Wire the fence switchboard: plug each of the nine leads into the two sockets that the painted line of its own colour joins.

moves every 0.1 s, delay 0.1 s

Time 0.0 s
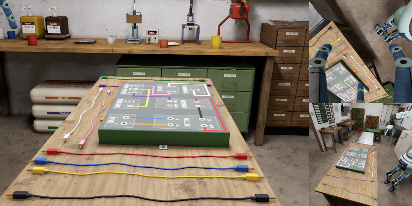C518 R398512442499600500459500591142t500418647i571541647m429541647e323436485

hold
B502501498
B509505493
B519510485
B528514477
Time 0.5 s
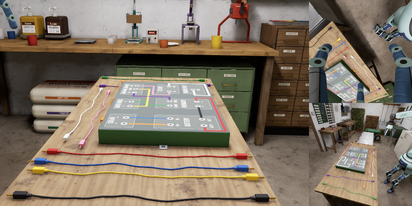C518 R398512442500600501461499592142t500418647i571541647m429541647e324436486

B536518471
B543522465
B550525460
B555527455
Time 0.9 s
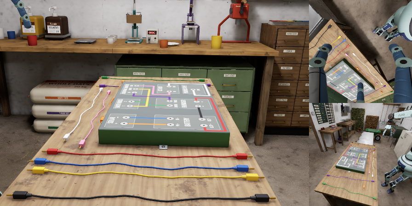C518 R405512447500600501469499595142t500418647i571541647m429541647e334436497

B559528453
B561529452
B561529451
B560528451
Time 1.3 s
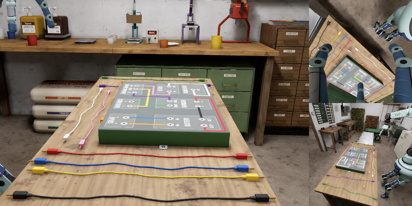C518 R417512455500600500483500599142t500418647i571541647m429541647e353436513

B558527453
B555527455
B549524460
B543521465
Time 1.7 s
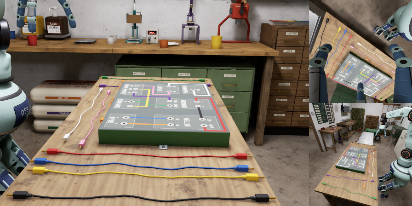C518 R430512460499600500497500600142t500418647i571541647m429541647e374436527

B535518471
B527514478
B519509485
B510505492
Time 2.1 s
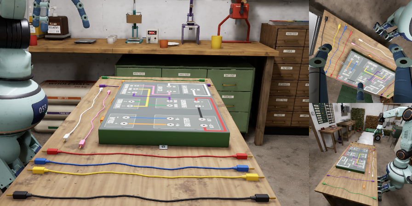C518 R437512462499600500505500600142t500418647i571541647m429541647e389436534

hold
hold
hold
hold
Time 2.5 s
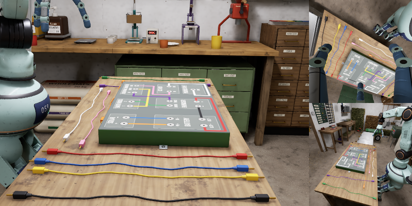C518 R437512462500600500506500600142t500418647i571541647m429541647e391436535

hold
hold
hold
R500509501500501503500t500507500i494497500m506497500
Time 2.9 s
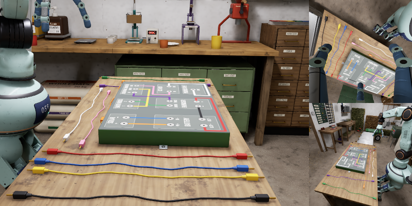C518 R437512462500600500506500600142t500418647i571541647m429541647e391436535

R502520503500502507500t500512500i490494500m510494500
R503530504495503513500t500511500i490494500m510494500
R503537506489504518500t500509499i491495499m509495499
R503540507482504519500t500506500i491495500m509495500
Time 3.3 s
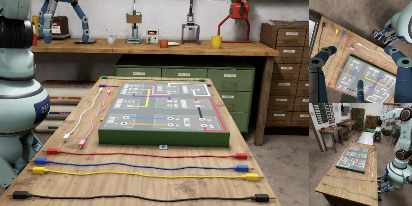C518 R438521463485599496509506599123t500430647i560535647m440535647e394437533

R503540507478502518500t500505500i490495500m510495500
R503540508475499515500t500505500i490494500m510494500
R503540507474496511500t500507500i490494500m510494500
R502540507474492506500t500508500i490494500m510494500
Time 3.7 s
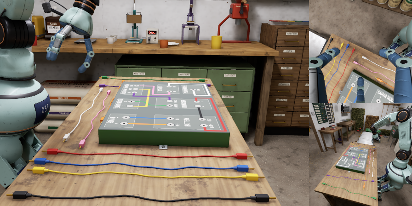C518 R438538465462585465505540592100t500438647i548528647m452528647e402440534

R501540507475489501500t500508500i490494500m510494500
R500538506480488496500t500508500i490494500m510494500
R500539506485487493500t500509500i490494500m510494500
R500541506490488489500t500509500i489494500m511494500
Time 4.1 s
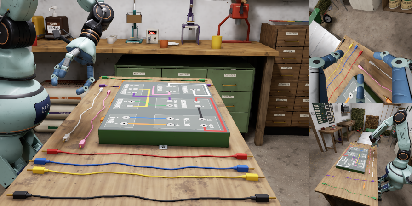C518 R439555467470568433491568573075t500448647i537521647m463521647e410443535

R501541505496490486500t500511500i489494500m511494500
R501544504501493485500t500512500i489494500m511494500
R500543504505496486500t500512500i489494500m511494500
R500538502507498488500t500513500i495497500m505497500
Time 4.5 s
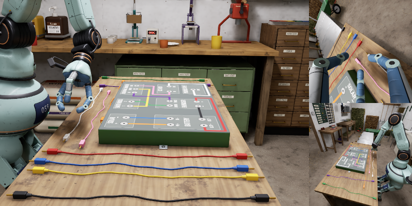C518 R439574470492569428496572569047t500462647i524514647m476514647e418448532

R500531501507500491500t500513500i495497500m505497500
R500524500505501496500i499499500m502499500
R501517500503500500500t500502499i493496498m507496498
R501509499t500504500i499499500m501499500
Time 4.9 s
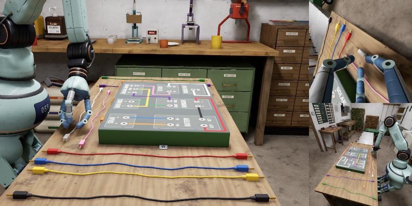C518 R439587471499575434502566575029t500476647i519511647m482511647e424454526

R500503499t500504499i496498498m504498498
Rt500504500i502501500m498501500
hold
R500499498
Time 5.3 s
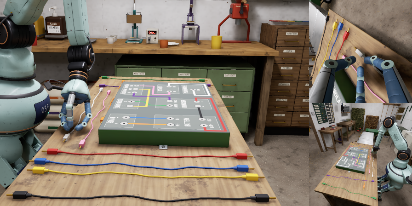C518 R439589470499576434502566575023t500479646i516509646m484509646e426456525

R496499491
R493501484501501500500
R493505485
R495508489
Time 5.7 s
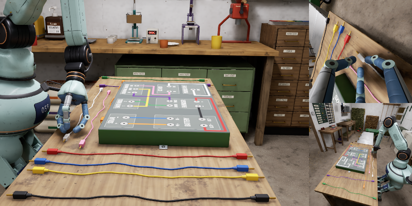C518 R438589466498576435503565576025t500480646i518510646m483510646e425456522

R497509495
R499508499
R500505500
Ri500501501
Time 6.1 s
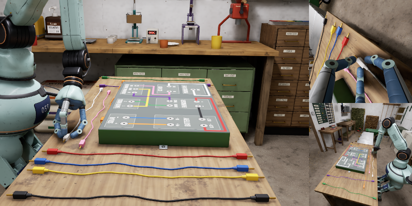C518 R436592464498576435503565576024t500480646i518509646m483509646e426459519

Rm499502501
Rt500504500i497501501m503500501
Ri497500501
Rt500505500i496500501m503500501
Rt500505500i496500501m504500501
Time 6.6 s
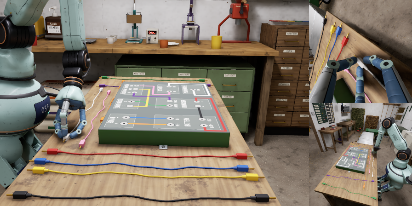C518 R436592464498576435503565576017t500483646i515507646m485507646e427459519

Rt500505500i496499500m504499500
Rt500505500i499502500m500502500
Rt500505500i500502500
Rt500503500
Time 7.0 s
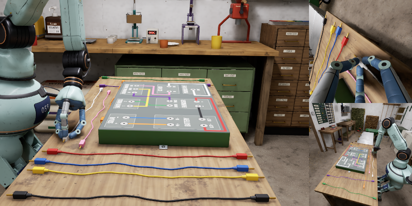C518 R436592464498576435503565576011t500489647i513506646m486506646e427459519

Rt500502498i495499498m506498498
Rt500504497i491496496m509496496
hold
R500498500i491497496
R500495500t500505497i490497496m510496496
R500491500t500505497i489496495m511496495
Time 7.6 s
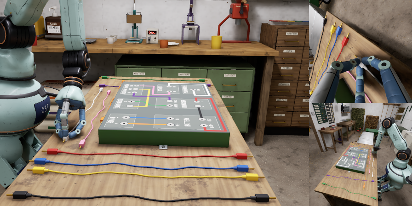C518 R436592464498576435503565576008t500491645i512505646m487505646e427459519

R500487500i488496494m512496494
R500484500
R500485500t500503499
R500490500
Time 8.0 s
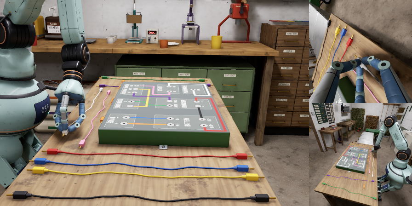C518 R437586464498576435503565576006t500493644i512505646m488505646e423455521

Rm512496494
Ri487496494
hold
Rm513497494
R500498501
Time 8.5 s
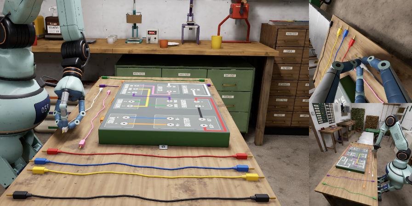C518 R437585464498576435503565576006t500493644i512505646m488505646e421453523

R501485502498500499500t500502499i487497493
R504471505495500499500
R511460515493499499500
R519458525493497500500m513497494
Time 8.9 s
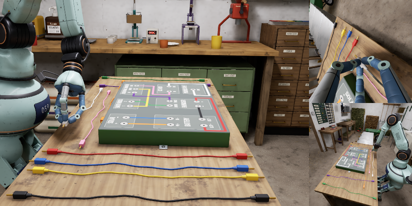C518 R437578465499574433503567574006t500493644i512505646m488505646e417449527

R528466536495495503500i487498494
R535478542497495506500m513498494
R539486545499496508500
R539491546502498509500
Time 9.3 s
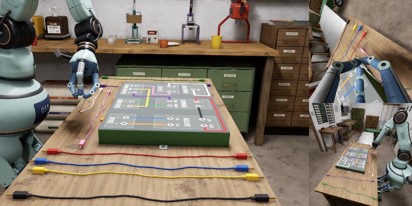C518 R449563479500568427496573568006t500493644i512505646m488505646e411443540

R539494546505501509500
R540496546508503509500
R541497547513506509500t500501500
R541498546517507509500i486498493
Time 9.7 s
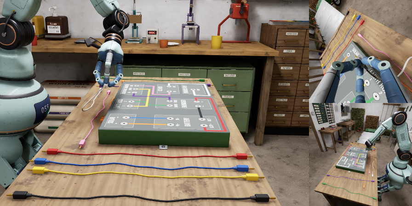C518 R466560499491572431487568572006t500493644i512505646m488506646e418446547

R541498544521507508500
R540499543525507507500
R538499541527505506500
R536499538528503504500
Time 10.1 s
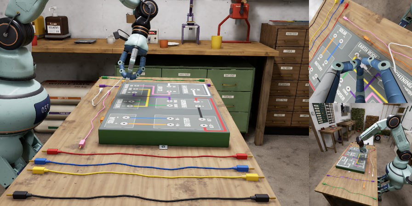C518 R483559520475587457489542590006t500493645i511505646m488506646e428453548

R535499536530501502500
R534499534530499501500
R533499533529497500500t499500500
R532500533528496499500m514498494
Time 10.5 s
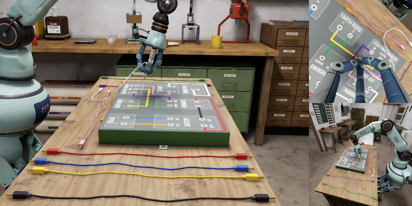C518 R497559538470595496489500599006t500493645i511505646m488506646e437462546

R532500533528494497500
R531501532528493495500
R531502533527492493500
R530504532525492493500
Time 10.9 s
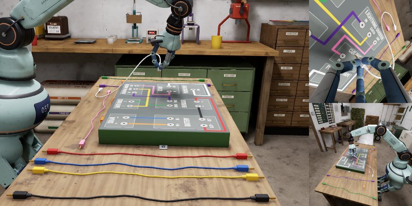C518 R511558555472590533479461590007t500493645i511505646m488506646e446473543

R522516522522494496500
R513527510518497499500
R506529501513499501500m514498493
R502524498508500501500
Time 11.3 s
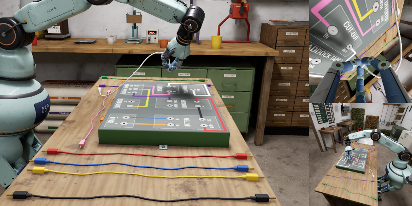C518 R521563566473577557468436570007t500493645i511505646m488506646e455489540

R500518498504501501500
R500513499502501501500
hold
R500503499
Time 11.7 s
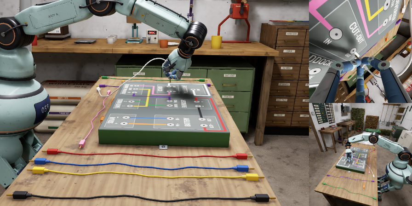C518 R521571566472572564469430565006t500493645i512505646m488506646e458497538

hold
hold
R498504502499500501500
R497508504
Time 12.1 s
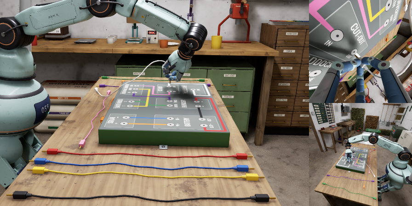C518 R521572566472572564469430565006t500493645i512505646m488506646e458498538

R498509503
R499506501
R500505500
R500504500499500499500
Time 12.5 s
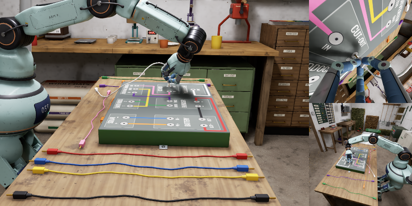C518 R520575567471572563470430565006t500493645i512505646m488506646e458498539

R500501500492500496500
R500499501484500493500
R499498502480500491500
R499498502480500491500t500504497i489495494m511495494
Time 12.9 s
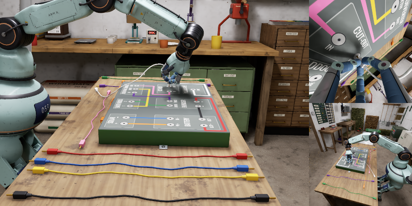C518 R520576567475580554466440573007t500493645i512506646m488506646e456492541

R500499502480500491500
R500499501481500491500t500503498
R500499501488500494500m511496495
Rt500501500i488497494
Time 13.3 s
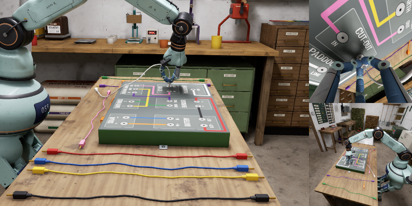C518 R520576567487595529460468586005t500495643i512504646m488505645e450479549

hold
hold
hold
Rt500503498i486496493m514496493
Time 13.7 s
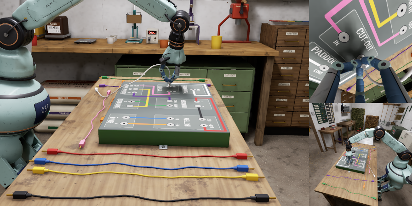C518 R521576567489596525459472587005t500495644i512504646m488505646e449477550

R500501500t500506497i482494490m518494490
Ri481494490
R500502500i481494489m518494490
hold
R500502500
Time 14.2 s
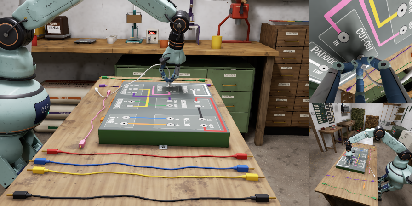C518 R520576567489596525459472587003t500496643i512504645m488505645e449477550

R500503500i481495489m519494489
hold
R500504500
hold
R500504500m519495490
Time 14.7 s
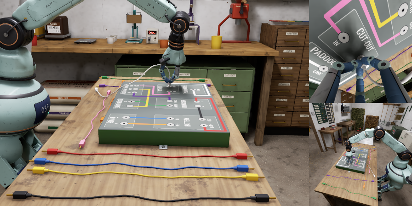C518 R520577567489596525459472587003t500496643i511504645m488505645e449477550

R500504500i481496490
Rt500504498
hold
hold
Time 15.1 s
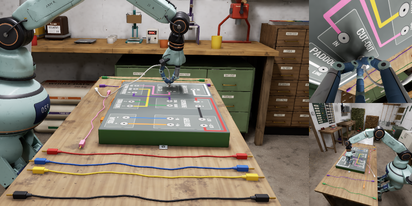C518 R521577567489596525459472587003t500496643i511504645m488505645e449478550

R500502500t500502499i490498495m510497495
R500501500t500500499i499500500m501500500
R500500500t500498500i502501500m498501500
R500499501498501500500t500496500i503502500m497502500
R498493504493501497500t500496501i503502500m497502500
R497486506487500494500
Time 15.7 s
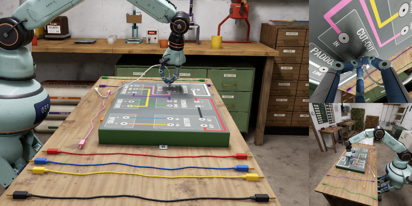C518 R521577567489596524460473588008t500494643i514505646m486507646e449477550

R496486508483500492500t500495501i500501500m500501500
R496492508484500493500t500493502i500501500
R498497505490500496500t500493502i500502500
Rt500495502m500501501
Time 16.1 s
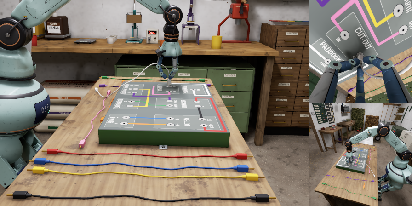C518 R519572569499600503458496591015t500488644i515507646m485508646e443469557

Rt500497502
Rt500503501i497499501m503498501
Rm504497500
Rt500505500i496498501m505497500
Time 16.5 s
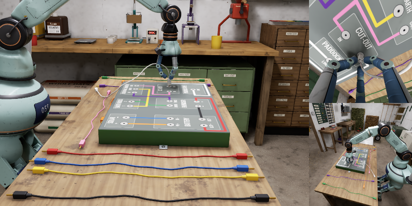C518 R519572569500600500458500591018t500484647i515508646m485509647e443469558

Rt500505500i495497500m505497500
Rt500505500i495497500m505497500
Rt500505500i494497500m506497500
Rt500501499i494497499m506497499
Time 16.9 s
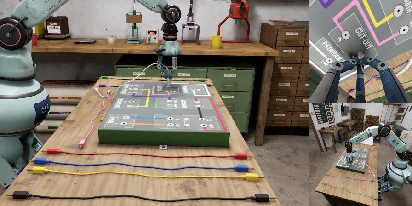C518 R519572569500600500458500591005t500490647i510506647m490505647e443469558

R500500500t500504498i494497497m506497497
Rt500509496i489494493m511494493
Rt500513494i484491490m516491490
R500501500t500513493i483491489m517491489
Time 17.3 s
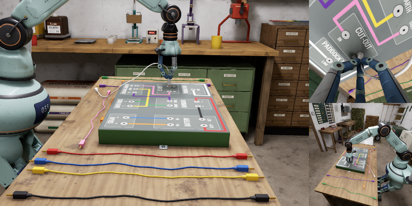C518 R519572569500600500458500591003t500491647i509505648m491504648e443469558

R500504500
R500508500
R500512500t500512494
R501515500
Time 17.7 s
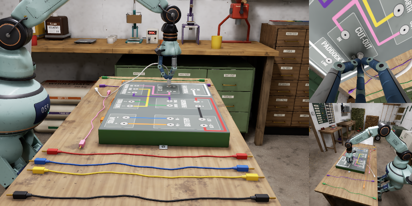C518 R519573570500600501458499591002t500493646i510505648m492505648e443469558

R501516500
R500515500
R500515500
R500514500
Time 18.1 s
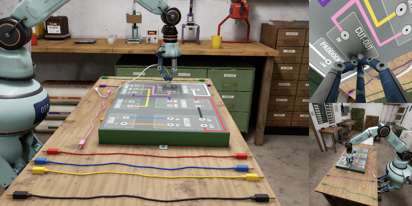C518 R519574569500600501458499591002t500493647i510505647m492504647e444470558

R500507500
R500501500i483491490m516491490
R500497500t500506496i489494493m510494493
R499496501t500495499i499500497m499501497
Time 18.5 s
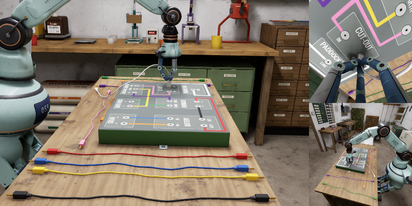C518 R520574569499600501458499591002t500493647i510505648m492505647e444470558

R499496501t500488500i507504499m491505499
Rt500487500i509506500m489506500
Rt500491501i509506501
Rt500497500i504503500m496502500
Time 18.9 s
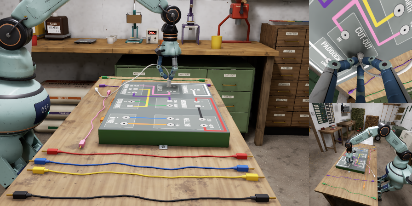C518 R519573569500600500458500591017t500482646i514508646m486508646e443469558

Ri501501500m499501500
R500498500500500499500
R500490500500500498500
R499480500500501497500
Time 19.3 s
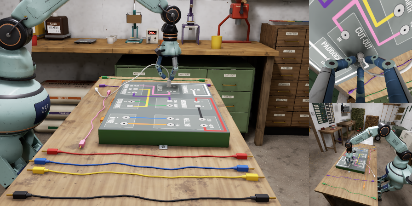C518 R519572569500600500458500591025t500480646i518510646m482510646e443468558

R496468500502504496500
R491459501504509496500
R481456502507517498500
R473459503509524500500
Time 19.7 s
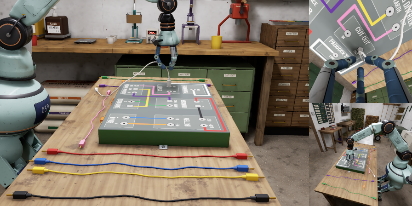C518 R518560570506600503464500593025t500480646i518510646m482510646e435460557

R466469504510527502500
R462480505510528505500
R462488505509527507500
R463493505509527509500
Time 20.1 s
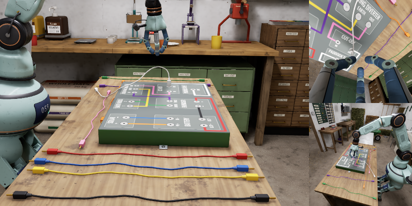C518 R504546572508599514502486599025t500480646i518510646m482510646e420448554

R464496505509527510500
R465498505509527510500
R466499505508526510500
R466499505507526511500
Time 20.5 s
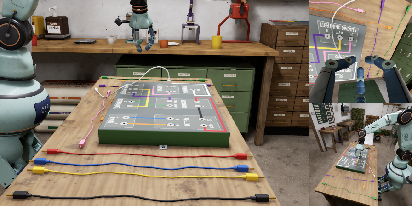C518 R488543574503597524543477587025t500480646i518510646m482510646e409441552

R468500505507525512500
R469502504507525512500
R469504504506526513500
R470505504506525513500
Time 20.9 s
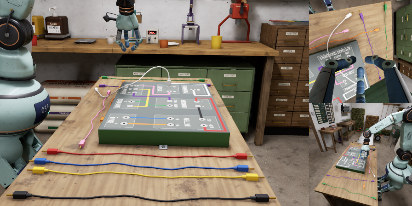C518 R474543577499594534577479560025t500480646i518510646m482510646e401438550

R470507505506525514500
R471509504505525515500
R473511504504524516500
R475514504504523517500
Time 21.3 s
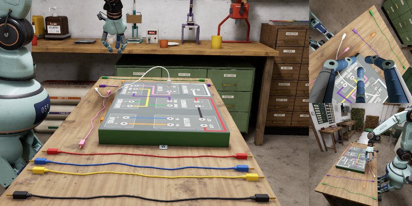C518 R461546579495590543596493525025t500480646i518510646m482510646e395436550

R477517503503523517500
R480520502503523518500
R483522502502521519500
R486525502502521520500
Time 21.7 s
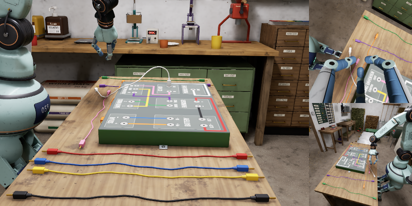C518 R450553581489586550598518490025t500480646i518510646m482510646e396436549

R488527502501521520500
R490528501501521520500
R491529501500520520500
R491531501500520521500
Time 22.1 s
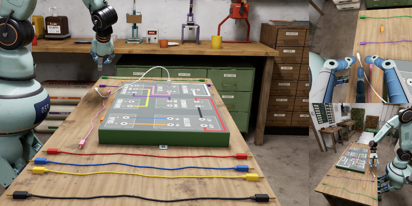C518 R445564582481580557580546462025t500480646i518510646m482510646e408441548

R492532501499519521500
R494533501499518521500
R496531500499516518500
R498527499498512514500
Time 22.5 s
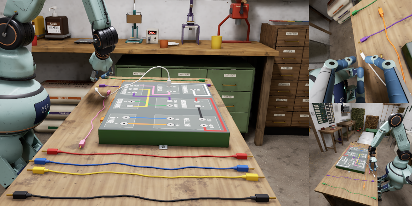C518 R441578583473573563548567443025t500480646i518510646m482510646e425451546

R499521500499507509500
R500516500500503505500
R500509500
hold
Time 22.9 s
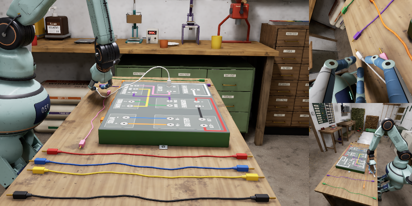C518 R440588582470569566529572437025t500480646i518510646m482510646e435460544

hold
hold
R496500509500498500500
R492501517
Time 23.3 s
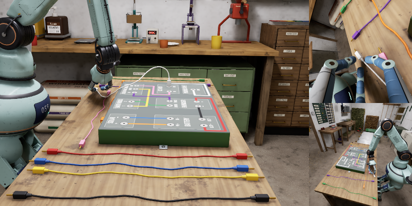C518 R440588583470569566529572437025t500480646i518510646m482510646e436460544

R493504517500498500500
R495507511
R498509506
R499509502
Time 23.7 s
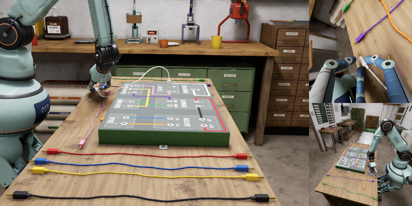C518 R437590589468569565531572438025t500480646i518510646m482510646e437461548

R500506500
hold
Ri500503501
Rt500504500i496501501m503501501
hold
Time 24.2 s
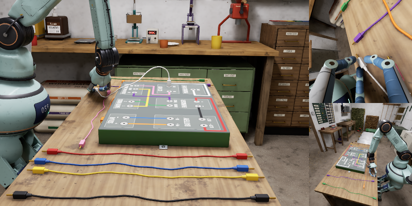C518 R437592589468569565531572438023t500480646i518508646m483507645e439463549

Rt500504500i496500501m503501501
Rt500504500i496500500m504500501
Rt500504500i495500500m504500501
Rt500504500i495499500m504500500
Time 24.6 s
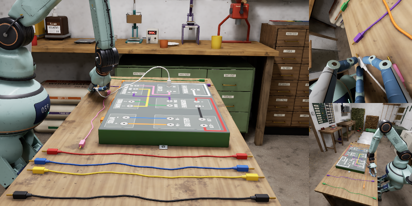C518 R437592589468569565531572438015t500484646i514506646m486506646e439463549

Rt500504500i500502500m500503500
Rt500504500
Rt500504500
Rt500500499i498501500m502501500
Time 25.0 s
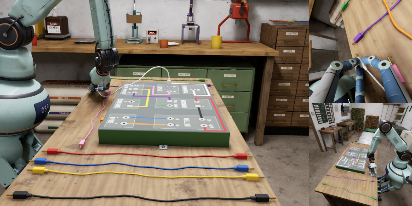C518 R437592589468569565531572438010t500490647i513506646m486505646e439463549

Rt500503498i493498497m506499498
Rt500506497i489495495m510496496
R500500500t500507496i488495494m512496494
R500498500
R500495500
R500491500t500504498i488496494
R500487500t500503499
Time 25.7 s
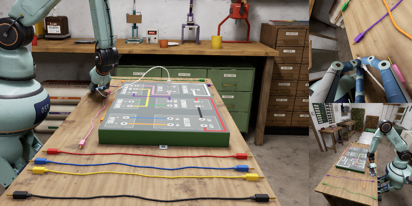C518 R437591589468569565531572438006t500493644i512505646m488505646e438462549

R500485500
R500484500
R500490500
Ri487496494
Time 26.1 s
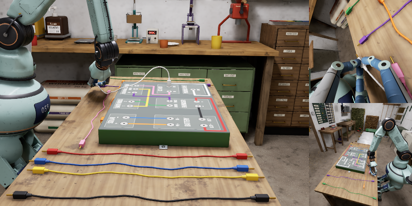C518 R437585589468569565531572438006t500493645i512505646m488505646e433457549

R500500500m512496494
hold
R500497499501499500500
R501485499502497495500
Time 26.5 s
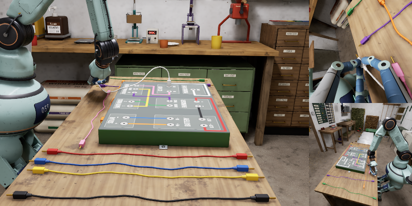C518 R437584589468569565531572438006t500493645i512505646m488505646e432457549

R503470498503495488500i487497493m512497494
R505459496504493482500
R509454494504490477500t500502499
R512454493504489475500i487497494
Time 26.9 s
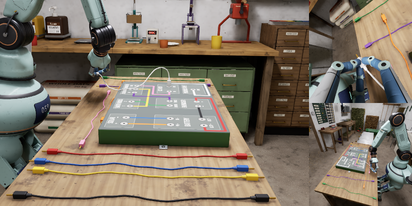C518 R439570588477572566551566445006t500493645i512505646m488505646e420448548

R516456492504488475500
R521461488503487475500
R529466484502487475500i487497493m513497494
R536473481501486476500
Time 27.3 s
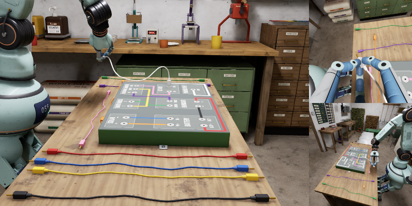C518 R448552583493575566581543460006t500493645i512505646m488505646e400437548

R542480478500485477500
R545486477500484478500i487497494
R547490476499482478500
R547494476499481479500
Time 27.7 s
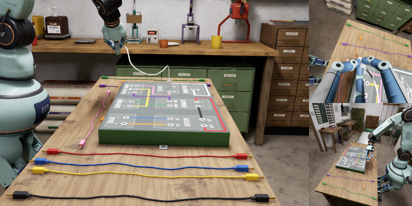C518 R467544574503575566598512482006t500493645i512505646m488505646e400438546

R546497476498481479500i486497493
R546499477498481479500
R545500478498481479500
R544500479497481480500t500501500m513498494
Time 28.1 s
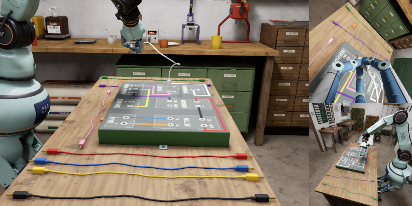C518 R487543563507575566597481511006t500493645i512505646m488505646e412443541

R543500480497481480500
R543500482497480479500
R543500484496481480500
R544500487496481480500
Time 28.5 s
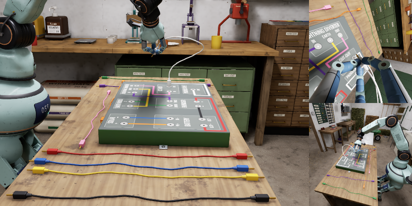C518 R506543555510575565580455540006t500493645i512505646m488505646e425452537

R544500490496481480500
R543500497496481480500
R542502503496480480500
R542509508496480481500
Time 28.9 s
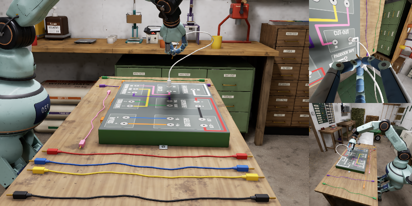C518 R525543551512576564548439563006t500493645i512505646m488505646e437463534

R541518510496480482500
R535531510497480484500
R527542508498481487500
R517542505498486491500
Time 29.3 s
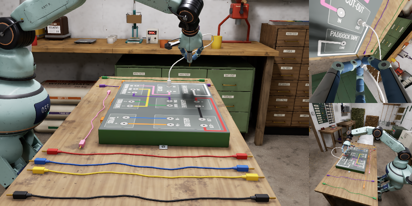C518 R541553555511576564510435576006t500493645i512505646m488505646e450481533

R508536502499490494500
R503527501500493497500
R501522500500496498500i486498493
R500516500
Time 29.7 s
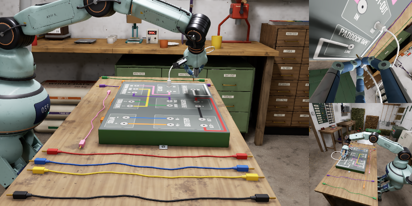C518 R544568556507576564494436577006t500493645i512505646m488505646e457497533

R500511500500500500500
R500506500
hold
hold
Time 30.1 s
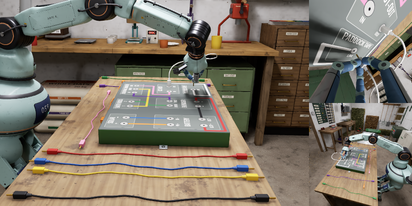C518 R544572556507576564493436577006t500493645i512506646m488505646e458500533

hold
R500505500m514498493
R500510501499500500500
R501510501
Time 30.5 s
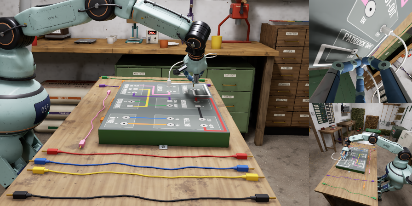C518 R544573556507576564494436577006t500493645i512506646m488505646e458500533

R501507500i485497493
R500505500
R500504500499500500500
R500503501492500501500
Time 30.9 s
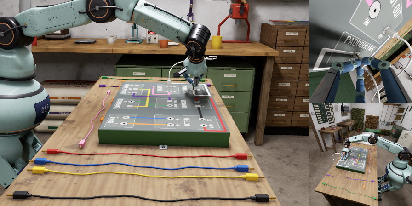C518 R544576556507577564493437577006t500494645i511506646m488506646e458502533

R500502502485500502500t500499500
R500502503482500502500
R500502502481500502500t500504498i490494494m511494495
R501501502481500502500
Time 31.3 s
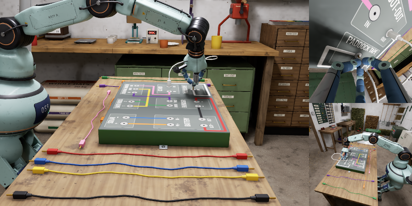C518 R544576556505588547495454588007t500493645i511506646m487506646e458498537

R501499502482501502500m511496495
R501499501488501501500i489496495
Rm512498495
hold
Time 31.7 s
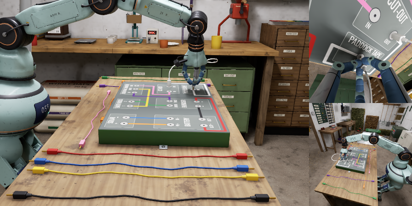C518 R544576556503596528496473596005t500495644i512505646m487504646e458496544

R500501500i488497494
Rt500502499
hold
hold
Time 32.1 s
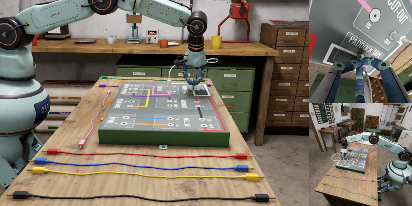C518 R544576556503596527496473596005t500495644i512505646m488505646e458495544

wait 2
Rm513498494
Rt500505497i483494491m518496491
R500502500t500506496i481494490m519495490
Rt500506496i481494489m519495489
R500502500
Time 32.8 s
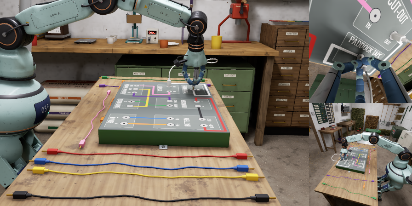C518 R544576556503596528496473596004t500496643i511505646m488505646e458495544

R500503500t500505497m519496489
Ri481494490m519496490
R500504500
hold
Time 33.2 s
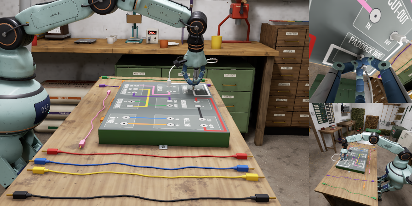C518 R544577556503596528496473596003t500496643i511505646m488505645e458495544

R501505500
R501504500t500504498
R500504500i481495490m520496490
hold
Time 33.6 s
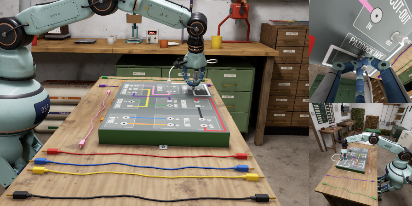C518 R544578556503596528496473596004t500496643i511505646m488505645e458496544

hold
R500502500t500503499i486495493m514495493
R500501501t500501500i495498498m505499498
R500500501t500499500i501500500m499501500
R500499501499499500500t500497500i503502500m498502500
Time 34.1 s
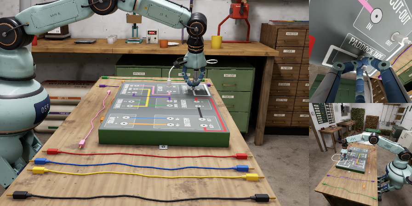C518 R544578556503596528496473596004t500496644i512505646m488505646e458496544

R500493504492500501500t500495500i503502500m497502500
R500485507485500502500t500496500
R500485508482500502500t500496500
R500491507482500502500t500497500i500501500m501500500
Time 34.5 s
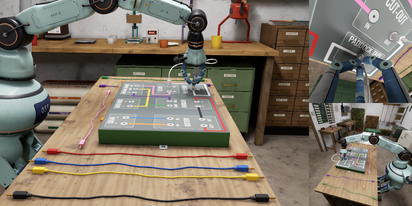C518 R544575557502599517496483598012t500491644i515507646m485507646e458495548

R500497504489500501500t500495501m501501500
R500499502496500500500t500495502i500501500
R500499500t500495502
Rt500501502i496498501m503499501
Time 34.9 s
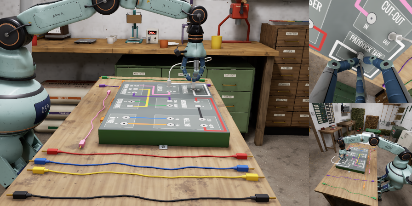C518 R544572559500600500496500600016t500486645i515508646m485508646e458496554

hold
Rt500504500i496498500m504499500
Rt500505500i495497499m505498500
Rt500505500i495497500m504498500
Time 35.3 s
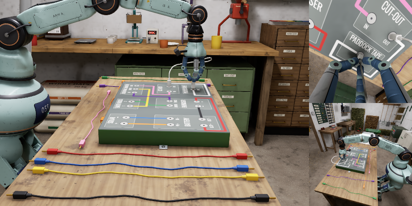C518 R544572559500600500496500600011t500487647i512507647m488507647e458496554

Rt500505500i495497500m504497500
Rt500500499i495497500m504497500
Rt500503499i496498498m503498499
Rt500508497i491495495m508495495
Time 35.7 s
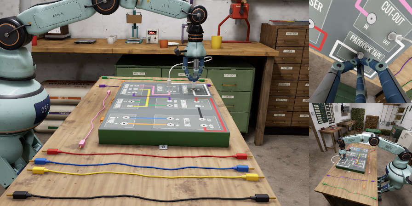C518 R544572559500600500496500600003t500490647i508504648m491505647e458496554

Rt500512494i486493491m513493491
R500502500t500510495i489494493m511494493
R500505500
R500509500i488493493
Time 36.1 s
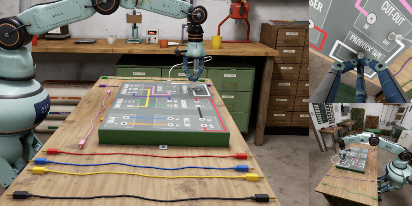C518 R544572559500600500496500600002t500492647i507504647m492505647e458496554

R500512500t500510495i487492492m513493493
R500515500t500511495i485491491m514492492
R501515500t500512494i485491490m515491491
R501516501
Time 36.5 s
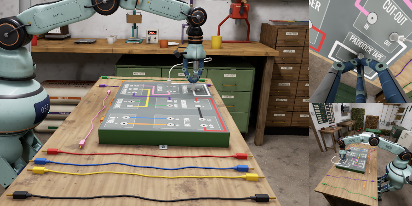C518 R544574558501600500496500600001t500492646i507505647m492505647e458496554

hold
R501515501
R501508501
R501502501i485491491m514491491
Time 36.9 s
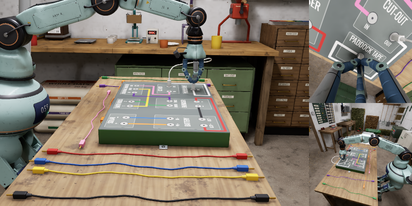C518 R544574558501600500496500600001t500492646i507505647m492505647e458497554

R501499501t500505496i491494494m509495494
R500497501t500495499i502500498m498501498
Rt500488500i510505500m491505500
R501497500t500488501i511507501m490506501
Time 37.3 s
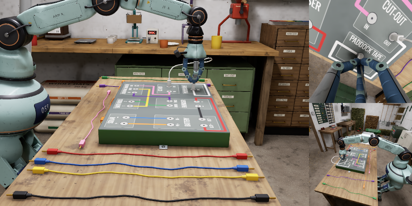C518 R544574559500600500496500600003t500490646i508504646m491505646e458496554

Ri509506501
Rt500497500i504503500
Rm499500500
Rt500501500
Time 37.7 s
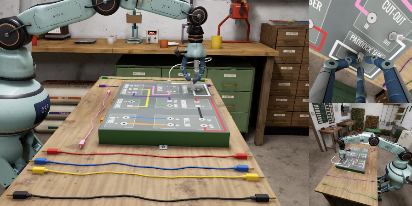C518 R544573559500600500496500600026t500479647i518511647m482510647e458496554

hold
R500499500
R499492500500500499500
R499482500500500498500
R499473500500500497500
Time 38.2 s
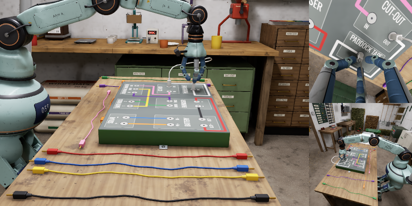C518 R544572558501600500496500600026t500480647i518511646m482510647e457495554

R500466500500500497500
R499460500500500496500
R499457500501500495500
R499454500501500494500
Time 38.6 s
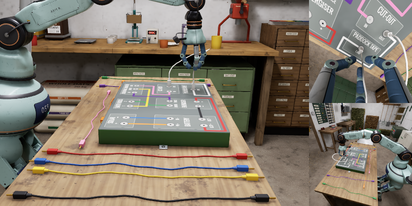C518 R544557558506600500496500600026t500480647i518511646m482510647e454486554

R499457500500500495500
R499474500500500497500
R500491500
hold
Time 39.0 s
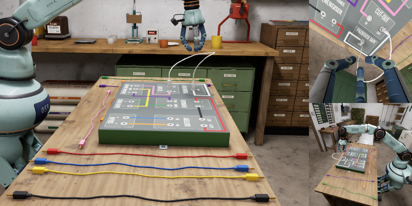C518 R544540559513599501496500600026t500480647i518511646m482510647e449476554

hold
hold
hold
hold
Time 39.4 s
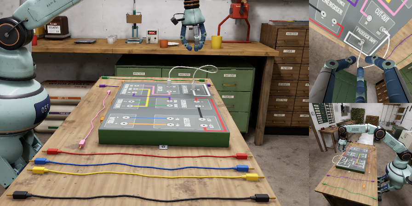C518 R544540559513599501496500600026t500480647i518511646m482510647e449476554

hold
hold
B500498500
B500493500
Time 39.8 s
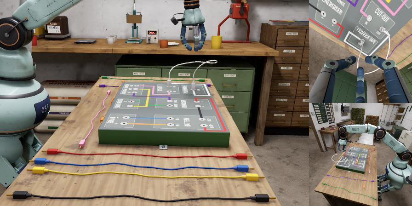C518 R544540559513599501496500600026t500480647i518511646m482510647e449476554

B500487500
B500482500
B501477500
B501473500
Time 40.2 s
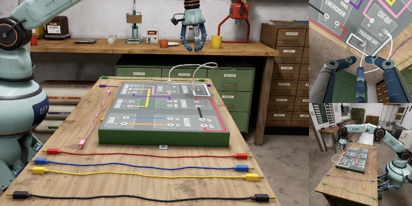C518 R544540554513599501496500600026t500480647i518511646m482510647e448477549

B501470500
B501467500
B501464500
B501464500
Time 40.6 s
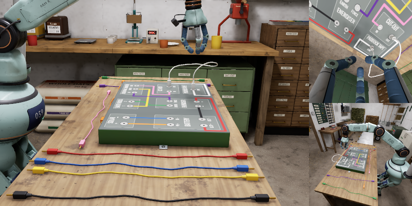C518 R544540541513599501496500600026t500480647i518511646m482510647e448476536

B501464500
B501465500
B501467500
B501469500
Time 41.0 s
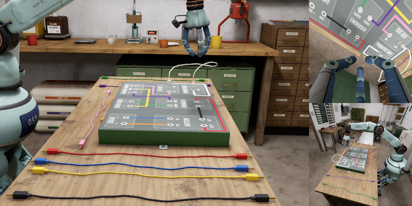C518 R543540525513599501496500600026t500480647i518511646m482510647e448476520

B501473500
B501477500
B500482500
B500487500
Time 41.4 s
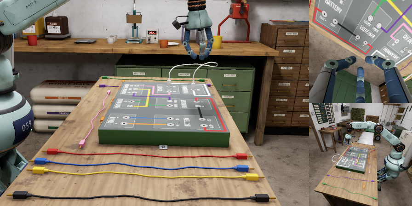C518 R543540513513599501496500600026t500480647i518511646m482510647e448476508

B500493500
hold
hold
hold
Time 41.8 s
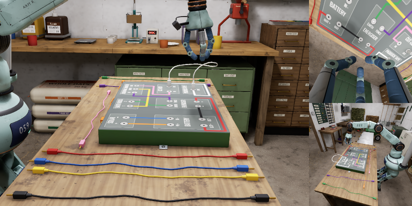C518 R543540509513599501496500600026t500480647i518511646m482510647e447476504

hold
hold
R492502506501499502500
R483504514503499504500
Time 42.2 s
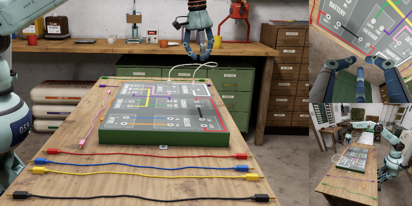C518 R543540509513599501496500600026t500480647i518511646m482510647e447476505

R473505521508499506500
R465504526512499507500
R457503531516501507500
R451502536519503508500
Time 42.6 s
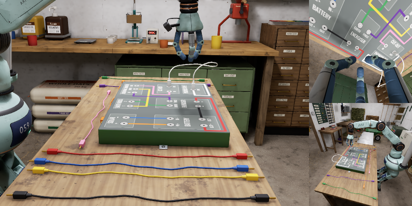C518 R532542518505599511495489599026t500480647i518511646m482510647e442469505

R450502537521505508500i500499500
R449502538523508509500
R450501537523511509500
R449501537523513509500
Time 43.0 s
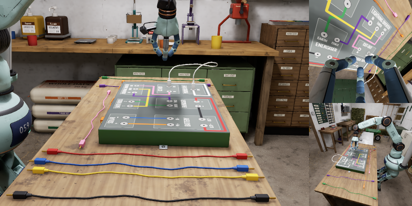C518 R510543535497592540505460592025t500480647i518510646m482510647e430456504

R449501537521514509500
R449502537520515510500
R449505539518517511500
R450507538515517511500
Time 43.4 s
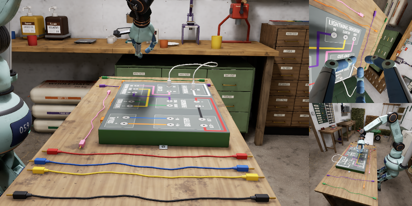C518 R488543552498575567530437572025t500480647i518510646m482510647e418447503

R450511537512515512500
R451516537510514513500
R455525535506513514500
R459534532503512515500
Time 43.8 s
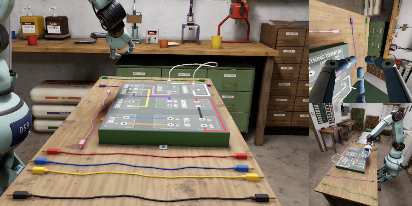C518 R467548568504561579556433549025t500480647i518510646m482510647e409442506

R469545524500512515500
R478554518497512516500
R486554512495510514500
R491547508494508511500
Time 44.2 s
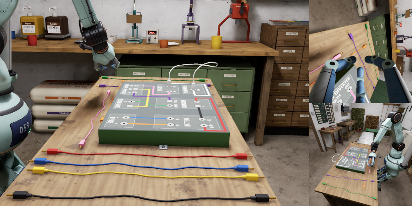C518 R453566580505562578577448536025t500480647i518510646m482510647e417448514

R494538505495506508500
R497529502497504505500
R499521501498503504500
R500516500498502503500
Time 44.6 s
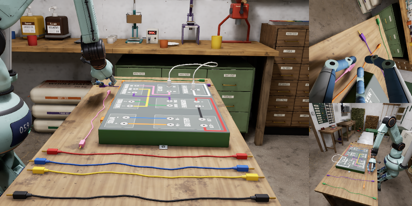C518 R449584582504568573586461532025t500480647i518510646m482510647e428457522

R500509500
hold
hold
R505500495499499500500
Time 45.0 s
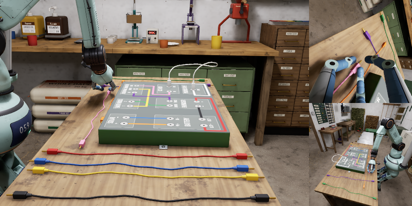C518 R449588582503569572588464531025t500480647i518510646m482510647e430460524

R508502490498498500500
R507505491
R504508496499499500500
R501509499
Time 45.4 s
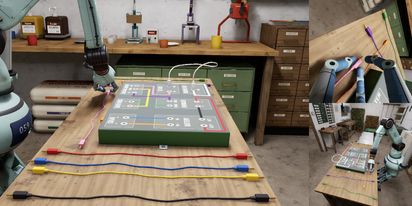C518 R452589579502571571587465533025t500480647i518510646m482510647e432461522

R500508500
hold
R501503500t500503501i496498500m504498500
hold
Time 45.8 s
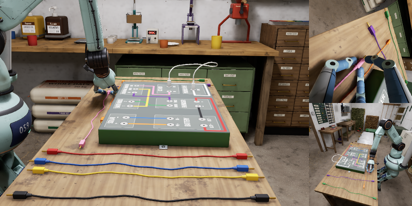C518 R452592579501571571587465534023t500482646i518510646m483510647e433463522

Rt500503501i496498500m504497500
Rt500503501i496498500m504497500
Rt500498501i496498500m499499500
Ri496498500
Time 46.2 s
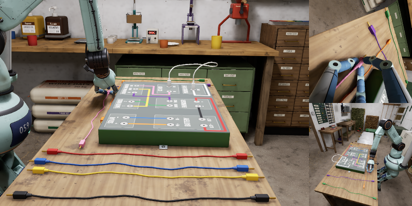C518 R452592578501571571587465534014t500487646i514508646m486509647e434463522

Ri496498500
Ri496498500
Ri496498500
Ri495498500
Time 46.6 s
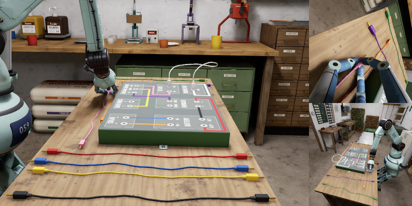C518 R452592579501571571587465534012t500486646i509505647m486509647e434463522

Ri495497500
Rt500501500i497498498m503497499
Rt500505498i493496495m508495496
hold
Ri492496495
R500499500i491495494m507495496
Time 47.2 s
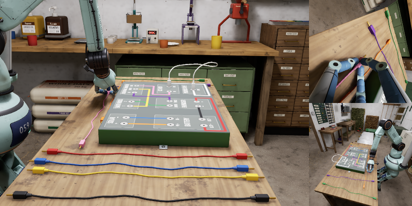C518 R452592579501571571587465534009t500487646i508504647m487508646e434463522

R500496500t500506497i490495494m508494495
R500492500t500507497m509494495
R500488500t500506497i496498498m508494496
R500484500t500505498i500500501m506495497
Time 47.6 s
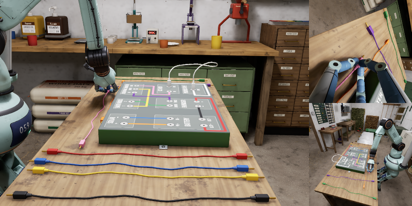C518 R452590579501571571587465534005t500487646i503502644m487508646e432461522

R500484500
R499490500m506494496
hold
hold
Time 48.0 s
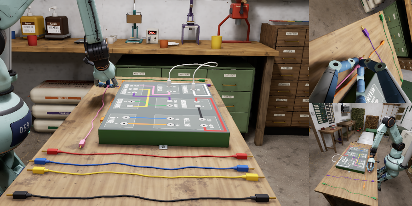C518 R452584579502571570587465534006t500487646i504502645m487508646e428457520

hold
R499485501501498498500
R497468502502496496500
R493455504503492495500
R489448507504489494500
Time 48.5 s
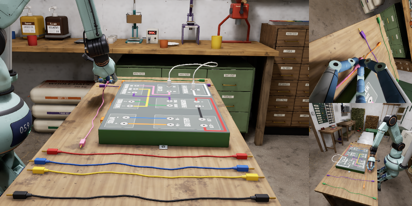C518 R452578579502570572585462536006t500487646i504502645m487508646e423452518

R486443510503486493500t500507497i500499500m506493496
R482444512501483492500t500508496i500499499m507492495
R475451517499479492500i498498498m508491494
R471460521497477493500t500509495m509491494
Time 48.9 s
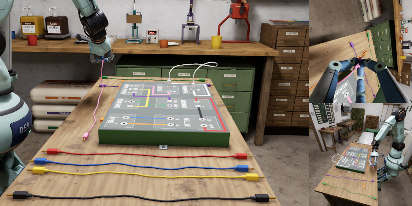C518 R446554583494568574572452550006t500487646i504502645m487508646e405441512

R483477518493479495500i498498499
R501490511489482496500
R526498496486489495500t500507496i500499500m508492495
R546499483483495492500t500505497i501500500m506492496
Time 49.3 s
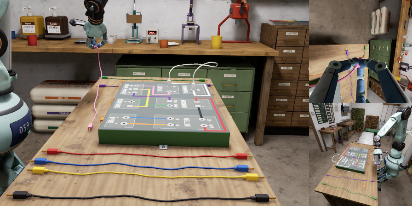C518 R438543590479576562549453574005t500487646i504502644m487508646e398438512

R554499476481499490500t500507496
R554499475481500490500t499508496i499500500m507491495
R555500475479501489500t499509496i499499500m509491494
R555501475478502487500i498499500
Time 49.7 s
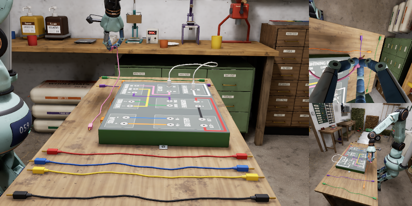C518 R460543580487591539540468586006t500487646i504502644m487507646e404441515

R554501476478503486500t499510495
R554502476478504486500
R553504476479505486500t499509495m509490493
R554507475479506485500
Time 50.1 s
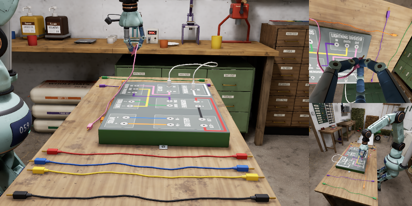C518 R484543569506599508539490591005t500487646i504502645m487507646e412446520

R553511476480507485500
R550517478481506486500
R542529481481505489500
R533539486482503492500
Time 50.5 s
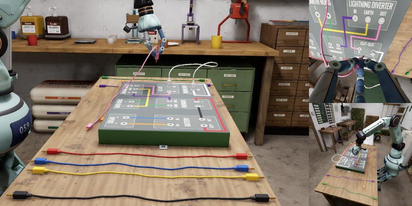C518 R507547558525594478547508588005t500487645i503502645m487507645e423455527

R519540492485501495500
R508537496488499497500
R502530499492499498500
R500523500495499499500t499507497i500499500m507492496
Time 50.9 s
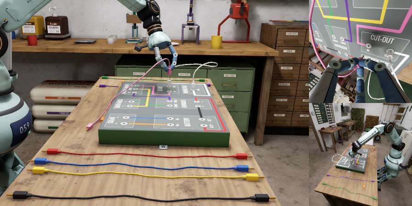C518 R517563553532585458550523583005t500487645i503502645m487507645e433468536

R499517500497499501500t499506497i501500500m506493496
R499512500
R500507500
R500502500
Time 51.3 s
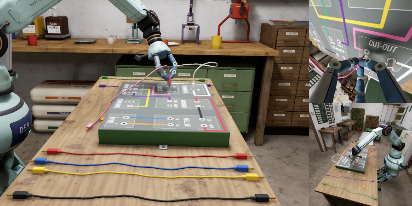C518 R517570553532583454549527583006t500487646i504502645m487507646e435473539

hold
hold
R500505500498500501500
R501509501496500501500
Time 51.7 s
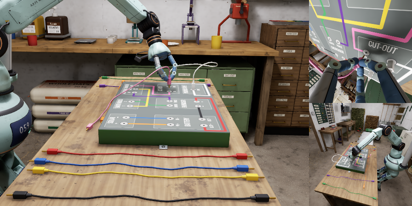C518 R517571553532583454549527583006t500487646i504502645m487507646e435473539

R501509501
R500506500
R500505499
R500505500502500501500
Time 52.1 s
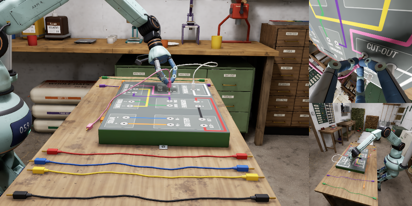C518 R517574553531581451549530582006t500487646i504502645m487507646e437476541

R500502500508500506500
R500500499515500510500
R501499497519500512500
R502498498518500511500i495498497m507494496
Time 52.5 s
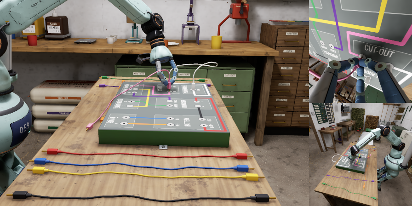C518 R517576553523590464547523586006t500487646i504502645m487507646e438475537

R502499499511500507500t500507496i494497496m508493495
Rt500504499i498499499m505495498
R500501501501500501500i501501501m504496498
Rt500505498m505495497
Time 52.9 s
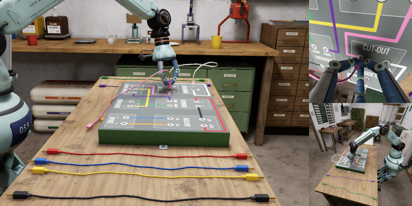C518 R517575553515596476545515588005t500486646i502501644m487507646e439474532

Ri498499499m507494496
Rt500506497i496498498m508494496
Rt500509496i493496495m511491494
Rt500516491i486491488m519487487
R500502500t500521487i481489483m525483481
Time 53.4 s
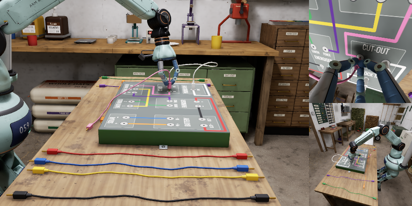C518 R517575553514596477545515588003t500487646i501501643m487507646e439474532

R500503500t500518489i484491487m522485484
R500503500t500515492i489493491m518486487
R500504500t499516491i487492490m521485485
R500506500t499519489i484490487m523483482
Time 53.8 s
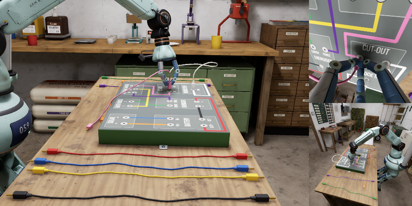C518 R517576553515596477545515588002t500488645i500500642m488507645e439474532

R500508499t499520488i483490486m524483481
R500508499
R500508500
R500509500t499520488
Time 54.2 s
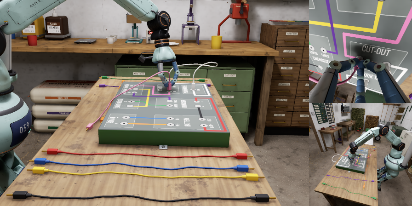C518 R517577553515596477545514588001t500488645i500500642m488507645e440475532

R500510499
R500511499
hold
Rt500514492i486492489m519489488
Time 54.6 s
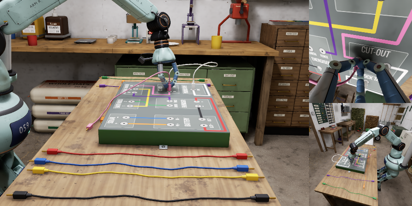C518 R517579553515596477545514588002t500488645i500500642m488507645e440475532

R500504499t500505498i495497497m507496497
R500502499t500499500i501501500m499500500
R500499499t500497500i503502500m498501500
R501495499501500501500t500495500i504502500m496502500
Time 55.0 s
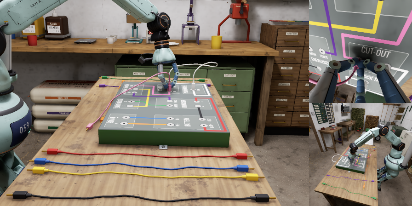C518 R517579553515596477545514588004t500486645i501501642m486508646e440475532

R503492496506500504500t500493500i515508502m495503500
R504489493512500508500t500494501i514508504m495502501
R505489492516500510500t500498501m499500501
R505490493515499509500t500500501i506503503
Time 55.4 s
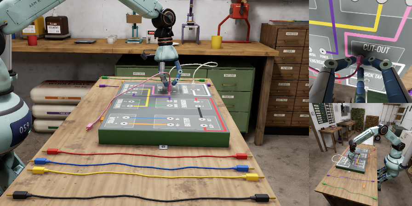C518 R518575551507599488544508589022t500479646i513508645m481511646e441474528

R504493496510499506500
hold
Ri501501500
hold
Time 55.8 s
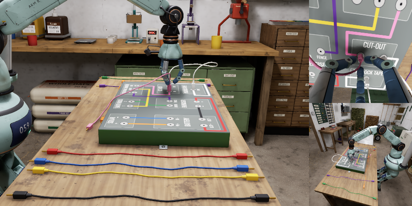C518 R519573550500600500543500590024t500480647i517510647m482510647e443475523

R500499500
R499491500500500499500
R499480500501500497500
R497469498500500496500
R493461495499500495500
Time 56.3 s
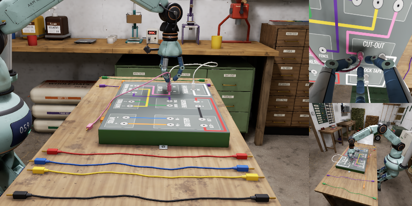C518 R519568550502600501543498590024t500480647i518510647m483510646e441472523

R485456488497499494500
R475456480494499494500
R465466473491499495500
R458478468489498497500
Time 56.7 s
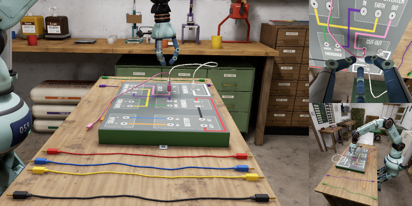C518 R513550545511599496542499591025t500480647i518510647m483510646e429457519

R455488465488498499500
R454494463488497499500
R453497462487496499500
R453500463487496499500
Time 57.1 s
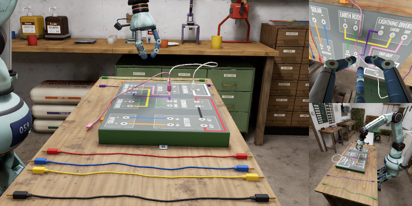C518 R494543530516597481539512591025t500480647i518510647m483510646e411444512

R452503463488495499500
R453506463488495499500
R453511462488494500500
R456517464489494502500
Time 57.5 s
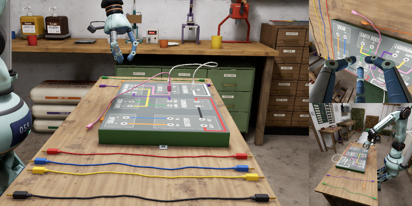C518 R474544514520592466533527591025t500480647i518510647m483510646e395436506

R461526469489494506500
R466537472488493509500
R475546479489493512500
R481552485490493514500
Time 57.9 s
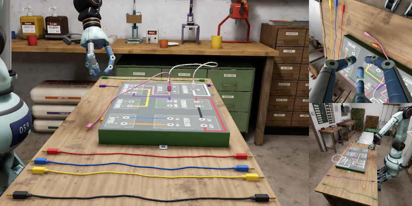C518 R456555499519586453521543588025t500480647i518510647m483510646e391435504

R488549490492494513500
R492544493494495511500
R496535496496496508500
R498527499497497506500
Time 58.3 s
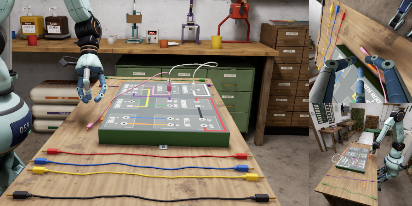C518 R449575494507583444503556583025t500480647i518510647m483510646e412444512

R499520500498499504500
R500515501499500503500
R500508500500500502500
R500503500
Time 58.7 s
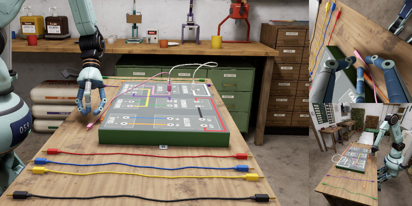C518 R449585493503581441497559581025t500480647i518510647m483510646e422451516

hold
hold
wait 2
R502501492495498500500
R503503483491496499500
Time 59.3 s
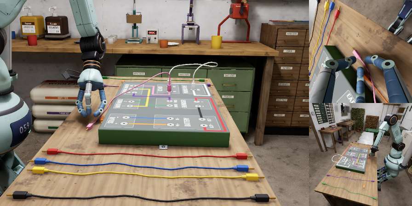C518 R449586493502581441497559581025t500480647i518510647m483510646e423452517

R503506481489495499500
R501507483490496499500
R501509489
R501510494498499500500
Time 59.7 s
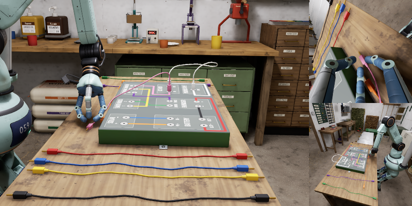C518 R450588486507572431493569572025t500480647i518510647m483510646e429457519

R500510498
R500508499
R500504500
R500502500m499501500
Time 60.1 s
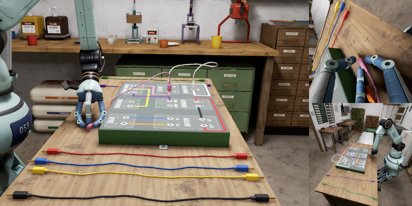C518 R450592484507571430492571570024t500480647i518509646m483509646e433461519

hold
Rt500505500i496500501m504500501
hold
Rt500505500i496499501m504499501
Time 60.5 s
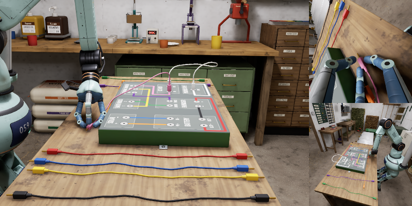C518 R450592484507571430492571570022t500481647i517508646m483508646e433461519

Rt500505500i495499500m505499500
Rt500505500i497500500m505498500
Rt500505500i500501500m501501500
Rt500505500
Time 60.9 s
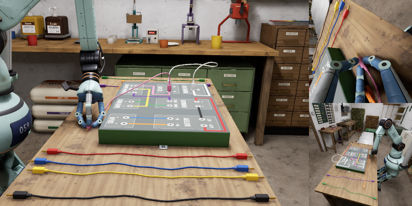C518 R450592484507571430492571570012t500488647i513506647m487506647e433461519

Rt500505500
Rt500501499i497500499m503500499
Rt500503498i492497497m508497497
Rt500506496i488495494m512494494
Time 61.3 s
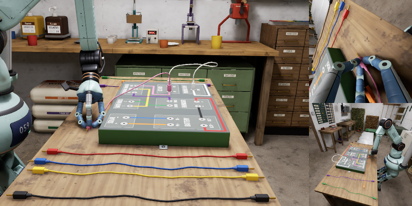C518 R450592484507571430492571570010t500491647i514506647m487506647e433461519

Rt500508495i487494493m513494493
Rt500507496
R500498500
R500495500
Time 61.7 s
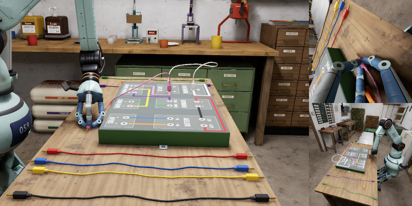C518 R450592484507571430492571570006t500493645i513505646m488505646e433461519

R500490500i487496494
R500487500
R500485500t500504498
R500485500
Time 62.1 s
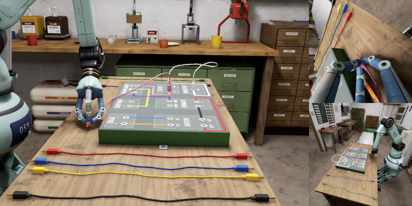C518 R450588484507571430492571570006t500494645i513505646m488505646e430458518

R500490500
hold
Ri486496493
R500500500m513496494
R500497500500501498500
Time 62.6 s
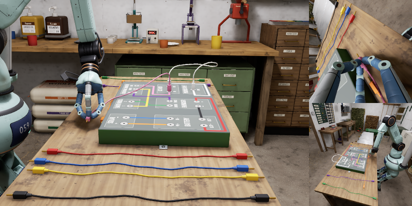C518 R450584484507571430492571570006t500494645i513505646m488505646e427455517

R500485501500504493500
R500471503501507487500
R501462507503511481500i486497493
R503458511504514477500
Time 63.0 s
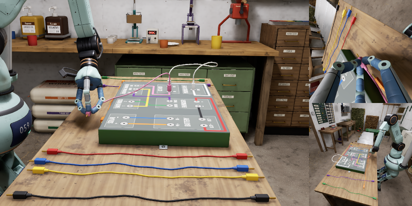C518 R450578485511570430503570571006t500494645i513505646m489505646e421450516

R504459513504516476500
R504463513505516476500
R506466516506516476500
R507469520507516477500
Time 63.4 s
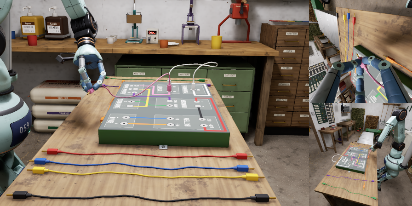C518 R452560490520569431542557570006t500494645i513506646m489505646e404440511

R509473526508516478500m513496493
R511478530508517478500
R513483533508518479500t500503499
R514487535509518480500
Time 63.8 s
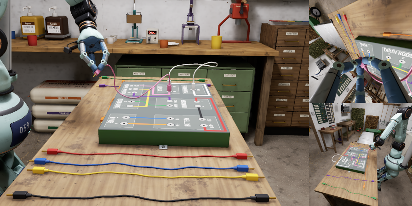C518 R456548501527569433574529560006t500494645i513505646m489505646e395437510

R515491537509520481500
R514494536508521482500
R515496536508521482500
R514497536508521483500i485497493
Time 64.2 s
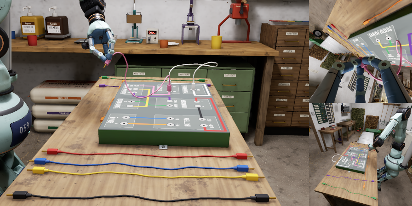C518 R462544517527569433593498536006t500494645i513505646m489505646e400439516

R514498536508522483500
R514500535508522483500
R514501534507522484500
R514501535507523484500
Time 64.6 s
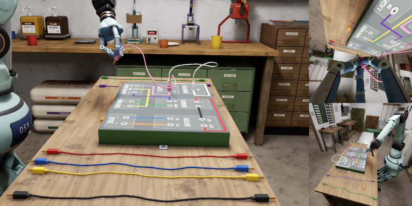C518 R468543532523570433596471503006t500494645i513506646m489505646e407444525

R514502535508523484500
R514502535508523484500
R514503536507523485500
R514506537507523485500
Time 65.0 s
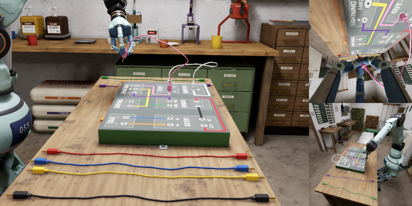C518 R474544547517573434581451467006t500494645i513506646m489505646e414451535

R515510537507523485500t500502499
R515514537507524485500
R514524534505525487500
R512535529502525489500
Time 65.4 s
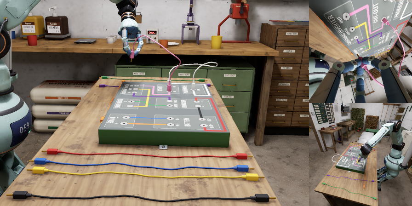C518 R480548564510576436551441437006t500494645i513506646m489505646e421463545

R509539519500521492500
R505536510499517495500
R502529504499512497500i485497492
R501522501499508498500
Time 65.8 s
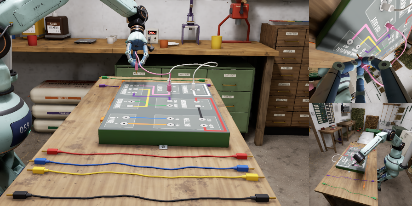C518 R484563573498576435520437425006t500494645i513506646m489505646e430481555

R501518500499504499500
R500513500m514497493
R500507500500500500500
hold
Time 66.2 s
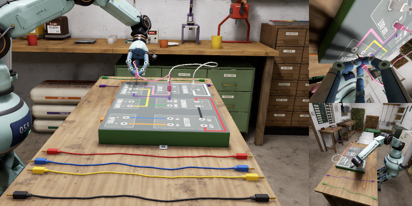C518 R484571573494575434513435425006t500494645i513506646m489505646e432488557

R500500500
hold
hold
Rt500501499
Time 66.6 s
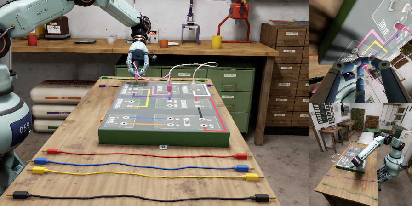C518 R484572573494575434513435425006t500494645i513506646m489506646e433488557

hold
R500501500
R500504500500500501500
R501507500
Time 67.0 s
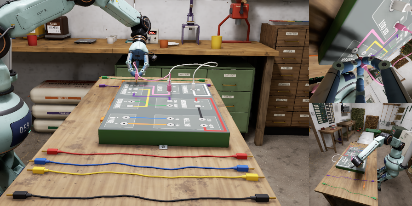C518 R484572573494575434513436425006t500493645i513506646m489506646e433488557

R501508500
R500506500
R500504500
R500504500501500500500
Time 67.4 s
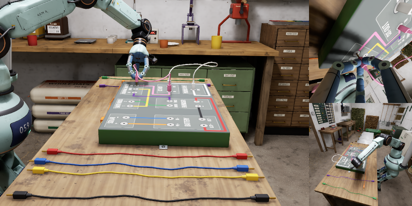C518 R484575573494575434514436425006t500493645i513506646m489506646e433490558

R500502500508500499500
R500499499515500498500
R500498498519500498500
R500498498520500498500
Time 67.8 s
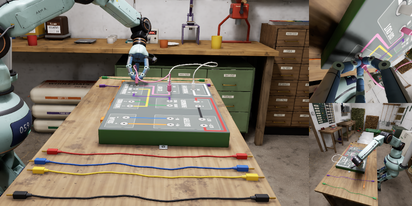C518 R484576573495582443513444418006t500493645i512506646m489506646e433484554

R500499499520500498500
R500499498519500498500
R500499499512500499500t500501500m515498493
hold
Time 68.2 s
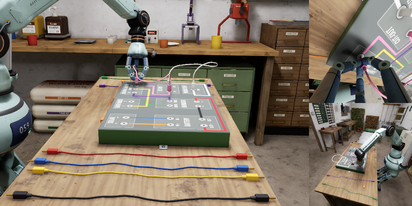C518 R484576573497595469512469406005t500494645i512505646m488505646e430470544

hold
hold
hold
R500500499
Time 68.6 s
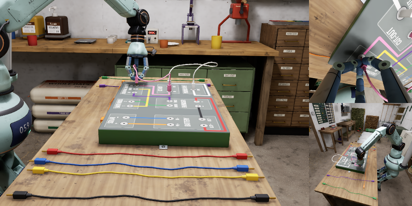C518 R484576573498596472512473404005t500494645i512505646m488505646e430469542

hold
hold
hold
hold
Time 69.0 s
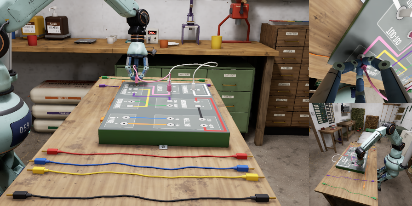C518 R484576573497596472512473404005t500494645i512505646m488505646e430469542

hold
hold
hold
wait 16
R500501500t500506497i478494487m523495486
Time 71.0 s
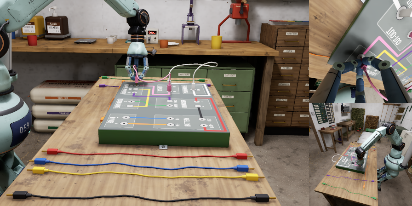C518 R484576573497596472512473404005t500494645i512505646m488505646e430469542

Rt500513492i470489479m531490478
R500502500i470489478
R500503500i469488478m531490478
R500505500t500510494i470489478
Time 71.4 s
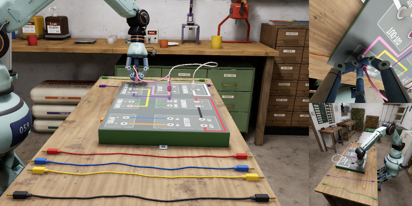C518 R484576573498596472512473404002t500497643i511505645m489504646e430469542

R500506500i471489480
R500507500t500509495
R500507500
R500508500i470490479m531491478
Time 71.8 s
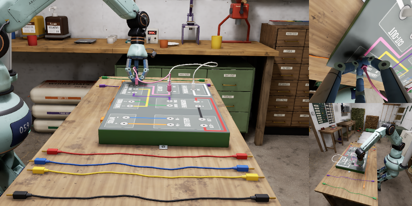C518 R484578573498596472512473405002t500497644i511505645m489504645e430470543

R500509500m531491479
R500510500t500508495
R500509500
R500507500
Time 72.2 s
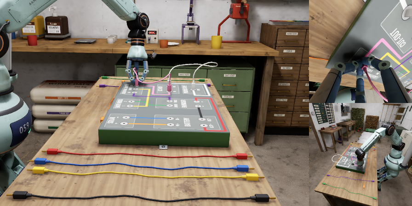C518 R484579573498596472512473405002t500498643i511506645m489505645e431471543

Rt500506497i477490486m523490485
R500505500t500502499i491497496m509497496
R500502500t500499500i501500500m499500500
R500499499t500497500i502502500m498502500
R500496499502500500500t500495500i504502500m497502500
R500491496508500499500t500485502i507505500m493505500
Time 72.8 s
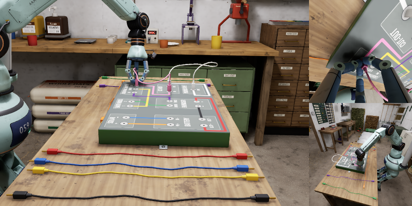C518 R484579573498596472512473405006t500496644i514506646m487505646e431470543

R500487493515500499500i507505500m493506500
R500486492518500499500t500490502i502502501m497503501
R501487493518500498500i499500501m500501501
R501492496511500499500t500498501
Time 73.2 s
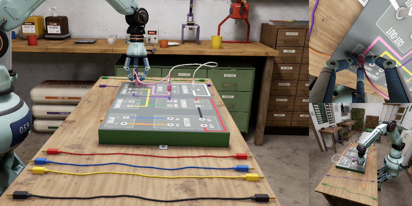C518 R484575571499600490511490401026t500482646i520511646m481511646e428462535

hold
R500501500
hold
hold
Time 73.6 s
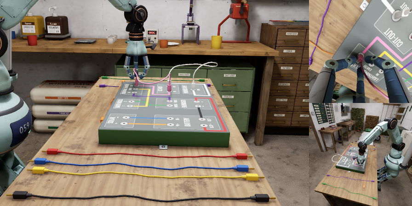C518 R485573571500600500511500401025t500480646i518510647m482510647e426459530

hold
R500490500501500498500
R499479500502499497500
R497468497501495495500
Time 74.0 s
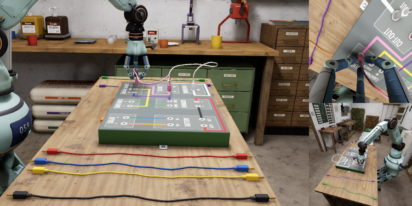C518 R485571571501600500511500401025t500480646i518510647m482510647e425458530

R497462493500490494500
R494460488497482493500
R491464482494476493500
R489471476491474494500
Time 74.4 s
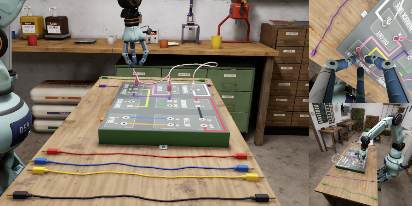C518 R483556568510600501527498404025t500480646i518510647m482510647e416449524

R488478472489473495500
R488486471488473497500
R488491471487475499500
R489494471486475500500
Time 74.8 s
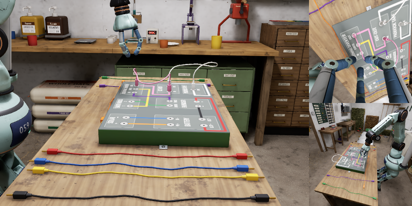C518 R479546556519598493562482423025t500480646i518510647m482510647e405441517

R489496472486474500500
R489497473486475501500
R489498474486476502500
R489499474485475504500
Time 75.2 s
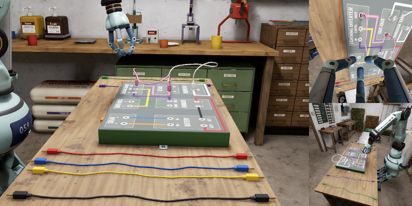C518 R474543544524595481585470457025t500480646i518510647m482510647e398438512

R489500474485475504500
R490500475485476504500
R490501475484476505500
R490502476484477506500
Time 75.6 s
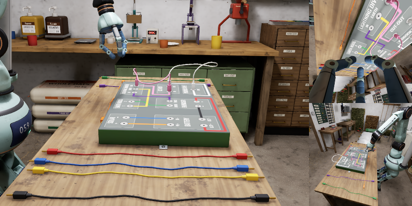C518 R469543532528591470596471499025t500480646i518510647m482510647e393436508

R490502477485477507500
R490503476484477508500
R490504475484477509500
R490506476484479509500
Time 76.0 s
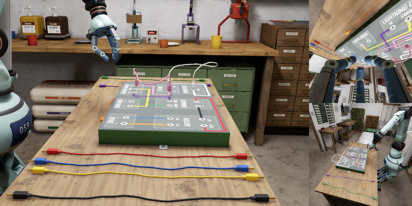C518 R465544521531586460591485538025t500480646i518510647m482510647e390435506

R490507477483479510500
R490509477483479512500
R491510478484480513500
R492513479484480513500
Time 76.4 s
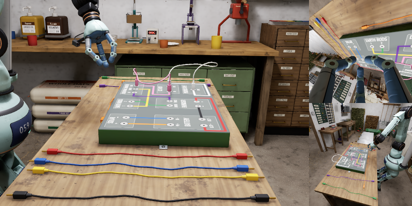C518 R460547510533580450574511566025t500480646i518510647m482510647e389435506

R493515481484481514500
R494518484484482516500
R494521486484482517500
R495523489485482517500
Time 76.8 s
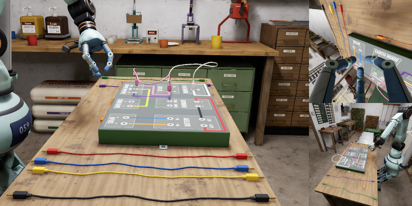C518 R457553502532575441546542578025t500480646i518510647m482510647e394436508

R496524490486482517500
R497525491487483518500
R497526492487483519500
R497527493487484519500
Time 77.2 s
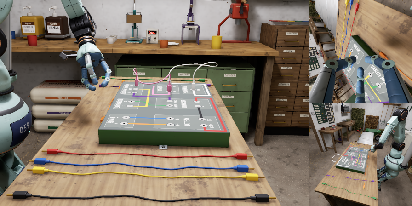C518 R455563497529569434510566574025t500480646i518510647m482510647e406441515

R497528494488485518500
R498527497491486516500
R500523499493489513500
R500519499495494508500
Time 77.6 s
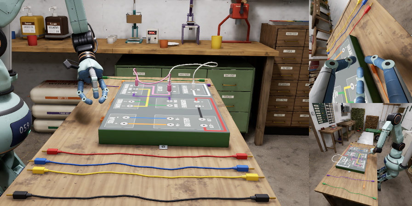C518 R454575494527565429474576560025t500480646i518510647m482510647e419450522

R500516500497497505500
R500509500
hold
hold
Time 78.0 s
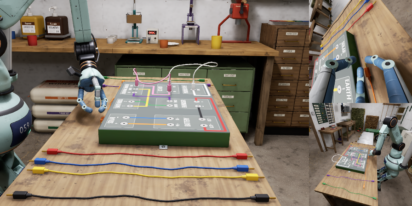C518 R454582494525564427464576554025t500480646i518510647m482510647e425456526

R505504505501498500500
R510508510501496501500
R509511508501497501500
R504512504501498500500
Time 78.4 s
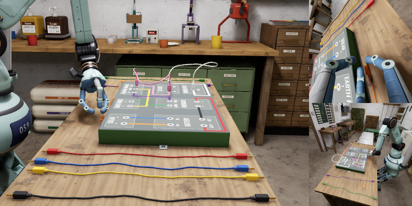C518 R456583496527565429462575554025t500480646i518510647m482510647e426457527

R501511501
R500509501501500500500
R496506501501505498500
R492503501502509496500
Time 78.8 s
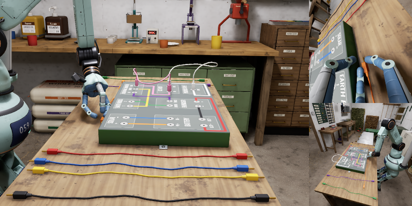C518 R457588497528565430461575554025t500480646i518510647m482510647e429461529

R490503501502511496500
R490502501502512496500m501504500
R490502501502512496500
R490502501502511496500m501506501
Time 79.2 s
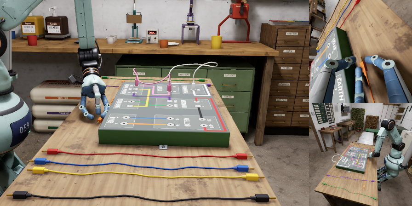C518 R453589498521566428475575561025t500480646i518510647m481506646e430462530

R493497501501508497500
R497492501501504499500m501507501
R500491506502503501500m502507501
R501493512503504501500m500501500
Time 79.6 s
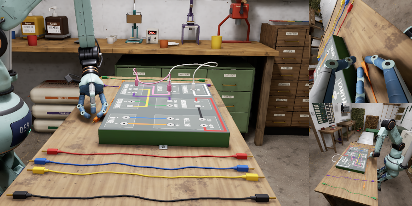C518 R451588498516566427485575565025t500480647i518510647m482511647e428461530

R502499520504505500500m500498500
R501504523505506500500
R501504516
Rm500499500
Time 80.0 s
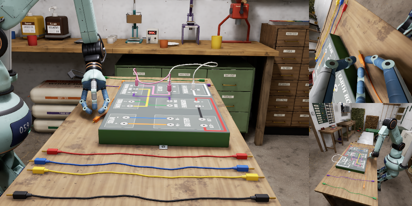C518 R451587506511570430490571570025t500480647i518510647m482511647e426459531

R500500500
hold
R500500499
R500500491499502500500
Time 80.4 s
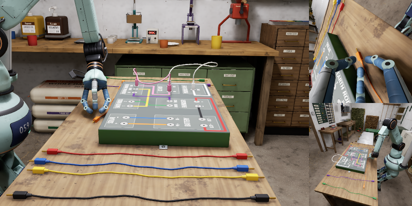C518 R451587507510571430490570570025t500480647i518510647m482511647e426459531

R500500483499503500500
R500501481499503500500
R499502485499502500500
R499503490
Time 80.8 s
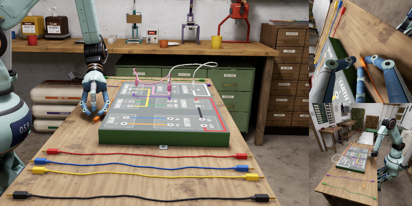C518 R451588500507570429493571570025t500480647i518510647m482511647e428460529

R500505495500501500500
R498504498500504500500
R496503501500506500500
R495503503500507500500m499504501
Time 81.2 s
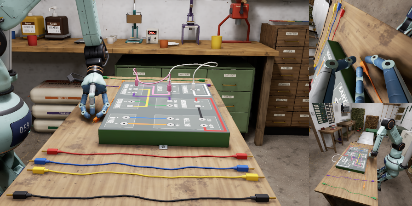C518 R450589499504570429496572570024t500480647i518510647m483507646e430461528

R494502503500507500500
R496498502
R498493501501502501500m500507501
R500491505503500501500m500507501
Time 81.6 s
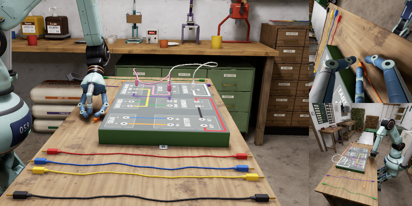C518 R448588500499570428501572570024t500480647i518510647m482509646e430461528

R501493511504499500500m500502500
R501499519505500500500m500499500
R501504522505500500500m500497500
R501504516m500498500
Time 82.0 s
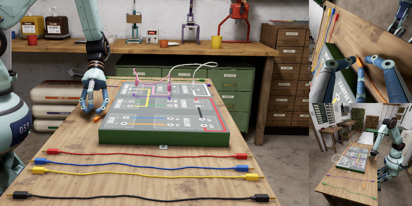C518 R449587505499574433501567574026t500480647i518510647m482512647e427458527

R501501506502500500500
hold
R500500499
R500500498500499500500
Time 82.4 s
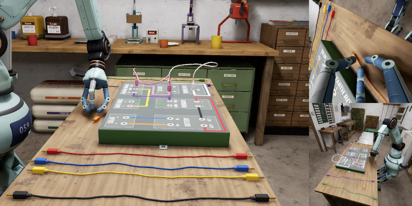C518 R449587508499576435501565576025t500480647i518510647m482511647e426458529

R501500492499497500500
R502500485499494500500
R503500482499493500500
R503500484499495500500
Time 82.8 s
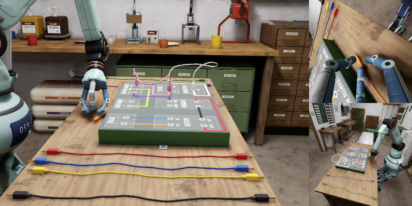C518 R450587504503575434496566575025t500480647i518510647m482511647e426458527

R503501487500497500500
R502502490
R501504493
R500505497
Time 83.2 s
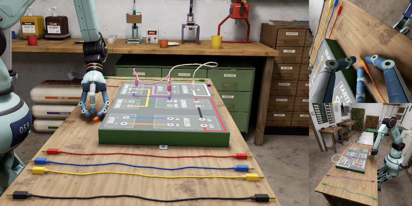C518 R451588498506575434493566575025t500480647i518510647m482510647e427457524

R498504500500503500500
R495503502500506500500m499503501
R495503503500507500500m499505502
R495502503500507500500m499506502
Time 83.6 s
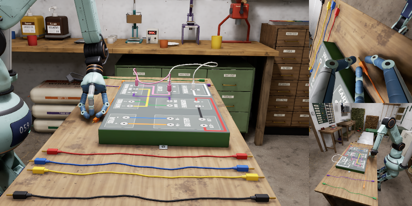C518 R449589499502575434498566575024t500480647i518510647m482505645e428458524

R496498501500505501500m499507502
R498493501m499508502
R500492506500500500500m499508502
R500493513m500503501
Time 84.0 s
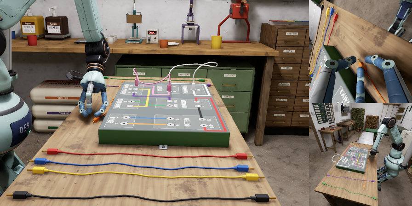C518 R448587499498575434502566575025t500480647i518510647m482511647e427458524

R501499520m500499500
R502504523m501497499
R501504515
hold
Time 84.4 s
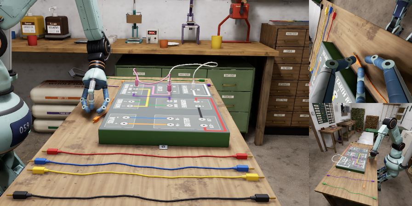C518 R449587508499575434502566575025t500480647i518510647m482511647e426458528

R500501500
hold
R501500499500498500500
R503500492497493500500
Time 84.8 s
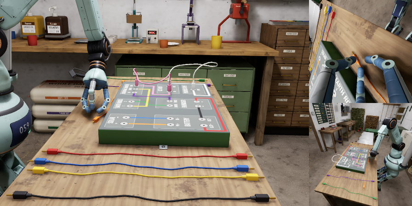C518 R449588508499575434501566575025t500480647i518510647m482511647e427459529

R505500484495488500500
R507502482495486499500
R507503483495487499500
R505506488496491499500
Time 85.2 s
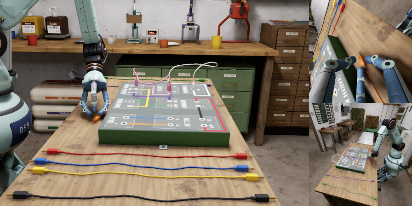C518 R452588502511571430489571570025t500480647i518510647m482511647e427459529

R502509494
R501510498500499500500
R500509499
hold
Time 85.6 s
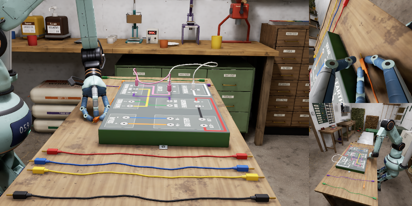C518 R453592499515569429485572568024t500480647i518509646m483509646e430462530

hold
Ri501503501
Ri501504501m499504501
Rt500505500i497501501m504501501
Ri496500501m504500501
Rt500505500
Rt500505500i495500500m505499500
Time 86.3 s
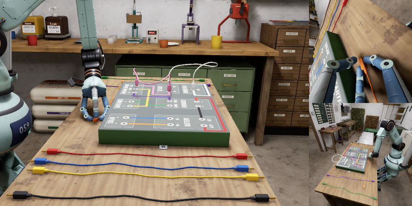C518 R453592499515569430485572568018t500483647i516507646m484507646e431463530

Rt500505500i499502500m501502500
Rt500505500i500502500
Rt500505500
Rt500505500
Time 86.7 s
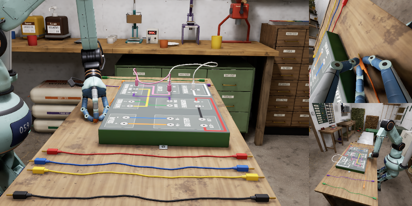C518 R453592499515569429485572568012t500489647i514506646m486506646e431463530

Rt500501499i497500499m503500499
Rt500504497i492498497m508497497
Ri492497497
R501499500t500506497i491497496m509497496
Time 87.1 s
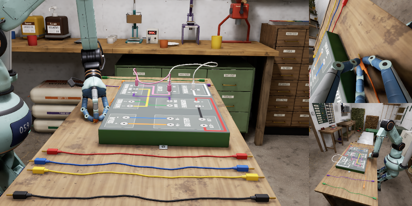C518 R453592499515569429485572568009t500491646i513506646m487506646e431463530

R501495500t500506497i490497496m509496496
R500491500t500506497i489496495m510496495
R499487500i488495494m511495494
R499485500
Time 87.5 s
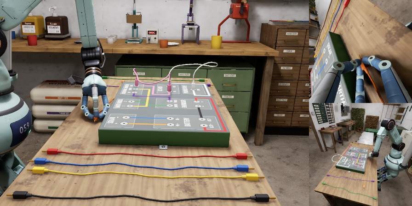C518 R453590499515569430485572568007t500494645i513506646m488506646e430461529

R500484500
R500490500i487496494
Rm510496495
R500500500
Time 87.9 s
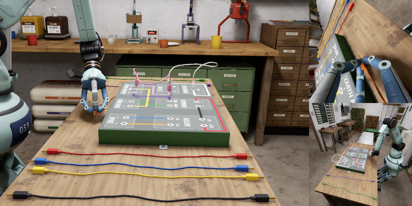C518 R453584499515569430485572568006t500494645i513505646m488506645e426457527

hold
R500498500
R499485498502502500500i487497493
R497470494504504499500
R491459483506509501500
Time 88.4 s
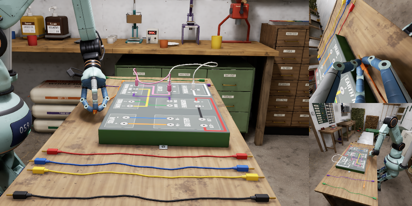C518 R453582499515570430486571569006t500494645i513505646m488506645e423454525

R485456472508514504500m511496495
R481462463510519507500
R477472457512522509500
R477484456513523510500t500503498i486497493
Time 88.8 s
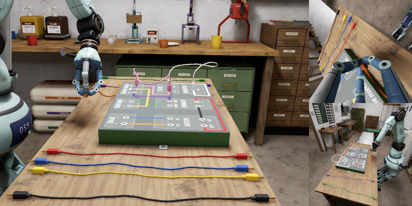C518 R446565488498578438497562578006t500494645i513505646m488506646e406441509

R479493458513523510500
R482498458514523508500
R485499457516523505500t500503499
R489499456517523501500i487496493
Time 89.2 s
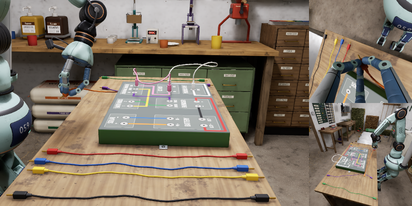C518 R436561470469587461519545587006t500495644i512506646m488506646e400438499

R493499454517521497500t500501500m513496494
R500500453518519492500i487496493m513497494
R509500454518515488500
R524499467517506484500
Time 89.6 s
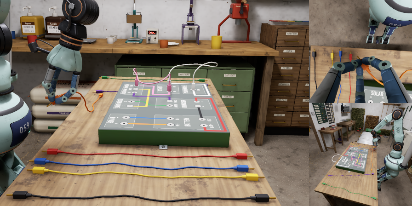C518 R433561452467594498549519585005t500495644i512506646m488505646e402440487

R539499485517497480500m513498494
R545500505516491479500
R545500517515488479500
R546500524514487477500t501500500
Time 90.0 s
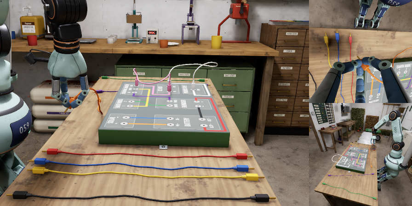C518 R448561445492597524549483585005t500495644i512506646m488505646e406444477

R547499526512486477500
R548497528511486477500
R545498527510487478500
R533511521509491483500
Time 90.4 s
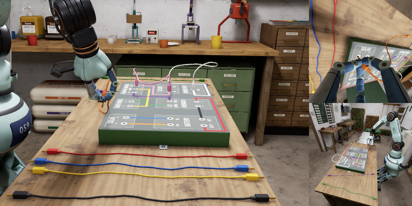C518 R469560455516589542522455587005t500495644i512506646m488505646e411447474

R519524513508495490500
R509527506507498495500i486497493
R503523503505500498500m514498493
R500518502503500500500
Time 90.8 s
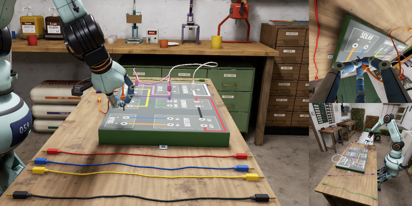C518 R480567461527580554505443582005t500495644i512506646m488505646e418454469

R499513502502500501500
R499507501i487497493
hold
hold
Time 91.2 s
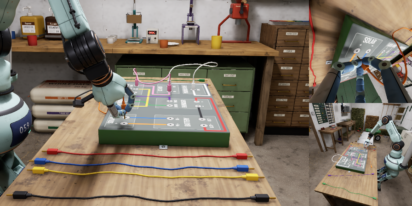C518 R480573462527578557506440580005t500495644i512506646m488505646e421457466

hold
Rm514499493
R500502500503500501500i486497493
R500504499508500503500
R500505498511500504500
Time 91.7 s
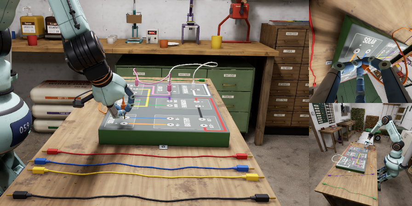C518 R480573462526577558506439579005t500495644i512506646m488506646e422458465

R500505498512500505500
R499504499509500504500
R499503500505500502500
hold
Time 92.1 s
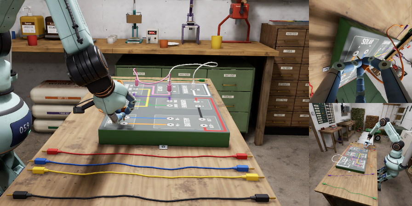C518 R480574461522569569511428568005t500495644i512506646m488506645e426465459

hold
hold
R500502500501500500500
R501505500502500500500
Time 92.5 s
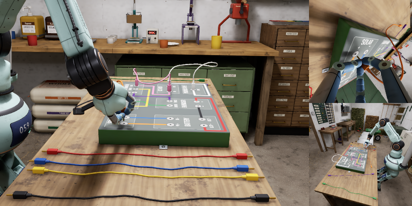C518 R479575461522568570511427567005t500495644i512506646m488506645e426466459

R501506500
R500505500
R500504501
R500504500499500500500
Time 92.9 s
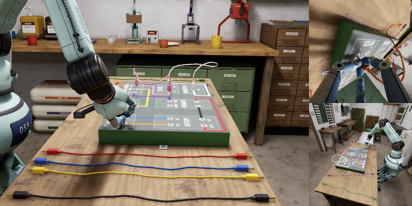C518 R480577461522567571511426566005t500495644i512506646m488506645e427468457

R500502500493500502500
R500499501486500504500
R500498502482500506500
R501498501482500506500
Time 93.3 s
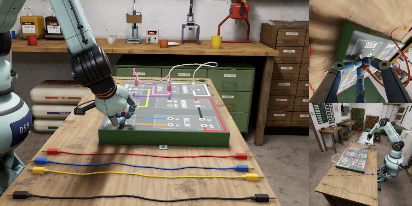C518 R479578462519577562513436576005t500495644i512506646m488506645e426465461

R501499501481500505500t500504498i490495495m510495495
R501499501481500505500
R500499502482500506500
R500499501483500506500
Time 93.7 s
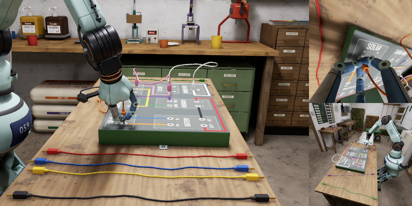C518 R480578461512592538518460590004t500497644i512505645m488505645e424457471

R500499500489500503500
R500500500496500501500
Ri489497495
Rm510497495
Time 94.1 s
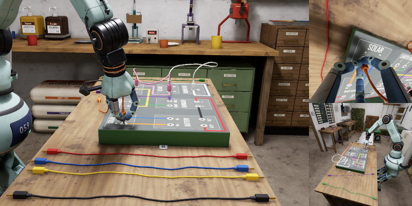C518 R479578461508596526519473594003t500497644i512505645m488505645e423454477

hold
Rt500503498i487496494m512496494
Rt500506496i484493491m516494491
Rt500507496i483493491m517493491
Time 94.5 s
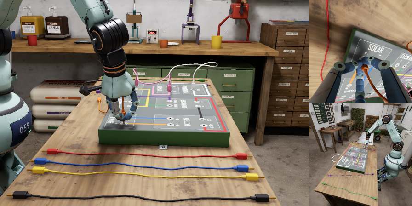C518 R479578461508596526519473594003t500497643i512505645m488505645e423454476

R500501500i483493490
hold
R500502500m517494490
hold
R500503500i483494490
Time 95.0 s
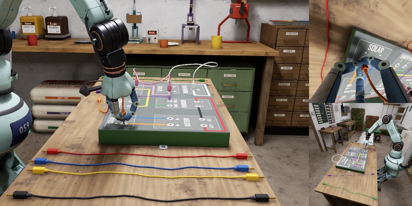C518 R479578461508596526519473594002t500498643i512504645m488504645e423454476

Rt500505497
R500504500
hold
R500505501
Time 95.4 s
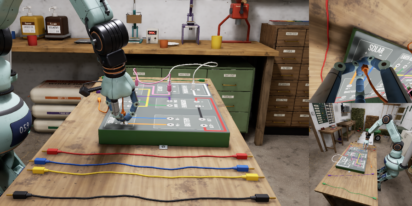C518 R479578461508596526519473594002t500498643i512504645m488504645e423454476

R500506501
hold
hold
hold
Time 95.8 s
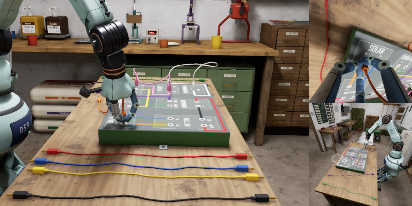C518 R479579461508596526519472594002t500498643i512504645m488505645e423455476

hold
R500502500t500502499i491497496m509497496
R500501499t500499500i499500500m501500500
Rt500498500i502501500m498501500
R500499500499500500500t500496500i503502500m497502500
R500490504493500502500t500496500i503502499m497502499
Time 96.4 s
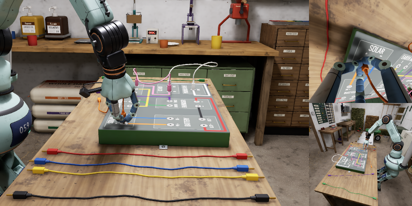C518 R479579461508596526519473594005t500497643i513505646m487505646e423455476

R501481508486500505500i502501500m498501500
R501482511482500506500t500493501i500501500m499501500
R502489510483501505500t500492502i499501501m501501501
R503494505489501503500t500493502
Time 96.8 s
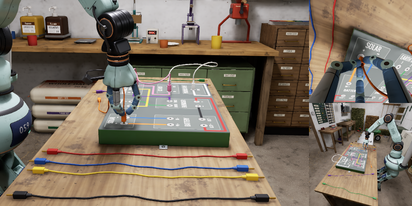C518 R479573463502600510520490598012t500492643i516507645m484507645e420450483

R501498502496500501500t500495502i500501501m500501501
R500500500t500496502
Rt500502502i496499501m503499501
Rt500503501
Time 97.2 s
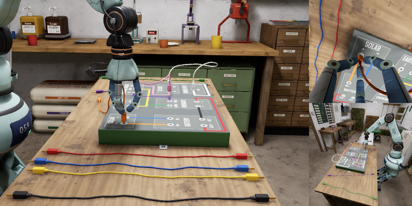C518 R480572464500600500520500598018t500484646i515508646m485508646e420449487

Rt500505500i496498500m504498500
Rt500506500i495497500m505497500
Rt500505500i495497500m505497500
Rt500505500i495497500m505497500
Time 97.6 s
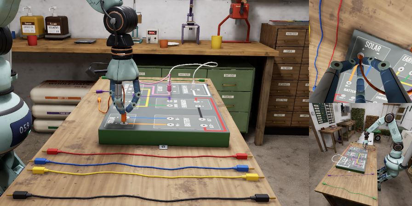C518 R480572464500600500520500598008t500489647i511506647m489506647e420449487

R500501500t500501499m501500499
R500505500t500506497i493496496m507496496
R500509500t500510495i487493492m513493493
R500511500t500513493i484491489m517491490
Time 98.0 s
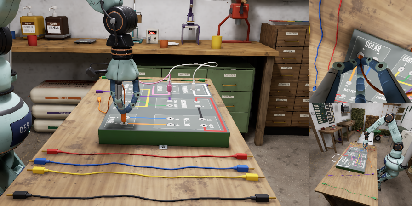C518 R480572465500600500520500598004t500491647i508505648m490505647e420450487

R500513500t500512494
R500513499
R500514500
R500515500
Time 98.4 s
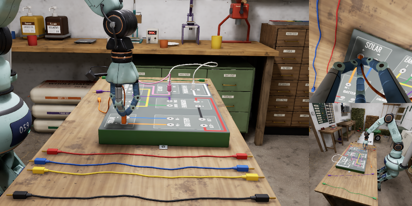C518 R480574465501600500520500598003t500493646i509505647m490505647e421450486

R500513500
R499507500
R499500500i483491491m516491491
R500497500t500506496i489494493m511494493
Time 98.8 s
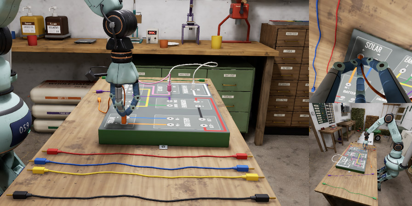C518 R480574465500600500520500598003t500493646i509505647m490505647e421450486

R500495500t500495499i501500497m500500497
Rt500488500i508505499m493504499
Rt500487500i510506500m491506500
Rt500491501
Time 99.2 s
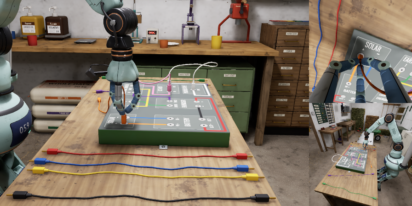C518 R480573465500600500520500598013t500485646i512507645m487507646e420450487

hold
R500498500m499501500
R499490500500500498500
R499480501499500496500t500501500
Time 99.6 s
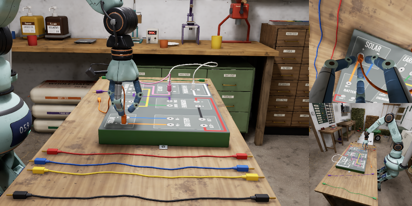C518 R480572465500600500520500598026t500479647i518510646m482511646e420450487

R497468503499502494500
R495459508501504492500
R490454520505506491500
R484456532509508491500
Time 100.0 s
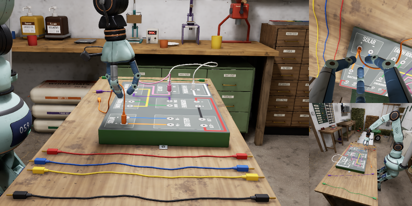C518 R479557467511599500524497597025t500480647i518510646m482511646e409442490

R479468543513508494500
R477480551516508497500
R476490556519508499500
R475495557521509501500
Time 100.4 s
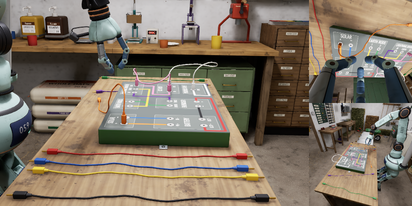C518 R470544487520596517535477591025t500480647i518510646m482511646e390435497

R474499558522509504500
R475503556522508506500
R475508557522508508500
R476512555522508510500
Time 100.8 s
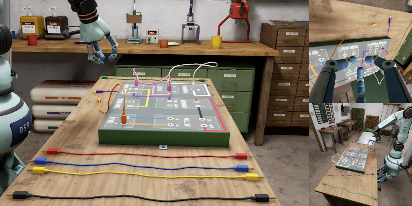C518 R459544512519588543549454574025t500480647i518510646m482511646e381433500

R478522552521507515500
R482532545519507518500
R487541534515508520500
R491544522511508520500
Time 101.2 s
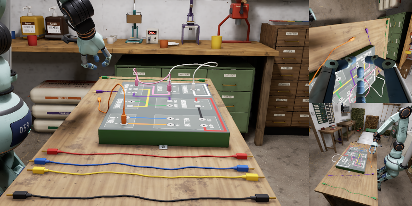C518 R450554534508576564567449553025t500480647i518510646m482511646e391435499

R495540512508507517500
R498532505505506513500
R499524501503504509500
R500517500501502505500
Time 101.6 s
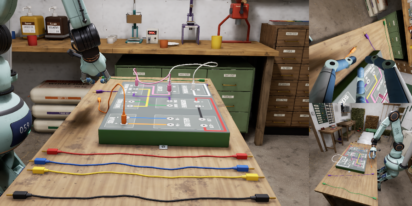C518 R448569539497570571583461541025t500480647i518510646m482511646e413444497

R500509500500501503500
R500503500500500501500
hold
R500500500
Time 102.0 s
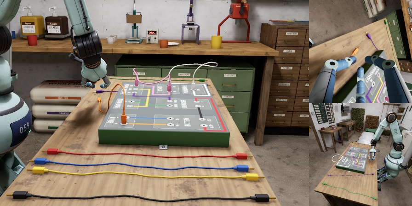C518 R448573539496569572584464540025t500480647i518510646m482511646e419448497

R500500501
R500502503500499500500
R499506505500498500500
R499514507500496500500
R499521509499494499500
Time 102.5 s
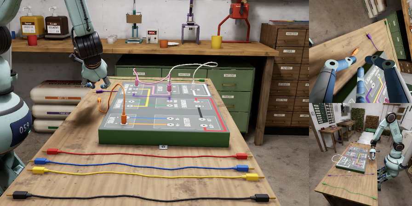C518 R448574540495569572584464541025t500480647i518510646m482511646e420448497

R500523509498494499500
R500521508498494499500
R499518506
R500515502500499501500
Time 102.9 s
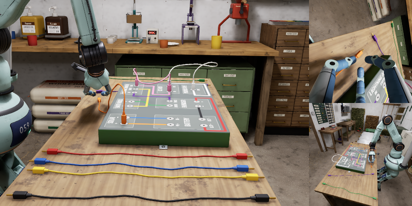C518 R447583543489571570579464549025t500480647i518510646m482511646e429455500

R500508500
hold
R499500500
hold
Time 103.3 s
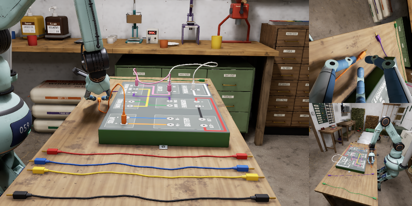C518 R447587544487571570579465550025t500480647i518510646m482511646e432458500

R500500501
R499500508
R498501515
R497503517
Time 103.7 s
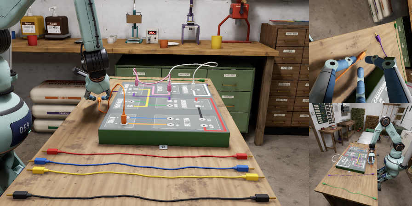C518 R447587545487571570579465550025t500480647i518510646m482511646e432458501

R497505514
R498507508
R500509504
R500509501
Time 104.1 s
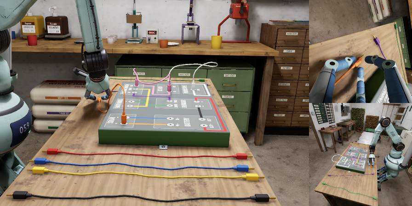C518 R446589551487571570579465550025t500480647i518510646m482511646e434460505

R500507500
R500504500
Rt500498501
Rt500503501i496498500m503497500
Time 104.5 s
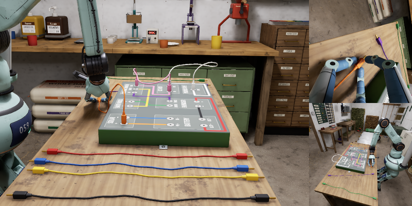C518 R446592551487570570579465550024t500482646i518510646m482511646e436462505

hold
Rt500503501m503497500
Rt500503501i496498500m503497500
Rt500498500i496498500m499500500
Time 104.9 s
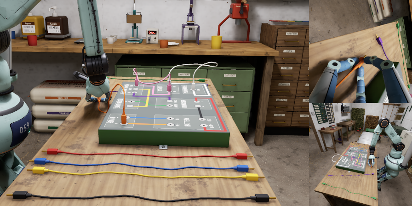C518 R446592551487571570579465550016t500486646i515509646m485509646e436462505

Rt500498500i496498500
Ri496498500
Rt500498501i496498500
Ri496497500
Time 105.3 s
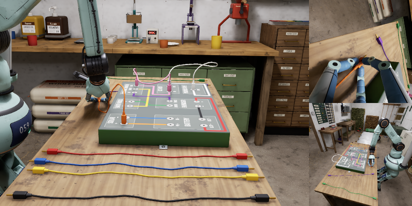C518 R446592552487571570579465550013t500486646i511506646m485509646e436462505

Ri496497500
Ri496497500
Rt500500501i497499498m501498499
Rt500504498i493496495m506496497
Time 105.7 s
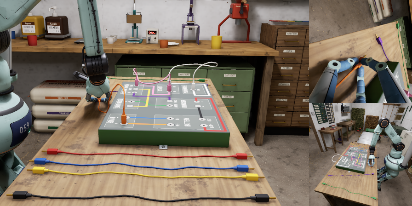C518 R446592551487571570579465550011t500486646i508504648m485509646e436462505

hold
R500500500
R500498500
R500494500m506496498
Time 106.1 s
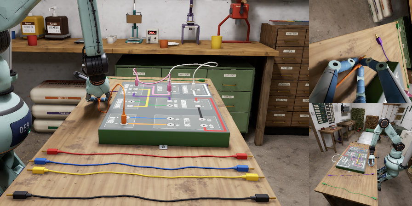C518 R446592551487570570579465550008t500487645i506503645m486509645e436462505

R500489500t500505498i495497497m507495497
R500485500t500504498i498499499m506496497
R500484500m505496497
R500487500
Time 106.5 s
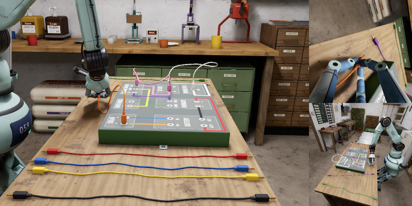C518 R446587552488571570579465550006t500487645i504502644m487508646e433458505

Rm505495497
R500498500
hold
hold
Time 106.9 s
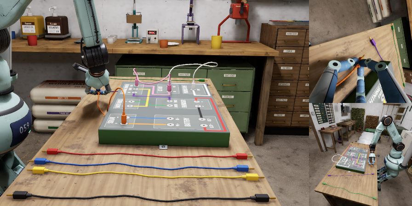C518 R446584552488571570579465550006t500487645i504502644m487508646e430456505

R501484498500503501500
R502467496501508503500t500505498i499500500m505495497
R505453491502515506500
R509445486503520510500
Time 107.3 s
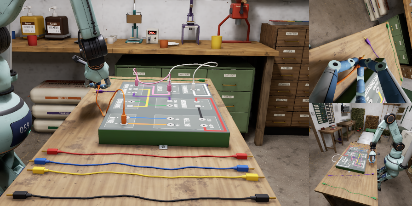C518 R447575550491570571584467543006t500487646i504502644m487508646e424451503

R513445480503523513500i499499499m505494496
R516452476503524515500t500506497i498498499m506493496
R520464473503524517500t500507496i497498498m507492495
R523474470503523519500m508492495
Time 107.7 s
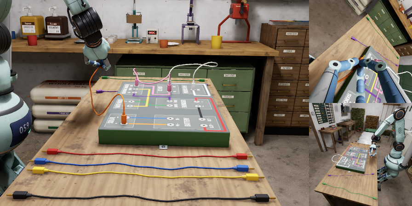C518 R453553541504567574598484510006t500487646i504502644m487507645e403439499

R525483469503522520500
R525487468502522521500
R525491468502521522500
R524493469502520522500
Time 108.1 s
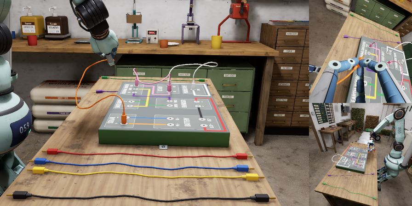C518 R464545527508566575596515476006t500487645i504502644m487507645e401439496

R525495469502520523500
R525497469502520523500
R525498469501519523500t499508496i498499499
R524498469501518523500
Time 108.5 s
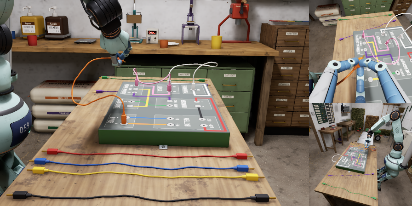C518 R475543514508566574575546452006t500487645i504502644m487507645e408442491

R525499468500518523500i500499500m507492495
R526500467499519524500t499508496i499499500m508491494
R526501467499519524500t499508496
R526501467498519523500t499508496
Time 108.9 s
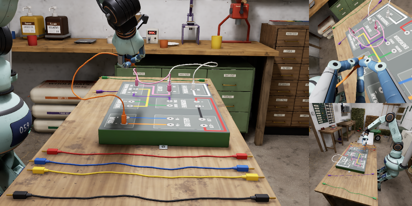C518 R485543500503569573539566436006t500487645i504502645m487507645e417448485

R527501466496519523500t499508496
R528502465495520523500t499507497i500499500m507493496
R529503464495520522500t499508496m508492495
R529504464494521521500t499509496i499499500
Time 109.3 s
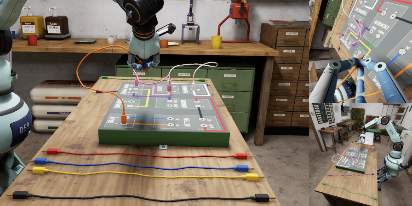C518 R497544484499573568495568427006t500487645i504502645m487507645e427457477

R529507463493521520500m508491494
R530511462492522519500t499508496
R528522465492521519500
R525532470493521520500
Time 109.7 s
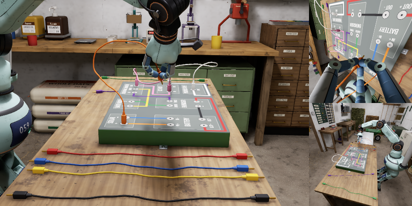C518 R510548468496579561453553429005t500487645i504502645m487507645e437471470

R517537481494517518500
R510537490496513515500
R504530497497509511500
R502524499498506508500t499505498i501500500m505494497
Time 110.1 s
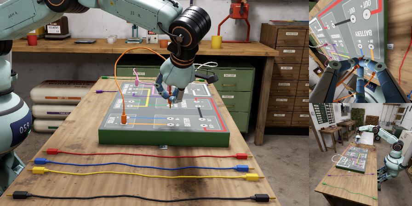C518 R516563460489582557427532439005t500487645i504502645m487507645e446491464

R501517500499503505500
R500513500t499506497
R500507500t499506497
hold
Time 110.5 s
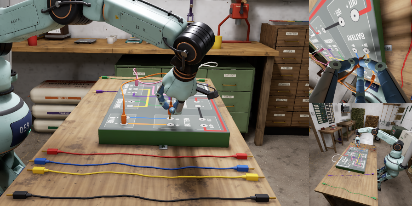C518 R516570460485581556423526442006t500487646i504502645m487507645e449499463

hold
hold
hold
hold
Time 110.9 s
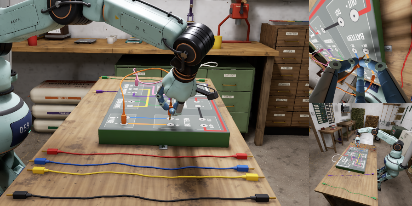C518 R516571460486582556423526442006t500487646i504502645m487507645e449499463

hold
hold
hold
R500500500501500500500
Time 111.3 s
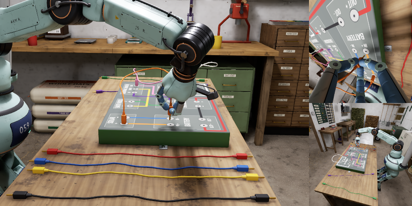C518 R516571460486582556423526442006t500487646i504502645m487507645e449499463

hold
hold
R500506500500500498500
R500511501501500496500
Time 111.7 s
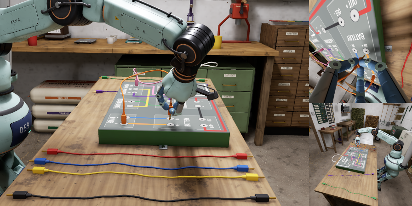C518 R516571460486581557423527442006t500487646i504502645m487507645e449499463

R500510501
R501506500
R501505500
R500504500499500499500
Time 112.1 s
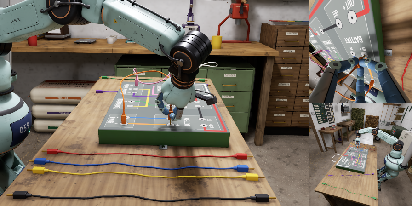C518 R516575460489581558424530443006t500487646i504502645m487507645e449499463

R500502501491500498500
R500499502482500496500
R499498502477500495500
R499498502478500496500t500502499m503497499
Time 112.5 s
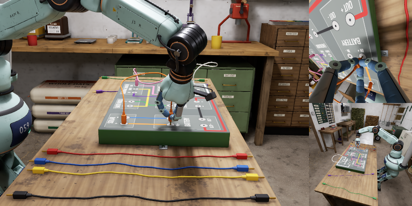C518 R516575460492590543425523438006t500487646i505502645m486507645e448491467

R500499501486500498500i498500499
R500500500495500499500m503497498
hold
hold
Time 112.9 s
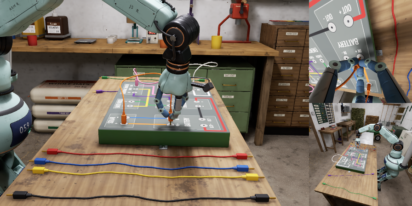C518 R516575460495596527426515435006t500486646i503502644m486507646e445480473

hold
hold
hold
hold
R501501500t500504498i498499499m505496498
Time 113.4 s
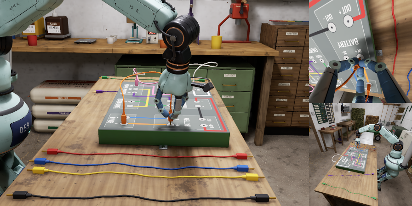C518 R516575460495596527426515435006t500486646i503502644m486508645e445480473

R501502500t500508496i494497496m508494495
R500503500t500509496i493495495m510493494
R500504500t500510495i492495494m511492493
R500505500t500512494i491494493m513490492
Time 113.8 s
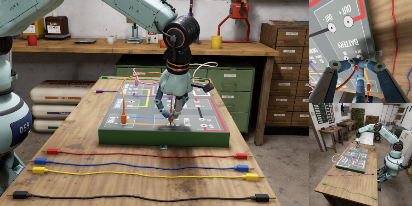C518 R516575460495596527426515435004t500487645i501501643m487508645e445480473

R500506500t500514493i489493492m516489490
R500507500t499516492i487492490m518487488
R500509500t499517490i485491488m521486486
R500508501t499519488i483489485m523484483
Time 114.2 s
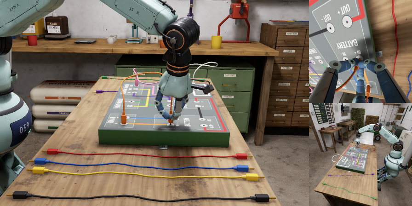C518 R516577460495596527426515435002t500488645i500501642m487507645e445481473

R499509501i484490486
R500510501
R500511500t499518489
Rt500517490i483490485m524487484
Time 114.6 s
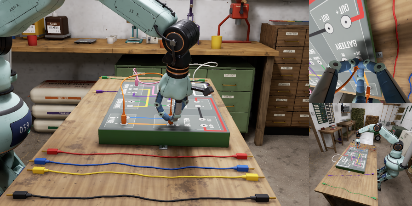C518 R516578460495596527426515435002t500489644i499500642m487507644e446482473

Rt500514493i487492490m518490489
R500507501t500505498i495497497m507496497
R500504501t500499500i501501500m499500500
R500501502t500497500i503502501m497501500
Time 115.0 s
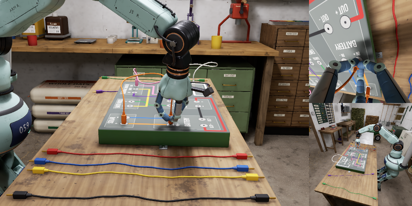C518 R516578460495596527426515435003t500488645i499500641m487507644e446482473

R499497502498500500500t500496500i505503501m497502500
R498492504492500499500
R498489507485500497500
R497488509482500496500i509505502m501499501
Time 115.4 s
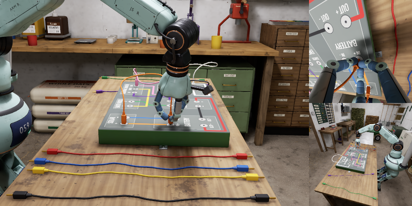C518 R516577460495597523426512434010t500484645i503502642m484509645e445479475

R497490508483500497500i510505503m501499501
R498494505489500498500i509505502
R500498502t500498501i506503502m499500501
Rt500497502i504502502m498501501
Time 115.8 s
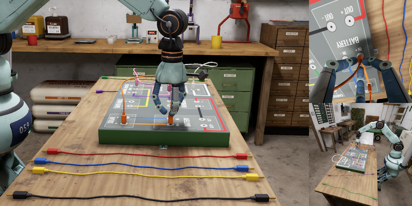C518 R515573463500600500426500433017t500483645i512507644m484509646e440469484

Ri503502502
R500500500i503501501
R500499500t500499500
R501498500t500506500i496498500m504498500
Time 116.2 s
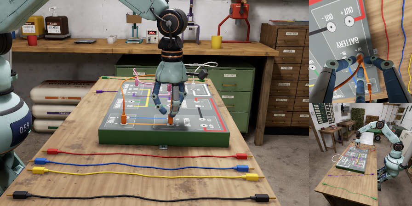C518 R515573463500600500426500433023t500480647i516510646m483510646e440469484

Ri496498500
Ri496498500m504498500
Rt500506500i496498500m504498500
Rt500505500i496498500m504498500
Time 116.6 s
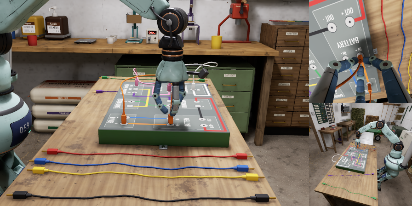C518 R515572463500600500426500433015t500486647i514508647m486508646e440469484

Rt500506500i496498500m504498500
Rt500506500i496497500m504497500
Rt500500499i496497500m504497500
Rt500499499i495497500m501500500
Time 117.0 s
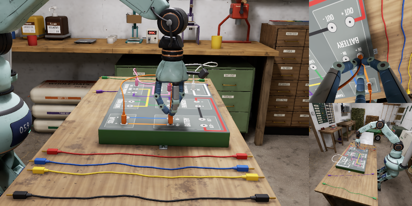C518 R515572463500600500426500433005t500492647i509505647m490506647e440469484

Rt500504499i498499499m503499499
Rt500513495i489494492m512493492
Rt500519491i481490486m521488486
R500502500t500518489i480489485m521487485
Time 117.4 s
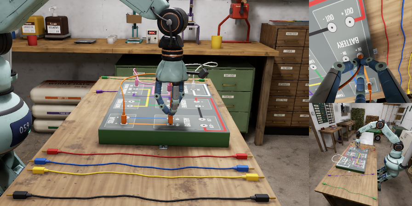C518 R515572463500600500426500433002t500492647i507504647m491506647e440469484

R499505499t500517490i481489486
R499510499t500519488i479488484m523485483
R499514500t500521487i477487482m525484480
R499518499t500522485i475486479m528483478
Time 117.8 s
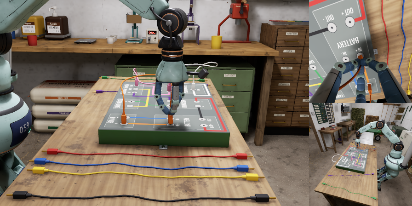C518 R515573463501600500426500433000t500494646i506504646m491506647e441469484

R499520499
R499519499
R498519499t500522486m527483479
R498518499
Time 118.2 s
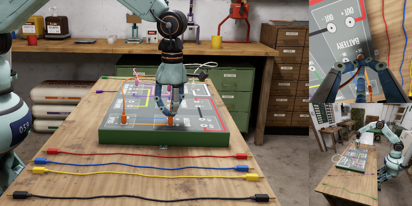C518 R516574463501600500426501433000t500494646i506503645m492507646e441470484

R498510499
R498502499t500521487i475487481
R498498499t500514491i483491487m519487486
R498496499t500498498i499501497m504496496
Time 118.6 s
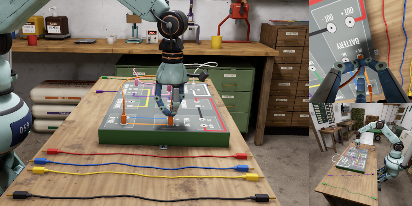C518 R516574463500600500426500433000t500494646i506502645m492506646e441470484

Rt500487500i510507501m492503500
Rt500486501i511509502m490505501
Rt500488501i511509503m490506501
Rt500496501i505504502m495503501
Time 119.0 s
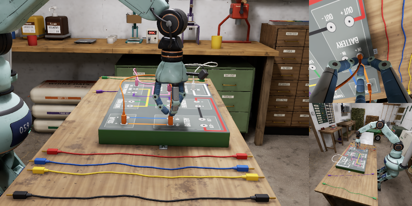C518 R515573463500600500426500433016t500483646i513507645m487508646e440469484

Ri502501500m499501500
Rt500501500
Ri500499500
hold
R500496500
R500487500500500498500
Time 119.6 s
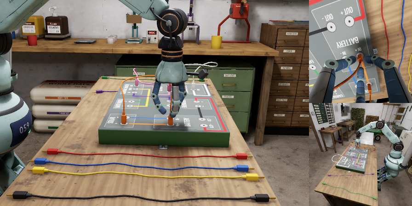C518 R515573463500600500426500433026t500479647i518510647m482511647e440469484

R499478500499500497500
R499470500499500496500
R499463500498500495500
R499458500498500494500
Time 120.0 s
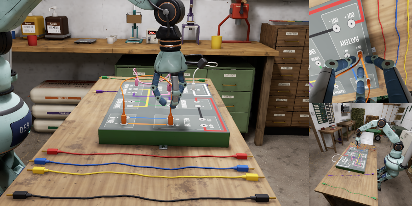C518 R515564463504600499426502433026t500479647i518510647m482511647e436464485

R499455501498500493500
R499455500498500493500
R499465500499500494500
R499484500
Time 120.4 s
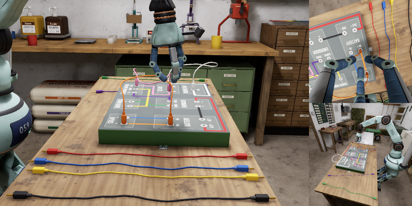C518 R515545463515599496427508433026t500479647i518510647m482511647e426454488

R500496500
hold
hold
B502502500
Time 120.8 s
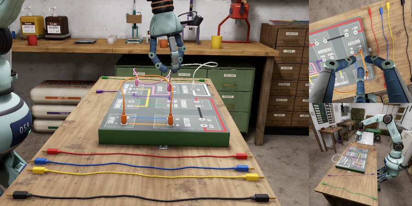C518 R515540463517598496427510433026t500479647i518510647m482511647e424452488

B507508500
B514516500
B521523501
B527528501
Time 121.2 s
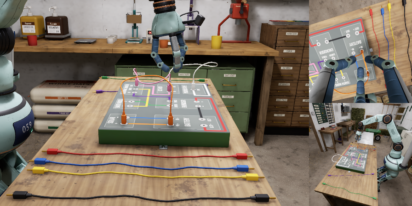C518 R518540465517598496427510433026t500479647i518510647m482511647e427452491

B529531501
B530532500
B528529500
B524525500
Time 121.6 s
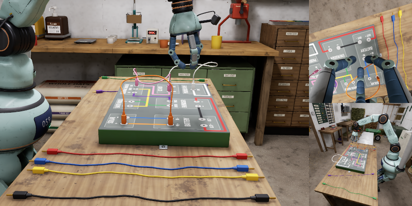C518 R531541479517598496427510432026t500479647i518510647m482511647e440452504

R499500498 B519520501
B511512501
hold
hold
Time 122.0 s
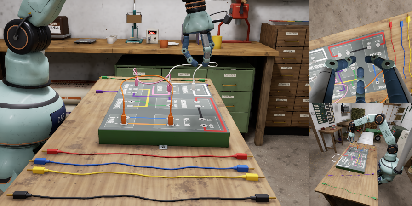C518 R541541488517598495427509432026t500479647i518510647m482511647e449452512

hold
hold
hold
hold
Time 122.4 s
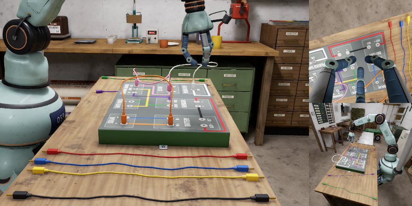C518 R540541487517598496427510432026t500479647i518510647m482511647e449452512

hold
R502502491501502499500
R505503482502503498500
R507504471505505495500
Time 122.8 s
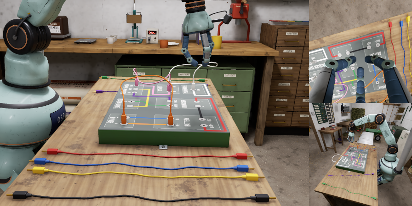C518 R540541486517598496426510433026t500479647i518510647m482511647e449453511

R508505462509507491500
R510505452512510486500
R512504446513512481500
R512507444513514479500
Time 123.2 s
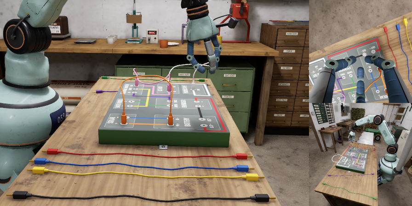C518 R544543470530595505422527443026t500479647i518510647m482511647e450456503

R511514447512514479500
R511528453511516480500
R509542460510517482500
R507552469509518486500
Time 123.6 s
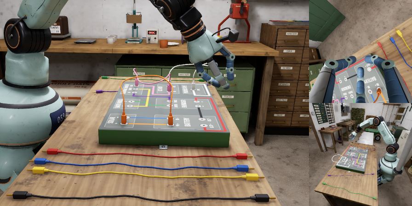C518 R550549448558580512426559468026t500479647i518510647m482511647e451462489

R505556477507518490500
R504554484504516494500
R503548489502513497500
R502540494502509499500
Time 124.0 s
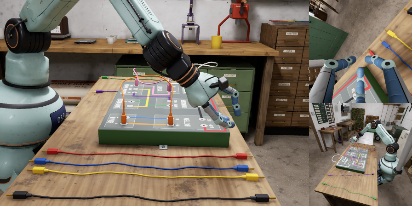C518 R553571437572569503431572493026t500479647i518510647m482511647e456473480

R501531498501506500500
R501523500501503500500
R500517501501501501500
R500509501
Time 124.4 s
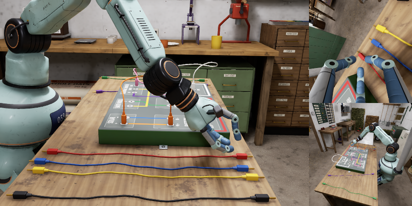C518 R553585435572569498431572502026t500479647i518510647m482511647e460481478

hold
hold
R500500500
R502500500
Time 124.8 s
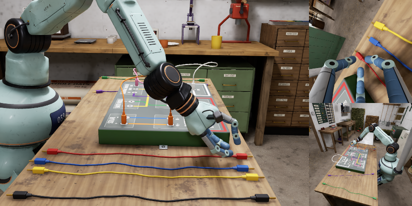C518 R553588435572570498431572502026t500479647i518510647m482511647e461483478

R509501500500500503500
R515502501500500505500
R516503501500500506500
R514505501500500505500
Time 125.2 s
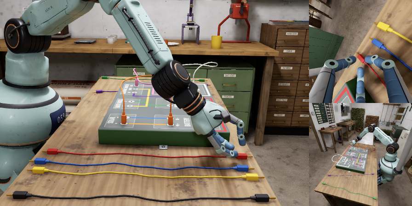C518 R557588435568573498427569502026t500479647i518510647m482511647e463485478

R508508500500501503500
R503509500
R501509500
R501507500
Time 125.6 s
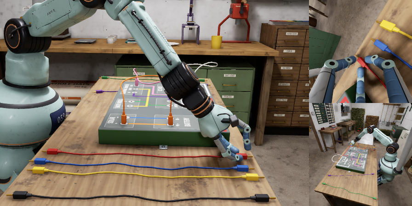C518 R560592435565576497424565503026t500479647i518510647m482511647e465489478

R500504500
R500503500
Ri500502500
Rt500505500i495500500m503500501
Ri495499500
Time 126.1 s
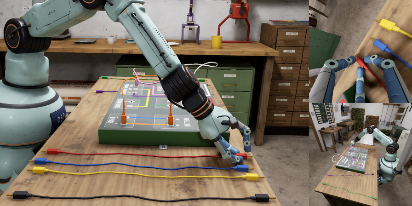C518 R560593435566575497425566503024t500479647i518508646m483509646e466490478

Rt500505500m504499501
Rt500505500i496499501m504499501
Rt500505500i496499500m504499500
Rt500505500i500501500m500502500
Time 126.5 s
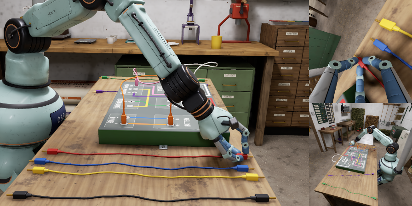C518 R560593435566575497425566503013t500486647i513506647m486506647e466490478

Rt500505500
Rt500505500
Rt500502498i495498498m505499498
Rt500504497i490496496m510496496
hold
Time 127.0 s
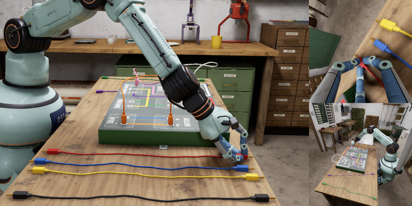C518 R560593435566575497425566503010t500491647i513507646m486507646e466490478

R500498500t500505497
R500495500t500506497i490496496m510496496
R500491500t500506497i489496495m511496495
R500487500i487495494m513495494
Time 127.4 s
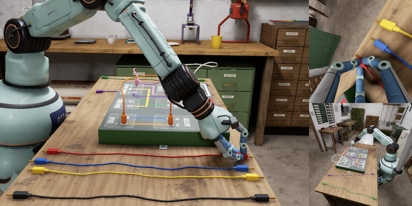C518 R560592435566575497425566503007t500493645i512505646m487505646e465489478

R500484500i487495493m513495493
R499484500t500503498
R499490500i487496493
Rm513496493
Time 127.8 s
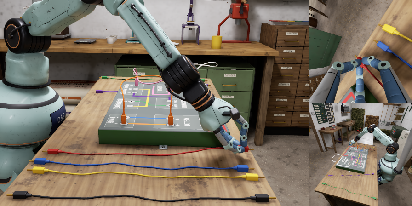C518 R560586435566575497425566503006t500494645i512505646m488505646e464486479

hold
Rt500503499i488497494m513497494
R500498500500499500500
R500486501499495501500i487497494
R499471502497491501500
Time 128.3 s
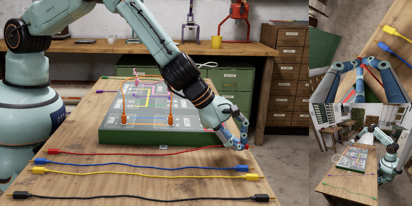C518 R560585435566575498425566502006t500493645i512505646m488505646e464485479

R496457506495484503500
R494450510493478507500i487497493
R494451511490476511500
R494454511488477513500t500502499i486497493m514497493
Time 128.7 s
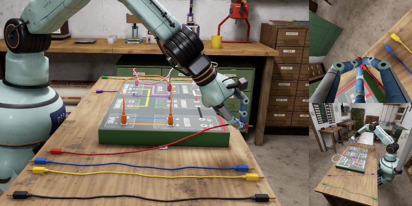C518 R559568438561579507423561481006t500494645i512505646m488505646e460477481

R493458513487479515500
R492462515486481517500
R490467519484484519500
R488475523484486521500
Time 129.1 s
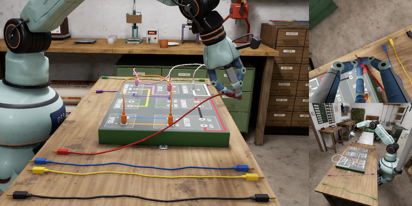C518 R555550443540591507424538447006t500494645i511506646m488505646e459472486

R486487526485488522500
R485499528485490524500t500501499
R487512527484492524500m514498493
R489520526483493525500t500501500
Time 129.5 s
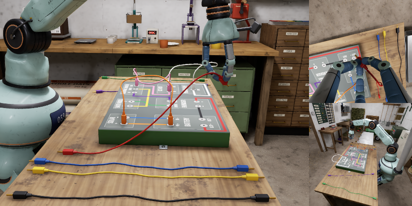C518 R548544453510599490430500429006t500493645i511506646m488505646e463472496

R490527523483494525500
R492531520482495524500
R495535515481496521500
R497536510481498518500
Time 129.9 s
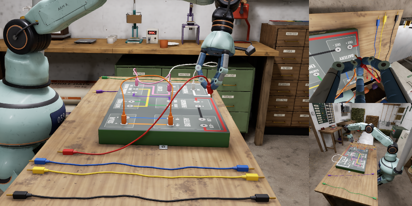C518 R543554462478591465444458428006t500493645i511506646m488506646e473483506

R498533506485499514500i486498493
R500528503489499509500m515497493
R500520500493499505500
R500514500
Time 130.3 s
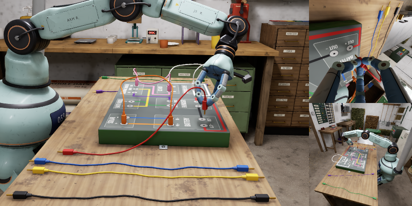C518 R542567464461574445458433439006t500493645i511506646m488506646e482501512

R500508500500500501500
hold
hold
hold
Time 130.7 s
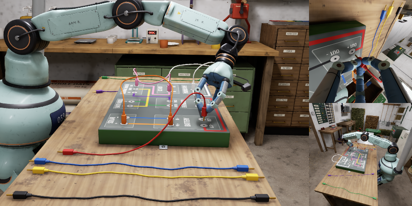C518 R542571464460572444459431441006t500493645i512506646m488506646e483505512

R501505501
R501509501501500500500
R501509501
R501506500
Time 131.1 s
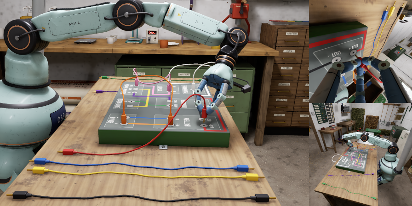C518 R542573464460572444459431440006t500493645i511506646m488506646e483506512

R500505500
R500504500501500499500
R500502499507500494500
R500499499514500490500
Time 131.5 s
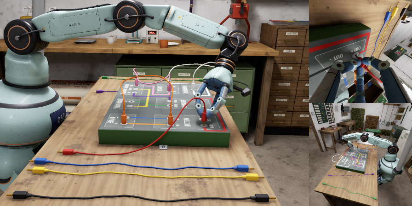C518 R542576464460573445459432440006t500493645i511506646m488506646e484507512

R498497499517500488500i485497493
R499498498518500487500
R499499499518500487500t500504497i489494494m511495494
R499499499516500488500
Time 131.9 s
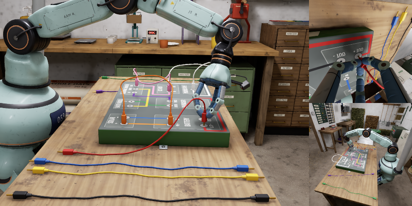C518 R542576464474589463449455427006t500494645i512506646m488506646e478492506

R499498498510500493500
R500499499504500498500
hold
hold
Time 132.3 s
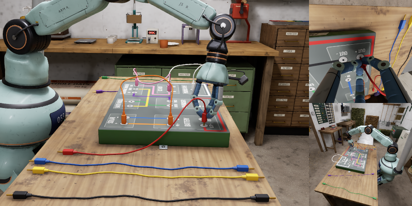C518 R542575464484596477445472421004t500495644i512504646m488504646e474485503

hold
hold
Ri488496494
hold
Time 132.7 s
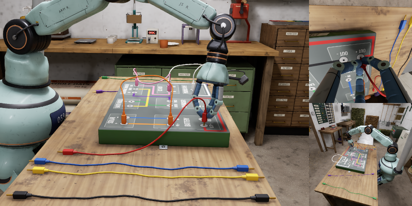C518 R542575464484596478445472421004t500495644i512504646m488504646e474485502

Rt500504498i486495493m514495493
Rt500507496i483493490m517493490
R500501501i482493490m518493490
Rt500507496i482493489
R500502500
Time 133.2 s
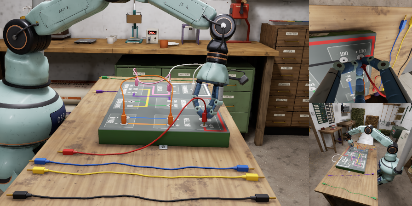C518 R542575465484596478445472421003t500496643i511504646m488504646e474485503

hold
R500502500
R500503500
R500504500
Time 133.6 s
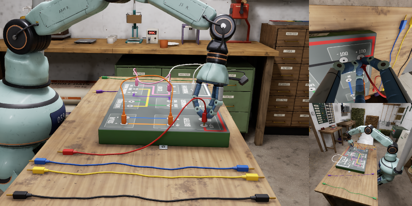C518 R542576464484596477445472421003t500496643i511504646m488504646e474485503

R500504500m518493490
R500505500
R501505500
R501505500
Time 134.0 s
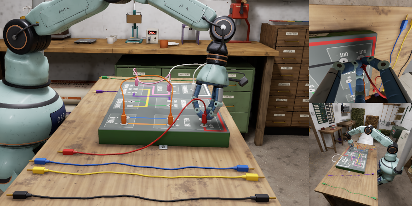C518 R542577464484596477445472421003t500496643i511504646m488504646e474485502

hold
hold
R500502500t500503498i491496495m510496495
R499501500t500499500i500499500m501500500
R500501500t500498500i502501500m498501500
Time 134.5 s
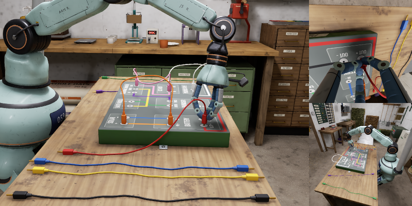C518 R542577464484596477445472421003t500497643i511504646m488504646e474486502

R500499499501500499500t500496500i503502500m496502500
R498493497507499495500t500496500i503502499
R495487494512499491500i502502500m497502500
R493487493515500490500t500494501i500501500m500501500
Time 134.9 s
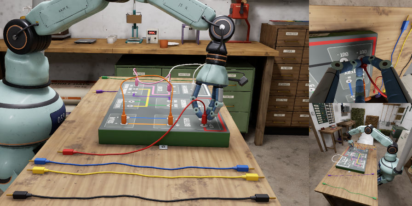C518 R542576464487597481445477420010t500493643i515506646m485506646e472483501

R495492493514500490500t500493502i500502500m501502500
R498497496509500494500t500493503i500502501
R499499499t500495502
Rm500501501
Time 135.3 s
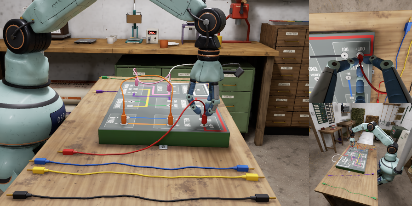C518 R540572462500600500444499417017t500485645i515508646m484508646e466476496

Rt500503501i496498501m504499501
Ri495498500
Rt500504501i495497500m505497500
Rt500505500i494497500m505497500
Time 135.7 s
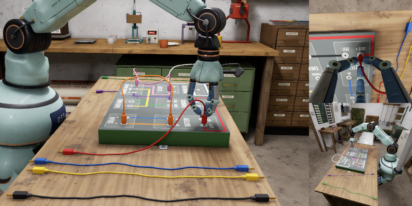C518 R540572462500600500443500417014t500486647i513507647m487508647e466476496

Rt500506500i495497500m505497500
Rt500506499i495497499m505497499
Rt500501499i499499499m506497499
Rt500505497i493495496m506496496
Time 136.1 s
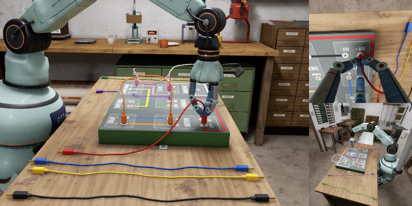C518 R540572462500600500443500417004t500490647i509506648m492505647e466476496

Rt500509495i488493493m510494493
Rt500510496i487492493m511494493
R500501500
R500505500t500509496
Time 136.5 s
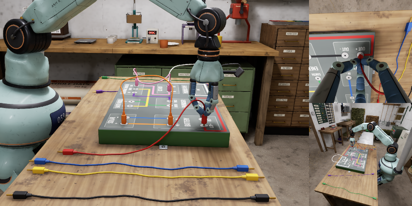C518 R540572462500600500443500417002t500491647i509505648m493504647e466476496

R500509500t500510495i486491492m512493493
R500512501t500511494i485490490m513492491
R500515501t500512494i484489490m515491491
R500515500
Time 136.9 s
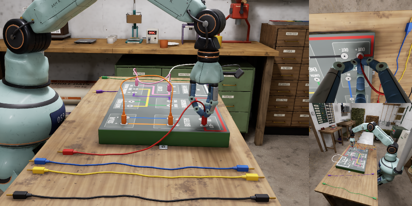C518 R540573462500600500444500417002t500492647i508506648m493504647e467477496

R500515500
Rm514492492
R500514500
R500508500
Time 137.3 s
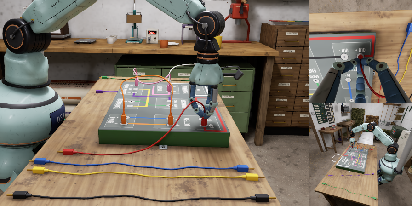C518 R540574462500600499444500417001t500491647i508506648m493504646e467477496

R500501500i484490490
R500498500t500506496i490493493m508495495
R500496500t500496498i501500497m497501498
Rt500489500i509504499m490506500
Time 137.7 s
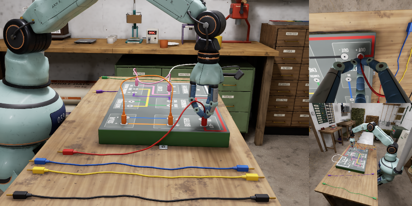C518 R540574462500600500444500417002t500491647i508506648m493504646e467477496

R500497500500500499500t500489500i510505499m489507500
Ri509505501
Ri504502501m496502501
R500499500
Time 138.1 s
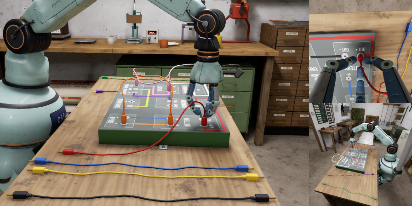C518 R540573462500600500444500417023t500480646i516510646m483510646e466476496

R499490500500500499500
R499480500499500498500
R496469499498497497500
R492461498497493497500
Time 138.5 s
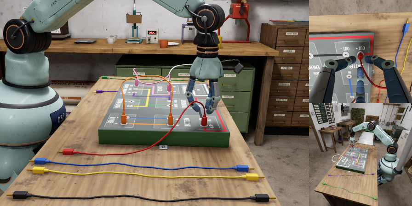C518 R540568462502600499444501417026t500479646i518510647m482510647e465473496

R482456495496487499500
R470457491495481502500
R458467487495477506500
R451478485496475509500
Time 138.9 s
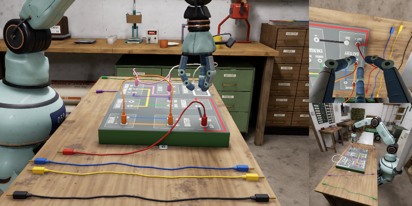C518 R532551460504600494460496408026t500479646i518510647m482510647e455460500

R449488485497474511500
R450493485498474513500
R452497485500475514500
R454499485501475514500
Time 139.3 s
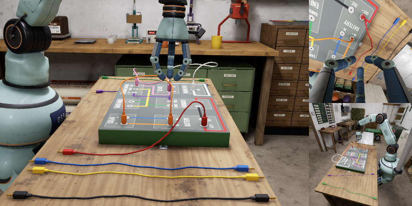C518 R511543453493599489498489401026t500479646i518510647m482510647e444451502

R454501485503475514500
R454502485504475514500
R456504486505476514500
R458507486506477515500
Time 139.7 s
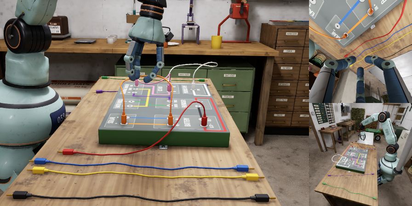C518 R490543447479597488537496407026t500479646i518510647m482510647e438447501

R458511486508477515500
R459515487510478515500
R463520488512480515500
R467525489513481515500
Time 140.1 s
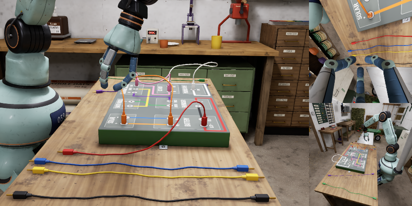C518 R471547441463592489565518426026t500479646i518510647m482510647e436447498

R474531491514481515500
R481535492515481514500
R485539494517481513500
R487542495517482513500
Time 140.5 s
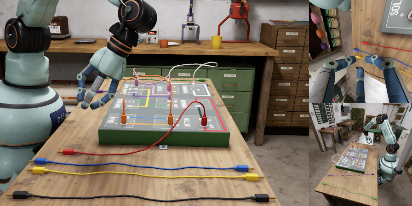C518 R459560437446584495576546454026t500479646i518510647m482510647e443455490

R490543496516484512500
R492541497515485510500
R495534499512488507500
R498527499508492505500
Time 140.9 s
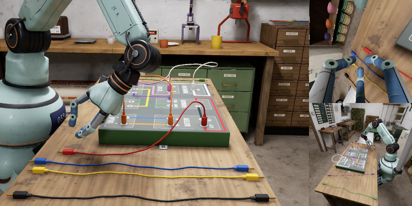C518 R454578436432574500573567487026t500479646i518510647m482510647e452469480

R500521500505496503500
R500515500502498502500
R500508500
hold
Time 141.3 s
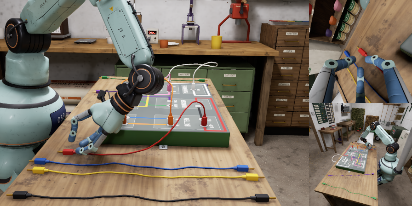C518 R453587436428569501569572499026t500479646i518510647m482510647e457478476

R500500500
hold
R499500500
R493500503
R486500507500501501500
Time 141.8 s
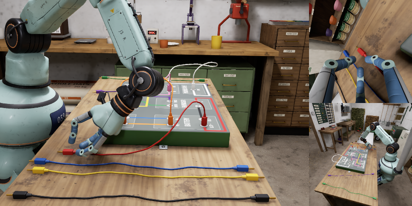C518 R453588436428569501569572499026t500479646i518510647m482510647e457478476

R484502508
R486504507
R491506505501500501500
R496509502
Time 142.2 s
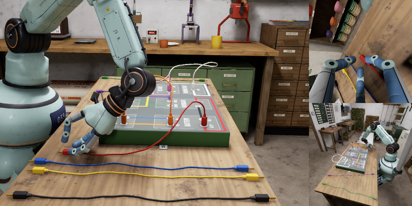C518 R447589439427569501569573498026t500479646i518510647m482510647e456476477

R498509501
R499507500
R500504500
hold
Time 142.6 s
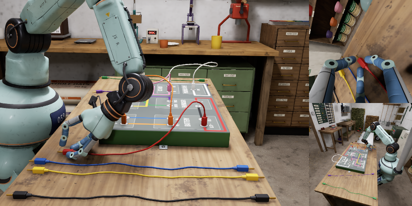C518 R445592439427568502568573499025t500479646i518509647m482509646e457478476

Ri500503500m500503500
Rt500505500i495500500m505500500
hold
Rt500505500
Rt500505500i496499500m504499500
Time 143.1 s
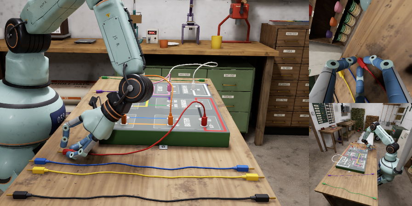C518 R446592439427568502568573499018t500483646i515507646m485507646e457478476

Rt500505500i496499500m504499500
Rt500505500i500501500m500502500
Rt500505500m499502500
Rt500505500
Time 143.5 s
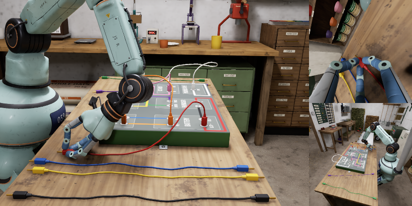C518 R446592439427568502568573499011t500489646i513506647m487506647e457478476

Rt500505500
Rt500502498i495499498m504499498
R500501500t500504497i492496497m508497497
hold
R500499500t500505497i492496496m508496496
R500497500t500506497i491496496m509496496
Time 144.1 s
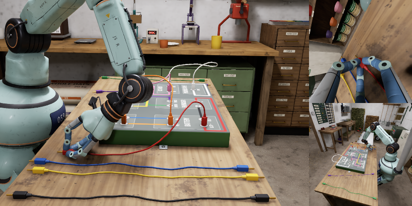C518 R445592439427568502568573499008t500492646i512506646m487506646e457478476

R500493500t500506497i490496495m510496495
R500489500i489495494m511495494
R500486500i488495494
R500484500
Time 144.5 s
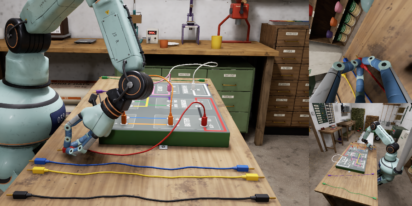C518 R446589439427568502568573499006t500494645i512506646m488506646e456476477

R500487500m511496495
hold
R500498500m512496495
Ri489496494
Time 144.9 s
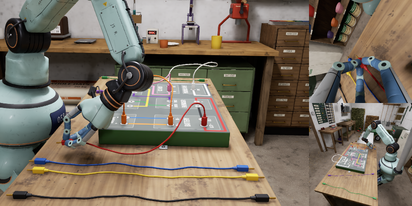C518 R445585439427568502568573499006t500494645i512505646m487506646e454473478

R500500500i488496494
hold
R501492501497502499500m512497494
R502476502493504498500
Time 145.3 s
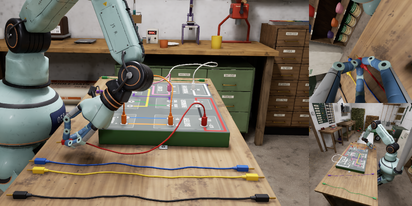C518 R445584439427568502568573499006t500494645i512505646m488505646e454473478

R505460505487506496500
R509449510482509494500t500504498
R515445515479511493500i488497494
R520446519478511492500
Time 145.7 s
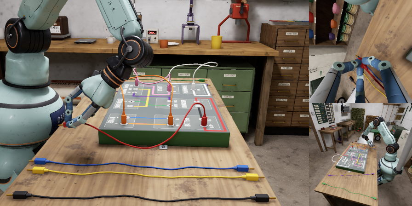C518 R448569441431572495572567480006t500494645i512505646m488506646e448460487

R528454525477510491500m513497494
R536465532478509491500
R542475537479509491500m512497494
R545483539481509490500
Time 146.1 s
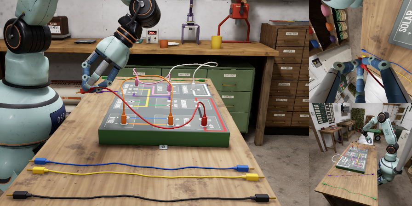C518 R460549452439577479574545450006t500494645i512506646m488506646e440448503

R547489541481511489500i487497494
R547493541481512487500t500503499
R548496541482513486500
R547498540483514485500m513497494
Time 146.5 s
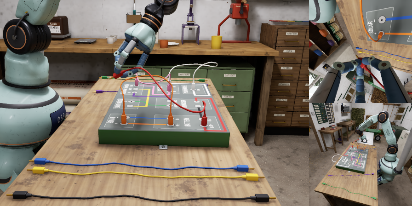C518 R481543469448577464569514429006t500494645i512506646m488506646e443448513

R547500540483515484500m513497493
R547501539484516483500
R546502539485517482500
R546503539486517481500
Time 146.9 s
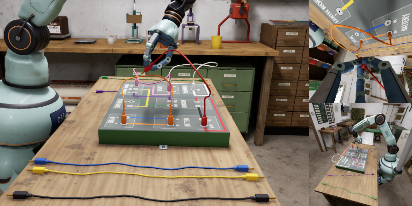C518 R502543486457578454551479417006t500494645i512506646m488506646e451453521

R546504539487517479500
R546505538489517479500
R546507538491517479500
R547511538492517479500t500502499
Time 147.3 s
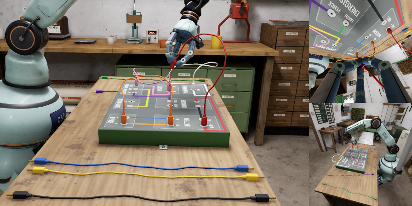C518 R522544503468579448519452414006t500494645i512506646m488506646e461462529

R542521535492517481500
R535534529493516484500
R525540519494514489500
R515540510495511493500
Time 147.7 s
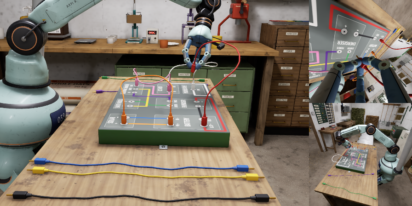C518 R540553518476580446483441421006t500494645i512506646m488506646e472478537

R506533503496508496500
R502526500497506498500
R501520500
R500515500500501501500i486497493
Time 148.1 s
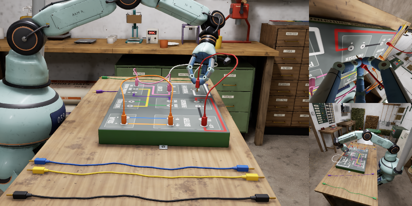C518 R544567521474578444468438428006t500494645i512506646m488506646e478491540

R500509500
R500504499
Rt500501499
hold
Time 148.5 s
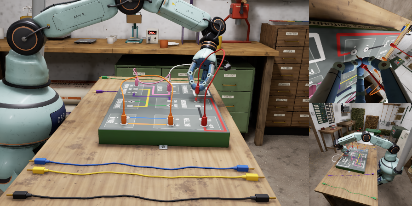C518 R544571521473578444468438429006t500494645i512506646m488506646e479495540

hold
hold
hold
hold
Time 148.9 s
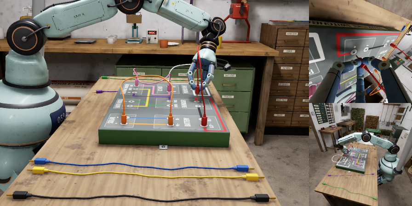C518 R544571521473578444468438429006t500494645i512506646m488506646e479494540

hold
hold
hold
hold
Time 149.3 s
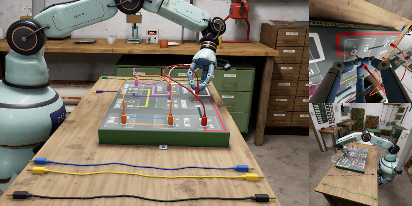C518 R544571521473578444468438429006t500494645i512506646m488506646e479494540

hold
hold
hold
hold
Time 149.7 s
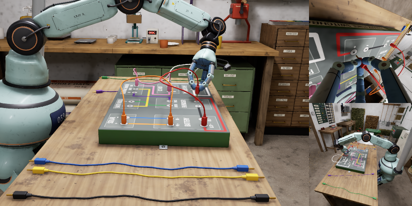C518 R544571521473578444468438429006t500494645i512506646m488506646e479494540

hold
hold
hold
R500505500499500499500
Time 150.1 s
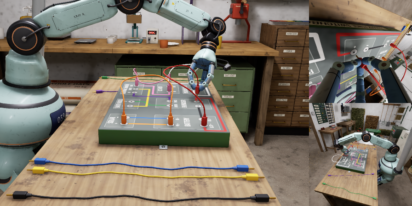C518 R544571521473578444468438429006t500494645i512506646m488506646e479494540

R499510500499500498500
R499510501
R500506501
R500505500
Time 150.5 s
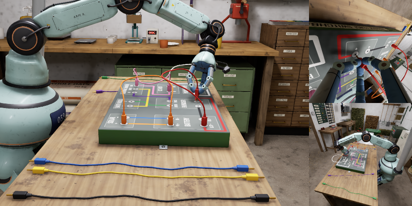C518 R543574521474578443467438429006t500494645i512506646m488506646e479495540

R500504500501500499500
R500502499507500497500
R500499499513500495500
R499498498515500493500m514498494
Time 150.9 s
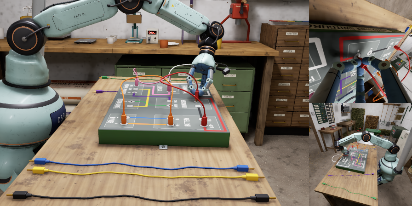C518 R544576521476581446466441427006t500494645i512506646m488506646e479493539

R499499499517500492500
R500499499517500493500
R500499499515500494500
R500500499510500496500m514497493
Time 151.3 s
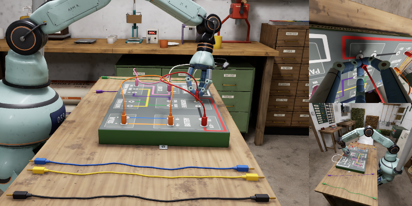C518 R544576521485593467461464415006t500494645i512506646m488506646e474481533

R500500500504500498500
Rt500505498i490495495m510495495
hold
hold
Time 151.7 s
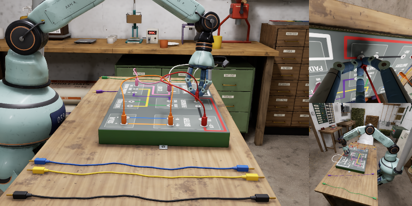C518 R544576521489596475460473413005t500495644i512505646m488506646e472477530

Rt500503498i489496494
Rm511496494
hold
Rt500505497i486495493m514495493
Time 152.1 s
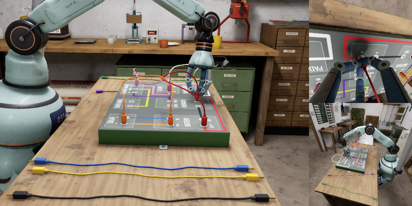C518 R544576521489596475460473413004t500496644i512505646m488505646e472477530

Rt500512493i478490486m522490487
R500501500t500515490i473488481m526488482
R500502500m527488481
R500503500i473488481
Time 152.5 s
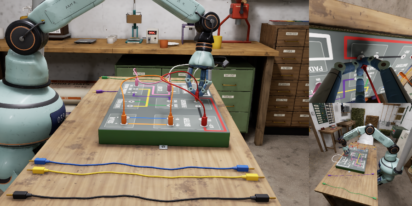C518 R544576521489596475460473413002t500498643i511505645m488505645e472477530

R500505500
R500506500
R500507500
R500508500
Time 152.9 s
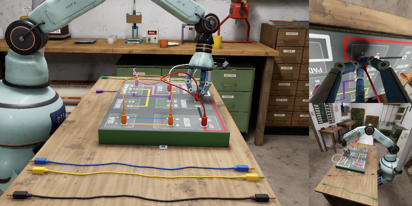C518 R544577521489596475460473413002t500498643i511505645m488505645e473478530

R500509500
R500510500
R500511500
R500510500t500512492i472489480m527489481
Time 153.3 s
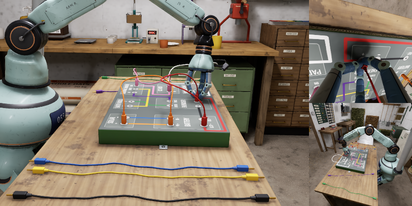C518 R544579521489596475459472413002t500498643i511505645m489505645e473479530

hold
Rt500509495i479491487m521491488
R500506500t500503499i492497497m508497497
R500503500t500499500i501500500m499500500
R500500500t500497500i502501500m498501500
R499497499501500500500t500495500i504502500m496502500
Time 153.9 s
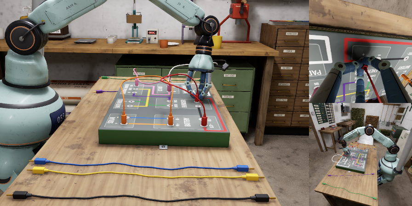C518 R544579521489596475460472413004t500498643i512506646m487506646e473479530

R498492496507500497500t500484502i507505500m493505500
R497487493514500494500t500485503m494505501
R496485491517500492500i502503501m498502501
R496487492516500493500t500496502i500500501m501500501
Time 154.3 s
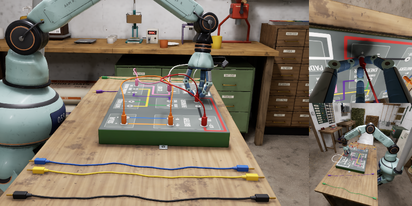C518 R543576520493599485459483411022t500485645i518510646m481510646e470473527

R498492495510500496500t500498501
hold
R500500500i499500500
R500500500500500500500
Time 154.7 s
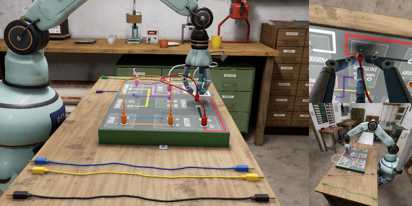C518 R542573518500600500458500409025t500480646i518510647m482510647e466468522

R500498500
R499489500500500498500
R499478500500500496500
R499467496502502494500
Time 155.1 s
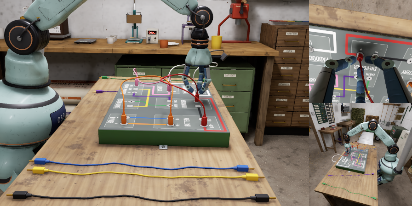C518 R542571518501600500458500409025t500480646i518510647m482510647e465466522

R500458489504504493500
R500454475506508490500
R501458462509511489500
R502469449510514489500
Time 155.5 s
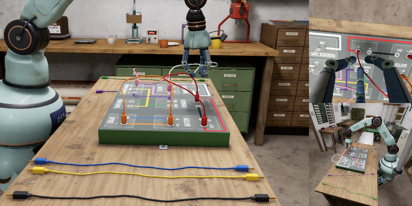C518 R543554513513599505452510413025t500480646i518510647m482510647e455456519

R504481440511517489500
R504490437511518489500
R503495437510518488500
R503498437509518487500
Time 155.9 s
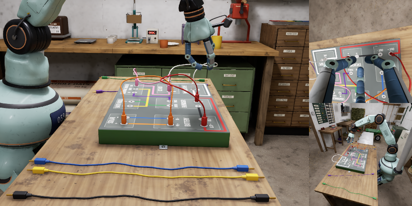C518 R545544489531594515437532429025t500480646i518510647m482510647e448453508

R503500437508518487500
R503503437507518487500
R504506437507518487500
R504510438506518488500
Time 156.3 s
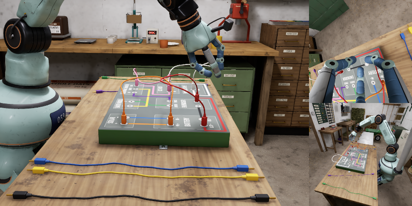C518 R546543461553584515429553453025t500480646i518510647m482510647e447455496

R504516440505518489500
R504525444504517490500
R504535450504516492500
R503546462505515494500
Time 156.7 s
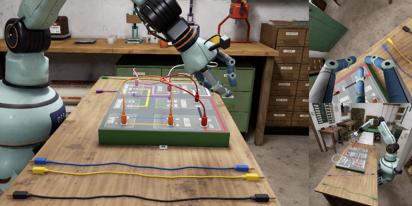C518 R548550435568573506430568478025t500480646i518510647m482510647e449463484

R503556473506513496500
R502555482505510498500
R502548489504508499500
R501539495503506500500
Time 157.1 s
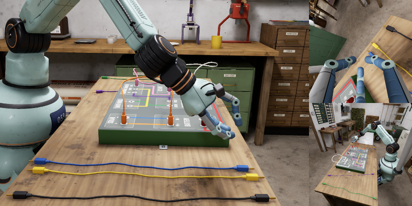C518 R549572421573568498431573497025t500480646i518510647m482510647e454477474

R501531498502503501500
R501522500501501501500
R501517500501501501500
R500508500
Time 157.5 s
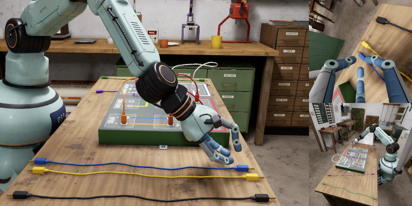C518 R549586419572569496431572503025t500480646i518510647m482510647e458486470

R500503500
hold
hold
R508500501500500503500
R516501501500500505500
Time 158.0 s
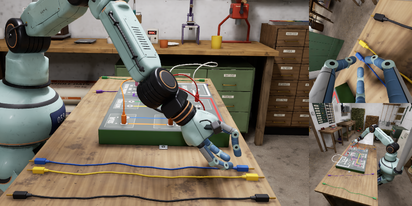C518 R549588419572570496431572504025t500480646i518510647m482510647e458487470

R517504501500500506500
R513506500500500505500
R508507500500500503500
R503508500
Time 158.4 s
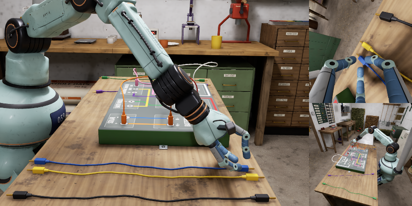C518 R556590420566575496425566504025t500480646i518510647m482510647e462492471

R501509500
R501507500
R500504500
R500503500
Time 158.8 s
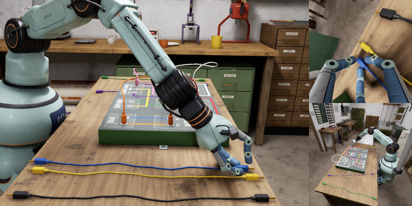C518 R556593420565576496425566504024t500480646i517509646m483509646e463495471

hold
Rt500504500i496499500m504500500
Rm504499500
Rt500504500i496499500m504499500
Rt500505500i496499500m504499500
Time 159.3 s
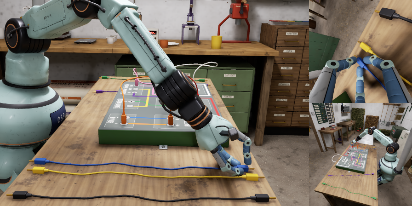C518 R556593420565576496425566504018t500483646i515507646m485507646e463495471

Ri496499501m504499501
Rt500505500i501502500m500502500
Rt500505500i501502500
Rt500505500
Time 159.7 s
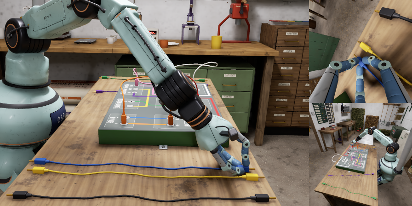C518 R556593420565576496425566504011t500488646i513506647m487506647e463495471

Rt500500499i498500500m502500500
Rt500502498i493497498m507497498
Rt500504497i491496496m508496496
R500499500m508497496
R500495500t500506498i491497496m509497496
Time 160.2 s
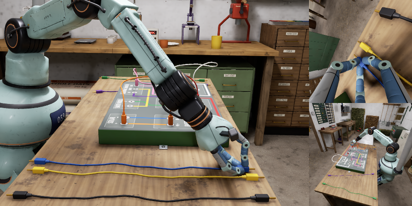C518 R556593420565575496425566504009t500490646i513505646m487505646e463495470

R500490500t500506497i490496495m510496495
R500487500i488496494m511496494
R500484500
R500484500m512496494
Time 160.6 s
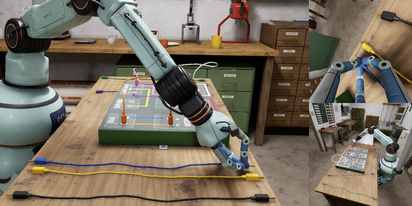C518 R556590420565575496425566504006t500493645i512505646m488505646e462493471

R500490500
hold
Rt500503499
Ri488496494
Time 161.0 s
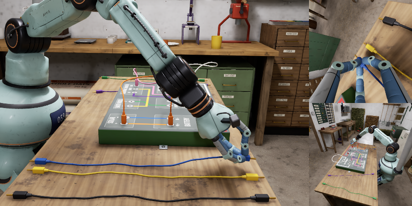C518 R556585420565576496425566504006t500493644i512505646m488505646e461490472

R500498500
R499486501500498500500
R498471503499496501500i487497493
R494458507497492503500m512497494
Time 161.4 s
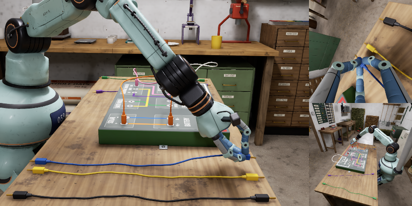C518 R556583420566575497425566503006t500493645i512505646m488505646e461489472

R492448512496489505500
R489445516495488508500i488497494
R487445520494487511500m512497495
R483452527494487515500t500502499
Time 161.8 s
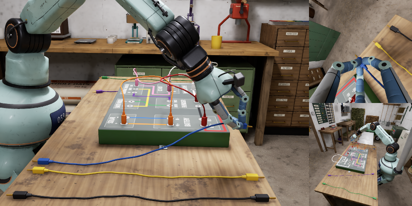C518 R553562425560580502421560488006t500493645i512506646m488505646e456476477

R478459535493487518500i487497494m513497494
R475471542493487522500
R472482546492488525500
R472493546492489526500
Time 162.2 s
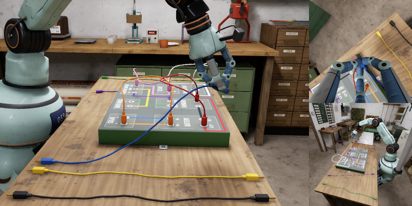C518 R544545439538592503413537467006t500493645i512506646m488506646e452464488

R473499545491490526500
R475503543489491525500
R475507543488491525500
R476512541488491525500i487497493
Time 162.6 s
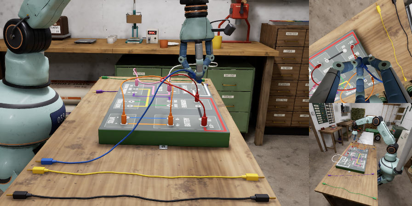C518 R531544457503600492413499451006t500493645i512506646m488506646e453459500

R479518538487491525500m514497493
R483528532486491524500t500501499
R486537527486491523500i487497494m513498494
R491538518487493520500
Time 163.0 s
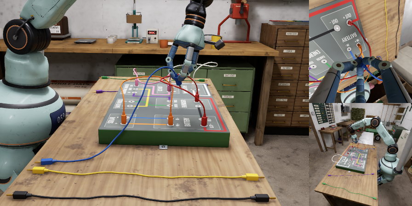C518 R521551473471591471427459445006t500493645i512506646m488506646e460462510

R495536510489495516500
R499530504492497511500t500501500
R500524502494498508500t500505498i489495495m511495495
R500517501
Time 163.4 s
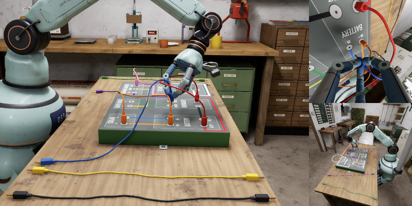C518 R518566477453576454445435448007t500493645i512506646m488506646e471475516

R500513500499499502500m511495494
R500507499i489495494
hold
R500500500
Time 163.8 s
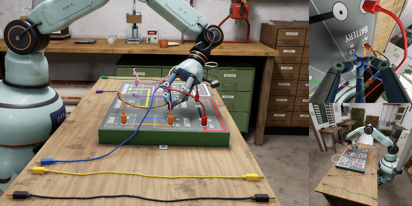C518 R518571478451572451449431449006t500494645i512505646m488505646e474481516

hold
R500501500
R500504500501500499500
R500507500502500498500
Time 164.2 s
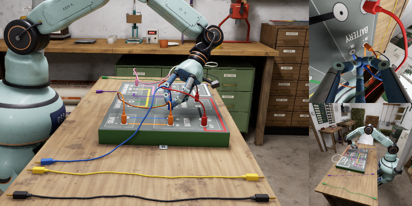C518 R518572478451572452448431449006t500494645i512505646m488505646e474481516

R500507500
R500506500
R500505500
R499504500501500499500
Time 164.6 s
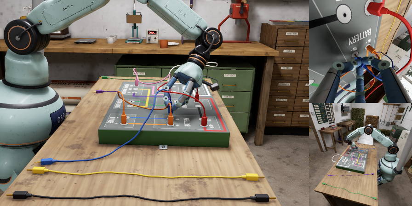C518 R518574478452574453447433448006t500494645i512505646m488505646e474481516

R499502500506500494500
R499499499511500489500
R499498499514500486500
R499499498515500485500
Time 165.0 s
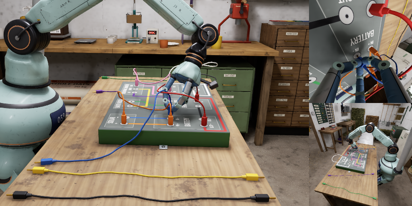C518 R518575478461583461441445441005t500494644i512505646m488505646e471476514

R499499498515500485500
R499499499514500486500
R499499499508500491500
hold
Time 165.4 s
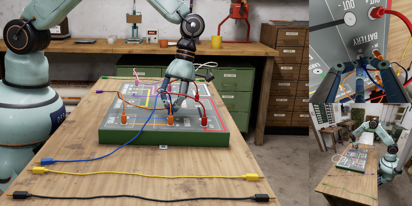C518 R518575478479596480432471433004t500496644i512504646m488504645e462465509

hold
hold
hold
R500501500
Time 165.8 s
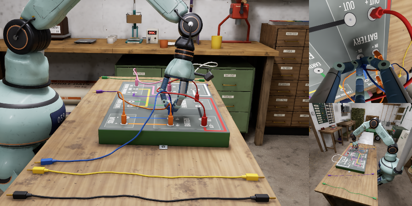C518 R518575478481596480431472433004t500496644i512504646m488504645e461464509

hold
hold
R500502501t500505497i486495493m513495493
Rt500507496i483493491m517493491
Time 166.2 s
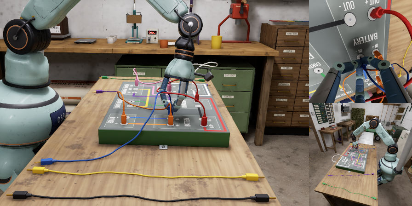C518 R518575478480596480431472433004t500496644i512504646m488504645e461464509

Rt500508496i482493490
R500502500t500507496m517493490
R500503500i482493490
R500503500t500507496m518493490
R500503500
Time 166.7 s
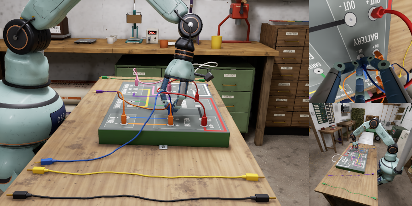C518 R518576478481596480431472433002t500497643i512504646m489504645e461464509

R500504500
R500505500
R500506500
R499506500
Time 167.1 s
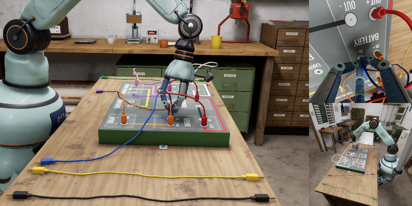C518 R518576478481596480431472433002t500497643i512504646m489504645e462464509

R500505500501500500500
hold
hold
R499503500m517493490
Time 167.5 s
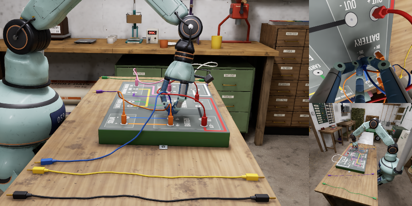C518 R518577478481596481431473433002t500497643i512504646m489504645e462465509

R499502500t500501498i487495493m512495493
R499501500t500492501i496501498m503501498
R499500499501500499500t500486503i503504501m497505501
R497494497506500495500t500486504i504505501m496506502
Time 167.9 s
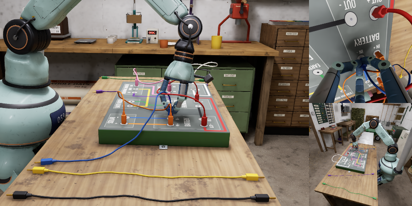C518 R517577478481596481431473432007t500493644i513504646m488504645e462465509

R495487495511500490500t500492502i503505501
R493486493513500487500m497503501
R494491493512500487500i500501500m499501500
R497496496507500492500
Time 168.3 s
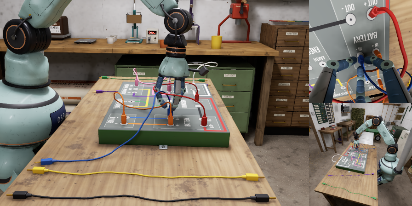C518 R516572476495600496429494430021t500482646i516510647m484509647e455458506

Ri500499500
R500500500
Rt500504500i496497500m505498500
hold
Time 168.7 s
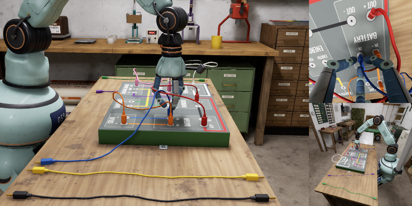C518 R515572476500600500429500430021t500482646i516509647m484509647e452456504

Rt500504500i495497500m505497500
Rt500504501i495497500m505497500
Rt500504501i495497500m505497500
Rt500505500i495497500m506497500
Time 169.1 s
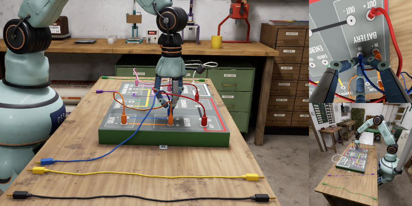C518 R515572476500600500429500430008t500488647i510506647m489506647e452456504

Rt500506499i495497499m506497499
Rt500503499i497499499m504499499
Rt500507497i491495495m509495495
Rt500511494i486492491m515492491
R500501500t500513493i483490489m517491489
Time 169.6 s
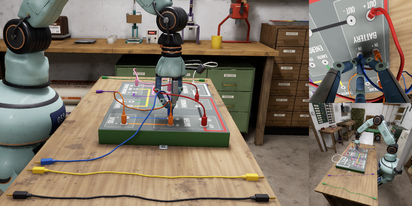C518 R515572476500600500429500430003t500491647i508505648m491504648e452456504

R500505500t500513493
R500509500
R500512500
R500515501
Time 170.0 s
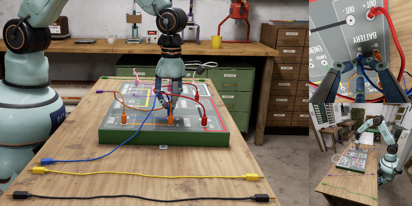C518 R515573475500600499429500430003t500492646i509505648m491505648e452456504

R501517501
R501519501
hold
R499514500
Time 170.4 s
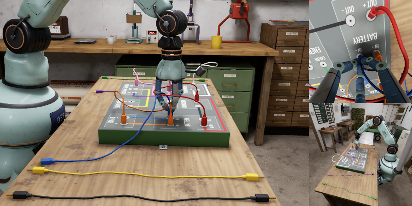C518 R516574476500600499429499430003t500492646i509504647m491505647e453457504

R499508500
R499501500i483491490
R499498500t500506496i489495493m511494493
R499496500t500496499i500501497m500501497
Rt500489500i508506499m492505499
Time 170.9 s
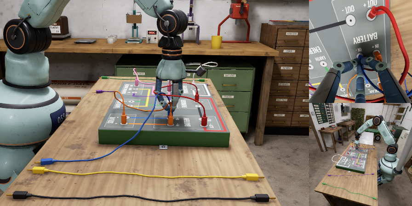C518 R516574476500600499429499430003t500492647i509504648m491505648e452457504

R500496500t500488500i509506499m490506499
Rt500491501i509506501m489507501
R500500500t500497501i504502501m493505501
Rm495504501
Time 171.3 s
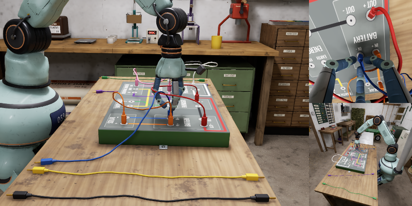C518 R515573476500600500429500430023t500479646i517510646m483509646e452456504

Rt500501500
Rm499501500
hold
R500499500m501500500
R501490500500500498500m502500501
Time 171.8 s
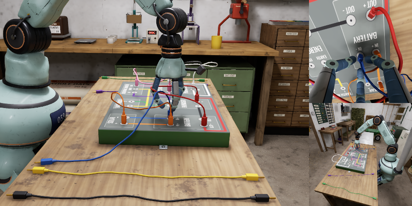C518 R515573476500600500429500430028t500480647i518510647m479512647e452456504

R503480501499499496500m502499501
R504468501497495495500m502499500
R505459502495490494500
R506452502494484494500m502499500
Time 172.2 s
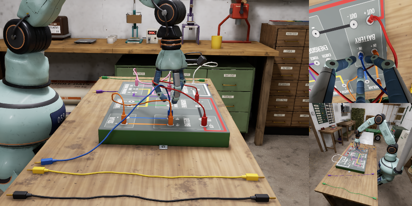C518 R517564476505600498431502428026t500480647i518510647m481511647e447452506

R505450500492477495500m501500500
R498452495490474497500m501501500
R487460490490474500500m499503500
R474481483491475506500m499501500
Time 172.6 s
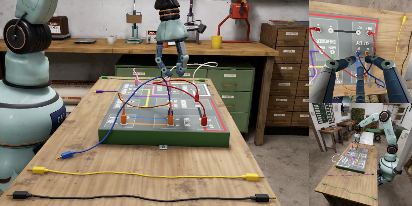C518 R519544475514598489456496410024t500480647i518510647m483510647e436444512

R464501477492476512500m499500500
R460508473494477515500
R460506474495477515500
R460504475495476515500
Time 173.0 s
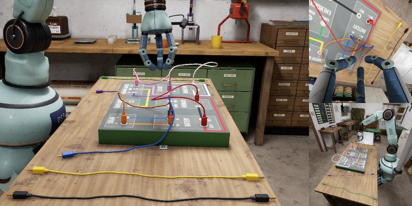C518 R504540466506598482493483402025t500480647i518510647m482510647e430441512

R460503476496476516500
R461503476497476516500
R462503475499476516500
R462504476500477517500
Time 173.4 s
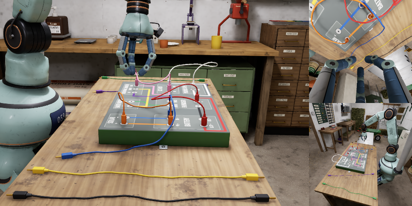C518 R487541455492597476532480407025t500480647i518510647m482510647e426439511

R462505476501478518500
R463507476503479518500
R463509476505479519500
R464513476506479519500
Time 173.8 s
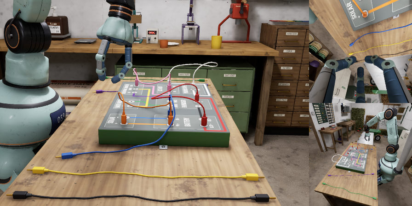C518 R470543445477594474564495424025t500480647i518510647m482510647e426440508

R466517478508480519500
R470522480510481519500
R474526482512482519500
R479531485513482518500
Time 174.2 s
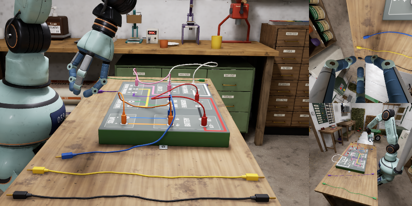C518 R454550435459588476582524448025t500480647i518510647m482510647e430443501

R484535488514483517500
R487539491515483516500
R489540492515483515500
R491541494515484514500
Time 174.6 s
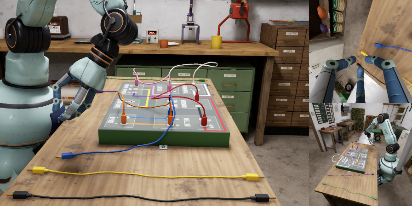C518 R446565430443580481582553478025t500480647i518510647m482510647e440453489

R494539495514485513500
R496534497512488510500
R499528499508492507500
R500521500505495504500
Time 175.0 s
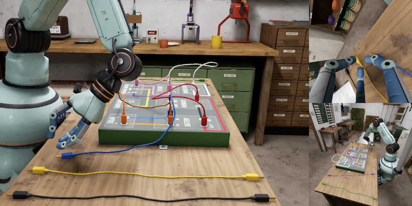C518 R442581428432572484572569508025t500480647i518510647m482510647e450467479

R500515500503497502500
R500508500501499501500
hold
hold
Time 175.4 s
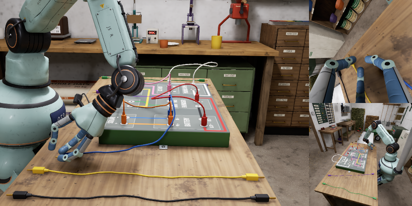C518 R442588428430569484568572515025t500480647i518510647m482510647e453473476

hold
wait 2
R500499500
hold
hold
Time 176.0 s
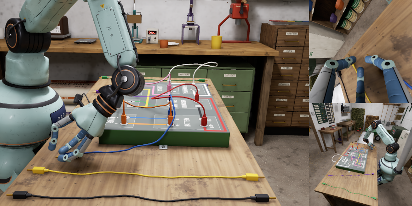C518 R442588428430569484568572515025t500480647i518510647m482510647e453473476

hold
R504497502500499500500
R508493504499498499500
R514494508499496499500
R519496512500495500500
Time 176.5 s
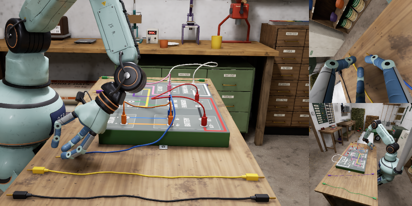C518 R445586429431570482568572516025t500480647i518510647m482510647e453472478

R521498513500494500500
R519499510500495500500
R513504507500497500500
R506509503501498501500
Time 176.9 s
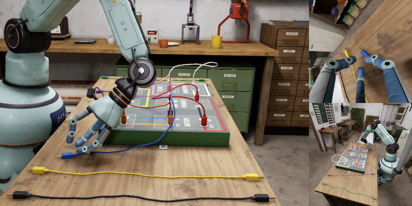C518 R453585434432570477566572521025t500480647i518510647m482510647e456471483

R502508501
hold
hold
hold
R492500500500501500500
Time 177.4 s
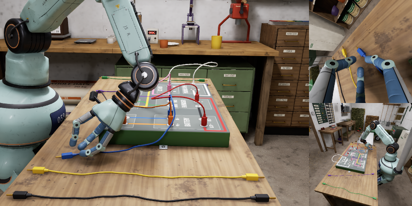C518 R454588434432569477566572523025t500480647i518510647m482510647e458473483

R484500500500502500500
R482501501500503500500
R484504501
R490507500500501500500
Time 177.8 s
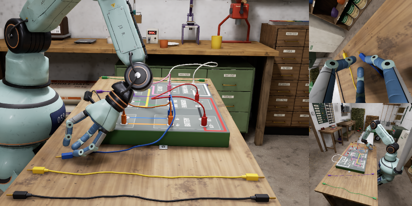C518 R449588434431569478566572521025t500480647i518510647m482510647e456472482

R495509500
R498509500
R499507500
R500504500
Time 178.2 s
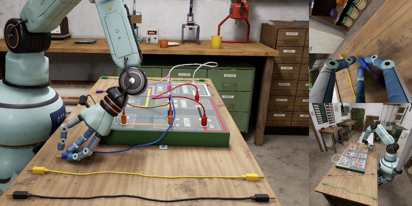C518 R446591435431569479566572520025t500480647i518510647m482510647e456473481

Ri500502500
hold
Rt500506500i495500501m504500501
Ri495500501
Rt500506499i495500500m505499500
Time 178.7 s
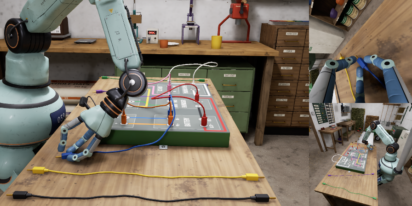C518 R446592435431569479566572520022t500481647i517507646m483508646e457474480

R500501500t500506500i494499500m505499500
Rt500505500i495499500m505499500
Rt500505500i499501500m501501500
Rt500505500
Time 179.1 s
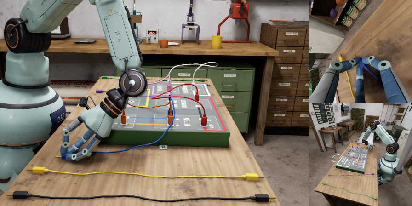C518 R446592435431569479566572520010t500489647i513505647m487506647e457474480

Rt500501500i496500499m503500499
Rt500503498i491497497m508497497
Rt500506496i487494494m512495494
Rt500508495i486494493m514494493
hold
R500499500
R500497500
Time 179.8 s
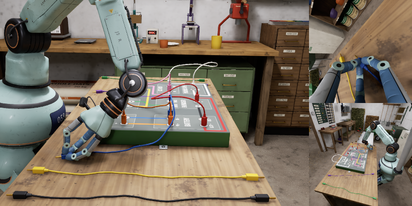C518 R446592435431569479566572520006t500493645i512505647m488505647e457474480

R500493500t500505497i486495492m514495493
R500489500t500504498
R500485500i486495493
R500484500i486496493m514496493
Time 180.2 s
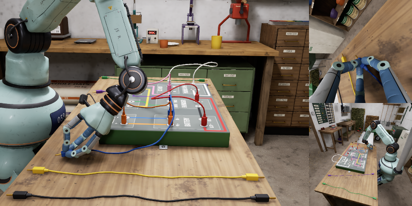C518 R446590435431570479566572520005t500494645i511504647m488505647e456472481

R500487500
R500494500
hold
hold
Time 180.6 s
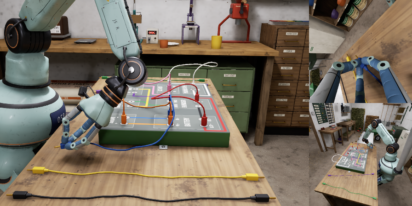C518 R446584435431570479567572520005t500494645i511505647m488505647e454469483

hold
R500485501494505496500
R501470503487509492500
R503463506481512490500m514497493
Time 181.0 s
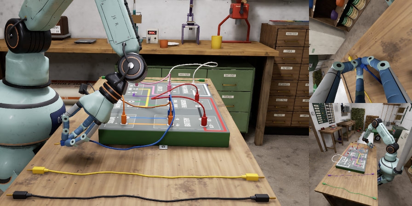C518 R446580435433571478570570512005t500494645i511505647m488505647e453467484

R505464509479514489500i485497492
R507465509479516487500m515497493
R506468509480516486500t500503499
R506470509480517486500
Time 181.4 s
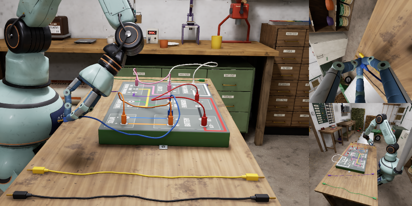C518 R449565438440574469580555477005t500494645i511505647m488505647e444454494

R506472510480516486500
R508474511481516484500
R509475513481516483500
R510477516482516483500
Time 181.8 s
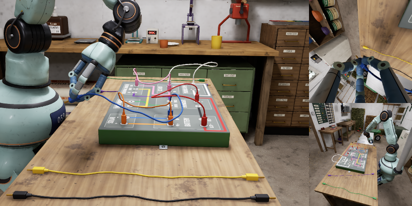C518 R452553442449576460580524445005t500494645i511505647m488506647e435445504

R513479518483516482500
R515483520485516481500t500502499
R517488523485516480500
R519492526486516479500
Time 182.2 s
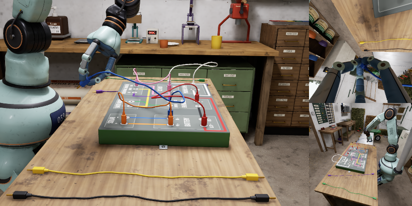C518 R459544450460577451566487426005t500494645i511505647m488506647e426439513

R521496528487516479500i484497492
R522500528489517479500
R523504529490517478500
R523509530491518478500
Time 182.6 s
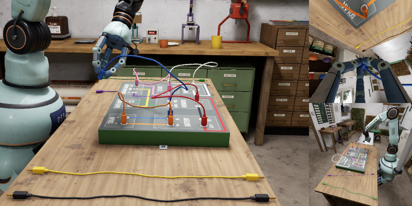C518 R468543462472578444537455419006t500494645i511505647m488506647e423437518

R523514531491519479500m516497492
R523525530492521480500t500501499
R522534526492522482500
R516538518493520486500
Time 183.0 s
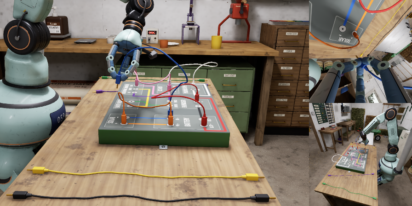C518 R478552475478577440497438421006t500494645i511505647m488506647e429440521

R510539511494518489500t500501500
R505533506495514493500
R501526502497510496500
R500519500499505499500t500506497i487494493m513494493
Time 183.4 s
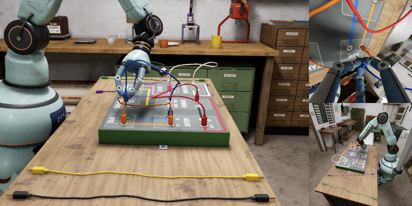C518 R482567480473575439470433432006t500493645i511505647m488506647e445449521

R500514499500502501500
R500507500500500502500
hold
hold
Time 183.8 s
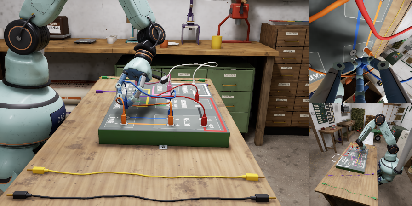C518 R482572480471574439469433433005t500494645i512505647m488505647e451453521

hold
R500504499501500499500
R500508499
R500508500501500500500
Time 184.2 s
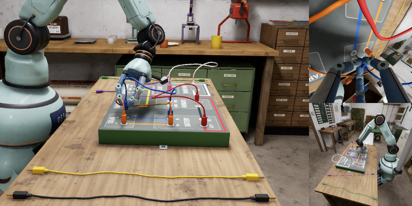C518 R482573479471575440468433432005t500494645i512505647m488505647e451453521

R500506500
R500505500
R500504500501500499500
R500501499507500496500
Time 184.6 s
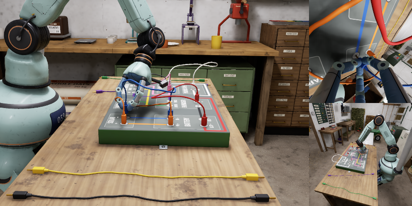C518 R482576479471575441468434432005t500494645i512505647m488505647e453454521

R499499499514500493500
R498499498518500492500
R499499498519500492500
R500499499518500492500
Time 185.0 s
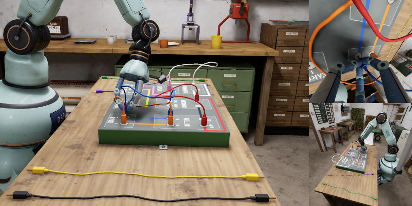C518 R482576479479588457463453420005t500495645i512505647m488505647e446450517

R500499499517500492500
R500500499510500494500
R500500499
R500500500501500500500
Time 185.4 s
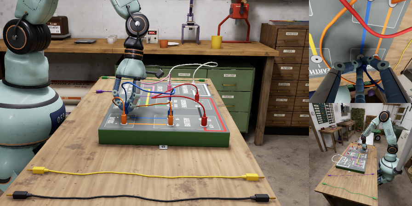C518 R482575479488596475459472413004t500495644i512504647m488504646e440446513

hold
hold
hold
hold
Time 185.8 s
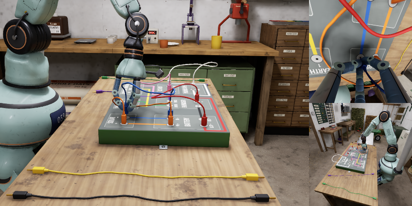C518 R482575479488596476459473413004t500495644i512504647m488504646e439446513

hold
hold
R501501501t500505497i485493492m515494492
Rt500508495i481491489m519492489
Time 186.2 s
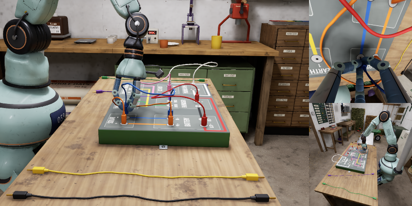C518 R482575479488596475459473413004t500495644i512504647m488504646e439446513

Rt500509495
R500501500i481491488
R500502500m519492489
hold
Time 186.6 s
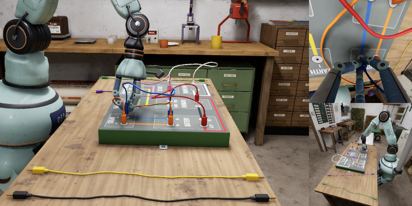C518 R482576480488596475459473413003t500496644i511504646m488504646e440446513

R500503500
R500503500
R500504500
R500504500
R500505500
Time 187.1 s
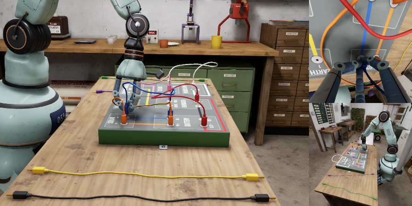C518 R482576480488596475459473413003t500496644i511504646m488504646e440446513

R500505500
hold
hold
R499501500t500506496i483493490m517493490
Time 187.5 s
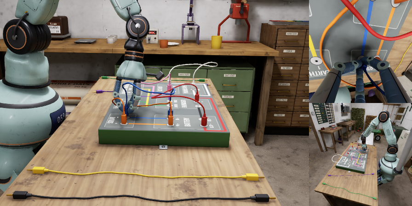C518 R482577480488596475459472413003t500496644i511504646m488504646e441446513

R499500499t500498499i491498495m509497495
Rt500489502i501503499m500503499
R499499500501500499500t500487502i504505500m497505500
R498492497507500497500t500489503i504506501m497506501
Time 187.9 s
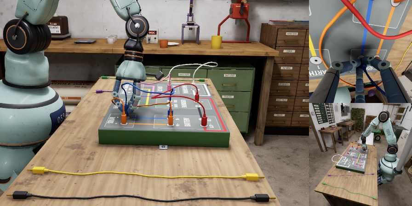C518 R482577479488596476459473413010t500490645i513505646m487505646e440446513

R497485494513500494500m497504501
R496486492516500492500m498501500
R496491493516499492500i501500500m499500500
R499496495510499495500i500499500m500499500
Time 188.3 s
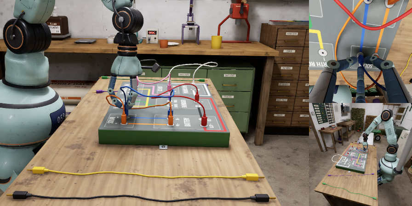C518 R480572478497600494457493410021t500482647i516510647m484509646e434443510

hold
hold
Rt500506500i495497500m504498500
hold
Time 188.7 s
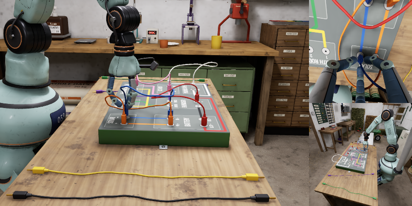C518 R481571477500600500457500409020t500482647i516509647m484509647e432443508

Rt500506500i495497500m505498500
Rt500506500i495497500m505498500
Rt500506500i495497500m505498500
Rt500506500i495497500m505497500
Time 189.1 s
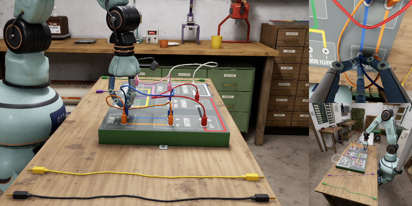C518 R481571477500600500458500409006t500490647i510505647m489506647e432443508

Rt500501499m501499499
R500504500t500506497i492496496m507496496
R500509500t500511494i487493492m512493493
R499511500t500514493i483490489m516491491
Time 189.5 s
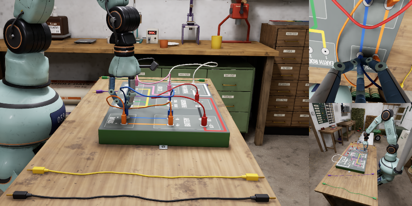C518 R481572477500600500458500409002t500492647i508505648m491505646e433443508

R499514501
R499516501
R499517501
R499514500
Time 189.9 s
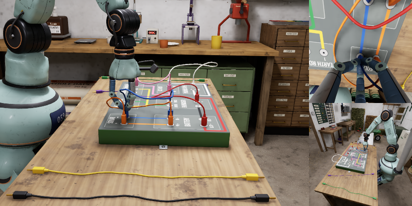C518 R481574477500600499458500409001t500492647i508504648m492504645e434444508

R499513500
R499506500
R499500500i484491490m514493493
R499497500t500508495i490494493m509496495
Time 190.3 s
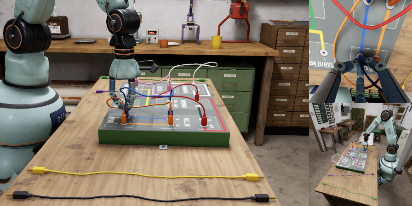C518 R481574477500600499458500409001t500492647i508504648m492504646e434443508

R499495500t500496498i501501497m499501499
R499495500t500488499i509506499m491505500
Rt500487500i510507500m490506501
Rt500491501i509506501
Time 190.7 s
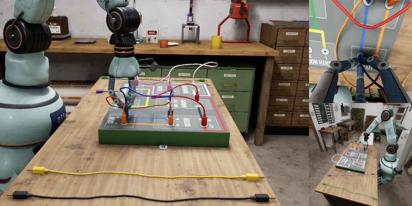C518 R480572477500600500458500409013t500485646i512507646m488507646e433443508

Ri504502500m496503500
Rm499501500
R500499500
R499489500499500498500
R499477500497500495500t500501500
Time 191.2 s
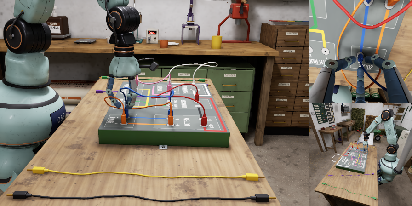C518 R481572477500600500458500409026t500479647i518510646m482510647e433443508

R498464501495500492500
R499455503493499490500
R504449511491495489500
R510451521490492489500
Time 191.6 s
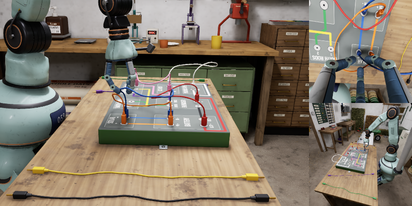C518 R481557477511599493458498409025t500480647i518510646m482510647e419436516

R518469535492487493500
R527488547494483496500
R532497552495481498500
R532499554496481498500
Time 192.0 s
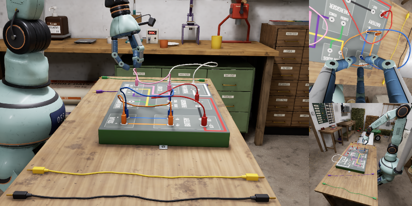C518 R488543491525596484474490404025t500480647i518510646m482510647e405433524

R531500555497482497500
R530501554497482496500
R531501553497483495500
R531502554497484495500
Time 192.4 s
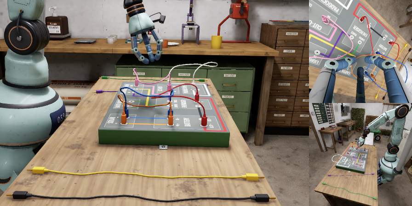C518 R502543514533593485501484401025t500480647i518510646m482510647e410434524

R531502554497485494500
R531501553498486493500
R531501554498487493500
R530502553499488493500
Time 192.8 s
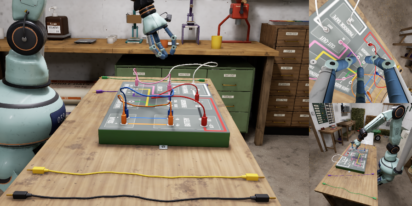C518 R516542537544589489521478405025t500480647i518510646m482510647e419436527

R531503554500488492500
R531504553500489492500
R531505553500490492500
R531506552501491492500
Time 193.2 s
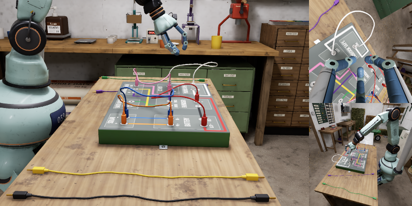C518 R530543561554584496534473410025t500480647i518510646m482510647e430440534

R531508553502491492500
R531510552502491493500
R531514552502492493500
R530519550502493493500
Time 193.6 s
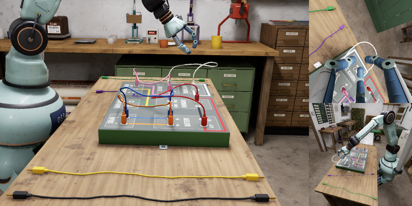C518 R543546584563578504543470415025t500480647i518510646m482510647e441448544

R528527545501493495500
R525536540501494497500
R519547530500495498500
R514554521499496500500
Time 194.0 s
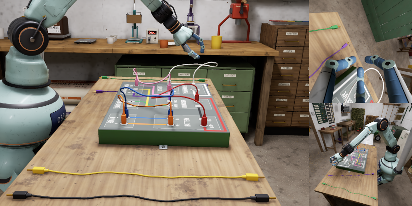C518 R555557604567573512549468419025t500480647i518510646m482510647e453461556

R510551513499497501500
R507544507499498501500
R503535503499499501500
R501527501499499502500
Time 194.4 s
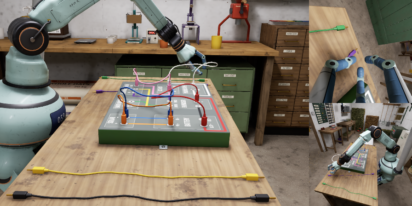C518 R559578611566574514553467422025t500480647i518510646m482510647e462476563

R501520500
R501514500499500501500
R500507500
hold
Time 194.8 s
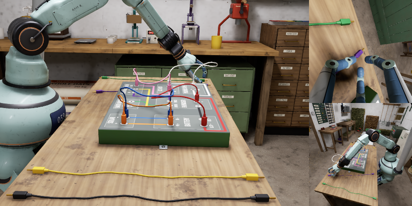C518 R559587611564575513554467422025t500480647i518510646m482510647e465482565

hold
hold
R508502505500499500500
R515504509500498501500
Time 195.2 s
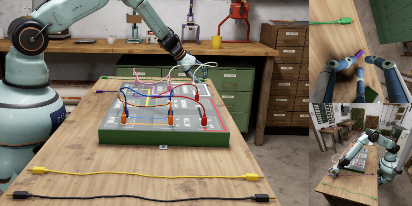C518 R559587612564576513554467423025t500480647i518510646m482510647e465482565

R514508508
R509510505500499501500
R504510502500499500500
R501509501
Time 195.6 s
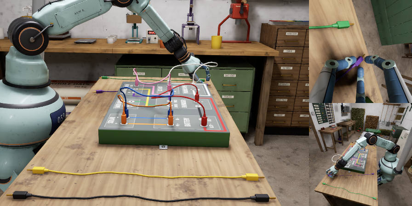C518 R565591614563577514556468424025t500480647i518510646m482510647e468489567

hold
R500504500
Rt500498500
R500503499t500503501i496498500m504497500
hold
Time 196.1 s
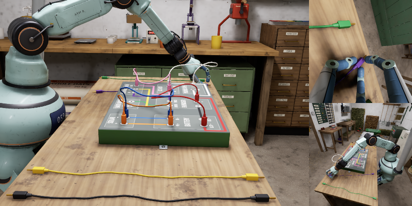C518 R565592615563576515556468424024t500482646i518510646m483511647e468490567

Rt500503501m504497500
Rt500504500i496498500m504497500
Rt500499500i496498500m500499500
Ri496498500
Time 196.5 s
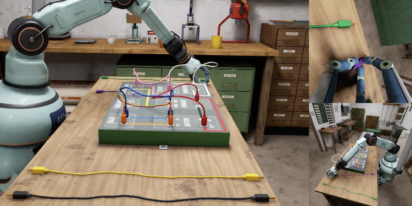C518 R564593615563576515556468424015t500486646i514508646m486509647e468490567

Ri496498500
Ri496498500
Ri496498500
Ri496497500
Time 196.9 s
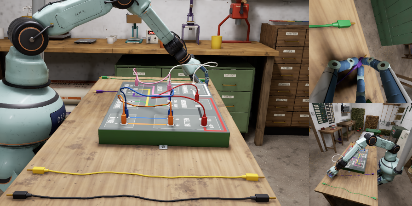C518 R565593615563576515556468424011t500485646i509505647m486509647e468491567

Rt500501500i498499499m502498499
Rt500504499i494497496m507496497
R500502500t500505498i493496495m508495496
R500500500
R499497500
R499492500t500505497m508495496
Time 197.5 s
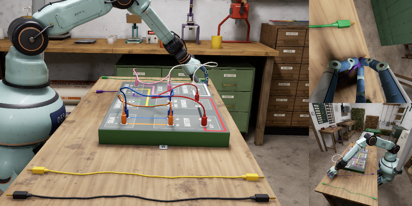C518 R565592615563576515556468424008t500486646i507504645m488508646e468490567

R499487500i498499499m507495496
R500484500t500505498
R500484500m506494496
R500490500i500500501
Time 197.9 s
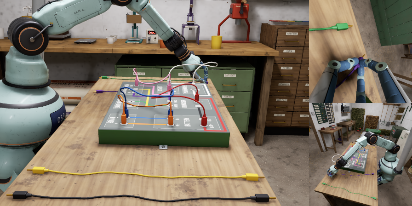C518 R565588615563576514556468424006t500486646i504502644m488508646e467487566

hold
hold
hold
R499485499500502500500m506493496
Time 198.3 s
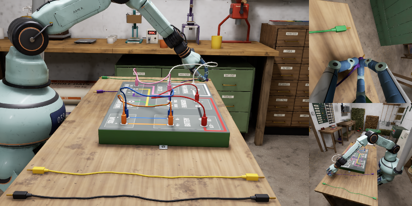C518 R565585615563576514556468424006t500486646i505503645m488508646e466486566

R498469497500504499500
R495456492500506500500
R493449486500508501500
R491446481500510502500t500506497m506492496
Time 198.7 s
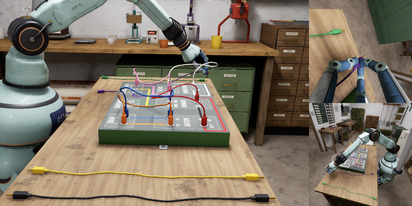C518 R564573613564576511552467421006t500486646i504503645m488507646e463478564

R488447475500512504500t500507497i499499499m507491495
R484456467500513507500t499508496i498498498m509491494
R481466458499514510500m509491493
R479475451499515514500
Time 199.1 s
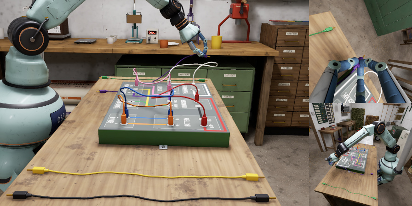C518 R559552602561579501540470413006t500486646i504502645m488507646e455464558

R477483447499515516500
R477490446501515518500t499508496i499499500m509490494
R477494445502516520500
R477497445503516521500
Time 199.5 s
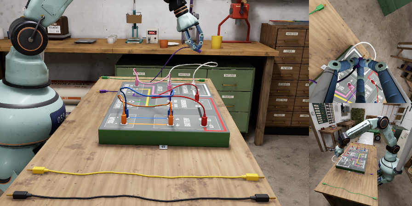C518 R548544580541590490526477406006t500486646i504502644m488507646e450456548

R477499444505516521500
R477501443508516521500
R477502443510515522500
R477505442511515522500
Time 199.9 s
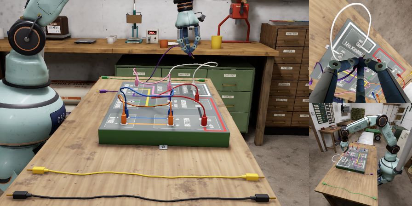C518 R538543556511599491508491401006t500486646i504502645m488507646e451454538

R478507443512515521500
R478511444514516520500
R478517446515516519500
R482528455515513518500
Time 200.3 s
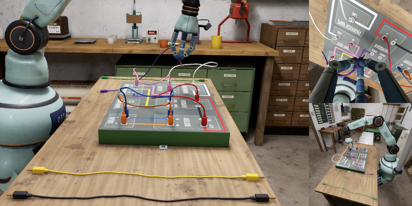C518 R527545533480597512485509401006t500486646i504502645m488507646e456457525

R487537466515510517500
R493539478514507514500t499507496i501500500m508491494
R497535489510505510500t499506497m506493495
R499528496507503507500m506493496
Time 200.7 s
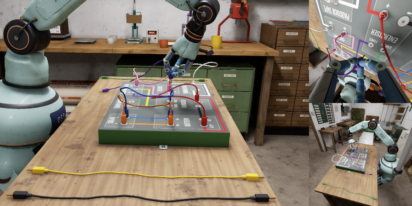C518 R520559518462585537466525409006t500486646i504502645m488507646e466469511

R500522499505501505500
R500517500503500503500t500505498i496498497m507496497
R500512500501500502500
R500506500
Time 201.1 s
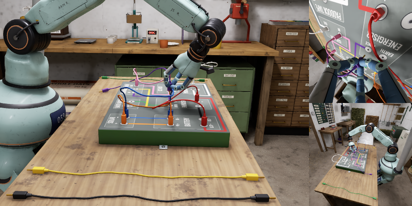C518 R519569517456578545461529412007t500486646i505502644m488507646e472479507

R500502500
hold
hold
R500505500500500499500
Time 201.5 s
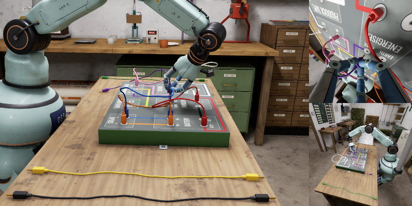C518 R519571517456577545461529413006t500486646i504502643m488508646e473480507

R500510500
R500510500500500499500
R500507500
R500505500
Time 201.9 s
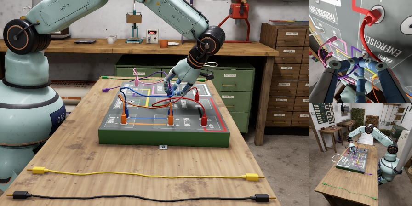C518 R519574517457578545461529413006t500486646i503502643m488508646e473481507

R500504500499500499500
R500502501494500495500
R499499501490500490500
R498498501488500488500
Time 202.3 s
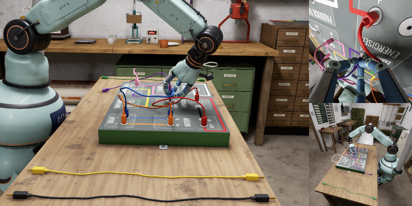C518 R520576517461583541463526411005t500486646i503502643m488508646e472479508

R499499501487500488500
R500499501487500488500
R499499502488500488500
R499499501493500493500
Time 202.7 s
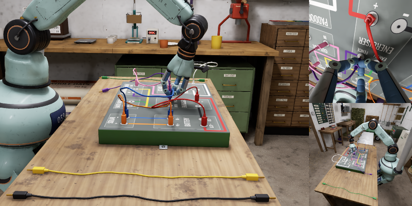C518 R519575517477594524467516407004t500486646i502501642m489508646e464467514

R500500500497500497500
hold
hold
hold
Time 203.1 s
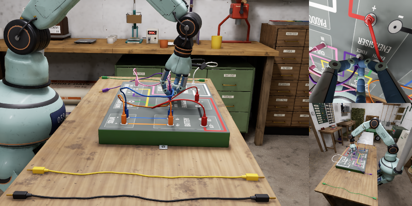C518 R519575517481596520467513406004t500486646i502501642m489508646e461463516

R500501500t500506497i497498498m508494495
R500502500t500511494i491495494m514490491
R500503500t500515492i487492490m518487487
R500504500t500517491i485491488m521486485
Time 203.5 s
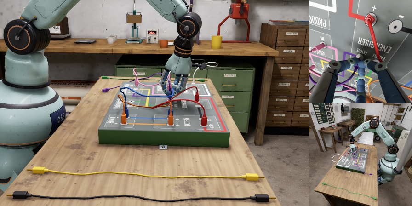C518 R519575517481596520467513406002t500487645i501500642m490508645e461463516

R500505500t500518490i483491487m523484483
R500506500t500519489i482490486m523484482
R500508500
R500508500
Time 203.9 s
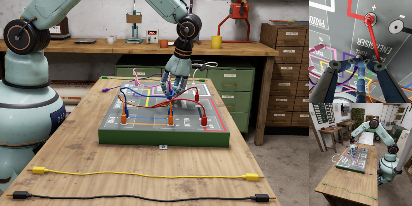C518 R519577517481596520467513406001t500487645i500500642m490508645e462464515

R500508500
R500510501
R499511501
R499512501
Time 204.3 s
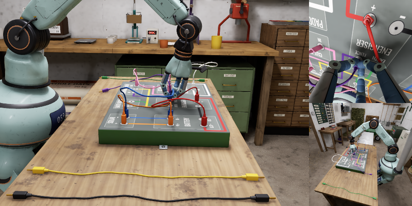C518 R520578517482596520467513406001t500487645i500499641m490508645e463464515

hold
R499507501500500501500i485491487m522484483
R497501501t500513493i493497494m512489490
R497497501t500501499i508506503m499497499
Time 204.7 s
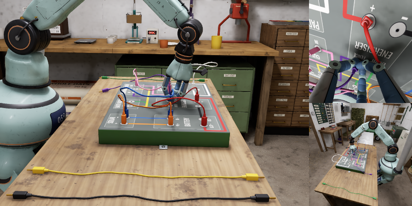C518 R520580517481596520467513407001t500488645i498498639m496509643e464466515

R497495501t500493502i519512507m489503503
R497492501499500499500t500492502i519512507m487501503
R496489503495500494500t500492502m490502503
R494488505489500490500t500497501m494500502
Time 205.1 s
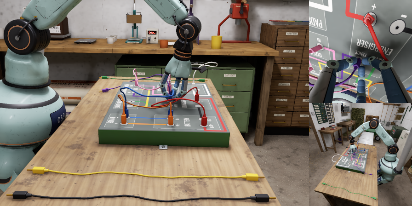C518 R519578517483597518467512406019t500481647i514508646m486510646e462464516

R493487506487500488500t500499500m497500501
R494488506488500488500
R496493504492500493500
hold
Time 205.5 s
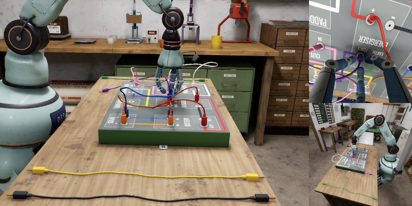C518 R517572519499600501468501405025t500479647i517510646m482511647e452454521

R501500500
R501500500500500500500
R500500500
R500498500
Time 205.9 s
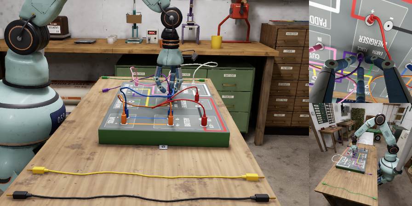C518 R517572519500600500468500405025t500479647i517510646m482511647e451453522

R500490500500500498500
R499479500500499496500
R496466503500497495500
R492458508500493494500
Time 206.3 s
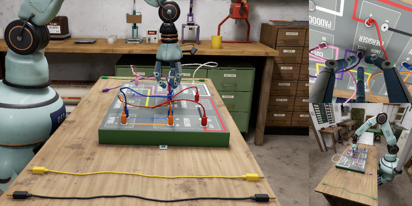C518 R517566519504600500469501405025t500479647i517510646m482511647e447450522

R484454518500485495500
R476457528500478498500
R471470535500474502500
R469482539500471505500
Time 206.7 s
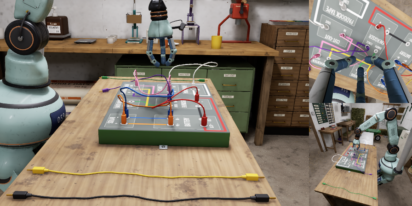C518 R510547528510600502494502400026t500479647i518510646m482511647e431440524

R469491540500470507500
R470495538500470507500
R472498536501471507500
R473498536501471508500
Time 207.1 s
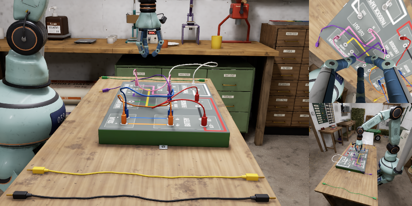C518 R496543545500600503537503407026t500479647i518510646m482511647e422437527

R474500534501471508500
R474501533502471508500
R474502533502471508500
R475502532502471508500
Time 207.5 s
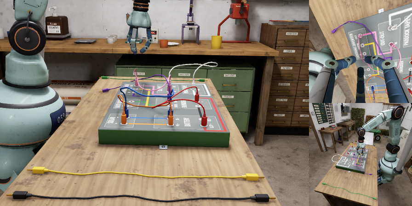C518 R484543560488599502572510431026t500479647i518510646m482511647e421437530

R476503531502472508500
R476505531502473509500
R476507532501472510500
R477509531501472510500
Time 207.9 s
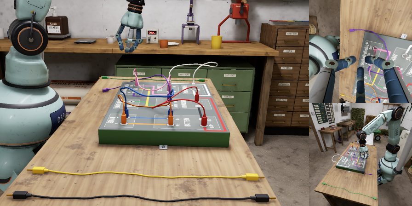C518 R473544573476597496592522467026t500479647i518510646m482511647e424438535

R477513530501473511500
R477517529501473512500
R479524529501474513500
R482532526499475515500
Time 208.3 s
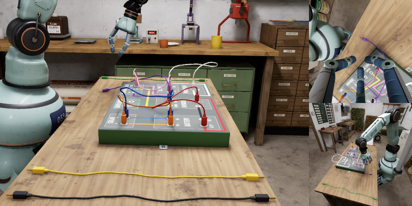C518 R463551586464592484592537507026t500479647i518510646m482511647e431443545

R485542522498477517500
R488550519498479518500
R491551514498482517500
R493546510498486515500
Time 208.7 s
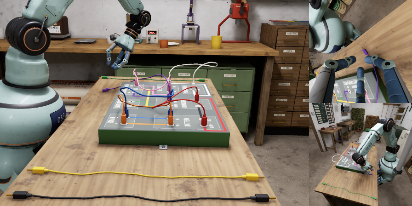C518 R456569595450580467573560534026t500479647i518510646m482511647e444458564

R496539506499491512500
R498530503500495508500
R500521501500497504500
R500516500499499502500
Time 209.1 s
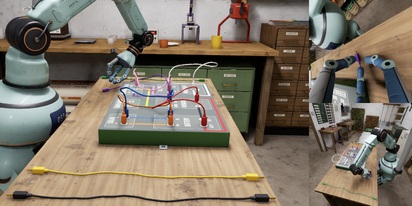C518 R454584597442570459557571541026t500479647i518510646m482511647e452475576

R500509500
hold
hold
hold
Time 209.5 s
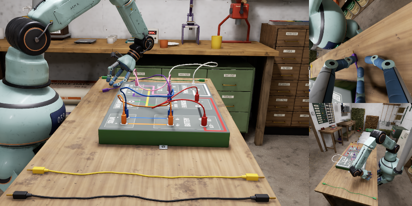C518 R454588597441569458556572541026t500479647i518510646m482511647e454479578

R497500493502505496500
R493499487505509491500
R491499483506511489500
R491499484506511490500
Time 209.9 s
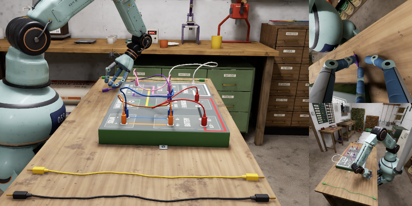C518 R453588594445576466566565539025t500479647i518510646m484514647e453473574

R489501481505512491500m497495500
R487503476504512492500m492489501
R487507475502510496500m486483503
R492511482m484489503
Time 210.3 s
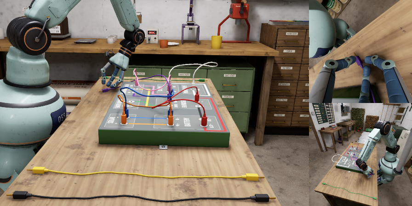C518 R449588589453585476577553535024t500479647i518510646m490515645e448463567

R499509496m494497501
R501509501m498499500
R500505501m501500500
R500501500501501500500m501501500
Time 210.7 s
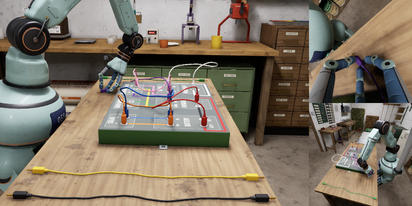C518 R449592586451585479579553532025t500479647i517509646m481509646e449463565

R499501500m501502500
hold
R499501500500499500500i501502501m501503501
R496499498500494500500
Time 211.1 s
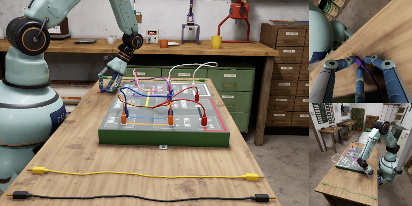C518 R449592586451585481579552532024t500479647i517509646m482509646e450463564

R493498497500489500500
R494499498500492499500
R497501499
R499501500500499500500i500499500m499501500
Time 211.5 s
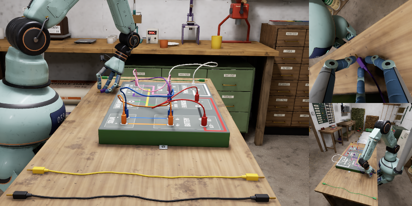C518 R447591585455586476576551540026t500479647i518511647m483511647e448462565

R500501500
hold
hold
Rt500505500i495498500m503498501
hold
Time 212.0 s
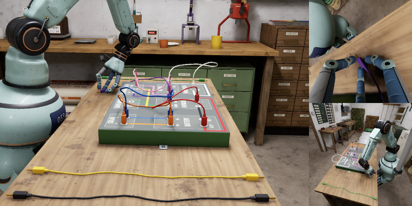C518 R447592585454586476575552540025t500479647i518510647m483511646e448462566

Rt500505500i495498500m504497500
Rt500505500i495497500m505497500
Rt500505500i495497500m505497500
Rt500505500i499500500m501500500
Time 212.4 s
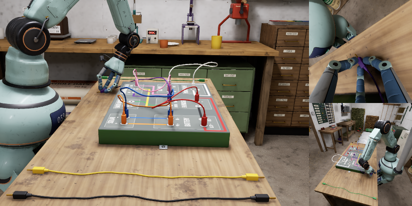C518 R447592585454586476575552540014t500486647i513507648m486507647e448462566

Rt500501499i496498498m504499498
Rt500504497i491496495m508496495
Rt500507496i487493493m512493493
Rt500508496i486493493m513493493
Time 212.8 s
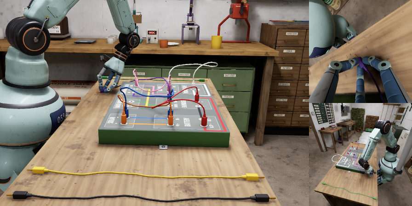C518 R447592585454586476575552540010t500488646i512506647m487506647e448462566

Ri486494493
R500498500i487495493m513495494
R500495500m513496494
R500491500i486496493
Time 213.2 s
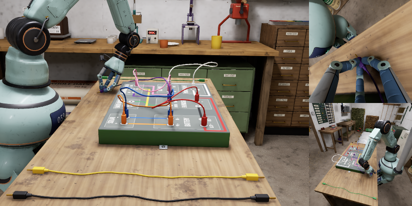C518 R447591585454586476575552540008t500490645i512505647m488505647e447462566

R500487500
R500484500
R500484499
R500491500
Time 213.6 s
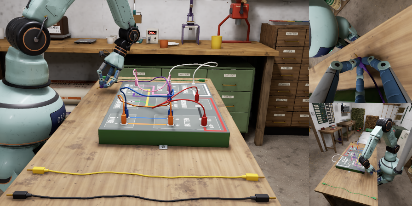C518 R447585585455586476576552540008t500490645i512505647m488506647e445459563

R500497500t500504498i486496493m514496493
hold
hold
R500486499499504497500
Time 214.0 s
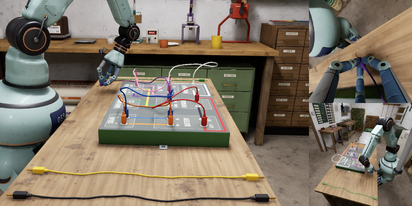C518 R447584585454586476575552540008t500490645i512505647m488506647e444457562

R501471497497509493500
R504461494495515489500m514497493
R507458492493520487500
R509459490492523486500i485497492
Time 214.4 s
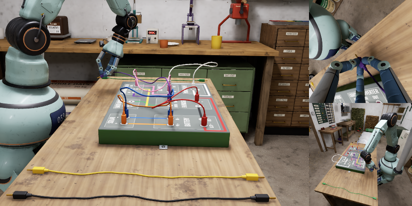C518 R448571583461590478587543524008t500490645i512505647m488506647e437449556

R509462490492524486500m514496493
R509466490492524488500t500503499
R510470490492525488500
R511474488493525488500
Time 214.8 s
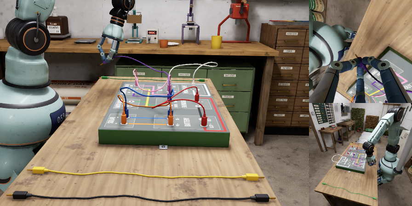C518 R452555579472594479596525487008t500490645i512506647m488506647e426440544

R513476487493525489500
R514481486493525490500
R516485485492526491500
R517489483492526492500t500502499
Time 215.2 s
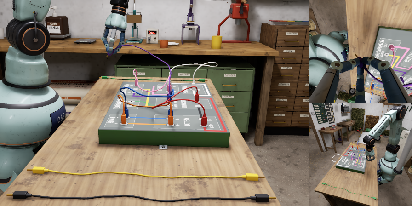C518 R458546573480596478586507450008t500490645i512506647m488506647e419437537

R518492483491526492500i484497492m515496493
R518497483491526493500
R519500483490526493500i484498492
R519502482489525494500
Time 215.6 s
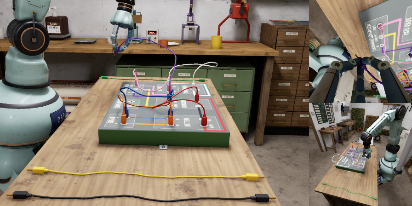C518 R466543565481595474560490420008t500490645i512506647m488506647e420437535

R519504482489525494500
R519506482489526493500
R519509482488525493500
R519513483487524495500m515497492
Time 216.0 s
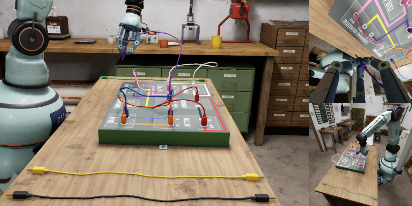C518 R475545557478591466524472407008t500490645i512506647m488506647e426439537

R518517484486524495500
R517523486485523495500
R515528487484522496500
R512533491483520496500t500501500
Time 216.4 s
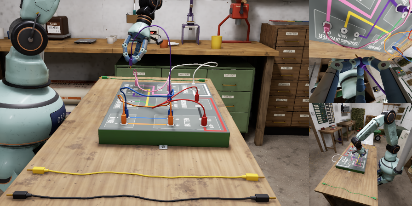C518 R482553550470585456489451413008t500490645i512506647m488506646e438446542

R508535494484516497500
R504530498487511498500
R501524500491507499500i484497492
R500519501495503500500
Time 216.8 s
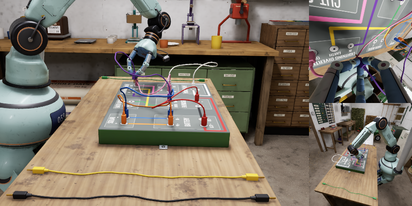C518 R485566547462575446469435431008t500490646i512506647m488506646e452458549

R500514500498501501500t500506496i487493493m513493493
R500507500499500501500
R500502500t500506497
Rm513494494
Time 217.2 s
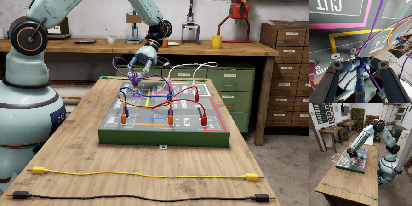C518 R485571548460573444469432434008t500491645i512505647m488505646e456463552

hold
hold
hold
hold
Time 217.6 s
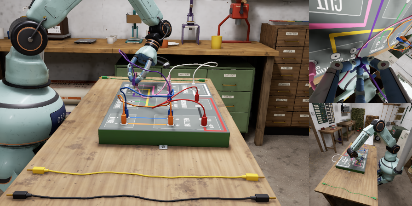C518 R484571548460573444469432433008t500491645i512505647m488505647e456463552

hold
hold
hold
hold
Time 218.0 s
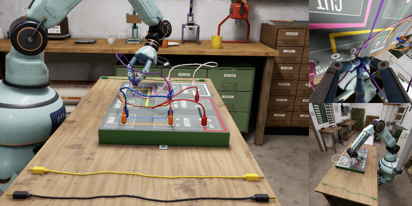C518 R484571548460573444469432433008t500491645i512505647m488505647e456463552

hold
hold
hold
R500504499501500499500
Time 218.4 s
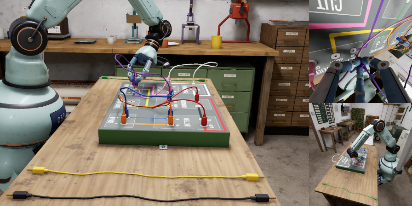C518 R484571548460573444469432433008t500491645i512505647m488505647e456463552

R501507499502500498500
R501507499502500498500
R500505500
R500505500
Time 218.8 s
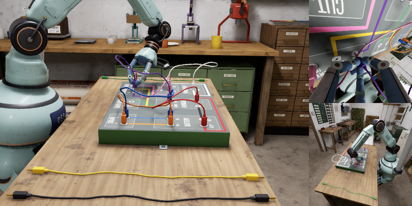C518 R485574547462575446468434432008t500491645i512505647m488505647e457463551

R500504500501500499500
R500502500507500495500
R499499499513500491500
R499498498516500489500
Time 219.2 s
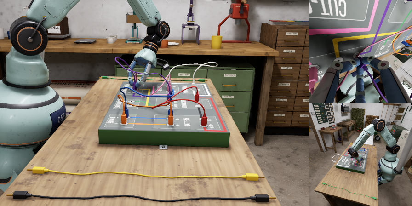C518 R485575547466580451464441428007t500491645i512504647m488505647e456462550

R499498498516500489500
R499499499516500488500
R499499499515500489500
R500499499510500493500t500503498
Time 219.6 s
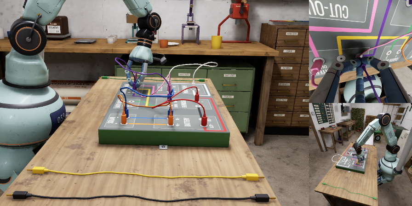C518 R485575547481594472456466417006t500493644i512504647m488505647e446451542

hold
hold
hold
Ri487496493m513496493
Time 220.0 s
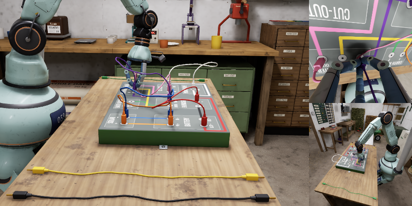C518 R485575547484596478455473415006t500493644i512504647m488504647e443448538

hold
hold
hold
hold
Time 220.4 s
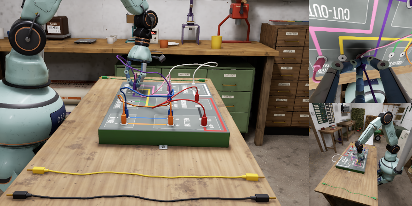C518 R485575547484596478455473415006t500493644i512504646m488504646e443448539

R500498500
R500496500
R500495501
R500496501
Rt500503499
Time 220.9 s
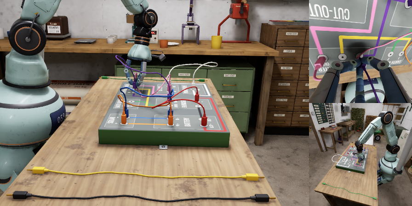C518 R485574547484596478455473415006t500493644i512504646m488504646e442447538

R502500501
R505500504
R508500506i486496493
R509500507m514497493
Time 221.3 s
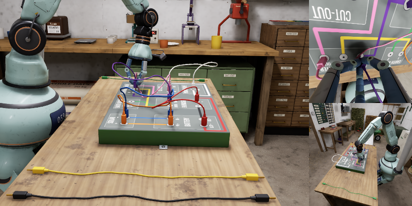C518 R486573548484596478455473415006t500493644i512504646m488504646e442448539

R507500506
R501497501
R495493496i486497493
R491494492
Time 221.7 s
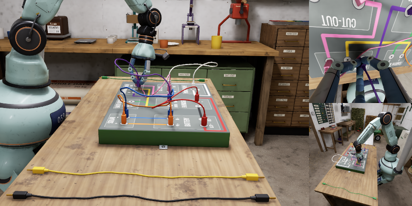C518 R488573550484596477455473415006t500493644i512504646m488505646e443449540

R490497492
R494499495
hold
hold
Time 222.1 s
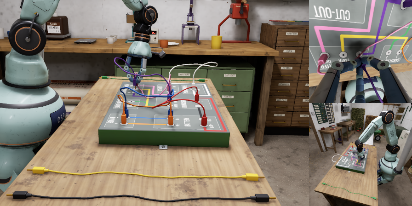C518 R485571547485596478455473415006t500493644i512504646m488505646e440446538

hold
hold
hold
R499501500497500501500
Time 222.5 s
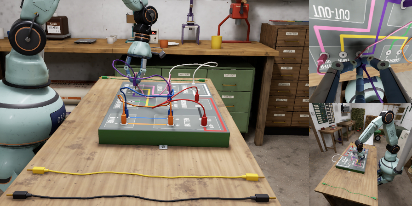C518 R485571547484596478455473415006t500493644i512504646m488505646e440446538

R499503500495500501500
R499505500494500500500
R499505500494500500500i487495493m513495493
R499504500
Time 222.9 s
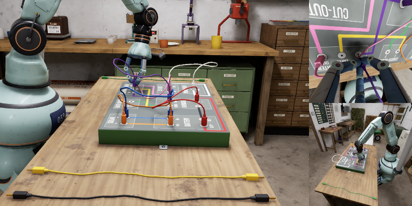C518 R484572547484595472455468417006t500493644i512504646m488505646e442448540

R500505500
R500505500t500504498
R500504500
R500503500504500498500
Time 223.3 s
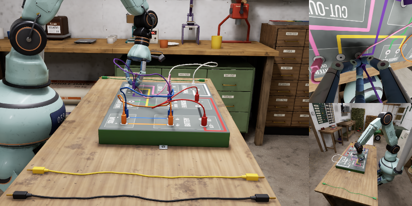C518 R484574547484594469456465418006t500493644i512503646m488504646e443449541

R500502499507500496500
R500501499506500497500
hold
hold
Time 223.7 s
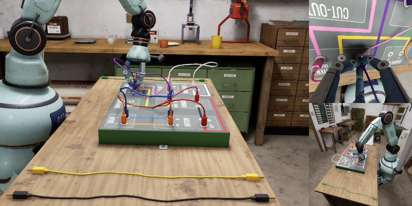C518 R484575547487596476454472415006t500493644i512503646m488504646e442447539

R500500500
hold
hold
hold
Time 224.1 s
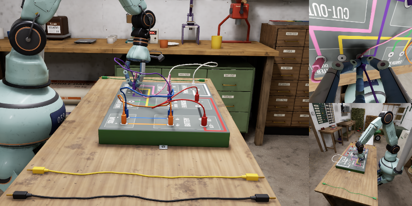C518 R484575547487596476454473415006t500493644i512503646m488504646e442447539

hold
hold
hold
R500497500
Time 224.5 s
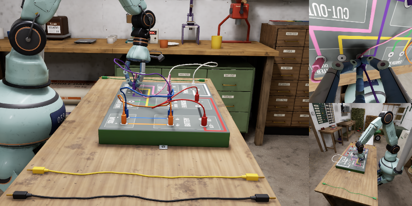C518 R484575547487596476454473415006t500493644i512503646m488504646e442447539

R500493500
R500492500
R500493501
R503496504
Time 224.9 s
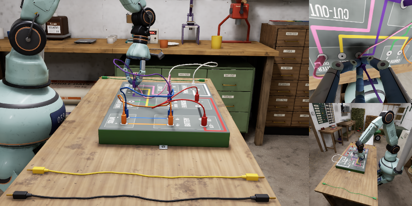C518 R484572547487596476454473415006t500493644i512503646m488504646e440446538

R506500507
R505504505
R502506501
R498504497
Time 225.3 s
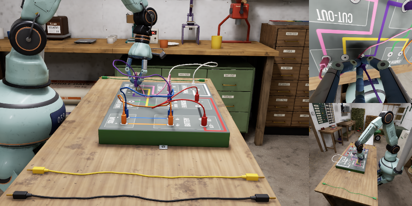C518 R486573549487596476454473415006t500493644i512503646m488504646e441447539

R495502495
R492500492
R491500491
R491500490
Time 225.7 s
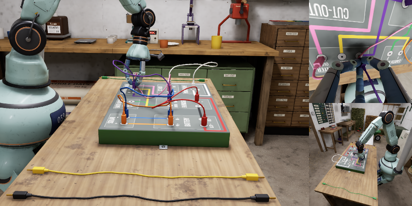C518 R483574546487596476454473415006t500493644i512503646m488504646e441447538

R493499492
R498496498
R504493504
R507494508
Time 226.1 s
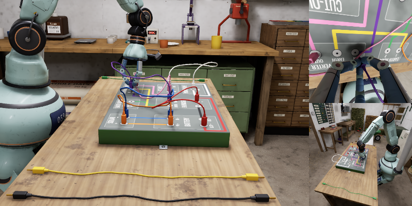C518 R482573544487596476454473415006t500493644i512503646m488504646e438445537

R508497509
R505499506
hold
hold
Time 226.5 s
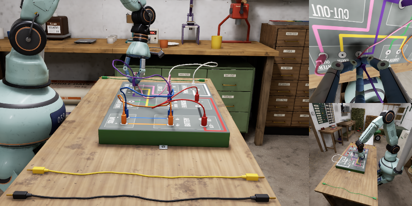C518 R484571547487596476454473415006t500493644i512503646m488504646e439446538

hold
hold
R501503500499500500500
R501505500
R501506500499500499500
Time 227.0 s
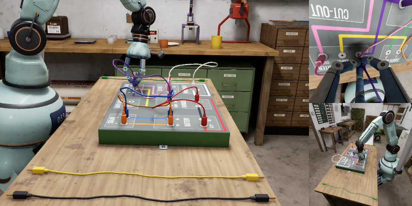C518 R484572547487596475454472416006t500493644i512503646m488504646e440446538

R500505500
R499505500
R500505500
R500504500
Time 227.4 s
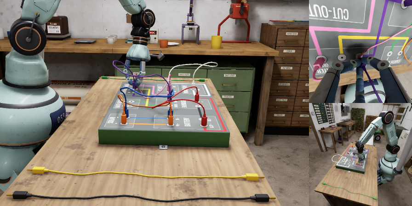C518 R484574547488596475454472416005t500493644i512503646m488504646e441447539

R500504500501500500500
hold
hold
R500501500
R500498500
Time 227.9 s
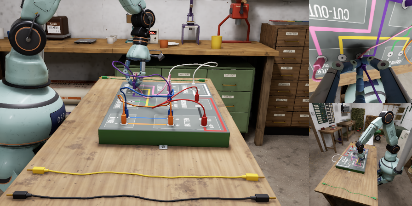C518 R484574547488596475454472416005t500494644i512504646m488505646e441447539

R500495499
R500493499
R500495500
hold
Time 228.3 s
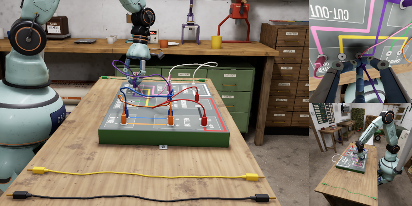C518 R484572547488596475454473415005t500493644i512503646m488504646e440446538

hold
hold
R499501500499500500500
R499503500498500500500
R500505501498500500500
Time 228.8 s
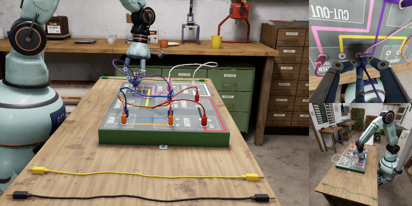C518 R484572547488596475454472416005t500493644i512503646m488504646e440446538

R500505501
R500505500
R500504499
R500504500501500499500
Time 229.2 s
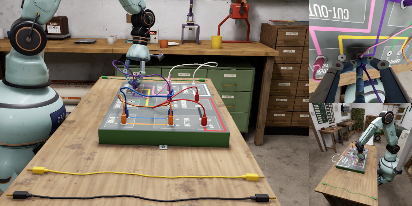C518 R484574547488596473454471416005t500493644i512504646m488505646e441447539

R500504500502500499500
hold
R500504499
hold
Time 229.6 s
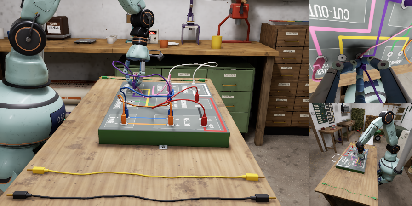C518 R484574547489596475454472416005t500494644i512504646m488505646e441447539

hold
hold
R500501500
R500498500
R500495500
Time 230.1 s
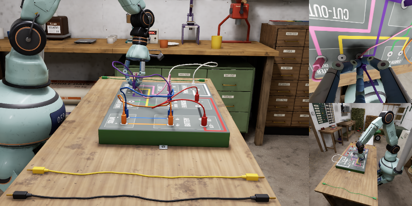C518 R484574547489596475454472416005t500494644i512504646m488505646e441447539

R500493500
hold
hold
hold
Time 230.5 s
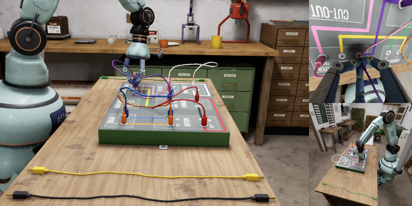C518 R484572547489596475454473416005t500493644i512504646m488505646e439446538

R502499501499500500500
R502498502498500500500
R501502502
R500506501
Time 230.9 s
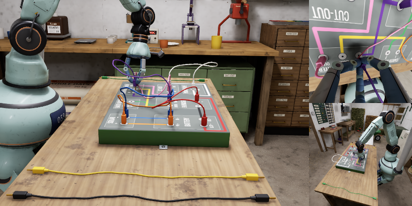C518 R485572548489596473454471416005t500493644i512504646m488505646e440446539

R497505497
R494502493
R492500491
R493499492
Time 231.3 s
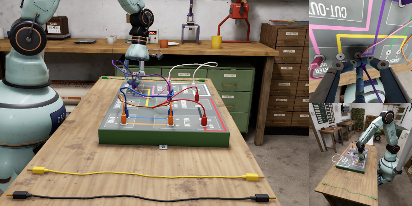C518 R483574546489596473454471416005t500493644i512504646m488505646e440446539

R498496498
R504494504
R506494507
R506495507
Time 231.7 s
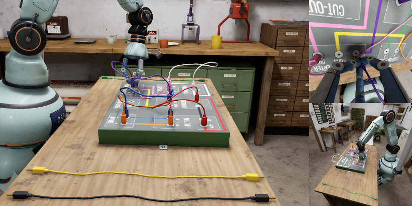C518 R483572546489596473454471416005t500493644i512504646m488505646e438445538

R504497504
hold
R500500500
hold
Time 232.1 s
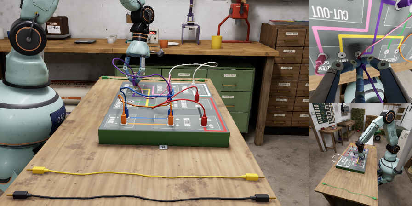C518 R484571547489596473454471416005t500493644i512504646m488505646e439445538

hold
R501501500497500505500
R501502501495500510500
R502503502494500511500
R502503501494500510500
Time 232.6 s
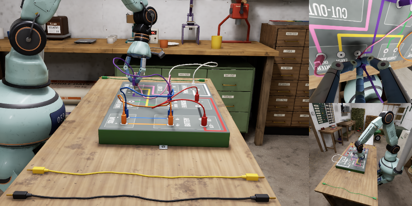C518 R484571547482594470456465417005t500493644i512504646m488505646e442448540

R501502500496500506500
hold
hold
hold
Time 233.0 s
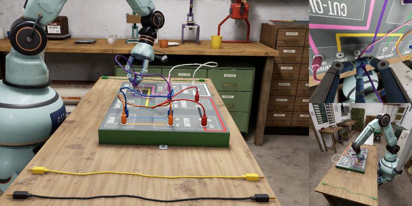C518 R485572547473590464460456420005t500493644i512504646m488505646e447452543

hold
hold
hold
hold
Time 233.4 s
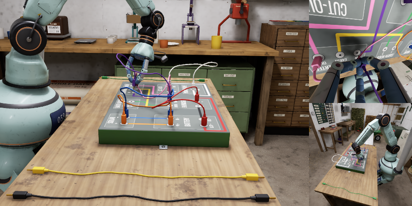C518 R485572547474590464460456420005t500493644i512504646m488505646e447452543

hold
hold
hold
hold
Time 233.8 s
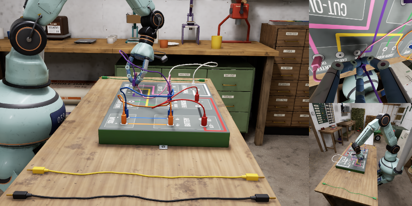C518 R485572547474590464460456420005t500493644i512504646m488505646e447452543

hold
hold
R500502500501500499500
R500504500501500497500
R500505500
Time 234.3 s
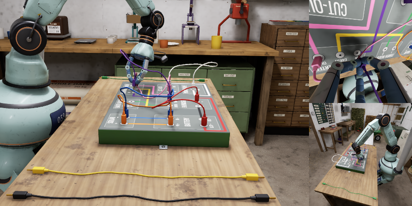C518 R485572547474590465460457419005t500493644i512504646m488505646e447452543

R500505500
R500505500
R500504500501500499500
R500503499507500495500
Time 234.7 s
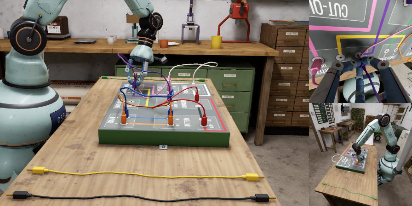C518 R485574547476591465459458419005t500493644i512504646m488505646e447452543

R499501498513500491500
R499500498510500493500
hold
hold
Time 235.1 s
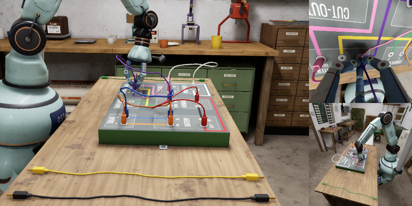C518 R484575547484596477455472415005t500493644i512504646m488505646e443448539

hold
hold
hold
hold
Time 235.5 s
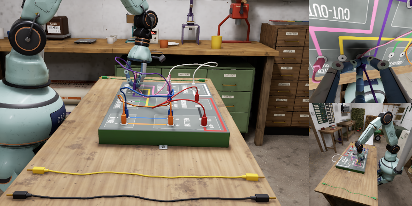C518 R485575547484596477455472415005t500493644i512504646m488505646e443448539

hold
hold
hold
hold
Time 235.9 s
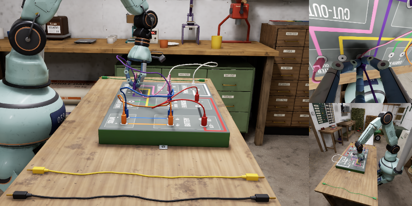C518 R485575547484596477455472415005t500493644i512504646m488505646e443448539

R500498500
R500496500
R500496500
R500497501
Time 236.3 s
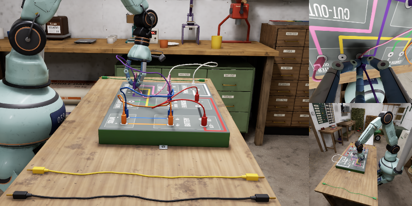C518 R485574547484596477455472415005t500493644i512503646m488505646e442448538

R501498501
R502499502
R504500504
R506501507
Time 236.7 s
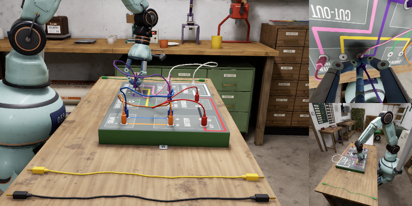C518 R485573548485596477455473415005t500493644i512503646m488505646e442447538

R507500508
R507499507
R501496502
R495494495
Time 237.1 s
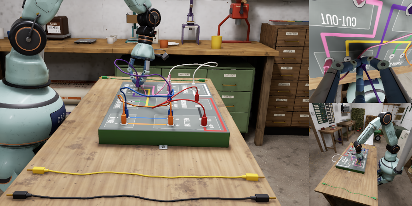C518 R488573551484596477455472415005t500493644i512503646m488505646e444449540

R492494491
R492496491
R495499494
R498500498
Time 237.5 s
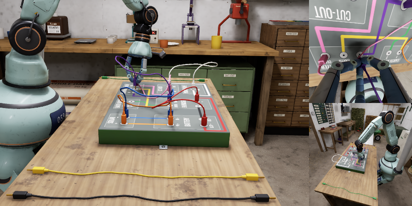C518 R485571548485596477455473415005t500493644i512503646m488505646e440446538

hold
hold
hold
hold
R500502500498500501500
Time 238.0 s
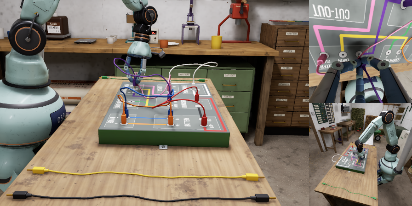C518 R485571547485596477455473415005t500493644i512503646m488505646e440446538

R500503500495500501500
R500504500494500501500
R500504500495500502500
R500505500497500501500
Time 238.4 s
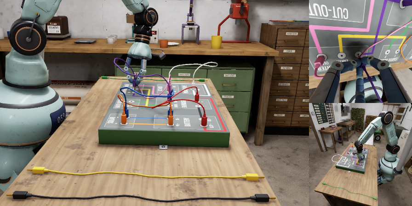C518 R484572547483594472456467417005t500493644i512503646m488505646e442448540

R500505500
R500504500
R500504500
R500503500504500498500
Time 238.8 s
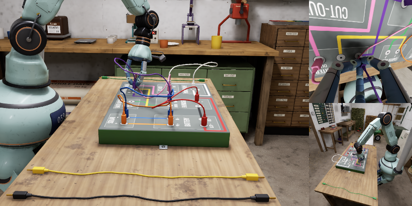C518 R485574547482593469456464417005t500493644i512503646m488505646e444449541

R499502499508500496500
hold
R500501499502500498500
R501501501
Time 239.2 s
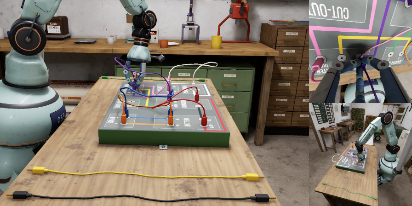C518 R484575547486596476455472415005t500493644i512503646m488505646e442448539

hold
hold
hold
hold
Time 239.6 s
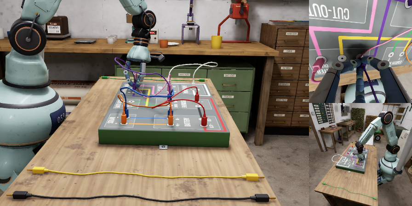C518 R484575547487596476455473415005t500493644i512503646m488505646e442448539

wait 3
Rt500507496i482493490m517492490
R500501500t500508495i481492489m519491489
R500502500i480492489
hold
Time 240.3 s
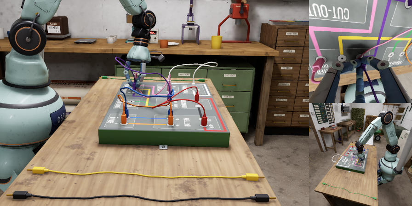C518 R484575547487596476455473415005t500494644i512503646m488504646e442448539

R501502500
R500503500
R500503500
R500503500
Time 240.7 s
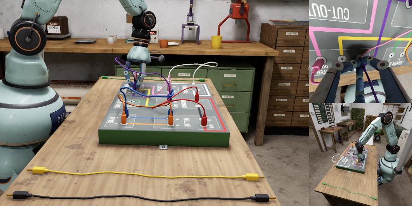C518 R484576547487596476455473415004t500494644i512503646m488504646e442448539

R500503500
R500503500
R500503500
R500503500
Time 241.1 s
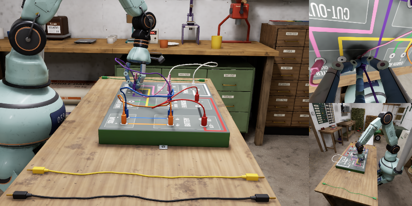C518 R484577547487596476455473415004t500494644i512503646m488504646e443448539

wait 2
R500501500i481492489
R499500499t500503498i486495492m514495492
Rt500495501i496501497m504500497
R499499499501500500500t500489503i503505500m497504500
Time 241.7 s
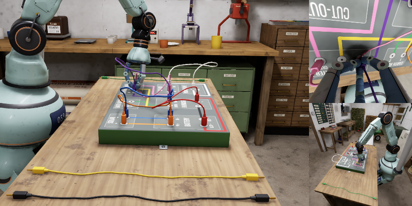C518 R484577547487596476455473415005t500493644i512503646m488504646e443448539

R498492497507500497500t500489503i504506501m496505501
R497485495513500493500i503506501m497505501
R496486494516500491500t500497501
R497492495515500491500i501501500m499501500
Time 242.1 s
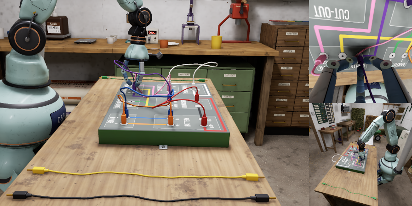C518 R484573546493599489453487413020t500482647i515509647m485509647e437444535

R499496497509500494500
Rt500501500i500499500m500499500
hold
Rt500506500i495497500m504497500
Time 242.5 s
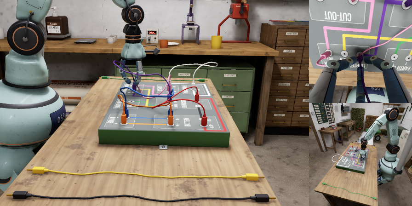C518 R483571545500600500453500412021t500482647i516509647m484509647e430440530

hold
Rt500506500i495497500m505498500
Rt500506500i495497500m505498500
Rt500506500i495497500m505498500
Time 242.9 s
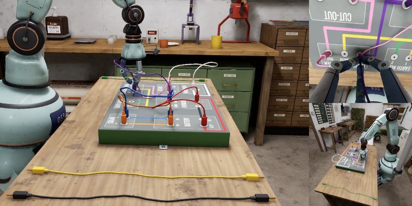C518 R483571545500600500453500412010t500488647i511506647m488507647e430440530

Rt500501500i495497500m505497500
R500501500m505497499
R500505500t500504498i497498498m502499498
R500509500t500509497i492496495m507496496
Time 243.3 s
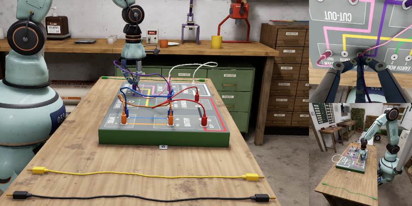C518 R483571545500600500453500412003t500490648i508504648m492504647e430440530

R500511500t500512495i487493492m511494493
R499513500t500513493i485491490m514492491
R499513499t500513493
R499514499
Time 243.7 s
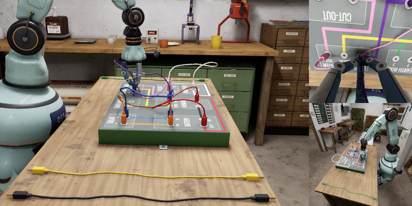C518 R483573545501600500453500412001t500492647i507505646m492505646e432441531

R499514500i486492492
R499513500
R499506499
R499499499m514493493
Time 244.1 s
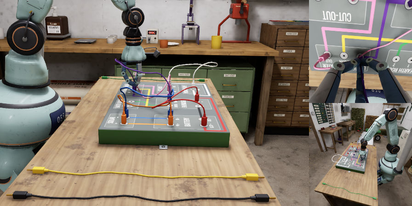C518 R484574545501600500453500412001t500491647i507504645m492504645e433441531

R499497499t500507495i492495495m508496495
R499495499t500497498i502501499m498502499
Rt500489499i510506500m491506500
Rt500489500i511507500m490506501
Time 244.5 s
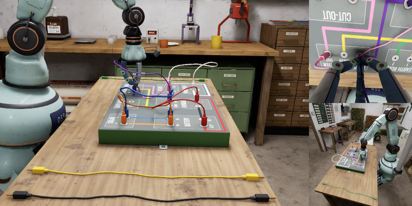C518 R483572545500600500453500412004t500489646i508504646m491505645e431441530

hold
Ri504502501
hold
hold
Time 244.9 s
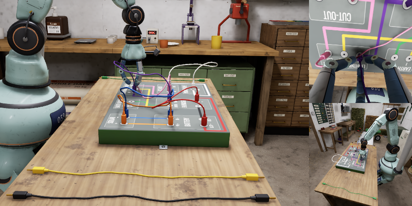C518 R483572545500600500453500412026t500479647i518510646m482510646e431441530

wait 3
R499489500501500497500
R499477500502500494500
R498464500502498491500
R500456502501496488500
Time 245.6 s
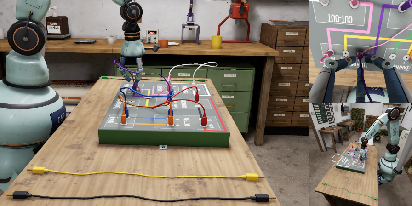C518 R483567545504600501453503412026t500479647i518510647m482510646e425438529

R506452510500493486500
R514453521500490486500
R526468534498486489500
R535486544496484493500
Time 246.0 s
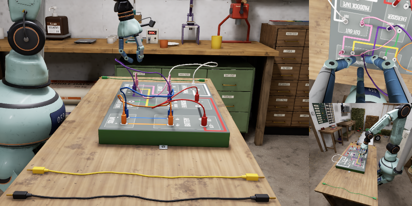C518 R487547550524597503464512408026t500479647i518510647m482510646e406433524

R539496550495484494500
R539498551495485494500
R538499550495486493500
R537500549495487492500
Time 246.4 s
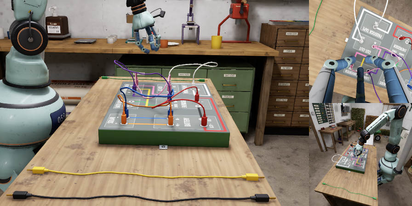C518 R503543570532595503488507401026t500479647i518510647m482510646e419436531

R538500550494487491500
R538501550494488490500
R538502549495489490500
R538503549495490489500
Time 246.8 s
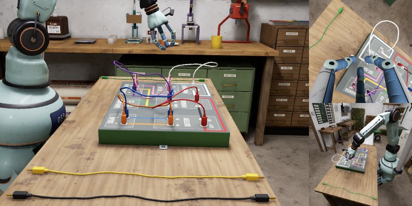C518 R520543592543590501507498400026t500479647i518510647m482510646e432443544

R538505549495491489500
R538508549496491489500
R539512549496492488500
R538518548496493488500
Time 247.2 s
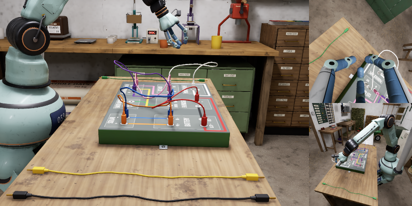C518 R536544613556583502520489403026t500479647i518510647m482510646e443454558

R535527544495494489500
R530536539495495491500
R524547529494495493500
R517554521493496494500
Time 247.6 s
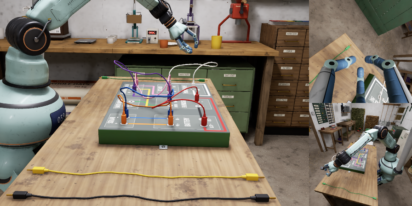C518 R551555632567574501526478406026t500479647i518510647m482510646e453474574

R512554514494497496500
R508548509495497497500
R505538504496498498500
R502530501497499499500
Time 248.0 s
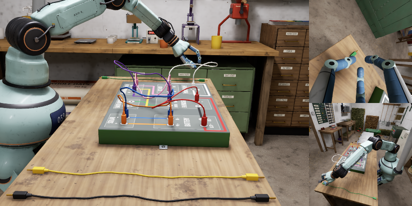C518 R557576639571570498529468410026t500479647i518510647m482510646e458494583

R501522500498499500500
R501516500
R500509500
hold
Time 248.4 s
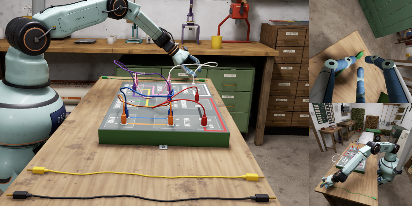C518 R557587640572570497530464412026t500479647i518510647m482510646e460502586

hold
hold
R509501499500501503500
R517502499500501506500
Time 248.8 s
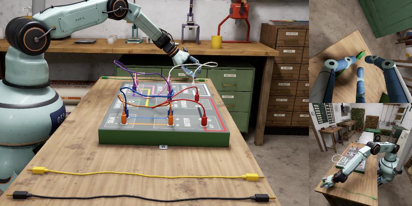C518 R558587640571570497531464412026t500479647i518510647m482510646e460502586

R518504500500501506500
R513506500500501505500
R507508500
R503509500501500501500
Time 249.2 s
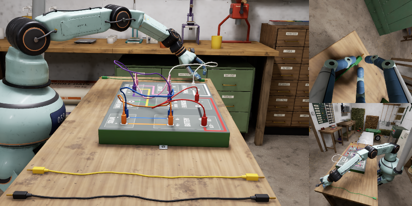C518 R564590639565576495532467411026t500479647i518510647m482510646e463513586

R501509500
R501507500
hold
Rt500500501
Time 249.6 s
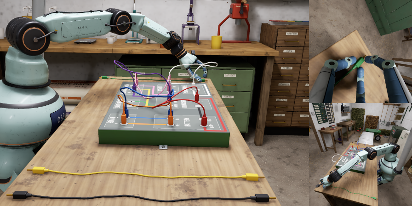C518 R565592639565576496532468411025t500480646i518510647m482511646e463517586

Rt500504501i495498500m504498500
hold
Rt500504500i495497500m504498500
Rt500505500i495497500m504497500
Ri495497500m504497500
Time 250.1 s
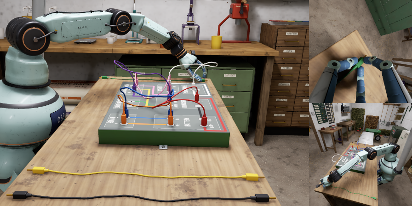C518 R565593639565576496532468411016t500485646i514508647m485509646e463517586

Rt500499500i495497500m499500500
Ri495497500
Ri495497500
Rt500501500i498499499m502498499
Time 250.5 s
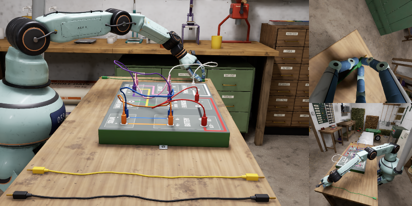C518 R565593639565576496532468411011t500486646i509505647m486509647e463517586

Rt500506498i494496496m507495497
Rt500507497i492496494m508495496
R500499500
R500497500m508495496
R500492500t500506497m509494495
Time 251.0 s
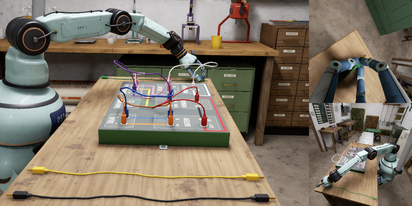C518 R565592639565576496532468411008t500487646i506504645m487508646e463517586

R499487500i498498500m508494496
R499484500i500499500
R500484500m507493496
R500490500
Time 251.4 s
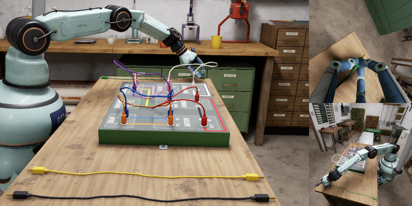C518 R564588639565576496532468411005t500487646i504502644m488509646e463513585

hold
hold
Ri500500501m507492495
R500498500
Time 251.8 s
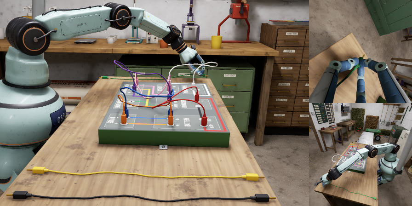C518 R564585639565576496532468411006t500487646i504502644m488508646e463511585

R499485499500500501500
R498469497501500501500
R495454492502501502500
R491446486502502504500
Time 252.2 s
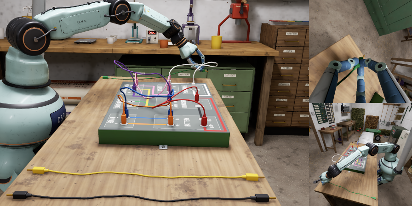C518 R564576638564577497532469410006t500487646i504503645m488508646e462506584

R488445479502502506500t500508496i499499499m508490494
R484449474502502507500m509490494
R479460465501502510500t499509495i498498498m510489493
R474470457499503512500i498498499
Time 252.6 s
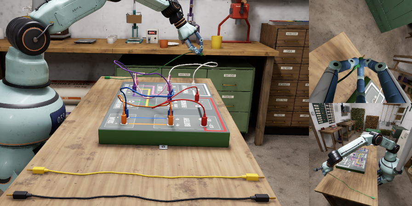C518 R558554629557582497532475409006t500487646i504503645m488508646e459484576

R471479453499504513500t499509496
R469485450499504514500t499509496i498499499
R469489449500505515500
R469492448500505515500
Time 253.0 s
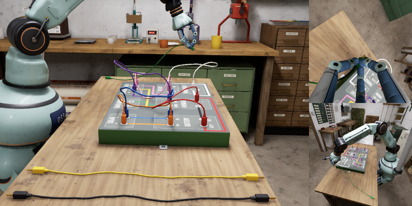C518 R544545608541591494531480407005t500487646i504502645m488507646e453465563

R469495449501506515500
R468497449502507515500
R469499448502507515500
R468500447503507516500
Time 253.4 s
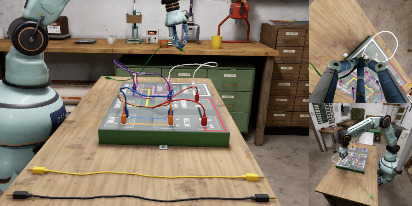C518 R530543587521598494526489404005t500487646i504502645m488507646e447454550

R468500447505509516500
R469501447506510515500
R469502447506511514500
R469502447506512513500
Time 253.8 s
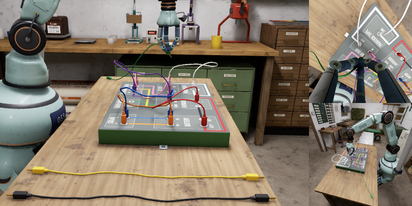C518 R516543564500600501514501401005t500487646i504502645m488507646e441447538

R468503447507514513500
R468504447508515512500
R469505447509516511500
R469506447509517511500
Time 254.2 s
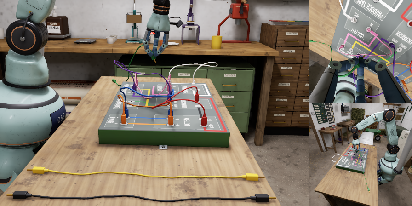C518 R501544542484598515492514401005t500487646i504502645m488507646e435442527

R469510448508519511500
R470516451509519511500
R476527459510517512500
R483538469510515513500
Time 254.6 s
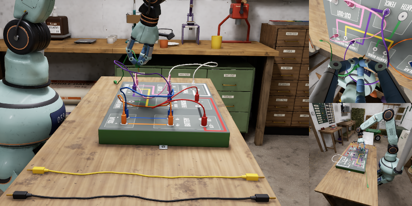C518 R488549521476591535462524411005t500487646i504502645m488507646e433441518

R491539482508510512500t499508496i500499500m508491494
R496533492507505509500t499506497m507492495
R499526498505503507500i496498497m507496496
R500520499503502505500t500506498
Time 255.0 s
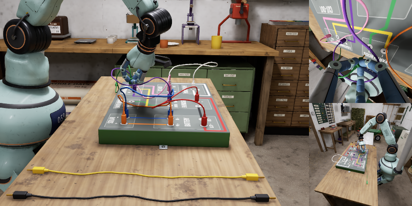C518 R484564514468581550446528420006t500487646i504502645m488508646e446451508

R500515499502501503500
R500511500501500502500
R500507501
hold
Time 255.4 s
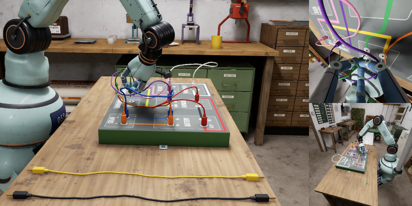C518 R484570514464577552444527422005t500487646i503502644m488509646e452456505

hold
hold
R501504500499500497500
R501508500499500495500
R500508500499500496500
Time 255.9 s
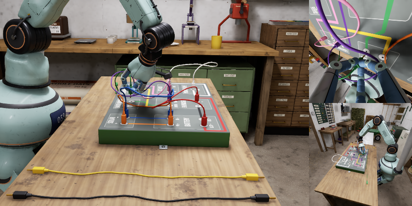C518 R484571514466578552445528421005t500487646i503502644m488509646e452456505

R500506500
R500504501
R500504501499500499500
R500502500492500495500
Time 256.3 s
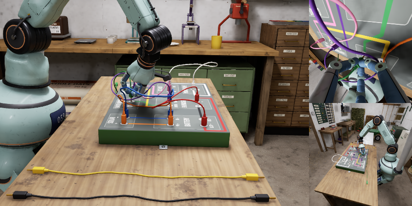C518 R484574514468580551446529421005t500487646i503502644m488509646e452457505

R499499501484500490500
R499498502479500487500
R498498502480500488500
R499499501488500492500
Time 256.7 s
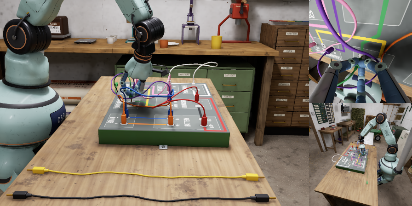C518 R484575514479592534449519416004t500487646i502501643m489509646e445449512

hold
R501500499499500500500
hold
hold
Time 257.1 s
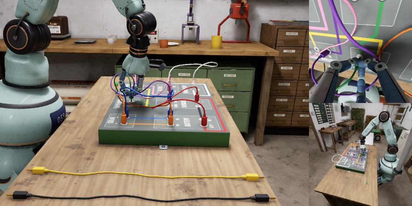C518 R484574514486596523450513414004t500487646i502501643m489509646e440446515

hold
R500501501t500507497i496497498m508493496
Rt500512494i490494494m514489492
R500502501t500515492i487492491m518487489
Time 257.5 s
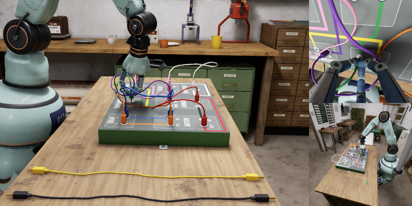C518 R484575514485596523450513414004t500487646i502501643m489509646e440446515

R500504500t500517490i485491488m520486486
R500505500i486493489m519486487
R500506500t500518489i484491487m521485485
R500506500t500520488i482490485m523484483
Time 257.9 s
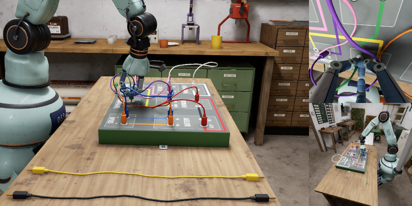C518 R484576515485596523450513414001t500488646i500500642m490509645e441446515

R500507500t500521487i481489484m524483481
R500508500
R500509501
R500509501
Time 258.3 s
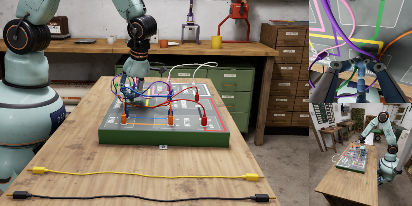C518 R484577514485596523450513414001t500488646i500500642m490509645e443447514

R499508500
hold
Rt500521488i483490485m523483482
R498501502t500514492i492496493m513489490
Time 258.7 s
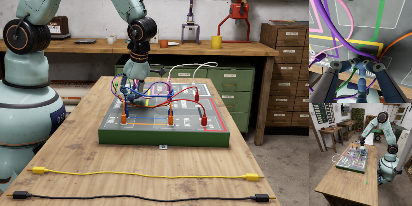C518 R485579514486596523450513415000t500489645i498498640m495509643e444448514

R498497502t500501498i508505502m499497499
R498494501t500492501i519511506m488500503
R498492501499500500500t500491501i519511506m486500503
R496490503494500496500m490502502
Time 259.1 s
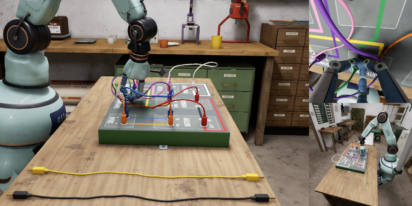C518 R484578515486596523450513414004t500486645i503501641m493511644e443448514

R494489505488500492500m493500502
R493488506484500490500m497500501
R494489507485500491500m499499500
R497493504491500495500
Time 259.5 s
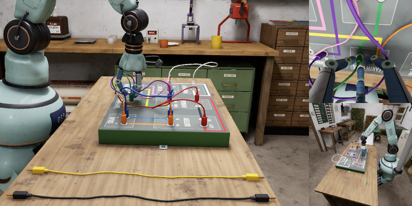C518 R483574516495600508451505413025t500480646i517510646m482511647e433442520

R500498501497500498500
R501500500
R500500500
R499498500
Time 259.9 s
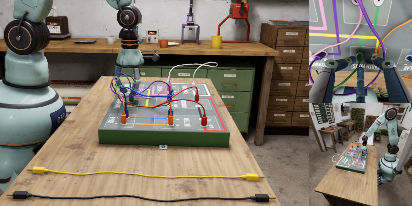C518 R482572517500600500451500413025t500479646i518510646m482510646e429440522

R499490500500500497500
R499479500500500494500
R498467500500497491500
R498458501500494488500
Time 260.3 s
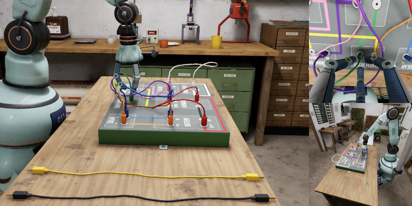C518 R482567517505600500451502413025t500479646i518510646m482510646e423437522

R496452506501488485500
R495452512502481484500
R493466524503475488500
R491484534503473493500
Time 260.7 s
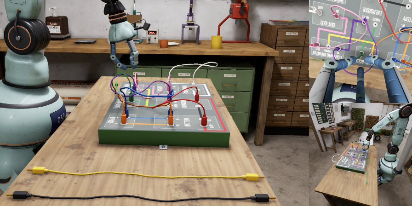C518 R481547519526597504469512406025t500479646i518510646m482510646e397432525

R492494538503472495500
R491499537503471495500
R491500537503471495500
R491500537503471494500
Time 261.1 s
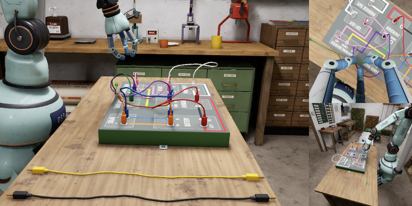C518 R478543535530593520511517402025t500479646i518510646m482510646e388432524

R493500537504471493500
R495501536504472493500
R496501536504473492500
R496501536504472491500
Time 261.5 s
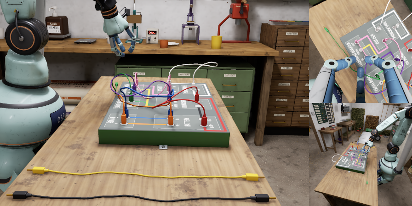C518 R474543551528589536552517416025t500479646i518510646m482510646e389432523

R496502536503473490500
R495502537504473490500
R494503536504473489500
R493504537504473488500
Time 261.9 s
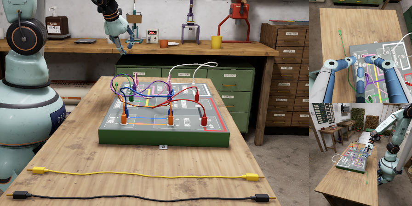C518 R472543567523584550583511445025t500479646i518510646m482510646e394432522

R491507538504473488500
R489509538504474488500
R487514537504474488500
R486519536504474488500
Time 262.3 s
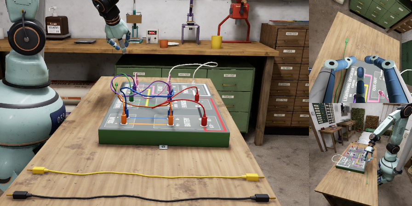C518 R468545584515577562598496481025t500479646i518510646m482510646e403433523

R487527534503475489500
R489535531502476489500
R492544526501478490500
R494550521500481490500
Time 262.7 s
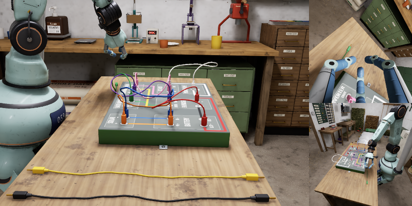C518 R463556598504573568596479518025t500479646i518510646m482510646e420436531

R496549516499484491500
R497545512498487493500
R499536506498491495500
R500529502499494497500
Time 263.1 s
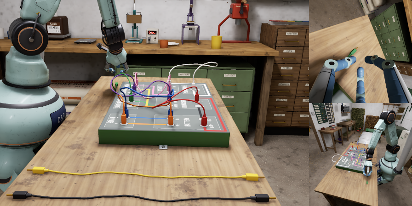C518 R460576606496574567585468541025t500479646i518510646m482510646e440448544

R500521501499497499500
R500515500499499501500
R500508500499500501500
hold
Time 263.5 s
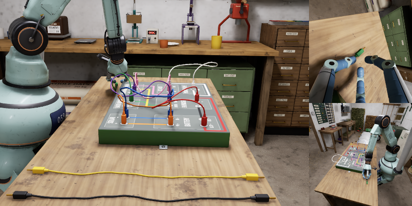C518 R460587606493575566582467546025t500479646i518510646m482510646e448455549

hold
hold
R495500507499501500500
R491500514498502500500
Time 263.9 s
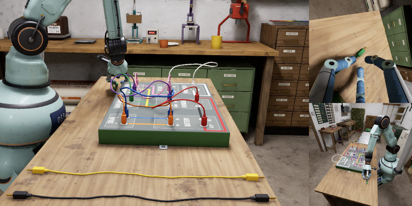C518 R460587607493575565582467546025t500479646i518510646m482510646e449455550

R491502516498502500500
R493504512498502500500
R496507507
R498508504
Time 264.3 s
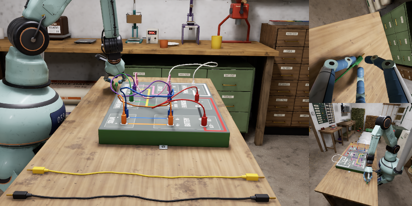C518 R457589612495578563584469545025t500479646i518510646m482510646e446455554

R499508502
R500507500
R500504500
hold
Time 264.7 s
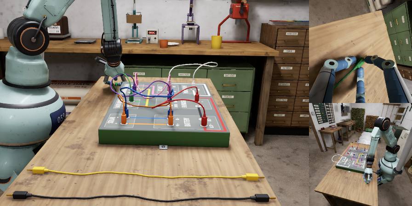C518 R456592613495577563584469545024t500480646i518510646m482510646e448458557

Rt500499501
Rt500503501i496498500m504498500
hold
Rt500504501i496498500m504498500
Rt500504500i496498500m504497500
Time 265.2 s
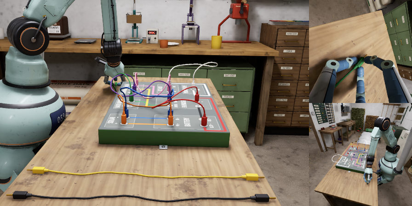C518 R456592613495578563584469545019t500483646i515509646m485509647e448458557

Rt500505500i496498500m504497500
Rt500499500i496498500m500499500
Rt500499500i496497500m499500499
Ri496497500
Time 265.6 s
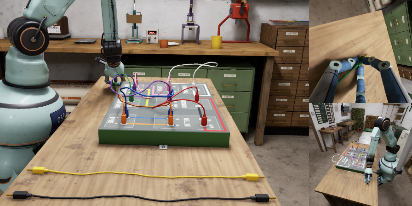C518 R456592613495577563584469545013t500486647i511507647m487508648e448458557

Ri496497500
Ri495498500
Rt500502499i497499498m503498499
Rt500506498i493497496m507496497
Rt500506497i493496495
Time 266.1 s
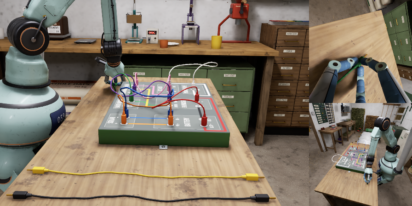C518 R456592613495577563584469545010t500486647i507504647m486508646e448458557

R500499500
R500496500m506496497
R500491500t500505498m507495496
R500487500i498499499m507494496
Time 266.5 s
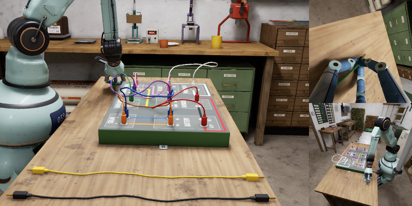C518 R456591613495577563584469545006t500487646i504502644m487509646e448457556

R500485500
R500485500
R500490500m506494496
hold
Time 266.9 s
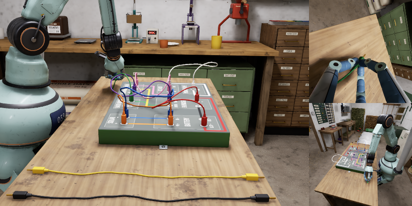C518 R456584613495577563584469545006t500487646i504502644m487508646e443453553

hold
hold
R500484498503502501500t500506497i499500500m506493496
R501467495506505502500
R504454489508509505500
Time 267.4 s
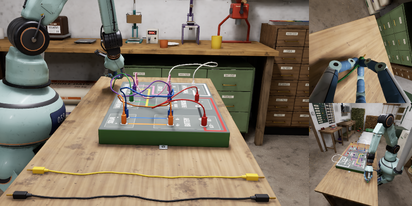C518 R457582613495576564584469543005t500487646i504502644m487508646e441450551

R508447484510513508500
R513446477511515511500
R515452471510516513500t500507496m507491495
R520461464509519517500t500508496i498499499m508490495
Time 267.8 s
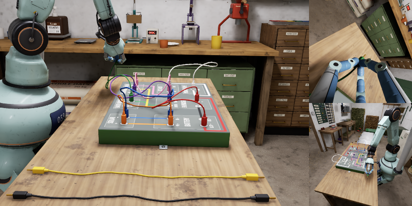C518 R460560607500567575594473523006t500487646i504502645m487508646e428440536

R524473459506520519500t500509496i497498499m509490494
R527482456504519521500
R527488456504518523500i498499499
R526493457503517524500
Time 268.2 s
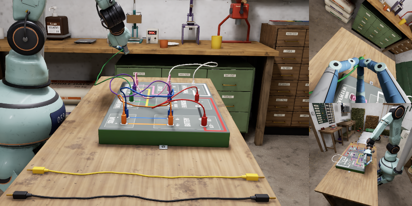C518 R470546589506560580600499493005t500487646i503502645m487507646e419436527

R527495456501516525500
R528497455500514526500
R528498455499513526500
R528499455497512527500
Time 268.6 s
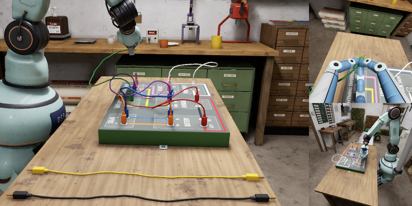C518 R481543570503559581589535471005t500487646i503502645m487507646e424438523

R528500455495511527500t499509495i499499499
R530501454493510527500
R530502454491509526500
R530502453488509526500
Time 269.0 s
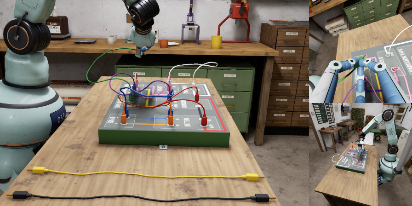C518 R492542551492563577563563455005t500487646i503502645m487507646e435443517

R530503454486510525500
R530504455484510523500
R529505455483510521500
R529508455481511519500
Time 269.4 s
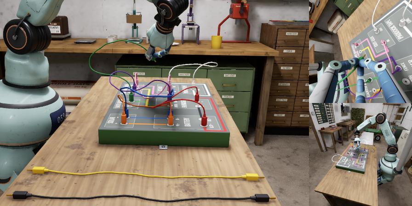C518 R504544530477571566529570435005t500487646i503502645m487507646e448452511

R529512457480512519500
R526523462481511519500
R522534469482510519500
R515538482485508517500
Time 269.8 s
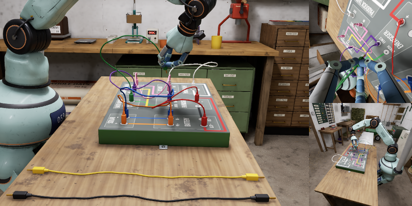C518 R515549510464579550498552415005t500487646i503502644m487507646e462466505

R508538492488505514500
R504532498492503511500t499507497i500500501m507491495
R502524500495502507500t499505498i501500501m506493496
R501518501497500504500t499506497
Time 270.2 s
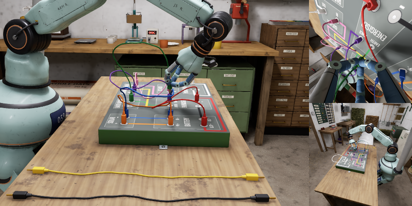C518 R519564505451578539480534408005t500487646i503502645m487507646e473482503

R500513501499500502500
R500507501
Rt500506498i495497497m507496497
R500500500
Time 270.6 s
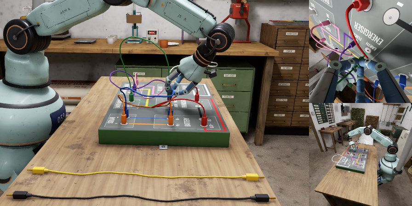C518 R519570505447576538478531407006t500487646i504502645m487508646e475487503

hold
hold
hold
hold
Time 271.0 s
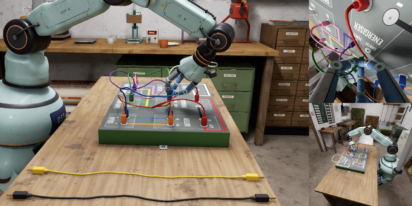C518 R519570505448576538478531407005t500487647i503502645m487509646e475487503

hold
hold
hold
hold
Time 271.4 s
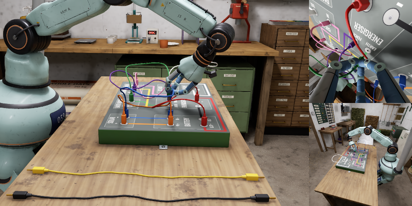C518 R519570505448576538478531407005t500487647i503501645m487509646e475487503

hold
hold
hold
hold
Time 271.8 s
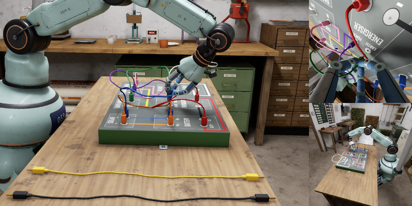C518 R519570505448576538478531407005t500487647i503501645m487509646e475487503

hold
hold
hold
hold
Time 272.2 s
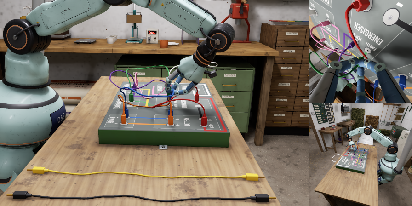C518 R519570505448576538478531407005t500487647i503501645m487509646e475487503

hold
hold
hold
hold
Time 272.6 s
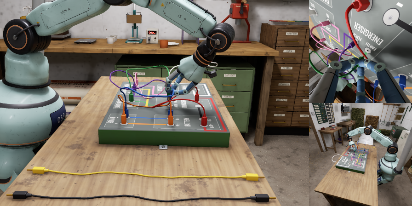C518 R519570505448576538478531407005t500487647i503501645m487509646e475487503

hold
R500505501499500497500
R500510501498500495500
R500509501
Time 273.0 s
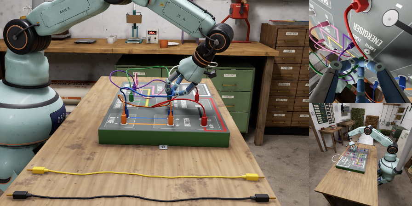C518 R519571505450578537479531407005t500487647i503501645m487509646e475486504

R501506500
R501505500500500499500
R500504500499500498500
R499501500496500494500
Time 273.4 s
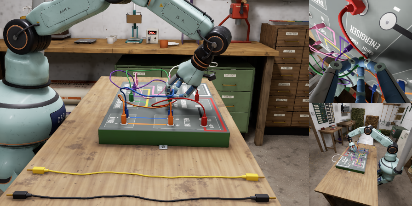C518 R520574505452580536480530407005t500487647i503501645m487509646e475485504

R499499500492500490500
R499499501490500487500
R499499501490500486500
R499499501490500486500
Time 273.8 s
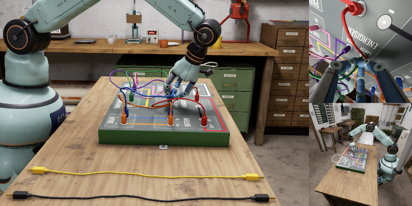C518 R520574505465590527484522404004t500487647i501501644m488509646e470476507

R499499501491500488500
R499500501494500492500
hold
hold
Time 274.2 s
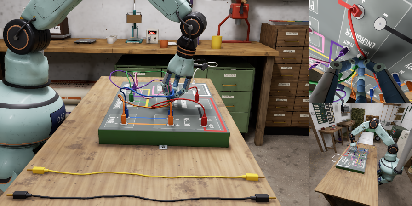C518 R519574505478596517487514402003t500487647i501500643m488509646e463465511

hold
Rt500507497i497498498m508493496
Rt500510495i493496495m512491493
R501501500t500517491i486492489m520486487
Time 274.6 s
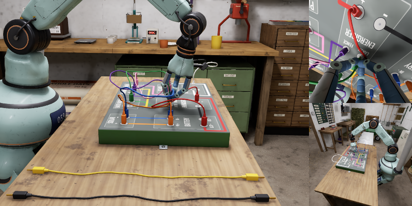C518 R519574505478596517487514402003t500488646i501500643m488509646e462465511

R501502500m519487488
R501502500t500515492i488493491m518487488
R500503500t500514492i489493491
R500504500t500516491i486492489m515488488
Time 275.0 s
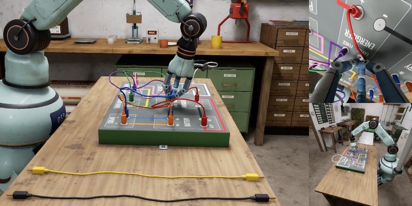C518 R520575505478596517487514402000t500490646i498499642m494507644e463465511

R500504500t500503501i503502505m498497503
R500505500
R500506500t500505500i502501504m500495501
R500506500t500508498m505493499
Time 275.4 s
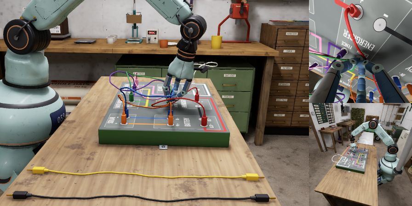C518 R520577505478596517487514402001t500488648i499500645m490509648e463466511

R500506500t500509498
Rt500510498m507493498
Rt500510497m509492497
Rt500510497
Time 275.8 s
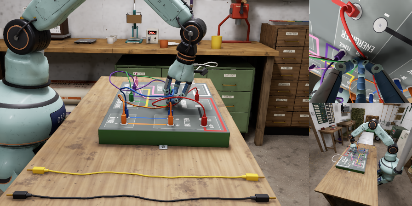C518 R520579505478596517487514402000t500490650i499501646m491508650e464467511

Rt500515492i491493494m516488490
Rt500515491i490493492m516488488
Rt500506494i499498496m508493492
Rt500494497i513505500m497500496
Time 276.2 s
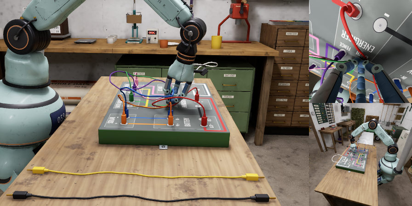C518 R520579505478596517487514402000t500491649i499501646m491507650e464467511

Rt500489498i518509502m491503498
Rt500490499i517509503
Rm493503500
Rm497501500
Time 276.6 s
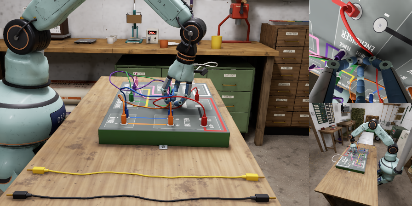C518 R520579505478596517487514402021t500481647i515509647m484510647e464467511

hold
R499499501499500499500
R497495502496500495500
R495491503494500491500
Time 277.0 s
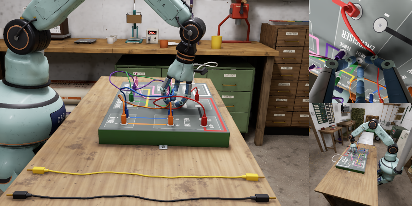C518 R520578505480597515487513402025t500480647i517510647m482510647e464467511

R494489503493500490500
R494490503492500490500
R495490504492500490500
R496492504494500492500
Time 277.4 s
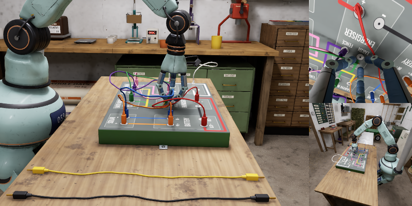C518 R518574506494600504488504401025t500479647i517510647m482510647e455457515

R497496502497500496500
R499499500499500499500
hold
hold
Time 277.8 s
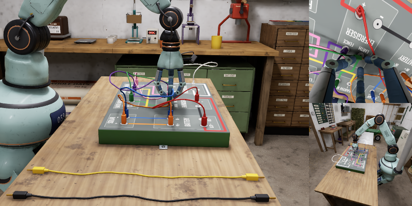C518 R517573507500600500488500401025t500479647i517510647m482510647e451453517

hold
hold
R500500501498512499500
R500500502497524499500
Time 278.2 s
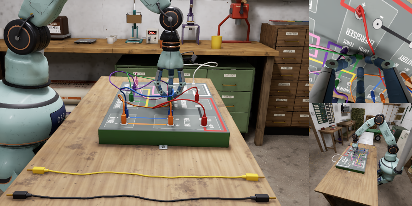C518 R517573507500600500486500401025t500479647i517510647m482510647e451453517

R500500503497528499500
R501500502497529498500
R501500502496529498500
R500500502496528499500
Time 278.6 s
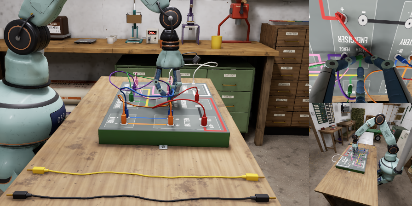C518 R517572508501600494446496416025t500479647i517510647m482510647e450452519

R500500502497528499500
R501500503497529498500
R501500503496529498500
R500500502496527499500
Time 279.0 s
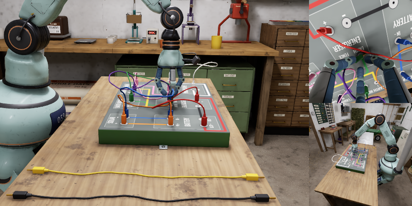C518 R517573509500599489416494446025t500479647i517510647m482510647e451453520

R500500501498517500500
hold
R500500500500501500500
hold
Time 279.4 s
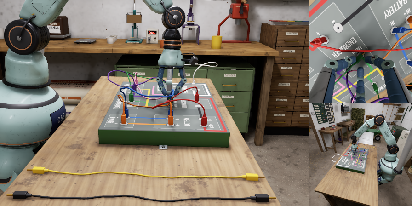C518 R517572509497599486407493464025t500479647i517510647m482510647e452454521

R500501500
R501506499501499500500
R502511497502499499500
R502511498502499499500
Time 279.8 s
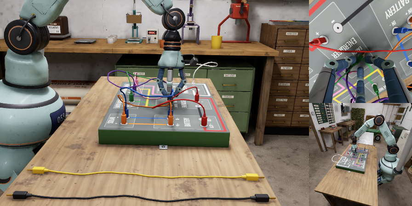C518 R517574509498599487407493464025t500479647i517510647m482510647e453454521

R500509499
R499506500
R500502500
hold
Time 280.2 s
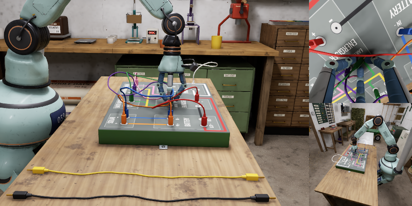C518 R518578508499599488407494463025t500479647i517510647m482510647e454456520

Rt500506500i495497500m505497500
hold
Rt500506500i495497500m505497500
Rt500503498i496498498m504498498
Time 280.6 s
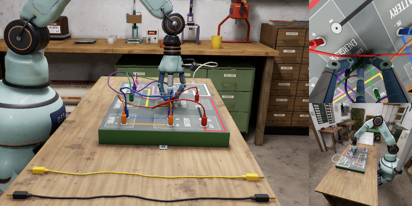C518 R518577508499599488407494463019t500483648i515509647m484509648e454456520

Rt500508497i492495496m509494496
Rt500511495i488492493m514492493
Rt500511495i487492493m514491492
R500498500i490494495m512492493
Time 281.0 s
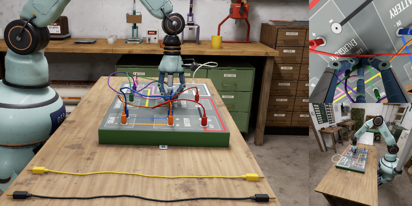C518 R518577508499599488407494463011t500487646i511506645m488508647e454456521

R500495500t500505498i494496497m508495496
R500491500
R500489500
R500492500
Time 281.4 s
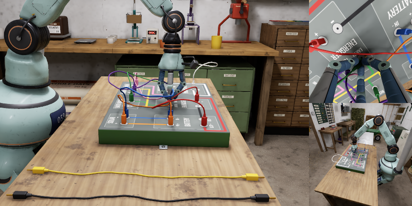C518 R518575508499599488407495463011t500486646i510506646m488508647e453455521

hold
hold
hold
hold
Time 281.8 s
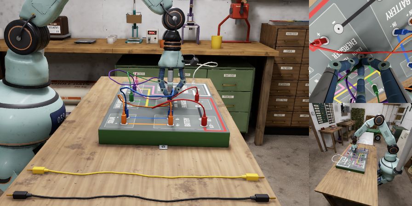C518 R518573508499599488407494463011t500486646i510506646m488508647e452454521

hold
hold
hold
hold
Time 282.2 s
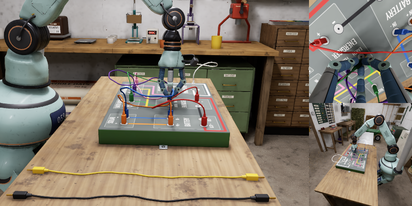C518 R518573508499599488407494463011t500486646i510506646m488508647e452454521

R500495499503497505500
R501490498507493509500
R502491496511490511500
R502494495514489512500
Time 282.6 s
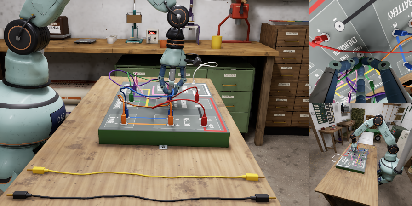C518 R518571508491599495411489456011t500486646i510506646m488508647e454455519

R502496495515489511500
R503497495515490509500
R502498496516491508500
R501498496516492506500
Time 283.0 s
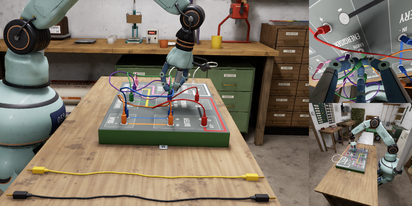C518 R518569506475596514421488440011t500486646i510506646m488508647e460462514

R501498496516492504500
R501499496515493503500
R501502497515493503500
R501503498515493502500
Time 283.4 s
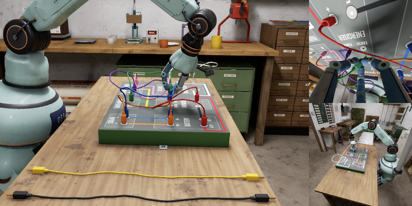C518 R518568505467589532429499430011t500486646i510506646m488508647e465469507

R501504498514494502500
R500504498513494501500
R500504499513494500500
R500503499513495500500
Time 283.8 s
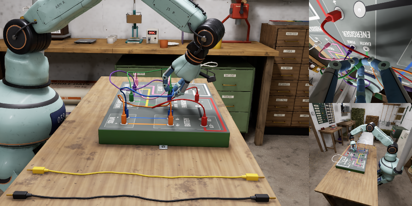C518 R519569505461579547436513425011t500486646i510506646m488508647e470478502

R500503499512496500500
R500504499512495499500
R500504500511495499500
R500504499511496499500
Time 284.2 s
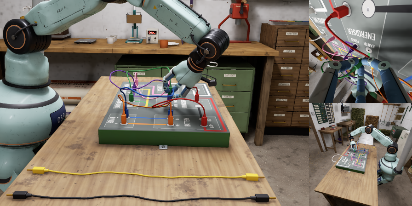C518 R518571505458570557442527424011t500486646i510506646m488508647e472485498

R500505499510497499500
R500506499507498499500
R500504500504499500500
hold
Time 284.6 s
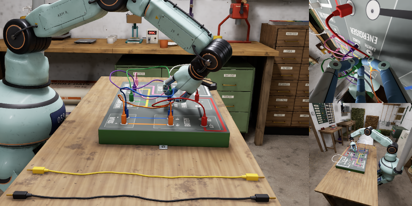C518 R519573505457564564445537425011t500486646i510506646m488508647e474491495

hold
hold
R500505501499500497500
R500509501498500495500
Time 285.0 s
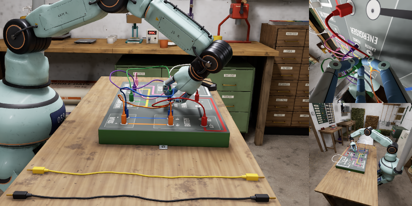C518 R518573505457563564445538425011t500486646i510506646m488508647e475492494

R499508500
R500506500
R500506500
R500504500499500499500
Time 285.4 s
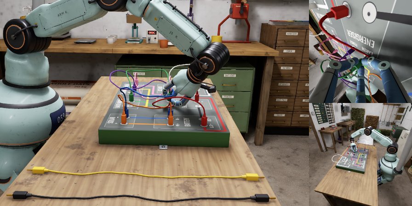C518 R518576505459566563447539425011t500486646i510506646m488508647e474491495

R500502500493500496500
R500499501487500492500
R499498501484500489500
R499498501484500489500
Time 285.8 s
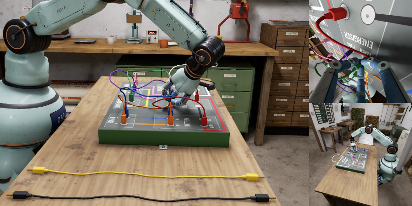C518 R518577505465576554450533420009t500487646i508504644m488508646e472485497

R500498501484500489500
R500499501484500489500t500506498i498499499m508494496
R499499501483500490500t500506497i498499499
R499499502484500491500t500507497m508493495
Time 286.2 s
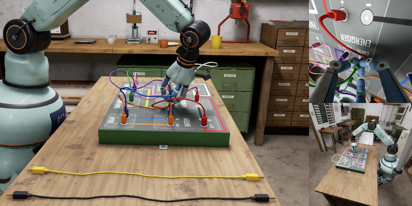C518 R519577505478592534454521414006t500487646i505503643m489509646e465470505

R500499501491500494500i498499499m508493495
R500500500497500497500
Rt500507497i498499499m508492495
Rt500508497i497499499m509492495
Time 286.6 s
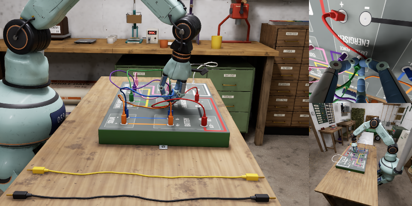C518 R519577505485596523455515412005t500487646i505502643m489509646e460463509

Rt500508496i497498498m510492494
hold
Rt500508496i496498498m510491494
hold
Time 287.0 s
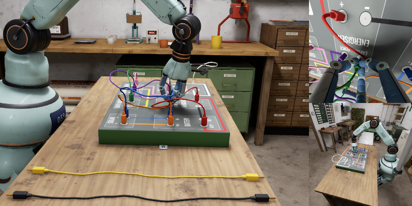C518 R519577505485596523455515412005t500487646i504502643m490509646e460463509

Rt500510496i495497497m512490493
Rt500513494i491495494m516488490
R501501500t500513493
Rt500514493i491495493m516487489
R500502500
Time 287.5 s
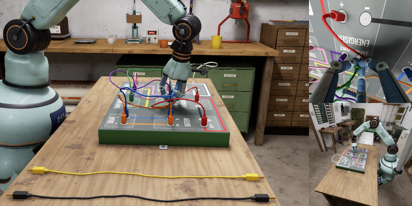C518 R519577505485596523455515412004t500488646i503502642m490509646e461463509

hold
R500503500i491495494
hold
R500504500
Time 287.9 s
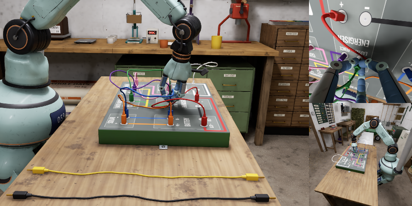C518 R519577505485596523455515412003t500488646i503502642m490509646e461463509

R500505500
R500505500
R500506500
R500505500
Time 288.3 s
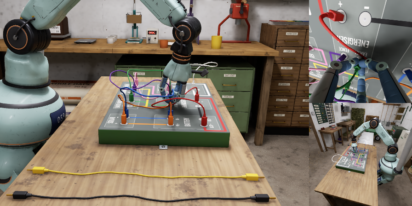C518 R519578505485596523455515412003t500488646i503502642m490509646e461464509

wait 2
R500502500t500512494i493496495m514488491
R500501500t500505497i501500500m507493496
Rt500497500i509505504m498498500
R500499501499500500500t500494500i512507504m494500500
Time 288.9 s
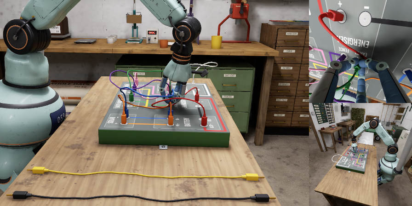C518 R519578505485596523455515412005t500487646i504502643m490509646e461464509

R498492503493500496500i511507504
R496484505487500492500t500496501i506504502m495500501
R494484506485500490500t500499501m498500501
R495490506486500491500
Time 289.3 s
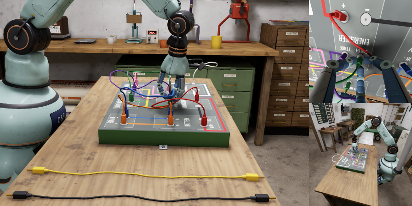C518 R518574506493599511456507410021t500481647i515509647m484509647e457459513

R498496503491500494500t500501500m501500500
hold
R500500500
Rt500506500i495497500m505497500
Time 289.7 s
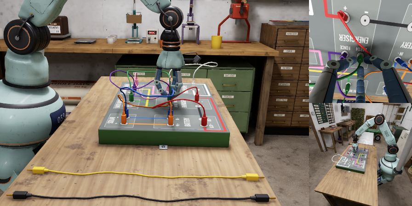C518 R517572507500600500456500410020t500482647i515509647m484509647e451453517

hold
Rt500506500i495497500m505497500
Rt500506500i495497500m505497500
Rt500506500i495497500m505497500
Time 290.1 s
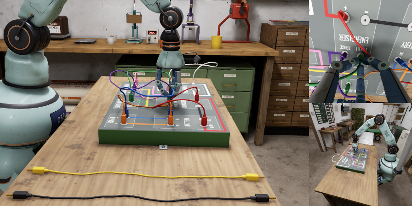C518 R517572507500600500456500410009t500488647i511506647m489506647e451453517

Rt500506499i495497499m505497499
Rt500503498i497498498m504498498
Rt500509496i490494495m510494495
Rt500512494i485491491m515491491
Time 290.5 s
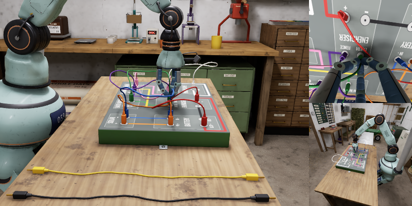C518 R517572507500600500457500410004t500491647i509505647m491505648e451453517

Rt500514493i484490490m517490490
Rm517490489
R500504500
R501509500
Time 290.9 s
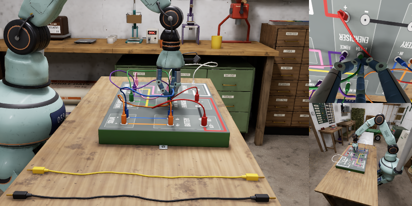C518 R517572507500600500457500410002t500492647i508505647m491505648e451453517

R501512500
R501515500
R501517500
R500515500
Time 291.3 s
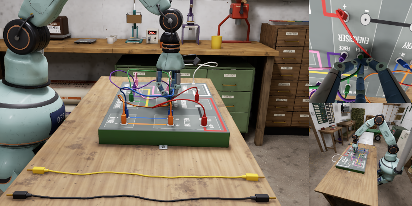C518 R517574507500600500457500410002t500492647i508505647m491505647e452454517

R500516500
R500514500
R500508500
R500501500t500512493i485491490m517491490
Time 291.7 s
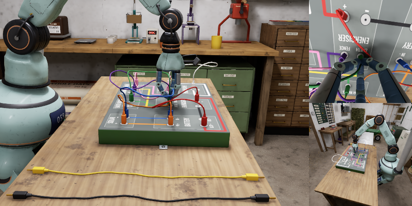C518 R517574507500600500457500410002t500492647i508505647m491505647e452454517

R500498500t500506495i491494493m511494493
R500496499t500495498i502500497m500500497
Rt500488500i509504500m492505499
Rt500488501i511506501m491506500
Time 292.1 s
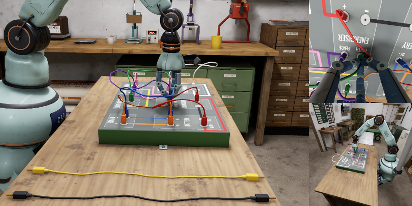C518 R517573507500600500457500410004t500489646i508505645m491505646e451454517

hold
Rt500497500i504502500
hold
hold
R499490501500500498500
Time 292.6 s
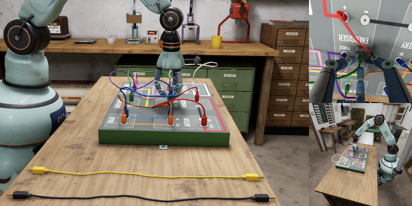C518 R517573507500600500457500410025t500479647i518510646m482510647e451453517

R499478501499500496500
R499465500500502494500
R500457497501503491500
R502451488503507488500
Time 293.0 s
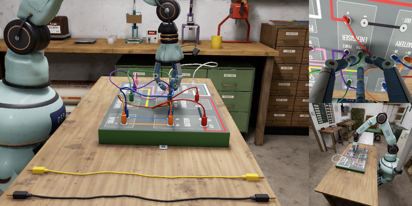C518 R517564507506600500456502410025t500479646i518510646m482510647e444448518

R506452478505511487500
R513466462506515488500
R519484448507518490500
R522495441507519491500
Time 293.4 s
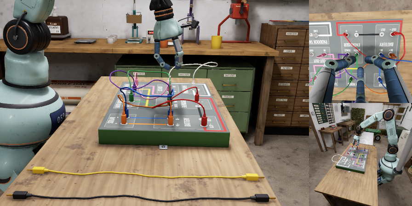C518 R520545498524597503444517419026t500479646i518510646m482510647e432441517

R521498441507518491500
R520499442507517490500
R520499443506517489500
R521500443506517488500
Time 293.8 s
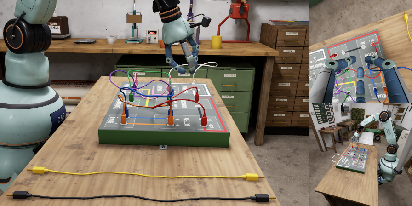C518 R530543472538592506428534440026t500479646i518510646m482511647e438446506

R521502442506516488500
R520505443505515488500
R521507442505515487500
R521512443505514488500
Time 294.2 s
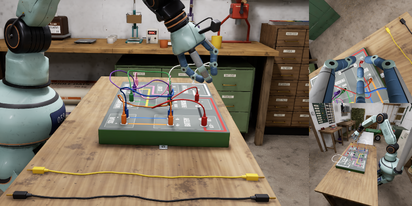C518 R539544447554584503423551462026t500479646i518510646m482511647e443453494

R520518446505513489500
R519528450505512490500
R517537456505511491500
R513549466506510493500
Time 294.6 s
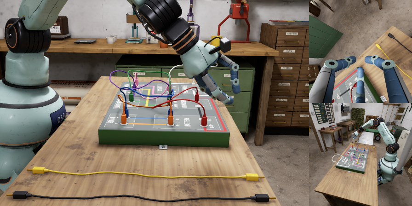C518 R548551423567574497427565481026t500479646i518510646m482511647e450466480

R510554477507508495500
R507554485506507497500
R505547490505506498500
R503538496504504499500
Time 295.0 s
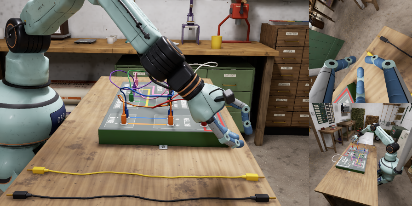C518 R552572411572570495430572497026t500479646i518510646m482511647e456484469

R502529498503503499500
R501521500502501500500
R500516500
R500508500
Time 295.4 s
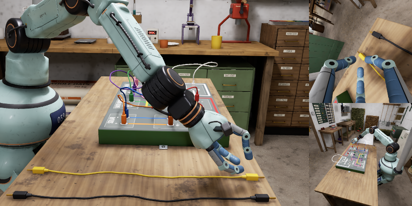C518 R553586410572569496431572504026t500479646i518510646m482511647e458494466

R500503501
hold
hold
R509501499
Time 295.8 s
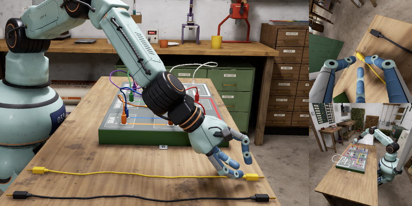C518 R553588410572569496431572504026t500479646i518510646m482511647e459495466

R518503499500499501500
R516507500
R510511500500499500500
R505511500
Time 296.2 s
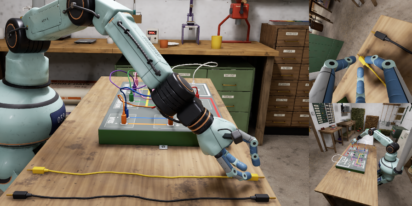C518 R558589410571570497430571503026t500479646i518510646m482511647e461501465

R502509500
R500505500
Rm500501500
hold
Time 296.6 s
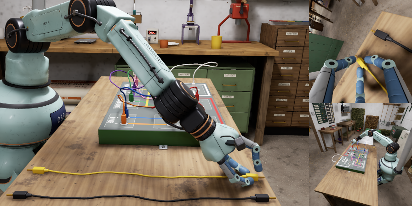C518 R559593410572570497430572503025t500479646i518509646m482509646e462504465

R500502500t500505500i496499501m504500501
hold
Rt500505500m504500500
Rt500505500i495499500m505499500
Rt500505500i495499500m505499500
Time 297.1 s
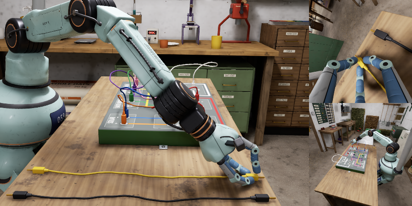C518 R559593410572570497430572503016t500484646i515507647m485507647e462504465

Rt500505500i497500500m502500500
Rt500505500i500501500m500502500
Rt500505500
Rt500503500
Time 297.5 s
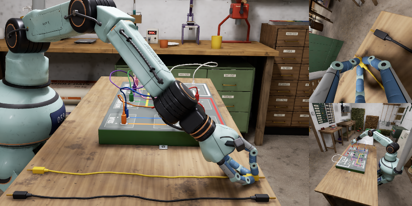C518 R559593410572570497430572503010t500490647i513506647m487506647e462504465

Rt500502498i493498497m506498497
Rt500505496i489495494m510495495
Rt500507495i486493493m513494493
R500500500i487495494m512495494
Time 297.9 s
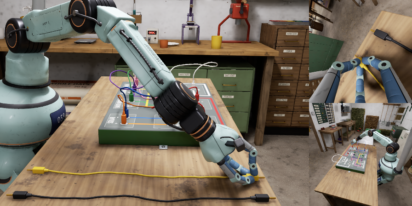C518 R559593410572570497430572503007t500492646i512505646m487505646e462504465

R500498500
R500495500t500506497
R500490500t500505498m512496494
R500487500t500504498m513496494
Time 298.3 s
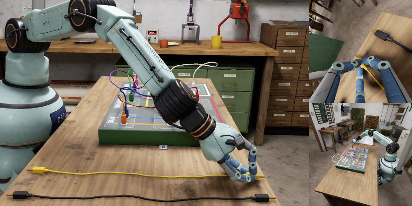C518 R559592410572570497430572503006t500494644i512505646m487505646e461504465

R500485500
R500484500i487495493
R500490500
R500497500
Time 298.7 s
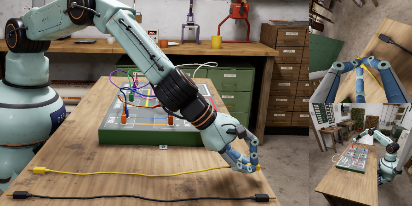C518 R559585410572570497430572503006t500494645i512505646m488505646e461500466

Ri487496493
hold
R500497500
R499484501499499501500t500503499
R497469503498498501500m513496494
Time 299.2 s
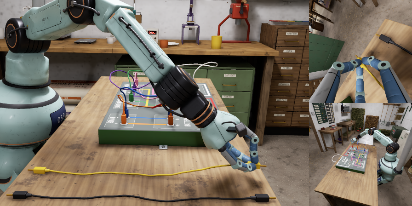C518 R559584410571570497430572503006t500494645i512505646m488505646e460499466

R494456508498497502500
R490447513498496504500i486496493m514496493
R486445519497495506500
R482449524497495507500i487497493
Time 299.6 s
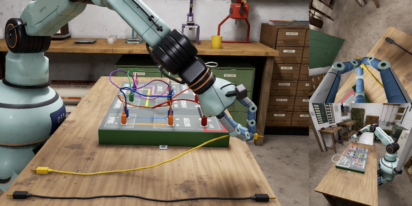C518 R556564414569572498427569497006t500494645i511505646m488505646e457485470

R476457532498495510500m513497493
R470468539500494513500
R466478544500494515500m513497494
R464485546499494517500
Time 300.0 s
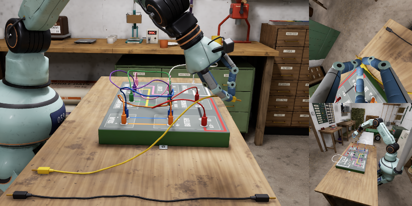C518 R545547428557582501419557489006t500494645i512506646m488506646e450466481

R463490549499493518500
R464494548498493519500i486497493m514497493
R464496548497493519500
R463498550496493520500
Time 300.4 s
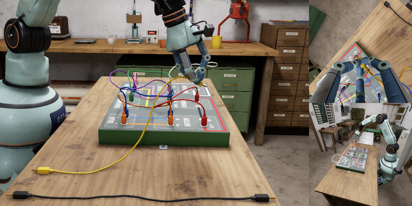C518 R529543449535594502409535479006t500494645i511506646m488506646e443453495

R463500550494492520500t500502499
R464501549493491520500
R464502549492489519500
R464504550490488519500
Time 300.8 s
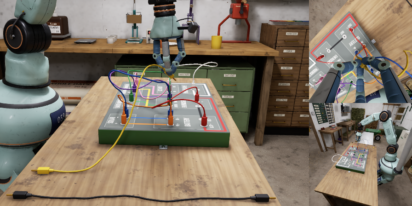C518 R512543470508600496406506465006t500494645i511506646m488506646e437445507

R464505550489487518500
R464507550489485517500
R464511549489483517500
R466517546488482517500
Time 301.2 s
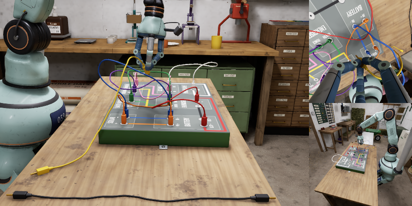C518 R496545491486597478418476448006t500494645i511506646m488506646e431441518

R472528539488483518500
R480538530489485518500t500501499
R489539518491488516500
R494536509492492513500
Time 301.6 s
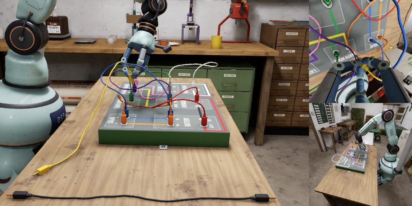C518 R484558506470585456442448437006t500494645i511506646m488506646e437443526

R498529503494495509500
R500522501496497506500
R500516501498499504500t500501500
R500512501500500502500
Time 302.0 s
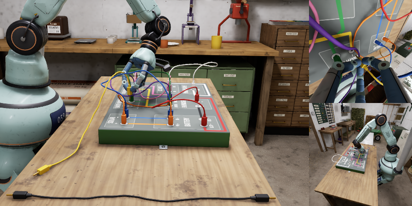C518 R483569507463577447454436439006t500494645i511506646m488506646e451453531

R500507500i485497493m515497493
R500502499500500500500
hold
hold
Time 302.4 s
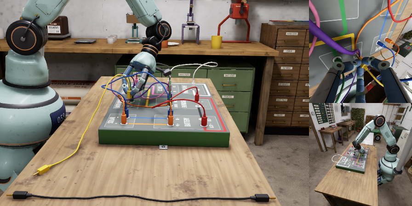C518 R483572507462576447455435439006t500494645i512506646m488506646e453455531

R501504500501500501500
R501508500
R500508500
R500505500
R500504500
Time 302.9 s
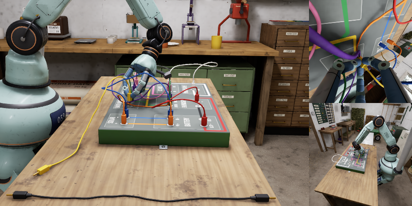C518 R483574507461576448456435438006t500494645i512506646m488506646e455457531

R500504500501500499500
R500502499506500495500
R499500499512500491500
R499499498515500489500
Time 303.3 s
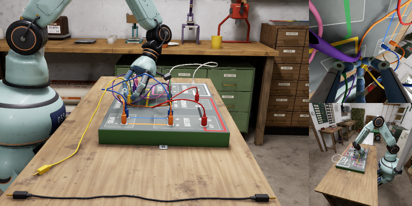C518 R484576507464579450454439436006t500494645i511506646m488506646e454456530

R499499499516500489500
R499499499516500489500
R499499498514500489500
R500499498509500493500
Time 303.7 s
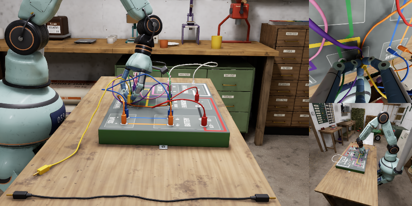C518 R483575507478593470446463425006t500494645i511506646m488506646e444448524

hold
hold
Rt500505497i488494494m512494494
hold
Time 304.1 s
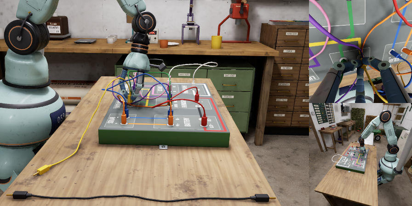C518 R484575507484596478444473422006t500494645i511506646m488506646e440445523

Rt500504498m512495494
R500501500t500503498
Rm513496494
Ri488496494
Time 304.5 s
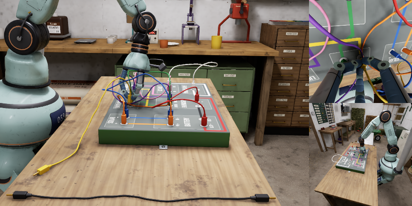C518 R484575507484596478444472422004t500495644i511505646m488505646e440445523

R500498500m513497494
R500495501
R500492502i487496494
R500489502
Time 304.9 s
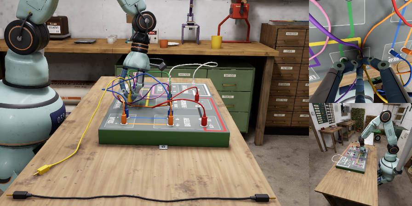C518 R484574507484596478444472422004t500495644i512505646m488505646e440445523

R500488504t500503499
R500489506
R500492506
R500496505i487497493
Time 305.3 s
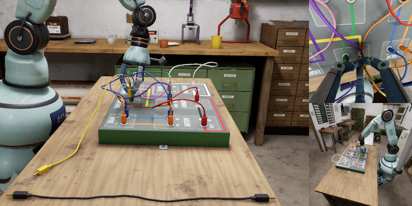C518 R484569509484596478443473422004t500495644i512505646m488505646e436443523

hold
hold
R500500500t500504498i488495494m512495494
hold
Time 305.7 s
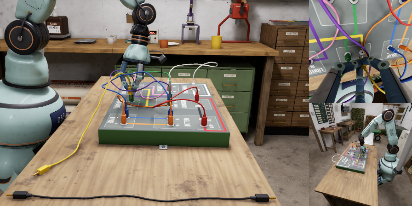C518 R484568510484596478444473422004t500495644i511505646m488505646e436443524

hold
hold
hold
hold
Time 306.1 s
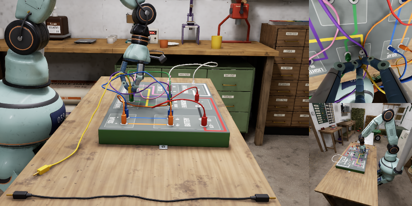C518 R484568510484596478444472422004t500496644i512505646m487505646e436443524

hold
hold
hold
R500505500
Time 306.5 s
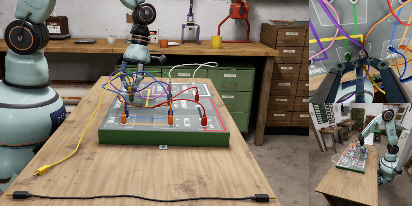C518 R484568510484596478443472422004t500496644i512505646m487505646e436443524

R500511500
R500513499
R500511498
R500507495
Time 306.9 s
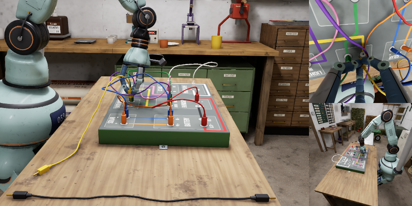C518 R484572510484596478443472422004t500496644i512505646m487505646e438444524

R500503493
R500500491
R499500490
R500500491
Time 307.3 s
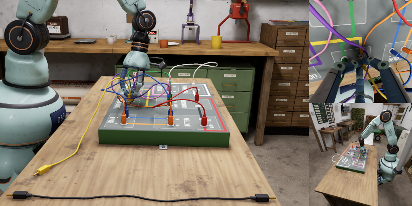C518 R483574507484596478444473422004t500495644i512505646m487505646e439445523

R500500493
R500499499
R500499505
R500499507
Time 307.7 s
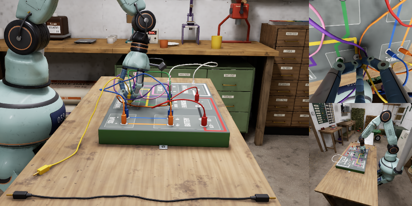C518 R483574504484596478444473422004t500495644i512505646m487504646e439445522

R500500506
R500501504
hold
R500502500
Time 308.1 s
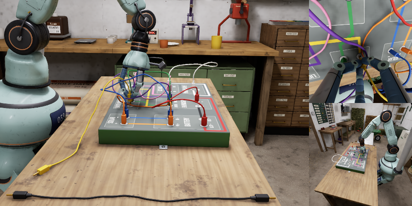C518 R483574507484596478444472422004t500495644i512505646m487504646e439445523

R500504500
R500504500
R500505500
R500505499
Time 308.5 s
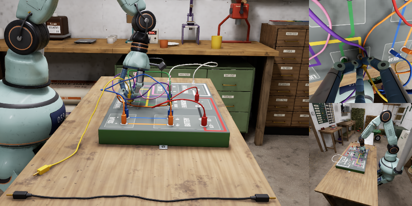C518 R483574507484596478444472422004t500496644i511505646m487505646e440445523

hold
hold
hold
R500501500
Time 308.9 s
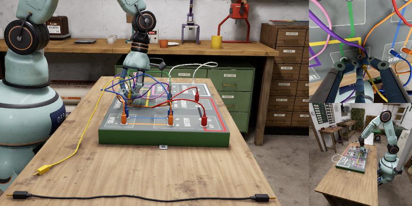C518 R484574507484596478444472422004t500496644i511505646m488505646e440445523

R501498500500502500500
R501498499498511502500
R501499498496520504500
R502500497496524504500
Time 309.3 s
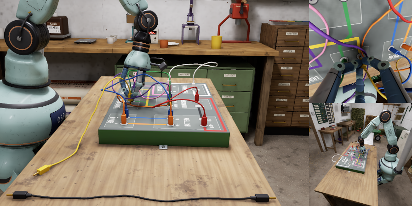C518 R484574507479595478436470429004t500496644i511505646m487504646e441445523

R502500497496524504500
R501500498497515503500
hold
hold
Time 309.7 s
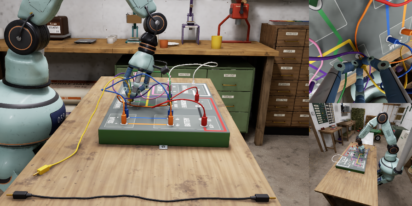C518 R484574506469593480421463451004t500496644i511505646m487504646e446449522

R500500500500500500500
R500500500
R500499500
R500499500501500501500
R500501500
R500504499
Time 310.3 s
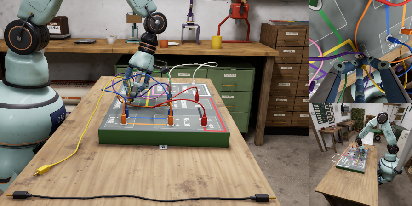C518 R484573506469593481421463451004t500496644i511505646m487504646e446449522

R500504500
R500504500
R499503500503500495500
R499502499505500491500
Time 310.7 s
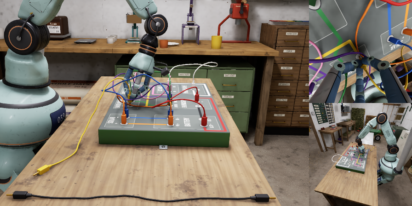C518 R484575506468593481421463451004t500496644i511505646m487504646e447450521

R499501499504500493500
hold
hold
hold
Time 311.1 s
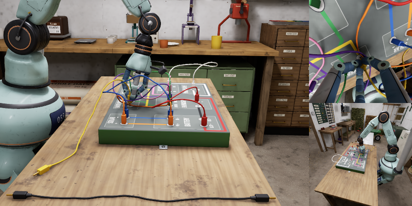C518 R484575506477596486419473449004t500496644i511505646m487505646e443447520

hold
Rt500505497i486494492m514494493
Rt500508495i482492489m518492490
R500502500i482491489
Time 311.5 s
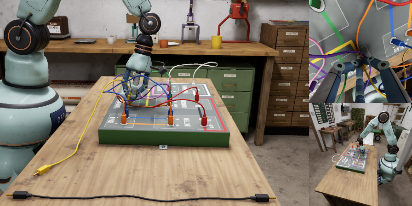C518 R484575506477596486419473449003t500496644i511505646m488504646e443447520

Rt500508495m519492489
R500502500
R500503500
hold
R500503500
R500504500
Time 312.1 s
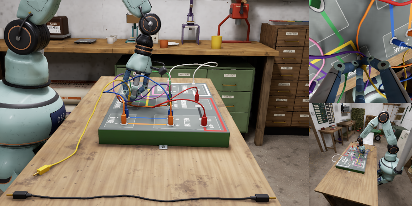C518 R484576506477596486419473449003t500496644i511504646m488504646e444447520

R500505500
R500505500
R500504500
hold
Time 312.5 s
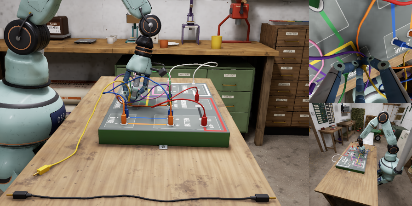C518 R484577506477596486419473449003t500497643i511504646m488504646e444448520

hold
R500502500m518492490
R500501500t500502498i487495493m513495493
Rt500493501i497500498m504501498
R500499500501500499500t500487503i503504501m497504501
R497493499504500494500t500487503i504505501m497505501
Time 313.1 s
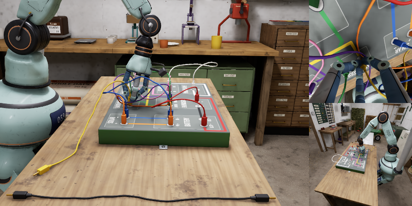C518 R484577506477596486419473449005t500494644i512504646m487504646e444448520

R494487497508500488500i504505501m497505501
R492487496510500484500i503503500
R493491496509500485500i501501500m499501500
R496496497505500490500
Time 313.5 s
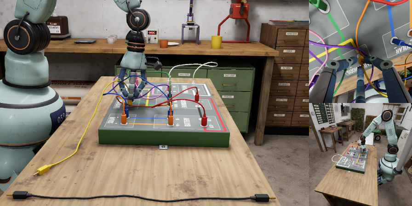C518 R482573505491600495416490447021t500482647i516509647m484510647e434442519

R499499499m501499500
hold
Rt500505500i495497500m505497500
hold
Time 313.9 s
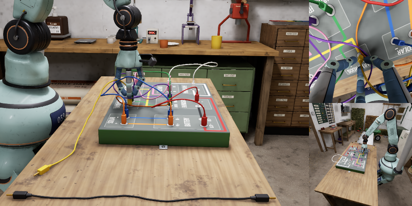C518 R482572505500600500415500447021t500482647i516510647m484509647e429440518

Rt500505500i495497500m505497500
Rt500505500i495497500m505497500
Rt500505500i495497500m505497500
Rt500505500i495497500m505497500
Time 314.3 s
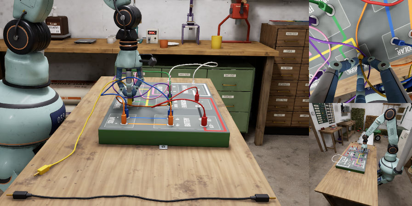C518 R482572505500600500415500447008t500488647i511506647m490506647e429440518

Rt500505500i499499499m501499499
Rt500504498i494497497m506496497
Rt500508495i488493493m512493493
Rt500512493i483490490m517490490
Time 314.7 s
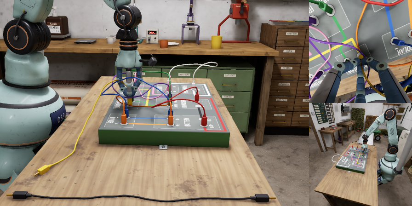C518 R482572505500600500415500447004t500491647i509505647m491505648e429440518

R500501500
R500505500m517490489
R501509500
R501512500
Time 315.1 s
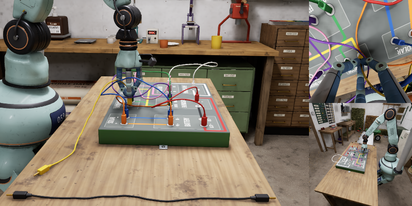C518 R482572505500600500415500447002t500492647i508504647m492505648e430440518

R501515500
R501514500
R500515500
R500516500
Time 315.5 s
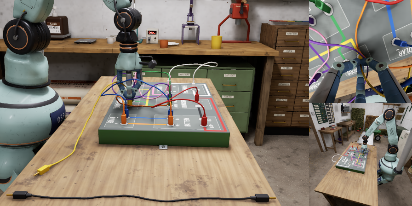C518 R482573504500600499415500447002t500492647i507504646m491505648e431441518

R500514501
R500508501
R500501501i485492492m517490490
R500498500t500506496i491495495m511494493
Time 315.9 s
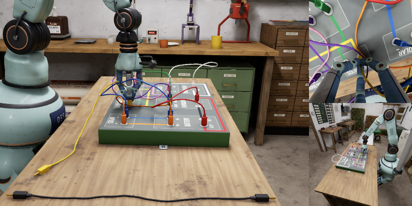C518 R482574504500600499415500447002t500491647i507504646m491505647e431441518

R500496500t500496499i502502499m499500497
Rt500489500i509506500m492505499
R500497500t500488500i510507500m490506500
Rt500492501i509505501m491505501
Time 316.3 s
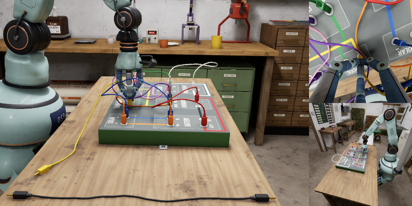C518 R482573505500600500415500447008t500487646i510506646m490506646e430440518

Rm496502500
Ri501501500
hold
hold
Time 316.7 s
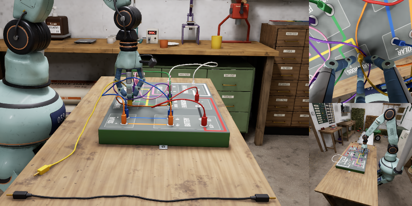C518 R482572505500600500415500447025t500479647i518510647m482510646e430440518

R499490500500500498500
R499477500499500494500
R498464500498501488500
R497456499498502483500
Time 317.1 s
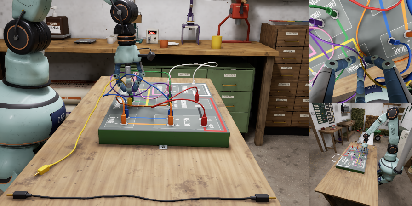C518 R482566504507600499415505447025t500479647i518511647m482510646e424438519

R497450492498505478500
R499452481498508476500
R504468463496512480500
R510487448495515486500
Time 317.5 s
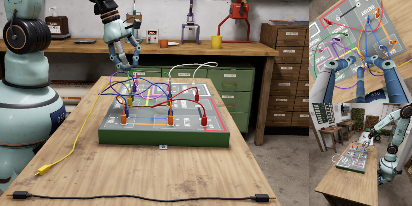C518 R482545498538592493417531454025t500479647i518511647m482510646e397432527

R509497440494516489500
R500500437493517491500
R486501440490518493500
R477501444488518494500
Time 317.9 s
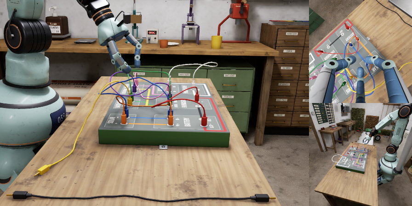C518 R484543472548584475413541472025t500479647i518511647m482510646e400432527

R479502456490515496500
R484503467492511499500
R487504472493509501500
R486504474493509502500
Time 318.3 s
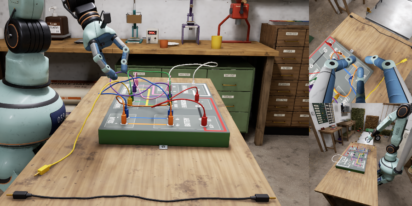C518 R476542455545577454411542483025t500479647i518511647m482510646e402433526

R479505469491512504500
R469507462490516508500
R460512463490518512500
R454518469492518515500
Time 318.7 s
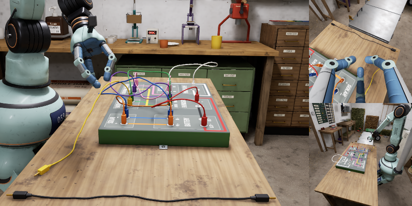C518 R464545440528573438406533496025t500479647i518511647m482510646e407433523

R454526479496516518500
R457534485500515522500
R470544486503513524500
R485553483505511525500
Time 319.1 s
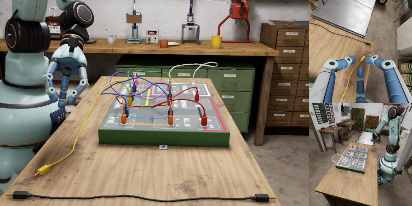C518 R444557431492573432402506518025t500479647i518511647m482510646e417436512

R493554484506509523500
R497548488505507519500
R498538494504505514500
R499530497504503509500
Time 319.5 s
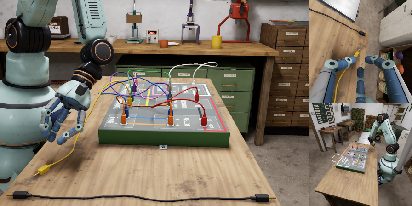C518 R440578425461571441408473529025t500479647i518511647m482510646e440452492

R500523499503501506500
R501517499502500503500
R501510500501500501500
R500504500
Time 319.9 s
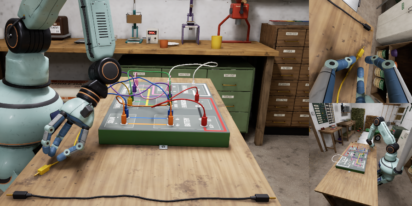C518 R439587425454570445411464529025t500479647i518511647m482510646e448462485

R500501500500500500500
hold
hold
R497499495500497500500
R493500488500494500500
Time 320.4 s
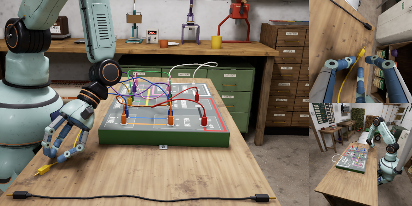C518 R439588425454570445411464529025t500479647i518511647m482510646e449463485

R491501485500493500500
R491503487500493500500
R494505491500495500500
R497508495
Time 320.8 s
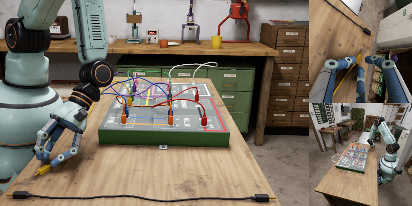C518 R436588419459570441409464521025t500479647i518511647m482510646e446462482

R499509498
R501508499
R501505500
Rt500501500i498499500m501499500
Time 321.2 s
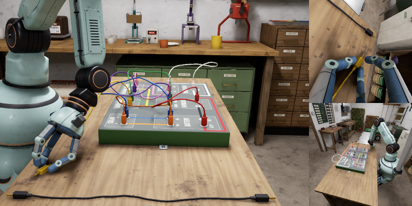C518 R436591418460570440409464519024t500481646i518511647m482510646e447465479

Rt500503501i496497500m503498501
hold
Rt500503501i496497500m503497500
R499502500t500503501i496497500m504496500
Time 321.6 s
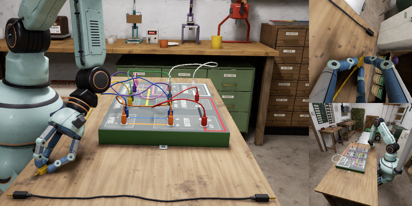C518 R436592418460570440409464519017t500485646i515509647m486510647e447465479

Rt500498501i496498500m499499500
Ri495498500m499499500
Rt500497500i495498500
Ri495497500
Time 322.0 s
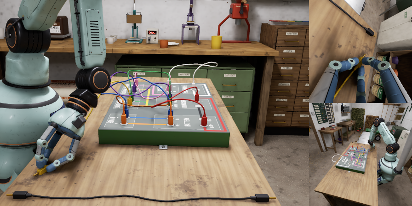C518 R436592418460570440409464519012t500487646i510506647m487509647e447465479

Ri495497500
Rt500501500i498498498m502497499
Rt500504498i493496495m507495496
Rt500505498m507495496
R500500500i492495495m507495496
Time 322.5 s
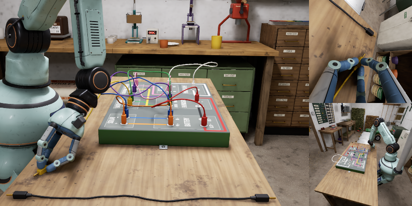C518 R436592418460569440409464519009t500486646i508505647m487509646e447465479

R500497500t500505498i491495494m507495496
R500493500t500506498i491495495m508494496
R500489500i495497497
R500485500t500505498i499499500m507495497
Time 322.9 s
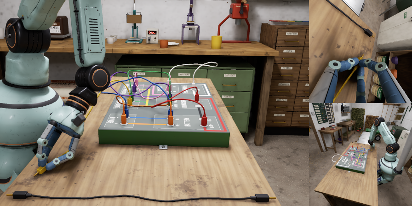C518 R436590418460570440409464519005t500487646i503502644m488508646e447464480

R500483500
R500488500i500500501m506494496
R500495500
hold
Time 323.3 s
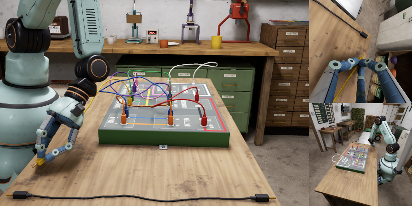C518 R436584418460570440409464519006t500486646i504502645m488508646e444459483

hold
hold
hold
R500484502499498496500
R502467504498497491500t500506497m506493496
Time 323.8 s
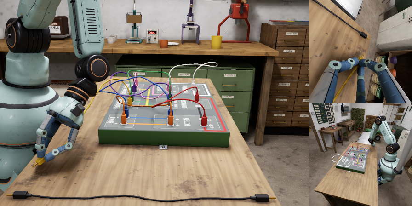C518 R436584418461570440408465519006t500486646i504502645m488508646e444459483

R504454508497495487500
R508447513496493485500
R512446519497490484500
R518449523498488483500t500507496i499499499m507492495
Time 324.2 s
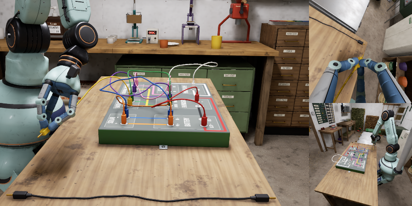C518 R439563422481573434402485511006t500487646i504502645m488508646e429444497

R527459527499485484500t500508496m508491495
R536470530501482486500t500509496i498498499m509490494
R543479532504480488500
R545486534507479489500t499509495
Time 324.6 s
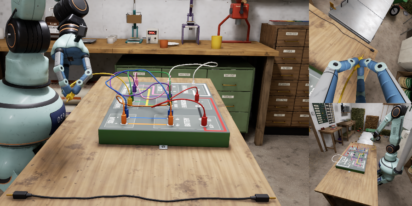C518 R453547434514573433401507488005t500487646i504502645m488508646e411434518

R543491538509479491500
R540494543510478493500
R535496548511477496500
R530497551511477498500
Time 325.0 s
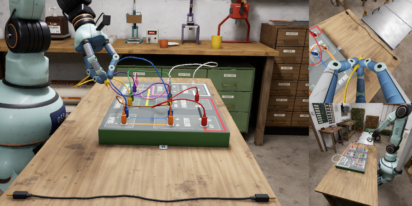C518 R471544452541578452411522460005t500487646i503502645m488508646e404433526

R528498553512477500500
R528499555514476502500
R530500554514475505500
R533499554513474507500t499509495i499499499m509489493
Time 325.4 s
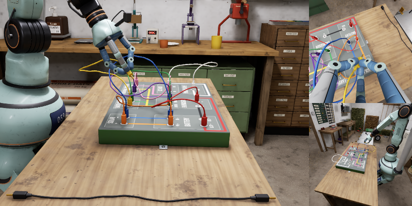C518 R483543475551584482428530437005t500487646i503502645m488508646e400432528

R531499554512474508500
R527500556511473510500
R521500557509473512500t500507497i493496495m510494495
R514500559508473513500
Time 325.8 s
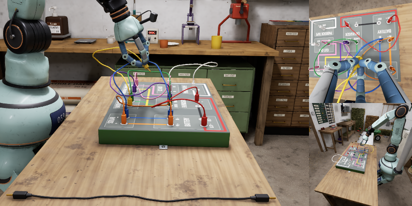C518 R495543500539591514452533419005t500487645i503502645m488507646e406433523

R505501559506474514500
R497501559504474515500
R492503559502474515500
R489505558501474516500
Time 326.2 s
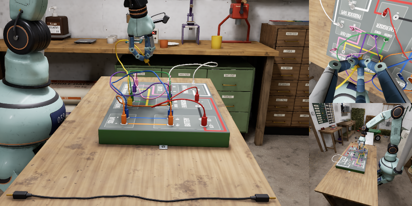C518 R495543526510595530479531407005t500486646i503501644m488508646e416435522

R489510556499475517500
R490516554497475517500
R492528548495477519500
R494538539494481519500
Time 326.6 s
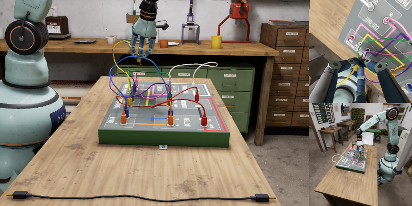C518 R489548549476594523507526404005t500486646i503501644m488508646e429439525

R497541526494487517500t500506497i495497497m508494495
R499536512495492514500t500505498i497498498m506495496
R499529504496495510500
R500522502497497506500
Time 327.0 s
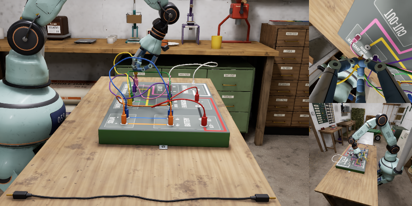C518 R487564558451587509519520404005t500486646i503501644m488508646e450453535

R500516501498499504500
R500512500499500503500
R501507500
R500503500
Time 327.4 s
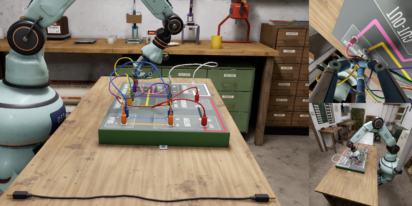C518 R487570558445584505520519404005t500486646i503501644m488508646e457459537

hold
R500500500
hold
hold
hold
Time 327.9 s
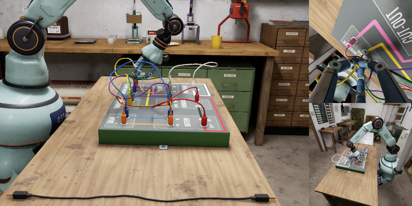C518 R487571558446584505520519404005t500486646i503501644m488508646e458460537

hold
R499504499501500497500
R499508498501500495500
R500508499
R500506500
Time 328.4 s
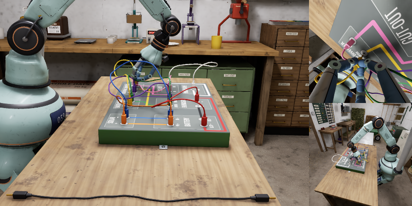C518 R487573557449586506520519404005t500486646i503501644m488508646e457459537

R500505500
R500504500500500498500
R500502500500500493500
R498500500499500487500
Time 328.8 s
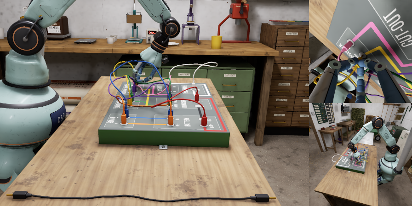C518 R487575558452587506521518404005t500486646i503501644m488508646e457459537

R498499500498500484500
R498500500498500484500
R500500500499500490500
R500500500
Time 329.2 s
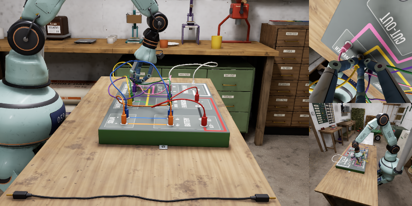C518 R486575558471596504524511404005t500486646i503501644m488508645e448452537

hold
hold
hold
R500501500t500509495i492496495m511492494
R500502500t500515492i486492490m517489489
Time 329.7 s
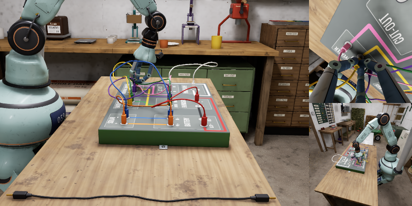C518 R487575558472596504524511404005t500486646i503501644m489508645e447451536

R500503500m518489489
R500504500t500516491i484491488m520487487
R500505500t500518490i483490486m522486485
R500505500t500520488i480489483m524484482
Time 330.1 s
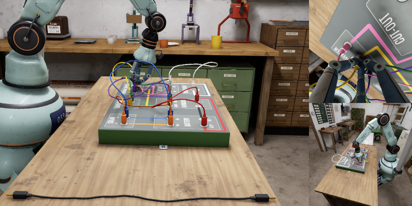C518 R487576558472596504524511404002t500487646i501500643m490508645e448451537

R500506500
R500507500
R500508500
R499509500
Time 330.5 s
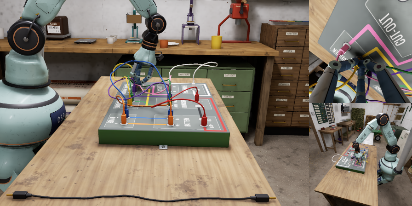C518 R487577558472596504524511404001t500487645i500500643m490508645e449452537

R499509500
R499509500
hold
Ri482490485m523485483
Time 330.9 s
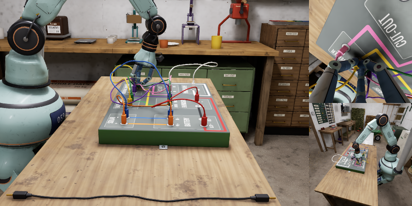C518 R487579558472596504524511404001t500487645i500500642m490508645e450453537

R498505500t500513493i490494492m517488489
R498503500t500502498i506503501m503496497
R499500500t500493501i517510504m493502501
R498496500499500498500t500492502i519511505m492502502
R496492501499500492500t500492502m491502502
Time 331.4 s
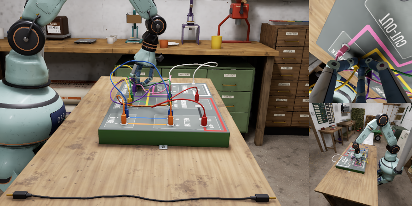C518 R487578557473596504524511404012t500484645i509505644m488509645e449452537

R493489501498500485500t500497501i506504502m493502502
R491487501497500482500t500499500m495502501
R491488502498500483500m496502501
R495493502499500490500
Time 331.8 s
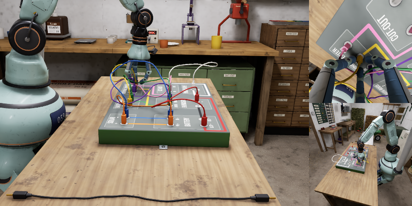C518 R485574558494600500526502403027t500479647i518511647m481510647e438445536

Rm500501501
hold
R500500500500500500500m502500500
Rm503499499
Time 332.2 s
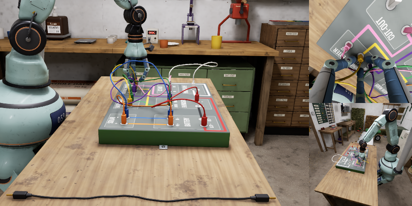C518 R484572558500600500526500403028t500479647i518511647m480511648e433442535

hold
hold
hold
Rt500501500
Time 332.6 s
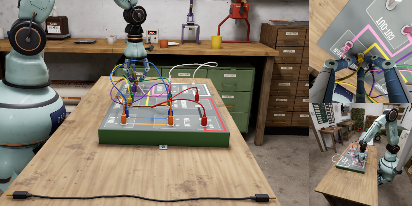C518 R484572558500600500525500403026t500479647i518511647m482510647e433442535

hold
hold
R500491499501500498500
R499478499502500495500t500499500
R498464499504499492500
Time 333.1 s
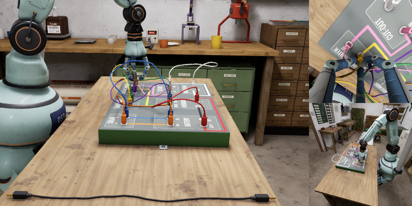C518 R484570558502600501525500403025t500480646i518511647m482510647e432441534

R498454499505498489500
R500448494506499487500
R503445488507499486500
R508450475506502487500
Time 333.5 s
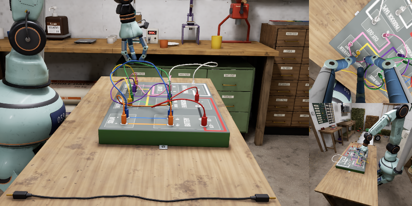C518 R485549557519598509527504404026t500479647i518511647m482510647e412434527

R514460463504506489500
R519474453501508493500
R522485447500510495500
R523492443499510497500
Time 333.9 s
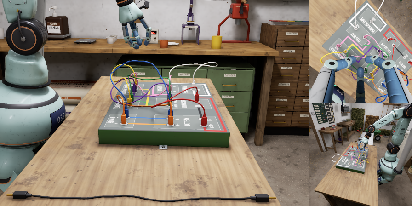C518 R491533540534593512520505402026t500479647i518511647m482510647e395432522

R523496443498509497500
R523497443498508497500
R523498443498507497500
R523499442498506497500
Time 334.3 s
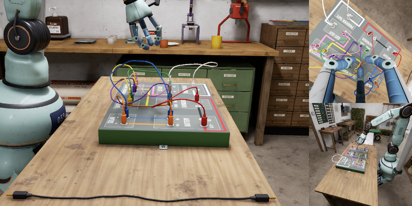C518 R501531515540592507507504400026t500479647i518511647m482510647e399432525

R524500442498504497500
R524501442498503496500
R523501442497503495500
R523501443497501495500
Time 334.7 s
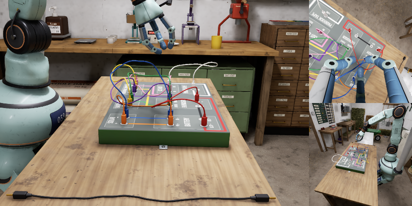C518 R511530490545589503502502400026t500479647i518511647m482510647e411434522

R523501443497500495500
R523502442496500494500
R523503442495499493500
R523504443494498493500
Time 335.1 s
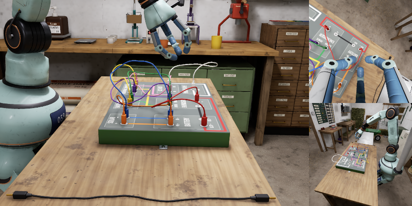C518 R521530465552585499502497400026t500479647i518511647m482510647e423438513

R523504444494498493500
R523505444494497493500
R523507443493497492500
R523510444492497492500
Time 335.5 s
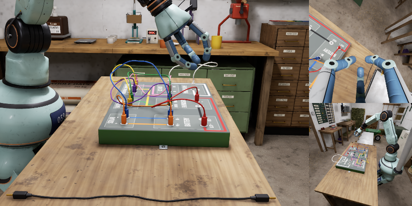C518 R531532440560580494506489401026t500479647i518511647m482510647e433445499

R523512444492497493500
R523515445492496493500
R523519445491496493500
R522526448491496493500
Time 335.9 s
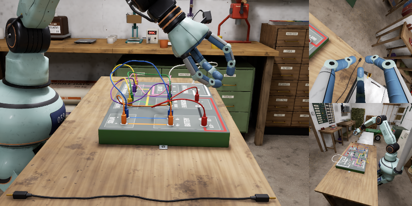C518 R541537415568572489509477403026t500479647i518511647m482510647e442457484

R521533452492496494500
R517544462493496495500
R512553473495496497500
R509558482497496498500
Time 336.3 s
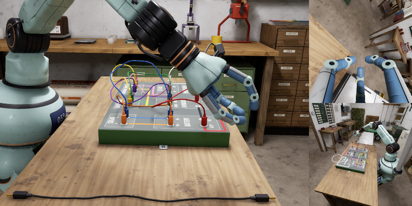C518 R548552396574566486513466407026t500479647i518511647m482510647e449476469

R507560486497496499500
R505553490497497499500
R504545493498498499500
R502534497
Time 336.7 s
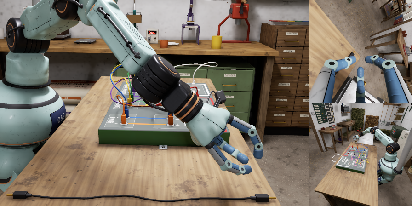C518 R551576390576564488518462409026t500479647i518511647m482510647e454496460

R501526499500499500500
R501518500
R500515500
R500509500
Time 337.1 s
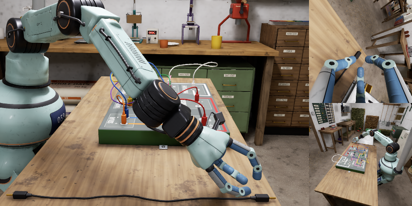C518 R551586390576564489519462410026t500479647i518511647m482510647e455505458

hold
hold
hold
R509501501497500503500
R517501501493500506500
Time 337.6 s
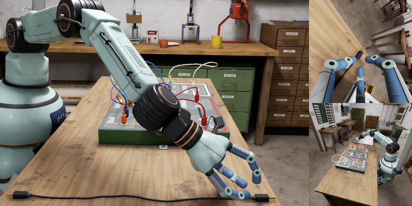C518 R551588390576564489519462410026t500479647i518511647m482510647e455507457

R519503501492500506500
R515505500494500505500
R509508500496500503500
R504510499
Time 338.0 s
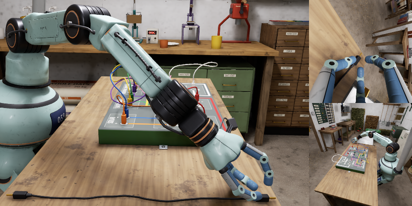C518 R558589390571569483523455414026t500479647i518511647m482510647e459512460

R501509500
R500508501
hold
hold
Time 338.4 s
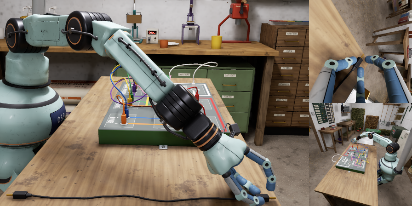C518 R559592390570569482523454415024t500482645i518511647m482510647e460515460

R500504499t500501502i495497500m504497500
hold
Rt500502502i495497500m504497500
Ri495497500m505497500
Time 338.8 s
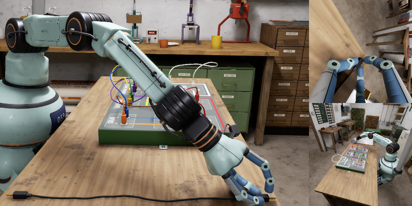C518 R559593390570569482523454414017t500486646i515509647m485509647e460516460

Rt500497501i495497500m501500500
Ri495497500m500500499
Ri495497500
Ri495497499
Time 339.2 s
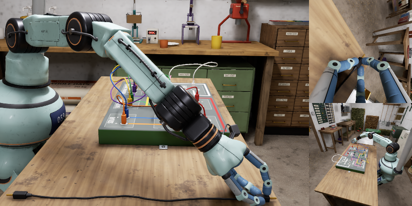C518 R559593390570569482523454414012t500486645i509505647m485509647e460516460

Rt500498501m501499499
Rt500501500i496497497m506496498
R500502500t500503499i493496495m508495496
R500500500
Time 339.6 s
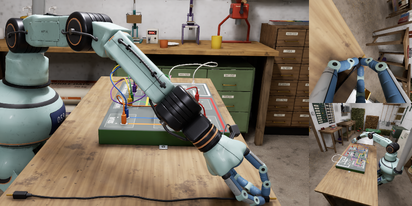C518 R559593390570569481523454415009t500486645i507504647m486508647e460516460

R500497500t500504498m507495496
R500492500t500506497m507495496
R500487500m507495496
R500485500t500505498i499499500m506495497
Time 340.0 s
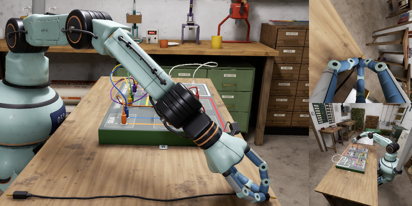C518 R559590390570569481523454415005t500486645i503502644m488508646e460514460

R500485500m505495497
R499490500i500499500
Rm505494497
hold
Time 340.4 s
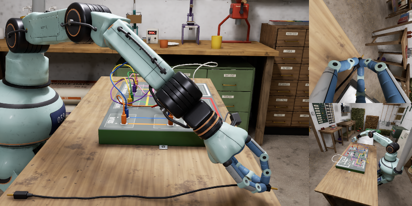C518 R559585390570569482523454414006t500486646i504502645m488508646e459510461

hold
hold
R500484502499499501500
R500467504497496503500
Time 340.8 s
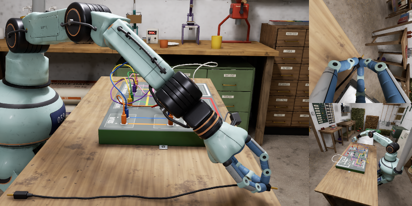C518 R559585390570569482523454415006t500486646i504502644m487508646e459510461

R498452510494493505500t500506497m505493497
R496445517493490508500
R495442524492489510500
R494446530491488512500t500507496m507493495
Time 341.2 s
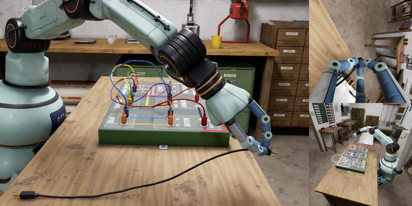C518 R558563395566573483537449423006t500486646i504502644m487507646e458496465

R493455540491487515500t500508496i499498499m508492495
R491465551491486519500t500509496i498497499
R490477558491485521500m508491495
R489486561491485523500t500509495i499498499
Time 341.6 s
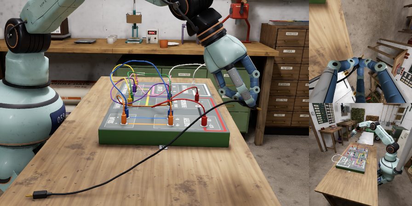C518 R554546414551585484563451440005t500486646i504501645m487507646e457477477

R489493563490485524500
R489498563489485524500
R489502564488485524500
R489505564487485523500
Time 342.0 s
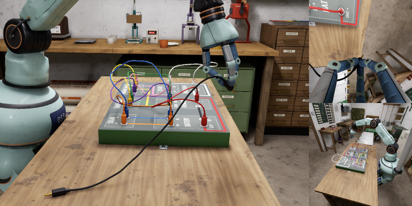C518 R549543441524595478588469464005t500486645i504501644m487507646e458467493

R490509562486484522500
R490514560485484522500
R491526555485485522500
R493537546486487521500
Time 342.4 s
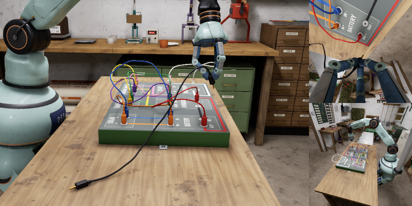C518 R544547466501592461599494490005t500486645i504501644m487507646e461464509

R496542531488490517500t500505497i501500500m505493496
R498540516490493513500
R499532506493496509500t500506497
R500525502495497507500
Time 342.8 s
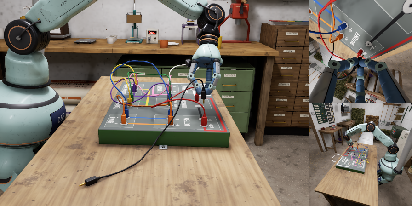C518 R542564477487582445598518503006t500486645i504502644m487507646e470473518

R501518501
R500514500499500502500
R500508500
hold
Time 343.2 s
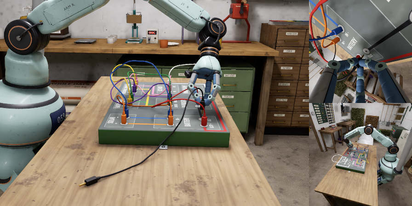C518 R542571477483579442597523504006t500486645i504502644m487507646e474481519

R500500500
hold
R500501500
R501505500498500501500
R501510500497500502500
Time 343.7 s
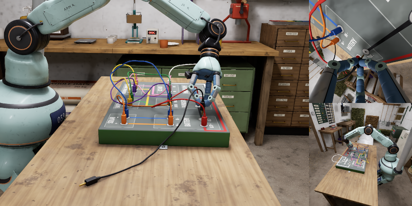C518 R542572477483579441597523504006t500486645i504502644m487507646e475481519

R501510501498500502500
R501507501
R500505500
R500503500501500499500
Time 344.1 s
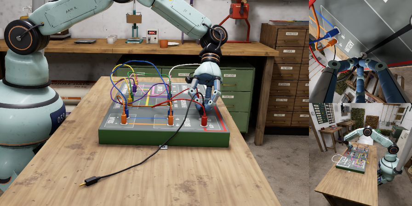C518 R542576478482577439597525503006t500486645i504502644m487507646e477485520

R500502499507500498500
R500500499514500496500
R499499499517500495500t500505498i497499499m504496498
R499499499518500495500t500503499i498500500m503497499
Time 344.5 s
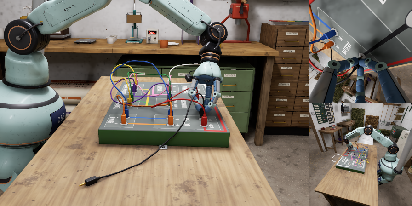C518 R542576478485585450598521506006t500486645i504502644m487507646e475482518

R500499498518500495500
R500499498517500495500t500504499i499500500
R500500499510500497500
hold
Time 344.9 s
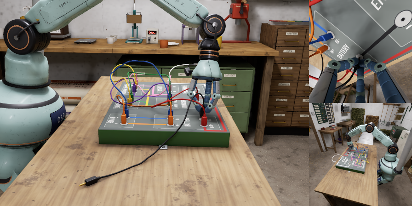C518 R542576478491596472599512510005t500486646i503502644m487507646e471477511

hold
Rt500504498i499499499m504495497
Rt500505497i498499498m506494496
Rt500506497i497498498
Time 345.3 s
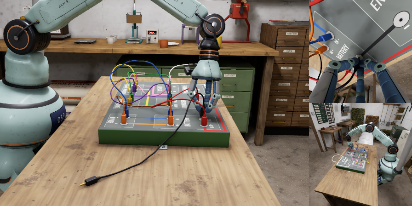C518 R542576478492596473599511510005t500486645i502501644m487507646e471476510

Rm507493496
R500501500t500511495i491495494m513490492
Rt500514493i488492491m517487489
R500503500
R500504500t500514492m517487488
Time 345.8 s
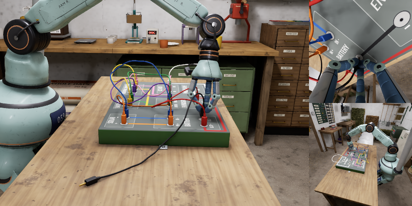C518 R542576478492596473599511510002t500487645i500500643m488507646e471476510

R500505500t500515492i489493491m518487488
R500506500t500517490i486492489m521485485
R500508499t500519489i484490487m523484483
R500507499t500520488i483490485m524483481
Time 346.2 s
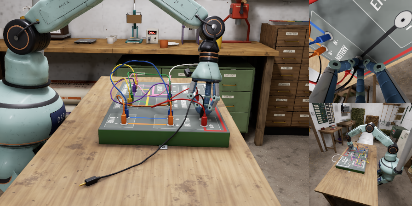C518 R542578478492596473599511510002t500488645i500500642m488507646e471477510

R500509500t500519488i484490486
R500510500501500500500
R500511499
R500512499t500518490i483490485m525486482
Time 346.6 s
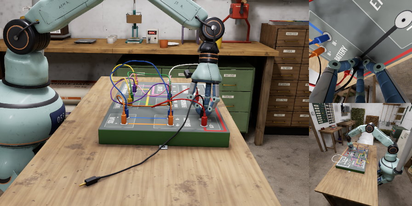C518 R542579478492596473599511510002t500488644i499499642m488506645e472478510

R500512499
Rt500514493i487493490m520489488
R500508499t500505498i496497497m507496497
R500505499t500499500i502501501m499500500
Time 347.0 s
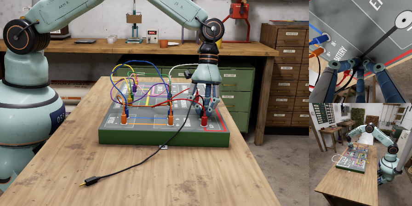C518 R542579478492596473599511510003t500488644i497499640m490508645e472478510

R500498498t500493501i512507503m492501501
R499493498501500499500t500494501i515509504m493501501
R498489495507500498500
R497487493514500496500t500500501i507504502
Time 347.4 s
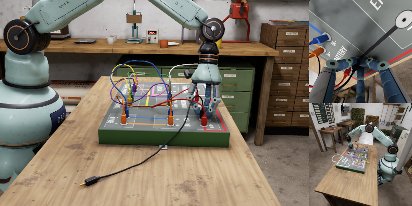C518 R542579478493597475599510510014t500482645i508505643m484509646e471477510

R497486491518500495500t500500501i505503502
R497487492517499495500t500499501i504503502m499501501
R499491495511499496500t500498501i504502502
Ri503502501
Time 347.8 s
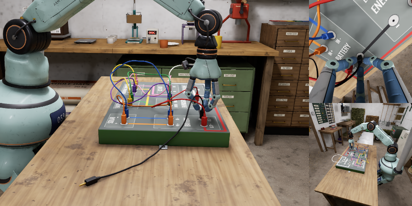C518 R541573475500600498599501512020t500482646i515509645m483509646e467473503

hold
Rt500499500i502501501
hold
R499500500
Rt500505500i495497500m504498500
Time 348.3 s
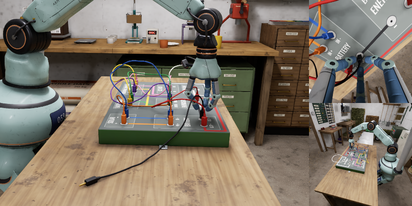C518 R541573475500600500599500512024t500480647i518510647m483510647e466473502

hold
Rt500505500i495497500m505497500
Rt500505500i495497500m505497500
Rt500505500i495497500m505497500
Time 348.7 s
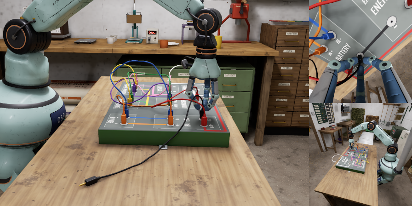C518 R541573475500600500599500512014t500485647i513507647m487507647e466473502

Rt500505500i495497500m505497500
Rt500505500i495497500m505497500
Rt500501500i495497500m501499500
Rt500506497i493496496m508495496
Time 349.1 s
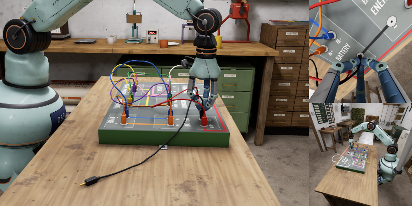C518 R541573475500600500599500512004t500490647i508504648m491505648e466473502

Rt500515492i483490488m518489488
R500501500t500518490i479488484m523487484
R500504500
R500509500m521487485
R500513500t500518490i479487484m522486484
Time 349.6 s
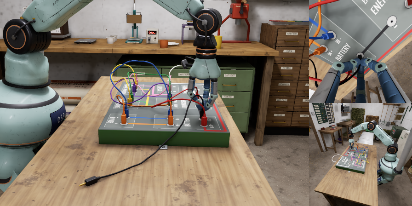C518 R541573475500600500599500512000t500492647i506504647m493505647e466473502

R501515500t500520488i476486481m525485481
R501517500t500522486i474485478m527484478
R501519500t500523486i473484477m528483477
R501519500
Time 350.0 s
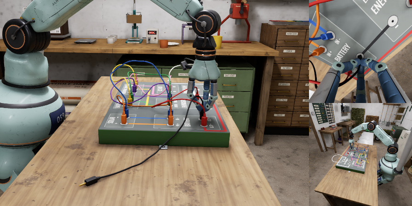C518 R541574475501600500599499512000t500492646i506504646m493505646e467473502

R501518500
R501510500
R501502500t500522486i474484478m527483478
R501498500t500514491i482489485m519488485
R501497500t500500497i498498495m503497495
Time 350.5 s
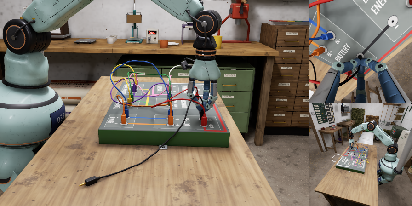C518 R541574475500600500599500512000t500492646i506504646m493505646e466473502

R500497500t500489500i510506500m491504500
Rt500488501i513507501m489506501
Rt500489501i513507502m489506501
R500500500t500496501i506503501m494503501
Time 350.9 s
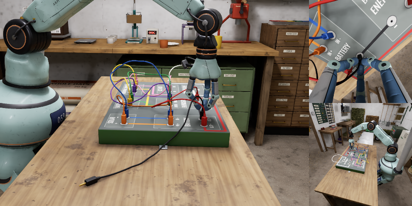C518 R541573475500600500599500512015t500483646i513507646m487508646e466473502

R500498500m498501500
R500490500500500499500t500501500i499500500
R499480500499500498500
R497468498497500497500
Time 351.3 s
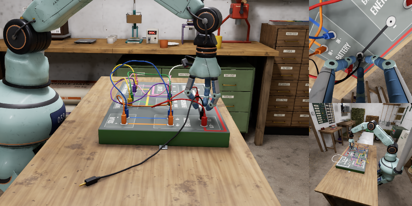C518 R541571475501600500599499512027t500479647i518510646m482511647e466472502

R493459495496499496500
R484455487494497497500
R474457477492496500500
R466467468490497503500
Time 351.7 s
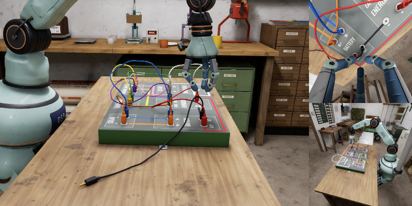C518 R538555472506600494599495514026t500479647i518510646m482511647e457461504

R461480461490498506500
R458489459490498509500
R457494457491497511500
R457498457491497512500
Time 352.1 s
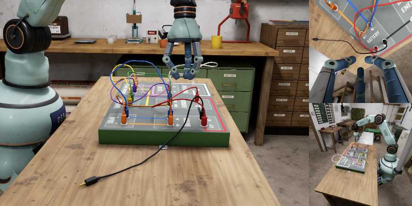C518 R521544456499598480598505519026t500479647i518510646m482511647e447453504

R457500458491497512500
R456503457491496514500
R458506458492497515500
R459512458494497516500
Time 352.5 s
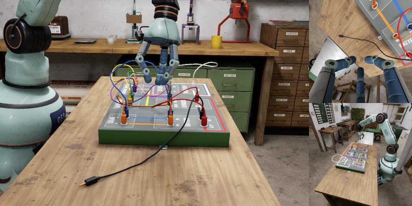C518 R502543437484593468594524522026t500479647i518510646m482511647e443451500

R459519458495497517500
R463529462497496518500
R468540467499495519500
R476550474501493519500
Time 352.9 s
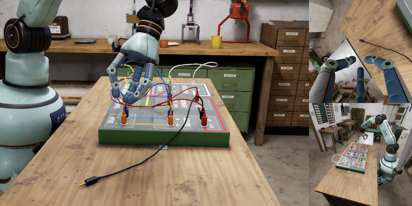C518 R484550420464585460585547525026t500479647i518510646m482511647e446456493

R483556481502492518500
R490554488502493516500
R493548492502493513500
R496537496502495509500
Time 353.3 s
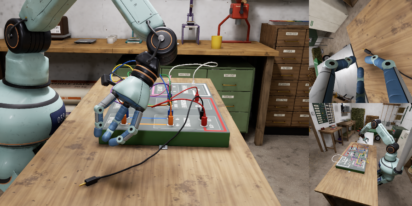C518 R475573411447574458566566535026t500479647i518510646m482511647e456472482

R498529499502496506500
R500521500501497503500
R500516500501499502500
R500509500
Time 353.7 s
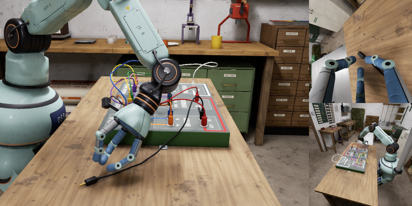C518 R474586410443570457557572541026t500479647i518510646m482511647e461482478

hold
hold
hold
R493500495500498500500
R487501491500496501500
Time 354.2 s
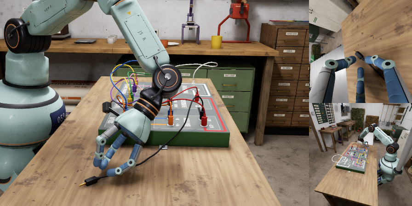C518 R474588410442569457556572541026t500479647i518510646m482511647e462484478

R486503491499496501500
R489505493499497500500
R493508495
R497509497
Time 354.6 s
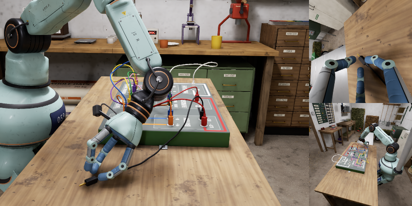C518 R469589406444569454553573543026t500479647i518510646m482511647e460482476

R499509499
R500507500
hold
R500503500m501502501
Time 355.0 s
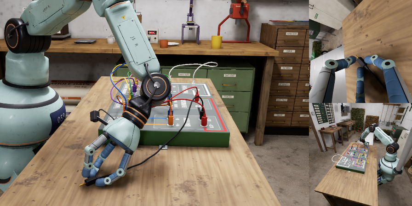C518 R468592406444569454553573543024t500479647i517508646m482509646e460484475

Rt500505500i497500501m504500501
hold
Rt500505500i496500501m505500501
Rt500505500i495500500m505500500
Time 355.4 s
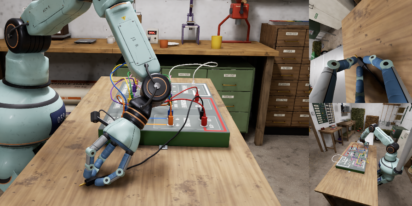C518 R468593406444569454553573543017t500483647i515506646m485506646e461484475

R499502500t500505500i495500500m505499500
Rt500505500i499502500m501502500
Rt500505500
Rt500505500
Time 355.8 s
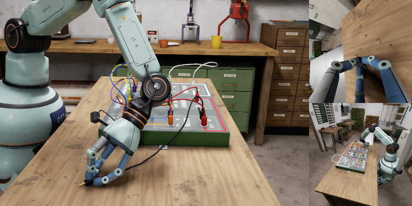C518 R468593406444569454553573543010t500489647i513505646m487505647e461484475

Rt500502498i495500498m506499498
Rt500504497i491497496m510496496
R500501500t500507495i487494494m514494493
R500499500i488495494m512495494
R500495500
R500491500m512496494
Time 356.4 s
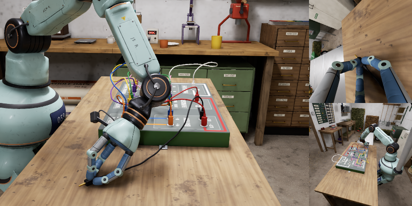C518 R468592406444569454553573543006t500492645i512504646m488504646e461484475

R500488500t500504498i488496494
R500485500m513496494
R500484500i487496494
R500490500
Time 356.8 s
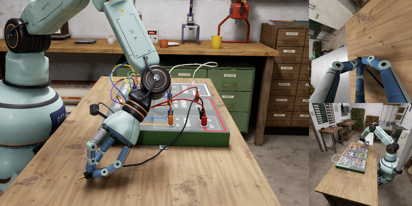C518 R468587406444569454553573543006t500493645i512504646m488505646e459481476

R500496500
Ri487497494
Rm513496493
R500498501
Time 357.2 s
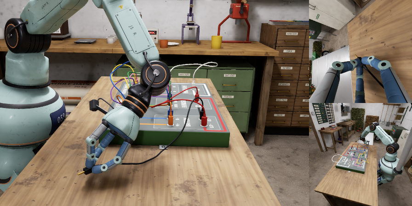C518 R468585406444569454553573543006t500493645i512505646m488505646e458479477

R500485502496504497500t500503499
R502468503492508493500m513497494
R504454506488512489500
R506447510485515486500i487497494
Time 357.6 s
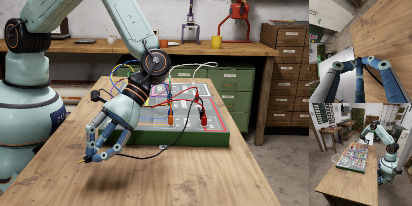C518 R468576406445569452562572533006t500493645i512505646m488505646e456474479

R507445511484517485500m513497493
R508448512484517484500
R511451516484517483500
R515455522484517483500
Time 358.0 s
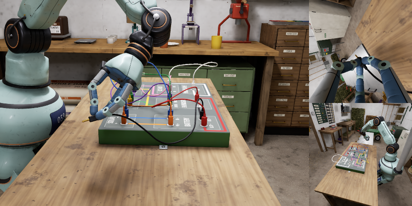C518 R472553411450569449581558499006t500493645i512505646m488505646e449461488

R520462529485517482500
R526469536486517481500i487498494
R530475542487517481500
R533480545487518481500t500502499
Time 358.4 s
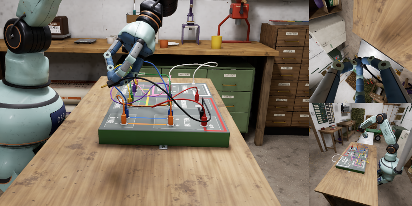C518 R482537425455570445589530467006t500493645i512505646m488505646e444452499

R534487547488519481500
R534491547488519480500i486497493m514497493
R534494546489518481500
R534496547490519481500
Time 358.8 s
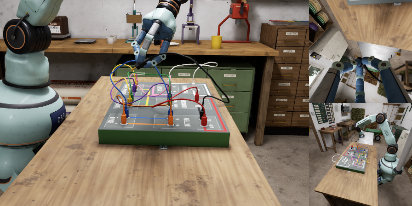C518 R497531445461572443580496440006t500493645i512505646m488505646e446451508

R535499547490520480500
R534501547491520480500
R534502546492520481500
R534503546492520481500
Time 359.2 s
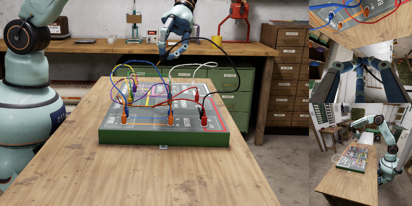C518 R512531466465574443554466423006t500493645i512505646m488505646e452454515

R535505548492520480500t500501499
R535507547492520480500
R535511547493521481500
R534517547494521482500t500501500
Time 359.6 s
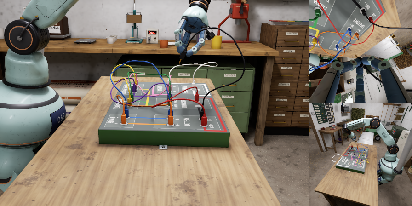C518 R528533487470576443516445418006t500492645i512505646m488505646e461462522

R531527542494520484500m515498493
R527538536494520486500
R521547526494520490500
R515551518494518492500
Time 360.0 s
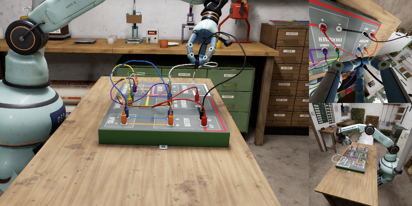C518 R540546504470578445479438424006t500492645i512505646m488505646e473477530

R509546510495515495500
R504535505497511497500
R501528502498508498500
R501521500498505498500i485498493
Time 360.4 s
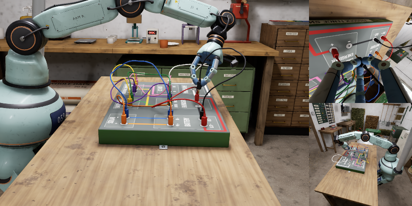C518 R543565508463576447460435435006t500492645i512505646m488505646e481497533

R501516500
R500512500500501500500
R500506500500500501500
hold
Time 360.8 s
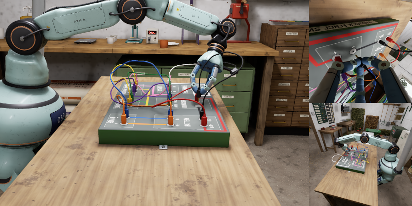C518 R544571508462576447457435438006t500492645i512505646m488505646e483503533

hold
hold
hold
hold
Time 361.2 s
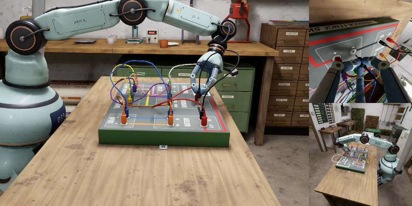C518 R544571508462575447457434438006t500492645i512505646m488505646e483503533

hold
hold
hold
hold
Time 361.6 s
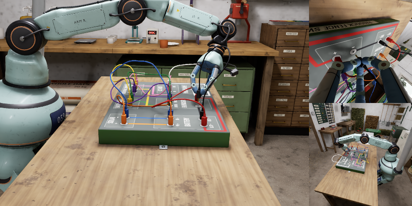C518 R544571508462575447457434438006t500492645i512505646m488505646e483503533

hold
hold
hold
hold
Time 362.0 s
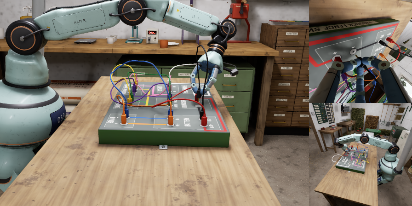C518 R544571508462576447457434438006t500492645i512505646m488505646e483503533

hold
Ri485497493
hold
hold
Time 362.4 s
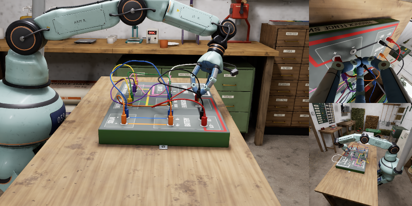C518 R544571508462576447457434438006t500492645i512505646m488505646e483503533

hold
hold
hold
hold
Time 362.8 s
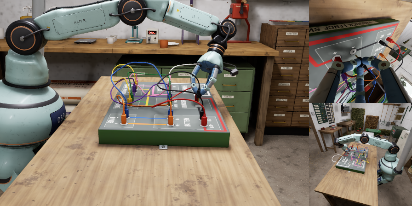C518 R544571508462576447457434438006t500492645i512505646m488505646e483503533

hold
hold
hold
hold
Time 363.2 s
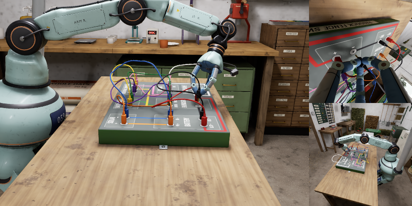C518 R544571508462576447457434438006t500492645i512505646m488505646e483503533

Ri485497492
hold
R500503500
R500507500
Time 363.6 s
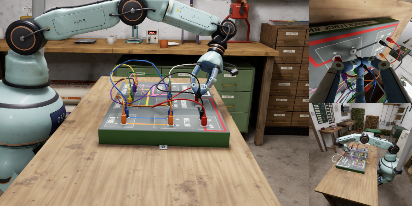C518 R544571508462576447457434438006t500492645i512505646m488505646e483503533

R500509500
R500507500
R500505500500500499500t500506497i489495494m512495494
R500505500
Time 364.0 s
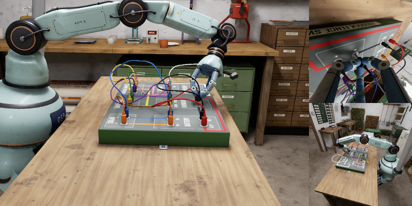C518 R544575508462576447457434438006t500493645i512505646m488505646e484505533

R500503499504500497500t500505497
R500501499510500493500
R499498499514500490500
R499498498516500489500
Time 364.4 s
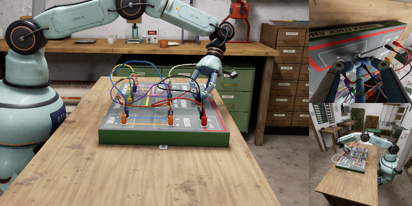C518 R544576508468583454453444432005t500494644i512505646m488505646e482499531

R499499499516500489500
R499499499516500489500
R500499499513500491500
hold
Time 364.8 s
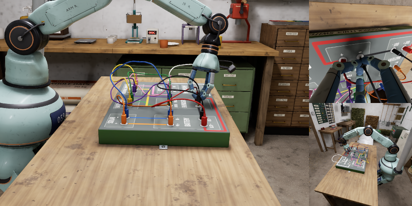C518 R544576508482595474446469422004t500495643i512504646m488504646e476482525

hold
hold
R500500500
hold
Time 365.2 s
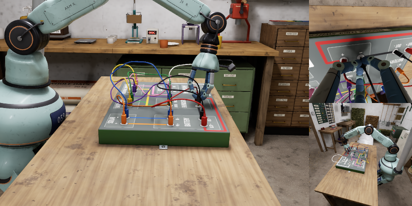C518 R544576508484596477445472421004t500495643i512504646m488504646e474480523

Rt500506496i484494491m517493490
Rt500508496i482493490m518492489
R500501500
Ri482493490m518492489
R500501500
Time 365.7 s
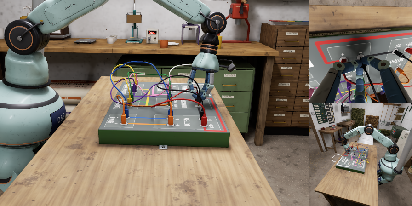C518 R544576508484596477445472421003t500496643i512504646m488504646e474480523

R500502500
R500503500
hold
R500503500
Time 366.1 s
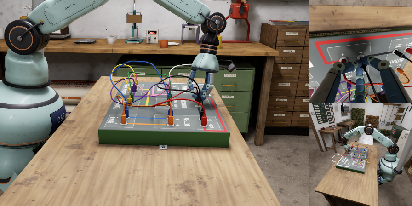C518 R544576508484596477445472421003t500496643i512504646m488504646e474480523

R500503500
R500504500
R500504500
hold
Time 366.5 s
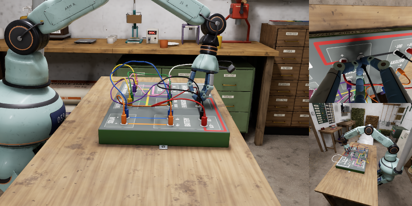C518 R544577508484596477445472421003t500497643i512504646m488504646e474480523

hold
R501502500t500506496m518492490
R501501501t500501498i487496493m513495493
Rt500492502i496501498m504500498
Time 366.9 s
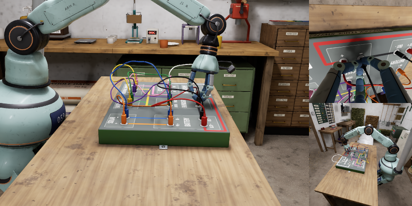C518 R544577508484596477445472421003t500497643i512504646m488504646e474480523

R500499500501500499500t500487504i503505501m497504501
R498493497507500495500t500487504i504505501m496505501
R497487495513500491500t500492502i504505501m497505501
R495487493515500490500i502502500m498503500
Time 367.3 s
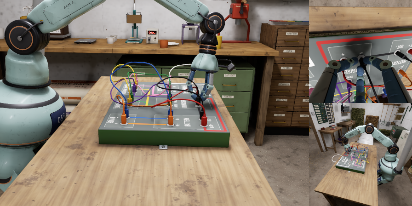C518 R543575508488598484444480420018t500483647i515508646m485508647e473477522

R495492493514500490500m500501500
R498497496509500494500m500499500
Ri499499500
R500500500
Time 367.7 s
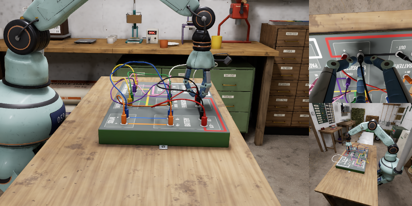C518 R542572506500600500443500418021t500482647i516510646m484509647e466468516

R500500500500500500500t500506500i496498500m505497500
Ri496498500
Rt500506500i496497500m506497500
R500500500t500506500i496497500m506497499
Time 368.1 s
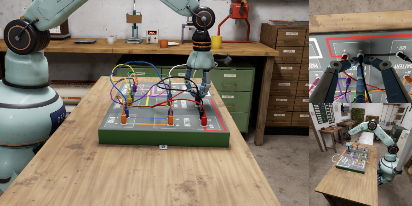C518 R542572506500600500443500418012t500487647i513508647m488507647e466468516

Rt500506500i496497500m506497499
Rt500506500i495498500m505497500
Rt500501500i495498500m501499500
R500505500t500505498i495497498m506496497
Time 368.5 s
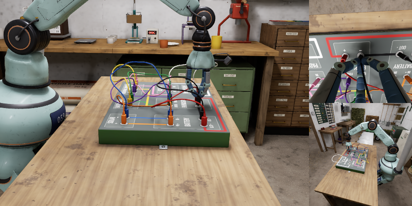C518 R542572506500600500443500418004t500492648i509506648m491506648e466468516

R500509500t500510495i489494494m512493493
R500512500t500514493i486492491m516490490
R500514500t500514493i485491491m517489489
R500514500
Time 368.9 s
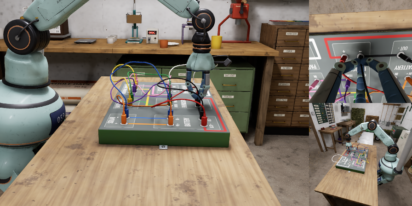C518 R542574506500600500443500418002t500493647i508505647m491506648e466469516

R500516500i486491491
hold
R500515500
R500508500
R500502500t500513493i486492492m517490489
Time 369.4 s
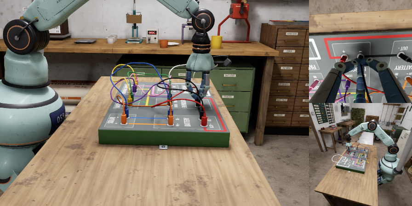C518 R542574506500600500443500418002t500493647i508504646m491506648e467469516

R500498500t500507495i492495494m511493492
R500496500t500495498i502501499m500499497
Rt500488499i509505500m492504498
Rt500487500i510506501m490505500
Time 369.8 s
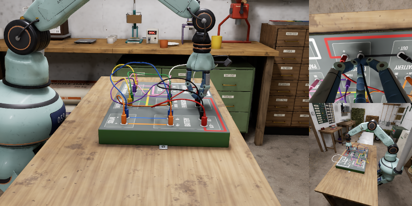C518 R542574506499600500443500418003t500491646i509505646m491505647e466469516

Rt500491501m491505501
R500500500i504502501m496503501
R500498500i501501500m499501500
R499490500500500498500
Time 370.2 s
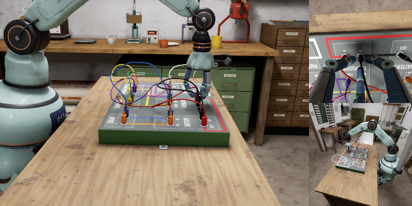C518 R542573506500600500443500418025t500479647i518510647m482510647e466468516

R499479500500500496500
R499467500499500495500
R499459500499500494500t500495500i505503500m495503500
R499453500499500493500t500483500i515509500m484509500
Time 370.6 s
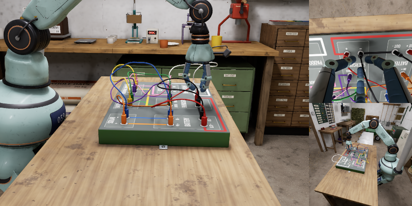C518 R542564506505600500443502418026t500479647i518510647m482510647e461463517

R499450500499500492500t500472500i525514500m475514500
R498450500499500492500t500475500i523513500m477513500
R497450500499500492500
R491451501499500493500
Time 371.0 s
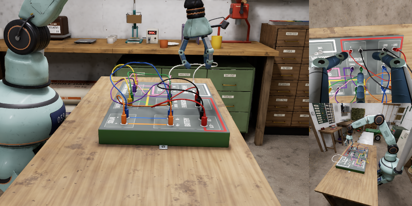C518 R542543506516599498443508418075t500453647i539522647m461522647e450452518

R483455502499500494500
R473460503499500495500
R465466504500500497500
R463472505500500498500
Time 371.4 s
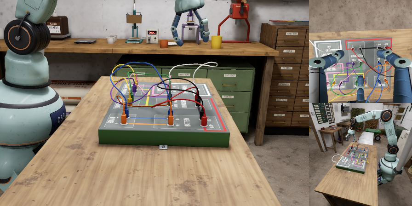C518 R535523507526596496444512418089t500448647i545526647m455526647e434442520

R465477504500500498500
R470482504
R477487503500501500500
R488493501500501500500
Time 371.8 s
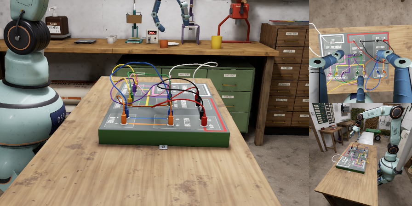C518 R521512509530595496445514418089t500448647i545526647m455526647e417435522

R496498500500500500500
hold
hold
hold
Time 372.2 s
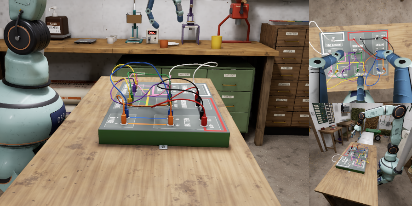C518 R517511509530595496445514418089t500448647i545526647m455526647e413434523

hold
hold
hold
hold
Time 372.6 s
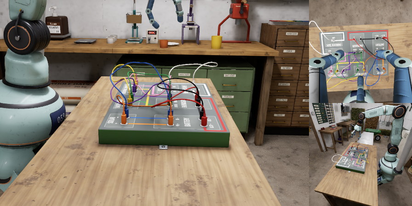C518 R517511509530595496444514418089t500448647i545526647m455526647e413434523

hold
hold
hold
hold
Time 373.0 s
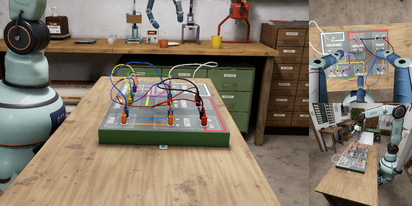C518 R517511509530595496444514418089t500448647i545526647m455526647e413434523

done
